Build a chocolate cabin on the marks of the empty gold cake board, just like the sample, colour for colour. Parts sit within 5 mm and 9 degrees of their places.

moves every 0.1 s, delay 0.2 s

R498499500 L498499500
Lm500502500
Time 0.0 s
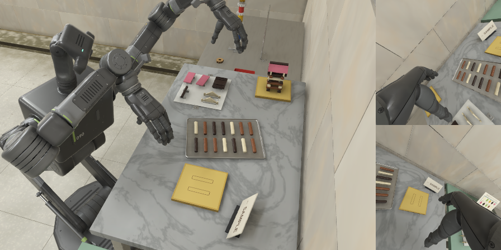C543 R474665422500600500582500443096t515488623i521606624m504606625r487607622l472604602e407640377 L536650520500600500418500558096t515512623i521394624m504394625r487393622l472396602e472648577

Li498500500m500519499r500511501l500502501
Li496500500m500544485r500542494l502524507
Li495500500m501555462r502563467l506554496
Lm502540457r503550448l507561468
Li498500500m502517470l505538455
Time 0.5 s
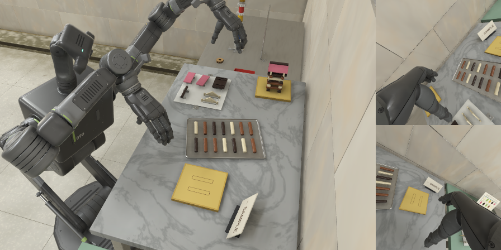C543 R474665422500600500582500443096t515488623i521606624m504606625r487607622l472604602e407640377 L536651520500600500418500558085t515512623i518395624m504429617r487424620l473412608e472648577

Lm501504488l501511465
Lm500501494l500500486
L499498499m500500495r500500498l501500496
R497497497 Lr500499496l501499497
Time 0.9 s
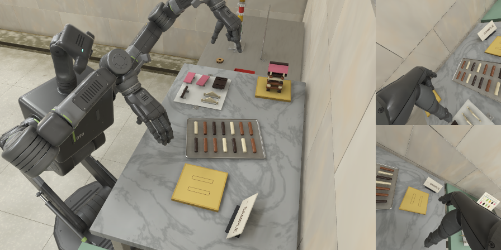C543 R474665422500600500582500443096t515488623i521606624m504606625r487607622l472604602e407640377 L536651520500600500418500558071t515512623i515395624m506457579r490461571l478462564e472648577

R495494494e492495498 Lr500500498l501500498
R490491486e482490495 Lr500500498l500499499
R484491479e470486491 Lr500500498l500499499
R478493470e464491484
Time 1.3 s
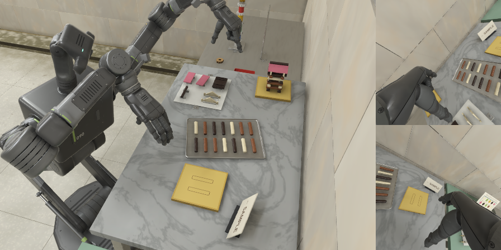C543 R474664421500600500582500443096t515488623i521606624m504606625r487607622l472604602e404639376 L536650520500600500418500558072t515512623i515394624m506456574r490460568l479462561e472648577

R474496464e464501478
R472498460e465509475
R472499458
R472499458
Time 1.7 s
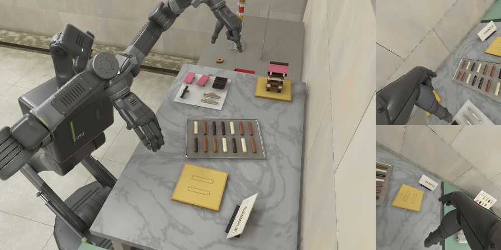C543 R466662410500600500582500443096t515488623i521606624m504606625r487607622l472604602e390638368 L536650520500600500418500558072t515512623i515394624m506456574r490460566l479461560e472648577

R471500459
R470504459
R470510459
R471518459
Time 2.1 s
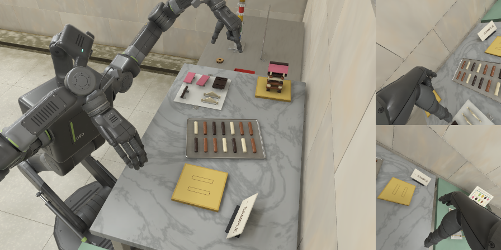C543 R455662394500600500582500443096t515488623i521606624m504606625r487607622l472604602e376645359 L536650520500600500418500558072t515512623i515394624m506456574r490460566l479461560e472648577

R472525459
R474528462e460528487
R476527466
R482521475
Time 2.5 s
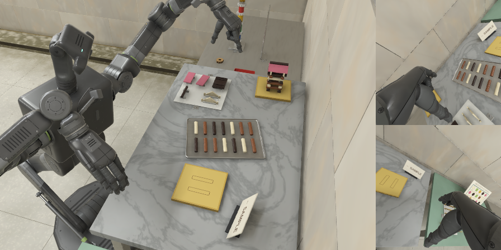C543 R444670378500600500582500443096t515488623i521606624m504606625r487607622l472604602e362656353 L536650520500600500418500558072t515512623i515394624m506456574r490460566l479461560e472648577

R488514484
R494507492
R497503496
R498501498
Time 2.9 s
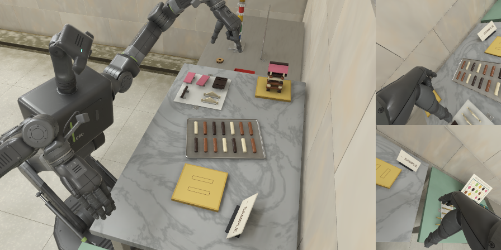C543 R438677369500600500582500443096t515488623i521606624m504606625r487607622l472604602e353662351 L536650520500600500418500558072t515512623i515394624m506456574r490460566l479461560e472648577

hold
hold
hold
hold
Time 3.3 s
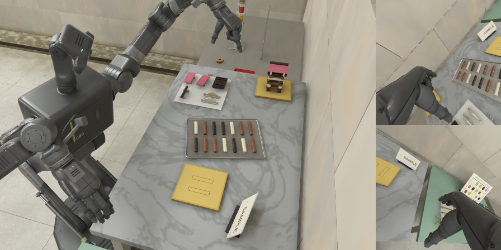C543 R438678369500600500582500443096t515488623i521606624m504606625r487607622l472604602e353663351 L536650520500600500418500558072t515512623i515394624m506456574r490460566l479461560e472648577

hold
R499498500
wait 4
L499500501
L498503504
L498507508501500499500e495506507
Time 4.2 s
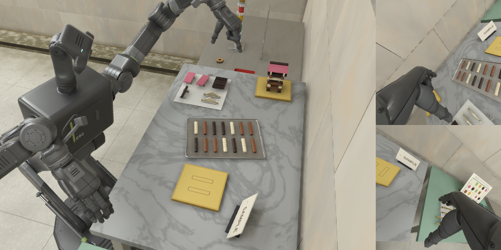C543 R438678369500600500582500443096t515488623i521606624m504606625r487607622l472604602e353663351 L536650520500600500418500558072t515512623i515394624m506456574r490460566l479461560e472648577

L497512512e492508511
L497517514501501499500e490511513
L496522515500502499500e491516515
L496527513500504500500e491520516
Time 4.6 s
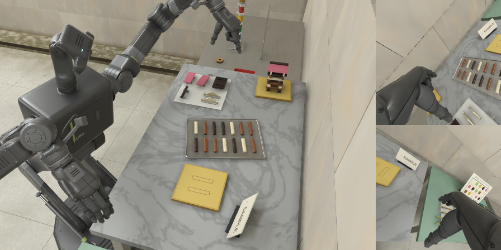C543 R438678369500600500582500443096t515488623i521606624m504606625r487607622l472604602e353663351 L536654523501600501418500558072t515512623i515394624m506456574r490460566l479461560e470652581

L495529510500505500500e492522515
L494532505500506500500e493523514
L494534500500507500500e495524512
L493533495500508500500e498524510
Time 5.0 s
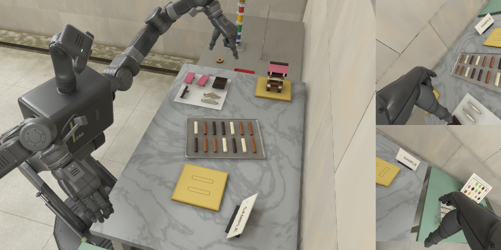C543 R438678369500600500582500443096t515488623i521606624m504606625r487607622l472604602e353663351 L534665528501600501421501562072t515512623i515394624m506456574r490460566l479461560e467660587

L492532491500509500500e501524507
L491529487500510500500e502522505
L492525486499509500500e502517503
L492520486499508500500e503515502
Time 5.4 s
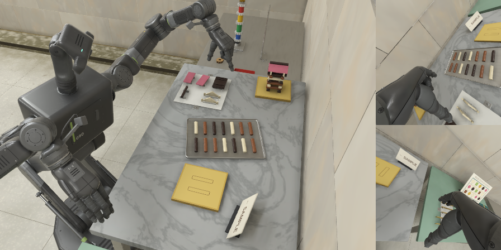C543 R438678369500600500582500443096t515488623i521606624m504606625r487607622l472604602e353663351 L532678526502600500429501570072t515512623i515394624m506456574r490460566l479461560e466669590

L493514488500506500500e503512501
L495509491500505500500e503508500
L497505494e501503500
Le501502500
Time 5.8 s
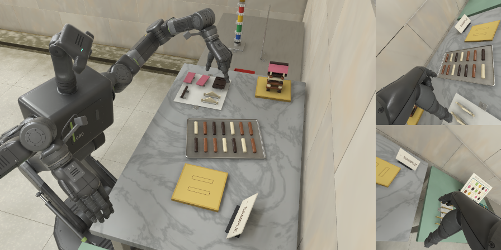C543 R438678369500600500582500443096t515488623i521606624m504606625r487607622l472604602e353663351 L529685521502600499436502577072t515512623i515394624m506456574r490460566l479461560e468674590

hold
hold
hold
hold
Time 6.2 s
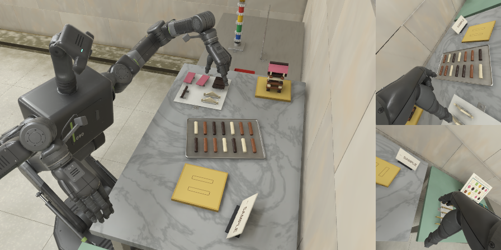C543 R438678369500600500582500443096t515488623i521606624m504606625r487607622l472604602e353663351 L529686520501600499437502578072t515512623i515394624m506456574r490460566l479461560e468674590

hold
L498498500
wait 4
Le496493501
Le491486502
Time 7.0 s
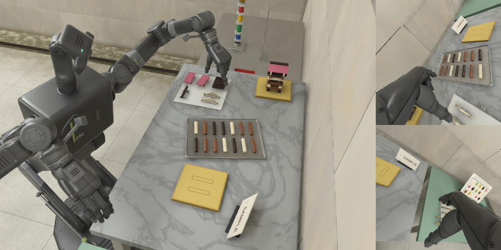C543 R438678369500600500582500443096t515488623i521606624m504606625r487607622l472604602e353663351 L529686520501600499437502578072t515512623i515394624m506456574r490460566l479461560e468674590

Le487478502
L499499499e487478501
Le491484500
hold
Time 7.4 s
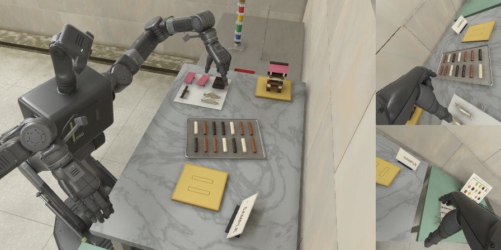C543 R438678369500600500582500443096t515488623i521606624m504606625r487607622l472604602e353663351 L529686520501600499437502578072t515512623i515394624m506456574r490460566l479461560e464667591

hold
hold
L500496497500503500500t500495501i500504501
L501493493500506499500t500490502i500510502
L503492485500510500500t500492502i500508502
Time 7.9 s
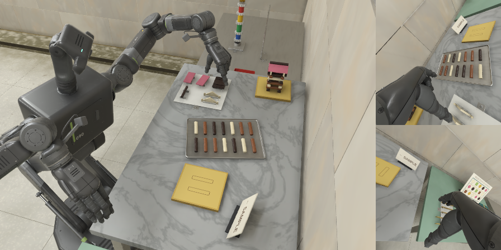C543 R438678369500600500582500443096t515488623i521606624m504606625r487607622l472604602e353663351 L529686520501600499437502578071t515512623i515395624m506456574r490460566l479461560e463666591

L504495479500514500500t500484503i500516503m500500497r500499498l500500498
L505503472500517501500t500497500i500502500m500500499r499500500l500501500
L506512467500518500500t500493501i500507501m500500499r500500499l500500499
L507522465501517500500t500485500i500515500m500500498r500500498l500499498
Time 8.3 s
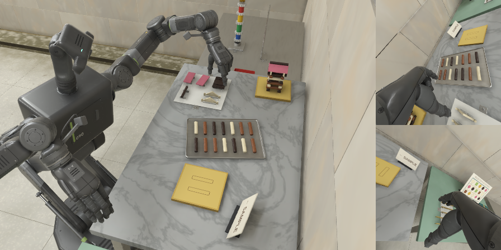C543 R438678369500600500582500443096t515488623i521606624m504606625r487607622l472604602e353663351 L530684514501600499450502586050t515498626i515410627m506456573r490460565l479461559e471667587

L506531464500517500500t500505499i500496499m500500501r500500501l500500501
L507539464500518500500t500504499i500496499r500500501l500500501
L507545464500518500500t500495499i500505499m500500499r500499499l500500499
L507546467500518500500t500504499i500497499m500500501r500500501l500500501
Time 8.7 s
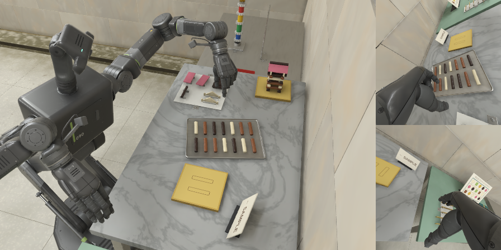C543 R438678369500600500582500443096t515488623i521606624m504606625r487607622l472604602e353663351 L532693501501600500471501596044t515494626i515413627m506457573r490460565l479461559e478661579

L505544471500517500500t500507499i500492499
L504536478499514500500
L502529485499511500500i500495499
L501519492499506499500
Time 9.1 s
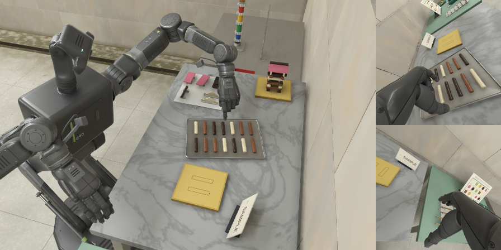C543 R438678369500600500582500443096t515488623i521606624m504606625r487607622l472604602e353663351 L535710489500600500494500600052t515499625i515408626m506457574r490460566l478461560e486659570

L499511497500503499500
L499504500
L498501501
hold
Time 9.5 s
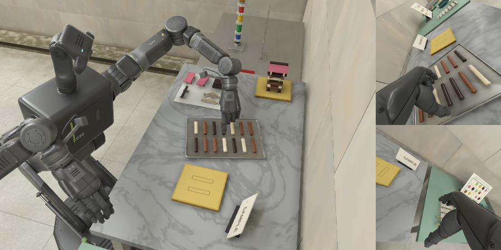C543 R438678369500600500582500443096t515488623i521606624m504606625r487607622l472604602e353663351 L536717486501600500502500600055t515501625i515405625m506457574r490460566l478461560e489660568

hold
L499499500
hold
L499499500
L499501500
L500506500500500501500
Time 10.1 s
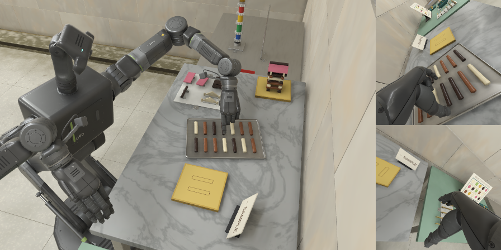C543 R438678369500600500582500443096t515488623i521606624m504606625r487607622l472604602e353663351 L536718486500600500502500600056t515501625i515405625m506457574r490460566l478461560e489660568

L500510501
L500511501
L499510501
L499508500
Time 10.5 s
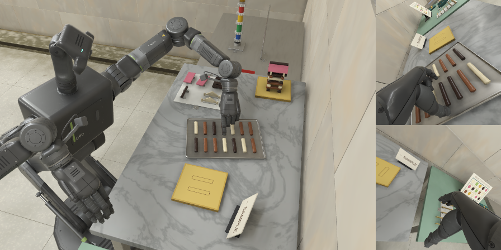C543 R438678369500600500582500443096t515488623i521606624m504606625r487607622l472604602e353663351 L536721486499600500502500600056t515501625i515405625m506457574r490460566l478461560e490661567

L499506500
L499505500
L499503500
hold
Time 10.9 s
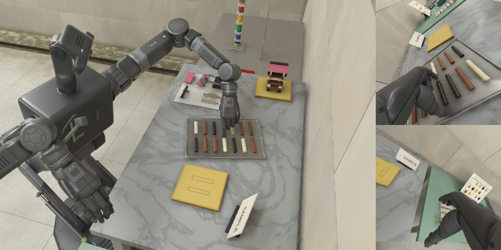C543 R438678369500600500582500443096t515488623i521606624m504606625r487607622l472604602e353663351 L536724486500600500502500600056t515502625i515405625m506457574r490460566l478461560e490662567

hold
Lt500498499i500504500
L499501501t500496500i500506500
Lt500495500i500507500
Lt500493500i500507500
L499500501i500508500
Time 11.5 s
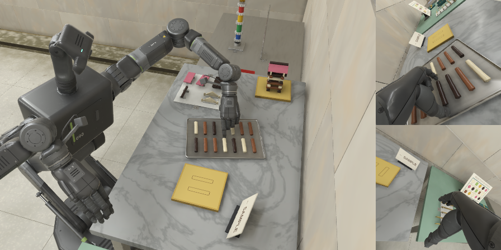C543 R438678369500600500582500443096t515488623i521606624m504606625r487607622l472604602e353663351 L536724486500600500502500600053t515501624i515408625m506457574r490460566l478461560e490662567

Lt500494500i500508500
Lt500493501i500507501
Li500507501
L499501501r500500499l501500499
L499501501t501493500i501508500m500500497r500500497l501500497
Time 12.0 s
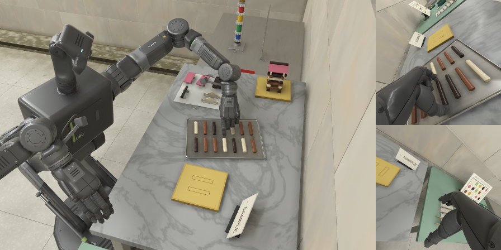C543 R438678369500600500582500443096t515488623i521606624m504606625r487607622l472604602e353663351 L536724486500600500502500600044t515495625i514414625m506457574r490460566l478461560e490662567

L499498501
L499495501500500500500m500500497r500500497l500500497
L499488501t500494500m500500497r500500497l500500498
L499482500500499499500
L499475500500492499500m500500497r500499498l500499498
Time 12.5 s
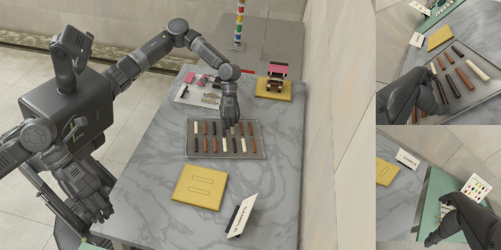C543 R438678369500600500582500443096t515488623i521606624m504606625r487607622l472604602e353663351 L536723486499600500502500600044t515495624i515415625m506456571r490460563l479461556e490662568

L499473500500485500500e489485505
L499472500500479500500
L499475500500480500500m500499499r500499499
L499484500500486500500
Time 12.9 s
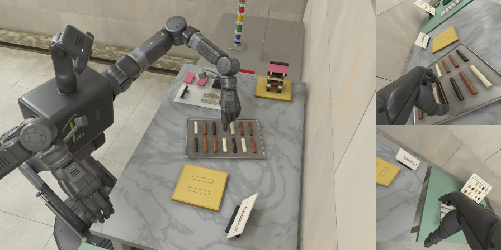C543 R438678369500600500582500443096t515488623i521606624m504606625r487607622l472604602e353663351 L536715486500600499489500599044t515495624i515415625m506456568r490459560l478460554e486657569

hold
hold
L499499500
hold
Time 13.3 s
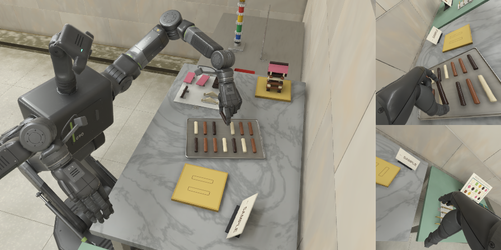C543 R438678369500600500582500443096t515488623i521606624m504606625r487607622l472604602e353663351 L536710486500600500473500596044t515495624i515415625m506456567r490459560l478460554e484654570

hold
L499498502
L499498504500499500500
L499497506500498500500
L498497508500497500500
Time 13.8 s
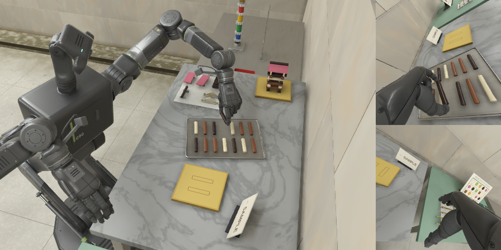C543 R438678369500600500582500443096t515488623i521606624m504606625r487607622l472604602e353663351 L536709487500600500473500596044t515495624i515415625m506456567r490459560l478460554e483654571

L498496511500496500500
L498496513500495499500
L498496515500494499500
L497497516500494500500e490504511
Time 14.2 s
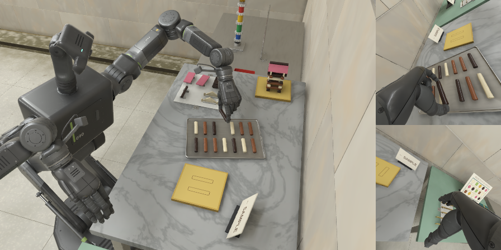C543 R438678369500600500582500443096t515488623i521606624m504606625r487607622l472604602e353663351 L536709490500600499469501595044t515495624i515415625m506456567r490459560l478460554e481656574

L496498516500494500500
L495498516501494500500
L494499516501493500500
L493500515501493500500e490511513
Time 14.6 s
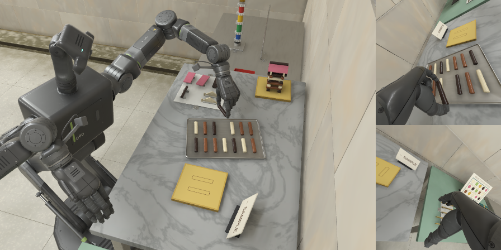C543 R438678369500600500582500443096t515488623i521606624m504606625r487607622l472604602e353663351 L535708496500600499461501592044t515495624i515415625m506456567r490459560l478460554e477658579

L491502512500492500500e491517514
L488504507500493500500e495527514
L487505501500494500500e502540511
L488504496500496500500e510553506
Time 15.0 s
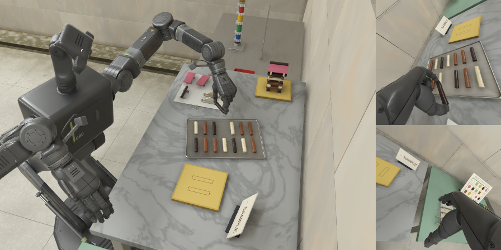C543 R438678369500600500582500443096t515488623i521606624m504606625r487607622l472604602e353663351 L532709501500600500452501588044t515495624i515415625m506456567r490459560l478460554e474664584

L491503494e515555499
L493501493501498500500e514543495
L493501491e513528494
L491500489e511519494
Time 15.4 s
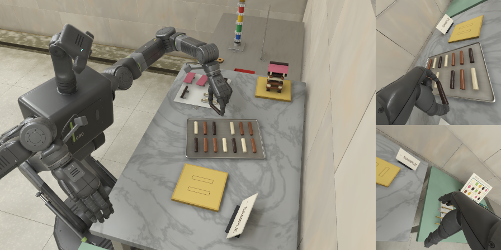C543 R438678369500600500582500443096t515488623i521606624m504606625r487607622l472604602e353663351 L528711499500600499449501586044t515495624i515415625m506456567r490459560l478460554e478683585

L490498486e511513493
L489499483e514513488
L489496480500501500500e514511488
L488495477500502500500e517509484
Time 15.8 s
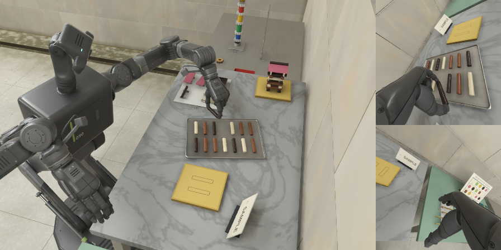C543 R438678369500600500582500443096t515488623i521606624m504606625r487607622l472604602e353663351 L525711494500600500448500585044t515495624i515415625m506456567r490459560l478460554e482689582

L488493476e517504483
L487491474500502500500e518502482
L486489474499502500500e517498481
L486488474499503500500e517497480
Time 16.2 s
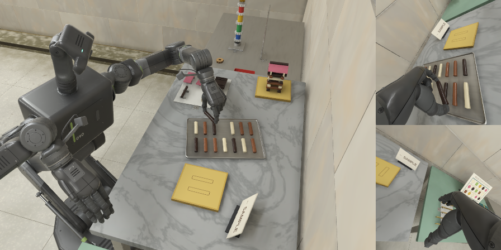C543 R438678369500600500582500443096t515488623i521606624m504606625r487607622l472604602e353663351 L521709485500600500450500586044t515495624i515415625m506456567r490459560l478460554e489691575

L487486475e516492480
L487485476500502500500e516490479
L487485478e514488481
L487484480e512486482
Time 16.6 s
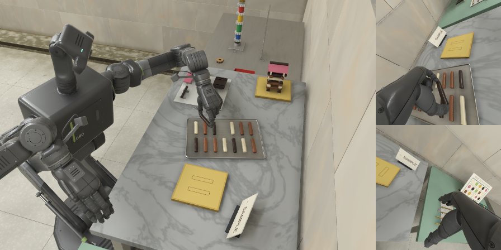C543 R438678369500600500582500443096t515488623i521606624m504606625r487607622l472604602e353663351 L516704476500600500452500588044t515495624i515415625m506456567r490459560l478460554e495689568

L489485483e509485486
L490486486e507484487
L491487488e506487488
L492487490e505488489
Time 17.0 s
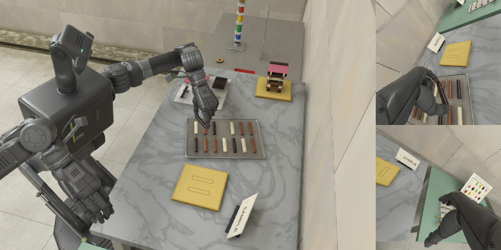C543 R438678368500600500582500443096t515488623i521606624m504606625r487607622l472604602e353663351 L512699469500600500453500588044t515495624i515415625m506456567r490459560l478460554e499683561

L493488492500499500500e503487493
L495490494e502488494
L496492495e501490497
L497494497e501494497
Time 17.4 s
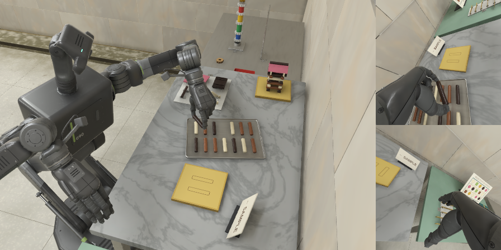C543 R438678369500600500582500443096t515488623i521606624m504606625r487607622l472604602e353663351 L509695465500600500452500588044t515495624i515415625m506456567r490459560l478460554e500679558

Le501498497
L498497500
hold
hold
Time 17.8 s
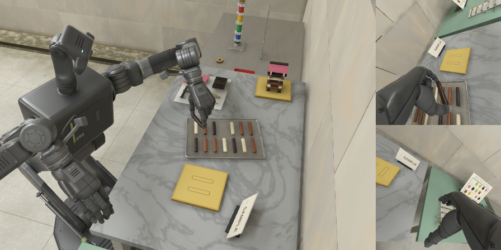C543 R438678368500600500582500443096t515488623i521606624m504606625r487607622l472604602e353663351 L509694464500600500452500588044t515495624i515415625m506456567r490459560l478460554e500677557

L499499500500499500500
Lt501493500i500507500
L499498499500499500500
L499494495500497500500
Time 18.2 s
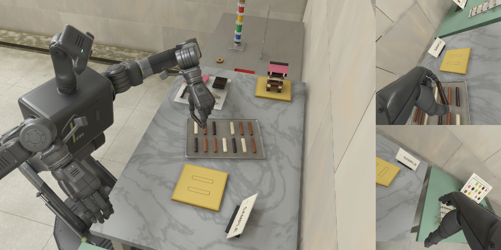C543 R438678368500600500582500443096t515488623i521606624m504606625r487607622l472604602e353663351 L509694464500600500451500587044t515495624i515415625m506456567r490459560l478460554e500677557

L499492487500493500500
L499491477500488500500
L499493467500485500500
L499495458500483499500
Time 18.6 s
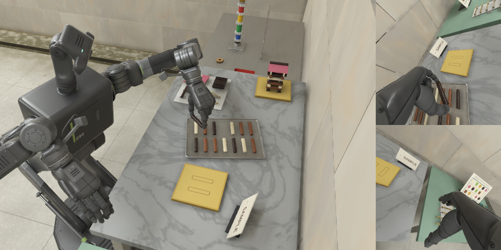C543 R438678369500600500582500443096t515488623i521606624m504606625r487607622l472604602e353663351 L509692460500600500444500583044t516494624i515415625m506456567r490459560l478460554e503675551

L499499453500483499500
L499502451500482499500e508483444
L499507451499482500500e505487447
L499514451499482500500
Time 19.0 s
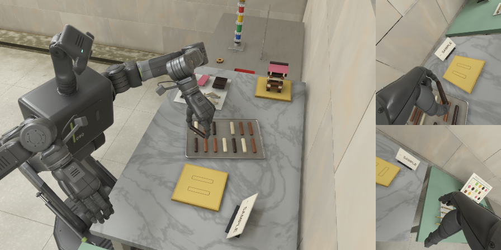C543 R438678368500600500582500443096t515488623i521606624m504606625r487607622l472604602e353663351 L509691442500600501427499568044t516494624i515415625m506456567r490459560l478460554e507669532

L499524451500483500500
L499531451500483499500
L499537455500483499500
L499541460499483499500
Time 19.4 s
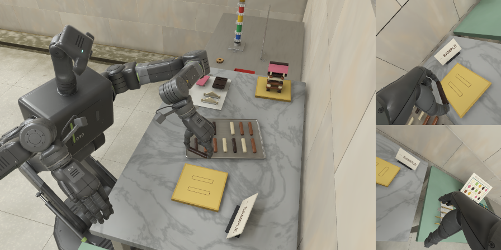C543 R438678368500600500582500443096t515488623i521606624m504606625r487607622l472604602e353663351 L508699423500600501413499550044t516494624i515415625m506456567r490459560l478460554e507668510

L500539469499485499500e493513460
L500533480499489499500
L500524490499493500500
L499515497t499494500
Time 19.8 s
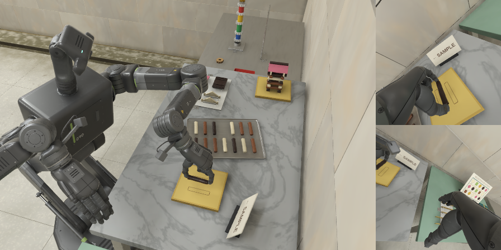C543 R437678368500600500582500443096t515488623i521606624m504606625r487607622l472604602e353663351 L508714410500600500405500531044t516494624i515415625m506456567r490459560l478460554e505673495

L500508500
hold
hold
hold
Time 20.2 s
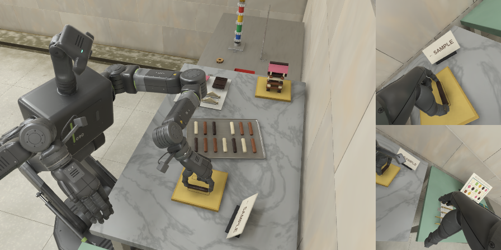C543 R437678368500600500582500443096t515488623i521606624m504606625r487607622l472604602e353663351 L508719409500600500404500529044t515495624i515415625m506456567r490459560l478460554e505675493

hold
hold
L500499502
L500499503
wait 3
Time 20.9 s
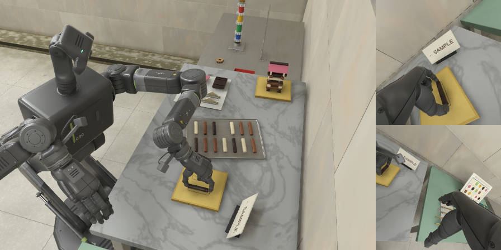C543 R437678368500600500582500443096t515488623i521606624m504606625r487607622l472604602e353663351 L508719409500600500404500529044t515495624i515415625m506456567r490459560l478460554e505675494

L501503502
L501506502
L501507502501500500500
L501504502
hold
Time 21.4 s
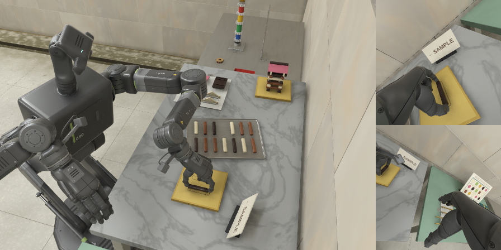C543 R437678368500600500582500443096t515488623i521606624m504606625r487607622l472604602e353663351 L509721409500600500404500529044t515495624i515415625m506456567r490459560l478460554e505677494

hold
L499499501
hold
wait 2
Lt500495500i500505500
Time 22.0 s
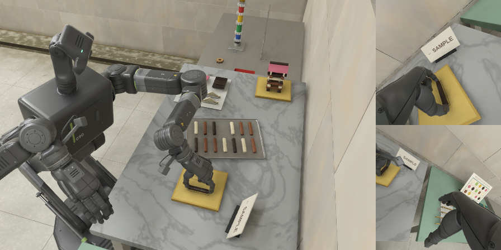C543 R437678368500600500582500443096t515488623i521606624m504606625r487607622l472604602e353663351 L509722409500600501404500529045t515495624i515415625m506456567r490459560l478460554e505677494

L500499501t500498500i500502500
Lt500501500i500499500
Lt500501500i500499500
Lt500502500i500498500
L500497502t500502500i500498500
L500494502t500505500i500493500m500500501r500500501l500500501
L500491502t500505500i500492500m500501504r500500502l500500502
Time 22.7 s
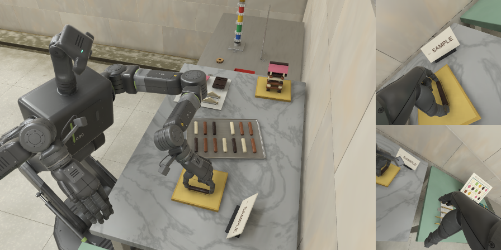C543 R437678368500600500582500443096t515488623i521606624m504606625r487607622l472604602e353663351 L509722409500600501404500529048t515497624i514413625m506456567r490459560l478460554e505677494

L501487503499502500500t500503500m500501505r500500503
L502484506500505500500m500501505r500500503l500500502
L508486514500512500500
L513491522500519500500m500500502r500500502l500500502
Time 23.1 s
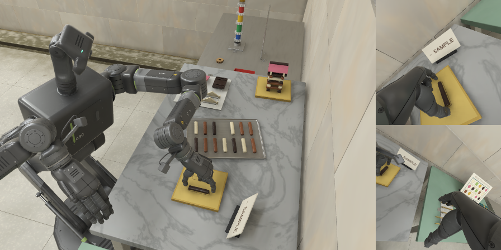C543 R437678368500600500582500443096t515488623i521606624m504606625r487607622l472604602e353663351 L509718410500600500405500530056t515502624i514405625m506457571r490459562l478460556e505675495

L522495534499525500500e511504556
L527498543499528500500r500500502e509508567
L530499548500529500500m500500501r500501501l501500501e504509570
L531500550500530500500r500501501
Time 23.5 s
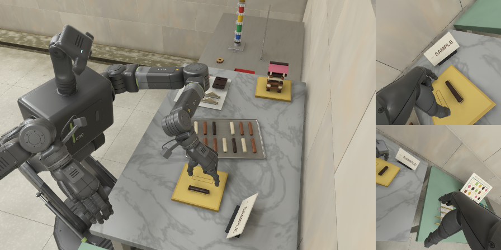C543 R437678368500600500582500443096t515488623i521606624m504606625r487607622l472604602e353663351 L515715419500600500416500554056t515502624i514405625m506457574r490459564l478460558e509676514

L531498549500530500500l500501501
L531499550500530500500l500501501
L532499550500530500500
L532499549500530500500
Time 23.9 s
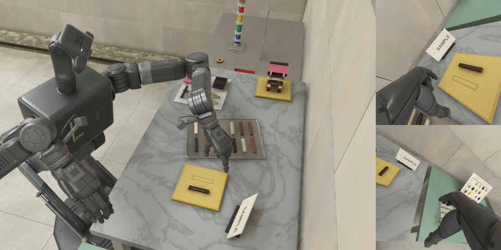C543 R437678369500600500582500443096t515488623i521606624m504606625r487607622l472604602e352663351 L527715437500600500443500582056t515502624i514405625m506457574r490460566l478461559e508681537

L529500546500530500500
L526500541500530500500
L519504531500526499500
L513508521500520499500
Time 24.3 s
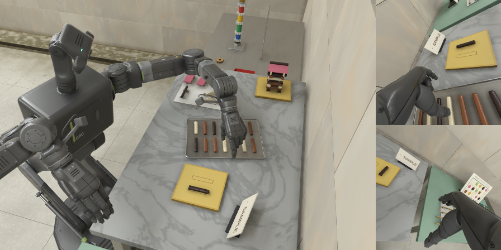C543 R438678369500600500582500443096t515488623i521606624m504606625r487607622l472604602e353663351 L539715455500600500478500598056t515502624i514405625m506457574r490460566l479461560e505685548

L506510511500512500500
L502507505
L499504501
hold
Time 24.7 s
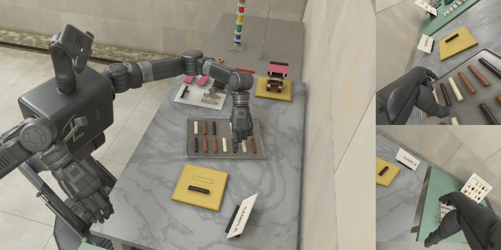C543 R438678369500600500582500443096t515488623i521606624m504606625r487607622l472604602e353663351 L544719462500600499501501600056t515502624i514405625m506457574r490460566l479461560e505688549

L499500500
hold
hold
hold
hold
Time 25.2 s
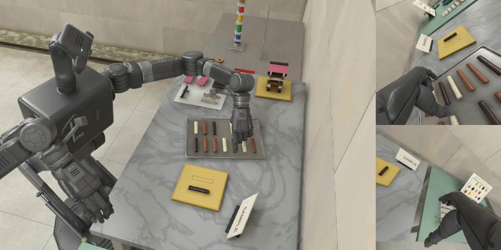C543 R438678369500600500582500443096t515488623i521606624m504606625r487607622l472604602e353662351 L544720463500600500501500600056t515502624i514405625m506457574r490460566l479461560e505688549

L498498499
Le501496499
hold
hold
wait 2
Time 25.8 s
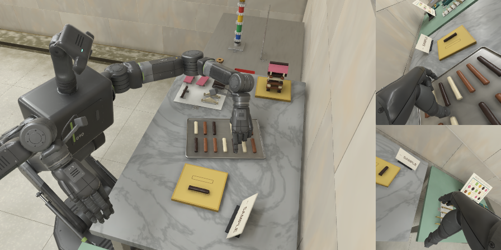C543 R438678368500600500582500443096t515488623i521606624m504606625r487607622l472604602e353663351 L544720462500600500501500600056t515502624i514405625m506457574r490460566l479461560e505687549

L500505501501500499500t500495500i500505500
L500510501
L500512500t500495500i500505500
L500508500t500495500i500505500
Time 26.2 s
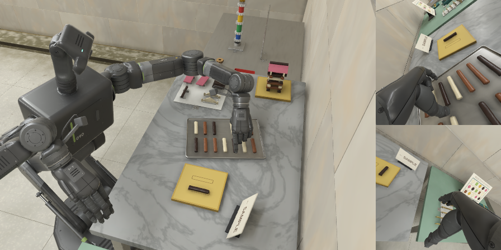C543 R438678369500600500582500443096t515488623i521606624m504606625r487607622l472604602e353663351 L544721462500600501501499600050t515498624i514409625m506457574r490460566l479461560e505688549

Lt500495500i500505500
Lt500495500i500505500
Lt500498500i500502500
Lt501494500i501506500m500500498r500500498l500500498
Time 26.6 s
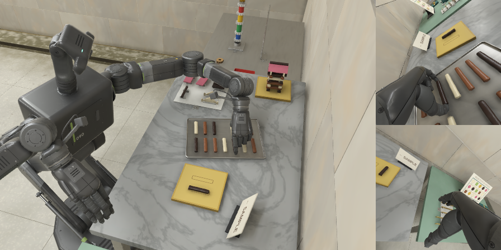C543 R438678369500600500582500443096t515488623i521606624m504606625r487607622l472604602e353663351 L545724462501600500501500600044t515494624i514413625m506457574r490460566l479461560e505688549

L499499500m500500497r500500497l501500497
Lt500493500i501507500m500500497
L499496500m500500497r500500497l501499497
L499492500m500500497r500500497
L498484500m500500497
L497479498500497500500m500500497r499499498l500499498
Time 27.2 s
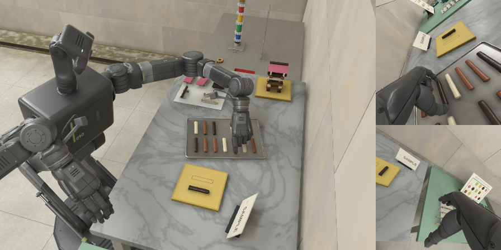C543 R438678369500600500582500443096t515488623i521606624m504606625r487607622l472604602e353663351 L544723462500600501501499600043t515493624i515414625m506457570r491460562l479460556e505688549

L493478493500490500500
L488481486500483500500
L481487476500475500500
L475493469500471500500e502488493
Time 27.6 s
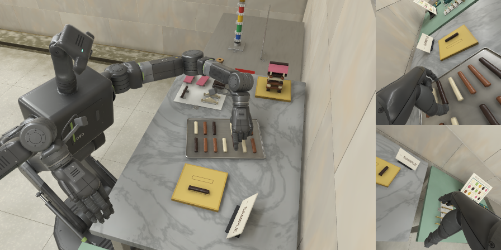C543 R438678369500600500582500443096t515488623i521606624m504606625r487607622l472604602e353663351 L543716460500600501494499600043t515493624i515414625m506457567r490459559l479459554e505685549

L469497462500468500500
L468498460500468500500
L467499458499468500500
L467499458499467500500
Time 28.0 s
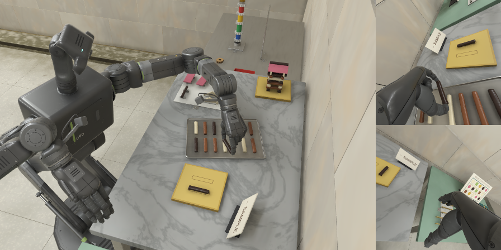C543 R438678369500600500582500443096t515488623i521606624m504606625r487607622l472604602e353663351 L534714449500600501457499590043t515493624i515414625m506457567r490459559l479459553e506681543

L467499459499467499500
L468498460500468500500e504483439
L471499465500469500500
L476500471500470500500
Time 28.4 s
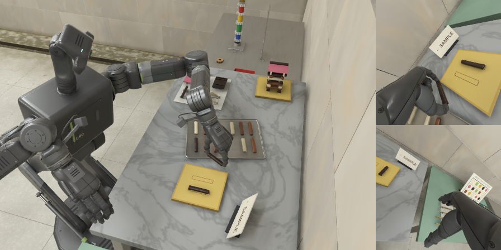C543 R438678368500600500582500443096t515488623i521606624m504606625r487607622l472604602e353663351 L521714433501600501424500565043t515493624i515414625m506457567r490459559l479459553e509677524

L482506480500476500500
L489509487499483500500
L495511495500491500500
L499508500t502493500i500506500m500499499
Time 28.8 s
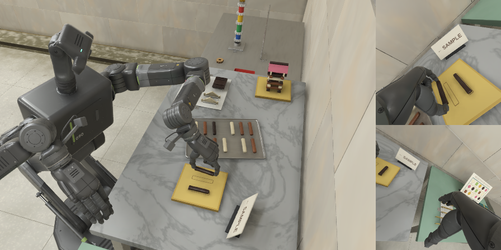C543 R437678368500600500582500443096t515488623i521606624m504606625r487607622l472604602e353662351 L513715422500600501406500534043t515493624i515414625m506457567r490459559l479459553e508674507

L500504502
L499502501
hold
Lt499494500
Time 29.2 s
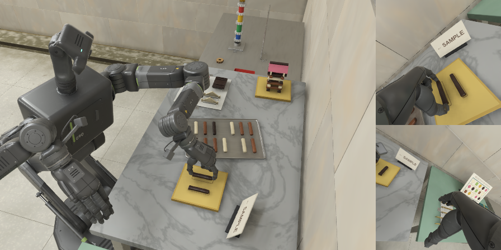C543 R437678368500600500582500443096t515488623i521606624m504606625r487607622l472604602e353662351 L512719421500600501404500529044t516493624i515414625m506456566r490459559l479459553e508675505

hold
L500499502
hold
L501500502499500500500
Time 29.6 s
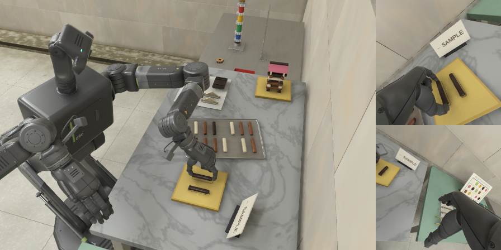C543 R437678368500600500582500443096t515488623i521606624m504606625r487607622l472604602e353662351 L512719421500600501404500529044t515493624i515414625m506456566r490459559l479459553e508675505

L502504502499501500500
L502506503499502501500
L501505503
L500502502
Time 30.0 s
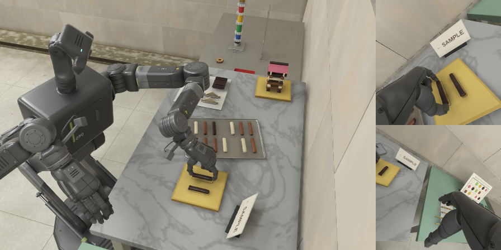C543 R437678368500600500582500443096t515488623i521606624m504606625r487607622l472604602e353663351 L512720421500600500405500530044t515493624i515414625m506456566r490459559l479459553e508676506

L500500501
hold
hold
hold
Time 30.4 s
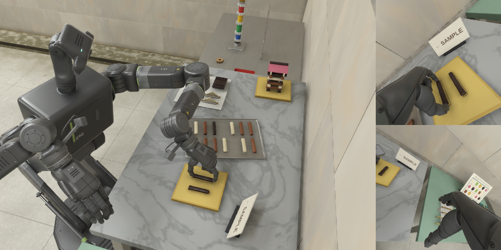C543 R437678368500600500582500443096t515488623i521606624m504606625r487607622l472604602e353663351 L513721421499600500405499531044t515493624i515414625m506456566r490459559l479459553e508677507

hold
hold
L500499502
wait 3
Lt500495500i500505500
L500500501t500498500i500502500
Lt500501500i500499500
Lt500501500i500499500
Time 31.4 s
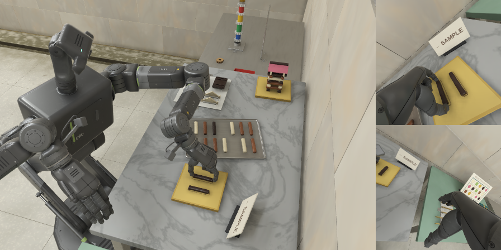C543 R437678368500600500582500443096t515488623i521606624m504606625r487607622l472604602e353663351 L513721422499600500405499531044t515494624i515413625m506456566r490459559l479459553e508677507

L499498501t500502500i500498500
L499496501t500503500i500498500
L499494501t500506500i500494500m500500501r500500501l500500501
L500491502t500506500i500494500m500501504r500501503
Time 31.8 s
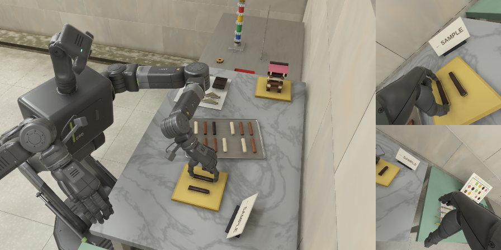C543 R437678368500600500582500443096t515488623i521606624m504606625r487607622l472604602e353663351 L513721422499600500405499531047t515496624i515411625m506456566r490459559l479459553e508677507

L500487503500501500500m500500506r500501505l500500503
L500484507500504500500m500500506l500500502
L501486516499512500500m500500504e502494525
L502491528499519500500r500500502l500500502
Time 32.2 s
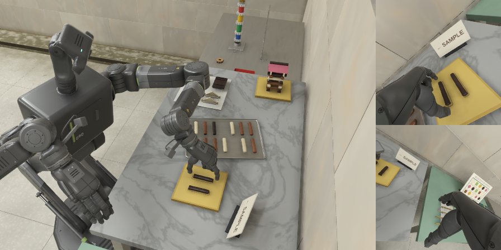C543 R437678368500600500582500443096t515488623i521606624m504606625r487607622l472604602e353662351 L513717422499600500406499533056t515501624i515405625m506456572r490460564l478459556e508675508

L503495542500525500500
L503498552500528500500m500500501
L503499558500529500500l500501501
L503499561500529500500
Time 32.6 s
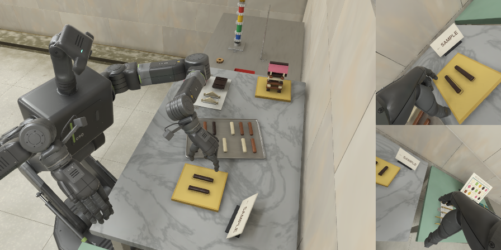C543 R438678368500600500582500443096t515488623i521606624m504606625r487607622l472604602e353663351 L514715436500600500419500559056t515501624i515405625m506456574r490460566l478459558e509677528

L503499561500529500500
L503499561500530500500l501501501
L503499560500530500500
L504499560500530500500
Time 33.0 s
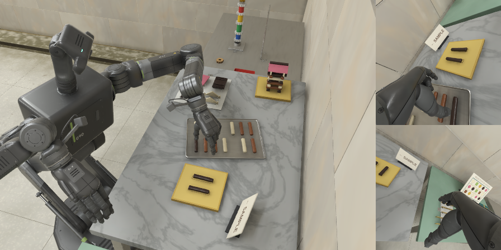C543 R438678369500600500582500443096t515488623i521606624m504606625r487607622l472604602e353663351 L515715459500600500447500585056t515502624i515405625m506456574r490460566l478460559e501682557

L504499556500529501500
L503501550501529501500
L502505538501525500500
L501508526500520500500
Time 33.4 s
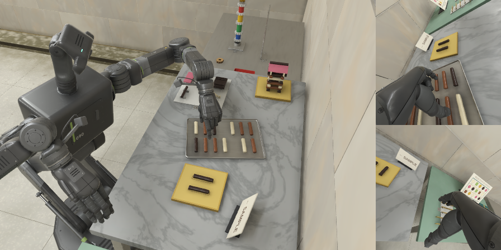C543 R438678369500600500582500443096t515488623i521606624m504606625r487607622l472604602e353663351 L517715480499600500483500599056t515502624i515405625m506456574r490460566l479461559e489685575

L500509513500512500500
L499508505
L499505501
hold
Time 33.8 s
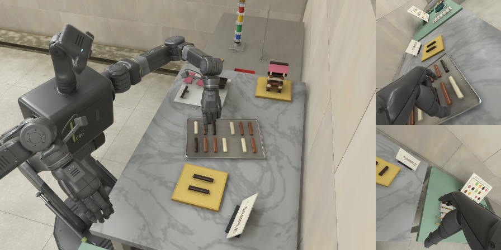C543 R438678369500600500582500443096t515488623i521606624m504606625r487607622l472604602e353663351 L518719487499600500502500600056t515502624i515405625m506456574r490460566l479461559e486686578

hold
hold
L499499500
hold
L498499499
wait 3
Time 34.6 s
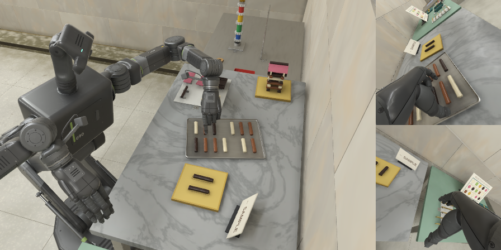C543 R438678369500600500582500443096t515488623i521606624m504606625r487607622l472604602e353663351 L517719487499600500502500600056t515502624i515405625m506456574r490460566l479461559e486686578

L499501499500500499500
L498502497
hold
L498500499
hold
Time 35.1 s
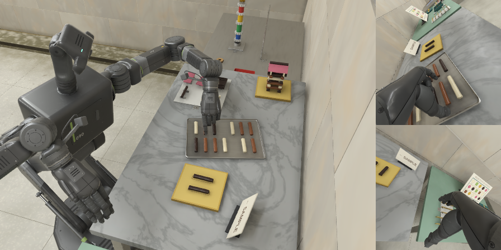C543 R438678369500600500582500443096t515488623i521606624m504606625r487607622l472604602e353663351 L517720486500600500502500600056t515502624i515405625m506456574r490460566l479461559e486686578

hold
L499503500t500494500i501506500
L499507500
L499509500t500494500i500506500
L499506500t500494500i500506500
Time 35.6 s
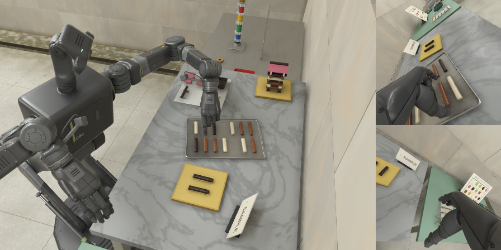C543 R438678369500600500582500443096t515488623i521606624m504606625r487607622l472604602e353663351 L517721486500600500502500600051t515499624i515409625m506456574r490460566l479461559e486686578

L499503500t500494500i500506500
Lt500499500i500502500
Lt500495500i500506500m500500498r500500499l500500499
Lt500494500m500500497r500500497l500500497
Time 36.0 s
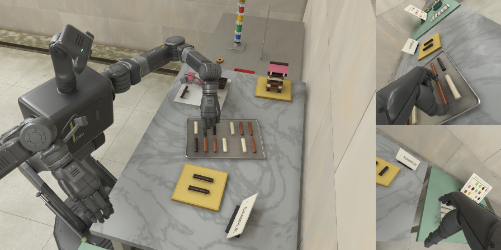C543 R438678369500600500582500443096t515488623i521606624m504606625r487607622l472604602e353663351 L517723486500600500502500600045t515494624i515413625m506456574r490460566l479461559e486687578

Lt500493500i500507500m500500497
Lt500493500i500507500m500500497r500500497l501499497
L499497501m500500497r500500497
L499493500m500500497l500499498
L499484499
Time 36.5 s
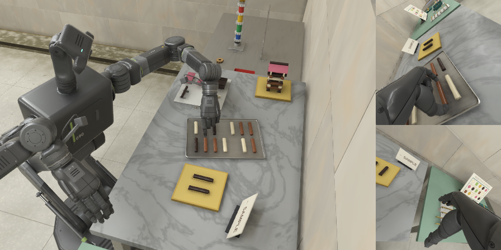C543 R438678369500600500582500443096t515488623i521606624m504606625r487607622l472604602e353663351 L517724486500600500502500600043t515494624i515414625m506456570r490460562l479460556e486687578

L499477497500501500500m500500498r500499498l500500499
L498473489500502500500
L496475479500504500500e516492484
L493480466500505500500
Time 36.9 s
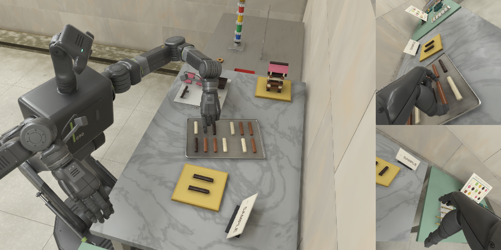C543 R438678369500600500582500443096t515488623i521606624m504606625r487607622l472604602e353663351 L517717485500600500503500600043t515494624i515414625m506456567r490460560l478460554e487686576

L491487456500505499500
L489494447500505500500
L489497443500506500500
L489498441500506500500e526492452
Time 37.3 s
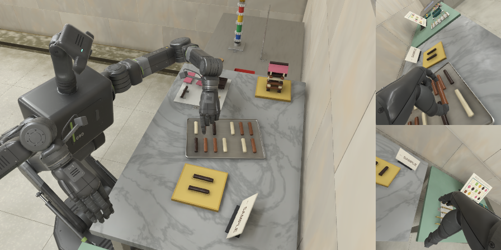C543 R438678369500600500582500443096t515488623i521606624m504606625r487607622l472604602e353663351 L514711472500600500508500600043t515494624i515414625m506456567r490459559l478460554e497683564

L489498442499506499500
L488498442499506499500
L488499443499506500500
L489499442500506500500
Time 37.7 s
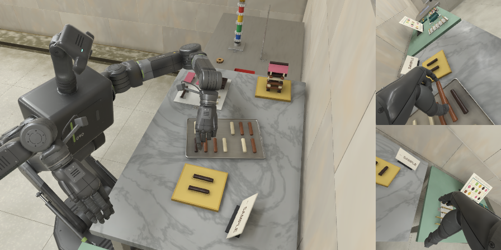C543 R438678368500600500582500443096t515488623i521606624m504606625r487607622l472604602e353663351 L510711450500600500516500599043t515494624i515414625m506456567r490459559l478460554e506680545

L489500444500505500500e509496444
L490500450499505499500e505496450
L492501459499505499500e502498459
L494505471499504499500e500500472
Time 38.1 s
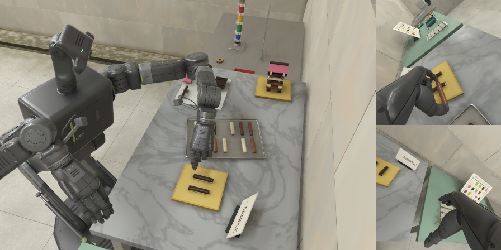C543 R438678368500600500582500443096t515488623i521606624m504606625r487607622l472604602e353663351 L506711428500600501524499597043t515494624i515414625m506456567r490459559l478460554e510679524

L496509483499503500500
L498510493
L500508499
L500504501
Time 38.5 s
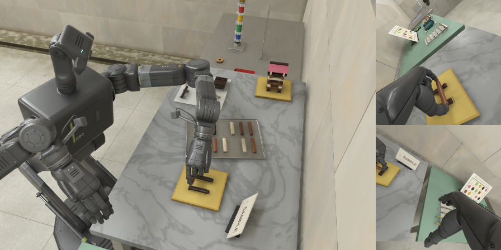C543 R437678368500600500582500443096t515488623i521606624m504606625r487607622l472604602e353663351 L504714417500600500529500596043t515494624i515414625m506456567r490459559l478460554e510680515

L500502501
hold
hold
hold
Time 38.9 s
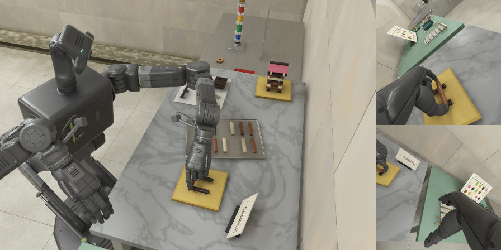C543 R437678368500600500582500443096t515488623i521606624m504606625r487607622l472604602e353663351 L504716416500600500529500596043t515494624i515414625m506456567r490459559l478460554e510680515

hold
hold
L500499502
L500499503
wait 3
L499502501
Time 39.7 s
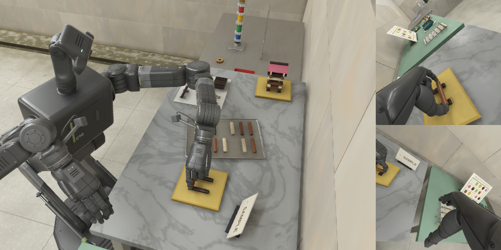C543 R437678368500600500582500443096t515488623i521606624m504606625r487607622l472604602e353663351 L504716417500600500529500596043t515494624i515414625m506456567r490459559l478460554e510681516

L499505501501500500500
L499507501
hold
L500502501
hold
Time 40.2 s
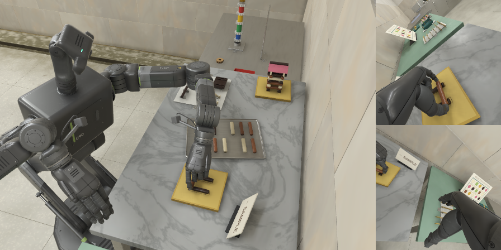C543 R438678368500600500582500443096t515488623i521606624m504606625r487607622l472604602e353663351 L504718417500600501529499596043t515494624i515414625m506456567r490459559l478460554e510682515

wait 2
Lt500497500i501504500
L499500501t500501500i500501500
Li500499500
Lt500501500i500498500
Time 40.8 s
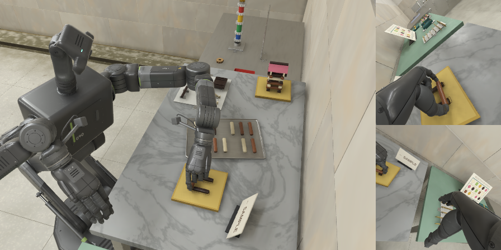C543 R437678368500600500582500443096t515488623i521606624m504606625r487607622l472604602e353663351 L504718417500600501529499596044t515494624i515414625m506456567r490459559l478460554e510682516

L500498501t500502500i500497500
L500497501t500503500i500497500
L500494501t500507500i500492500m500500503r500500502l500500502
L499491501t500505500i500494500m500500505l500501504
L500486503m500500505
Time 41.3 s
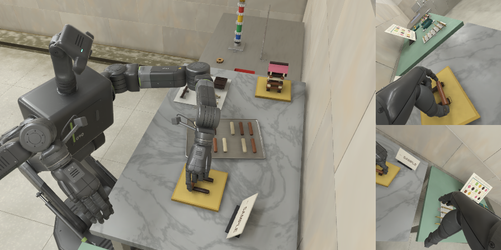C543 R437678368500600500582500443096t515488623i521606624m504606625r487607622l472604602e353663351 L504718417500600501529499596051t515499624i515408625m506456568r490459560l478460554e510682515

L501484506m500500504r500500502l501501503
L503486514500497500500r500500502
L505491523500495500500r500500502
L508495535500493500500m500500501r500500502l500500501
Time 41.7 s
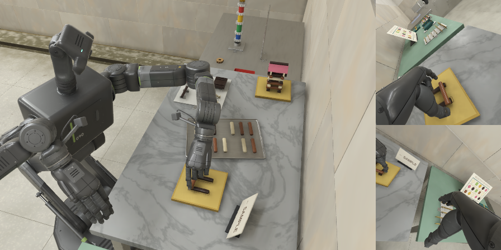C543 R437678368500600500582500443096t515488623i521606624m504606625r487607622l472604602e353663351 L505713419500600501528499596056t515502624i515405625m506456573r490460563l479461559e510680517

L511497544499493500500r500500502e497500544
L512499550500492500500r500500502e494501549
L513499552500492500500e491502550
L513499552500493500500e488503549
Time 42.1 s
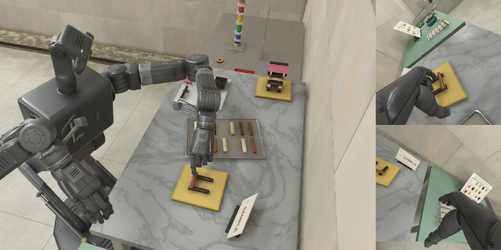C543 R437678368500600500582500443096t515488623i521606624m504606625r487607622l472604602e353663351 L509712434500600500519500598056t515502624i515405625m506457574r490460565l479461559e509680533

L513500551500493500500
L512502548500493500500
L510506543501493501500
L507512533501494501500
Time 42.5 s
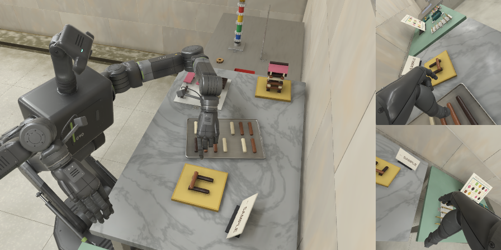C543 R438678369500600500582500443096t515488623i521606624m504606625r487607622l472604602e353663351 L514712453501600500509500600056t515502624i515405625m506457574r490460566l479461560e504681551

L505516522501495500500
L503514511
L501510505
L499505501
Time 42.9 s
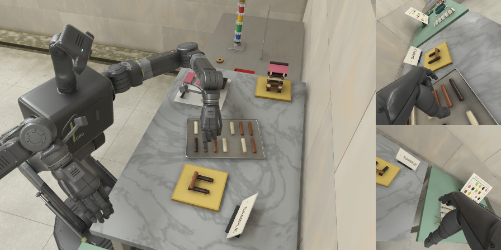C543 R438678369500600500582500443096t515488623i521606624m504606625r487607622l472604602e353663351 L517718463500600500502500600056t515502624i515405625m506457574r490460566l479461560e500684560

hold
hold
hold
hold
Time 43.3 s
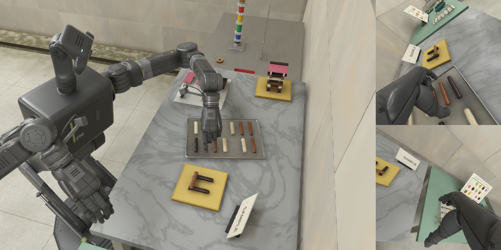C543 R438678369500600500582500443096t515488623i521606624m504606625r487607622l472604602e353663351 L517719463500600501502499600056t515502624i515405625m506457574r490460566l479461560e499684560

hold
hold
L499499499
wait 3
L499504501499499500500t500496500i500505500
L499509501t500493500i500507500
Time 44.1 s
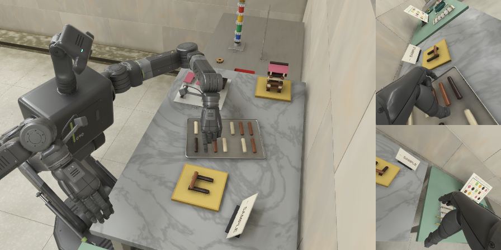C543 R438678369500600500582500443096t515488623i521606624m504606625r487607622l472604602e353663351 L516719463500600501502499600056t515502624i515405625m506457574r490460566l479461560e500684560

L500512501499499501500i500507500
L500508500t500494500i500507500
Lt500494500i500507500
L499501500t500498500i500502500
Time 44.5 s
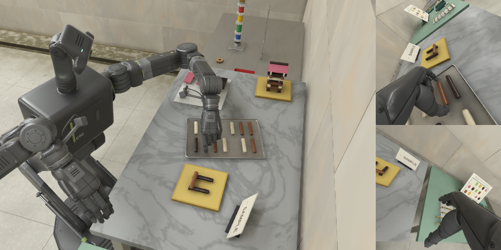C543 R438678369500600500582500443096t515488623i521606624m504606625r487607622l472604602e353663351 L517723463499600500501500600045t515495624i515413625m506457574r490460566l479461560e499686561

Lt501494501i501506501m500500499r500500499l500500499
Lt501493501m500500497r500500497l501500497
Lt501492500i501507500
L499499500t500493500m500500497r500500497l501499497
L498496500m500500497r500500497
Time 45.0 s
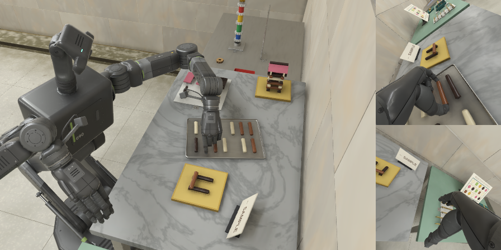C543 R438678369500600500582500443096t515488623i521606624m504606625r487607622l472604602e353663351 L517724463499600499501501600044t515494624i515414625m506456572r490460563l479461557e499686561

L498492500m500500497l500499498
L499484499
L499478497500501500500m500500497r499499498l500499498
L499474489500503500500
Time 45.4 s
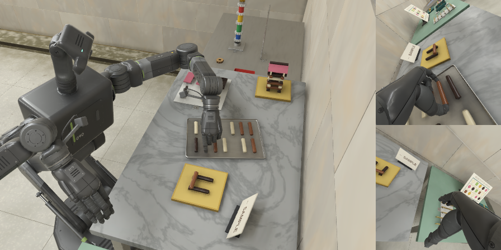C543 R438678369500600500582500443096t515488623i521606624m504606625r487607622l472604602e353663351 L516721463499600500501500600044t515494624i515414625m506456568r490460560l479460555e499685560

L499474479500505499500e511488478
L499480465500506500500
L500486454500507500500
L499494445500508500500
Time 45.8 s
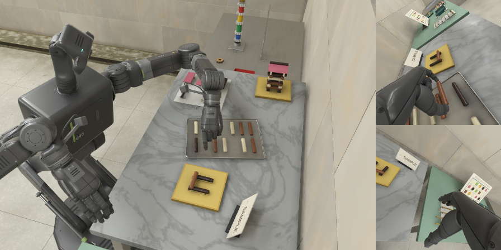C543 R438678369500600500582500443096t515488623i521606624m504606625r487607622l472604602e353663351 L517712455500600499506501600044t515494624i515414625m506456566r490459559l479459553e503682553

L499497441500509499500
L499499440500508499500e511494441
L499499441499508499500
L499499448499508500500
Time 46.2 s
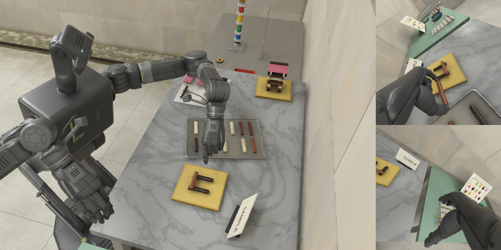C543 R438678368500600500582500443096t515488623i521606624m504606625r487607622l472604602e353663351 L516711433499600500518500598044t515494624i515414625m506456566r490459559l479459553e509680530

L499501457499508500500
L499505470499506500500
L499510482499504499500
L500510493
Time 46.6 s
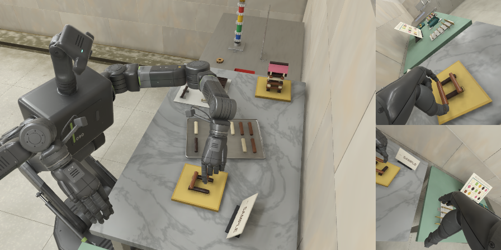C543 R437678368500600500582500443096t515488623i521606624m504606625r487607622l472604602e353663351 L516712415499600500527500596044t515494624i515414625m506456566r490459559l479459553e509680512

L500508498
L500504501
hold
hold
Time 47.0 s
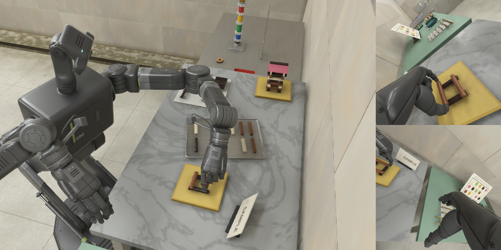C543 R437678368500600500582500443096t515488623i521606624m504606625r487607622l472604602e353663351 L516715413500600499529501596044t515494624i515414625m506456566r490459559l479459553e509682510

hold
Lt502493500i500506500
hold
L500499502
hold
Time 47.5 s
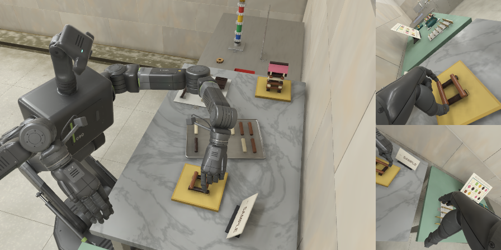C543 R437678368500600500582500443096t515488623i521606624m504606625r487607622l472604602e353663351 L516716413500600499529501596043t516494624i515414625m506456566r490459559l479459553e509682510

L500499502
Lt499493500
hold
hold
L500503501501501500500
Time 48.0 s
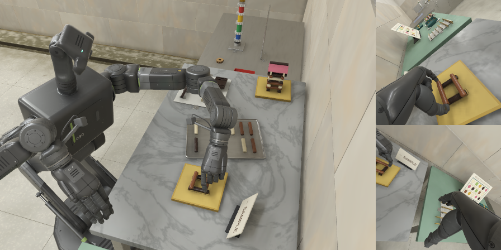C543 R437678368500600500582500443096t515488623i521606624m504606625r487607622l472604602e353663351 L516716413500600499529501596043t516494624i515414625m506456566r490459559l479459553e509682510

L501506500
L500508499
L500505500500501500500
hold
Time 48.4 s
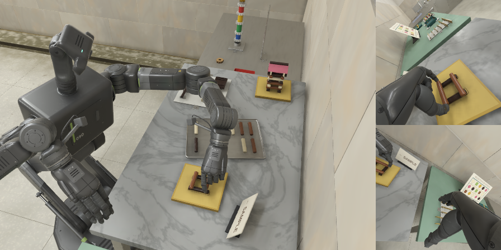C543 R437678368500600500582500443096t515488623i521606624m504606625r487607622l472604602e353663351 L516717413500600500530500595043t515494624i515414625m506456566r490459559l479459553e509683509

hold
hold
Lt500497500i500503500
L499500501t500499500i500500501
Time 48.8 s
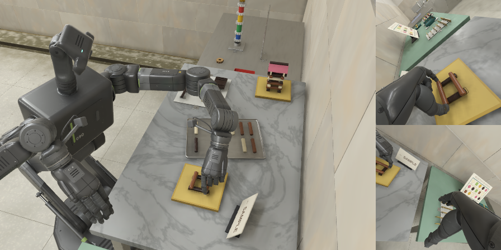C543 R437678368500600500582500443096t515488623i521606624m504606625r487607622l472604602e353663351 L516718413500600500531500595044t515494624i515414625m506456566r490459559l479459553e509683509

Lt500501500i500499500
Lt500502500i500499500
L500498501t500503500i500498499
L500497501t500503500i500497500
L500494501t500507500i500492500m500500503r500500502l500500502
L500491501t500505500i500494500m500500505r500502503l500500503
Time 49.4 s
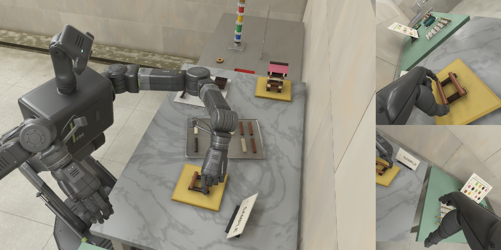C543 R437678368500600500582500443096t515488623i521606624m504606625r487607622l472604602e353663351 L516718413500600500531500595048t515497624i515411625m506456566r490459559l479459553e509683509

L500486503500499500500m500500506r500502503
L501484506m500500505r500501503e499490505
L504486515500497500500l500500502
L508491525500495500500r500500502
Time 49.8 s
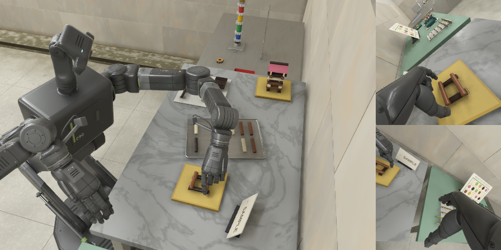C543 R437678368500600500582500443096t515488623i521606624m504606625r487607622l472604602e353663351 L517714414500600500530500595056t515502624i515405625m506457572r490461562l478459556e509681510

L513496539500493500500r500500502
L517498548500492500500l500501501
L519499554500492500500r500499501
L520499556500492500500r500499501e495502549
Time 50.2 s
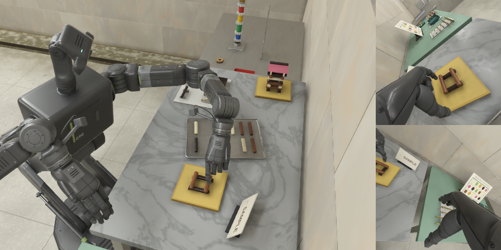C543 R437678368500600500582500443096t515488623i521606624m504606625r487607622l472604602e353663351 L521712426500600500522500598056t515502624i515405625m506457574r490461565l478459558e510680522

L520499555500492500500l501501501e492502548
L519499555500492500500e490501545
L517502551500492500500e488503542
L516505546500493500500
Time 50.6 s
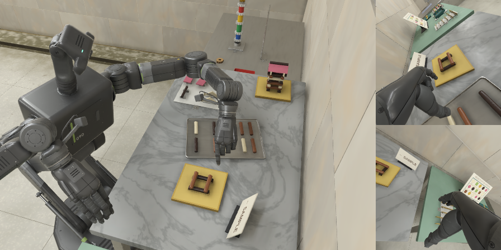C543 R438678368500600500582500443096t515488623i521606624m504606625r487607622l472604602e353663351 L529712447500600500511500599056t515502624i515405625m506457574r490460566l478461559e507682541

L512512535501494500500
L508516524501495501500
L504515513
L501510505
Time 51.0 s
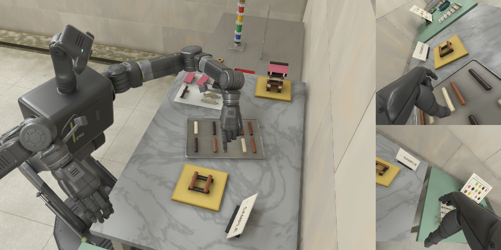C543 R438678369500600500582500443096t515488623i521606624m504606625r487607622l472604602e353663351 L534716461500600500503500600056t515502624i515405625m506457574r490460566l479461559e503684552

L499504501
L499501500
hold
hold
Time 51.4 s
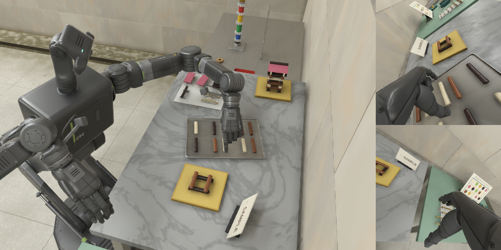C543 R438678369500600500582500443096t515488623i521606624m504606625r487607622l472604602e353663351 L535719463499600500502500600056t515502624i515405625m506457574r490460566l479461559e503685554

L499499500
hold
L498499499
hold
hold
L499499500
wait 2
L500504499500499499500t500495500i501507500
L500509499
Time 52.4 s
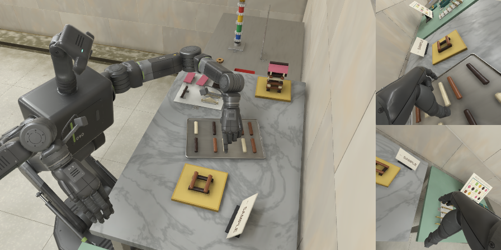C543 R438678369500600500582500443096t515488623i521606624m504606625r487607622l472604602e353663351 L535720462499600500502500600056t515502624i515405625m506457574r490460566l479461559e503685553

L499511499t500495500i500507500
L499508500t500495500i500507500
Lt500495500i500507500
Lt500499500i500502500
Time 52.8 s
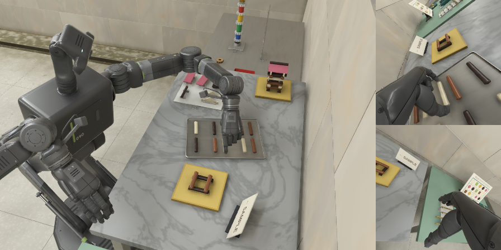C543 R438678369500600500582500443096t515488623i521606624m504606625r487607622l472604602e353663351 L535723462500600501501499600047t515497624i515413625m506457574r490460566l479461559e503686554

Lt500495500i500505500m500500499r500500499l500500499
Lt500494500i500507500m500500497r500500497l500500497
Lt500493500
Li500507500m500500497r500500497l501499497
L499496501m500500497r500500497l501499498
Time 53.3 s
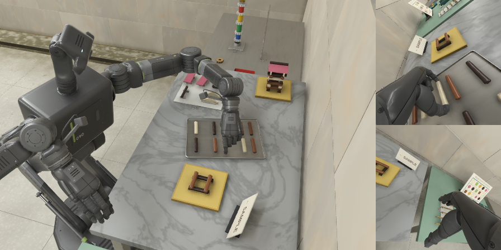C543 R438678369500600500582500443096t515488623i521606624m504606625r487607622l472604602e353663351 L535723462500600500501500600044t515495624i515415625m506457572r490460564l478461557e503686554

L499492500m500500497l500499498
L499484499500499500500
L498477497500497500500m500499498r500499498l500500499
L495471491500490500500
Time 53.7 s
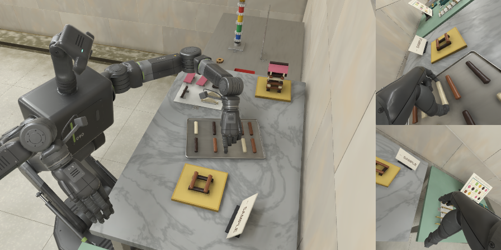C543 R438678369500600500582500443096t515488623i521606624m504606625r487607622l472604602e353663351 L535722462500600501501499600044t515495624i515415625m506456568r490460561l479460555e503686553

L490470482500482500500
L484474469500475499500e505483485
L478480459500471499500e507479477
L475487452499469499500
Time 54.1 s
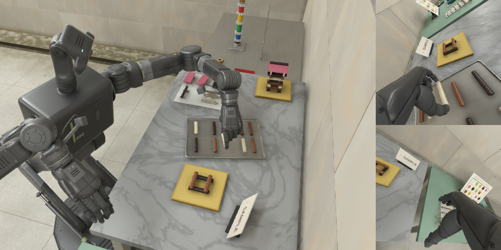C543 R438678369500600500582500443096t515488623i521606624m504606625r487607622l472604602e353663351 L533712457500600501485499599044t515495624i515415625m506455567r490459559l478460554e504681550

L473493448499468500500
L473498447499468500500
L473499447500468500500
L473499448500468500500e502480431
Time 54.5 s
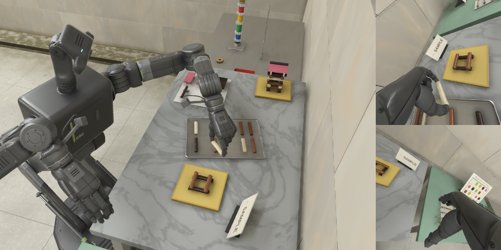C543 R438678368500600500582500443096t515488623i521606624m504606625r487607622l472604602e353663351 L524708439500600500447500585044t515495624i515415625m506455567r490459559l478460554e508674534

L473498449499467500500e495478426
L476499454499468499500
L480500462499470499500
L486505474500476500500
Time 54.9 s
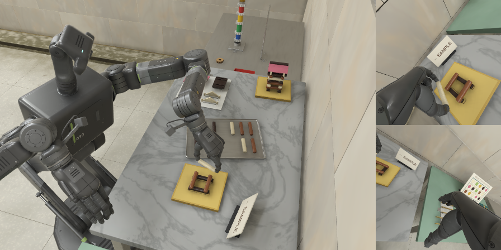C543 R438678368500600500582500443096t515488623i521606624m504606625r487607622l472604602e353663351 L513708417500600500414500552044t515495624i515415625m506455567r490459559l478460554e507666508

L491510484500483500500
L496511494
L498508499499497500500
L500504502
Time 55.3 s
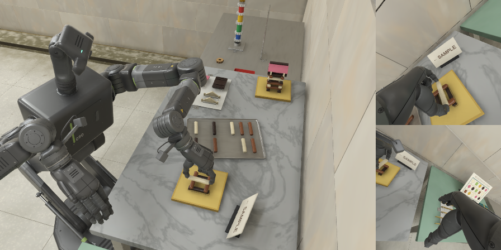C543 R437678368500600500582500443096t515488623i521606624m504606625r487607622l472604602e353663351 L508711409501600501404500530044t515495624i515415625m506455567r490459559l478460554e503666494

hold
L500500501
hold
hold
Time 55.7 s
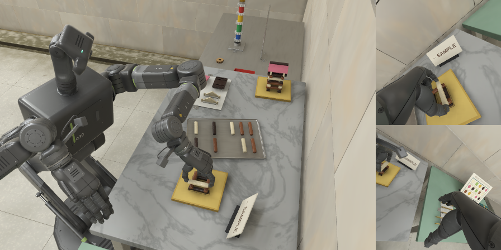C543 R437678368500600500582500443096t515488623i521606624m504606625r487607622l472604602e353663351 L508713409501600500404500529044t515495624i515415625m506455567r490459559l478460554e503667494

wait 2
Lt499494500i501507500r500499499
L500499502
L500499503
hold
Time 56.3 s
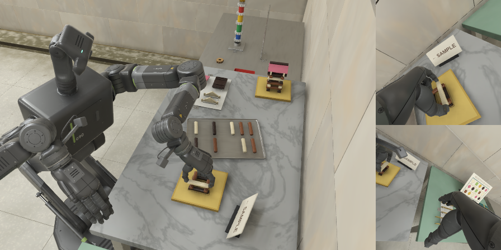C543 R437678368500600500582500443096t515488623i521606624m504606625r487607622l472604602e353663351 L508713409500600500404500529044t515495624i515415625m506455567r490458559l478460554e503667494

hold
hold
L501502501
L502506502500499500500
L502507502
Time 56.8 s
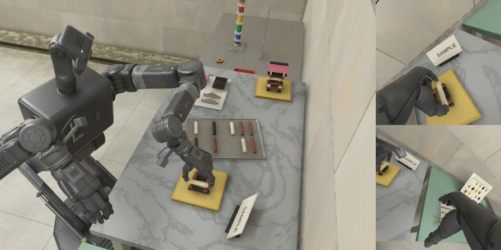C543 R437678368500600500582500443096t515488623i521606624m504606625r487607622l472604602e353663351 L509713409501600500404500529044t514495624i515415625m506455567r490458559l478460554e503667494

L500504502
L499501501
hold
L500499501
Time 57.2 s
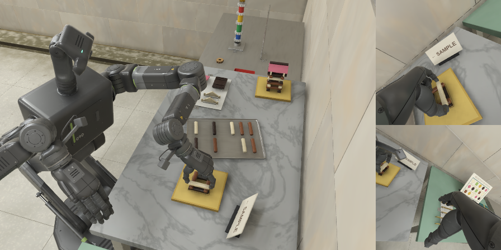C543 R437678368500600500582500443096t515488623i521606624m504606625r487607622l472604602e353663351 L509715409500600500404500528044t514495624i515415625m506455567r490458559l478460554e504668494

Lt501493500
hold
Lt501497500i500503500
L500500501t499500500i500501500
Lt499501500i500499500
Lt499502500i500498500
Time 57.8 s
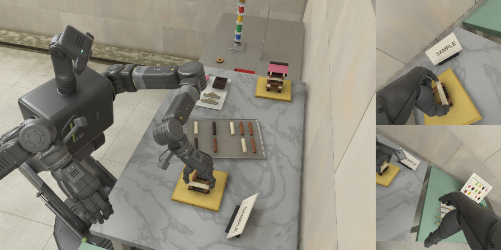C543 R437678368500600500582500443096t515488623i521606624m504606625r487607622l472604602e353663351 L509715409500600500404500528047t514497624i515414625m506455567r490458559l478460554e504668494

Lt500502500i500497500
L500498502t500503500i500497500
L499495502t500506500i500491500m500501503r500500502l500500502
L499492502t501504500i500493500m500501505r500502503l500501504
L500489502500501500500m500500505r500503504
L502485504500503500500m500500504r500502503l501501503e499491505
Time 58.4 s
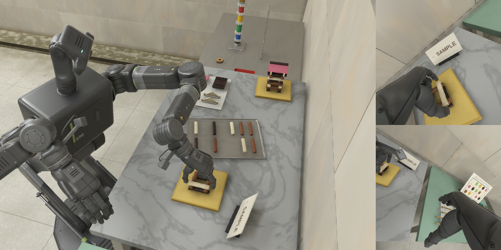C543 R437678368500600500582500443096t515488623i521606624m504606625r487607622l472604602e353663351 L509714409500600500404500528056t514502624i515406625m506456569r490459561l478460556e504668494

L507484510500508500500m500500503r500500502
L513488518499516500500r500500502l501500502
L522494528500523500500r500500502l500500501
L531497538500527500500
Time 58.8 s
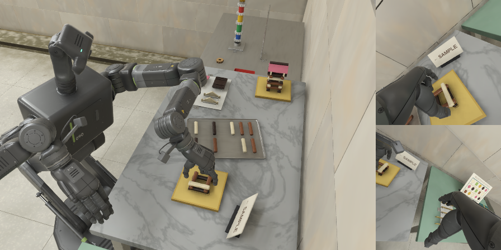C543 R437678368500600500582500443096t515488623i521606624m504606625r487607622l472604602e353662351 L511709412501600500407500538056t515502624i515405625m506456574r490461564l479461559e505666500

L537498545500529501500r500499501
L539499549499530501500e504517567
L539499550499530500500e499516561
L540499551500531500500e496517553
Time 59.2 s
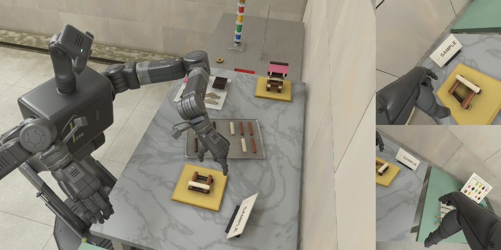C543 R438678368500600500582500443096t515488623i521606624m504606625r487607622l472604602e353663351 L524709427500600500427500569056t515502624i515405625m506456574r490460566l479461559e509671523

L541499551500531500500e494517544
L541500550500531500500
L538505547500530499500
L535511543500531499500
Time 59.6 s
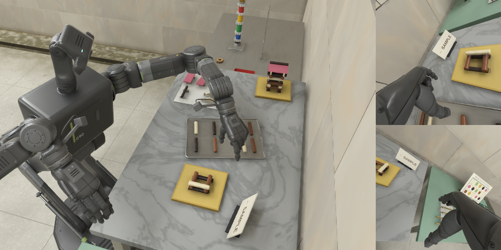C543 R438678369500600500582500443096t515488623i521606624m504606625r487607622l472604602e353663351 L540709446499600500460500591056t515502624i515405625m506456574r490460566l479461559e507677541

L528517535500528499500
L521520527500523500500
L511519516500516499500
L505513507
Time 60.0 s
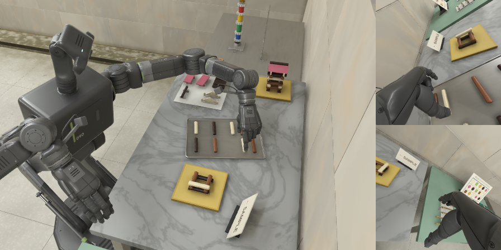C543 R438678369500600500582500443096t515488623i521606624m504606625r487607622l472604602e353663351 L552715460500600499494501600056t515502624i515405625m506456574r490460566l479461559e507683543

L500507502501503499500
hold
L499501500
L499500500500500500500
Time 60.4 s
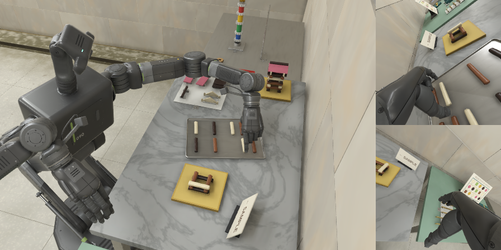C543 R438678369500600500582500443096t515488623i521606624m504606625r487607622l472604602e353663351 L554719462500600500502500600056t515502624i515405625m506456574r490460566l479461559e507685543

hold
hold
hold
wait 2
L499498500
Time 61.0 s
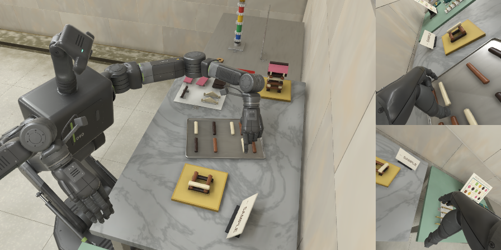C543 R438678369500600500582500443096t515488623i521606624m504606625r487607622l472604602e353663351 L553719462500600500502500600056t515502624i515405625m506456574r490460566l479461559e507685543

hold
L499498499
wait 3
L499504500t500493500i500507500
L499510499
L499512499t500494500i500507500
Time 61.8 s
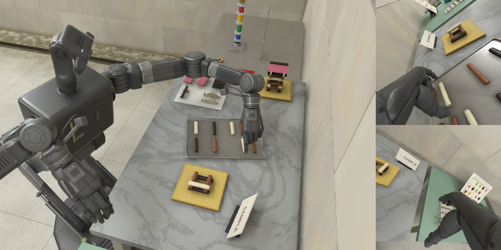C543 R438678369500600500582500443096t515488623i521606624m504606625r487607622l472604602e353663351 L554719462500600500502500600056t515502624i515405625m506456574r490460566l479461559e507686543

L499508500500499500500t500494500i500507500e500500501
Lt500494500i500507500
L499500501t500498500i500502500
Lt500494501i500506501m500500499r500500499l500500499
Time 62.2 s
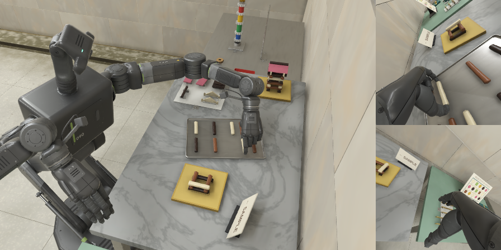C543 R438678369500600500582500443096t515488623i521606624m504606625r487607622l472604602e353663351 L553723461500600500501500600045t515495624i515414625m506456574r490460566l479461559e507686543

Li501507501m500500497r500500497l501500497
Lt501493500
Li501507500m500500497r500500497l501500497
L499497500m500500497r500500497
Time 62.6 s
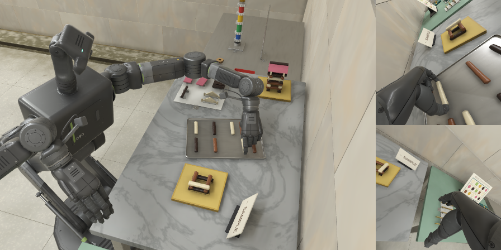C543 R438678369500600500582500443096t515488623i521606624m504606625r487607622l472604602e353663351 L553723461500600500501500600044t515494625i515414626m506456572r490460563l479461557e507686543

L499493500m500500497l500499498
L498485500
L497477498500497500500m500500498r499499499l500499499
L491470493500490500500
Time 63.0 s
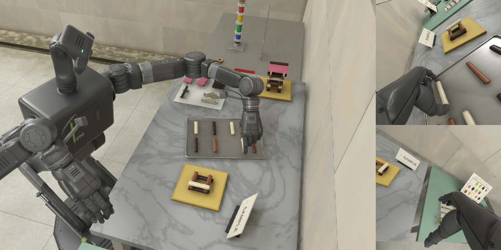C543 R438678369500600500582500443096t515488623i521606624m504606625r487607622l472604602e353663351 L553721461500600500501500600044t516494624i515414626m506456568r491460560l479460555e507685543

L484469486500483500500
L475473477500475500500r500499499l500499499
L468480469500471500500e498484501
L462488463500469500500e500482493
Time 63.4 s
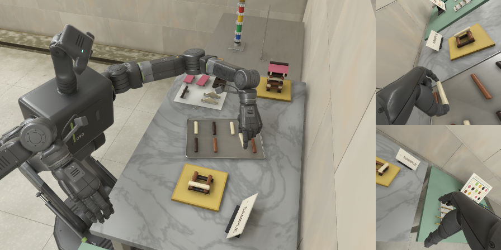C543 R438678369500600500582500443096t515488623i521606624m504606625r487607622l472604602e353663351 L548711457500600500481500598044t516494624i515414626m506456567r490459560l479460554e506681544

L459493460500468500500
L457497459499468500500
L458499459499468500500
L458499460499468500500
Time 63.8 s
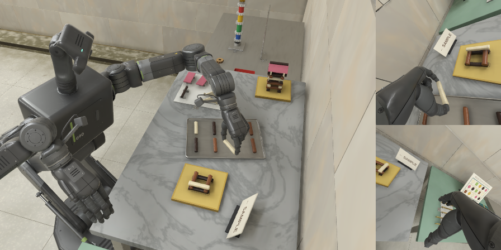C543 R438678369500600500582500443096t515488623i521606624m504606625r487607622l472604602e353663351 L533708442500600501444500583044t516494624i515414626m506456567r490459559l478459553e507674538

L459499461500467500500e502480443
L463499465500468500500e498479442
L469500471500470500500e495483445
L478505480499476500500e495492457
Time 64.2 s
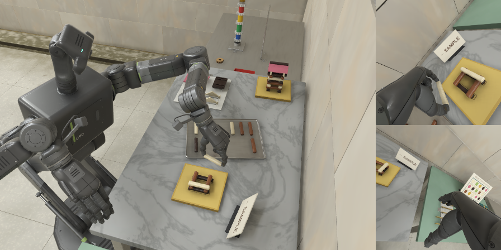C543 R438678368500600500582500443096t515488623i521606624m504606625r487607622l472604602e353663351 L518708427500600500415500552044t516494624i515414626m506456567r490459559l478459553e508667519

L486509488499483500500e496498471
L494510495
L498508499500497500500
L500506502
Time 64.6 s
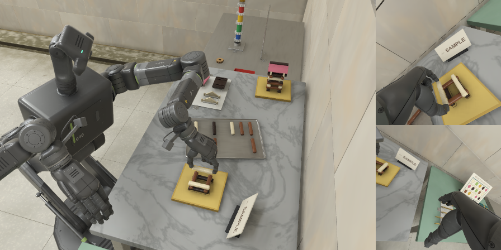C543 R437678368500600500582500443096t515488623i521606624m504606625r487607622l472604602e353662351 L512711421501600500405501530044t516494624i515414626m506456567r490459559l478459553e506665507

hold
hold
hold
hold
hold
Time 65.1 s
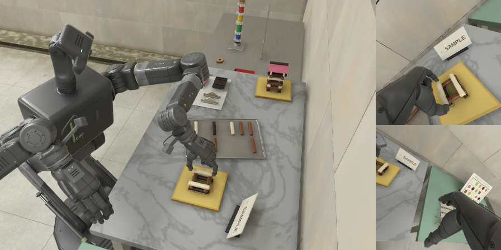C543 R437678368500600500582500443096t515488623i521606624m504606625r487607622l472604602e353663351 L512713421501600500404501530044t516494624i515414626m506456567r490459559l478459553e506666506

L500499502
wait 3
L501503502500499501500
L503506502
L503507502
L501505502
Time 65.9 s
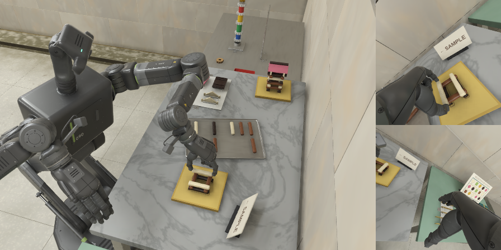C543 R437678368500600500582500443096t515488623i521606624m504606625r487607622l472604602e353663351 L512714421500600500404500529044t516494624i515414626m506456567r490459559l478459553e506667506

hold
L499500501
hold
hold
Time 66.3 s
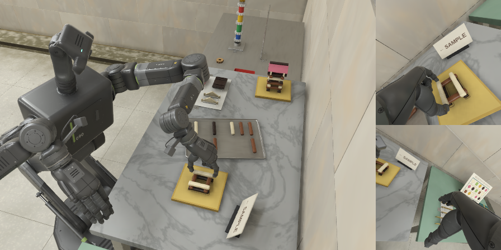C543 R437678368500600500582500443096t515488623i521606624m504606625r487607622l472604602e353663351 L513715421500600500404500529044t516494624i515414626m506456567r490459559l478459553e507668507

hold
Lt500495500i500505500
L499501501t500498500i500502500
Lt500501500i500499500
Lt500501500i500499500
L500498501t500502500i500498500
L500496502t500503500i500498500
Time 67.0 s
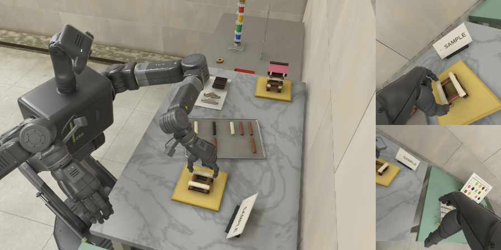C543 R437678368500600500582500443096t515488623i521606624m504606625r487607622l472604602e353663351 L513716421500600500404500529046t515495624i515413625m506456567r490459559l478459553e507668506

L500493502t500506500i500495500m500500501r500500501l500500501
L500491502t500506500i500494500m500500504r500500502l501502503
L501487502500502500500t500504500i500495500m500500505
L504484504500505500500m500500505r500500502l500500503
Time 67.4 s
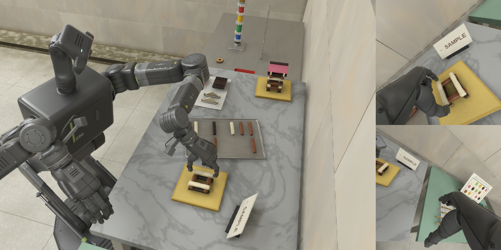C543 R437678368500600500582500443096t515488623i521606624m504606625r487607622l472604602e353663351 L513714421500600500404500529053t515501624i515408626m506456568r490459560l478459555e507667507

L512486511499512500500r500500502l500500502
L520490518499519500500m500500502r500500502
L530496527500525500500r500500502l500500502e504508547
L538498533500528500500m500500501r500500502
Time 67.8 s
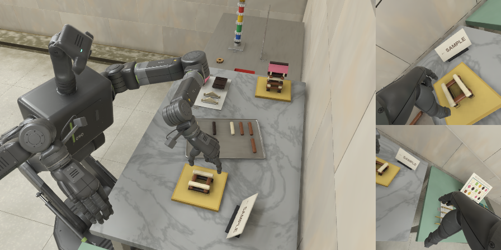C543 R437678368500600500582500443096t515488623i521606624m504606625r487607622l472604602e353663351 L517709424500600500409500542056t515502624i515405625m506456573r490459563l478460558e507667514

L544499537500530500500r500500502l500500501
L545499538499530500500
L545499539500530500500r500501501
L546499539500530500500r500501501
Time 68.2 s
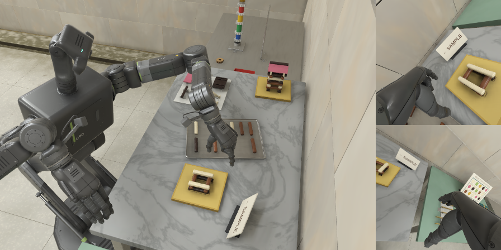C543 R438678368500600500582500443096t515488623i521606624m504606625r487607622l472604602e353663351 L532709437499600500431499573056t515502624i515405625m506457574r490459565l478460559e508673533

L545500538500530499500
L545502538500531499500e499511508
L542507535500531499500
L537513531500529500500
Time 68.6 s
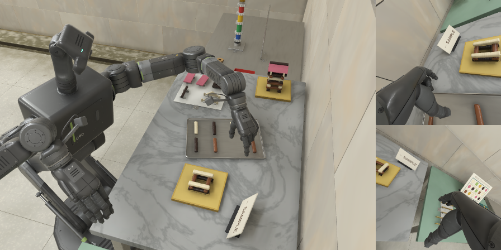C543 R438678369500600500582500443096t515488623i521606624m504606625r487607622l472604602e353663351 L550710452499600500464499593056t515502624i515405625m506457574r490460566l478460559e507679541

L527520523500525500500
L518521517500520499500
L509517509500512499500
L503510504500505499500
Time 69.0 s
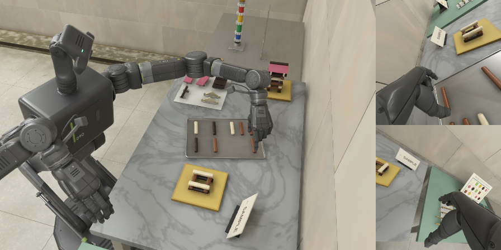C543 R438678368500600500582500443096t515488623i521606624m504606625r487607622l472604602e353663351 L562716461499600500497500600056t515502624i515405625m506457574r490460566l478460559e508683536

L500504501
L499501501
hold
hold
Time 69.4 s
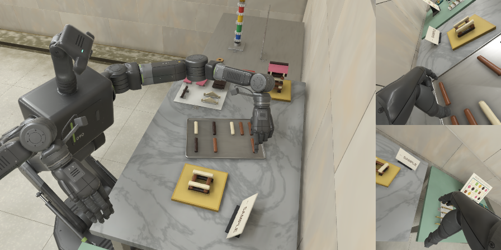C543 R438678369500600500582500443096t515488623i521606624m504606625r487607622l472604602e353663351 L563720462499600500501500600056t515502624i515405625m506457574r490460566l478460559e509684535

hold
hold
hold
L499498499
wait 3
L498504500t500496500i500502500
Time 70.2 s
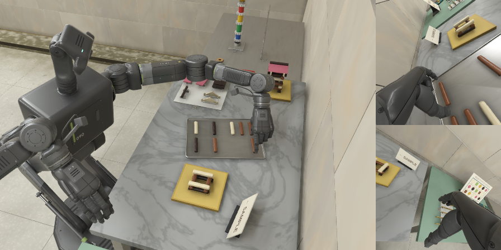C543 R438678369500600500582500443096t515488623i521606624m504606625r487607622l472604602e353663351 L563720462499600500501500600056t515502624i515405625m506457574r490460566l478460559e509684535

L498509499t500494500i500505500
L498511500t500494500
L499508500500500499500t500494500i500504500
Lt500494500i500505500
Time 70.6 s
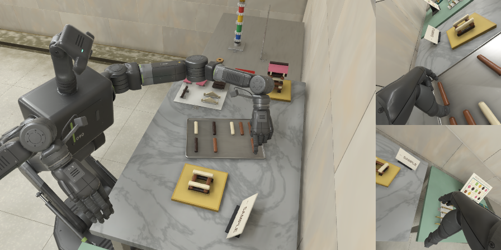C543 R438678369500600500582500443096t515488623i521606624m504606625r487607622l472604602e353663351 L563722461499600500501500600049t516497624i515409625m506457574r490460566l478460559e509686535

Lt500494500
Lt500499500i500501500
Lt500495500i500504500m500500499r500500499
Lt500494500i501506500m500500497r500500497l501500498
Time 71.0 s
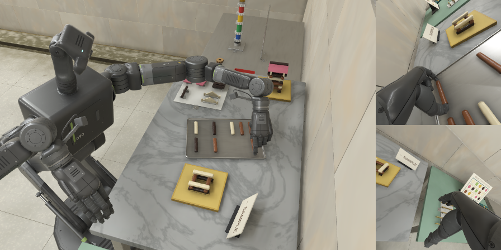C543 R438678369500600500582500443096t515488623i521606624m504606625r487607622l472604602e353663351 L563724461500600500501500600044t515493624i515412625m506457574r490460566l478460559e509686535

Lt500493500
L499496500i500506500m500500497r500500497l501500497
L499492500t500493500m500500497r500500497
L498484500m500500497l500500498
L496477498500501500500m500500497r500499498l500499498e500488496
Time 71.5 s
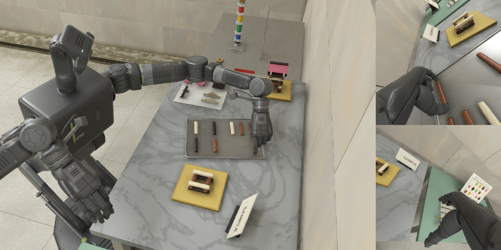C543 R438678369500600500582500443096t515488623i521606624m504606625r487607622l472604602e353663351 L563723461500600500501500600043t515493624i515413625m506456571r490460562l479460556e509686535

L490469493500502500500e500484495
L482465487500503500500
L470468478500505500500m500499499r499499499l500500499
L462474471500506500500
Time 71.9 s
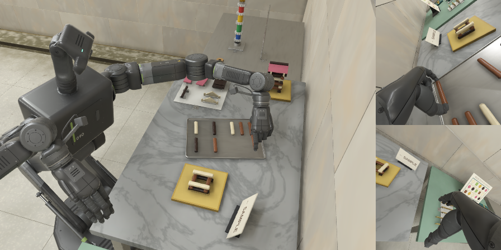C543 R438678369500600500582500443096t515488623i521606624m504606625r487607622l472604602e353663351 L561714460500600500503500600043t515492624i515413625m506456567r490459560l479459554e509681534

L455483466500506500500
L452490464500506500500e501495493
L450495463500506500500e501495491
L450497462500506500500e501495487
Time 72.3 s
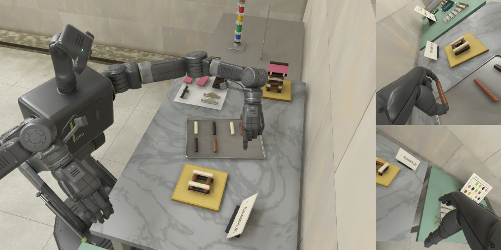C543 R438678368500600500582500443096t515488623i521606624m504606625r487607622l472604602e353663351 L546706449500600501510499599043t515492624i515413625m506455566r490459559l478459554e509678532

L450498462499506501500e502497482
L450499463499506501500e502497479
L450500463499506500500e502498476
L452499464500506500500e501497474
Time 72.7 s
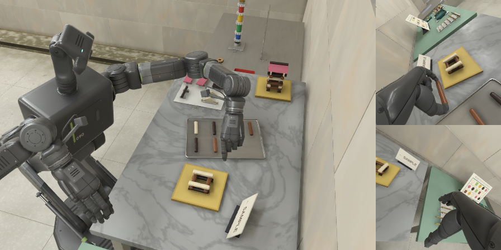C543 R438678368500600500582500443096t515488623i521606624m504606625r487607622l472604602e353663351 L527705434500600500518500598043t515492624i515413625m506455566r490459559l478459554e509677526

L456499468500506500500e500496474
L464501474500506500500e499496478
L474505482499505500500
L484510489
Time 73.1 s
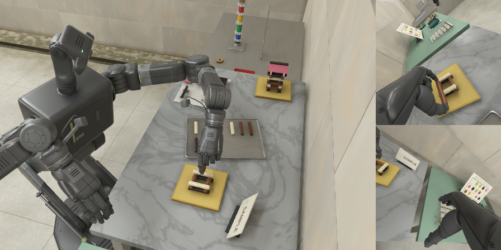C543 R438678368500600500582500443096t515488623i521606624m504606625r487607622l472604602e353663351 L510705421500600501526499597043t515492624i515413625m506455566r490459559l478459554e509675517

L493510496
L498508499
hold
L500502501
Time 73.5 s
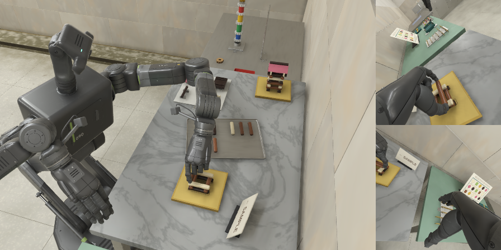C543 R437678368500600500582500443096t515488623i521606624m504606625r487607622l472604602e353663351 L504709417500600500529500596043t515492624i515413625m506455566r490459559l478459554e509676515

hold
hold
hold
hold
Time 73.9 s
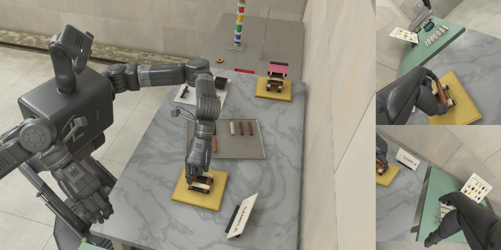C543 R437678368500600500582500443096t515488623i521606624m504606625r487607622l472604602e353663351 L504710417500600500529500596043t515492624i515413625m506455566r490459559l478459554e509677515

hold
L500499502
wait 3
L500502502500501500500
L500505503
L500506503
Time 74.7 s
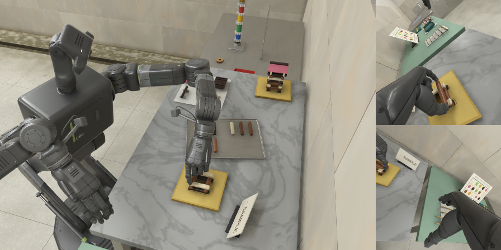C543 R437678368500600500582500443096t515488623i521606624m504606625r487607622l472604602e353663351 L504710417500600500529500596043t515492624i515413625m506455566r490459559l478459554e509677515

L500504502
hold
hold
L499500501
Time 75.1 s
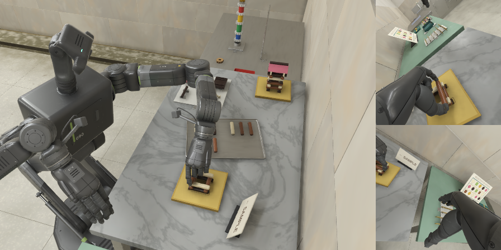C543 R438678368500600500582500443096t515488623i521606624m504606625r487607622l472604602e353663351 L504712417500600500530500595043t515492624i515413625m506455566r490459559l478459554e509678515

hold
hold
hold
Lt501495500i500505500
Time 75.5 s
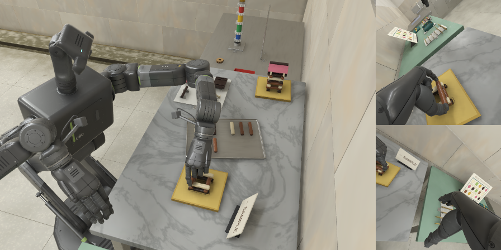C543 R437678368500600500582500443096t515488623i521606624m504606625r487607622l472604602e353663351 L504712417500600500530500595043t515492624i515412625m506455566r490459559l478459554e510679516

Lt500498500i500502500
L500500501t500501500i500499500
L500499501i500499500
Lt500502500i500498500
L499497501t500503500i500498500
L499494501t500506500i500495500m500500501r500500501l500500501
L499491502t500507500i500495500m500501504r500500502l500500502
L501486503m500501505l500500503
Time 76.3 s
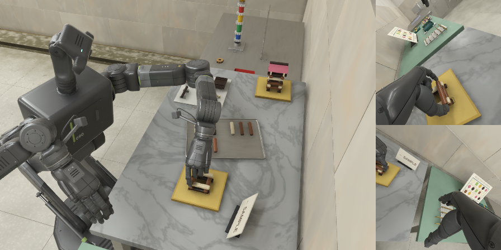C543 R438678368500600500582500443096t515488623i521606624m504606625r487607622l472604602e353663351 L504712417500600500530500595049t515497624i515408625m506455567r490459560l478459554e509678515

L502484506500499500500m500501505r500500502l500500502
L506486514500497500500m500500504r500500502l500500502
L510491523500494500500r500500502
L515495535500493500500r500500502e499499535
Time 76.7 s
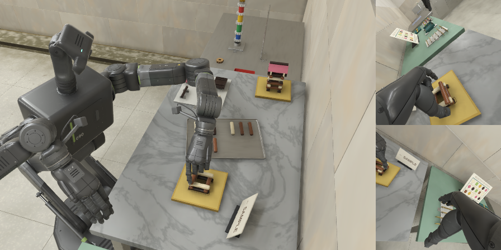C543 R437678368500600500582500443096t515488623i521606624m504606625r487607622l472604602e353663351 L505707419500600500529500596055t515501624i515405625m506457573r490459562l478459557e509676517

L520497544500492500500r500500502l501500501e497499543
L522499549500493500500
L523499551500492500500
L523503552500493500500r500501501l500501501
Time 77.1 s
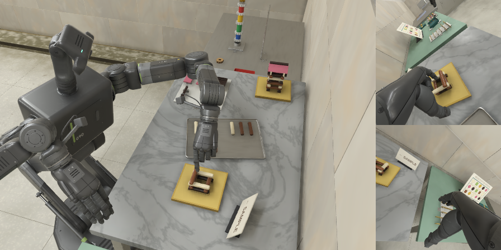C543 R437678368500600500582500443096t515488623i521606624m504606625r487607622l472604602e353663351 L513706436500600500518500598056t515501624i515405625m506456574r490459565l478460558e509676532

L523507551500492500500
L521515548500492501500r500501501
L518520542500493500500l501501501
L514524532501494500500e488509529
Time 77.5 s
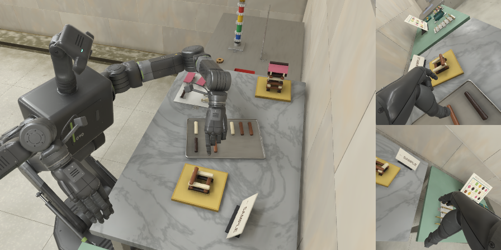C543 R438678369500600500582500443096t515488623i521606624m504606625r487607622l472604602e353663351 L521709453500600499509501600056t515501624i515405625m506456574r490460566l478461559e505681549

L509524522501495500500e491507520
L505518512e495503510
L501511505
hold
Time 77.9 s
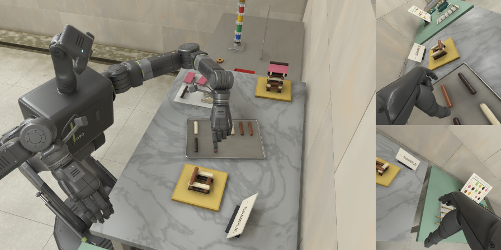C543 R438678369500600500582500443096t515488623i521606624m504606625r487607622l472604602e353663351 L526718463500600500502500600056t515501624i515405625m506456574r490460566l479461560e501684557

L499502500
hold
hold
hold
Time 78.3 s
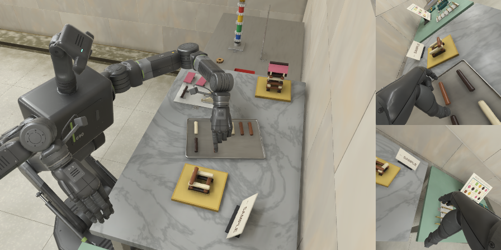C543 R438678369500600500582500443096t515488623i521606624m504606625r487607622l472604602e353663351 L526719463500600500502500600056t515501624i515405625m506456574r490460566l479461560e501684558

hold
hold
L498499500
hold
hold
L499499500
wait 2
L499505500t500494500i501506500
L500510500500499500500
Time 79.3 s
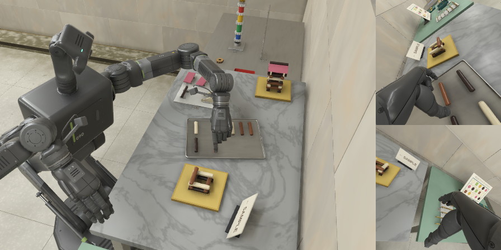C543 R438678369500600500582500443096t515488623i521606624m504606625r487607622l472604602e353663351 L526719463500600500502500600056t515501624i515405625m506456574r490460566l479461560e501684558

L500512500t500494500i500506500
L500508500t500494500i500506500
Lt500494500i500506500
Lt500499500i500502500
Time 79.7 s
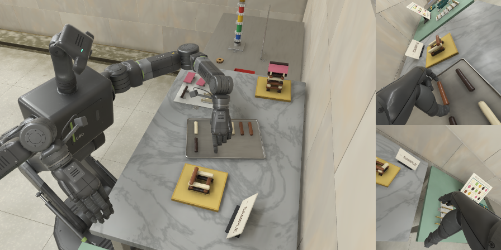C543 R438678369500600500582500443096t515488623i521606624m504606625r487607622l472604602e353663351 L526723463500600500501500600046t515495624i515412625m506456574r490460566l479461560e501685558

Lt500495500i500506500m500500499r500500499l500499499
Lt500494500m500500497r500500497l501500497
Lt500493500i500507500l501500497
Lt500493500m500500497r500500497l501500497
L499496501m500500497r500500497l500500498
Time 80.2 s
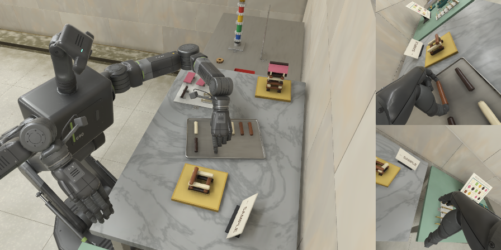C543 R438678369500600500582500443096t515488623i521606624m504606625r487607622l472604602e353663351 L526724462500600500501500600044t515494624i515414625m506456572r490460564l479461558e501685558

L499492500i501507500m500500497l500499498
L499484499
L498477497500501500500m500500498r500499498l500499499
L497470489500503500500
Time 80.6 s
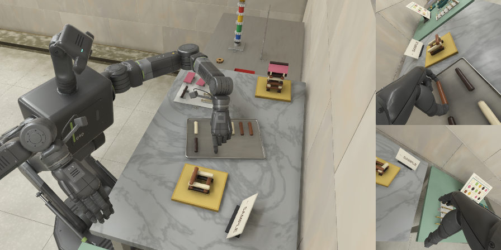C543 R438678369500600500582500443096t515488623i521606624m504606625r487607622l472604602e353663351 L526722463500600500501500600043t515494624i515414625m506456568r490460561l479460555e501685558

L495466479500505500500
L492468464500506500500
L490473453500508500500e515485456
L488482444500508499500e515486447
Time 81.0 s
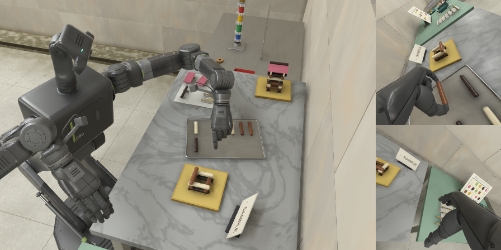C543 R438678369500600500582500443096t515488623i521606624m504606625r487607622l472604602e353663351 L525711457500600500505500600043t515494624i515414625m506456567r490459560l478460554e504681550

L488489440500509499500e512489444
L487496440500508499500e509494443
L488497442499508500500e505495444
L489499448499508500500e502498447
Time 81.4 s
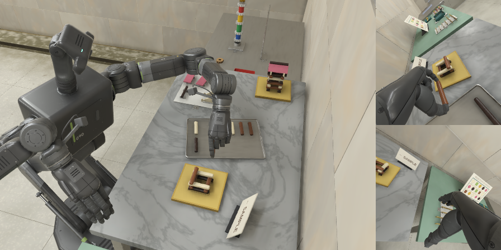C543 R438678368500600500582500443096t515488623i521606624m504606625r487607622l472604602e353663351 L521705436500600501516499599043t515494624i515414625m506456567r490459560l478460554e509676529

L491500456499508500500e499499454
L493506469499506499500
L495510481499504499500
L498511493
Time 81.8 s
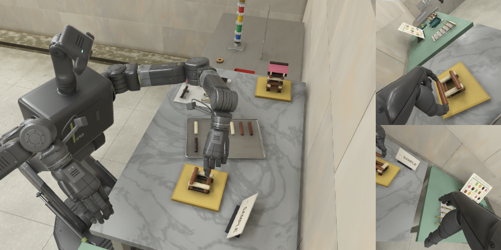C543 R438678368500600500582500443096t515488623i521606624m504606625r487607622l472604602e353663351 L517705416500600500527500596043t515494624i515414625m506456567r490459560l478460554e509676511

L499508499
L500504501
hold
Lt502493500i500507500r500499499l500500499
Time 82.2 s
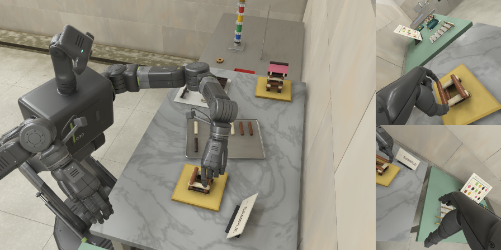C543 R437678368500600500582500443096t515488623i521606624m504606625r487607622l472604602e353663351 L516709413501600500529500596043t515494624i515414625m506456567r490459560l478460554e509678509

hold
hold
hold
Lt499493500
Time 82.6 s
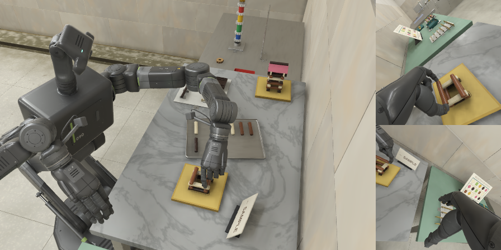C543 R437678368500600500582500443096t515488623i521606624m504606625r487607622l472604602e353663351 L516710413501600499529500596043t516494624i515414625m506456567r490459559l478460553e509678509

L500499502
hold
L500500502
hold
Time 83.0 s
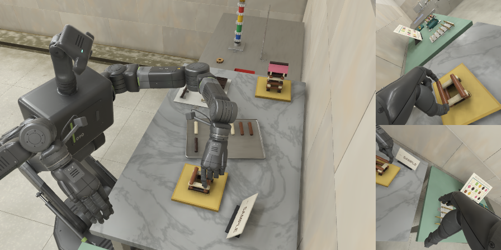C543 R437678368500600500582500443096t515488623i521606624m504606625r487607622l472604602e353663351 L516710413501600499529500596043t515494624i515414625m506456567r490459559l478460553e509678509

hold
hold
L499502502500501501500
L500505502
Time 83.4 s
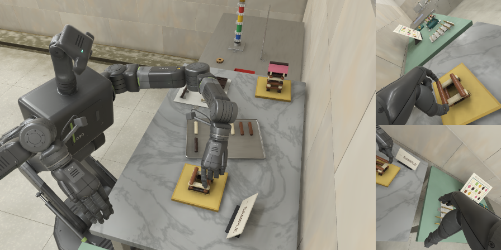C543 R437678368500600500582500443096t515488623i521606624m504606625r487607622l472604602e353663351 L516710413501600499529500596043t515494624i515414625m506456567r490459559l478460553e509678509

L500506501
L500503501
L499501501
hold
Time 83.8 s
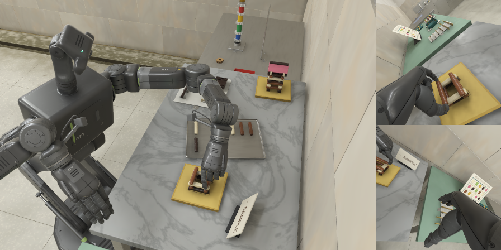C543 R438678368500600500582500443096t515488623i521606624m504606625r487607622l472604602e353663351 L516712413500600500530500595043t515494624i515414625m506456567r490459559l478460553e509679509

hold
L500499501
hold
Lt500497500i500503500
Lt501500500i500501500
L499500501t500501500i500499500
Lt500502500i500498500
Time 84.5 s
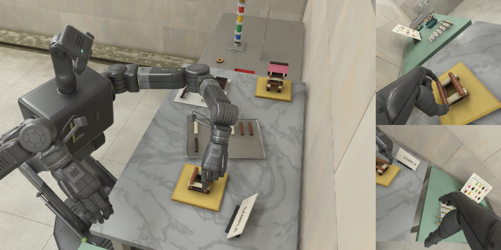C543 R437678368500600500582500443096t515488623i521606624m504606625r487607622l472604602e353663351 L516712413500600500530500595044t515494624i515413625m506456567r490459559l478460553e509680510

L499499501t500502500i500498500
L500497501t500503500i500497500
L500495501t500507500i500492500m500500503r500500502l500500502
L500493501t499505500i500493500m500500505l501502503
L499489502i500496500m500500506l501502503
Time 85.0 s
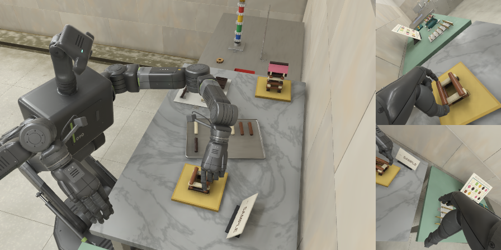C543 R437678368500600500582500443096t515488623i521606624m504606625r487607622l472604602e353663351 L516712413500600500530500596049t516497624i515410625m506456567r490459559l478460553e509680509

L499485504r500500502l501501503
L497484511500498500500
L496488520500496500500m500500501r500500502
L494493532500494500500m500500501r500500502l500500502e501494535
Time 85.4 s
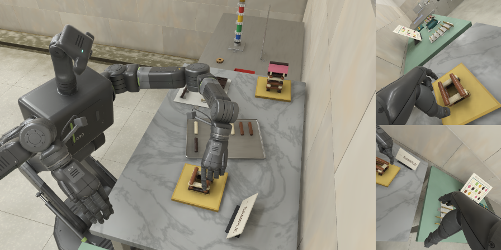C543 R437678368500600500582500443096t515488623i521606624m504606625r487607622l472604602e353663351 L516708414500600500530500596056t515501624i515404625m506456573r490459562l479461557e509678510

L492496543500493500500r500500502
L490498552500492500500r500500502
L490500556500492500500
L490501556500493500500r500501501
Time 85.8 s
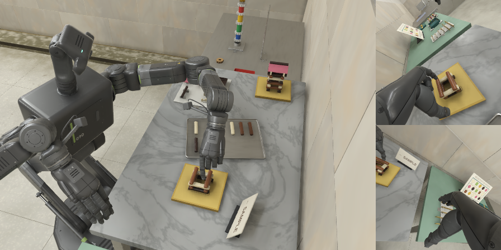C543 R437678368500600500582500443096t515488623i521606624m504606625r487607622l472604602e353663351 L514706426500600500522500598056t514502624i515404625m506456574r490459564l479461559e509676527

L489504557501493501500
L489511554501492501500r500501501
L490518550501492501500
L492523541500493500500
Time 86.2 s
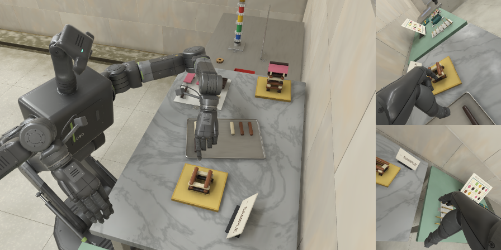C543 R438678368500600500582500443096t515488623i521606624m504606625r487607622l472604602e353663351 L510707448500600500512500599056t515502624i515404625m506456574r490460566l479461559e505679548

L494525530500495500500
L496521518500496500500
L498515509
L499507502e498498503
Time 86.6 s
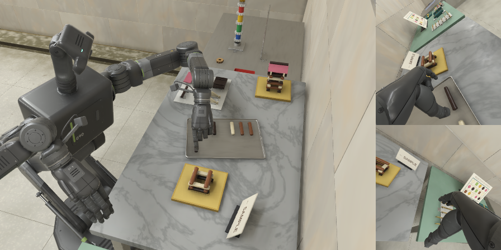C543 R438678369500600500582500443096t515488623i521606624m504606625r487607622l472604602e353663351 L508716462500600499503501600056t515502624i515404625m506456574r490460566l479461559e498684562

L499503500
L499500500
hold
hold
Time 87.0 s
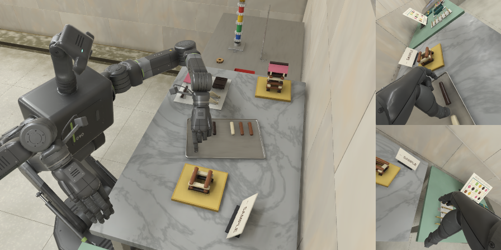C543 R438678368500600500582500443096t515488623i521606624m504606625r487607622l472604602e353663351 L507719463500600500502500600056t515502624i515404625m506456574r490460566l479461559e498683563

hold
hold
L499499499
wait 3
L498504500t500496500i500504500
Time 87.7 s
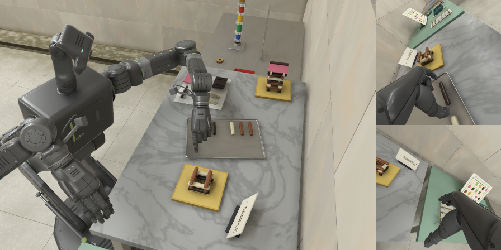C543 R438678368500600500582500443096t515488623i521606624m504606625r487607622l472604602e353663351 L507719463500600500502500600056t515502624i515404625m506456574r490460566l479461559e498683563

L498509500t500493500i500507500
L498511500
L499508500t500494500i500507500
L499504500t500494500i500506500
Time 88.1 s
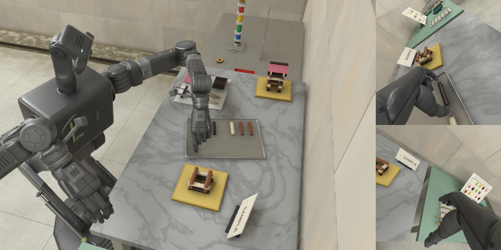C543 R438678369500600500582500443096t515488623i521606624m504606625r487607622l472604602e353663351 L507722463500600500502500600047t515496624i515410625m506456574r490460566l479461559e498684563

Lt500494500i500507500
Lt501495501i501505501r500500499
Lt501493501i501507501m500500497r500500497l500499498
Ll501500497
Lt500493500m500500497r500500497l501500497
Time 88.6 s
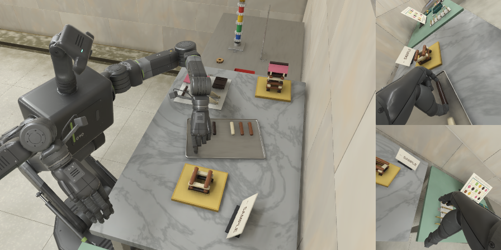C543 R438678368500600500582500443096t515488623i521606624m504606625r487607622l472604602e353663351 L507723463500600500502500600044t515494625i515413625m506456573r490460565l479461559e498684563

L499497500m500500497r500500497l501500497
L499493500
L499484500i500507500m500500497r500499498l500499498
L499476498500497500500
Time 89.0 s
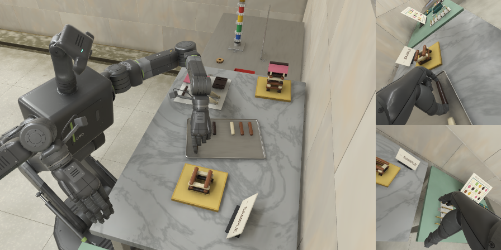C543 R438678368500600500582500443096t515488623i521606624m504606625r487607622l472604602e353663351 L507723463500600500502500600043t515493625i515413626m506456569r490460561l479461555e498684563

L499468490500490500500
L500464481500482500500t501494500m500500499r499499499l500499499
L500464469500475500500
L500468459500471500500e517475457
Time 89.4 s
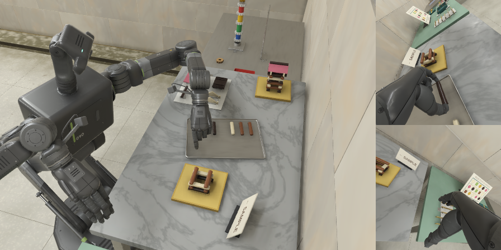C543 R438678369500600500582500443096t515488623i521606624m504606625r487607622l472604602e353663351 L507712459500600500491500600043t515493625i515414626m506456567r490459560l479460554e500681559

L500475451500468500500e517471447
L501482448500467500500
L500490447500467499500
L500496447500468499500
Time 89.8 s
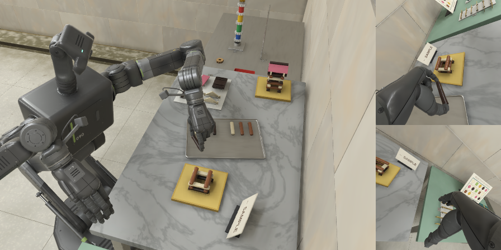C543 R438678368500600500582500443096t515488623i521606624m504606625r487607622l472604602e353663351 L508703442499600500453499588043t515493625i515414626m506456567r490459559l478459553e506671541

L500499447499468499500
L501499448499468500500e494480429
L501500453499468500500e489483432
L500501462500470499500
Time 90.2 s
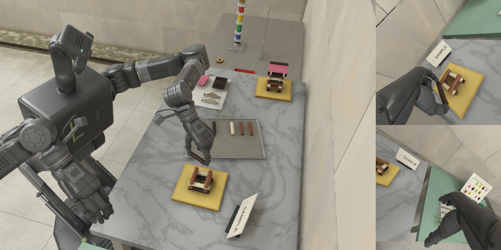C543 R438678368500600500582500443096t515488623i521606624m504606625r487607622l472604602e353663351 L508702422500600500421500561043t515493625i515414626m506456567r490459559l478459553e506663514

L500506474500476499500
L500509484500483499500
L501511494499491500500
L500508499
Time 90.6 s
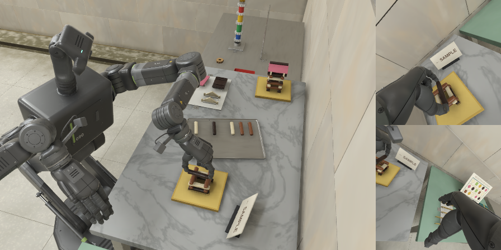C543 R437678368500600500582500443096t515488623i521606624m504606625r487607622l472604602e353663351 L508704410500600501405500532043t515493625i515414626m506456567r490459559l478459553e502661496

L500504502
L499502502
hold
Lt499493500
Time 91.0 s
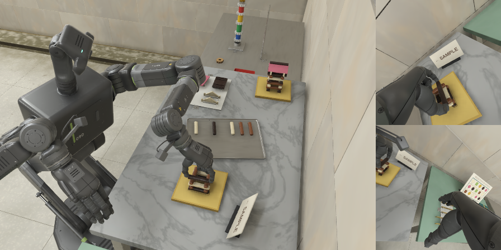C543 R437678368500600500582500443096t515488623i521606624m504606625r487607622l472604602e353663351 L508706409500600500404500529043t515493625i515414626m506456567r490459559l478459553e502662494

hold
hold
hold
hold
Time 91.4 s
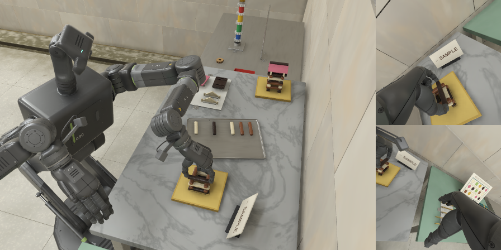C543 R437678368500600500582500443096t515488623i521606624m504606625r487607622l472604602e353663351 L508707409500600500404500529043t514493624i515414626m506456567r490459559l478459553e502662494

L500498502
hold
hold
L500499502
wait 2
L500503501
L501507501
L501508501
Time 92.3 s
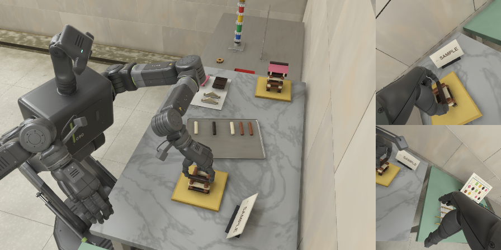C543 R437678368500600500582500443096t515488623i521606624m504606625r487607622l472604602e353663351 L508707409500600500404500529043t514493624i515414626m506456567r490459559l478459553e502662495

L500505501
hold
hold
Lt501495500i501505500
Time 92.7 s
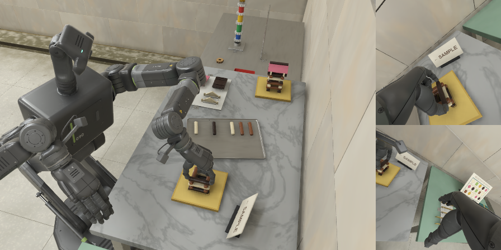C543 R437678368500600500582500443096t515488623i521606624m504606625r487607622l472604602e353663351 L508709409500600500404500529043t514493624i515414626m506456567r490459559l478459553e502663494

L500501501t500498500i500502500
Lt500501500i500499500
Lt500501500i500499500
L500498502t500502500i500498500
L500497502t500503500i500498500
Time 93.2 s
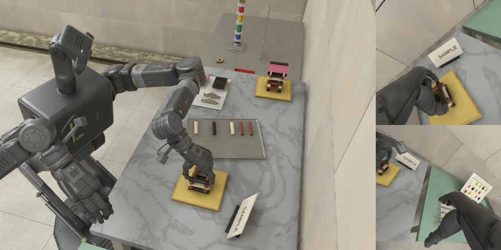C543 R437678368500600500582500443096t515488623i521606624m504606625r487607622l472604602e353663351 L508710409500600500404500529045t514494624i515412625m506456567r490459559l478459553e502664494

L500494502t500506500i500494500m500500501r500500501l500500501
L499491502t501506500m500500504r500501503l500502502
L500486503500501500500i500496500m500500506r500502503l500501504
L500483505500503500500m500500505r500502503l501501504
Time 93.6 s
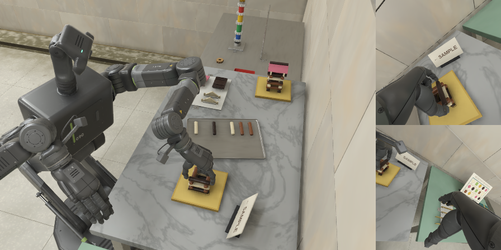C543 R437678368500600500582500443096t515488623i521606624m504606625r487607622l472604602e353663351 L509709409500600500404500529052t514499624i515408626m506456567r490459560l478459554e502663495

L503486513500508500500m500500503r500500502l501500503
L504490521500513500500m500500502r500500502e507497530
L507496533500518500500r500500502l500500501
L509497541500520500500r500500502l500500501
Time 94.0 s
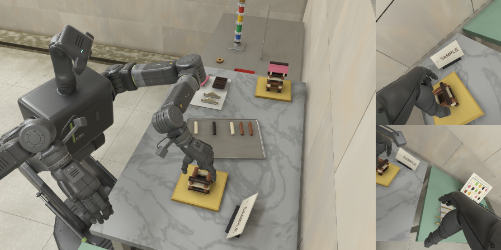C543 R437678368500600500582500443096t515488623i521606624m504606625r487607622l472604602e353663351 L509704412500600500406500535055t515501624i515405625m506457573r490460564l479461558e504662500

L510499546500521500500
L510499547500520500500r500499501
L509500547500520501500
L510499548500520501500e496514559
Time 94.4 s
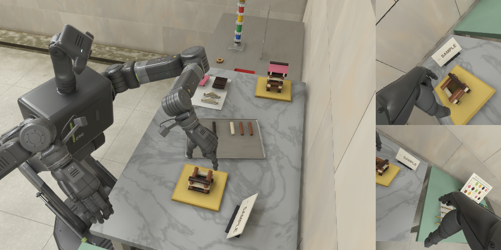C543 R438678368500600500582500443096t515488623i521606624m504606625r487607622l472604602e353663351 L513703427501600500419501558056t515501624i515405625m506457574r490460566l478461559e507665522

L510499548500521500500e492515556
L510499548500521500500e488513554
L510499547500521500500e486516550
L510499547500520500500e484516546
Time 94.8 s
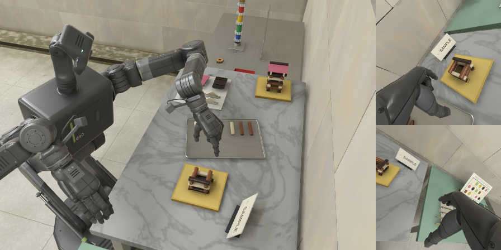C543 R438678368500600500582500443096t515488623i521606624m504606625r487607622l472604602e353663351 L517703445500600500437500578056t515501624i515405625m506457574r490460566l478461559e505671544

L510500547500520500500e483516541
L510501547501520500500
L510506547501521500500
L510513547501521500500
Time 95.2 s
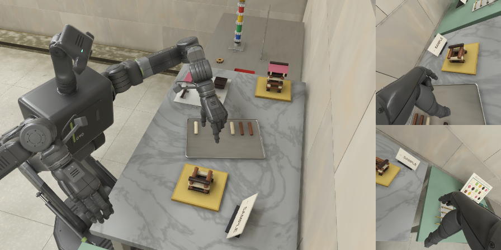C543 R438678369500600500582500443096t515488623i521606624m504606625r487607622l472604602e353663351 L521703462500600500459500591056t515501624i515405625m506457574r490460566l478461559e498677561

L509521543500521500500
L508526538500520500500
L506528529500517500500
L504526520501513500500
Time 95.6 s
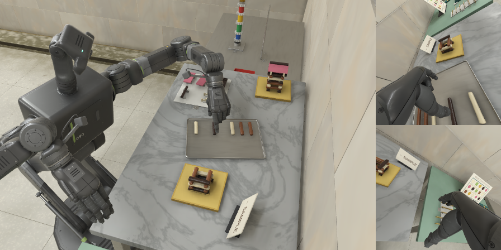C543 R438678369500600500582500443096t515488623i521606624m504606625r487607622l472604602e353663351 L525709479500600500486500599056t515501624i515405625m506457574r490460566l478461559e491683572

L501519511501508500500
L500511504
L499504501500501500500
L499501500
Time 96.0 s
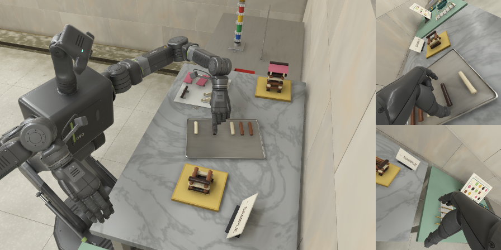C543 R438678369500600500582500443096t515488623i521606624m504606625r487607622l472604602e353663351 L527719487500600500501500600056t515501624i515405625m506457574r490460566l478461559e489685574

hold
hold
hold
hold
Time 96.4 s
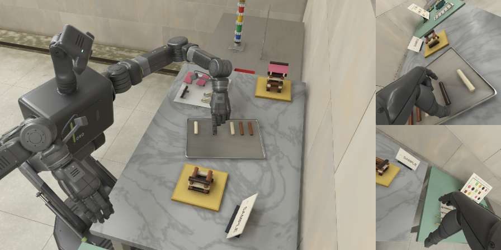C543 R438678369500600500582500443096t515488623i521606624m504606625r487607622l472604602e353663351 L527720487500600500502500600056t515501624i515405625m506457574r490460566l478461559e489685574

hold
L498499499
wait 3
L498504499t500498500i500502500
L498508499t500495500i500504500
L498510500i500504500
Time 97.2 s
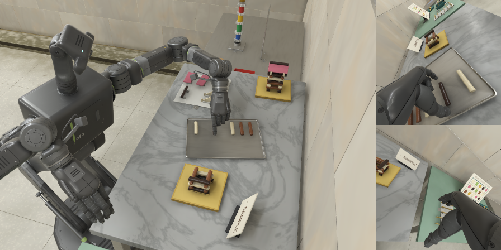C543 R438678369500600500582500443096t515488623i521606624m504606625r487607622l472604602e353663351 L526720486500600500502500600055t515501624i515405625m506457574r490460566l478461559e489685574

L499507500t500496500i500504500
L499504500t500496500i500504500
Lt500496500i500504500
Lt500496500i500504500
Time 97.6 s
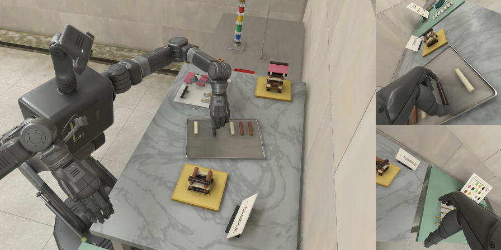C543 R438678369500600500582500443096t515488623i521606624m504606625r487607622l472604602e353663351 L526723486500600500502500600048t515496624i515410625m506457574r490460566l478461559e489686575

Lt500501500i501500500
Lt500496500i500504500m500500499r500500499l500500499
L499498501t500494500i500505500m500500497r500500497l500500497
L499495501i500506500l501500497
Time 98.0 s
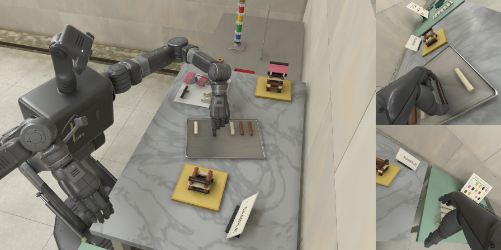C543 R438678369500600500582500443096t515488623i521606624m504606625r487607622l472604602e353663351 L526724486500600500502500600045t515495624i515412625m506456574r490460566l478461559e489686575

L499491500t500494500m500500497r500500497
L499484499i501506500m500500497r500500497l501499498
L498477497500498499500m500500497l500500498
L497468490500492499500t501494500m500500497r500499498l500499498
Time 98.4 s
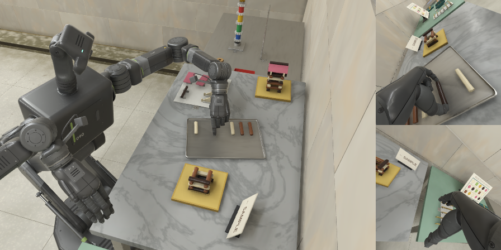C543 R438678369500600500582500443096t515488623i521606624m504606625r487607622l472604602e353663351 L526721486500600500502500600043t515493624i515413625m506456570r490460562l479460556e489685574

L495464481500485500500e508487491
L492463468500478500500e513485483
L490468458500475500500i500506500m500499499r500499498l500500499e517484477
L488476450500473500500e522484467
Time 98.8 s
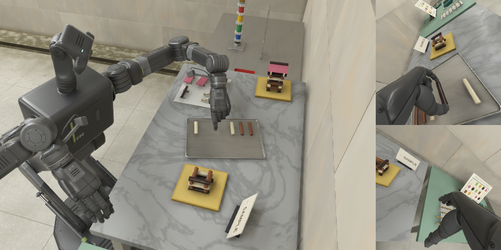C543 R438678369500600500582500443096t515488623i521606624m504606625r487607622l472604602e353663351 L525709480500600500485500599043t515493624i515413625m506456567r490459560l479459554e492681571

L488483447499472500500e523482460
L487491445500472500500e523479454
L487496445500472500500
L487498445500472499500
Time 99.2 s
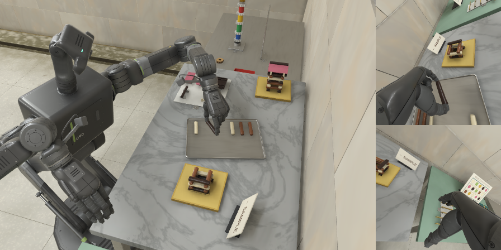C543 R438678368500600500582500443096t515488623i521606624m504606625r487607622l472604602e353663351 L521702460500600500451500587044t515493624i515414625m506455566r490458559l478459553e500675556

L487499445499472499500
L488499446499472499500
L488499447499472500500
L489499453499473500500e499482433
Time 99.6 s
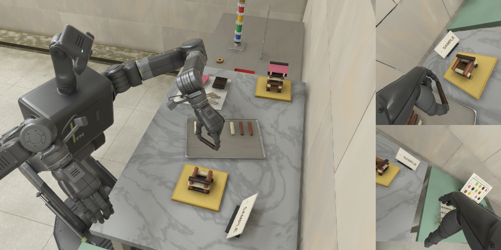C543 R438678368500600500582500443096t515488623i521606624m504606625r487607622l472604602e353663351 L516702439500600501423500564044t515493624i515414625m506455566r490458559l478459553e507667532

L490501461499474500500e495484441
L494505474500480499500
L496510484500486500500
L498510493500493500500
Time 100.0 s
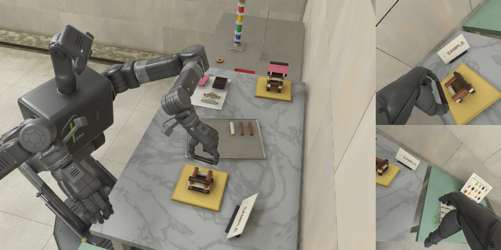C543 R437678368500600500582500443096t515488623i521606624m504606625r487607622l472604602e353663351 L512703423500600500406500535044t515493624i515414625m506455566r490458559l478459553e505661509

L499508499
L500504502
L500502502
hold
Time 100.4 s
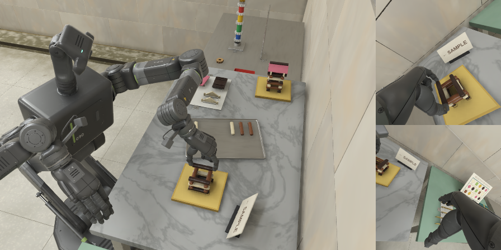C543 R437678368500600500582500443096t515488623i521606624m504606625r487607622l472604602e353663351 L512706421500600500404500529044t515493624i515414625m506455566r490458559l478459553e505662506

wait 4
L500499502
L500499503
hold
hold
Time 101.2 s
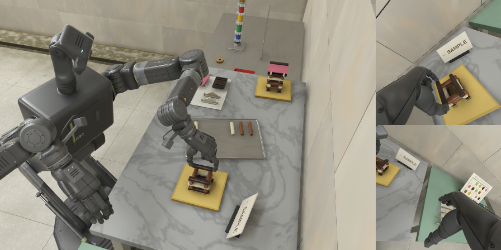C543 R437678368500600500582500443096t515488623i521606624m504606625r487607622l472604602e353663351 L512707421500600500404500529044t515493624i515414625m506455566r490458559l478459553e505663506

L500499501
hold
L500501501
L500505501499500500500
L500507501
L500506501
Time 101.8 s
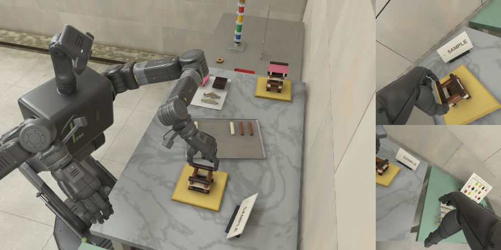C543 R437678368500600500582500443096t515488623i521606624m504606625r487607622l472604602e353663351 L512707421500600500404500529044t515493624i515414625m506455566r490458559l478459553e505663506

L500503501
hold
hold
hold
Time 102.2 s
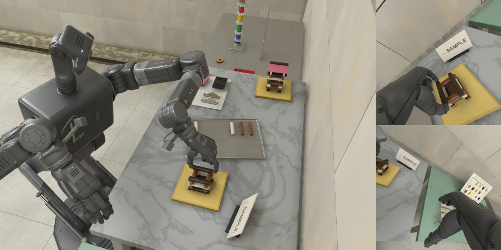C543 R437678368500600500582500443096t515488623i521606624m504606625r487607622l472604602e353663351 L512709421500600500404500529044t515493624i515414625m506455566r490458559l478459553e506664506

Lt500497500i500503500
L500500502t499500500i500501500
Lt500501500i500499500
Lt500502500i500498500
L499498501t500502500i500498500
L499497501t500503500i500497500
L499494501t500506500i500493500m500501503r500500502l500500502
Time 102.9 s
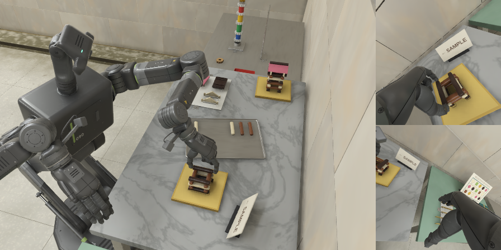C543 R437678368500600500582500443096t515488623i521606624m504606625r487607622l472604602e353663351 L512710421500600500404500529047t515495624i515412625m506455566r490458559l478459553e506664506

L500491501i500494500m500501505r500502503l501502503
L500486503500502500500m500500505r500503504l501502503
L499484507500505500500m500500504r500502503l501501503
L498486517500512500500m500500503r500500502l500500502
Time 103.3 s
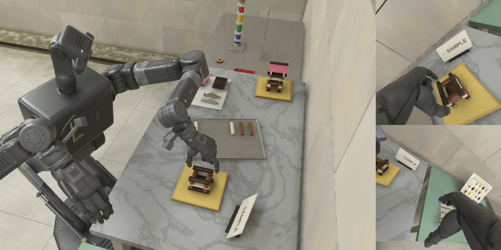C543 R437678368500600500582500443096t515488623i521606624m504606625r487607622l472604602e353663351 L512708421500600500404500529055t515501624i515405625m506457570r490460561l479461556e505663507

L498491528500519500500r500500502l500500502
L498496542500525500500r500500502e504508559
L497498551500528501500r500500502l500500501e500512569
L495499558500529501500r500499501l500500501
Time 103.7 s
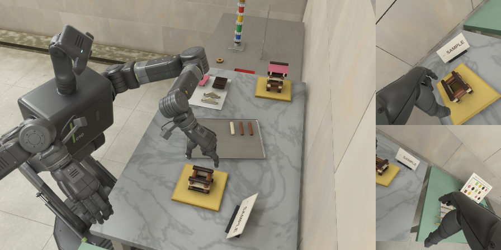C543 R437678368500600500582500443096t515488623i521606624m504606625r487607622l472604602e353663351 L512703428501600500411501546056t515501624i515405625m506456574r490461564l479461558e507664520

L495499561500530501500
L495500562500530500500
L495501562500530500500
L495506561500529500500
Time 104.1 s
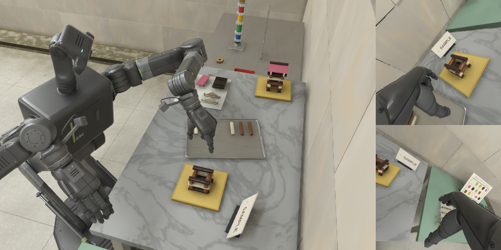C543 R437678368500600500582500443096t515488623i521606624m504606625r487607622l472604602e353663351 L510703450500600500435500576056t515501624i515405625m506456574r491460566l479461559e503672549

L495512560500530501500
L496521555501530501500
L496527549501529500500
L497528537500525500500
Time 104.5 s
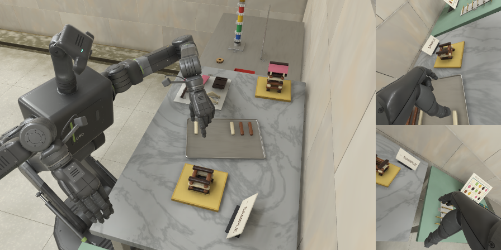C543 R438678369500600500582500443096t515488623i521606624m504606625r487607622l472604602e353663351 L509707473500600499469501595056t515501624i515405625m506456574r491460566l479461559e491681573

L497525526500519500500
L498519514501512500500
L499511506501505500500
L500505501
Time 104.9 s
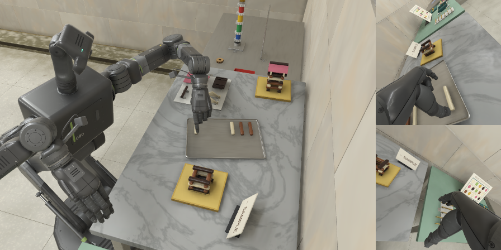C543 R438678369500600500582500443096t515488623i521606624m504606625r487607622l472604602e353663351 L508717486500600499499501600056t515501624i515405625m506456574r491460566l479461559e483685581

L500502500
hold
hold
hold
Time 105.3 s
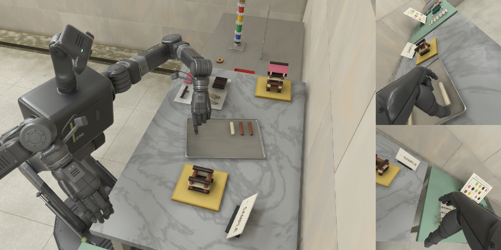C543 R438678369500600500582500443096t515488623i521606624m504606625r487607622l472604602e353663351 L508719487499600500501500600056t515501624i515405625m506456574r491460566l479461559e483686581

hold
hold
L499499499
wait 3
L498504499t500497500i500503500
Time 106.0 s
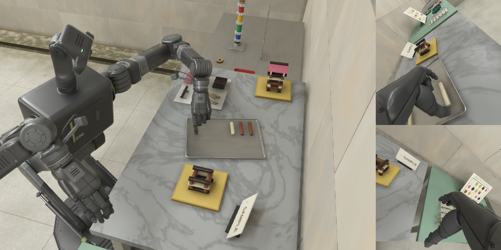C543 R438678369500600500582500443096t515488623i521606624m504606625r487607622l472604602e353663351 L508719487500600500501500600056t515501624i515405625m506456574r491460566l479461559e483685581

L498509499t500495500i500506500
L498510499t500495500
L499507500t500495500i500506500
L499504500t500495500i500506500
Lt500495500i500506500
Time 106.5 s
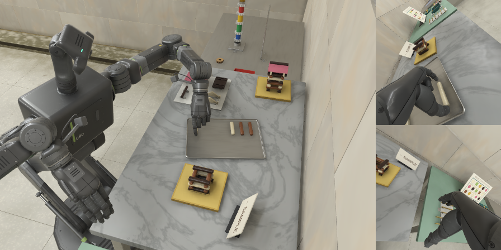C543 R438678369500600500582500443096t515488623i521606624m504606625r487607622l472604602e353663351 L508723486499600500501500600048t515497624i515410625m506456574r491460566l479461559e483686581

Lt500499500i500502500
Lt500495500i500506500m500500499r500500499l500499499
L500499500t500494500m500500497r500500497l501500497
Lt500493500i500507500l501500497
L500496500i501507500m500500497r500500497l501500497
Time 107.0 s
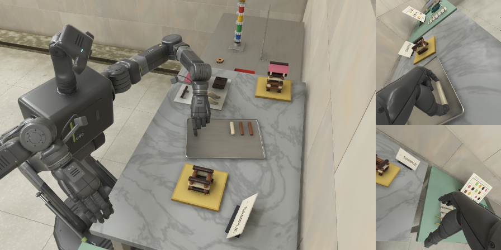C543 R438678369500600500582500443096t515488623i521606624m504606625r487607622l472604602e353663351 L507723486500600500501500600044t515494624i515414625m506456573r491460564l479461558e482686581

L499492500m500500497r500500497
L499484499m500500497l500499498
L499477497m500500497r499499498
L499467489500502499500
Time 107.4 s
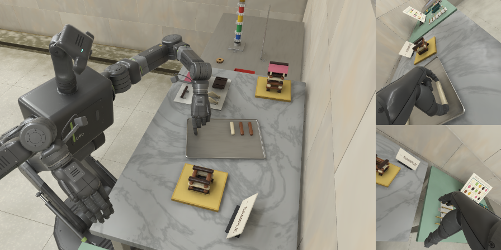C543 R438678369500600500582500443096t515488623i521606624m504606625r487607622l472604602e353663351 L508721486499600500501500600044t515494624i515414625m506456569r491460561l479461555e483686581

L498462479500503499500e521488481
L498461466500505500500e529483468
L497464455500506500500e533480458
L497471447500506500500e534481451
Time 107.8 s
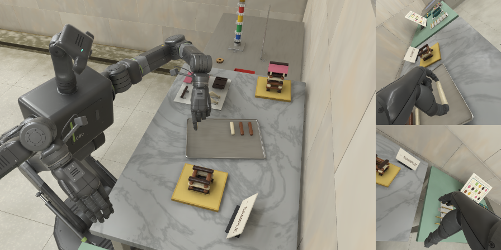C543 R438678369500600500582500443096t515488623i521606624m504606625r487607622l472604602e353663351 L507708479500600500505500600044t515494624i515414625m506456567r490459560l479460554e490682574

L497478444500506500500e530480449
L497486442500506500500
L496493442499506500500
L496497442499506499500
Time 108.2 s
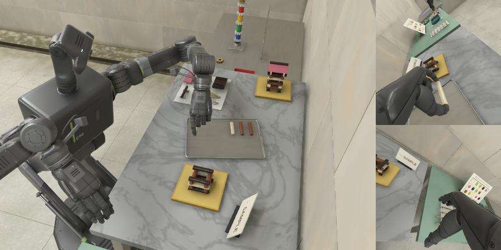C543 R438678368500600500582500443096t515488623i521606624m504606625r487607622l472604602e353663351 L506699458500600501513499599044t515494624i515414625m506456567r490459560l479460554e501674554

L496499443499506499500
L496499443499506499500t501493500r500499499l500499499
L496499444499506500500e507492445
L497499450499506500500
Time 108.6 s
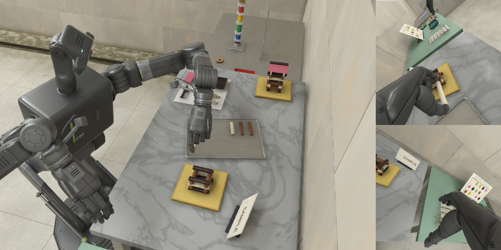C543 R438678368500600500582500443096t515488623i521606624m504606625r487607622l472604602e353663351 L505699436500600500521500598044t515494624i515414625m506456567r490459560l479460554e508672533

L498501459500506500500
L498506472
L499510483499503499500
L499510493
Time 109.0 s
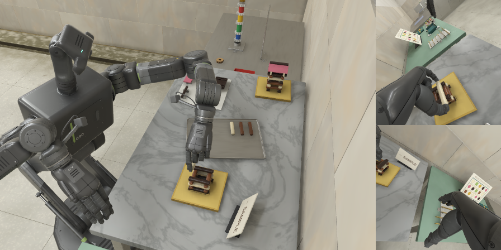C543 R437678368500600500582500443096t515488623i521606624m504606625r487607622l472604602e353663351 L504700419500600501528499596043t515494624i515414625m506456567r490459559l478459553e508670516

L500507498
L500504501
hold
hold
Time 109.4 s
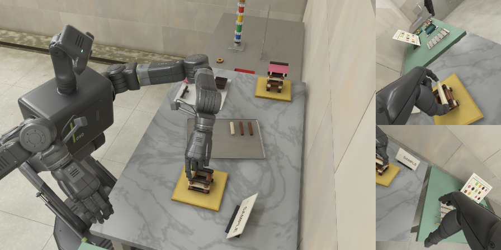C543 R437678368500600500582500443096t515488623i521606624m504606625r487607622l472604602e353663351 L504703416500600500530500596043t516494624i515414625m506456567r490459559l478459553e509672514

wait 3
L499499502
L499499503
hold
hold
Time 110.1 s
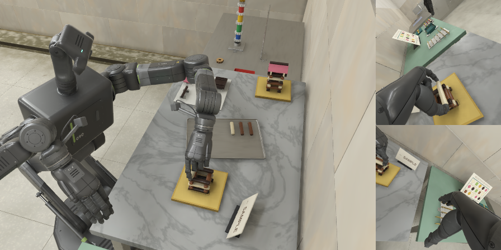C543 R437678368500600500582500443096t515488623i521606624m504606625r487607622l472604602e353663351 L504704417501600500530500596043t516494624i515414625m506456567r490459559l478459553e509672515

L500499501
hold
L500500501
L500503501
L500506501500499501500
L500507501
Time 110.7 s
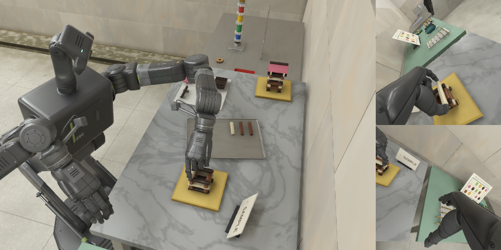C543 R437678368500600500582500443096t515488623i521606624m504606625r487607622l472604602e353663351 L504704417501600500530500596043t516494624i515414625m506456567r490459559l478459553e509673515

L500504501
hold
L499500501
hold
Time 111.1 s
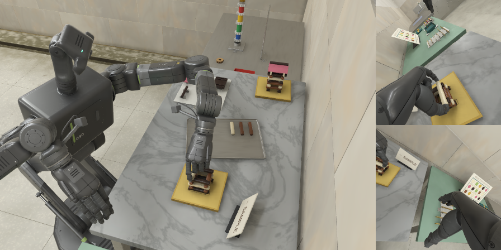C543 R438678368500600500582500443096t515488623i521606624m504606625r487607622l472604602e353663351 L504706417500600500529500596043t516494624i515414625m506456567r490459559l478459553e509674515

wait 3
Lt500495500i500505500
L500500501t500498500i500502500
Lt500501500i500499500
Lt500501500i500499500
L499499501t500502500i500498500
L499497501t500503500i500498500
L499494501t500505500i500494500m500500501r500500501l500500501
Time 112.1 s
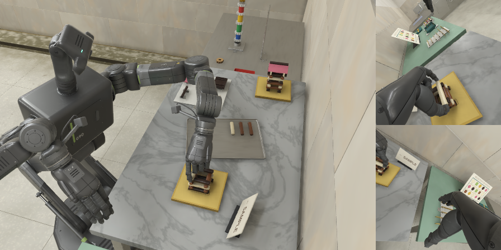C543 R437678368500600500582500443096t515488623i521606624m504606625r487607622l472604602e353663351 L504707417500600500529500596046t515496624i515412625m506456567r490459559l478459553e509674515

L500491501t500506500i500493500m500500504r500501503l500502503
L501486503t500504500m500500506r500502503l500501504
L502483505m500500505r500502503l501501504
L506485513500498500500m500500503r500500502e499493510
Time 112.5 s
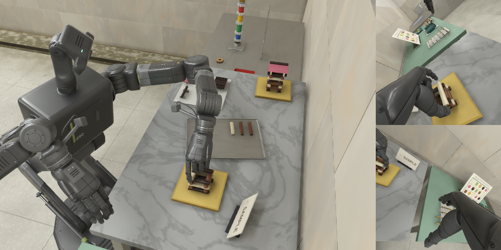C543 R437678368500600500582500443096t515488623i521606624m504606625r487607622l472604602e353663351 L504704417500600500529500596056t515501624i515405625m506456570r490460562l478460556e509673515

L511491522500496500500m500500502r500500502e499494520
L518496533500495500500r500500502l500500501
L522497541500495500500r500500502
L526500546500495500500
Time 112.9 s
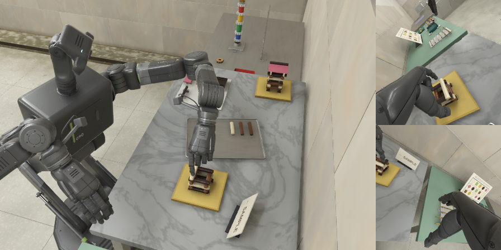C543 R437678368500600500582500443096t515488623i521606624m504606625r487607622l472604602e352662351 L508700424500600500525500597056t515502624i515405625m506457574r490461564l479461559e508671521

L527500547500496500500r500499501
L527499548500495500500
L526499549501495500500e493503535
L526499548501495500500e491504535
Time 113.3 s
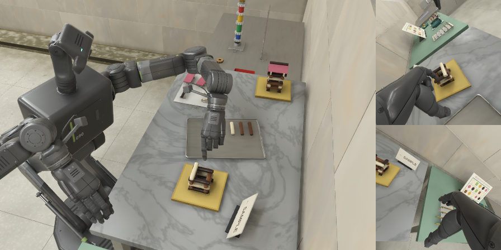C543 R438678368500600500582500443096t515488623i521606624m504606625r487607622l472604602e352662351 L519700441500600499519501598056t515502624i515405625m506456574r490460566l478461559e507674536

L527499548501495500500e491505531
L527501547500495500500e490506530
L526505548500496500500
L526511548500496500500
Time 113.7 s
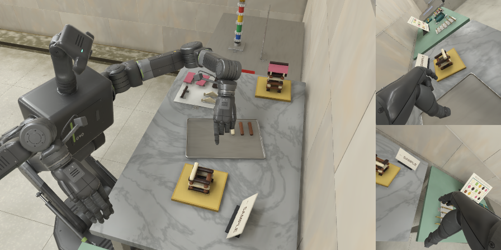C543 R438678369500600500582500443096t515488623i521606624m504606625r487607622l472604602e353663351 L529700459500600500512500599056t515502624i515405625m506456574r490460566l478461559e504676549

L526518547501495500500
L525527544501495500500
L522532539500495500500
L515531529500496500500
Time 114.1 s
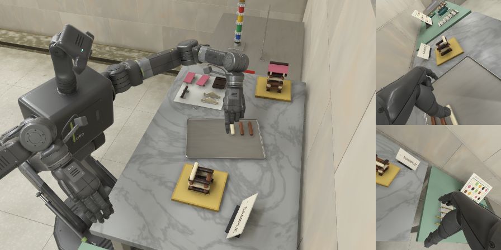C543 R438678369500600500582500443096t515488623i521606624m504606625r487607622l472604602e353663351 L540707477499600500506500600056t515502624i515405625m506456574r490460566l478461559e500681560

L510527520
L505518510501498499500
L502511504
hold
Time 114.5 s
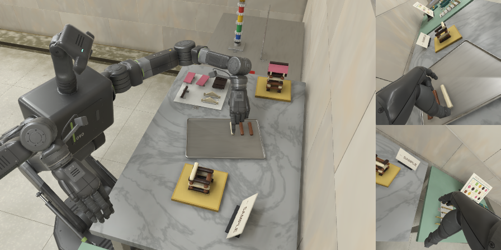C543 R438678369500600500582500443096t515488623i521606624m504606625r487607622l472604602e353663351 L545718486499600500502500600056t515502624i515405625m506456574r490460566l478461559e497684565

L499501500500500500500
hold
hold
hold
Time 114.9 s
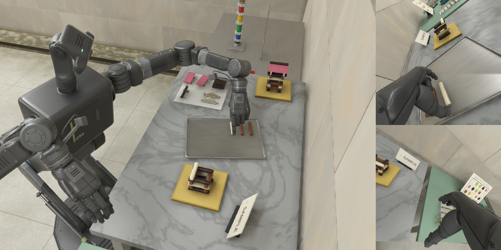C543 R438678369500600500582500443096t515488623i521606624m504606625r487607622l472604602e353663351 L545720486500600500501500600056t515502624i515405625m506456574r490460566l478461559e497685565

hold
hold
L498498499
L498498498
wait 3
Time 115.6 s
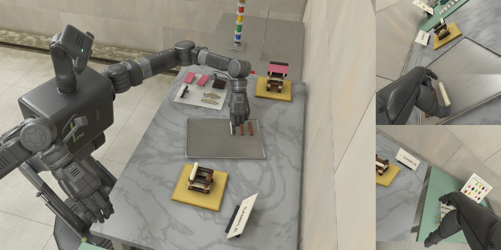C543 R438678369500600500582500443096t515488623i521606624m504606625r487607622l472604602e353663351 L545719486500600500501500600056t515502624i515405625m506456574r490460566l478461559e497685565

L499505501t500496500i500504500
L499510501t500494500i500507500
L499512501t500494500i500507500e497500504
L499507500499500499500t499494500i500507500
L499503500t499494500i500507500
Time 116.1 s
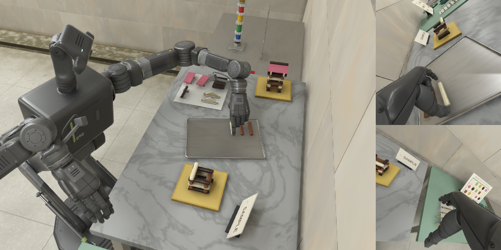C543 R438678369500600500582500443096t515488623i521606624m504606625r487607622l472604602e353663351 L545722486499600501501499600049t516497624i515410625m506456574r490460566l478461559e496685565

Lt500499500i500501500
Lt500495500i500505500m500500499r500500499
Lt501493500i501506500m500500497r500500497l501500498
Li501507500
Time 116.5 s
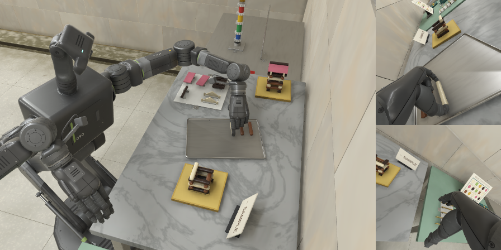C543 R438678369500600500582500443096t515488623i521606624m504606625r487607622l472604602e353663351 L545724486500600500501500600045t515495624i515414625m506456574r490460566l478461559e496685566

Lt500492500i500507500m500500497r500500497l501500497
L499496500m500500497r500500497
L499492500m500500497l500500498
L499483499
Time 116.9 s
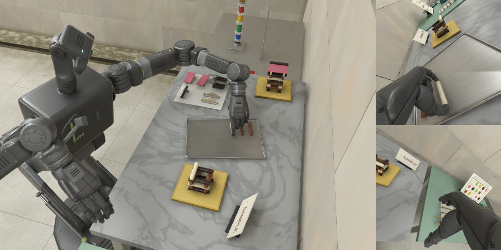C543 R438678369500600500582500443096t515488623i521606624m504606625r487607622l472604602e353663351 L545724486500600500501500600043t515494624i515414625m506456570r490460562l479460556e496685566

L498476497500501500500t501493500m500500497r500499498l500499498
L495467490500502500500
L491462481500503500500
L487460469500504500500
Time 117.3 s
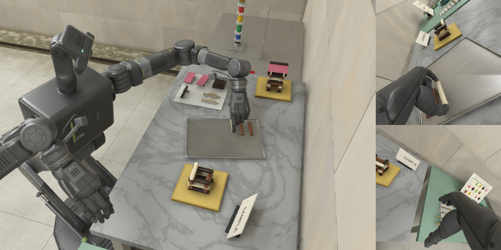C543 R438678369500600500582500443096t515488623i521606624m504606625r487607622l472604602e353663351 L544716484500600500502500600044t515494624i515414625m506456566r490459560l479460554e497683564

L484463460500505500500
L481470452500506500500e515483467
L479478449500505500500
L478486448500505500500
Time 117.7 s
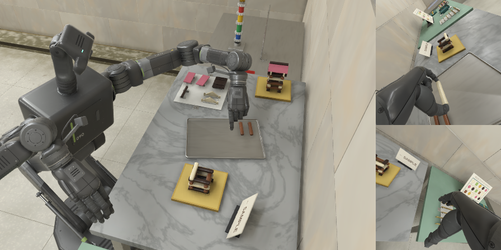C543 R438678369500600500582500443096t515488623i521606624m504606625r487607622l472604602e353663351 L539702471500600500508500600043t515494624i515414625m506456566r490459559l479459554e502678554

L478493448500505500500
L479497448500505500500
L479499448499505499500e509492461
L479499448499505499500
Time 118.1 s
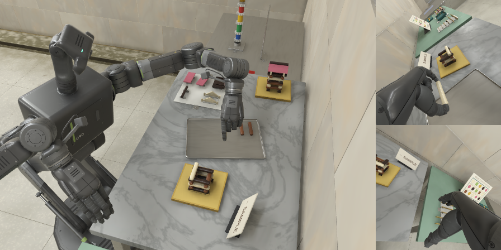C543 R438678368500600500582500443096t515488623i521606624m504606625r487607622l472604602e353663351 L531699451500600500515500599043t515494624i515414625m506456566r490459559l479459554e507675540

L478499448499505500500
L479499449500505500500
L479499449500506500500e501494453
L481499454499505500500e499495458
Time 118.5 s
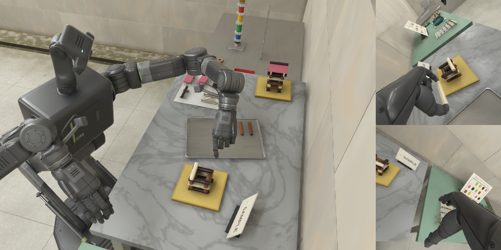C543 R438678368500600500582500443096t515488623i521606624m504606625r487607622l472604602e353663351 L523699430500600500522500598043t515494624i515414625m506456566r490459559l479459554e509673524

L484500462499505500500t499493500r499499499e497497466
L489505474
L493510485500503499500
L497511494
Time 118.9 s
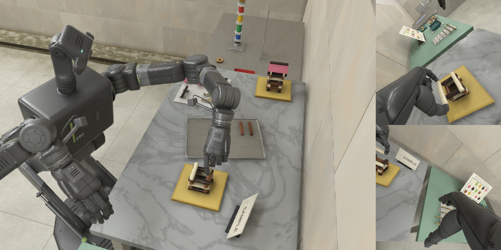C543 R437678368500600500582500443096t515488623i521606624m504606625r487607622l472604602e353663351 L517700415500600500528500596043t515494624i515414625m506456566r490459559l479459554e508671510

L499508499499501500500
L500504501
hold
hold
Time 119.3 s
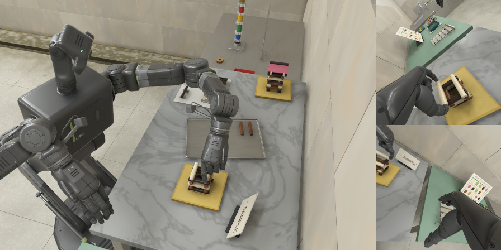C543 R438678368500600500582500443096t515488623i521606624m504606625r487607622l472604602e353663351 L516703413500600499529501596043t514494624i515414625m506456566r490459559l479459554e508673509

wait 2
L500499502
L500500503
hold
L500499502
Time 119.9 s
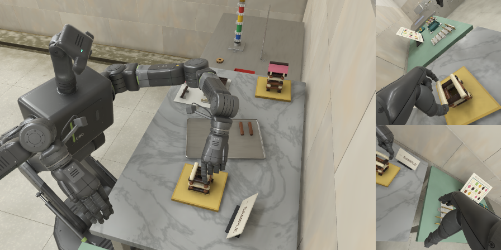C543 R437678368500600500582500443096t515488623i521606624m504606625r487607622l472604602e353663351 L516704413500600499529501596043t514494624i515414625m506456566r490459559l479459554e508673509

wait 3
L499502501500499500500
L499505500
L500507501501499499500t501493500
L500504501
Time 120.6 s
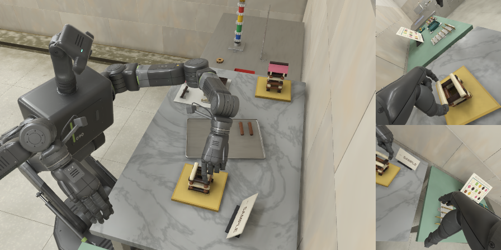C543 R437678368500600500582500443096t515488623i521606624m504606625r487607622l472604602e353663351 L516704413500600499529501596043t514494624i515414625m506456566r490459559l479459554e508674509

L499502501
hold
L499499501
hold
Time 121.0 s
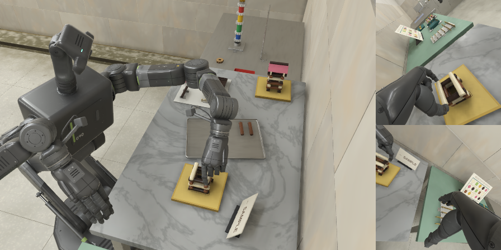C543 R437678368500600500582500443096t515488623i521606624m504606625r487607622l472604602e353663351 L516706413501600500528500596043t515494624i515414625m506456566r490459559l479459554e508674509

hold
L500499501t500497500i500504500
Lt499500500i500501500
L499500501t500501500i500499500
Lt500501500i500498500
L499498502t500502500i500497500
L500497502t500503500i500497500
L500494501t500507500i500492500m500500503r500500502l500500502
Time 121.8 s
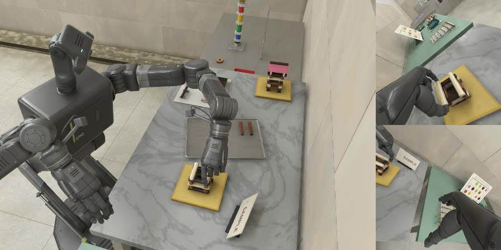C543 R437678368500600500582500443096t515488623i521606624m504606625r487607622l472604602e353663351 L516707413501600500528500596046t514496624i514412625m506456566r490459559l479459554e508674509

L500491501t501505500m500500505l500502503
L500486502i501496500m500500506
L502484506499499500500m500500505r500500502l501501503
L507486514500498500500
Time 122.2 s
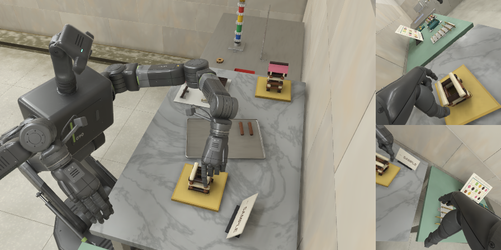C543 R437678368500600500582500443096t515488623i521606624m504606625r487607622l472604602e353663351 L516704413501600500528500596056t515501624i514404625m506457570r490459561l478461556e508673509

L514491523500497500500r500500502e501496518
L521495534500496500500m500500501r500500502l500500502e502499526
L527498543500495500500r500500502e502503533
L529499548500495501500r500500502e500504537
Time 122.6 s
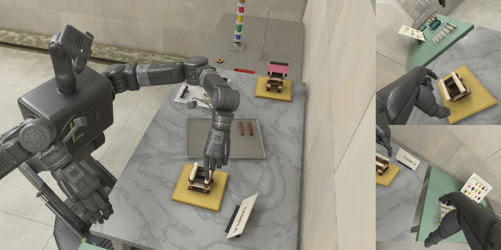C543 R437678368500600500582500443096t515488623i521606624m504606625r487607622l472604602e353663351 L520700419501600500526500597056t515502624i515405625m506457574r490459563l479461558e509672515

L530499550500495501500
L531499550500495500500r500501501
L531499550500495500500r500501501
L531500550501495500500
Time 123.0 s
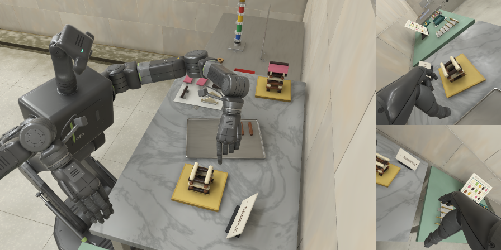C543 R438678369500600500582500443096t515488623i521606624m504606625r487607622l472604602e353663351 L531700436500600500519500598056t515502624i515405625m506457574r490459565l478461560e508674529

L531500550501496500500e494502527
L531501550500496500500
L531504550500495500500
L530511549500495500500
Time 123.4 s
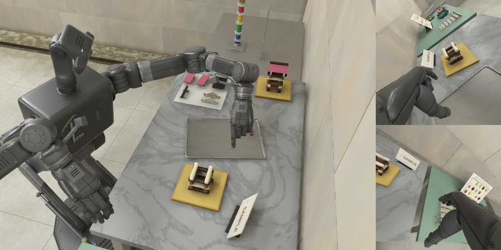C543 R438678368500600500582500443096t515488623i521606624m504606625r487607622l472604602e353663351 L544700455500600500513500599056t515502624i515405625m506457574r490460566l478461560e507675540

L530519549501495500500
L528527545501495500500
L524532540501495500500e495512515
L518531531500496499500e495509514
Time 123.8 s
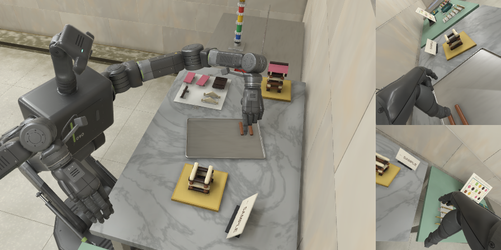C543 R438678369500600500582500443096t515488623i521606624m504606625r487607622l472604602e353663351 L556706474500600500507500600056t515502624i515405625m506457574r490460566l478461560e505679547

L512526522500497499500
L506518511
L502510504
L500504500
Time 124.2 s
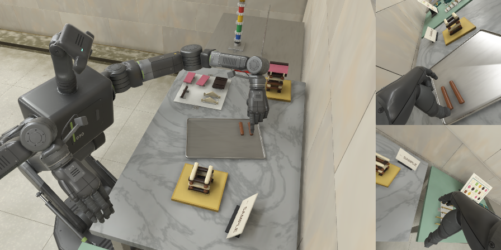C543 R438678369500600500582500443096t515488623i521606624m504606625r487607622l472604602e353663351 L563717485500600500502500600056t515502624i515405625m506457574r490460566l478461560e504683551

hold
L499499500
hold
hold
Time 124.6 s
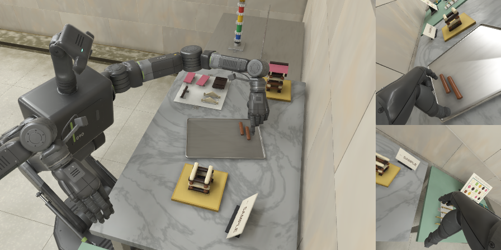C543 R438678369500600500582500443096t515488623i521606624m504606625r487607622l472604602e353663351 L563719486500600500501500600056t515502624i515405625m506457574r490460566l478461560e504683551

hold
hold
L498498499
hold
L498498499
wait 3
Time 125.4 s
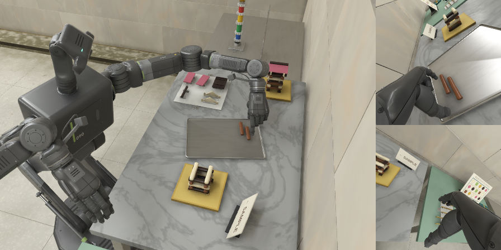C543 R438678369500600500582500443096t515488623i521606624m504606625r487607622l472604602e353663351 L563719485500600500501500600056t515502624i515405625m506457574r490460566l478461560e504683551

L497496498500500497500
L494493496500500493500
L490489492500500487500
L487489490499499483500
L488494491499499484500
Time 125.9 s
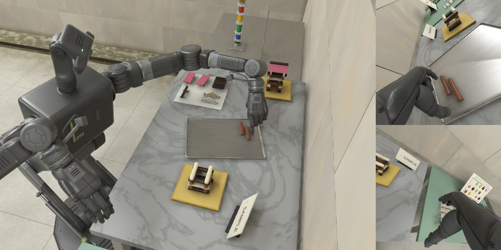C543 R438678369500600500582500443096t515488623i521606624m504606625r487607622l472604602e353663351 L562718484509600501501499600056t515502624i515405625m506457574r490460566l478461560e502683555

L491500494499500489500
L495502496500500494500
L497501498500500497500
hold
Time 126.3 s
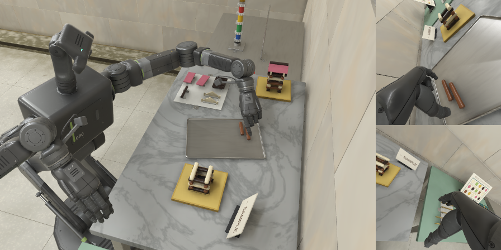C543 R438678369500600500582500443096t515488623i521606624m504606625r487607622l472604602e353663351 L559717481525597500501500600056t515502624i515405625m506457574r490460566l478461560e499684561

L499499500
hold
hold
hold
L502495500500500502500
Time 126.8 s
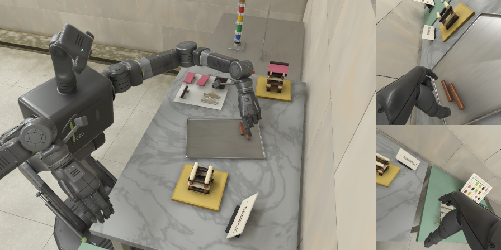C543 R438678369500600500582500443096t515488623i521606624m504606625r487607622l472604602e353663351 L559717481526597500501500600056t515502624i515405625m506457574r490460566l478461560e499684561

L507491499500500505500
L515483498500500508500
L522479497500500512500
L526478496500501513500
L525483496500501513500
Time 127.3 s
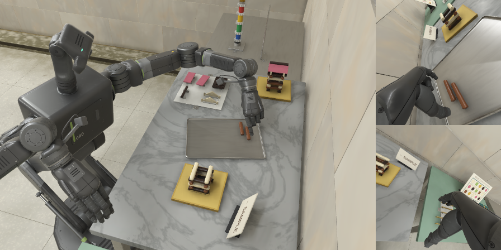C543 R438678369500600500582500443096t515488623i521606624m504606625r487607622l472604602e353663351 L563713480518598500500500600056t515502624i515405625m506457574r490460566l478461560e503682553

L519491497501500510500
L512496499501500507500
L505500500
L501500501500500502500
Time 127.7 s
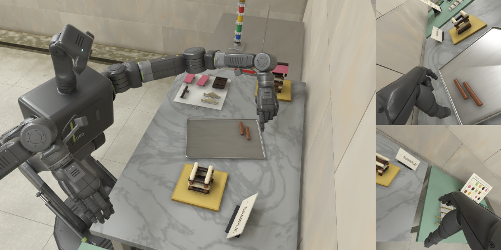C543 R438678368500600500582500443096t515488623i521606624m504606625r487607622l472604602e353663351 L571708479502600500501500600056t515502624i515405625m506457574r490460566l478461560e508678536

hold
hold
hold
hold
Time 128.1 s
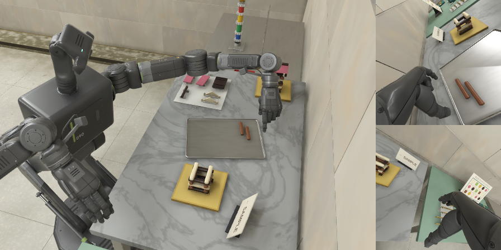C543 R438678369500600500582500443096t515488623i521606624m504606625r487607622l472604602e353663351 L572709479499600500502500600056t515502624i515405625m506457574r490460566l478461560e508678534

L499498500500499499500
hold
L500499500
hold
hold
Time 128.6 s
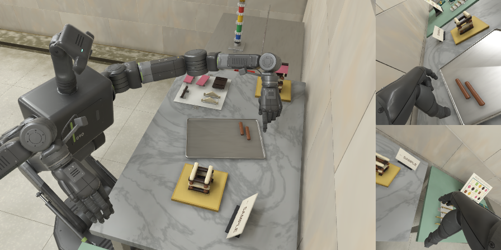C543 R438678369500600500582500443096t515488623i521606624m504606625r487607622l472604602e353663351 L572709479500600500501500600056t515502624i515405625m506457574r490460566l478461560e508678535

hold
L494499501
L487500501
L478506501e493505529
L471513501
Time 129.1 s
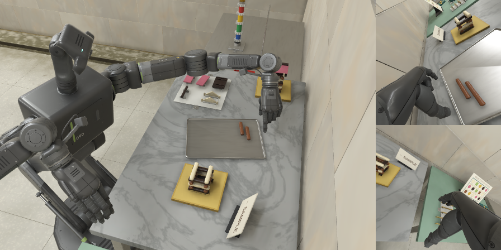C543 R438678368500600500582500443096t515488623i521606624m504606625r487607622l472604602e353663351 L571709479500600500501500600056t515502624i515405625m506457574r490460566l478461560e508679537

L471520501
L476522500
L486518500
L493512500
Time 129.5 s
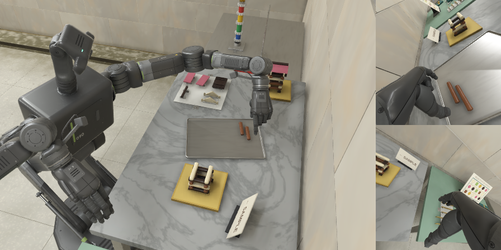C543 R438678369500600500582500443096t515488623i521606624m504606625r487607622l472604602e353663351 L562714479501600500501500600056t515502624i515405625m506457574r490460566l478461560e504682549

L498505500
L499502500
hold
hold
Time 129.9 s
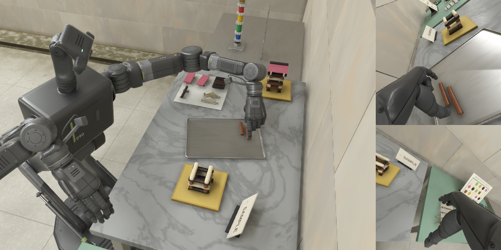C543 R438678369500600500582500443096t515488623i521606624m504606625r487607622l472604602e353663351 L559719479500600500501500600056t515502624i515405625m506457574r490460566l478461560e504684551

hold
L500504500t500493500i500507500
L500509500
L500511500t500493500i500507500
L499507501t500494500i500507500
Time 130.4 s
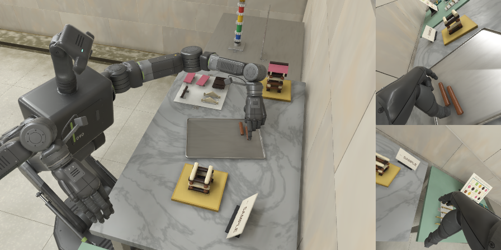C543 R438678369500600500582500443096t515488623i521606624m504606625r487607622l472604602e353663351 L559721479500600500501500600051t516498624i515409625m506457574r490460566l478461560e504685551

L499503501t500494500i500507500
Lt500497501i500503501
L499500500t500493501i500507501m500500498r500500498l500500498
Lm500500497r500500497l501500497
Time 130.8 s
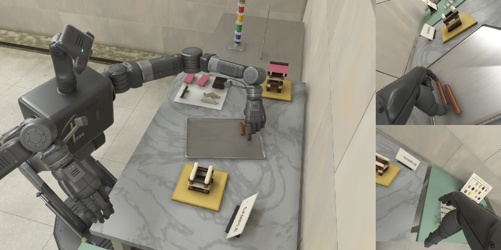C543 R438678369500600500582500443096t515488623i521606624m504606625r487607622l472604602e353663351 L560723479500600500501500600044t515494624i515413625m506457574r490460566l478461560e504685551

Lt500493500m500500497r500500497
Lm500500497r500500497l501499497
L499496500m500500497r500500497
L499492500m500500497l500499498
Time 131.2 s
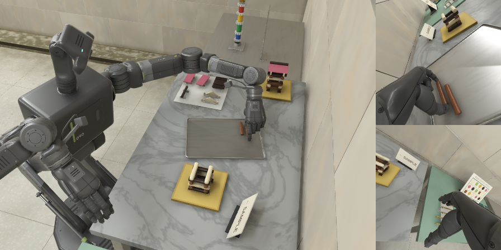C543 R438678369500600500582500443096t515488623i521606624m504606625r487607622l472604602e353663351 L560723479500600500501500600043t515493625i515414626m506457571r490460563l479461557e504685551

L498484499
L497476498500498500500m500499498r500499499l500499499
L493467492500494500500e500485499
L488460485500488500500
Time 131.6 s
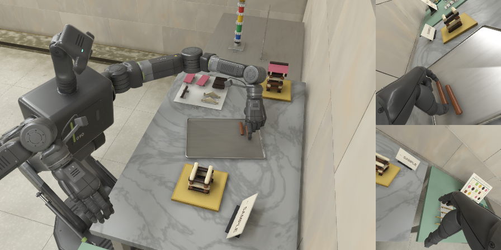C543 R438678369500600500582500443096t515488623i521606624m504606625r487607622l472604602e353663351 L559720479500600500501500600043t515493625i515414626m506456568r490460560l479460554e504684551

L480457474500484500500
L474458466500480500500
L469465459500479500500
L468473457500479500500
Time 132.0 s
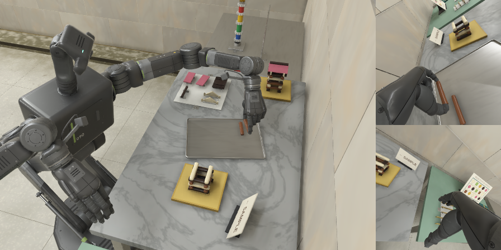C543 R438678369500600500582500443096t515488623i521606624m504606625r487607622l472604602e353663351 L554706472500600500484500599044t515493625i515414626m506455567r490459560l479459554e503677551

L467482456500479500500e503483484
L467488455499478500500e503481481
L467494455499478500500
L467498456499479500500
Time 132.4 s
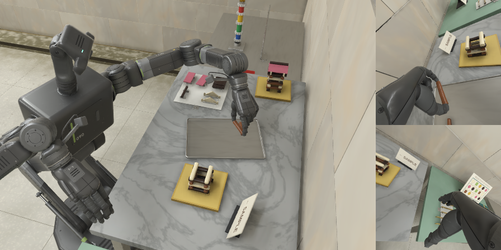C543 R438678369500600500582500443096t515488623i521606624m504606625r487607622l472604602e353663351 L542696456500600501458499591044t515493625i515414626m506455567r490459560l479459554e504671545

L467499456500479500500
L467498456500479500500
L466499455500478500500e500478452
L466499456499478500500e497479448
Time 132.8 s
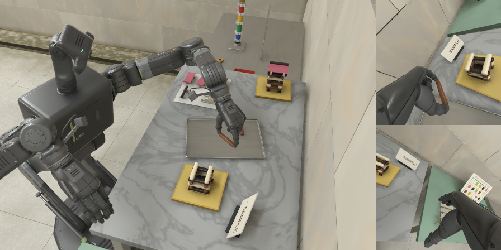C543 R438678368500600500582500443096t515488623i521606624m504606625r487607622l472604602e353663351 L530696439500600500434500575044t515493625i515414626m506455567r490459560l479459554e506665531

L467498456499478500500e493478445
L468499457499478500500
L472498462500479500500
L475502468500480500500
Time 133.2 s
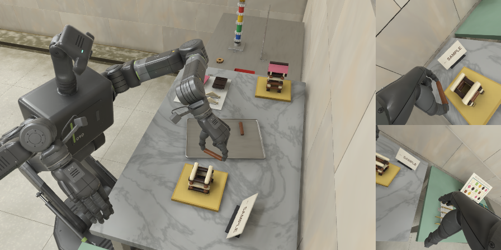C543 R437678368500600500582500443096t515488623i521606624m504606625r487607622l472604602e353662351 L518696421500600500416500554044t515493625i515414626m506455567r490459560l479459554e504656511

L483506478500484500500
L489510487499489500500
L496511496
L499508500
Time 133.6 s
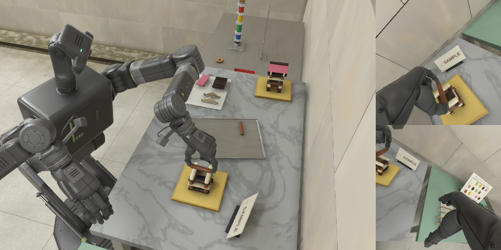C543 R437678368500600500582500443096t515488623i521606624m504606625r487607622l472604602e353662351 L509697410501600500405500532044t515493625i515414626m506455567r490459560l479459554e499655496

L500504502500500500500
hold
hold
L499499501
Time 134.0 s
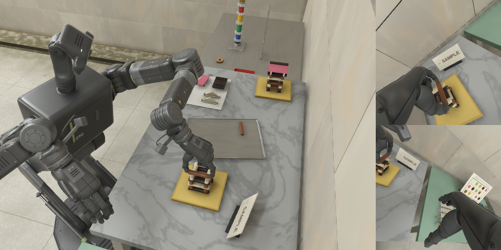C543 R438678368500600500582500443096t515488623i521606624m504606625r487607622l472604602e353662351 L508700409500600500404500529044t515493625i515414626m506455567r490459560l479459554e500656495

hold
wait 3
L501499503
hold
hold
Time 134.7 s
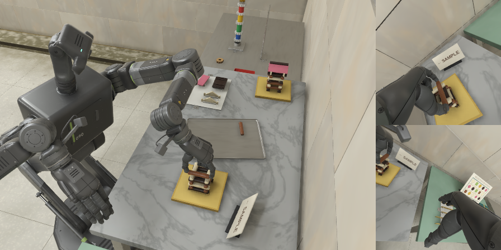C543 R437678368500600500582500443096t515488623i521606624m504606625r487607622l472604602e353662351 L508700409500600500404500529044t515493625i515414626m506455567r490459560l479459554e500656495

hold
L500503501
L501506501e500501499
L501507502e500500500
L500504502500499500500
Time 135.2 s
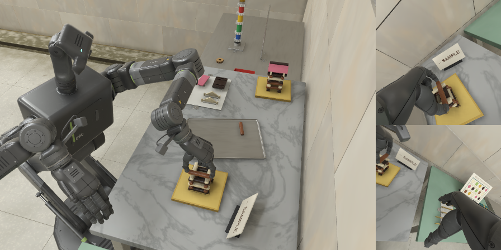C543 R437678368500600500582500443096t515488623i521606624m504606625r487607622l472604602e353663351 L509701409500600500404500529044t515493625i515414626m506455567r490459560l479459554e500656495

hold
hold
hold
hold
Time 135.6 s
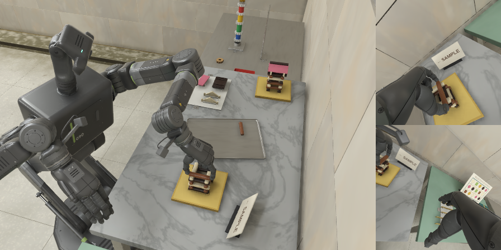C543 R437678368500600500582500443096t515488623i521606624m504606625r487607622l472604602e353663351 L509703409500600500404500529044t515493625i515414626m506455567r490459560l479459554e500656495

L500500501t500497500i501503500
Lt500499500i500499500
Lt500501500
Lt500502500i500498500
Lt500502500i500498500
L500497502t500503500i500497500
L500494502t500506500i500495500m500501503r500500502l500500502
L500490502i500495500m500501505r500501504l500502503
L500486503500502500500m500500505r500501505
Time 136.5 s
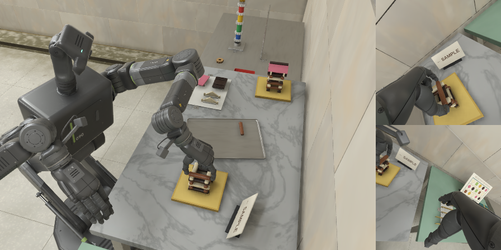C543 R437678368500600500582500443096t515488623i521606624m504606625r487607622l472604602e353663351 L509703409500600500404500529049t515497625i515409626m506456567r490459560l479459554e500656495

L502484505500504500500m500500504r500501503l501501503
L507486513500508500500r500500502
L512491522500513500500m500500502
L518495533500517500500r500500501l500500501
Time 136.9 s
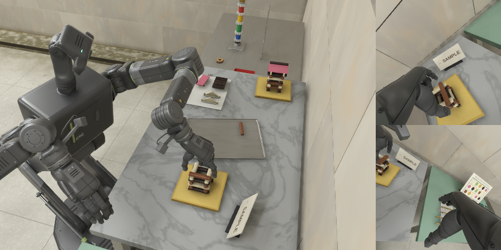C543 R437678368500600500582500443096t515488623i521606624m504606625r487607622l472604602e353663351 L509698410500600500405500532055t515501625i515405626m506456573r490460565l479461558e500654498

L522498540500519500500l500500501
L525499545500520501500e510514559
L526499546500521501500e506515558
L526499547500520500500e502516556
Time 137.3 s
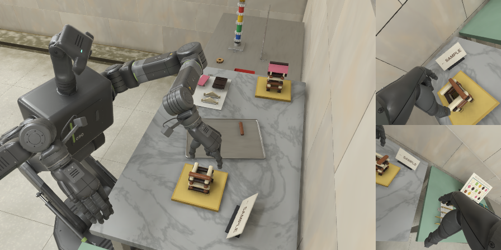C543 R438678368500600500582500443096t515488623i521606624m504606625r487607622l472604602e353663351 L517697422501600500415500552055t515501625i515405626m506456574r490460566l479461559e505659517

L527499548499520500500
L526500548500520500500
L527499547500520500500
L526499546500521500500
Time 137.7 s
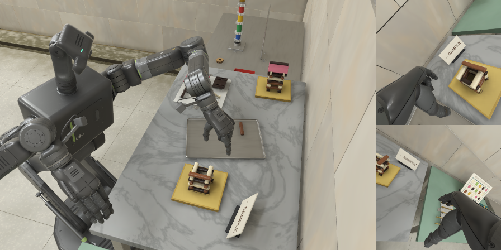C543 R437678368500600500582500443096t515488623i521606624m504606625r487607622l472604602e353663351 L527697440500600500431500573055t515501625i515405626m506456574r490460566l479461559e505666538

L526500546500521500500
L526504547500521500500e491513530
L526510547501520500500
L526517547500520500500
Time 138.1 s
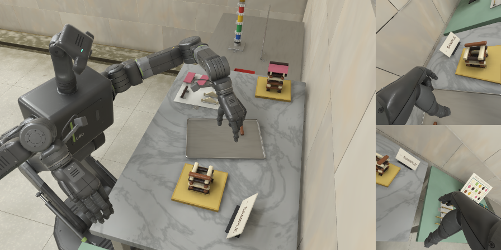C543 R438678369500600500582500443096t515488623i521606624m504606625r487607622l472604602e353663351 L537697457500600500453500588055t515501625i515405626m506456574r490460566l479461559e502673551

L526525546501521500500
L524532543500521500500
L521535538500520499500
L516533530500517499500
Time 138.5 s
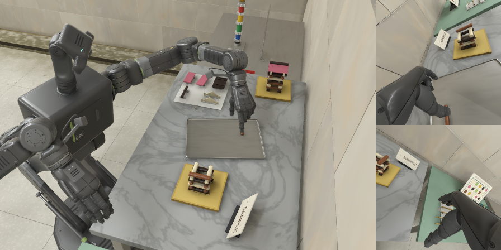C543 R438678369500600500582500443096t515488623i521606624m504606625r487607622l472604602e353663351 L548705475499600500478500598055t515501625i515405626m506456574r490460566l479461559e500679558

L510527520501513499500
L505518510501508500500
L501511503
L499504500
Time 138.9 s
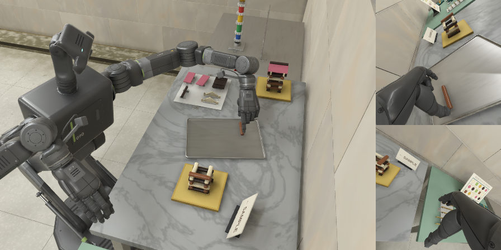C543 R438678369500600500582500443096t515488623i521606624m504606625r487607622l472604602e353663351 L554717486500600500499500600055t515501625i515405626m506456574r490460566l479461559e500683559

hold
L499499500
hold
hold
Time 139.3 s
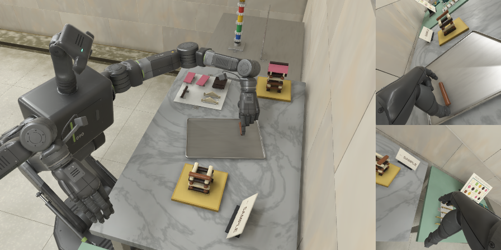C543 R438678369500600500582500443096t515488623i521606624m504606625r487607622l472604602e353663351 L554719486500600501501499600055t515501625i515405626m506456574r490460566l479461559e500684559

L499499500
hold
L498499499
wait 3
L498504500t500498500i500502500
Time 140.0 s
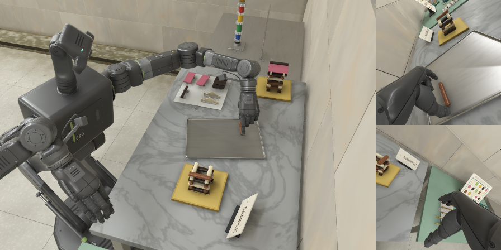C543 R438678369500600500582500443096t515488623i521606624m504606625r487607622l472604602e353663351 L554720486500600501501499600055t515501625i515405626m506456574r490460566l479461559e500684559

L498509500500501499500t500496500i500504500
L498510500t500496500
L499507500t500496500i500504500
L499503500t500496500i500504500
L499501500t500496500i500504500
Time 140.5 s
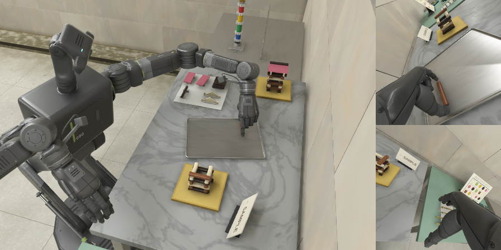C543 R438678369500600500582500443096t515488623i521606624m504606625r487607622l472604602e353663351 L554723486500600501501499600050t515497625i515409626m506456574r490460566l479461559e500685559

Lt500496500i500504500
Lt500501500i500499500
Lt500496500i500504500m500500499r500500499l500500499
L499498500t500495500i500505500m500500497r500500497l500500497
L499495500
L499491500t500494500i500506500m500500497r500500497l501500497
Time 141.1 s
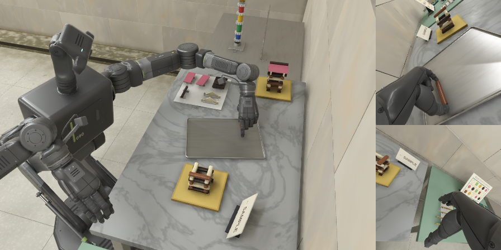C543 R438678369500600500582500443096t515488623i521606624m504606625r487607622l472604602e353663351 L554724486500600501501499600044t515494625i515413626m506456574r490460565l479461559e500685559

L499484499499499500500i501506500m500500497r500500497l501499498e501492499
L497477498499498500500m500500497l500499498
L494468493500493500500m500500497r500499498
L489460486500488500500
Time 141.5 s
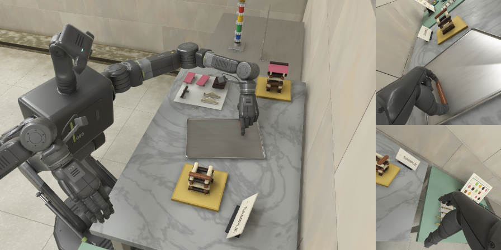C543 R438678369500600500582500443096t515488623i521606624m504606625r487607622l472604602e353663351 L554720485500600500501500600044t515493624i515413625m506456570r490460561l479460555e500683559

L484457476500483500500
L479458468500481500500m500500499r499499499l500500499
L475465462500479500500
L473472459500479500500
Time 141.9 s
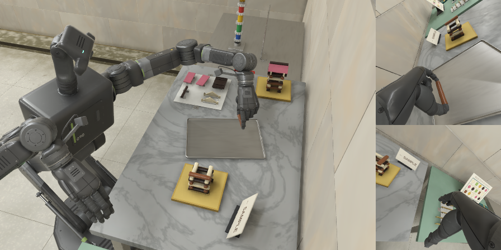C543 R438678369500600500582500443096t515488623i521606624m504606625r487607622l472604602e353663351 L550706479500600500484500599044t515494624i515414625m506456567r490459560l478460554e500678559

L473482459500479500500e505482485
L473488459500479500500
L472494459499478500500
L472498459499478500500
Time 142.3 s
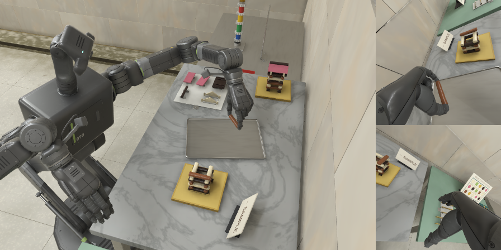C543 R438678369500600500582500443096t515488623i521606624m504606625r487607622l472604602e353663351 L540697464500600501458499591044t515494624i515414625m506456567r490459559l478460554e502671553

L473499459499478500500
L473498458500478500500
L473499459500478500500e505478457
L472499459500479500500t502494500i500505500
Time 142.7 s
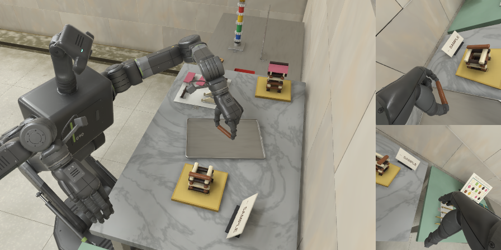C543 R438678368500600500582500443096t515488623i521606624m504606625r487607622l472604602e353663351 L530696448500600500434500575044t515494624i515414625m506456567r490459559l478460554e505666541

L472499460500478500500
L473499461500479500500
L477499465499479500500
L480500470499480499500t499494500e492485454
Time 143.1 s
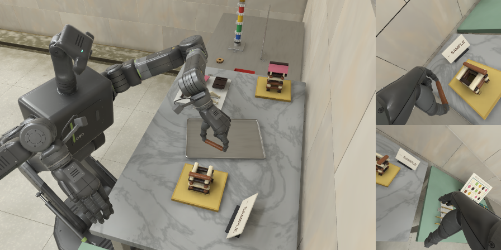C543 R437678368500600500582500443096t515488623i521606624m504606625r487607622l472604602e353663351 L519696432500600501416500554043t516493624i515413625m506456567r490459559l478460554e505658522

L487505480500484499500
L491509488500489500500
L496511496
L499508500
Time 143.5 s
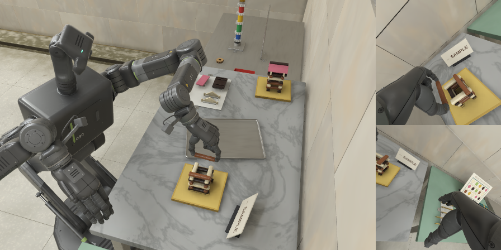C543 R437678368500600500582500443096t515488623i521606624m504606625r487607622l472604602e353663351 L512697422501600501405501532043t516493624i515413625m506456567r490459559l478460554e502654507

L500505502
L500502502500500500500
L499500501
hold
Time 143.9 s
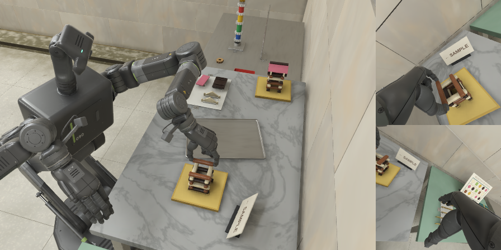C543 R438678368500600500582500443096t515488623i521606624m504606625r487607622l472604602e353663351 L512700421501600500404500530043t515493624i515413625m506456567r490459559l478460554e503656507

hold
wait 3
L500499502
L500499503
hold
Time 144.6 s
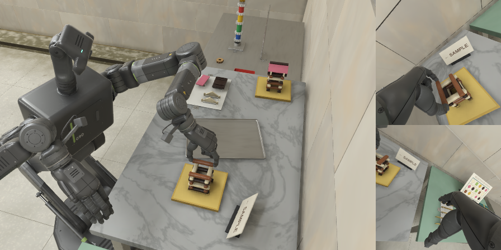C543 R437678368500600500582500443096t515488623i521606624m504606625r487607622l472604602e353663351 L512701421501600500404500530043t515493624i515413625m506456567r490459559l478460554e503656507

hold
L500498501
hold
L500499501
L500503501
L500506500499500500500
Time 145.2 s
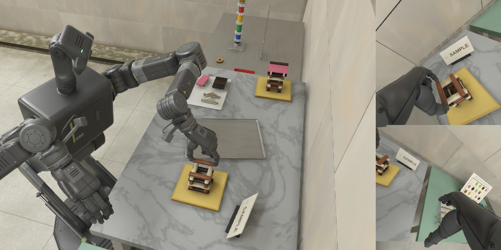C543 R437678368500600500582500443096t515488623i521606624m504606625r487607622l472604602e353663351 L512700421501600500404500530043t515493624i515413625m506456567r490459559l478460554e503656507

L500507501
L500505501
hold
hold
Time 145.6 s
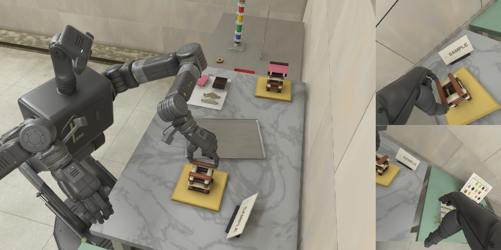C543 R437678368500600500582500443096t515488623i521606624m504606625r487607622l472604602e353663351 L512703421500600500404501530043t515493624i515413625m506456567r490459559l478460554e503657507

hold
Lt500496500i500504500
L500500501t500499500i500501500
Lt500501500i500499500
Lt500501500i500499500
L499498502t500502500i500498500
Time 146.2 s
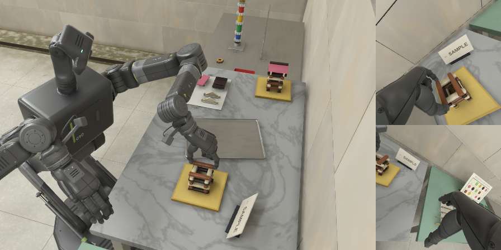C543 R437678368500600500582500443096t515488623i521606624m504606625r487607622l472604602e353663351 L512703421500600500404501530045t515494624i515412625m506456567r490459559l478460554e503657507

L499496502t500503500i500498500
L499494502t500505500i500495500m500500501r500500501l500500501
L500491501m500500504r500501503l501501502
L501484502t500503500m500500506r500501505l501502503
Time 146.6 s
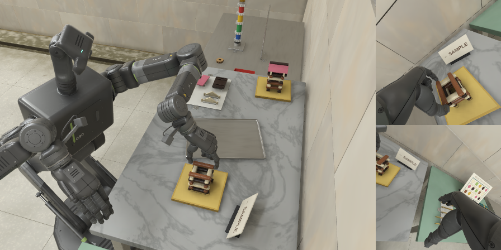C543 R437678368500600500582500443096t515488623i521606624m504606625r487607622l472604602e353663351 L512703421500600500404501530049t515497624i515409625m506456567r490459559l478460554e503657507

L502477505m500500505r500501505l501502503
L506467512m500500503r500500502l500500502e495485511
L510461519m500500502r500500502l500500502
L517457528
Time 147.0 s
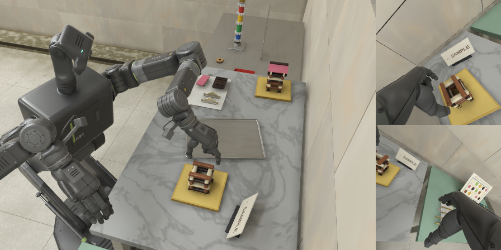C543 R437678368500600500582500443096t515488623i521606624m504606625r487607622l472604602e353663351 L513695422500600500404500530053t515500624i515406625m506456573r490460565l479462557e502654508

L520460534
L521467535l500499501
L518477531
L512489522
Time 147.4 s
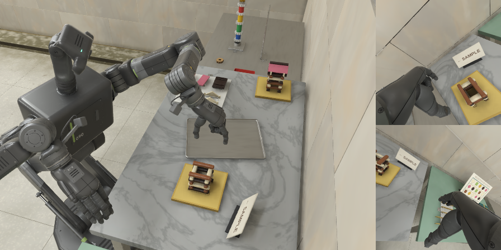C543 R437678368500600500582500443096t515488623i521606624m504606625r487607622l472604602e353663351 L520680433500600499404501530053t515500624i515406625m506456574r490460566l478462559e501650519

L508496514
hold
L501500503
hold
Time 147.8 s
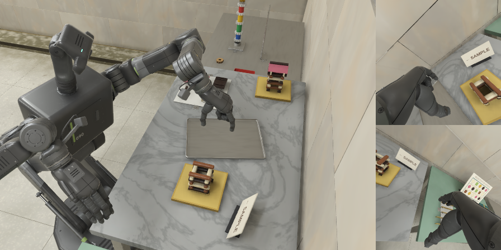C543 R438678368500600500582500443096t515488623i521606624m504606625r487607622l472604602e353663351 L524678439500600499404501530053t515500624i515406625m506456574r490460566l478461559e502651524

L500499502
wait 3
R499497501 L499497501
R498492502e503500499 L498492501e501500497
R498484502500500499500e504496499 L498484502e502499496
R498478502e504490500 L498477502e502496495
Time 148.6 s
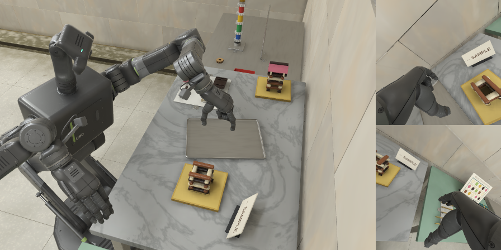C543 R437677368500600500582500443096t515488623i521606624m504606625r487607622l472604602e353663351 L524677440500600500404501530053t515500624i515406625m506456574r490460566l478461559e502651524

R498472502499500499500e504483501 L498472502e500491494
R499469502e505480502 L498469502e499488493
R500468502e505478503 L499469501e498486492
R500472501e503478503 L500472501e497484494
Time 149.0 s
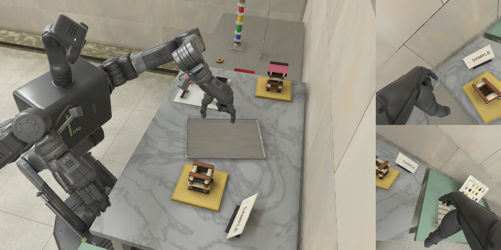C543 R437667369501600499582499443096t515488623i521606624m504606625r487607622l472604602e355657351 L523667440501600499404501530053t515500624i515406625m506456574r490460566l478461559e502648522

R500476501e501479503 L500476500e497484496
R500475500e501478503 L500475501e496482497
R500476501e501479503 L500476501e497484497
R499477501e501480503 L500477501e497484497
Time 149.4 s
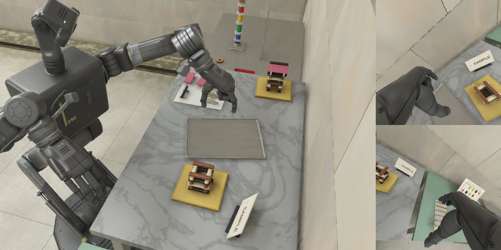C543 R437657369501600500582499443096t515488623i521606624m504606625r487607622l472604602e355649353 L524656440500600500404501530053t515500624i515406625m506456574r490460566l478461559e500641520

R500478501e501481502 L500478500e497485496
R500478501e501481502 L500479501e498485496
R500476501500500500500e502479502 L500477501e498485496
R500476501e501478502 L500476501e498484496
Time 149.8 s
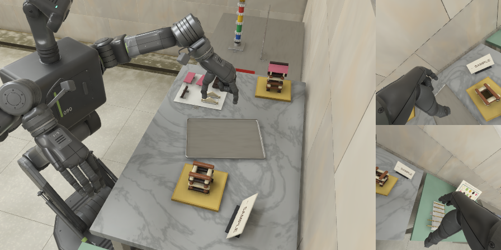C543 R437648369501600500582499443096t515488623i521606624m504606625r487607622l472604602e356641353 L524648440500600500404500530053t515500624i515406625m506456574r490460566l478461559e499635518

R500475501e502478502 L500475500e498484494
R500475500500500500500e502479502 L500476501e499485493
R500477500e502480501 L500477501e499487494
R500482501e501482501 L500482501e500489494
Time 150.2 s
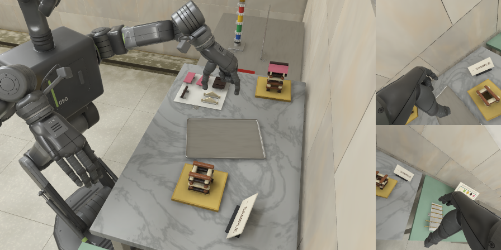C543 R437639369501600500582499443096t515488623i521606624m504606625r487607622l472604602e356633354 L524639440500600500404500530053t515500624i515406625m506456574r490460566l478461559e499629517

R500487501 L500488500e500495494
Le501505493
R500498501500500501500e503501500 Le501507495
Re505502500
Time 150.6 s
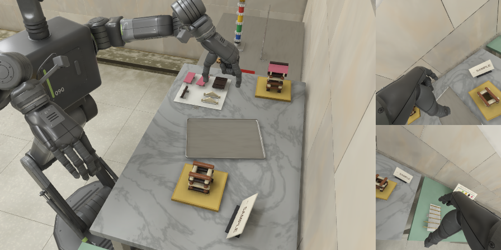C543 R437634368501600500582499443096t515488623i521606624m504606625r487607622l472604602e356628354 L524634440500600500404500530053t515500624i515406625m506456574r490460566l478461559e499627515

hold
hold
L499497502
L499496503t499505500i500495500
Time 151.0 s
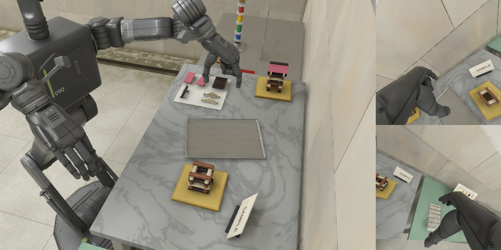C543 R438634368500600500582500443096t515488623i521606624m504606625r487607622l472604602e357628354 L524634439500600500404501530053t515500624i515406625m506456574r490460566l478461559e499628514

L500493506500502500500e500495506
L501491512500506500500t500504500e500490516
L501491520500510500500e501492526
L502494528500512501500
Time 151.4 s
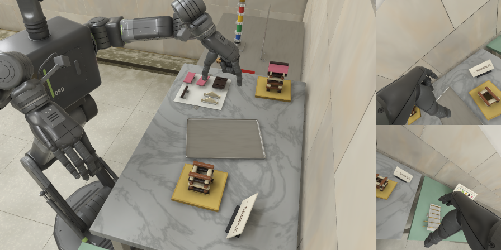C543 R438634368500600500582500443096t515488623i521606624m504606625r487607622l472604602e357628354 L524632441501600500405501533061t515505624i515401625m506456574r490460566l478461559e499626516

L503494534500513500500
L504498538500513500500
L503499539500513500500
L503499539500513501500
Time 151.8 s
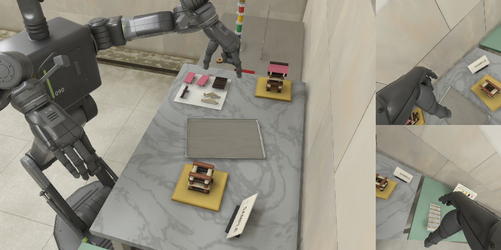C543 R438634368500600500582500443096t515488623i521606624m504606625r487607622l472604602e357628354 L526631453501600500412500548061t515505624i515401625m506456574r490460566l478461559e499628529

L503499538500513501500
L503499538500513500500
L503499538500513500500
L503499538500513500500
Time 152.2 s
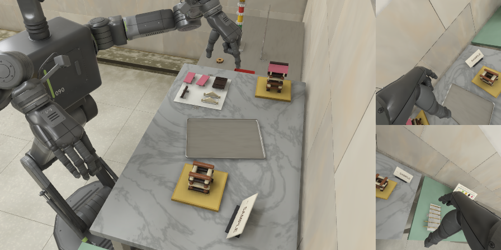C543 R438634368500600500582500443096t515488623i521606624m504606625r487607622l472604602e357628354 L527631467500600500422500562061t515505624i515401625m506456574r490460566l478461559e498632543

L503498538500513500500
L502498538500513500500
L502498538500513500500e489504529
L503499538500513500500e488503528
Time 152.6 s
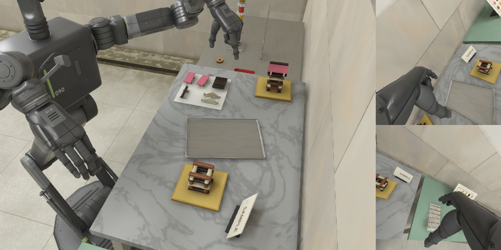C543 R438634369500600500582500443096t515488623i521606624m504606625r487607622l472604602e357628354 L529631482500600500434500575061t515505624i515401625m506456574r490460566l478461559e495635555

L503500538500513500500e488502526
L503505538500513501500
L502509538500513500500
L503518538500513500500
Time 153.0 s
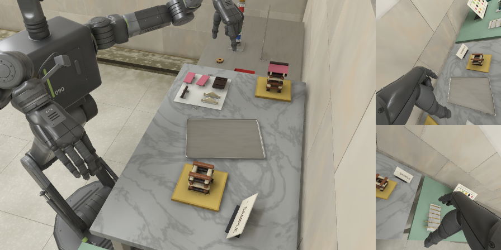C543 R438634369500600500582500443096t515488623i521606624m504606625r487607622l472604602e357628354 L531632496500600500448500585061t515505624i515401625m506456574r490460566l478461559e491636565

L503525538500513500500
L503535538501513500500
L502542537500513500500
L502548537500513500500
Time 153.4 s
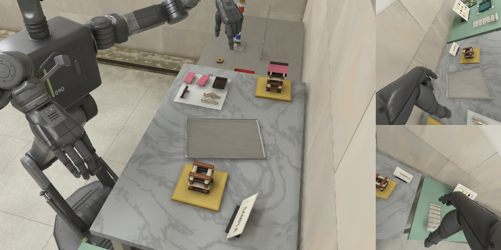C543 R438634369500600500582500443096t515488623i521606624m504606625r487607622l472604602e357628354 L532641510500600500463500593061t515505624i515401625m506456574r490460566l478461559e483640577

L503550537500513500500
L503551538501513500500
L503550537500513500500
L503550536500513500500
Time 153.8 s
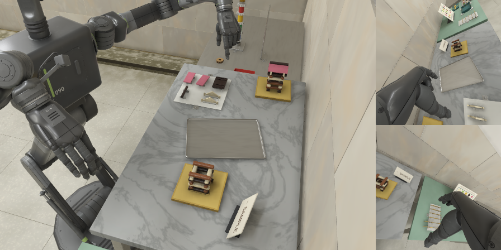C543 R438634369500600500582500443096t515488623i521606624m504606625r487607622l472604602e357628354 L534660525500600500480500598061t515505624i515401625m506456574r490460566l478461559e473640588

L503550536500513500500
L503550537501514500500
L503550537500514499500
L503550536500513499500
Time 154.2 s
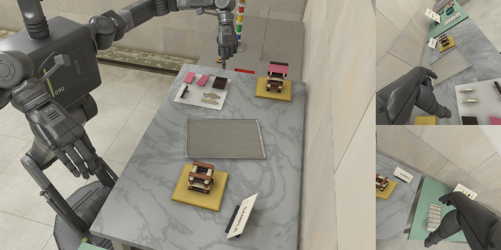C543 R438634369500600500582500443096t515488623i521606624m504606625r487607622l472604602e357628354 L535680539499600500497500600061t515505624i515401625m506456574r490460566l478461559e468639592

L503551537500513499500
L503549535501513500500
L503546532501514500500
L502539526501512500500
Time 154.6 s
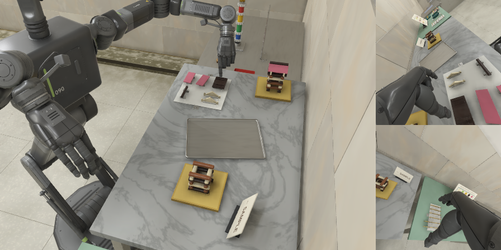C543 R438634369500600500582500443096t515488623i521606624m504606625r487607622l472604602e357628354 L537700554500600500514500599061t515505624i515401625m506456574r490460566l478461559e470641591

L501532519501510500500
L500522511500507499500
L500514504
L500507501
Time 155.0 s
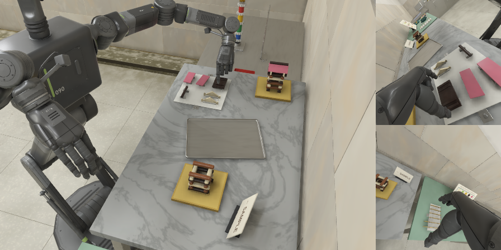C543 R438634369500600500582500443096t515488623i521606624m504606625r487607622l472604602e357628354 L537713562500600500528500596061t515505624i515401625m506456574r490460566l478461559e474647586

L499503500501500500500
L499500500
hold
hold
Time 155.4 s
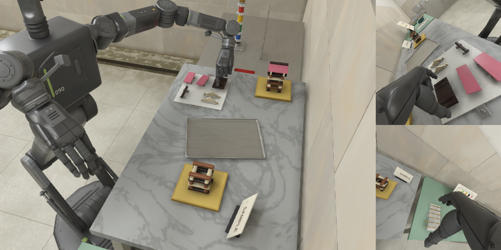C543 R438634369500600500582500443096t515488623i521606624m504606625r487607622l472604602e357628354 L538716563500600500529500596061t515505624i515401625m506456574r490460566l478461559e475648586

hold
hold
L499498497
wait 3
L499503498
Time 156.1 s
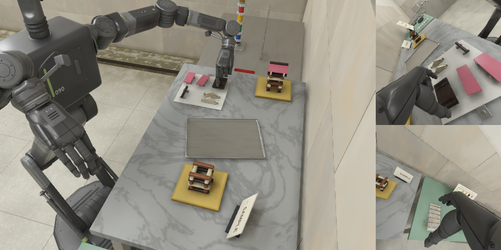C543 R438634369500600500582500443096t515488623i521606624m504606625r487607622l472604602e357628354 L538715562500600500528500596061t515505624i515401625m506456574r490460566l478461559e475648586

L499508497
L499512497
L500513498
L500511499
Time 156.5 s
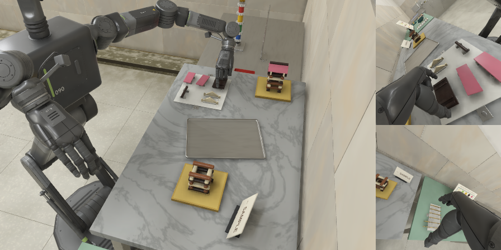C543 R438634369500600500582500443096t515488623i521606624m504606625r487607622l472604602e357628354 L537718561500600500529500596061t515505624i515401625m506456574r490460566l478461559e475649585

L499508499
L499503499
hold
hold
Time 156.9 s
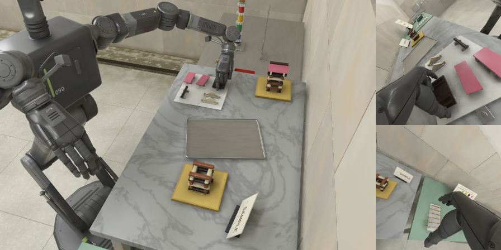C543 R438634369500600500582500443096t515488623i521606624m504606625r487607622l472604602e357628354 L538722561500600500528500596061t515505624i515401625m506456574r490460566l478461559e476651584

L499499499t500497500i500503500
Lt500495500i500505500
Li500505500
Lt500496500i500505500
Li500504501
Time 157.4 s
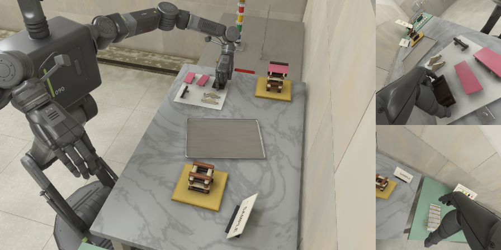C543 R438634369500600500582500443096t515488623i521606624m504606625r487607622l472604602e357628354 L538722561500600500528500596056t515502624i515405625m506456574r490460566l478461559e476651584

L499498500t500493501i500507501m500500497r500500497l501500497
L499495500
L499491500t500491501i501508501m500500497r500500497
L500484498m500500497r500500497l501499498
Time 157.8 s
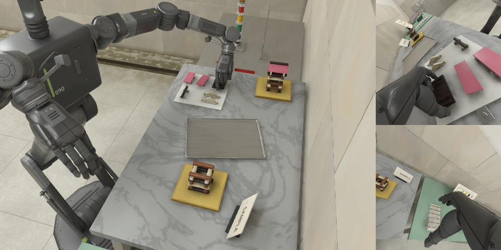C543 R438634369500600500582500443096t515488623i521606624m504606625r487607622l472604602e357628354 L538722561500600500528500596055t515501624i515406625m506456572r490460564l479461558e476651585

L499476496t500492501m500500497l501499498
L498467489m500500497r500500497l500500498
L495461480m500500497r500499497l500500498
L493458466499501500500
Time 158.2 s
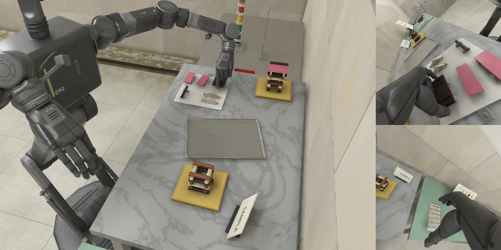C543 R438634369500600500582500443096t515488623i521606624m504606625r487607622l472604602e357628354 L538716560500600500528500596055t515501624i515406626m506456569r490460561l479460555e474648586

L491459455i500508501m500500497l500499498
L490466447
L489473443m500499499r500499499l500499499
L489483441
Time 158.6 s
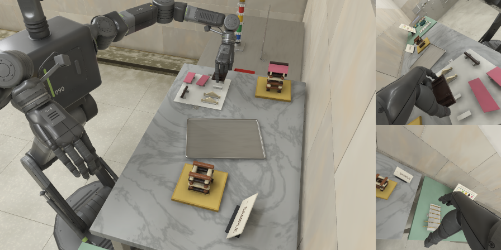C543 R438634369500600500582500443096t515488623i521606624m504606625r487607622l472604602e357628354 L535701547500600500529500596055t515501625i515406626m506456565r490459558l478459553e472644588

L489489440
L489495441e514506487
L489497441
L489498442
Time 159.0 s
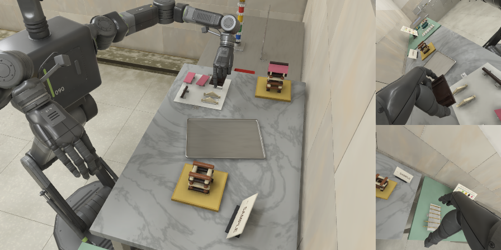C543 R438634369500600500582500443096t515488623i521606624m504606625r487607622l472604602e357628354 L530695522500600500529500596055t515501625i515406626m506455565r490458558l478459552e476646585

L488499441
L488499441
L489499441
L489498442
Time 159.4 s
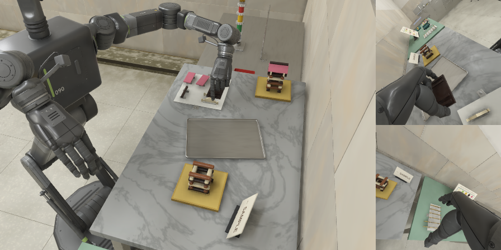C543 R438634369500600500582500443096t515488623i521606624m504606625r487607622l472604602e357628354 L527695503500600500529500596055t515501625i515407626m506455565r490458558l478459552e483650576

L488499443
L488499442t501492501e519508464
L489499442e519507460
L489498443e517505459
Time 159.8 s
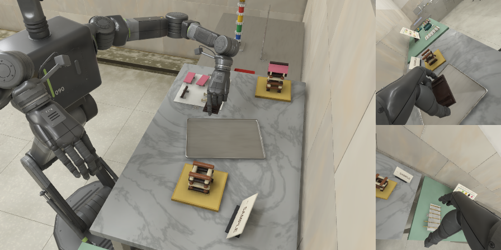C543 R438634369500600500582500443096t515488623i521606624m504606625r487607622l472604602e357628354 L522695481500600500529500596055t515501625i515407626m506455565r490458558l478459552e490655564

L488499443e515506457
L488498442e514504454
L488499442
L489498443
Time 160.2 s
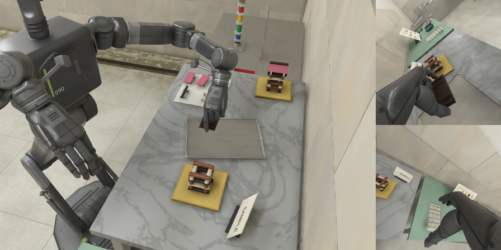C543 R438634369500600500582500443096t515488623i521606624m504606625r487607622l472604602e357628354 L518695458500600500529500596055t516501625i515406626m506455565r490458558l478459552e496657547

L488498443
L489499443
L489499444
L490499451
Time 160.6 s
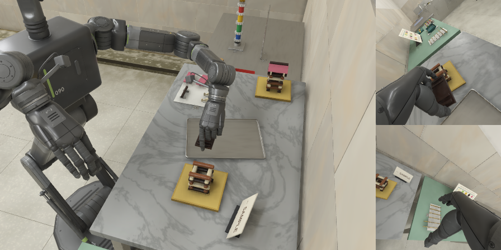C543 R438634368500600500582500443096t515488623i521606624m504606625r487607622l472604602e357628354 L514695436500600500529500596055t516501625i515406626m506455565r490458558l478459552e499658528

L491501459e497496460
L494505472
L496509483
L498510493
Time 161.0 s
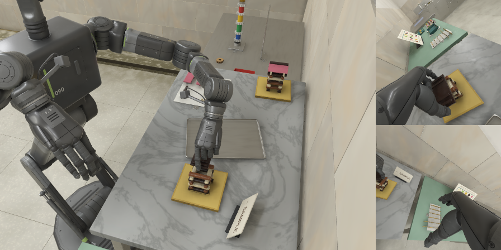C543 R438634368500600500582500443096t515488623i521606624m504606625r487607622l472604602e357628354 L511695418500600500529500596055t516501625i515406626m506455565r490458558l478459552e497657512

L499508499
hold
L500502502
hold
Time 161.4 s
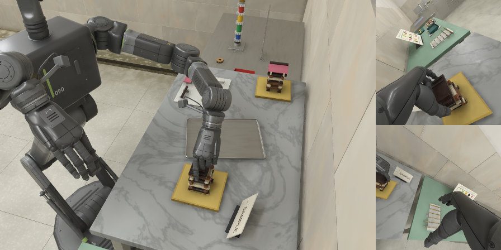C543 R438634368500600500582500443096t515488623i521606624m504606625r487607622l472604602e357628354 L510699414500600500529500596055t516501625i515406626m506455565r490458558l478459552e497659510

hold
hold
hold
hold
L500498502
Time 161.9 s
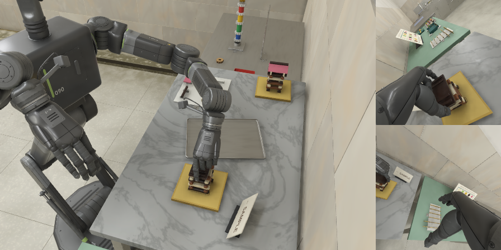C543 R438634368500600500582500443096t515488623i521606624m504606625r487607622l472604602e357628354 L510700414500600500529500596055t516501625i515406626m506455565r490458558l478459552e497659510

L500499503
hold
L499499503
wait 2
L500502501
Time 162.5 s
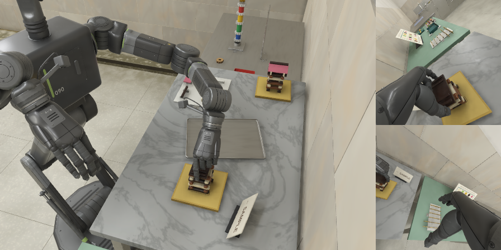C543 R438634368500600500582500443096t515488623i521606624m504606625r487607622l472604602e357628354 L510700415500600500529500596055t516501625i515406626m506455565r490458558l478459552e497659511

L500505501
L500506501
L500505501
hold
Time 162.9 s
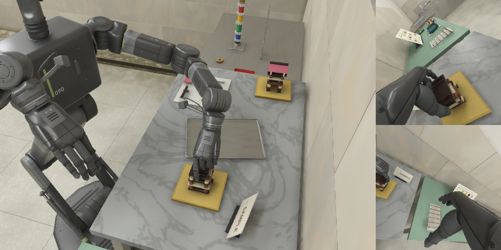C543 R438634368500600500582500443096t515488623i521606624m504606625r487607622l472604602e357628354 L510701415500600500529500596055t516501625i515406626m506455565r490458558l478459552e497660511

hold
hold
L499499501t501494500i500506500
Lt500498500i500502500
L499500502t500501500i500499500
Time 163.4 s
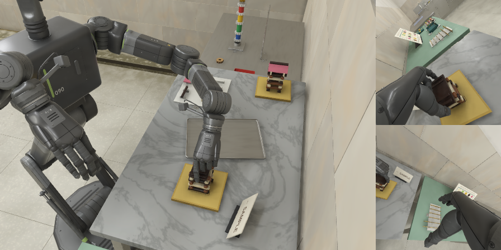C543 R438634368500600500582500443096t515488623i521606624m504606625r487607622l472604602e357628354 L510702415500600500529500596055t516501625i515406626m506455565r490458558l478459552e496660511

Lt500501500i500499500
L500498502t500502500i500498500
L500496502
L500494502
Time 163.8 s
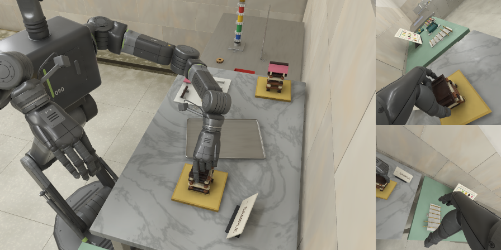C543 R438634368500600500582500443096t515488623i521606624m504606625r487607622l472604602e357628354 L510702415500600500529500596058t516503624i515405625m506455565r490458558l478459552e496661511

L500491502i500499500m500501503r500500502l500500502
L500486502
L500481503500499499500l500501502
L500481508500495499500t499501500i500499500m500500504r500502503l501502503
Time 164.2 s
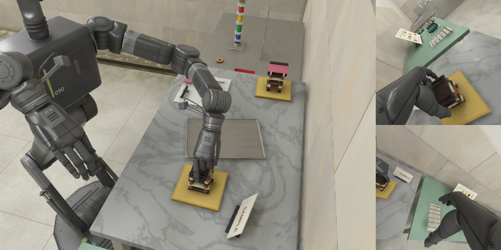C543 R438634368500600500582500443096t515488623i521606624m504606625r487607622l472604602e357628354 L510700415500600500529500596060t516504624i515403625m506456566r490458559l478459553e497659511

L500485515499491498500m500500505r500501505l501501503
L502492527499486498500m500500505l501501504
L503496537499483497500m500500503r500500503e504496545
L504499546500481497500m500500502r500500502l500500502e502495552
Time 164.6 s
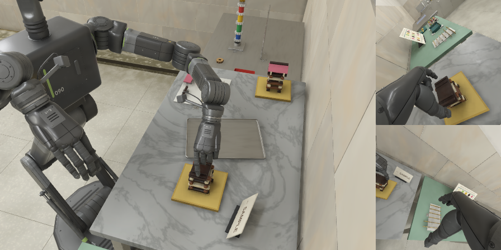C543 R437634368500600500582500443096t515488623i521606624m504606625r487607622l472604602e357628354 L511694419502600499522500598061t515505624i515401625m506456571r490460563l479460557e498657518

L504499551500481497500l500500501
L505500553500481497500
L505499553501481497500
L505498553501480496500
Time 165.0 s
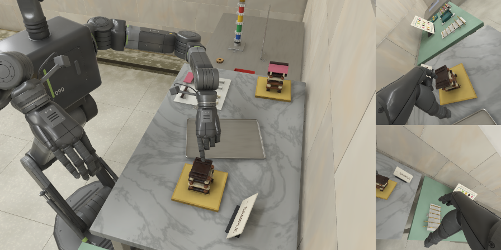C543 R438634368500600500582500443096t515488623i521606624m504606625r487607622l472604602e357628354 L513694436506600500497500600061t515505624i515401625m506456574r490460566l479461559e498656539

L505499553501480497500
L505499552501480497500
L505500552502481497500
L504499552502481497500
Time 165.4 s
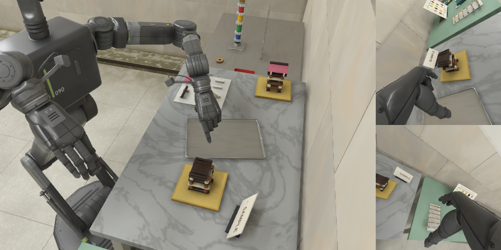C543 R438634368500600500582500443096t515488623i521606624m504606625r487607622l472604602e357628354 L515694456511599503471501596061t515505624i515401625m506456574r490460566l479461559e493654558

L505499552502481497500
L505499552502481497500
L505500552503481497500
L505500552503480497500
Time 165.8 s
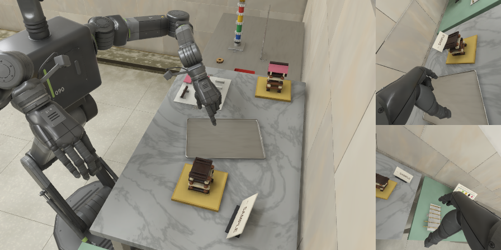C543 R438634369500600500582500443096t515488623i521606624m504606625r487607622l472604602e357628354 L518694476514599508448501585061t515505624i515401625m506456574r490460566l479461559e485650573

L505501551503480498500
L505506551503480498500
L506513552504481498500
L506522551504481498500
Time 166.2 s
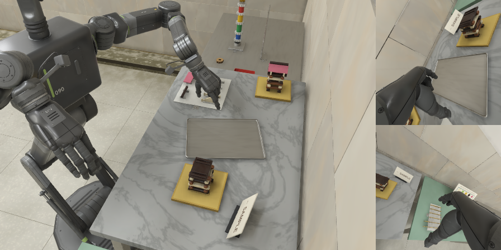C543 R438634369500600500582500443096t515488623i521606624m504606625r487607622l472604602e357628354 L520694497514598514427500569061t515505624i515401625m506456574r490460566l479461559e476645585

L506529550504481498500
L505535547503480498500
L505537542503481499500
L504534532503484499500
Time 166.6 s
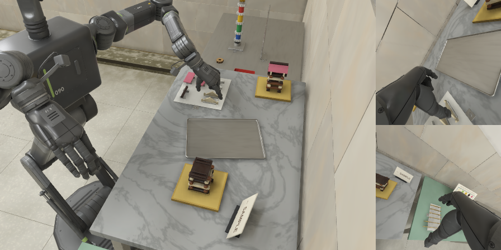C543 R437634369500600500582500443096t515488623i521606624m504606625r487607622l472604602e357628354 L522703517512597522412500548061t515505624i515401625m506456574r490460566l479461559e469641591

L503528522503488499500
L501519510502493499500
L500511504
L500504500500499500500
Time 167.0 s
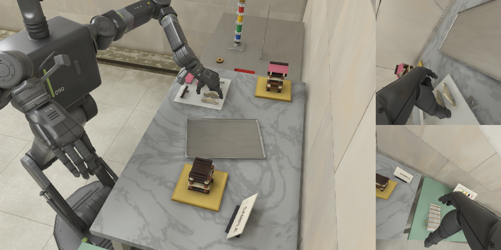C543 R438634369500600500582500443096t515488623i521606624m504606625r487607622l472604602e357628354 L524716528508596527405500530061t515505624i515401625m506456574r490460566l479461559e468642592

L499501499
L499500499
hold
hold
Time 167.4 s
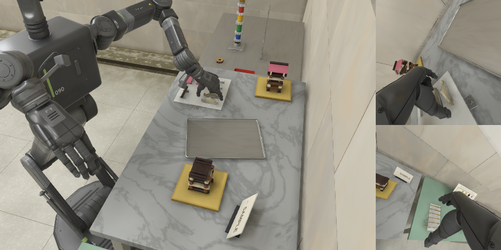C543 R438634369500600500582500443096t515488623i521606624m504606625r487607622l472604602e357628354 L524718529508596528404500528061t515505624i515401625m506456574r490460566l479461559e469643591

hold
hold
L500499498
hold
L500499498
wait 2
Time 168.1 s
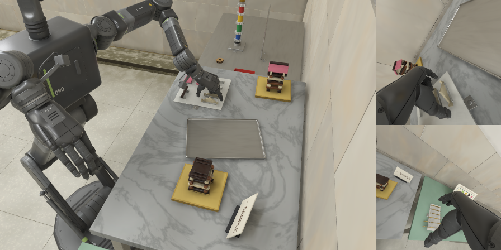C543 R438634369500600500582500443096t515488623i521606624m504606625r487607622l472604602e357628354 L524718528508596528404500528061t515505624i515401625m506456574r490460566l479461559e469643591

L499501500t500496501i500504501
L499503500501501499500t500494501i500506501m500500498r500500498l500500498
L499508500t500497501i500503501m499500500r499500500l501500500
L499511500t500497500i500502500m500500498r500500499l500500499
L499511500t500502499i500497499m500500501r500500501l500500501
L500508500r500500501l500500501
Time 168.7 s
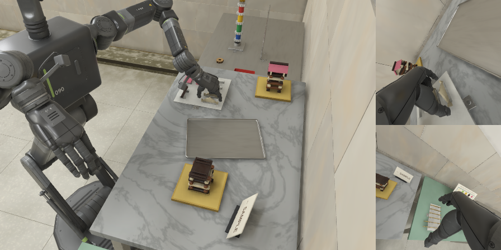C543 R438634369500600500582500443096t515488623i521606624m504606625r487607622l472604602e357628354 L524720528509595528404500529055t515501625i515406626m506456573r490460565l479461559e470644590

hold
hold
L499499499t500501500
hold
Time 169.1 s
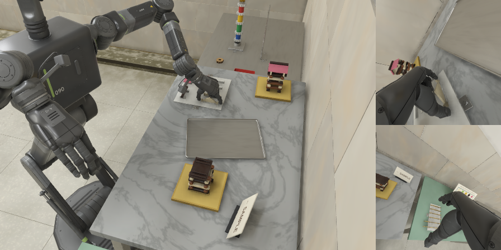C543 R438634369500600500582500443096t515488623i521606624m504606625r487607622l472604602e357628354 L524723529509595528404500529058t515503624i515403625m506456574r490460566l479461559e470645590

hold
Lt500494500i500506500
L500500500
Lt500495500i500505500
L500499500t500499500
Lt500494501i500506501m500500499r500500499l500500499
L499498499t500490501i500510501m500500497r500500497l501500497
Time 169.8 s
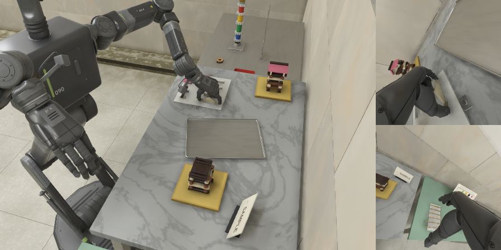C543 R438634369500600500582500443096t515488623i521606624m504606625r487607622l472604602e357628354 L524723529509595528404500529051t515499624i515409625m506456574r490460566l479461559e470645590

L499496499
L499492499m500500497r500500497l501499497
L500484499m500500497r500500497l501500497
L499477497499500500500m500500497l500500498
L499467491498500501500m500500497r500500497l500500498
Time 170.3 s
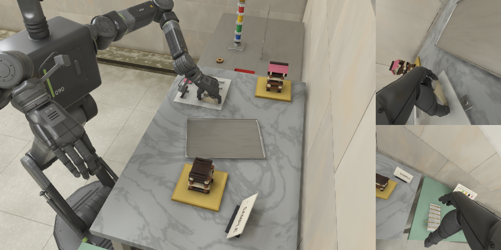C543 R438634369500600500582500443096t515488623i521606624m504606625r487607622l472604602e357628354 L524721528509595528404500529050t515498625i515409626m506456570r490460562l479460555e470644590

L498460483497500501500
L496455471495500502500m500500497r500499497l500499498
L495455461494500502500
L494459453494500502500m500500497r500499498l500499498e524509480
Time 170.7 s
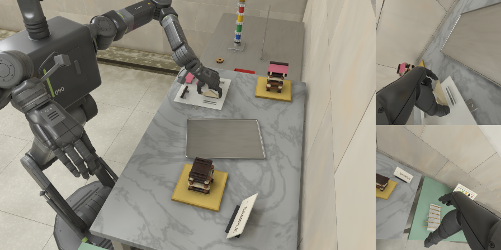C543 R437634369500600500582500443096t515488623i521606624m504606625r487607622l472604602e357628354 L523707523508597524404500529050t515498625i515409626m506456566r490460559l479460553e470642591

L494466450494500502500e529510472
L494475449494500502500
L494483449494500502500m500499499r500499499l500499499
L494490449494500502500
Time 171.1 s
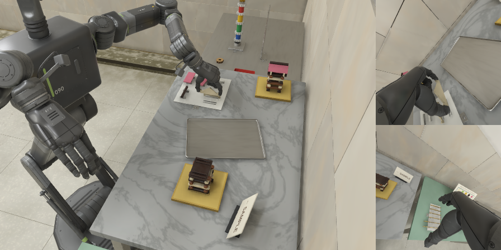C543 R438634369500600500582500443096t515488623i521606624m504606625r487607622l472604602e357628354 L521694504505599517404500529050t515498625i515409626m506456564r490459557l478459551e479646581

L494495450494500501500
L494498450494500501500r499499499
L493499450494500501500
L493499450493500502500e518509461
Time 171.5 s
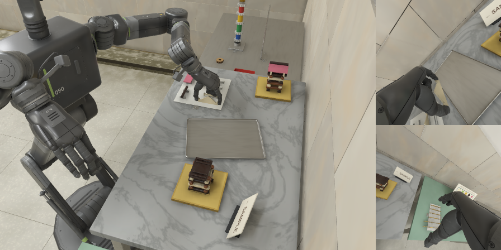C543 R438634369500600500582500443096t515488623i521606624m504606625r487607622l472604602e357628354 L518691484503600509404500529050t515498625i515409626m506455563r490458556l478458551e489651566

L493499451493500502500e516506460
L494499450493501502500
L493499450494501501500
L493499450494500501500
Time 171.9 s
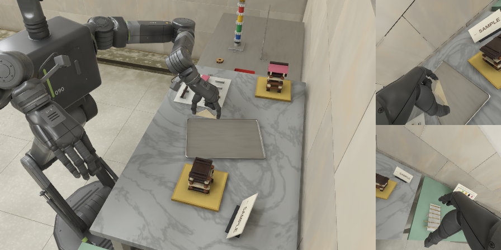C543 R438634368500600500582500443096t515488623i521606624m504606625r487607622l472604602e357628354 L516692465500600500404500529050t515498625i515409626m506455563r490457556l478458551e496655551

L493499451494500501500
L494499451493500502500
L493499451493500502500
L493499451493500502500e500504459
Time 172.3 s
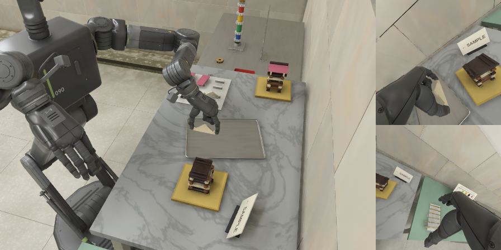C543 R438634368500600500582500443096t515488623i521606624m504606625r487607622l472604602e357628354 L513692445498600493404500529050t515498625i515409626m506455563r490457556l478458551e498658534

L493499452493500501500e499501461
L494498451493500501500
L494500453494500501500
L494499457494500501500
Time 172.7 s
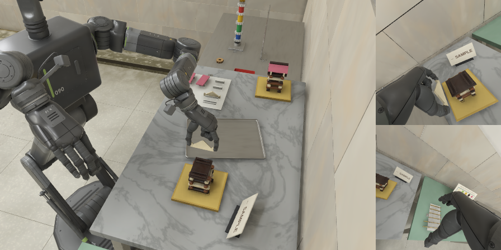C543 R438634368500600500582500443096t515488623i521606624m504606625r487607622l472604602e357628354 L511692426495599484404500529050t515498625i515409626m506455563r490457556l478458551e498659519

L495501464494500502500
L496505476495500501500
L498510486496500501500
L499511495
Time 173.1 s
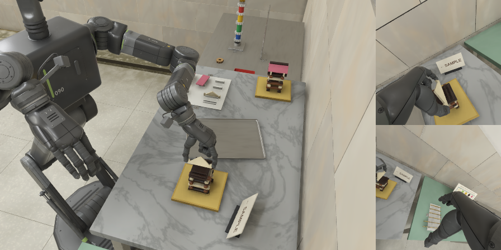C543 R437634368500600500582500443096t515488623i521606624m504606625r487607622l472604602e357628354 L509692411493597477404500529050t515498625i515409626m506455563r490457556l478458551e496661507

L500508499
L500504501
hold
hold
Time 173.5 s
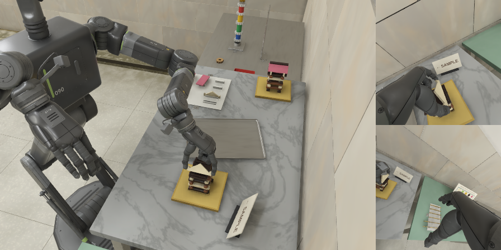C543 R438634368500600500582500443096t515488623i521606624m504606625r487607622l472604602e357628354 L509696409493597476404500529050t515498625i515409626m506455563r490457556l478458551e495663506

L500499502
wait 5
L499499503
hold
L500499503
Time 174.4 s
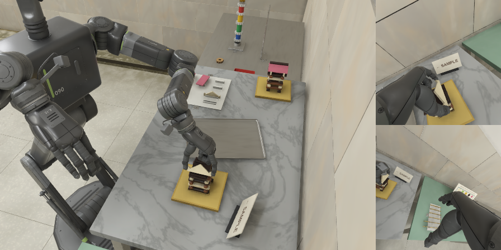C543 R437634368500600500582500443096t515488623i521606624m504606625r487607622l472604602e357628354 L509696409493597476404500529050t515498625i515409626m506455563r490457556l478458551e495664507

hold
hold
hold
L499501501500500499500
L499503500501500498500
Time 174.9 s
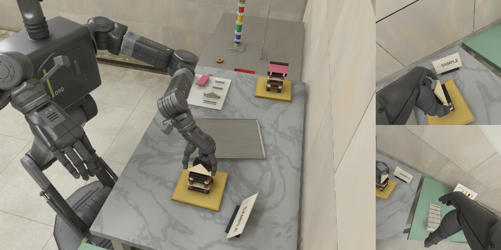C543 R437634368500600500582500443096t515488623i521606624m504606625r487607622l472604602e357628354 L509696409493597476404500529050t515498625i515409626m506455563r490457556l478458551e495664507

L499504501501500498500
L501503502
L501501504501500499500
L501500504503500499500
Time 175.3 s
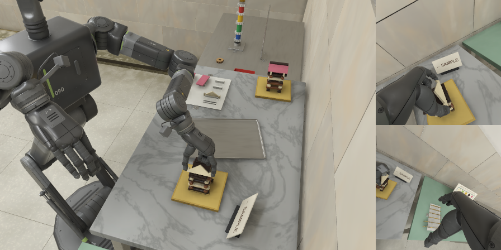C543 R437634368500600500582500443096t515488623i521606624m504606625r487607622l472604602e357628354 L509698409495597477404502529050t515498625i515409626m506455563r490457556l478458551e495664507

L500499502509500497500
L499499499515500495500
L498499496519500494500
L498499496520500494500e492481465
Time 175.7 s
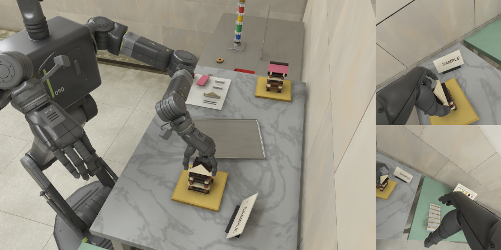C543 R438634368500600500582500443096t515488623i521606624m504606625r487607622l472604602e357628354 L509698410498599487404502530050t515498625i515409626m506455563r490457556l478458551e494662503

L498499496520500494500
L498499497520500494500
L498500496520500494500t498491500i501509500
L498500497518500494500
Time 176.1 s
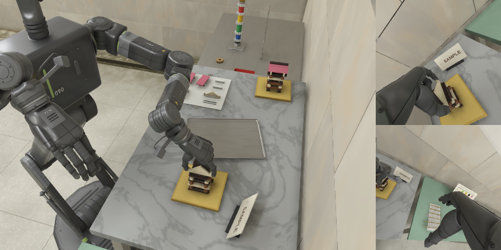C543 R437634368500600500582500443096t515488623i521606624m504606625r487607622l472604602e357628354 L509698409506599513405502530050t515498625i515409626m506455563r490457556l478458551e490656490

L498500497511500496500
Lt501491501i501508501
L499499500
L499499500
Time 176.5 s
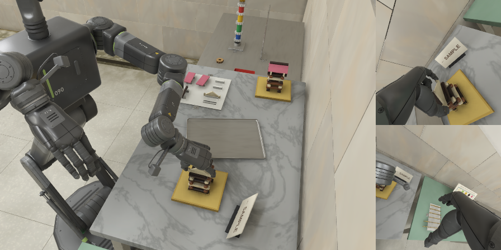C543 R437634368500600500582500443096t515488623i521606624m504606625r487607622l472604602e357628354 L508699408511595530405502530050t513498624i515410625m506455563r490457556l478458551e486653481

hold
L499500500
hold
hold
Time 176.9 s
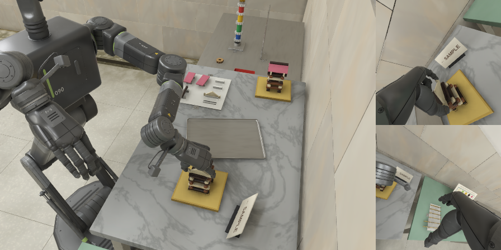C543 R438634368500600500582500443096t515488623i521606624m504606625r487607622l472604602e357628354 L508699408511595529405502530050t514497625i516409626m506455563r490457556l478458551e485653481

hold
L500497502t502491500i499509500
L500495502
L500493501
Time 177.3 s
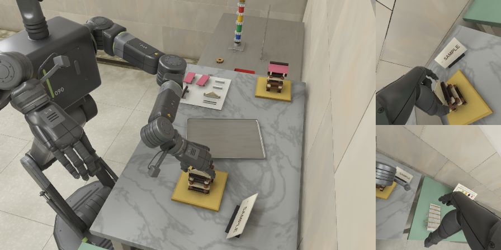C543 R437634368500600500582500443096t515488623i521606624m504606625r487607622l472604602e357628354 L508699407511595529405502530050t514497625i515409626m506455563r490457556l478458551e485653481

L500493501499500501500
L500494503494500502500
L501496505488500504500
L501498506483500505500
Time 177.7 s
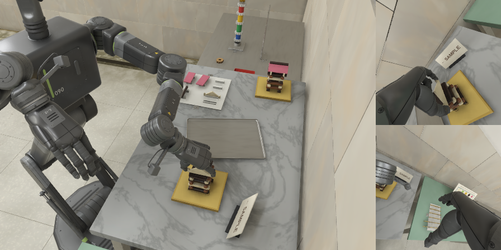C543 R437634368500600500582500443096t515488623i521606624m504606625r487607622l472604602e357628354 L508697407510596527405501530050t516498625i514409625m506455563r490457556l478458551e486653482

L501498506483500506500e513509527
L501497505484500505500e511508526
L500498505485500505500e509509524
L500499503489500503500e506507517
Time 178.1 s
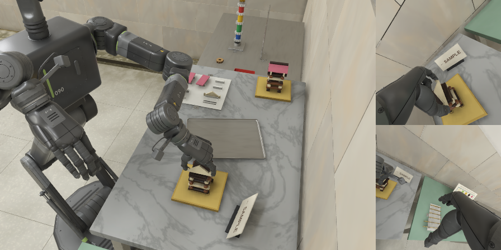C543 R438634368500600500582500443096t515488623i521606624m504606625r487607622l472604602e357628354 L508696408503600506405501530050t516498625i514409625m506455563r490457556l478458551e491656492

L500499503494500502500
L500499502498500501500t499491501i501509501
hold
hold
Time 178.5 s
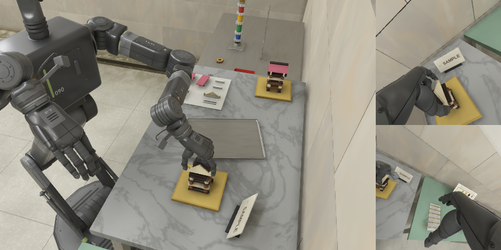C543 R437634368500600500582500443096t515488623i521606624m504606625r487607622l472604602e357628354 L508696408500600496405501530050t516498625i514409625m506455563r490457556l478458551e493658497

hold
hold
L500501501502501500500
L501503500504502500500
L501503501
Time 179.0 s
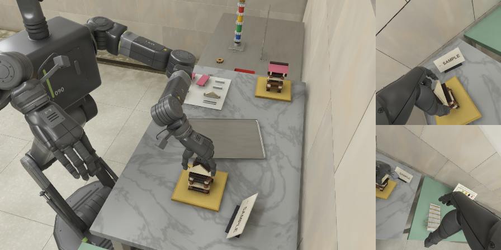C543 R437634368500600500582500443096t515488623i521606624m504606625r487607622l472604602e357628354 L508697409500600497405501530050t515498625i515409626m506455563r490457556l478458551e493658497

L500502502
L500501504501500500500
L500500504503500499500
L500499502509500497500
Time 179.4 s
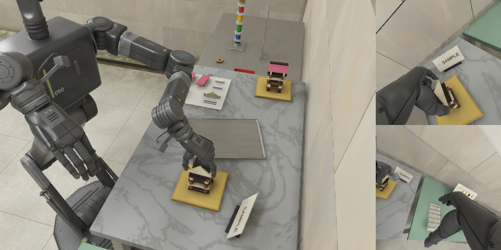C543 R437634368500600500582500443096t515488623i521606624m504606625r487607622l472604602e357628354 L509698409500600500405500532050t515498625i515409626m506455563r490457556l478458551e493658496

L499500499515500495500
L498500497519500494500
L498500496520500493500
L498500496520500493500
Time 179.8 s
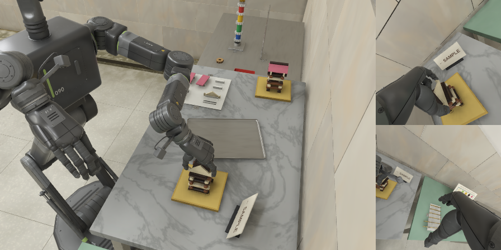C543 R438634368500600500582500443096t515488623i521606624m504606625r487607622l472604602e357628354 L509698409505599516405499531050t515498625i515409626m506455563r490457556l478458551e490655488

L498501497520500493500
L498501497519500494500
L498501497517500494500
L499500498511500496500
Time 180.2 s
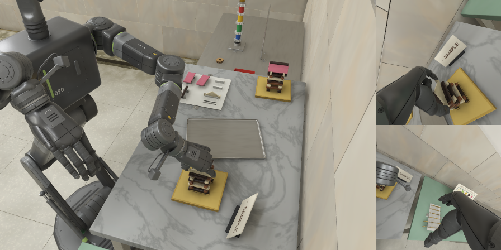C543 R437634368500600500582500443096t515488623i521606624m504606625r487607622l472604602e357628354 L508699408513590542405499531050t515498625i515409626m506455563r490457556l478458551e482652476

L499499499
L500499500500498500500
L499499500499497500500
L499500501500497500500
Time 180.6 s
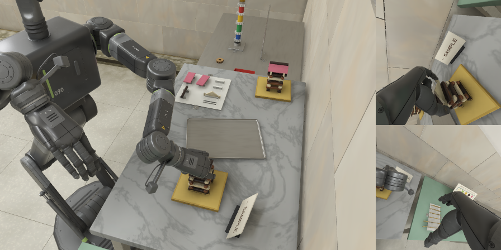C543 R437634368500600500582500443096t515488623i521606624m504606625r487607622l472604602e357628354 L508699407516585550405500530050t515498625i515409626m506455563r490457556l478458551e477651470

L499501501t502491500
hold
hold
hold
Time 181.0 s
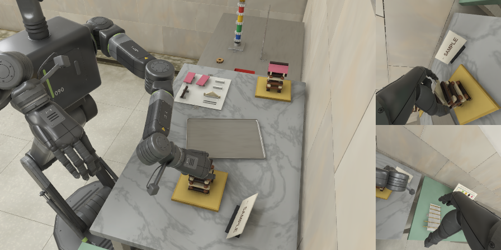C543 R437634368500600500582500443096t515488623i521606624m504606625r487607622l472604602e357628354 L508699407514585551404500528050t515497625i515409626m506455563r490457556l478458551e476651469

hold
L500496501
L500492502
L500486503499500500500
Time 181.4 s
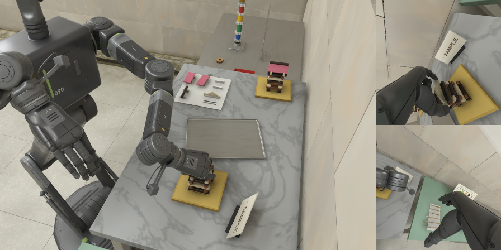C543 R437634368500600500582500443096t515488623i521606624m504606625r487607622l472604602e357628354 L508699407514585551404500528050t515498625i515409626m506455563r490457556l478458551e476651469

L501484507
L502486515498500500500e514492514
L504490526497499501500t499491500e522495525
L507494538497500501500e529499537
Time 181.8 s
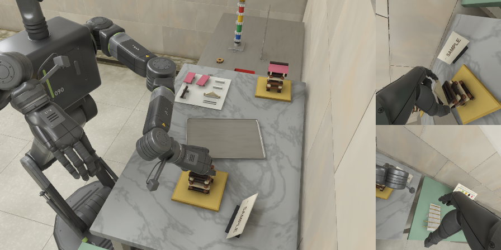C543 R437634368500600500582500443096t515488623i521606624m504606625r487607622l472604602e357628354 L508694409515585550404500528050t516498625i515409626m506455563r490457556l478458551e479649472

L509498547497500501500e531502546
L510499553497500501500e531493552
L510498555496500501500e528484554
L509498556496500502500e524483556
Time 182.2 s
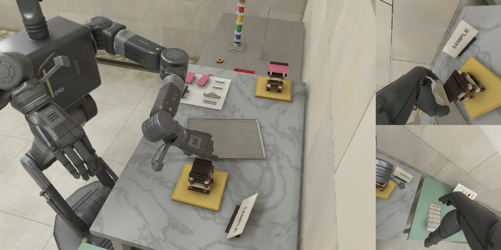C543 R438634368500600500582500443096t515488623i521606624m504606625r487607622l472604602e357628354 L512693425514588546404500528050t515497624i515409626m506455563r490457556l478458551e491648488

L509498555496500502500e518492555
L510499556497499502500e514498557
L510499556497499501500e510499558
L510499556497500501500
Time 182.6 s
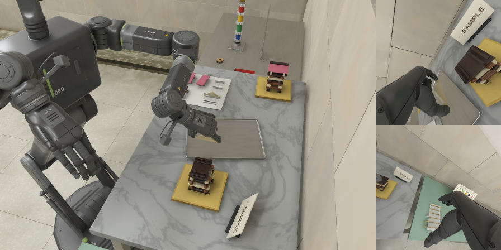C543 R437634368500600500582500443096t515488623i521606624m504606625r487607622l472604602e357628354 L516693445512590541404500528050t515497624i515409626m506455563r490457556l478458551e499644511

L510498555497500501500
L510498555497500501500
L510499556496500502500
R499499501 L509499555496500502500e488496560
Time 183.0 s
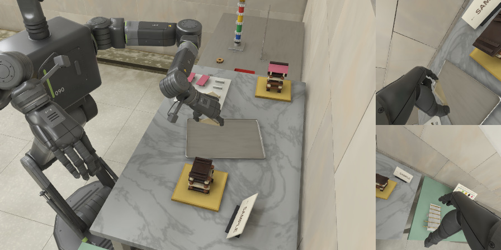C543 R438634368500600500582500443096t515488623i521606624m504606625r487607622l472604602e357628354 L520693466511592537404500528050t515497624i515409626m506455563r490457556l478458551e500644534

L510499555497500501500
L509499555497500501500
L510499555497500501500
L509499555496500501500
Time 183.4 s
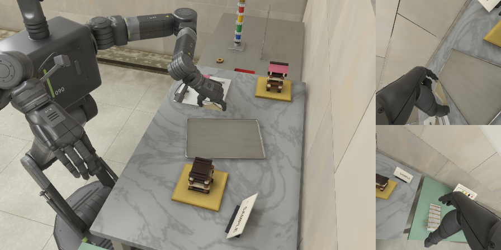C543 R438634369500600500582500443096t515488623i521606624m504606625r487607622l472604602e357628354 L524693487510594533404500528050t515497624i515409626m506455563r490457556l478458551e495643557

L509499555496500501500
L509499554497500501500
L510498554497500501500
L510498554497500501500
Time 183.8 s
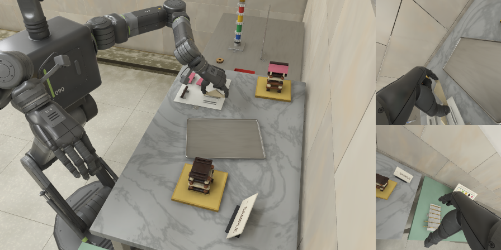C543 R438634369500600500582500443096t515488623i521606624m504606625r487607622l472604602e357628354 L528693507508596528404500528050t515497624i515409626m506455563r490457556l478458551e482643578

L510498555496500501500
L509500554496500501500
L509501555496500501500
L509506554496500501500
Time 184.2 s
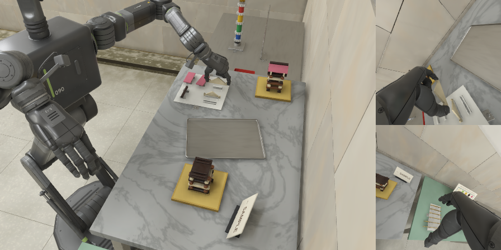C543 R438634369500600500582500443096t515488623i521606624m504606625r487607622l472604602e357628354 L532693528507597524404500529050t515497624i515409626m506455563r490457556l478458551e467641593

L510513554497500500500
L510522554497500500500
L510529553497500501500e475498512
L509535550496500501500
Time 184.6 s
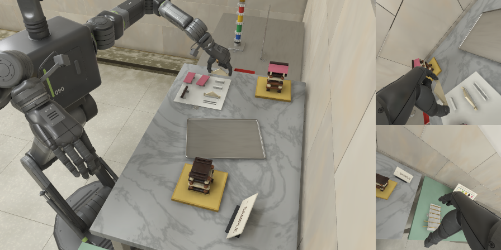C543 R437634369500600500582500443096t515488623i521606624m504606625r487607622l472604602e357628354 L536698549506598519404500529050t515497624i515409626m506455563r490457556l478458551e453638601

L508537543496500501500
L506534533
L504528523498500500500
L502518511
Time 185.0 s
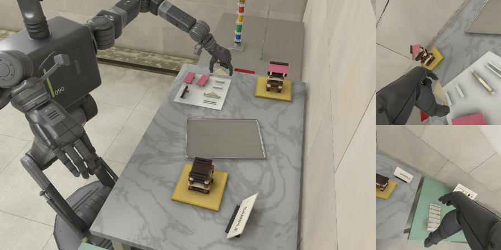C543 R437634369500600500582500443096t515488623i521606624m504606625r487607622l472604602e357628354 L539712566504599514404500529050t515497624i515409626m506455563r490457556l478458551e449638602

L500510504
L500504499500500500500
hold
L500500499
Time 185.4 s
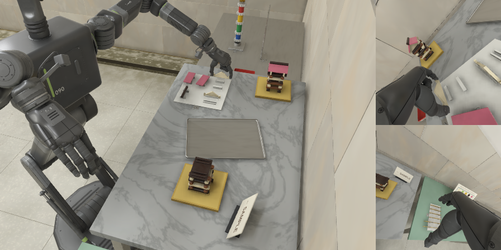C543 R437634369500600500582500443096t515488623i521606624m504606625r487607622l472604602e357628354 L540717569504599513404500529050t515497624i515409626m506455563r490457556l478458551e450638602

hold
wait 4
L500499497
L500498496
hold
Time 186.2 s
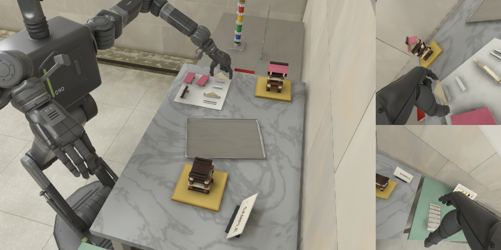C543 R437634369500600500582500443096t515488623i521606624m504606625r487607622l472604602e357628354 L540718569504599513404500529050t515497624i515409626m506455563r490457556l478458551e451638602

L499498498
L499499499
hold
L500501501
L500506506
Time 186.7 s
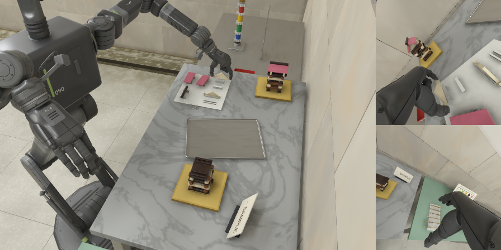C543 R437634369500600500582500443096t515488623i521606624m504606625r487607622l472604602e357628354 L540718568504599513404500529050t515497624i515409626m506455563r490457556l478458551e451638602

L500512511
L500512509
L500509503
L499504495
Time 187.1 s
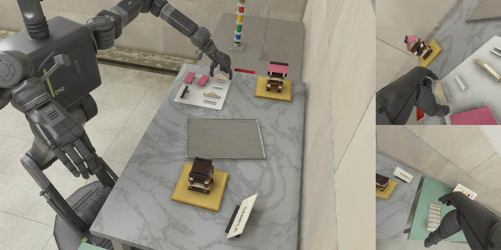C543 R437634369500600500582500443096t515488623i521606624m504606625r487607622l472604602e357628354 L540721571504599513404500529050t515497624i515409626m506455563r490457556l478458551e451638602

L498501491
L497499489
L497499491
L499499496
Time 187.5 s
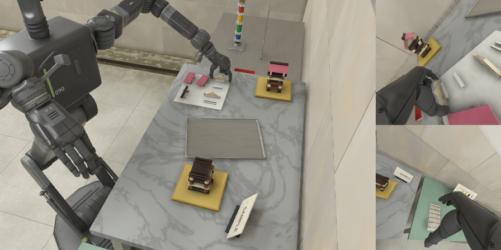C543 R437634369500600500582500443096t515488623i521606624m504606625r487607622l472604602e357628354 L539723570504599513404500529050t515497624i515409626m506455563r490457556l478458551e452638601

L500497500t503491501i501509500
L500491502
L500485502
L500484501
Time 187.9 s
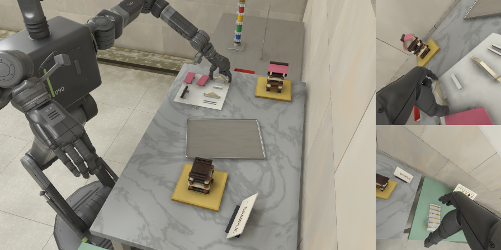C543 R438634369500600500582500443096t515488623i521606624m504606625r487607622l472604602e357628354 L539722569504599513404500529050t515498624i514409625m506455563r490457556l478458551e452638601

L500486499
L499484495t499491500
L498477489498500501500e493502503
L496466479497500501500
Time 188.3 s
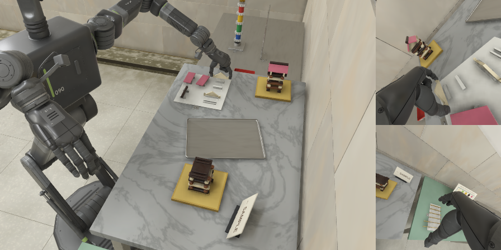C543 R437634369500600500582500443096t515488623i521606624m504606625r487607622l472604602e357628354 L539717570504599513404500529050t516498625i515409625m506455563r490457556l478458551e450637602

L495460470496500501500
L493457461496500501500
L492459455496500501500
L491465452496500502500
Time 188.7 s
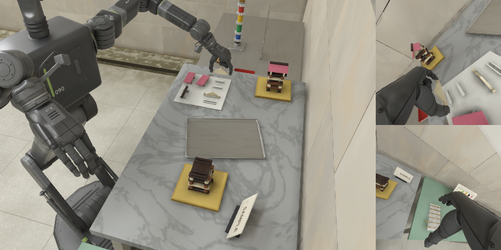C543 R437634369500600500582500443096t515488623i521606624m504606625r487607622l472604602e357628354 L538705561503600509404500529050t515498624i515409625m506455563r490457556l478458551e448638603

L491473452496500502500
L492481452495500501500
L492489453495500501500
L492495452496501501500
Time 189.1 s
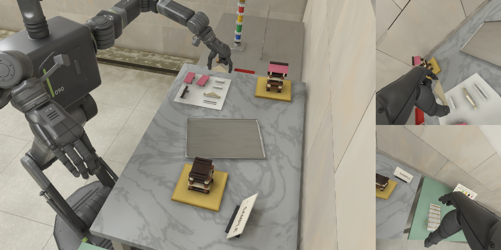C543 R437634369500600500582500443096t515488623i521606624m504606625r487607622l472604602e357628354 L534692543501600504404500529050t515498624i515410625m506455563r490457556l478458551e453638601

L491498453496501502500
L491499452496500501500
L491499452495500501500
L491499452495500501500
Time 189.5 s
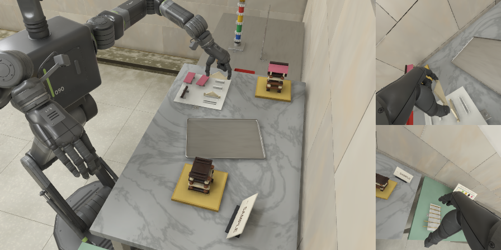C543 R437634369500600500582500443096t515488623i521606624m504606625r487607622l472604602e357628354 L531691525500600498404500529050t515498624i515410625m506455563r490457556l478458551e462639596

L491499454495500502500
L491499453496500501500
L491500453496500501500
L491499453496500501500e529503473
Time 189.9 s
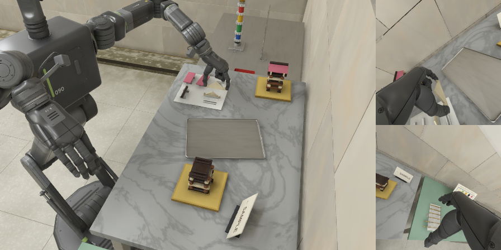C543 R438634369500600500582500443096t515488623i521606624m504606625r487607622l472604602e357628354 L527691507498600492404500529050t515498624i515410625m506455563r490457556l478458551e472641589

L491499453495500501500e527500472
L492498453495500501500e526501470
L491500453495500501500
L491499453496500501500
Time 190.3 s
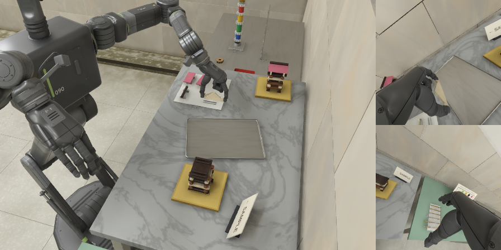C543 R438634369500600500582500443096t515488623i521606624m504606625r487607622l472604602e357628354 L524691489497599486404501529050t515498624i515410625m506455563r490457556l478458551e482642578

L491499454496500501500
L491499453496501501500
L491500454495500501500
L490499453495500501500
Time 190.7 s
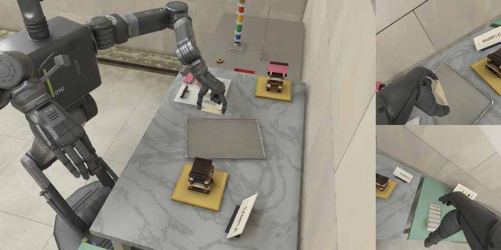C543 R438634369500600500582500443096t515488623i521606624m504606625r487607622l472604602e357628354 L521691471495598481404501529050t515498624i515410625m506455563r490457556l478458551e491644565

L491499454495500501500e515504461
L490499454496500501500e514501459
L491499454496500501500
L490499454495500501500
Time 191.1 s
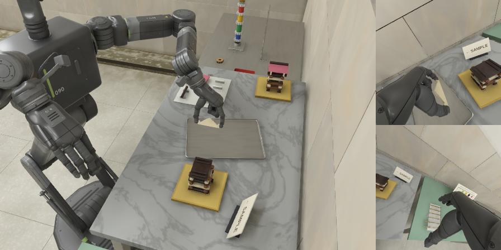C543 R438634368500600500582500443096t515488623i521606624m504606625r487607622l472604602e357628354 L517691453493597475404501529050t515498624i515410625m506455563r490457556l478458551e497646550

L491498454495500501500
L491499454495500501500
L492499458496500501500
L494499474
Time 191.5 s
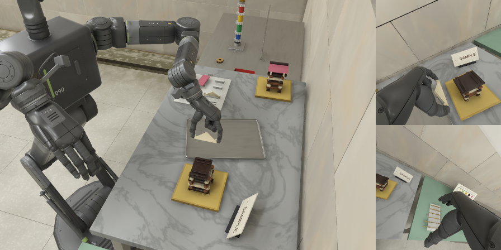C543 R438634368500600500582500443096t515488623i521606624m504606625r487607622l472604602e357628354 L514691435491595470404501529050t515498624i515410625m506455563r490457556l478458551e500648534

L497499490
hold
hold
hold
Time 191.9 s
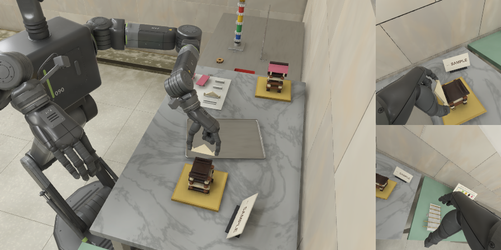C543 R437634368500600500582500443096t515488623i521606624m504606625r487607622l472604602e357628354 L512691425491594467404500529050t515498624i515410625m506455563r490457556l478458551e500649528

hold
hold
L500499503
hold
hold
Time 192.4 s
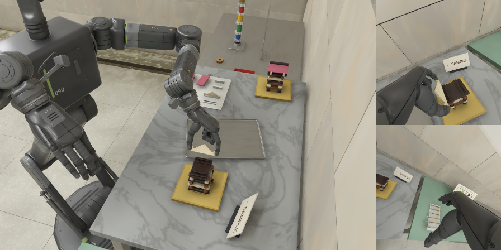C543 R438634368500600500582500443096t515488623i521606624m504606625r487607622l472604602e357628354 L512691425491594467404501529050t515498624i515410625m506455563r490457556l478458551e500649528

L499499501
hold
hold
L496499484498500500500e500498485
L493499468496500501500
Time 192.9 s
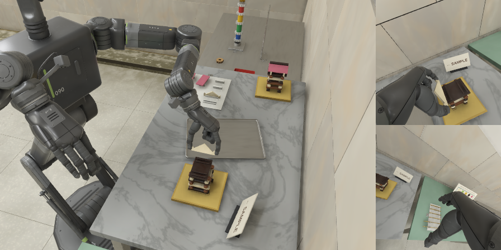C543 R438634368500600500582500443096t515488623i521606624m504606625r487607622l472604602e357628354 L512691426491594467404501529050t515498624i515410625m506455563r490457556l478458551e500649528

L492499460496500501500
L493502466496500501500
L495505476
L497509487497500500500
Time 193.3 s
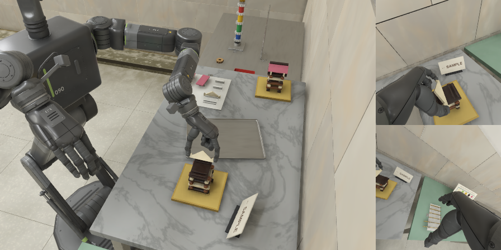C543 R438634368500600500582500443096t515488623i521606624m504606625r487607622l472604602e357628354 L510691414489593464404500529050t515498624i515410625m506455563r490457556l478458551e499650517

L498510496
L499509500
L500504501
L500502501
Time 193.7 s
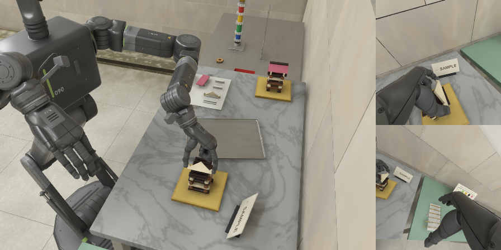C543 R437634368500600500582500443096t515488623i521606624m504606625r487607622l472604602e357628354 L509695409489591461404501529050t515498624i515410625m506455563r490457556l478458551e499653515

hold
hold
hold
hold
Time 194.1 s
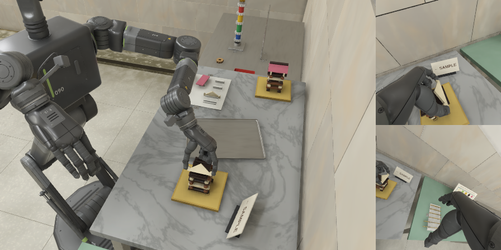C543 R437634368500600500582500443096t515488623i521606624m504606625r487607622l472604602e357628354 L509696409489591461404501529050t515498624i515410625m506455563r490457556l478458551e499654515

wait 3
L500498502
hold
hold
L499499501
L499499501501500500500
L499499501505499499500
L499499501509499497500
L498498500512499495500e498487478
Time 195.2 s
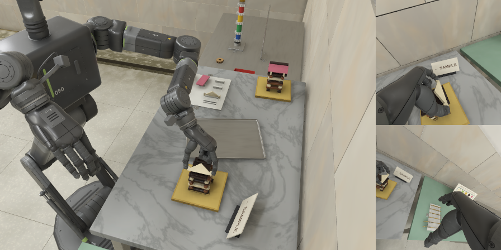C543 R437634368500600500582500443096t515488623i521606624m504606625r487607622l472604602e357628354 L509696409489592462404501529050t515498624i515410625m506455563r490457556l478458551e499653514

L498499499513499495500
L499501500509499497500
L499504501
L500504503
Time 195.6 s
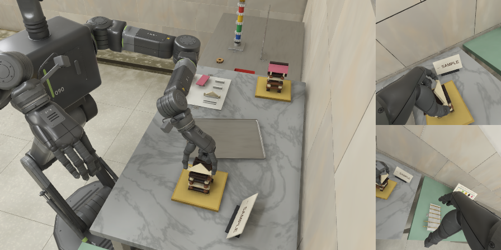C543 R437634368500600500582500443096t515488623i521606624m504606625r487607622l472604602e357628354 L509696409495597476404502528050t515498624i515410625m506455563r490457556l478458551e498649507

L500503503
L501501504501500499500
L501500503503500499500
L500499501509500497500
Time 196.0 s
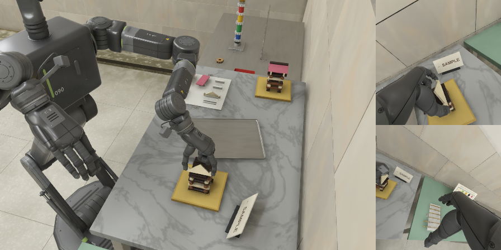C543 R437634368500600500582500443096t515488623i521606624m504606625r487607622l472604602e357628354 L509698410495597477404502527050t515498624i515410625m506455563r490457556l478458551e498650507

L499499499515500496500
L498499497519500494500
L498499496520500494500e488485465
L498500496521500494500
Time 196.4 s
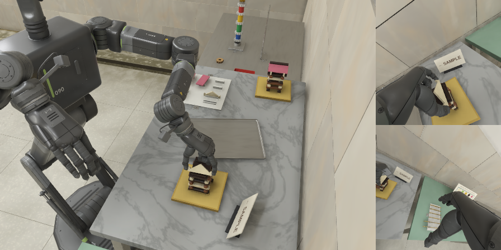C543 R437634368500600500582500443096t515488623i521606624m504606625r487607622l472604602e357628354 L509698410500600491404502528050t515498624i515410625m506455563r490457556l478458551e496647499

L498500496521500494500
L498500497519500494500
L498500497517500495500
L499499498511500497500
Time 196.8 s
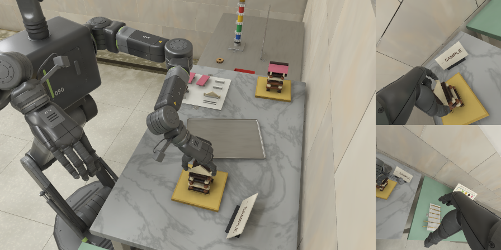C543 R437634368500600500582500443096t515488623i521606624m504606625r487607622l472604602e357628354 L509698409507598518404502528050t515498624i515410625m506455563r490457556l478458551e489643485

L499499498
L499499499
L499499499
L499500499
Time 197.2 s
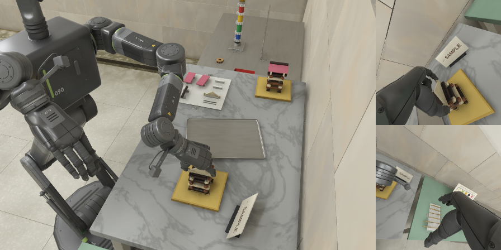C543 R437634368500600500582500443096t515488623i521606624m504606625r487607622l472604602e357628354 L508698408511594531404502528050t515498624i515410625m506455563r490457556l478458551e486642480

L499501500
hold
hold
hold
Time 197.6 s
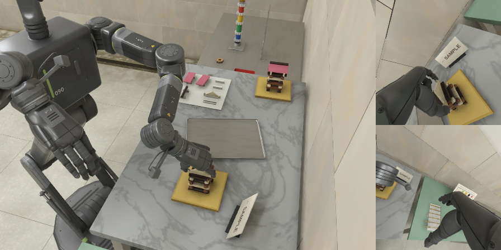C543 R437634368500600500582500443096t515488623i521606624m504606625r487607622l472604602e357628354 L508699407511595531404502528050t515498624i515410625m506455563r490457556l478458551e485643479

L500497502
L500495502
L500493501
L500493501499500500500
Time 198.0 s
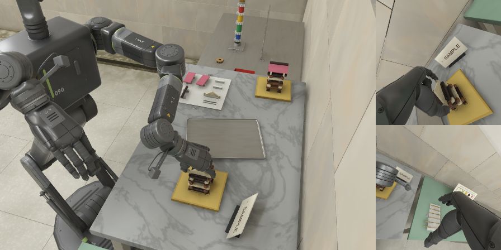C543 R437634368500600500582500443096t515488623i521606624m504606625r487607622l472604602e357628354 L508699408511595531404502529050t515498624i515409625m506455563r490457556l478458551e485643479

L500494502493500502500
L500495504487500504500
L501497506483500505500e517502528
L501497506482500506500e516503529
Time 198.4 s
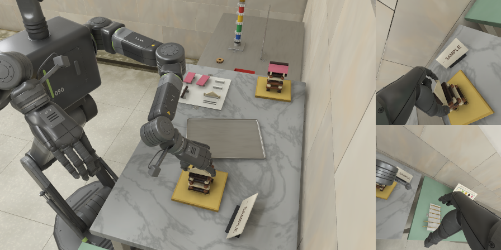C543 R437634368500600500582500443096t515488623i521606624m504606625r487607622l472604602e357628354 L508697407510596526404502528050t515498624i515409625m506455563r490457556l478458551e488642483

L500497506483500506500
L500497505485501505500
L500499503489501503500
L500499502494500502500
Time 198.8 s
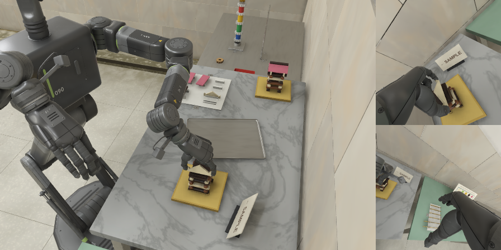C543 R438634368500600500582500443096t515488623i521606624m504606625r487607622l472604602e357628354 L508696408502600504404501528050t515498624i515409625m506455563r490457556l478458551e494644494

hold
hold
hold
hold
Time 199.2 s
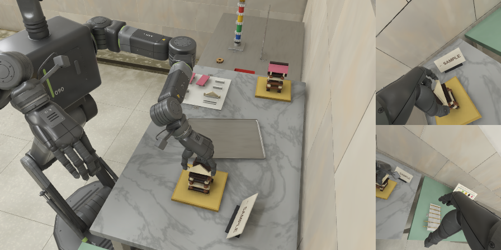C543 R437634368500600500582500443096t515488623i521606624m504606625r487607622l472604602e357628354 L508696408500600496404501528050t515498624i515409625m506455563r490457556l478458551e495645496

L501501502501500499500
L501504502503501499500
L501504503
L500503503502500500500
L500501504
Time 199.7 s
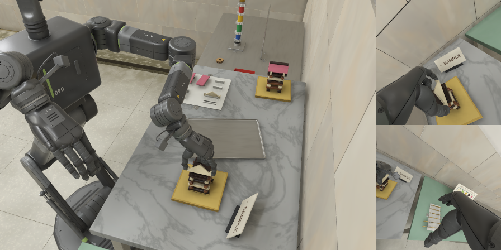C543 R437634368500600500582500443096t515488623i521606624m504606625r487607622l472604602e357628354 L509697408501600499404501529050t515498624i515409625m506455563r490457556l478458551e494645496

L500500503503500499500
L500500502509500497500
L499500499515500495500
L498500497519500494500
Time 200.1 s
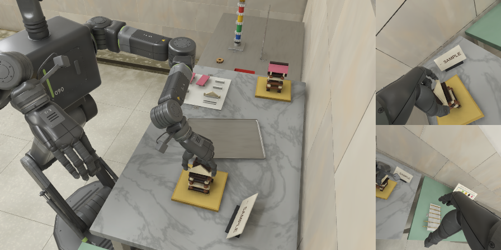C543 R437634368500600500582500443096t515488623i521606624m504606625r487607622l472604602e357628354 L509698409501600502404501529050t515498624i515409625m506455563r490457556l478458551e494645494

L498501496520500494500
L498501497521500494500
L499501497520500494500
L499501497519500494500
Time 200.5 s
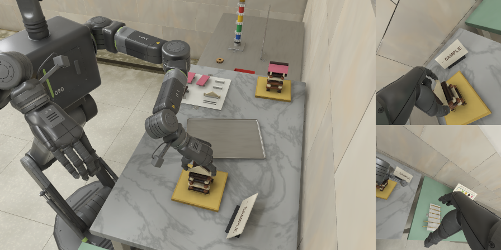C543 R437634368500600500582500443096t515488623i521606624m504606625r487607622l472604602e357628354 L509698409509596526404501529050t515498624i515409625m506455563r490457556l478458551e487643481

L499502497517500495500
L498501498511500496500e482509480
L499500499505500498500
hold
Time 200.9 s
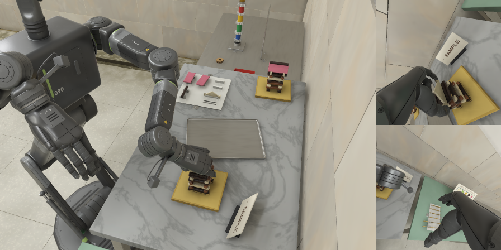C543 R437634368500600500582500443096t515488623i521606624m504606625r487607622l472604602e357628354 L508698408515586549404500529050t515498624i515410625m506455563r490457556l478458551e478644470

L500499500
L499501501
L499502501
hold
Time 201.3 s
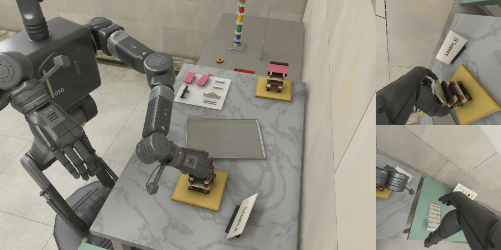C543 R438634368500600500582500443096t515488623i521606624m504606625r487607622l472604602e358628354 L508699407516585551404501529050t515498624i515409625m506455563r490457556l478458551e477645469

hold
hold
L500498502
L500496502
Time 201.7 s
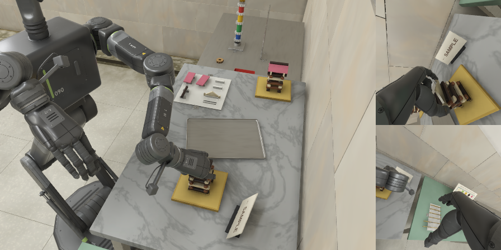C543 R437634368500600500582500443096t515488623i521606624m504606625r487607622l472604602e357628354 L508699407516585551404501529050t514497624i515409625m506455563r490457556l478458551e477645469

L500494503498502501500
L500493504497503501500
L500494504
hold
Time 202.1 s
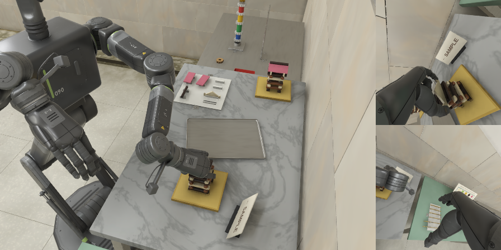C543 R437634368500600500582500443096t515488623i521606624m504606625r487607622l472604602e358628354 L508698407516585549405501530050t515498624i515409625m506455563r490457556l478458551e479644471

L499498501
hold
hold
hold
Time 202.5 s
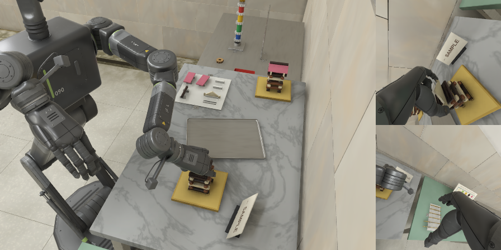C543 R437634368500600500582500443096t515488623i521606624m504606625r487607622l472604602e357628354 L508697408516586548405501531050t515498624i515409625m506455563r490457556l478458551e479644471

hold
L500499502502500499500
L499499501505499498500
L499499500508499498500
L499499499508499498500
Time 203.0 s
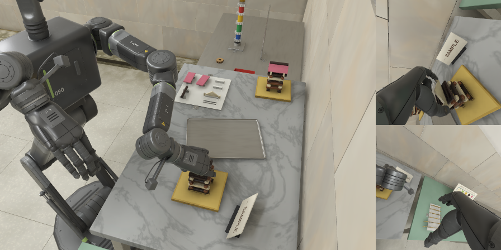C543 R437634368500600500582500443096t515488623i521606624m504606625r487607622l472604602e357628354 L508697408517585551405501531050t515498624i515409625m506455563r490457556l478458551e478644470

L499501500
L499504501
L500504502
L500503501
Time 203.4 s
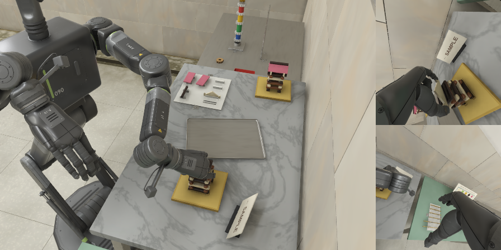C543 R437634368500600500582500443096t515488623i521606624m504606625r487607622l472604602e357628354 L508698407518580557405500530050t515498624i515409625m506455563r490457556l478458551e474645466

L499500499499500500500
L498500498497500500500
L499498500491500502500
L500498504485500504500
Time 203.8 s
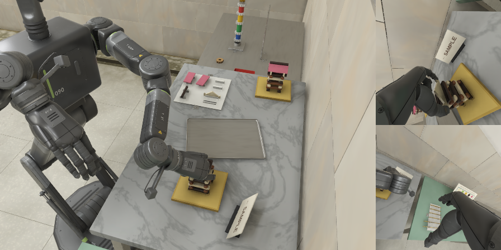C543 R437634368500600500582500443096t515488623i521606624m504606625r487607622l472604602e357628354 L508699407518581556405501530050t515498624i515409625m506455563r490457556l478458551e474646466

L502497506480500506500
L502498507479500507500
L502498507480500506500
L500498506483500505500
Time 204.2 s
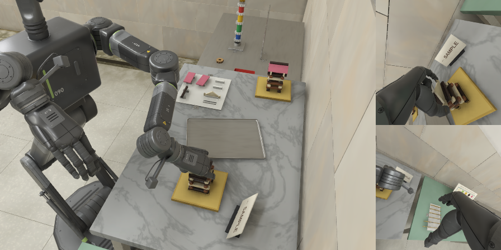C543 R438634368500600500582500443096t515488623i521606624m504606625r487607622l472604602e358628354 L508699407512593536405501530050t515498624i515409625m506455563r490457556l478458551e483646477

L500499505489499504500
L500499504
L500499503
hold
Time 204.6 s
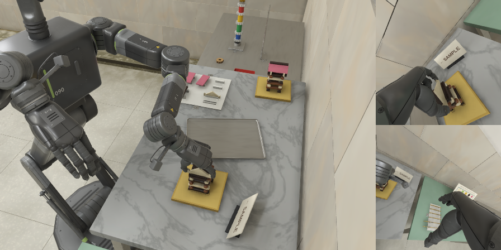C543 R437634368500600500582500443096t515488623i521606624m504606625r487607622l472604602e357628354 L508699408507598520404501529050t515498624i515409625m506455563r490457556l478458551e489647485

Lt501491501
L500500502
hold
hold
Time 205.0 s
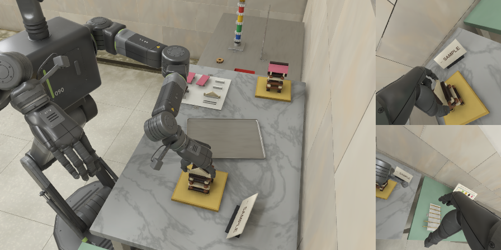C543 R437634368500600500582500443096t515488623i521606624m504606625r487607622l472604602e357628354 L508699408507598521404500529050t515498625i515409625m506455563r490457556l478458551e489647485

hold
L500500502t500495500i500504500
Lt499500500i500501500
Lt500501500i500499500
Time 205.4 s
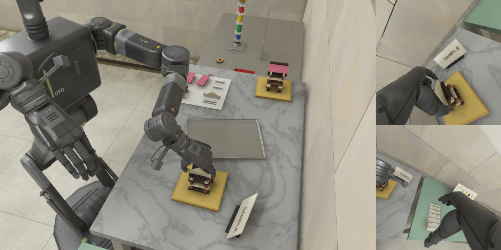C543 R437634368500600500582500443096t515488623i521606624m504606625r487607622l472604602e357628354 L508699408507598521404500529050t515498625i515409625m506455563r490457556l478458551e489647485

Lt500502500i500499500
L499499502t500502500i500498500
L499497502t500503500i500497500
L499494502t500505500i500494500m500501504r500500503l500501503
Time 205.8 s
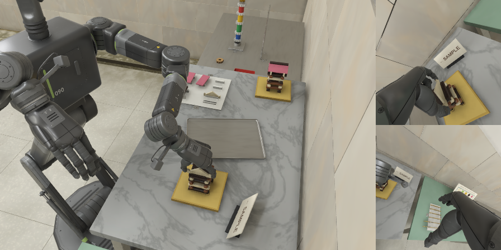C543 R437634368500600500582500443096t515488623i521606624m504606625r487607622l472604602e357628354 L508699408507598521404500529054t515500625i515407625m506455563r490457556l478458551e489648485

L500490501t500503500m500502507r500501503
L500484501t500502500m500502507r500502507l501502506
L500479501m500500506r500501504l501501503
L500476503m500499504l501502503
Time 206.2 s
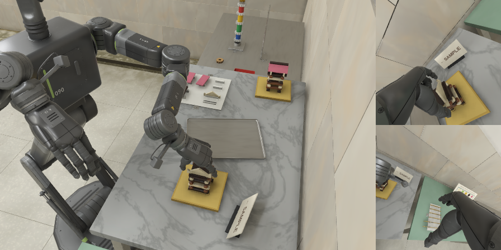C543 R437634368500600500582500443096t515488623i521606624m504606625r487607622l472604602e357628354 L508696408507598521404500529060t515504624i515401625m506457569r490459560l478460554e489646485

L500478506m500499503r500500502l501501503
L501484513499500500500
L502490520m500500501r500500502
L504495531498500500500r500500502l500500501e514497529
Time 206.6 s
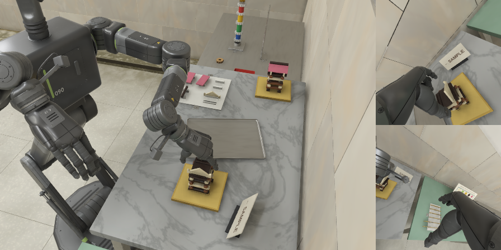C543 R437634368500600500582500443096t515488623i521606624m504606625r487607622l472604602e357628354 L508689410507598520404501529061t515505624i515401625m506456574r490459564l479461558e490643487

L505497538498500501500e516498538
L506499544498500501500e516500544
L506499545498500501500e514502546
L506499545498500501500e511501544
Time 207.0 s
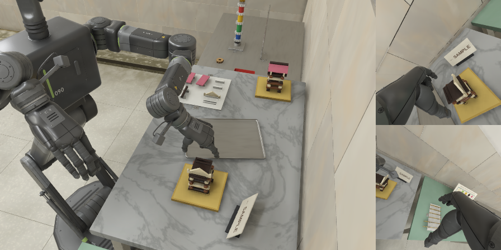C543 R437634368500600500582500443096t515488623i521606624m504606625r487607622l472604602e357628354 L510688423506598518404501529061t515505624i515401625m506456574r490459565l478461559e496642500

L505500545
L505499545499500501500
L506499546498500501500
L506499546498500501500
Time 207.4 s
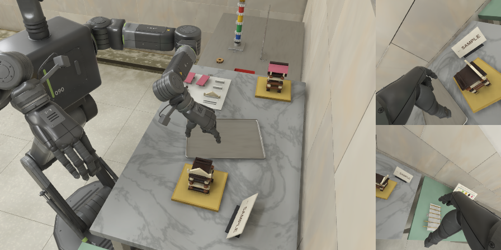C543 R437634368500600500582500443096t515488623i521606624m504606625r487607622l472604602e357628354 L513687439506599515404501530061t515505624i515401625m506456574r490459565l478461559e500643518

L506499546498500501500
L506499545e496498549
L506499545498500501500
L505499544
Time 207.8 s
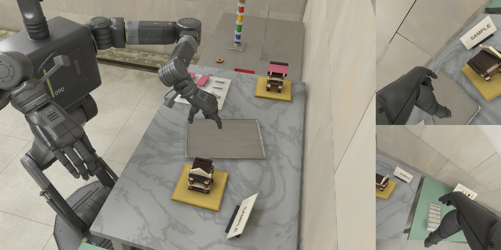C543 R438634368500600500582500443096t515488623i521606624m504606625r487607622l472604602e357628354 L515688456505599513405501530061t515505624i515401625m506456574r490459565l478461559e500644537

L505499545498500501500
L506499545
L506499545498500501500
L506499545
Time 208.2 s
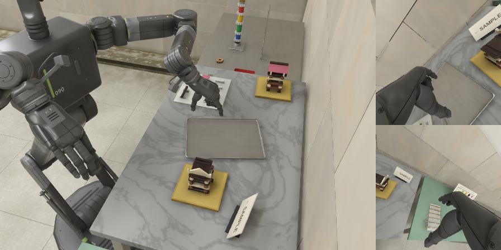C543 R438634368500600500582500443096t515488623i521606624m504606625r487607622l472604602e357628354 L518688473504599510405501530061t515505624i515401625m506456574r490459565l478461559e495644555

L505499544498500501500
L505499544498500501500
L505499544
L505499544498500500500
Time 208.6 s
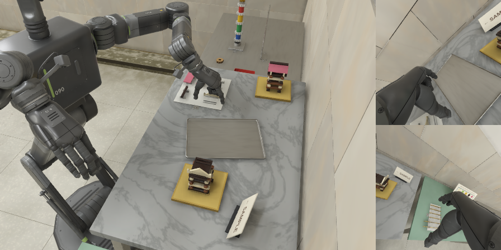C543 R438634369500600500582500443096t515488623i521606624m504606625r487607622l472604602e357628354 L520688490503600508405500530061t515505624i515401625m506456574r490459565l478461559e486643573

L506499544498499500500
L506503544498499501500
L506508544498500501500
L506516544
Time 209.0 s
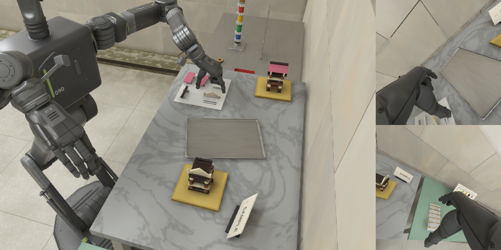C543 R437634369500600500582500443096t515488623i521606624m504606625r487607622l472604602e357628354 L523688507502600505404500529061t515505624i515401625m506456574r490459565l478461559e474641587

L505523544498500500500
L505533544498500501500
L506539544498500501500e472496517
L505542540498500501500
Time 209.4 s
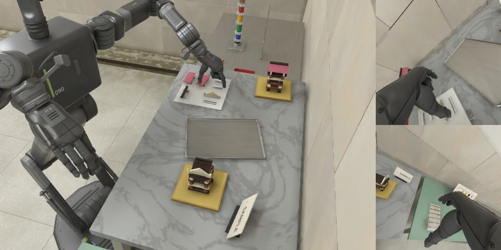C543 R437634369500600500582500443096t515488623i521606624m504606625r487607622l472604602e357628354 L525696524501600502404500529061t515505624i515401625m506456574r490459565l478461559e460639597

L505540536
L503536527499500500500
L502528519499500500500
L501518509
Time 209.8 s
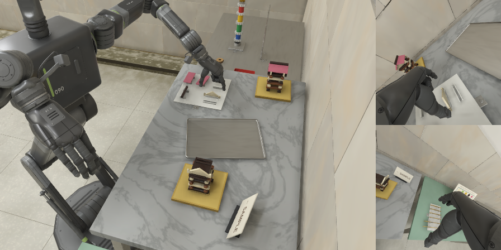C543 R437634369500600500582500443096t515488623i521606624m504606625r487607622l472604602e357628354 L527712538500600500404500530061t515505624i515401625m506456574r490459565l478461559e454638600

L501511504
L500504499
hold
hold
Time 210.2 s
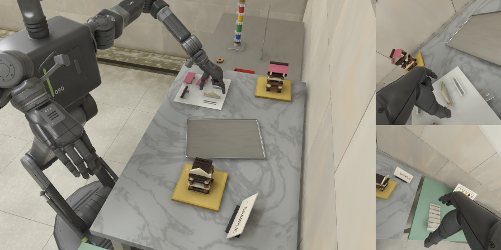C543 R437634369500600500582500443096t515488623i521606624m504606625r487607622l472604602e357628354 L527718541500600499404500530061t515505624i515401625m506456574r490459565l478461559e454638600

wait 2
L500499499
L500499498
L500499497
L500499497
hold
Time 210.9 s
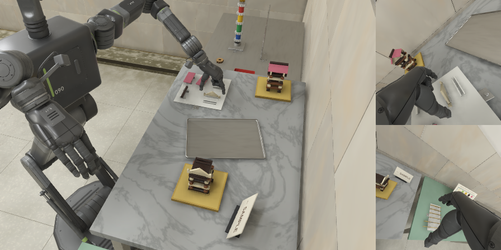C543 R437634369500600500582500443096t515488623i521606624m504606625r487607622l472604602e357628354 L527718540500600500404500529061t515505624i515401625m506456574r490459565l478461559e455638600

hold
L500499499
hold
hold
L500500499
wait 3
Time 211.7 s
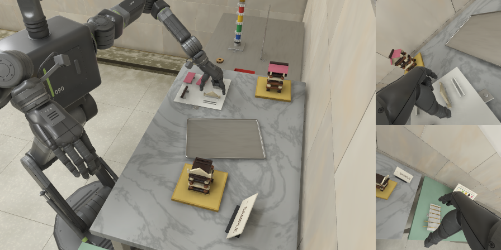C543 R437634369500600500582500443096t515488623i521606624m504606625r487607622l472604602e357628354 L528718540500600500404500530061t515505624i515401625m506456574r490459565l478461559e455638600

L499501500t500499500i500502501
L498503500t500495501i500506501m500500499r500500499l500499499
L498508500t500499500i500502500m500500501r500501501l501500500
L499511500t500497500i500502500m500500499r500501500
L499511500t500501499i500498499m500500501r500500501
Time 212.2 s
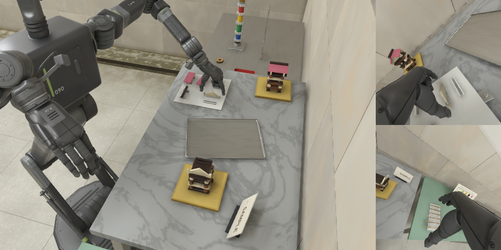C543 R437634369500600500582500443096t515488623i521606624m504606625r487607622l472604602e357628354 L527719540500600499404500530056t515502625i515405626m506456574r490459565l478461559e455638600

L500508499
L500504499i500498500
L500501499
hold
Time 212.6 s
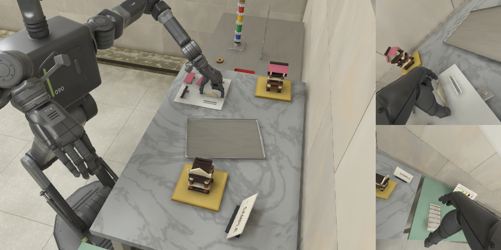C543 R437634369500600500582500443096t515488623i521606624m504606625r487607622l472604602e357628354 L527723540500600499404500529057t515503624i515404625m506457574r490460566l479461559e457638599

hold
Lt499495500i500503500
Lt499493500i500505500
Lt500494500
Lt500494500i500504500
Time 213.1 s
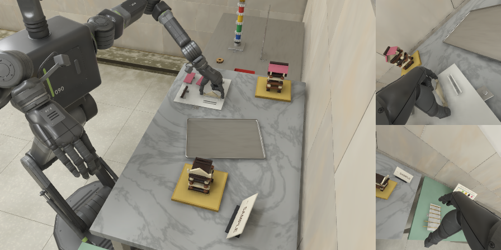C543 R437634369500600500582500443096t515488623i521606624m504606625r487607622l472604602e357628354 L527723540500600500404500530053t515499624i515406626m506457575r490460566l479461559e457638599

Lt500496501i500503501m500500499
Lt500492501i500507501m500500497r500500498l500499498
L499496499t501491501i501509501r500500497l500500497
L499492499m500500497r500500497l501500497
L500484498501500500500t500492500m500500497r500500497l501499497
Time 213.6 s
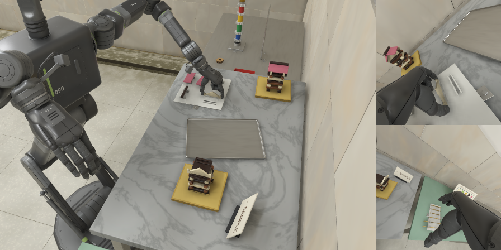C543 R437634369500600500582500443096t515488623i521606624m504606625r487607622l472604602e357628354 L527723540500600500404500529049t515496625i515407626m506456572r490460564l479461558e457638599

L500476497t500491500m500500497r500500497l501499497
L499467490502500500500m500500497r500500497
L497461483503500499500m500500497r500500497l500500498
L496455471505500498500
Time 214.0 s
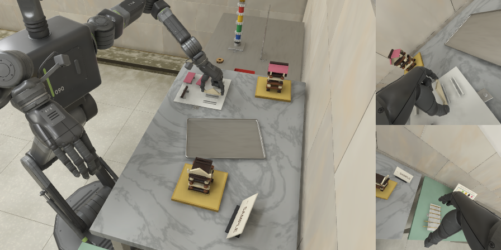C543 R437634369500600500582500443096t515488623i521606624m504606625r487607622l472604602e357628354 L527715539500600501404500529049t515496625i515407626m506456568r490460560l479460554e455637600

L495453462505500498500m500500497r500499497l500499498
L495456455506500499500
L494463452506500499500m500500497l500499499
L494472450506500499500
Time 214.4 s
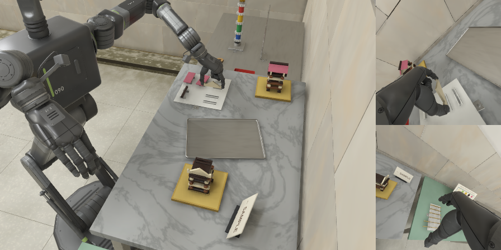C543 R437634369500600500582500443096t515488623i521606624m504606625r487607622l472604602e357628354 L525698527502600507404500529049t515496625i515407626m506456565r490459557l479459552e460639597

L494479451506500498500m500499498r500499499l500499499
L494488452506500498500
L494494451506500498500e543505457
L494498451506500498500t501492500r499499499
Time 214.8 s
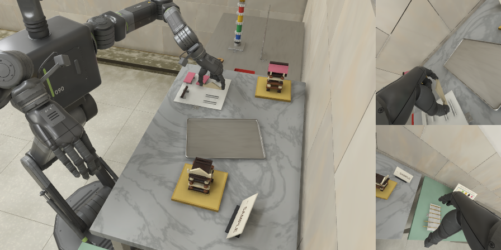C543 R438634369500600500582500443096t515488623i521606624m504606625r487607622l472604602e357628354 L523690508505599515404500529049t515496625i515407626m506455563r490458556l478458551e476642585

L494498451506500498500
L493499452506500498500
L493500452506500499500
L493500452506500498500
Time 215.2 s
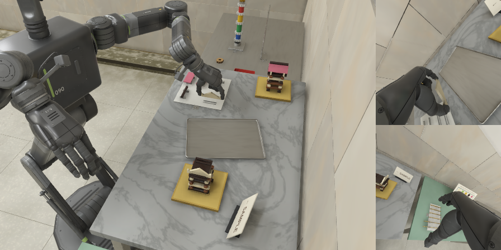C543 R438634369500600500582500443096t515488623i521606624m504606625r487607622l472604602e357628354 L521689490507597523404500529049t515496624i515407626m506455562r490457556l478458551e490644566

L493500452505500498500e520501442
L493499452505501498500e516498442
L493499452505501498500
L493500452506500498500
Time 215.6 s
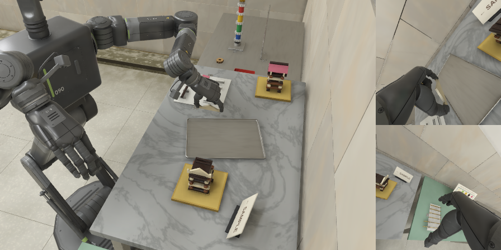C543 R438634368500600500582500443096t515488623i521606624m504606625r487607622l472604602e357628354 L519689472509595530404500529049t515496624i515407626m506455562r490457556l478458551e498644544

L493499453506500498500
L493499453505500498500
L493499454505500498500e496491444
L494499454505500498500e492484443
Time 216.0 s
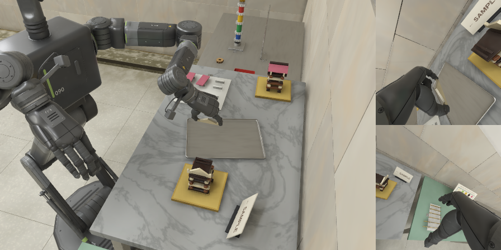C543 R438634368500600500582500443096t515488623i521606624m504606625r487607622l472604602e357628354 L516690453511592537404500529049t515496624i515407626m506455562r490457556l478458551e500644521

L494499454505501498500e489485446
L493499454505501498500
L493500455505500498500
L494501459505500498500
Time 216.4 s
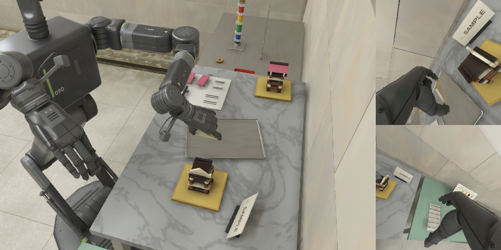C543 R437634368500600500582500443096t515488623i521606624m504606625r487607622l472604602e357628354 L514690436513589544405500530049t515496624i515407626m506455562r490457556l478458551e496640500

L496505467505500498500
L497511478504501498500
L498515487
L499515495
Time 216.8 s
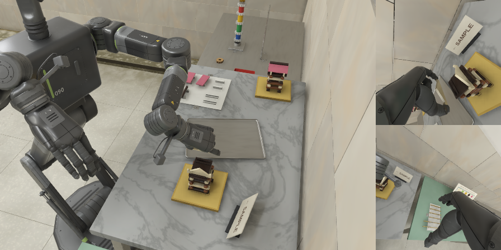C543 R437634368500600500582500443096t515488623i521606624m504606625r487607622l472604602e357628354 L512691422515585550404500530049t515496624i515407626m506455562r490457556l478458551e489641484

L500510500
L500504501
L500501501
hold
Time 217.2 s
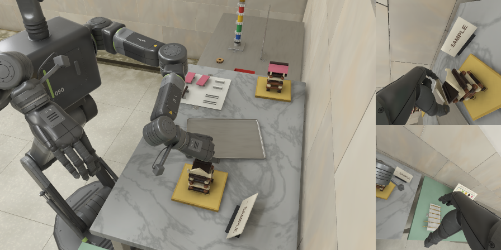C543 R438634368500600500582500443096t515488623i521606624m504606625r487607622l472604602e357628354 L512696420516585551405500530049t515496624i515407626m506455562r490457556l478458551e487644482

hold
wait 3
L499499503
L499499504
hold
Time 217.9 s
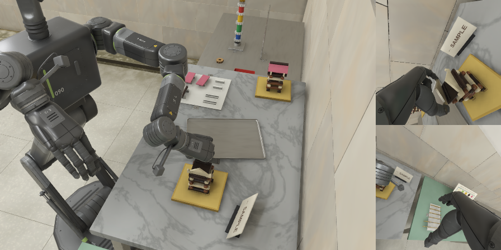C543 R437634368500600500582500443096t515488623i521606624m504606625r487607622l472604602e357628354 L512696420516585550405500530049t515496624i515407626m506455562r490457556l478458551e487644482

L500499503500499500500
hold
hold
L499499501
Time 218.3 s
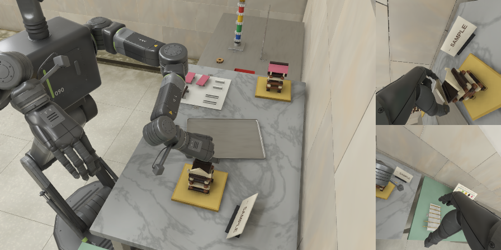C543 R437634368500600500582500443096t515488623i521606624m504606625r487607622l472604602e357628354 L512696421516585550404500530049t515496624i515407626m506455562r490457556l478458551e488644482

L499501501501501500500
L498503502502501501500
L498504502
L498503501
L499501499499500500500
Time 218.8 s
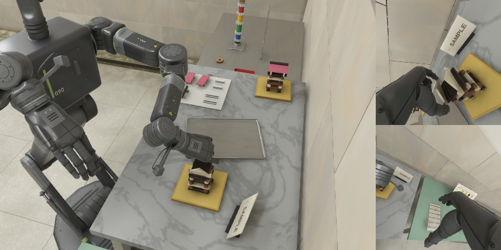C543 R437634368500600500582500443096t515488623i521606624m504606625r487607622l472604602e357628354 L512697421516584552405499530049t515496624i515407626m506455562r490457556l478458551e487645482

L499499499497500501500
L500498500491500503500
L501498503484500504500e514499525
L502498506480500505500
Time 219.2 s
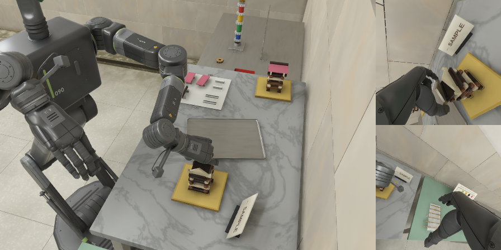C543 R437634368500600500582500443096t515488623i521606624m504606625r487607622l472604602e357628354 L511698420515585550405499530049t515496624i515407626m506455562r490457556l478458551e488645483

L501497507479500506500
L501499507480500507500
L501499506480500506500
L501500506481500506500
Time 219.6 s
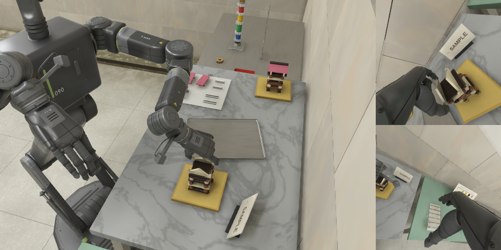C543 R438634368500600500582500443096t515488623i521606624m504606625r487607622l472604602e357628354 L511698421508596527405500531049t515496624i515408626m506455562r490457556l478458551e494647496

L501499506482500505500
L501499506488500503500
L501499505
L500499504
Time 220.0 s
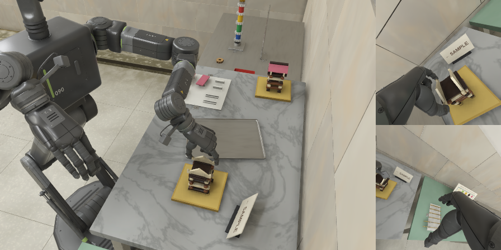C543 R437634368500600500582500443096t515488623i521606624m504606625r487607622l472604602e357628354 L512698421501600503405500531049t515496624i515408626m506455562r490457556l478458551e498651508

L500499503
hold
L500500502
hold
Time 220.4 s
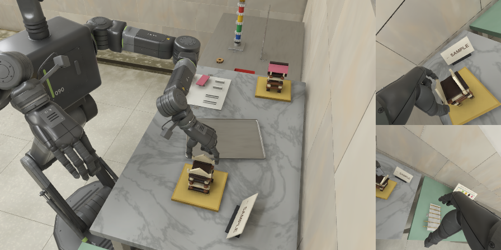C543 R437634368500600500582500443096t515488623i521606624m504606625r487607622l472604602e357628354 L512698422501600501405500531049t516496624i515408626m506455562r490457556l478458551e498651509

hold
hold
Lt499494500i500506500
L500500501t500498500i500502500
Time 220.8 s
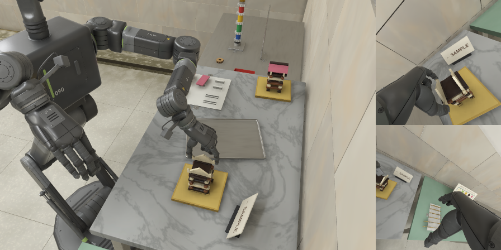C543 R437634368500600500582500443096t515488623i521606624m504606625r487607622l472604602e357628354 L512699422501600501405500531049t516496624i515408626m506455562r490457556l478458551e498651509

Lt500501500i500499500
Lt500501500i500499500
L500498501t500502500i500498500
L500497501t500502500i500498500
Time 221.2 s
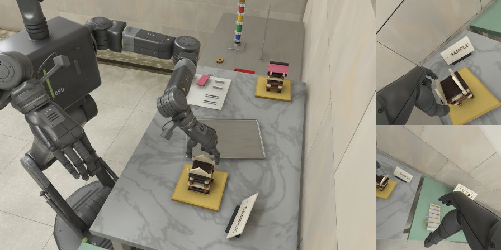C543 R437634368500600500582500443096t515488623i521606624m504606625r487607622l472604602e357628354 L512699422501600501405500531051t516497624i515406625m506455562r490457556l478458551e498651509

L500494501t500507500i500495500m500500502r500501501l500501501
L500491502i500497500m500501506r501503503
L500484502m500501508r500502506l501502505
L500478502m500501507r500501504l501501504e501487499
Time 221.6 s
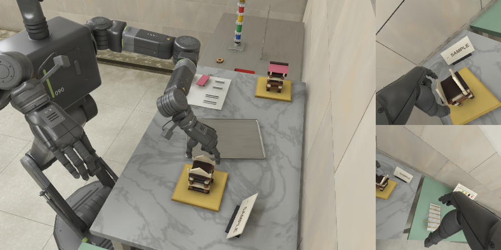C543 R437634368500600500582500443096t515488623i521606624m504606625r487607622l472604602e357628354 L512698422501600501405500531059t515502624i515402625m506455564r490458556l478459551e498650509

L499476503m500500505r500500503l501501506e501486499
L499478505501502500500m500500504r500499504e502485504
L500485512502506500500l500501504e503491513
L501490520503510499500r500500503l500500502
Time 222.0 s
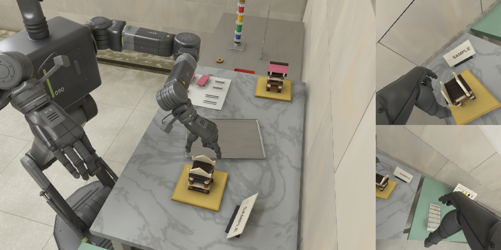C543 R437634368500600500582500443096t515488623i521606624m504606625r487607622l472604602e357628354 L512690423501600501405501531061t515505624i515402625m506457572r490460562l479460557e499646509

L500495531504513499500l500500501
L500498539504514498500
L500499544504515498500r500500501
L500499546504515498500
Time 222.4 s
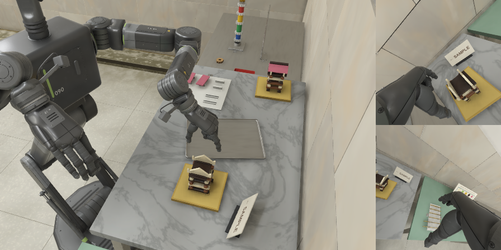C543 R437634368500600500582500443096t515488623i521606624m504606625r487607622l472604602e357628354 L512687431503600506410500543061t515505624i515402625m506457574r490460565l479461560e500644521

L500499546504515498500
L500499546504514497500
L500500546504515497500
L500499545504515497500e487495550
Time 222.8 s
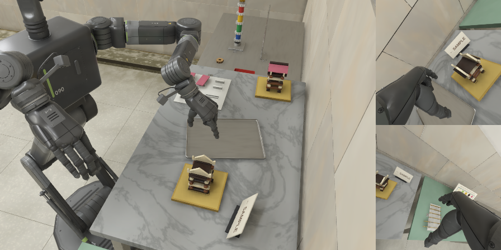C543 R437634368500600500582500443096t515488623i521606624m504606625r487607622l472604602e357628354 L513687448508599509420500560061t515505624i515402625m506457574r490460566l479461560e499644540

L500499546504515497500e483494552
L500499545503514497500
L500499547503514497500
L499500546503515497500
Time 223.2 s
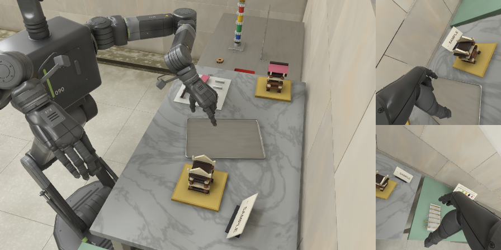C543 R438634368500600500582500443096t515488623i521606624m504606625r487607622l472604602e357628354 L514687466514598512434500575061t515505624i515402625m506457574r490460566l479461560e493642560

L499499546503515496500
L499499546503515496500
L500499545502515496500
L500499545502515496500
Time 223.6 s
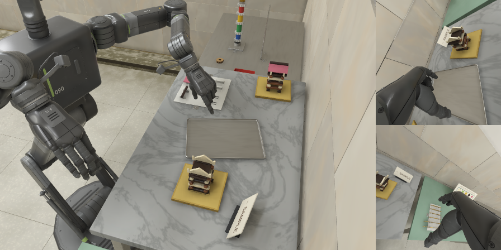C543 R438634369500600500582500443096t515488623i521606624m504606625r487607622l472604602e357628354 L514687483522597512449500586061t515505624i515402625m506457574r490460566l479461560e482642579

L500500545502515495500
L500500546502514495500
L500500546502514495500e456498530
L500499546502515496500
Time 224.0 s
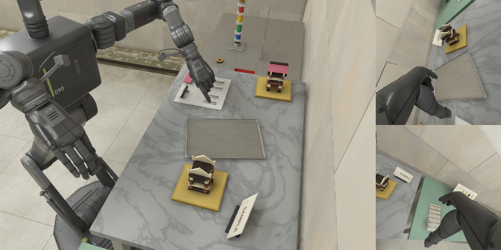C543 R437634369500600500582500443096t515488623i521606624m504606625r487607622l472604602e357628354 L515687501530595510467500595061t515505624i515402625m506457574r490460566l479461560e465640594

L500499545501515496500
L501499546501515495500
L501500546501515495500
L500500545501516495500
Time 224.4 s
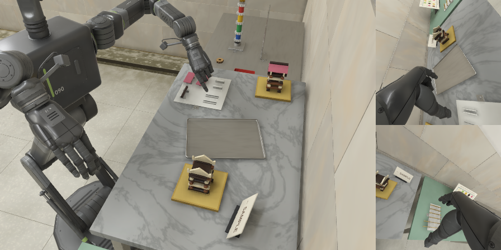C543 R437634369500600500582500443096t515488623i521606624m504606625r487607622l472604602e357628354 L515687518537593505486500599061t515505624i515402625m506457574r490460566l479461560e449639603

L500503545501516495500e471508508
L501508545500515495500e475513506
L501516546500515495500
L501523546500515495500
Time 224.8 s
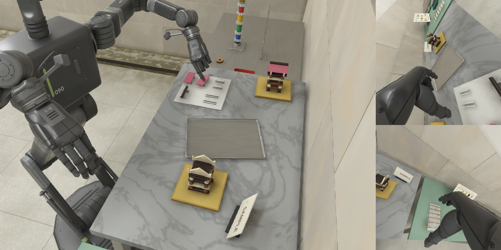C543 R437634369500600500582500443096t515488623i521606624m504606625r487607622l472604602e357628354 L516688536543590497506500600061t515505624i515402625m506457574r490460566l479461560e436641607

L501532546500516495500
L501539545500515495500
L501542542499515495500
L501541537499515496500
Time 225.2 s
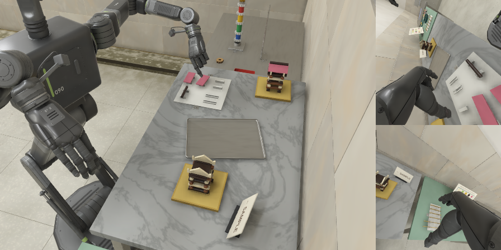C543 R437634369500600500582500443096t515488623i521606624m504606625r487607622l472604602e357628354 L516698553547587487526500597061t515505624i515402625m506457574r490460566l479461560e431646607

L501536529499513496500
L501528519500510497500
L501516509
L500505502501502499500
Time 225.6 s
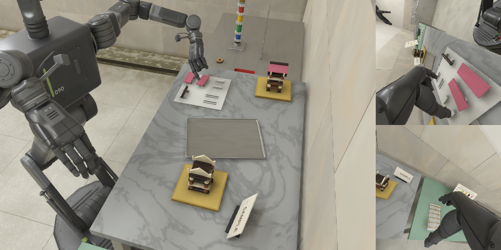C543 R437634369500600500582500443096t515488623i521606624m504606625r487607622l472604602e357628354 L517713567549584477542501591061t515505624i515402625m506457574r490460566l479461560e434651606

L500500499
hold
hold
hold
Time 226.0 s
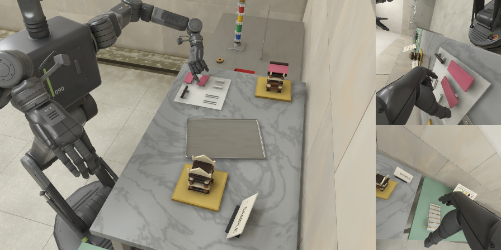C543 R437634369500600500582500443096t515488623i521606624m504606625r487607622l472604602e357628354 L517715568549583475545500589061t515505624i515402625m506457574r490460566l479461560e435651606

hold
L500499497
L500499496
hold
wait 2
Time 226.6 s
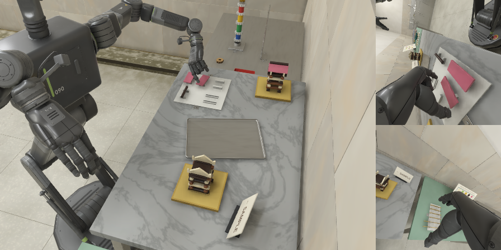C543 R437634369500600500582500443096t515488623i521606624m504606625r487607622l472604602e357628354 L517716567549584476545500589061t515505624i515402625m506457574r490460566l479461560e435651606

L500502499
L500504499
L501504499
hold
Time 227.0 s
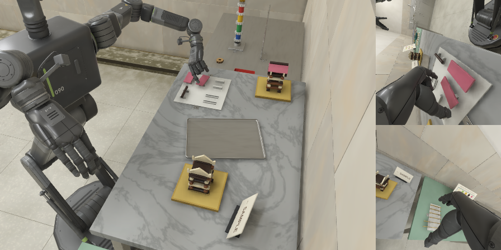C543 R437634369500600500582500443096t515488623i521606624m504606625r487607622l472604602e357628354 L517717567549584476545500589061t515505624i515402625m506457574r490460566l479461560e435651606

L500500499
hold
hold
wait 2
L500498498
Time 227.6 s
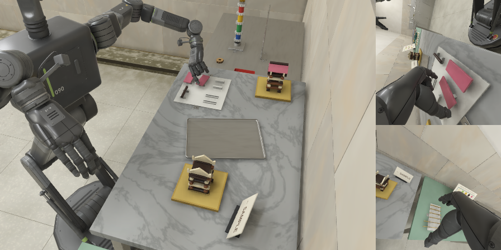C543 R437634369500600500582500443096t515488623i521606624m504606625r487607622l472604602e357628354 L517717568549584476545500589061t515505624i515402625m506457574r490460566l479461560e435652606

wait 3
L500506499
L500512499
L500513499
L500509499
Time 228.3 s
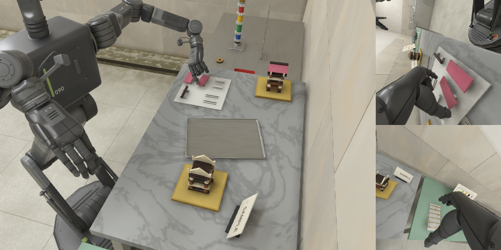C543 R437634369500600500582500443096t515488623i521606624m504606625r487607622l472604602e357628354 L517719567549584476545500589061t515505624i515402625m506457574r490460566l479461560e436652606

L500504499
hold
hold
hold
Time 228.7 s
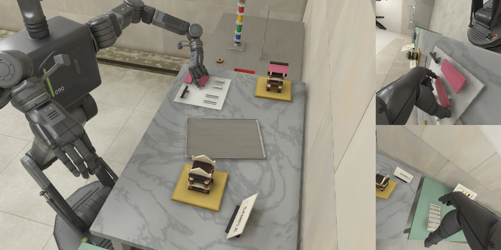C543 R437634369500600500582500443096t515488623i521606624m504606625r487607622l472604602e357628354 L517722567549584476545500589061t515505624i515402625m506457574r490460566l479461560e437653606

Lt500495500i500505500
L500500499
Lt500495500i500505500
L500499499i500502501
Lt500493501i500506501m500500498r500500498l500500498
L499498498i500507501m500500497r500500497
L500496498t500493501i500508501m500500497r500500497l501500497
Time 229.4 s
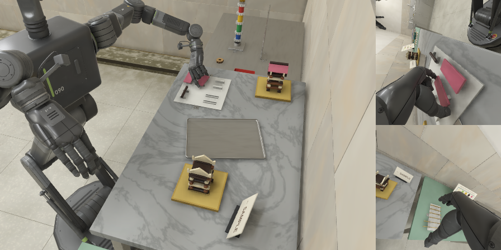C543 R437634369500600500582500443096t515488623i521606624m504606625r487607622l472604602e357628354 L517722567549584476545500589055t516501624i515405626m506457574r490460566l479461559e437653606

L500492499m500500497r500500497
L500484498m500500497r500500497l501499498
L500476496500500501500m500500497r500500497l500500498
L500467489501499502500
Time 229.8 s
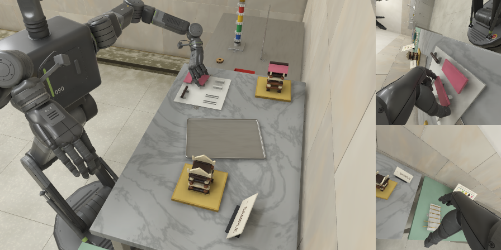C543 R437634369500600500582500443096t515488623i521606624m504606625r487607622l472604602e357628354 L517720567549584476545500589054t516501624i515406626m506457570r490460562l479460556e436652606

L500460482501499503500m500500497r500499498l500500498
L500454471502499503500
L501452463502499504500
L501454456502499505500m500499499r499499499l500499499
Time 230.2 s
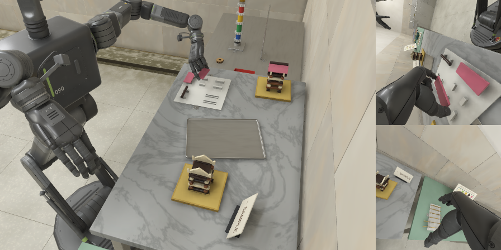C543 R437634369500600500582500443096t515488623i521606624m504606625r487607622l472604602e357628354 L517706562547585477544500590054t516501624i515406626m506456566r490459559l479460554e435648607

L501460454502499505500
L500468452502498505500
L500475451502498504500
L500484452502499504500
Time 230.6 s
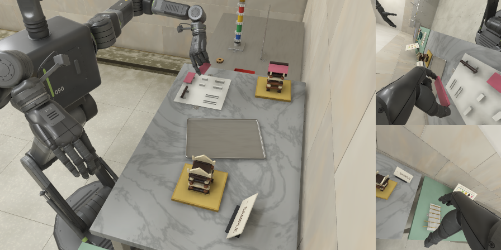C543 R437634369500600500582500443096t515488623i521606624m504606625r487607622l472604602e357628354 L517690545542589481542500591055t516501624i515406626m506456565r490458558l478459553e441644605

L500491452501499505500
L500496452501499505500
L500498452501498505500
L500499452502498504500
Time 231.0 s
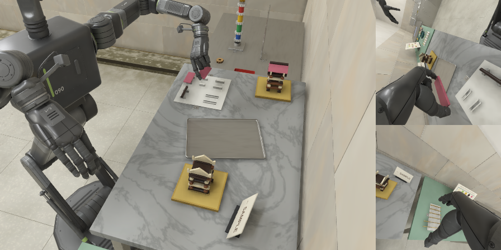C543 R437634369500600500582500443096t515488623i521606624m504606625r487607622l472604602e357628354 L516686527536592484541500591055t516501624i515406626m506456565r490458558l478459553e451642602

L500499452502499504500
L500498452502499504500
L500498452502499505500
L500499452502498505500
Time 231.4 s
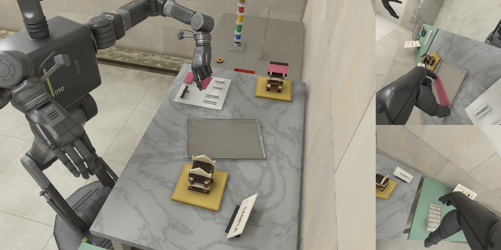C543 R437634369500600500582500443096t515488623i521606624m504606625r487607622l472604602e357628354 L516686509531594487539500592055t516501624i515406626m506456565r490458558l478459553e464641595

L500499452501498504500
L500499453501498504500
L500498453501499504500e532495468
L500498454502499505500e531493465
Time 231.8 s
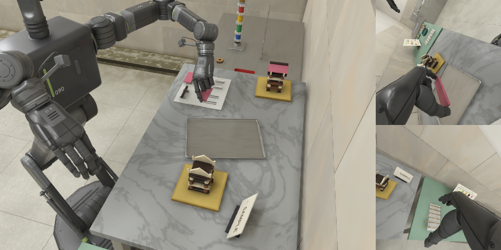C543 R438634369500600500582500443096t515488623i521606624m504606625r487607622l472604602e357628354 L516686491525596490537500593055t516501624i515406626m506456565r490458558l478459553e477640584

L500498454502499505500e528493463
L499499453502498505500e527496460
L499498452501498504500e524496460
L499499453501498504500e522495458
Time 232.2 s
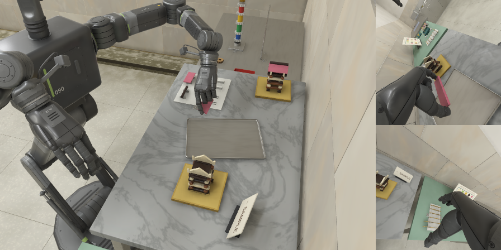C543 R438634369500600500582500443096t515488623i521606624m504606625r487607622l472604602e357628354 L516686473519598493535500594055t516501624i515406626m506456565r490458558l478459553e489638569

L499499453501499504500
L499499454501499504500
L499498454501499504500
L500498454501498504500
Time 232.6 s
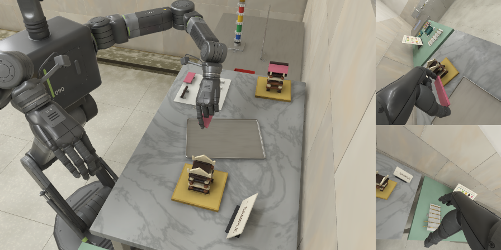C543 R438634368500600500582500443096t515488623i521606624m504606625r487607622l472604602e357628354 L516686455513599495534500594055t516501624i515406626m506456565r490458558l478459553e496637552

L499498454501498505500
L499499454501498505500
L499499455501499504500e504497452
L500499454501499504500
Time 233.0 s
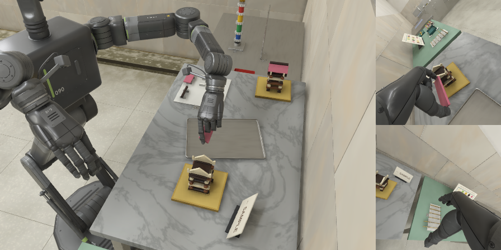C543 R438634368500600500582500443096t515488623i521606624m504606625r487607622l472604602e357628354 L515686437506600498531500595055t515501624i515406626m506456565r490458558l478459553e500637534

L500499455501499504500
L499502460501498505500
L499504468501498504500
L500509478501499503500
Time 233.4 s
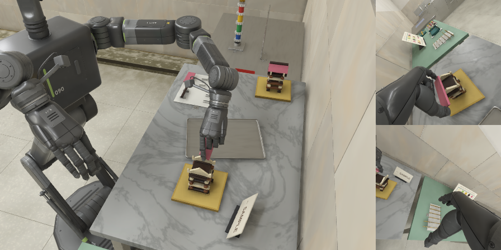C543 R438634368500600500582500443096t515488623i521606624m504606625r487607622l472604602e357628354 L515687420500600500530500595055t515501624i515406626m506456565r490458558l478459553e500637515

L500514487
L500512495500500501500
hold
hold
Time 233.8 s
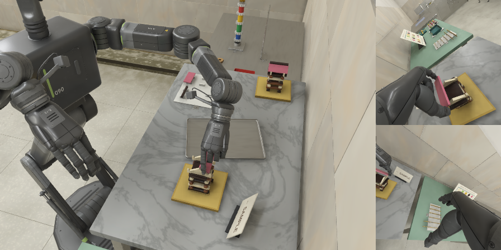C543 R437634368500600500582500443096t515488623i521606624m504606625r487607622l472604602e357628354 L515691413496600501529500596055t515501624i515406626m506456565r490458558l478459553e498640507

Lt499493501
hold
hold
hold
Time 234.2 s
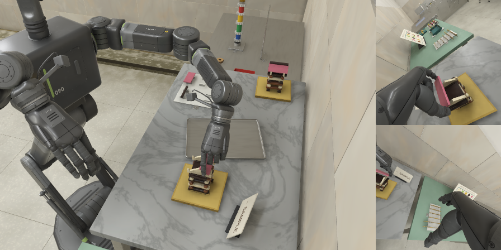C543 R437634368500600500582500443096t515488623i521606624m504606625r487607622l472604602e357628354 L515691413496600501529500596055t515501625i515406626m506456565r490458558l478459553e498641507

L500499503
L500499504
hold
hold
hold
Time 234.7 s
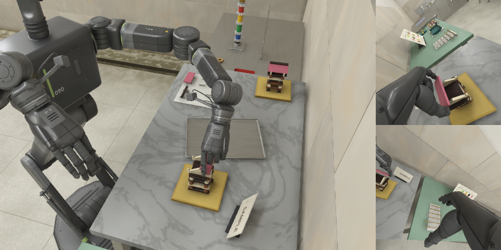C543 R437634368500600500582500443096t515488623i521606624m504606625r487607622l472604602e357628354 L515691414496600501529500596055t515501625i515406626m506456565r490458558l478459553e498641507

L499501501
L499504501
L499504501
L499502501
hold
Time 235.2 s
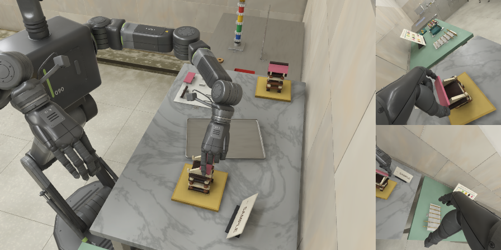C543 R437634368500600500582500443096t515488623i521606624m504606625r487607622l472604602e357628354 L515693414496600501529500596055t515501625i515406626m506456565r490458558l478459553e498641507

hold
Lt501493501i500506501
hold
hold
L499501502
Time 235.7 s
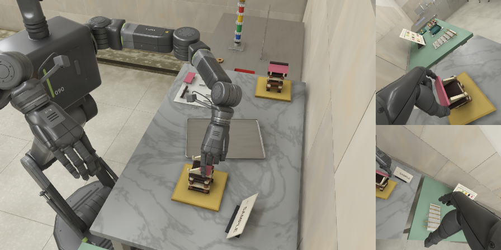C543 R437634368500600500582500443096t515488623i521606624m504606625r487607622l472604602e357628354 L515693414496600501529500596055t515500625i515406626m506456565r490458558l478459553e498642507

L498503502500500501500
L498505502
L498503502
L499502501
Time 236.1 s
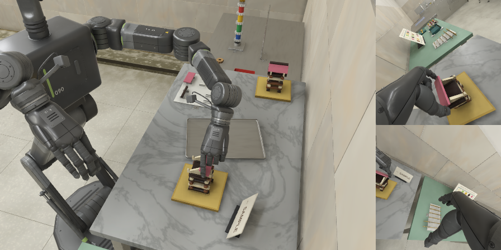C543 R437634368500600500582500443096t515488623i521606624m504606625r487607622l472604602e357628354 L514694414495600501529500596055t515500625i515405626m506456565r490458558l478459553e498642507

L500501501
L500501501
hold
hold
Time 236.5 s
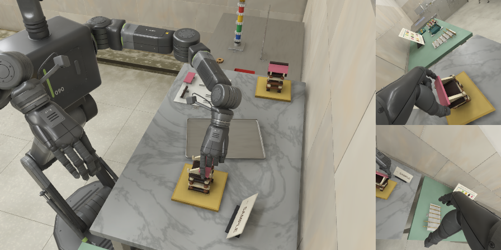C543 R437634368500600500582500443096t515488623i521606624m504606625r487607622l472604602e357628354 L514695414495600501529500596055t515500625i515405626m506456565r490458558l478459553e498643507

hold
Lt500497500i500504500
Lt501500500i500501500
Lt500501500i500499500
Lt500501500i500498500
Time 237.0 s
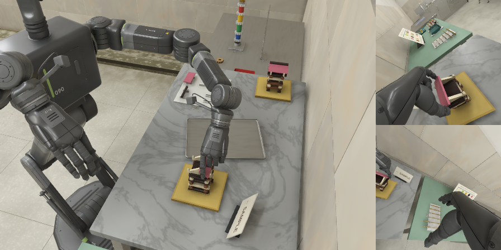C543 R437634368500600500582500443096t515488623i521606624m504606625r487607622l472604602e357628354 L514695414495600501529500596055t515501625i515406626m506456565r490458558l478459553e498643507

Lt500502500i500498500
L499500501t500503500i500497500
Lt500503500m500500502r500500502l500500502
Lt500502500i500498500m500501505l500501504
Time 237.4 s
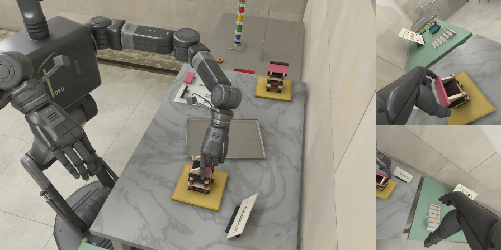C543 R437634368500600500582500443096t515488623i521606624m504606625r487607622l472604602e357628354 L514695414495600501529500596059t515503625i515403625m506456565r490458558l478459553e498643507

Lt500502500m500500506
Li500499500m500500506r500500502l501501503
Lm500500504l501501503
L500498502r500500502
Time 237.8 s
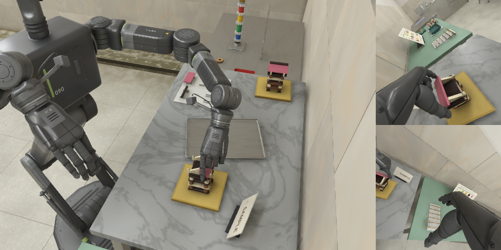C543 R437634368500600500582500443096t515488623i521606624m504606625r487607622l472604602e357628354 L514696414495600501529500596064t515507624i515400625m506456571r490458561l478460557e498643507

Lm500500501r500500502
L500497502r500500502
L500495502r500500502
L500493502e500494500
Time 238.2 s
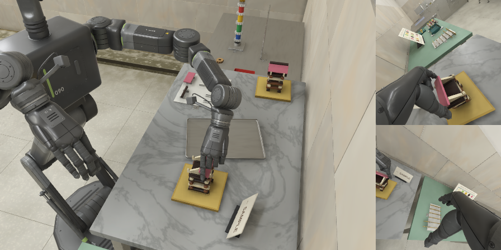C543 R437634368500600500582500443096t515488623i521606624m504606625r487607622l472604602e357628354 L514695414495600501529500596064t515507624i515399625m506456574r490459564l479461559e498643508

L499488501r500501501e500490499
L499482501r500501501
L499478503
L499480506
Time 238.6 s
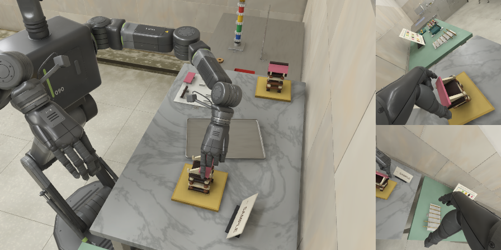C543 R438634368500600500582500443096t515488623i521606624m504606625r487607622l472604602e357628354 L515692414495600501529500596064t515507624i515399625m506456574r490459565l479461559e498640508

L499484513
L498491521
L497496531
L496498539
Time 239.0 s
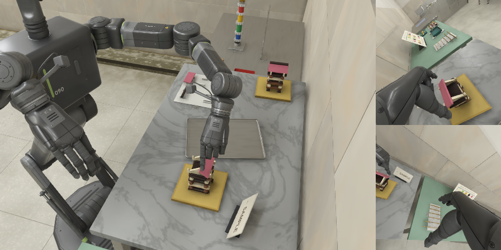C543 R437634368500600500582500443096t515488623i521606624m504606625r487607622l472604602e357628354 L514686418496600501529500596064t515507624i515399625m506456574r490460565l479461559e499637512

L496498543500500499500
L496499545e500497545
L496499545500501500500e498499543
L495499545e496500542
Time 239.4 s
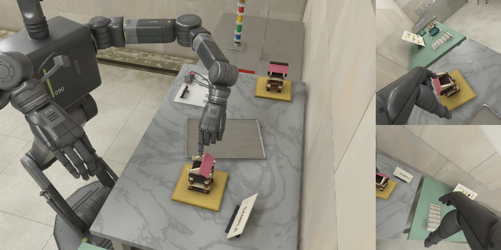C543 R438634368500600500582500443096t515488623i521606624m504606625r487607622l472604602e357628354 L513685433497600501529500596064t515507624i515399625m506456574r490460565l479461559e500637529

L495500545e494501541
L495498544500500500500
L496499545
L496500545
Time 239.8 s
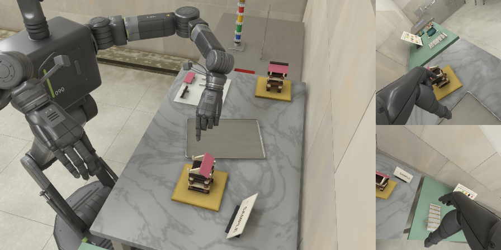C543 R438634368500600500582500443096t515488623i521606624m504606625r487607622l472604602e357628354 L512685450497600500529501596064t515507624i515399625m506456574r490460565l479461559e498637545

L496500544
L495499544500500499500
L495499544
L495498544
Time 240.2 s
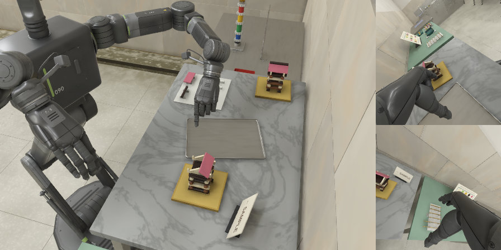C543 R438634368500600500582500443096t515488623i521606624m504606625r487607622l472604602e357628354 L511686467497600500529501596064t515507624i515399625m506456574r490460565l479461559e493638560

L495499544
L495499544
L495499544500501500500
L495499544
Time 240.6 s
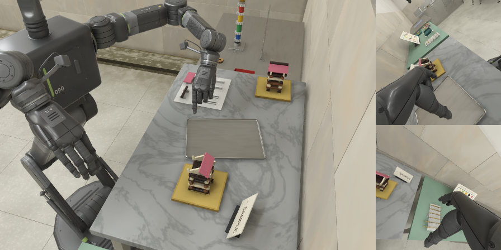C543 R438634369500600500582500443096t515488623i521606624m504606625r487607622l472604602e357628354 L509686484498600500529501596064t515507624i515399625m506456574r490460565l479461559e485639574

L495499543
L495499543
L496499543
L496499544
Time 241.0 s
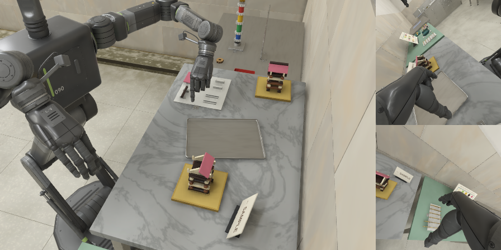C543 R438634369500600500582500443096t515488623i521606624m504606625r487607622l472604602e357628354 L508685500498600500530501595064t515507624i515399625m506456574r490460565l479461559e475640586

L496499544e472503522
L495499543e472504521
L495499543500500499500e472504519
L496499543e473503517
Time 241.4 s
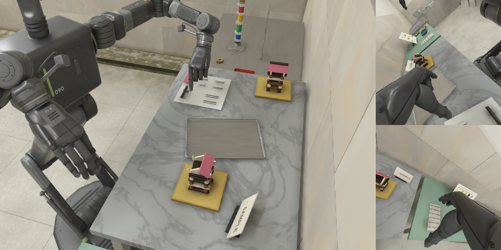C543 R437634369500600500582500443096t515488623i521606624m504606625r487607622l472604602e357628354 L506686517498600500530501595064t515507624i515399625m506456574r490460565l479461559e464641594

L496499543e474503515
L496500543e475503513
L496502543e476503512
L496506542e478502510
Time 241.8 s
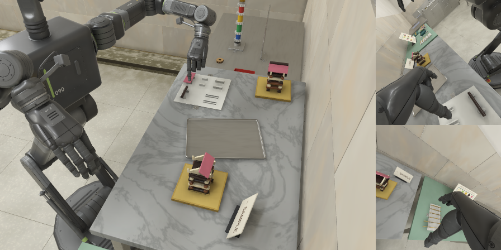C543 R437634369500600500582500443096t515488623i521606624m504606625r487607622l472604602e357628354 L505685534499600499530501595064t515507624i515399625m506456574r490460565l479461559e454642601

L496513543e478502509
L496520543e479502508
L496529543501501499500e482502507
L496537542e484502506
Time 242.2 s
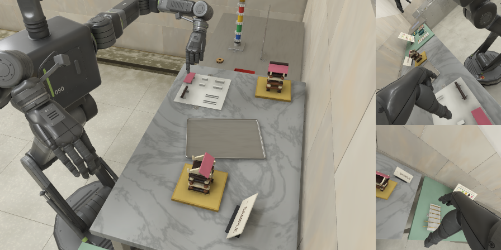C543 R437634369500600500582500443096t515488623i521606624m504606625r487607622l472604602e357628354 L504690551499600499530501595064t515507624i515399625m506456574r490460565l479461559e445643604

L496533534e489501504
L498520519e495501502
hold
L500499498
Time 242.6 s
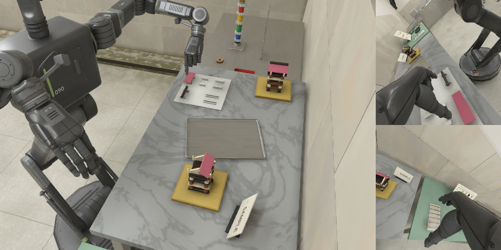C543 R437634369500600500582500443096t515488623i521606624m504606625r487607622l472604602e357628354 L502702565500600499531501595064t515507624i515399625m506456574r490460565l479461559e441643605

hold
L500501500
L499515512
L498529523
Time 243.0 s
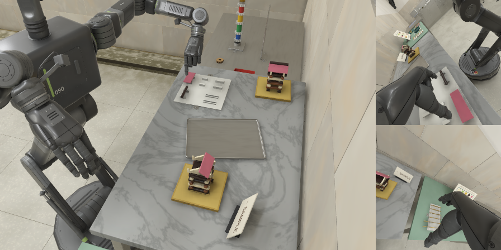C543 R437634369500600500582500443096t515488623i521606624m504606625r487607622l472604602e357628354 L502702565500600500531500595064t515507624i515399625m506456574r490460565l479461559e441643605

L497534525
L498527518
L499518509
L500510503
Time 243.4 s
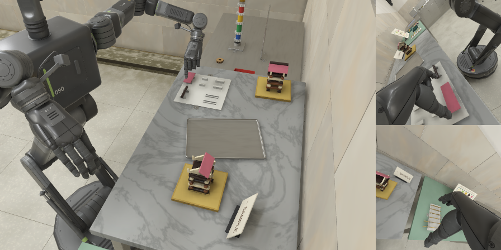C543 R437634369500600500582500443096t515488623i521606624m504606625r487607622l472604602e357628354 L502714573500600499531500595064t515507624i515399625m506456574r490460565l479461559e441644605

L500505499
hold
hold
hold
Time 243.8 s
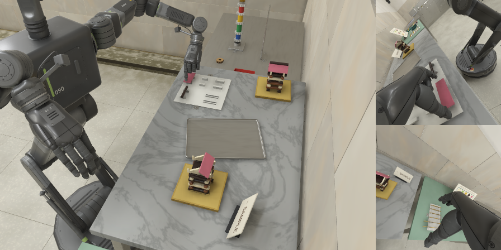C543 R437634369500600500582500443096t515488623i521606624m504606625r487607622l472604602e357628354 L502717574500600500531500595064t515507624i515399625m506456574r490460565l479461559e442644605

hold
hold
L500499498
L500499496
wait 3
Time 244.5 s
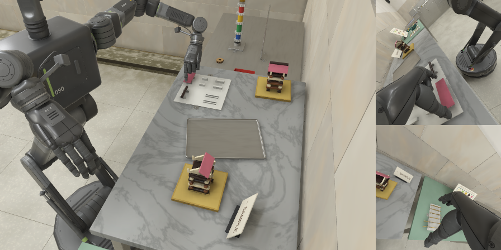C543 R437634369500600500582500443096t515488623i521606624m504606625r487607622l472604602e357628354 L502717573500600500531500595064t515507624i515399625m506456574r490460565l479461559e442644605

L500500498t500498500i500502500
L500502497t500497501
L500506497t500496501i501503501m500500498r500500498l500499498
L500510498t499499500i500501500m500500501r500500501l501500500
L500511499t500497500i500504501m500500499r500500499l500500499
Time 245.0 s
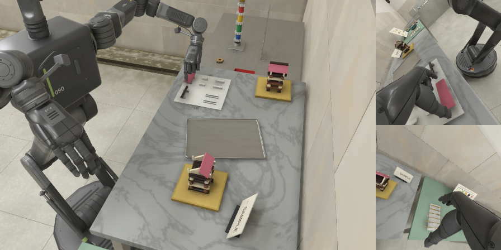C543 R437634369500600500582500443096t515488623i521606624m504606625r487607622l472604602e357628354 L502718573500600500531500595061t515505625i515402626m506456574r490460565l479461559e442644605

L500508499m500500498r500500498l500500498
L500504499m500500497r500500497l500500498
Lt500503499i500497499m500500502r500500502l500500502
Li500496499r500500502l500500502
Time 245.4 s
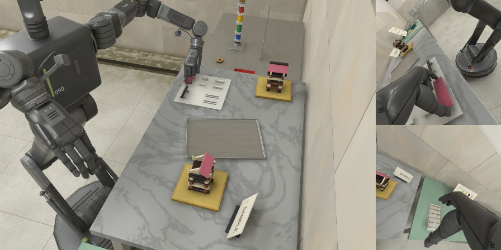C543 R437634369500600500582500443096t515488623i521606624m504606625r487607622l472604602e357628354 L502722573500600500531500595057t515502625i515404626m506456572r490460563l478461557e444644605

Lr500500502
Li500499500r500500501l501500501
Lt500495500i500505500
Lt500494500i500505500
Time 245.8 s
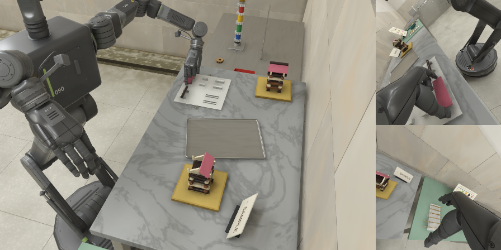C543 R437634369500600500582500443096t515488623i521606624m504606625r487607622l472604602e357628354 L502722573500600500531500595062t515505624i515401626m506456574r490460566l479461559e444644605

Lt500494500
Lt500498500
Lt500495501i500506501m500500498r500500498l500500499
Lt500494501i500507501m500500497r500500497l500500497
L500497499t500492501i500508501m500500497
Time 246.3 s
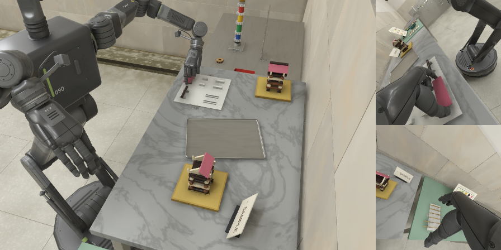C543 R437634369500600500582500443096t515488623i521606624m504606625r487607622l472604602e357628354 L502722573500600500531500595055t515501624i515404625m506456574r490460566l479461559e444644605

L500494499m500500497r500500497l501500497
L499488499m500500497r500500497
L499481498m500500497l501499498
L500472494499500499500m500500497r500499497l500499498
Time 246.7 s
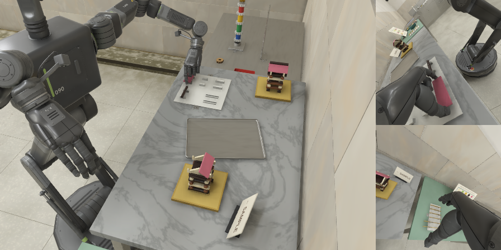C543 R437634369500600500582500443096t515488623i521606624m504606625r487607622l472604602e357628354 L502720573500600500531500595054t515500624i515405625m506456570r490460562l479461556e443644605

L500463487499500498500e488502503
L500457478499500497500m500500497l500499498
L500453469499500496500
L500453461499500496500r500499499
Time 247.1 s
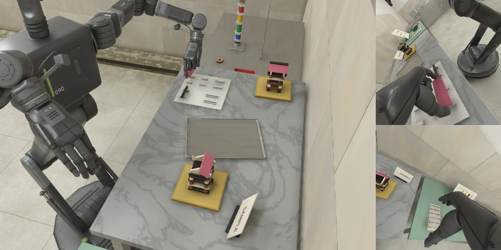C543 R437634369500600500582500443096t515488623i521606624m504606625r487607622l472604602e357628354 L502707569503600499531501595054t515500624i515405625m506456566r490459559l479460553e439644606

L501456456498500496500
L501464454498500496500
L501472454498500495500
L500482454499500495500
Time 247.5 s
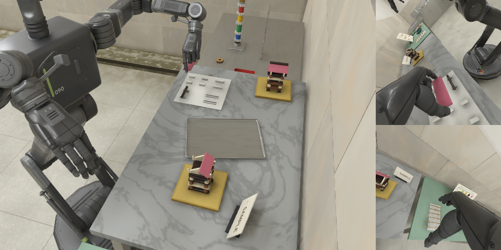C543 R437634369500600500582500443096t515488623i521606624m504606625r487607622l472604602e357628354 L502691554508600497531501595054t515500624i515405625m506456565r490458558l479459553e439643606

L500489454498500495500
L500495454498500496500
L501498455498500496500
L501499455498500495500
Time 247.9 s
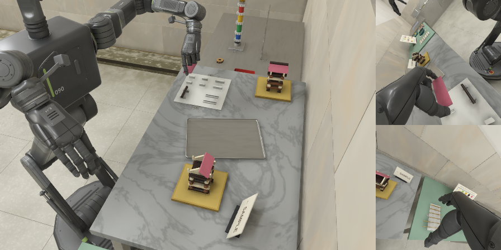C543 R437634369500600500582500443096t515488623i521606624m504606625r487607622l472604602e357628354 L502686536515599495531500595054t515500624i515405625m506456565r490458558l479459553e444643604

L500499455498499495500
L500499454498499495500
L500499454498500495500
L500499454498500495500
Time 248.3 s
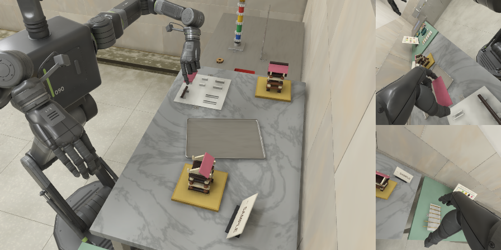C543 R437634369500600500582500443096t515488623i521606624m504606625r487607622l472604602e357628354 L503686519520598493530500595054t515500624i515405625m506456565r490458558l479459553e452642601

L500499455499500495500
L500500455499500495500
L500500455498500495500
L500499455498500495500
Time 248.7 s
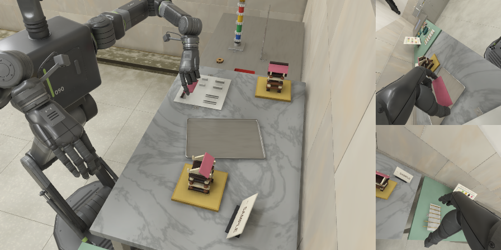C543 R437634369500600500582500443096t515488623i521606624m504606625r487607622l472604602e357628354 L503686502527596492530500595054t515500624i515405625m506456565r490458558l479459553e463641595

L500499454498500495500
L500499455498500495500
L500500456498500496500e531497471
L500499456498500495500e530495468
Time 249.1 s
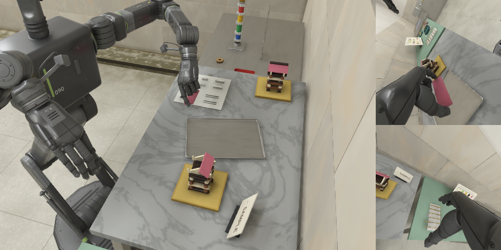C543 R437634369500600500582500443096t515488623i521606624m504606625r487607622l472604602e357628354 L503686485532594490530500595054t515500624i515405625m506456565r490458558l479459553e475641586

L500499456499500495500
L499499455499500495500
L499499455498500495500
L500499455498500495500
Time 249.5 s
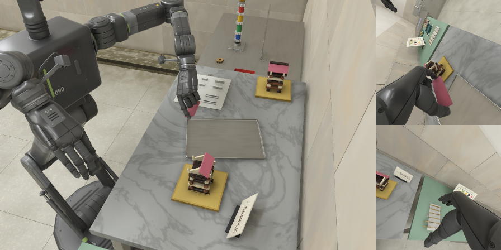C543 R438634369500600500582500443096t515488623i521606624m504606625r487607622l472604602e357628354 L503686468538592488530500595054t515500624i515405625m506456565r490458558l479459553e487639572

L500500456498500495500
L500499456498500495500
L500499456498500495500e516499458
L500499456498500495500e514498458
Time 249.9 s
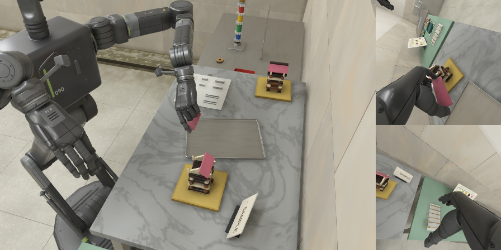C543 R438634369500600500582500443096t515488623i521606624m504606625r487607622l472604602e357628354 L504686450543589486530500595054t515500624i515405625m506456565r490458558l479459553e495639557

L499499456498500495500e512499457
L499500456498500495500e509501456
L500497456498500495500
L499499459498500495500
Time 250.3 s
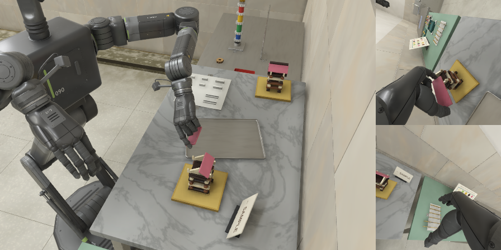C543 R438635368500600500582500443096t515488623i521606624m504606625r487607622l472604602e358629354 L504687433549586485530500595054t515500624i515405625m506456565r490458558l479459553e499639540

L499506466499500495500
L499504476499500496500
L500502489
hold
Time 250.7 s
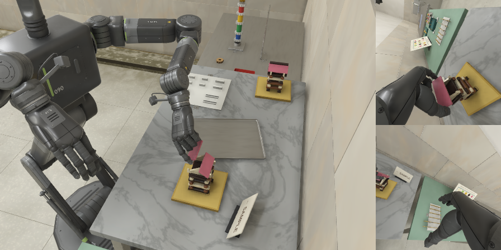C543 R437634368500600500582500443096t515488623i521606624m504606625r487607622l472604602e357628354 L504687419554583484530500595054t515500624i515405625m506456565r490458558l479459553e500640526

L500499502499500500500
Lt499493500i501508501
L499500501
L499506498500500499500
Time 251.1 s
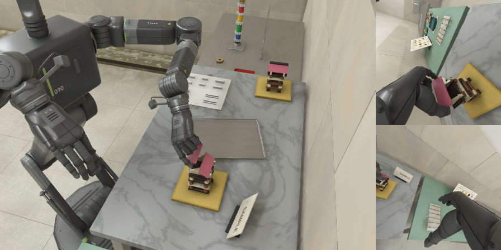C543 R437634368500600500582500443096t515488623i521606624m504606625r487607622l472604602e357628354 L504688418554582483530500595054t515500624i515405625m506456565r490458558l479459553e500641525

L499513495
L500514495500500499500
L500510498
L500504501
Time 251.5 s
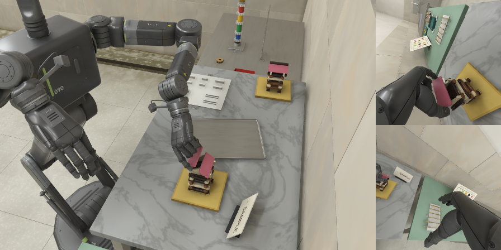C543 R437634368500600500582500443096t515488623i521606624m504606625r487607622l472604602e357628354 L504692416555582483530500595054t514500624i516406626m506456565r490458558l479459553e500643523

hold
L499500502
Lt501492501i500507501
hold
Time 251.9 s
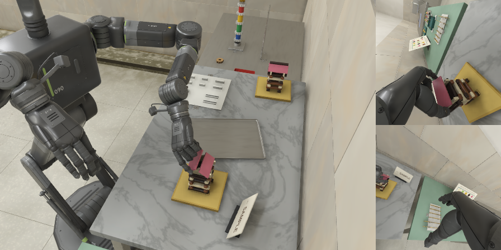C543 R437634368500600500582500443096t515488623i521606624m504606625r487607622l472604602e357628354 L504693416555582483530500595054t514500624i516406626m506456565r490458558l479459553e500644523

hold
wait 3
L499499503
hold
hold
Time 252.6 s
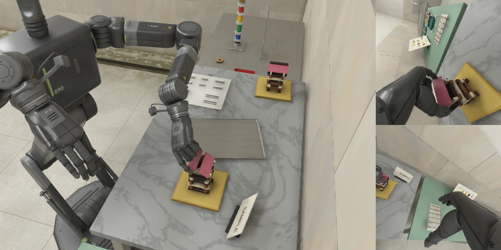C543 R437634368500600500582500443096t515488623i521606624m504606625r487607622l472604602e357628354 L504693416555582483530500595054t515500624i515405626m506456565r490458558l479459553e500644524

hold
L501498503t501493501
L502499504499500500500
L503501504
L503504502
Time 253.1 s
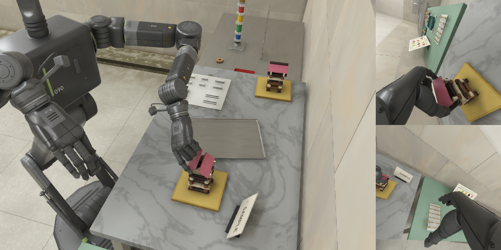C543 R437634368500600500582500443096t515488623i521606624m504606625r487607622l472604602e357628354 L504693417555582483530500595054t515500624i515405626m506456565r490458558l479459553e500644525

L503505500
L502504500
L501502500
L500501501
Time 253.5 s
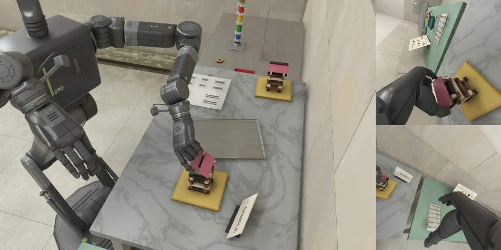C543 R437634368500600500582500443096t515488623i521606624m504606625r487607622l472604602e357628354 L506695417555582482530501595054t516500624i515405626m506456565r490458558l479459553e500645525

L499500501
hold
hold
hold
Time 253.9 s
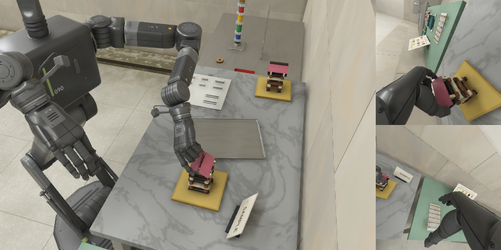C543 R437634368500600500582500443096t515488623i521606624m504606625r487607622l472604602e357628354 L506696417555582482530501595054t516500624i515405626m506456565r490458558l479459553e500646525

Lt501496500i500504500
Lt500499500i500501500
Lt500501500i500499500
Lt500502500i500498500
Lt500502500i500498500
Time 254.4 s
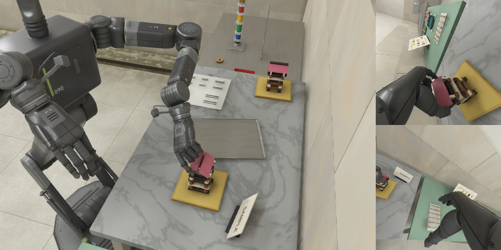C543 R437634368500600500582500443096t515488623i521606624m504606625r487607622l472604602e357628354 L506696417555582482530501595056t516501624i515404625m506456565r490458558l479459553e500646525

Lt500502500i500498500
L500500502t500502500m500500503r500500502l500501502
Lm500500506r500501504
Lt499501500m500500506l501502503
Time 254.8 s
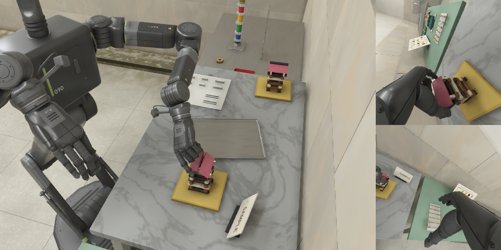C543 R437634368500600500582500443096t515488623i521606624m504606625r487607622l472604602e357628354 L506696417555582482530501595060t516504624i515402625m506456566r490458559l479459553e500646525

L499499501m500500505r500500504l501502503
L499498501m500500504
L499497501r500500502l500500502
L500495501r500500502
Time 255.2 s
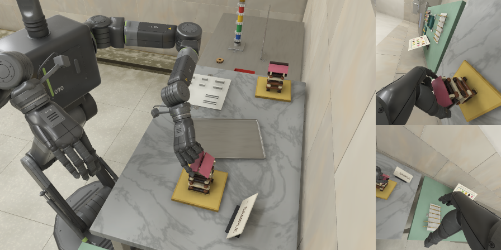C543 R437634368500600500582500443096t515488623i521606624m504606625r487607622l472604602e357628354 L506696417555582482530501595061t515505624i515402625m506456573r490459564l479462557e500646525

L500493501l500500501
L500488501r500501501l500500501
L499482501r500501501
L499478503l500499501
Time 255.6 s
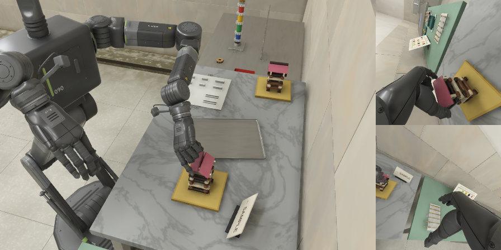C543 R437634368500600500582500443096t515488623i521606624m504606625r487607622l472604602e357628354 L506694417555582482530501595061t515505624i515402625m506456574r490459565l479462558e500645525

L499479507500499501500
L499484514501500503500
L498491523501500505500
L498496533502500505500e498492528
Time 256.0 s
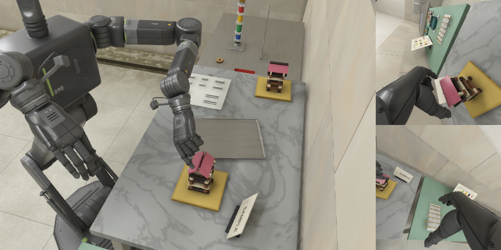C543 R437634368500600500582500443096t515488623i521606624m504606625r487607622l472604602e357628354 L505686419554582483530501596061t515505624i515402625m506456574r490460566l479461559e500641527

L497498541502500506500
L496498546502500506500
L496499548502500506500
L496499548502500506500
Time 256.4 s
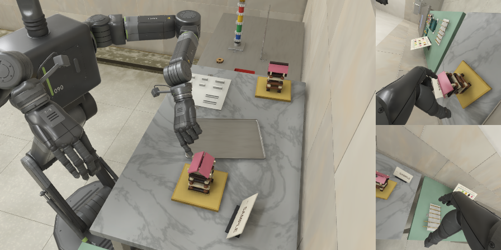C543 R437634368500600500582500443096t515488623i521606624m504606625r487607622l472604602e356627354 L505686433548587485530501596061t515505624i515402625m506456574r490460566l479461559e499639540

L496499548502500506500
L496499548502500506500
L496498547502500506500
L496498547502500506500
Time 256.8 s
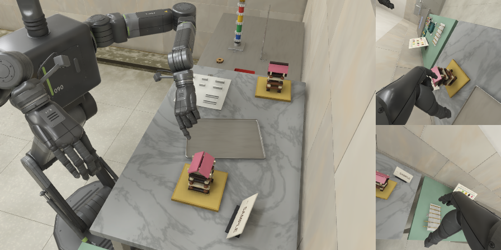C543 R438634368500600500582500443096t515488623i521606624m504606625r487607622l472604602e357627354 L503686451541590487530501596061t515505624i515402625m506456574r490460566l479461559e494639558

L496499547502500507500
L496499547502499507500
L496499548502499506500
L496499548503500506500
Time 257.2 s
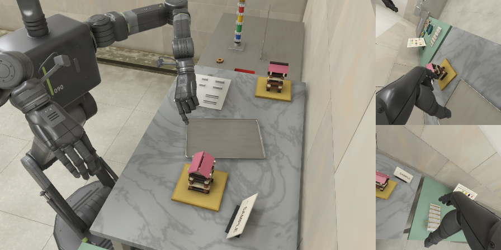C543 R438634369500600500582500443096t515488623i521606624m504606625r487607622l472604602e357627354 L502686469533594489529501596061t515505624i515402625m506456574r490460566l479461559e485639574

L496499547503500506500
L496499547502500506500
L496499547502500506500
L496499547502500506500e467503526
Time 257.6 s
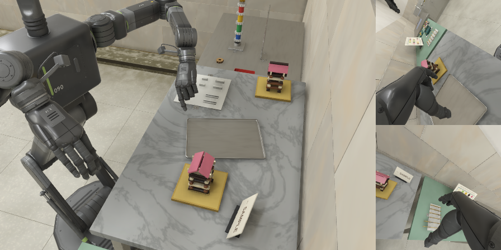C543 R437634369500600500582500443096t515488623i521606624m504606625r487607622l472604602e357627354 L500686488526596491529501596061t515505624i515402625m506456574r490460566l479461559e473639587

L497499546502500506500e469504522
L497501546502500506500e469505520
L497504546503500506500e470503518
L496510546503500506500e470502516
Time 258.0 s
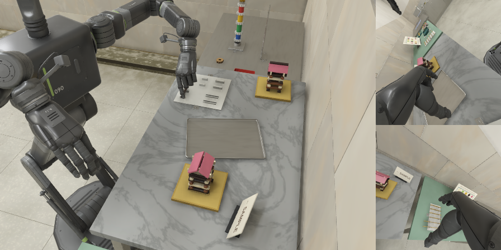C543 R437634369500600500582500443096t515488623i521606624m504606625r487607622l472604602e357628354 L499686506519598493529501596061t515505624i515402625m506456574r490460566l479461559e460640597

L497517547503500506500e472502514
L497526547502500507500
L497535546502500507500
L497540544502500506500
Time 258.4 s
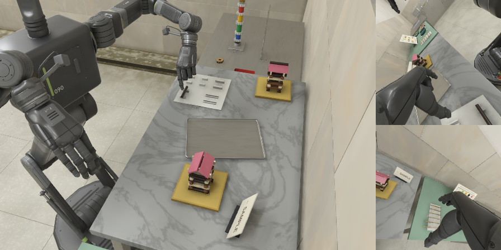C543 R437634369500600500582500443096t515488623i521606624m504606625r487607622l472604602e357627354 L497692524511599496529500596061t515505624i515402625m506456574r490460566l479461559e449641603

L497542541503500506500
L498538533503500505500
L498533525502500505500
L499524514
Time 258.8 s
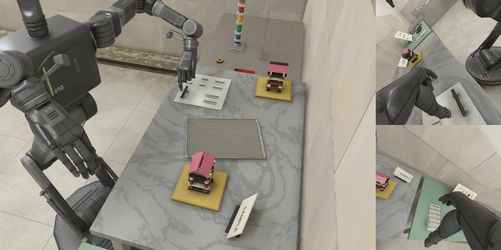C543 R437634369500600500582500443096t515488623i521606624m504606625r487607622l472604602e357628354 L496707540503600499529500596061t515505624i515402625m506456574r490460566l479461559e444640604

L500514506501500501500
L500507500
hold
hold
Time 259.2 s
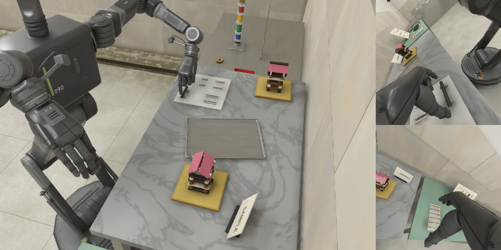C543 R437634369500600500582500443096t515488623i521606624m504606625r487607622l472604602e357628354 L496715544500600500529500596061t515505624i515402625m506456574r490460566l479461559e445640604

L500499499
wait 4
L500500497
hold
hold
L500499499
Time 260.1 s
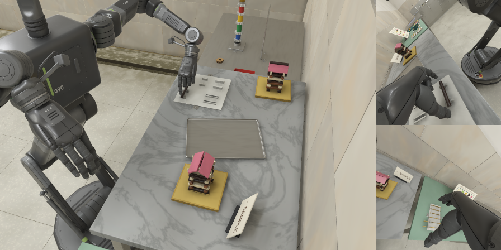C543 R437634369500600500582500443096t515488623i521606624m504606625r487607622l472604602e357628354 L496715544500600500529500596061t515505624i515402625m506456574r490460566l479461559e446640604

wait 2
L500500499t500496501i500503501
L499502498t500494501i500505501m500500498r500499498l500500498
L499507499t500497500i500503500m500501500r499500500l501500500
L499511499t500497500i500503500m500500498r500500498l500500499
L500511499t500503499i500497499m500500501r500500501l500500501e504503499
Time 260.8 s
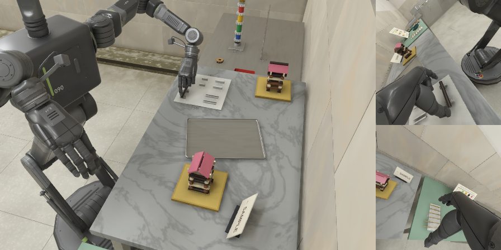C543 R437634369500600500582500443096t515488623i521606624m504606625r487607622l472604602e357628354 L496716544500600500529500596055t515501625i515405626m506456573r490460565l479461558e446640604

L500508499e503504499
L500504499
Lt500501500
hold
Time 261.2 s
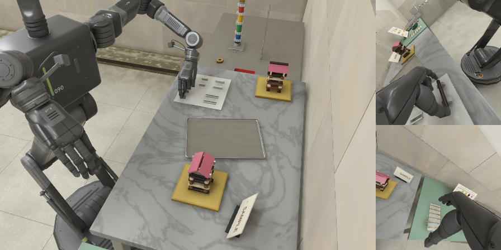C543 R437634369500600500582500443096t515488623i521606624m504606625r487607622l472604602e357628354 L496720544500600500529500596057t515503624i515404625m506456574r490460566l479461559e447641603

hold
Lt500494500i500506500
L500500499
Lt500495500i500506500
L500499499
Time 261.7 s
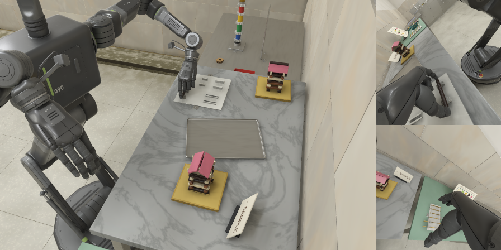C543 R437634369500600500582500443096t515488623i521606624m504606625r487607622l472604602e357628354 L496720544500600500529500596053t515500624i515407625m506456574r490460566l479461559e447641603

Lt500495501i500505501m500500498r500500498l500500499
Lm500500497r500500497l500500497
Lt500493501i500506501m500500497
Lt500494500m500500497r500500497
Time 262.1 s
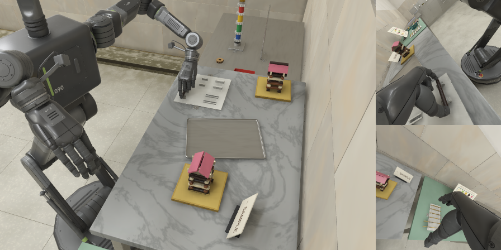C543 R437634369500600500582500443096t515488623i521606624m504606625r487607622l472604602e357628354 L496720544500600500529500596051t515499625i515408625m506456572r490460564l478461558e447641603

L500496499m500500497r500499498l501499498
L500492499
L500484499
L500477497
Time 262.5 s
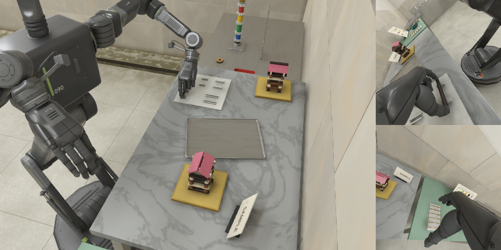C543 R437634369500600500582500443096t515488623i521606624m504606625r487607622l472604602e357628354 L496719544500600500529500596050t515497624i515409626m506456569r490459561l479460555e447641603

L501468491
L502461483
L503454473500500501500
L504451465
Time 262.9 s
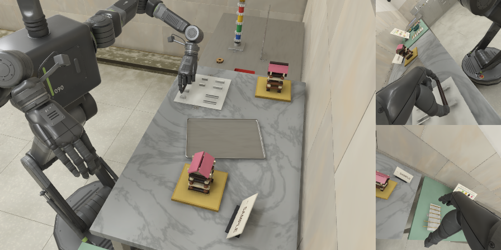C543 R437634369500600500582500443096t515488623i521606624m504606625r487607622l472604602e357628354 L496708541501600500529500596049t515497624i515410626m506456568r490459561l479460555e445640604

L505452459
L505458456
L505466454
L505474454
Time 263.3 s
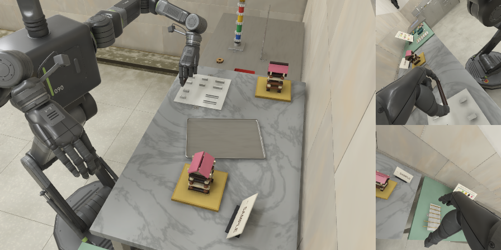C543 R437634369500600500582500443096t515488623i521606624m504606625r487607622l472604602e357628354 L498691527500600500529500596048t515497624i515410626m506456568r490459561l479460555e453640601

L505483455
L505490455
L505495455
L505498456
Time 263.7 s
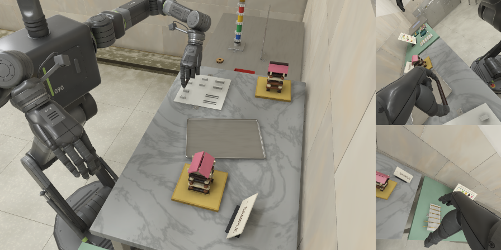C543 R437634369500600500582500443096t515488623i521606624m504606625r487607622l472604602e357628354 L499683510500600500529500596048t515496624i515410626m506456568r490459561l479460555e465639594

L505499455
L505500456e531497472
L505500455e530496469
L505499456e528495468
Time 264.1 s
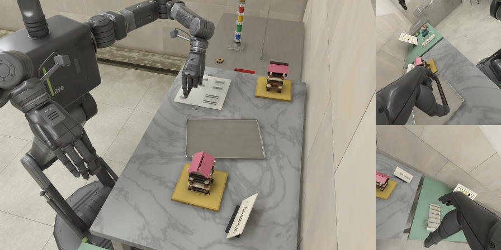C543 R438634369500600500582500443096t515488623i521606624m504606625r487607622l472604602e357627354 L501683493499600500529500596048t515496624i515411626m506456568r490459561l479460555e478639583

L504499456
L504498456
L504499457
L505499456
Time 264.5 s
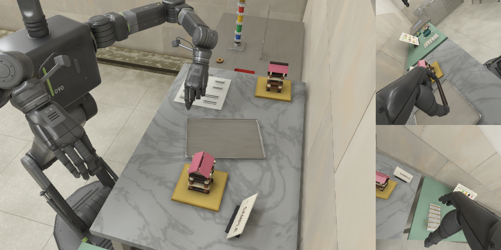C543 R438634369500600500582500443096t515488623i521606624m504606625r487607622l472604602e357628354 L503683476499600500529500596048t515496624i515411626m506456568r490459561l479460555e488638570

L505499456
L504499456
L504499456e515495459
L504499456500501499500
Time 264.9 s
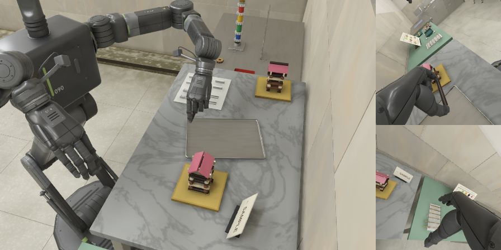C543 R438634369500600500582500443096t515488623i521606624m504606625r487607622l472604602e357628354 L505683459499600500529500596048t515496624i515411626m506456568r490459561l479460555e495637555

L504498457
L504499457
L504499457
L504499457
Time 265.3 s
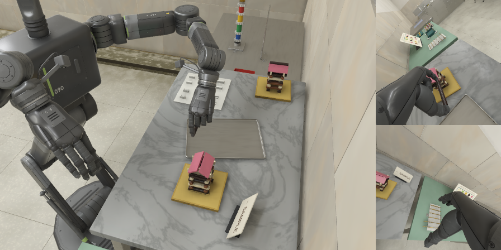C543 R438634368500600500582500443096t515488623i521606624m504606625r487607622l472604602e357628354 L507683442500600501530499595048t515496624i515411626m506456568r490459561l479460555e499636539

L504498457
L505499458e499497457
L504499463
L503501469
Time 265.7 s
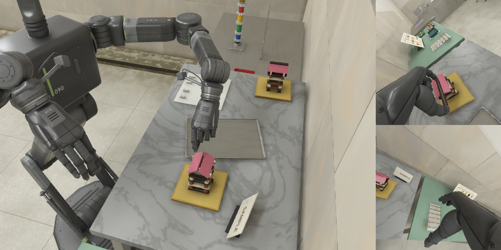C543 R438634368500600500582500443096t515488623i521606624m504606625r487607622l472604602e357627354 L509683425499600501530499595047t515496624i515411626m506456568r490459561l479460555e500636522

L502505479
L501510487
L501510495
L500508499
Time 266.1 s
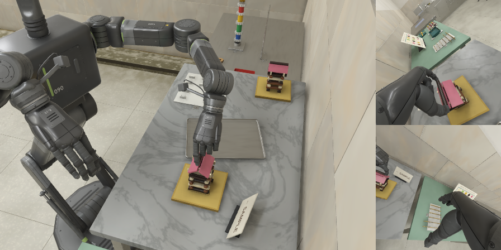C543 R437634368500600500582500443096t515488623i521606624m504606625r487607622l472604602e357627354 L510685415500600501530499595047t515496624i515411626m506456568r490459561l479460555e499637511

hold
L499500502499500500500
hold
hold
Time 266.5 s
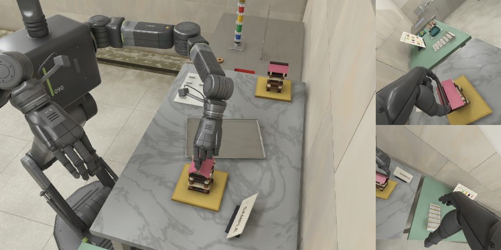C543 R437634368500600500582500443096t515488623i521606624m504606625r487607622l472604602e357627354 L510687414500600500530500595047t515496624i515411626m506456568r490459561l479460555e499638511

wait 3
L500499503
L499499504
hold
hold
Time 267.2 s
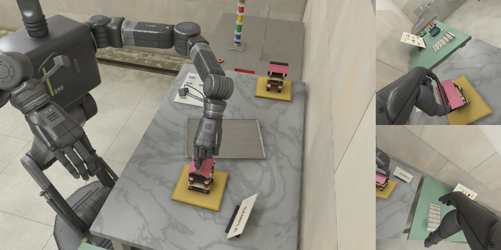C543 R437634368500600500582500443096t515488623i521606624m504606625r487607622l472604602e357627354 L510687415500600500530500595047t515496624i515411626m506456568r490459561l479460555e499638512

L500499501
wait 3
L499500501
hold
hold
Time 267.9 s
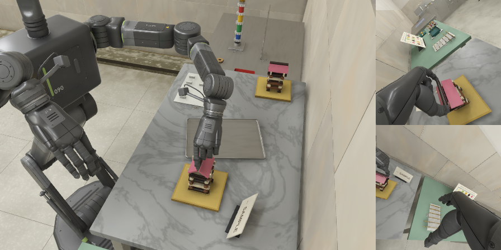C543 R437634368500600500582500443096t515488623i521606624m504606625r487607622l472604602e357627354 L510688415500600500530500595047t515496624i515411626m506456568r490459561l479460555e499639512

hold
L500502502500499500500
L500505502
L500507502
L500505502
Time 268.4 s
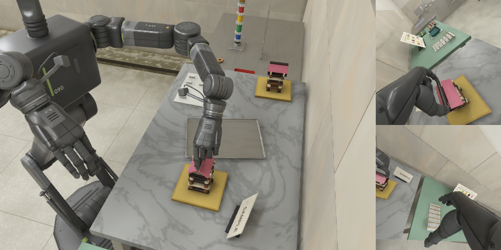C543 R437634368500600500582500443096t515488623i521606624m504606625r487607622l472604602e357627354 L510688415500600500529500596047t515496624i515411626m506456568r490459561l479460555e499639512

hold
hold
hold
Lt500498500i500502500
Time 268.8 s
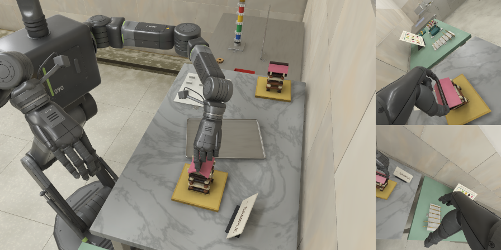C543 R437634368500600500582500443096t515488623i521606624m504606625r487607622l472604602e357627354 L510690415500600500529500596047t515496624i515411626m506456568r490459561l479460555e499640512

Lt500499500i500499500
Lt500501500
Lt500502500i500498500
Lt500503500i500498500
Lt500503500i500497500
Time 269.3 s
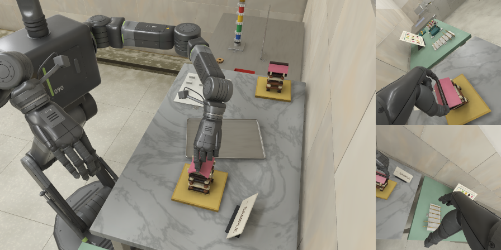C543 R437634368500600500582500443096t515488623i521606624m504606625r487607622l472604602e357627354 L510690415500600500529500596049t515497624i515409626m506456568r490459561l479460555e499640512

Lt500509500i500492500m500500502r500500502l500500502
Lt500511500i500489499m500500504
Lt500509499m500500504
Lm500500503r500500502l500500502
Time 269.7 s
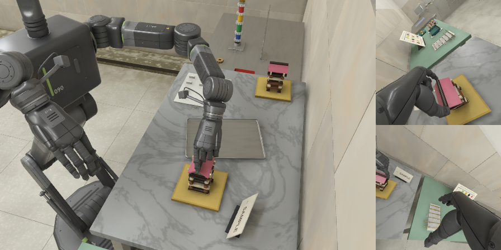C543 R437634368500600500582500443096t515488623i521606624m504606625r487607622l472604602e357627354 L510690415500600500529500596060t515504625i515402626m506456570r490459562l479460556e499640512

Lm500500502
hold
Lr500501501l500501501
hold
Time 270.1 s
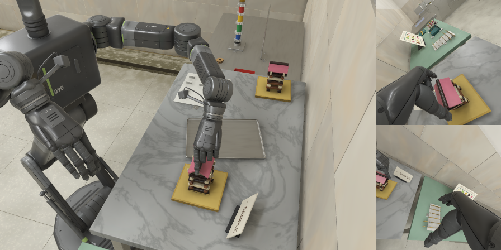C543 R437634368500600500582500443096t515488623i521606624m504606625r487607622l472604602e357627354 L510690415500600500529500596068t515510623i515398625m506456574r490460565l479461559e499640512

Lr500501501
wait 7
L499498501
L499497501
L499495501
L500493501
L499488501
L498481501
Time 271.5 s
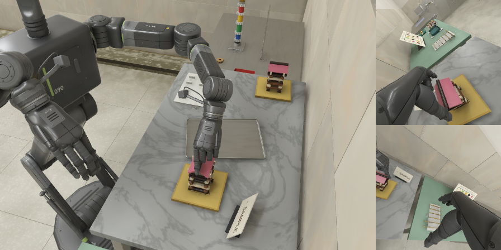C543 R437634368500600500582500443096t515488623i521606624m504606625r487607622l472604602e357627354 L510689415500600500529500596068t515510623i515398625m506456574r491460566l479461559e499639512

L494472498e499484498
L489465494e498479495
L480461488
L471461483
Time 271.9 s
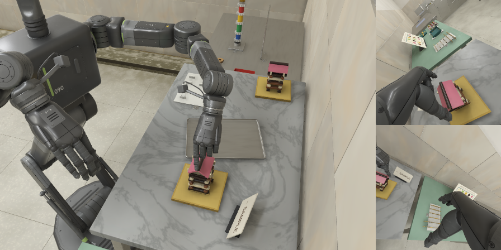C543 R438634368500600500582500443096t515488623i521606624m504606625r487607622l472604602e357628354 L509682415500600500529500596068t515510623i515398625m506456574r491460566l479461559e499634511

L465467480
L462475478
L462484478e492484481
L466494480e493490481
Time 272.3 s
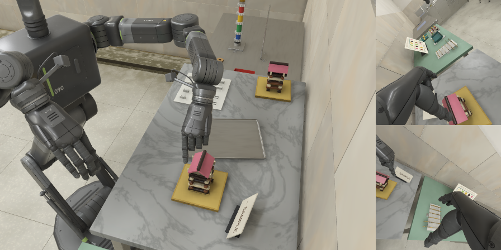C543 R437634368500600500582500443096t515488623i521606624m504606625r487607622l472604602e357627354 L498669408500600500529500596068t515510623i515398625m506456574r491460566l479461559e497627506

L474501485
L483505491
L491505496
L496504500
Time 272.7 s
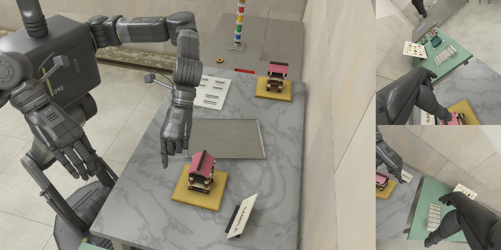C543 R437634368500600500582500443096t515488623i521606624m504606625r487607622l472604602e357627354 L486667400500600500529500596068t515510623i515398625m506456574r491460566l479461559e494624500

L498501501
hold
hold
hold
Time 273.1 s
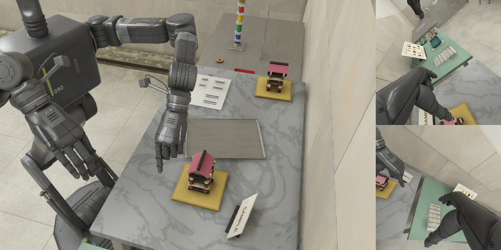C543 R438634368500600500582500443096t515488623i521606624m504606625r487607622l472604602e357627354 L485668399500600500529500596068t515510623i515398625m506456574r491460566l479461559e494625499

hold
hold
hold
hold
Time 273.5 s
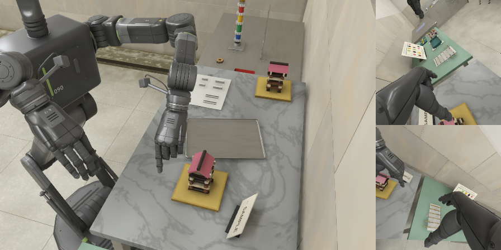C543 R437634368500600500582500443096t515488623i521606624m504606625r487607622l472604602e357627354 L485668399500600500529500596068t515510623i515398625m506456574r491460566l479461559e494625499

hold
hold
hold
hold
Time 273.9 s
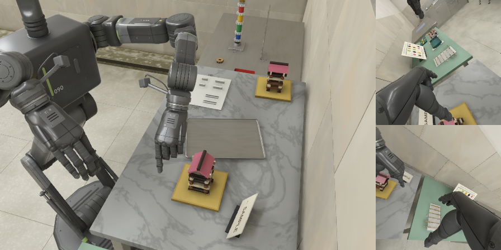C543 R437634368500600500582500443096t515488623i521606624m504606625r487607622l472604602e357627354 L485668399500600500529500596068t515510623i515398625m506456574r491460566l479461559e494625499

done
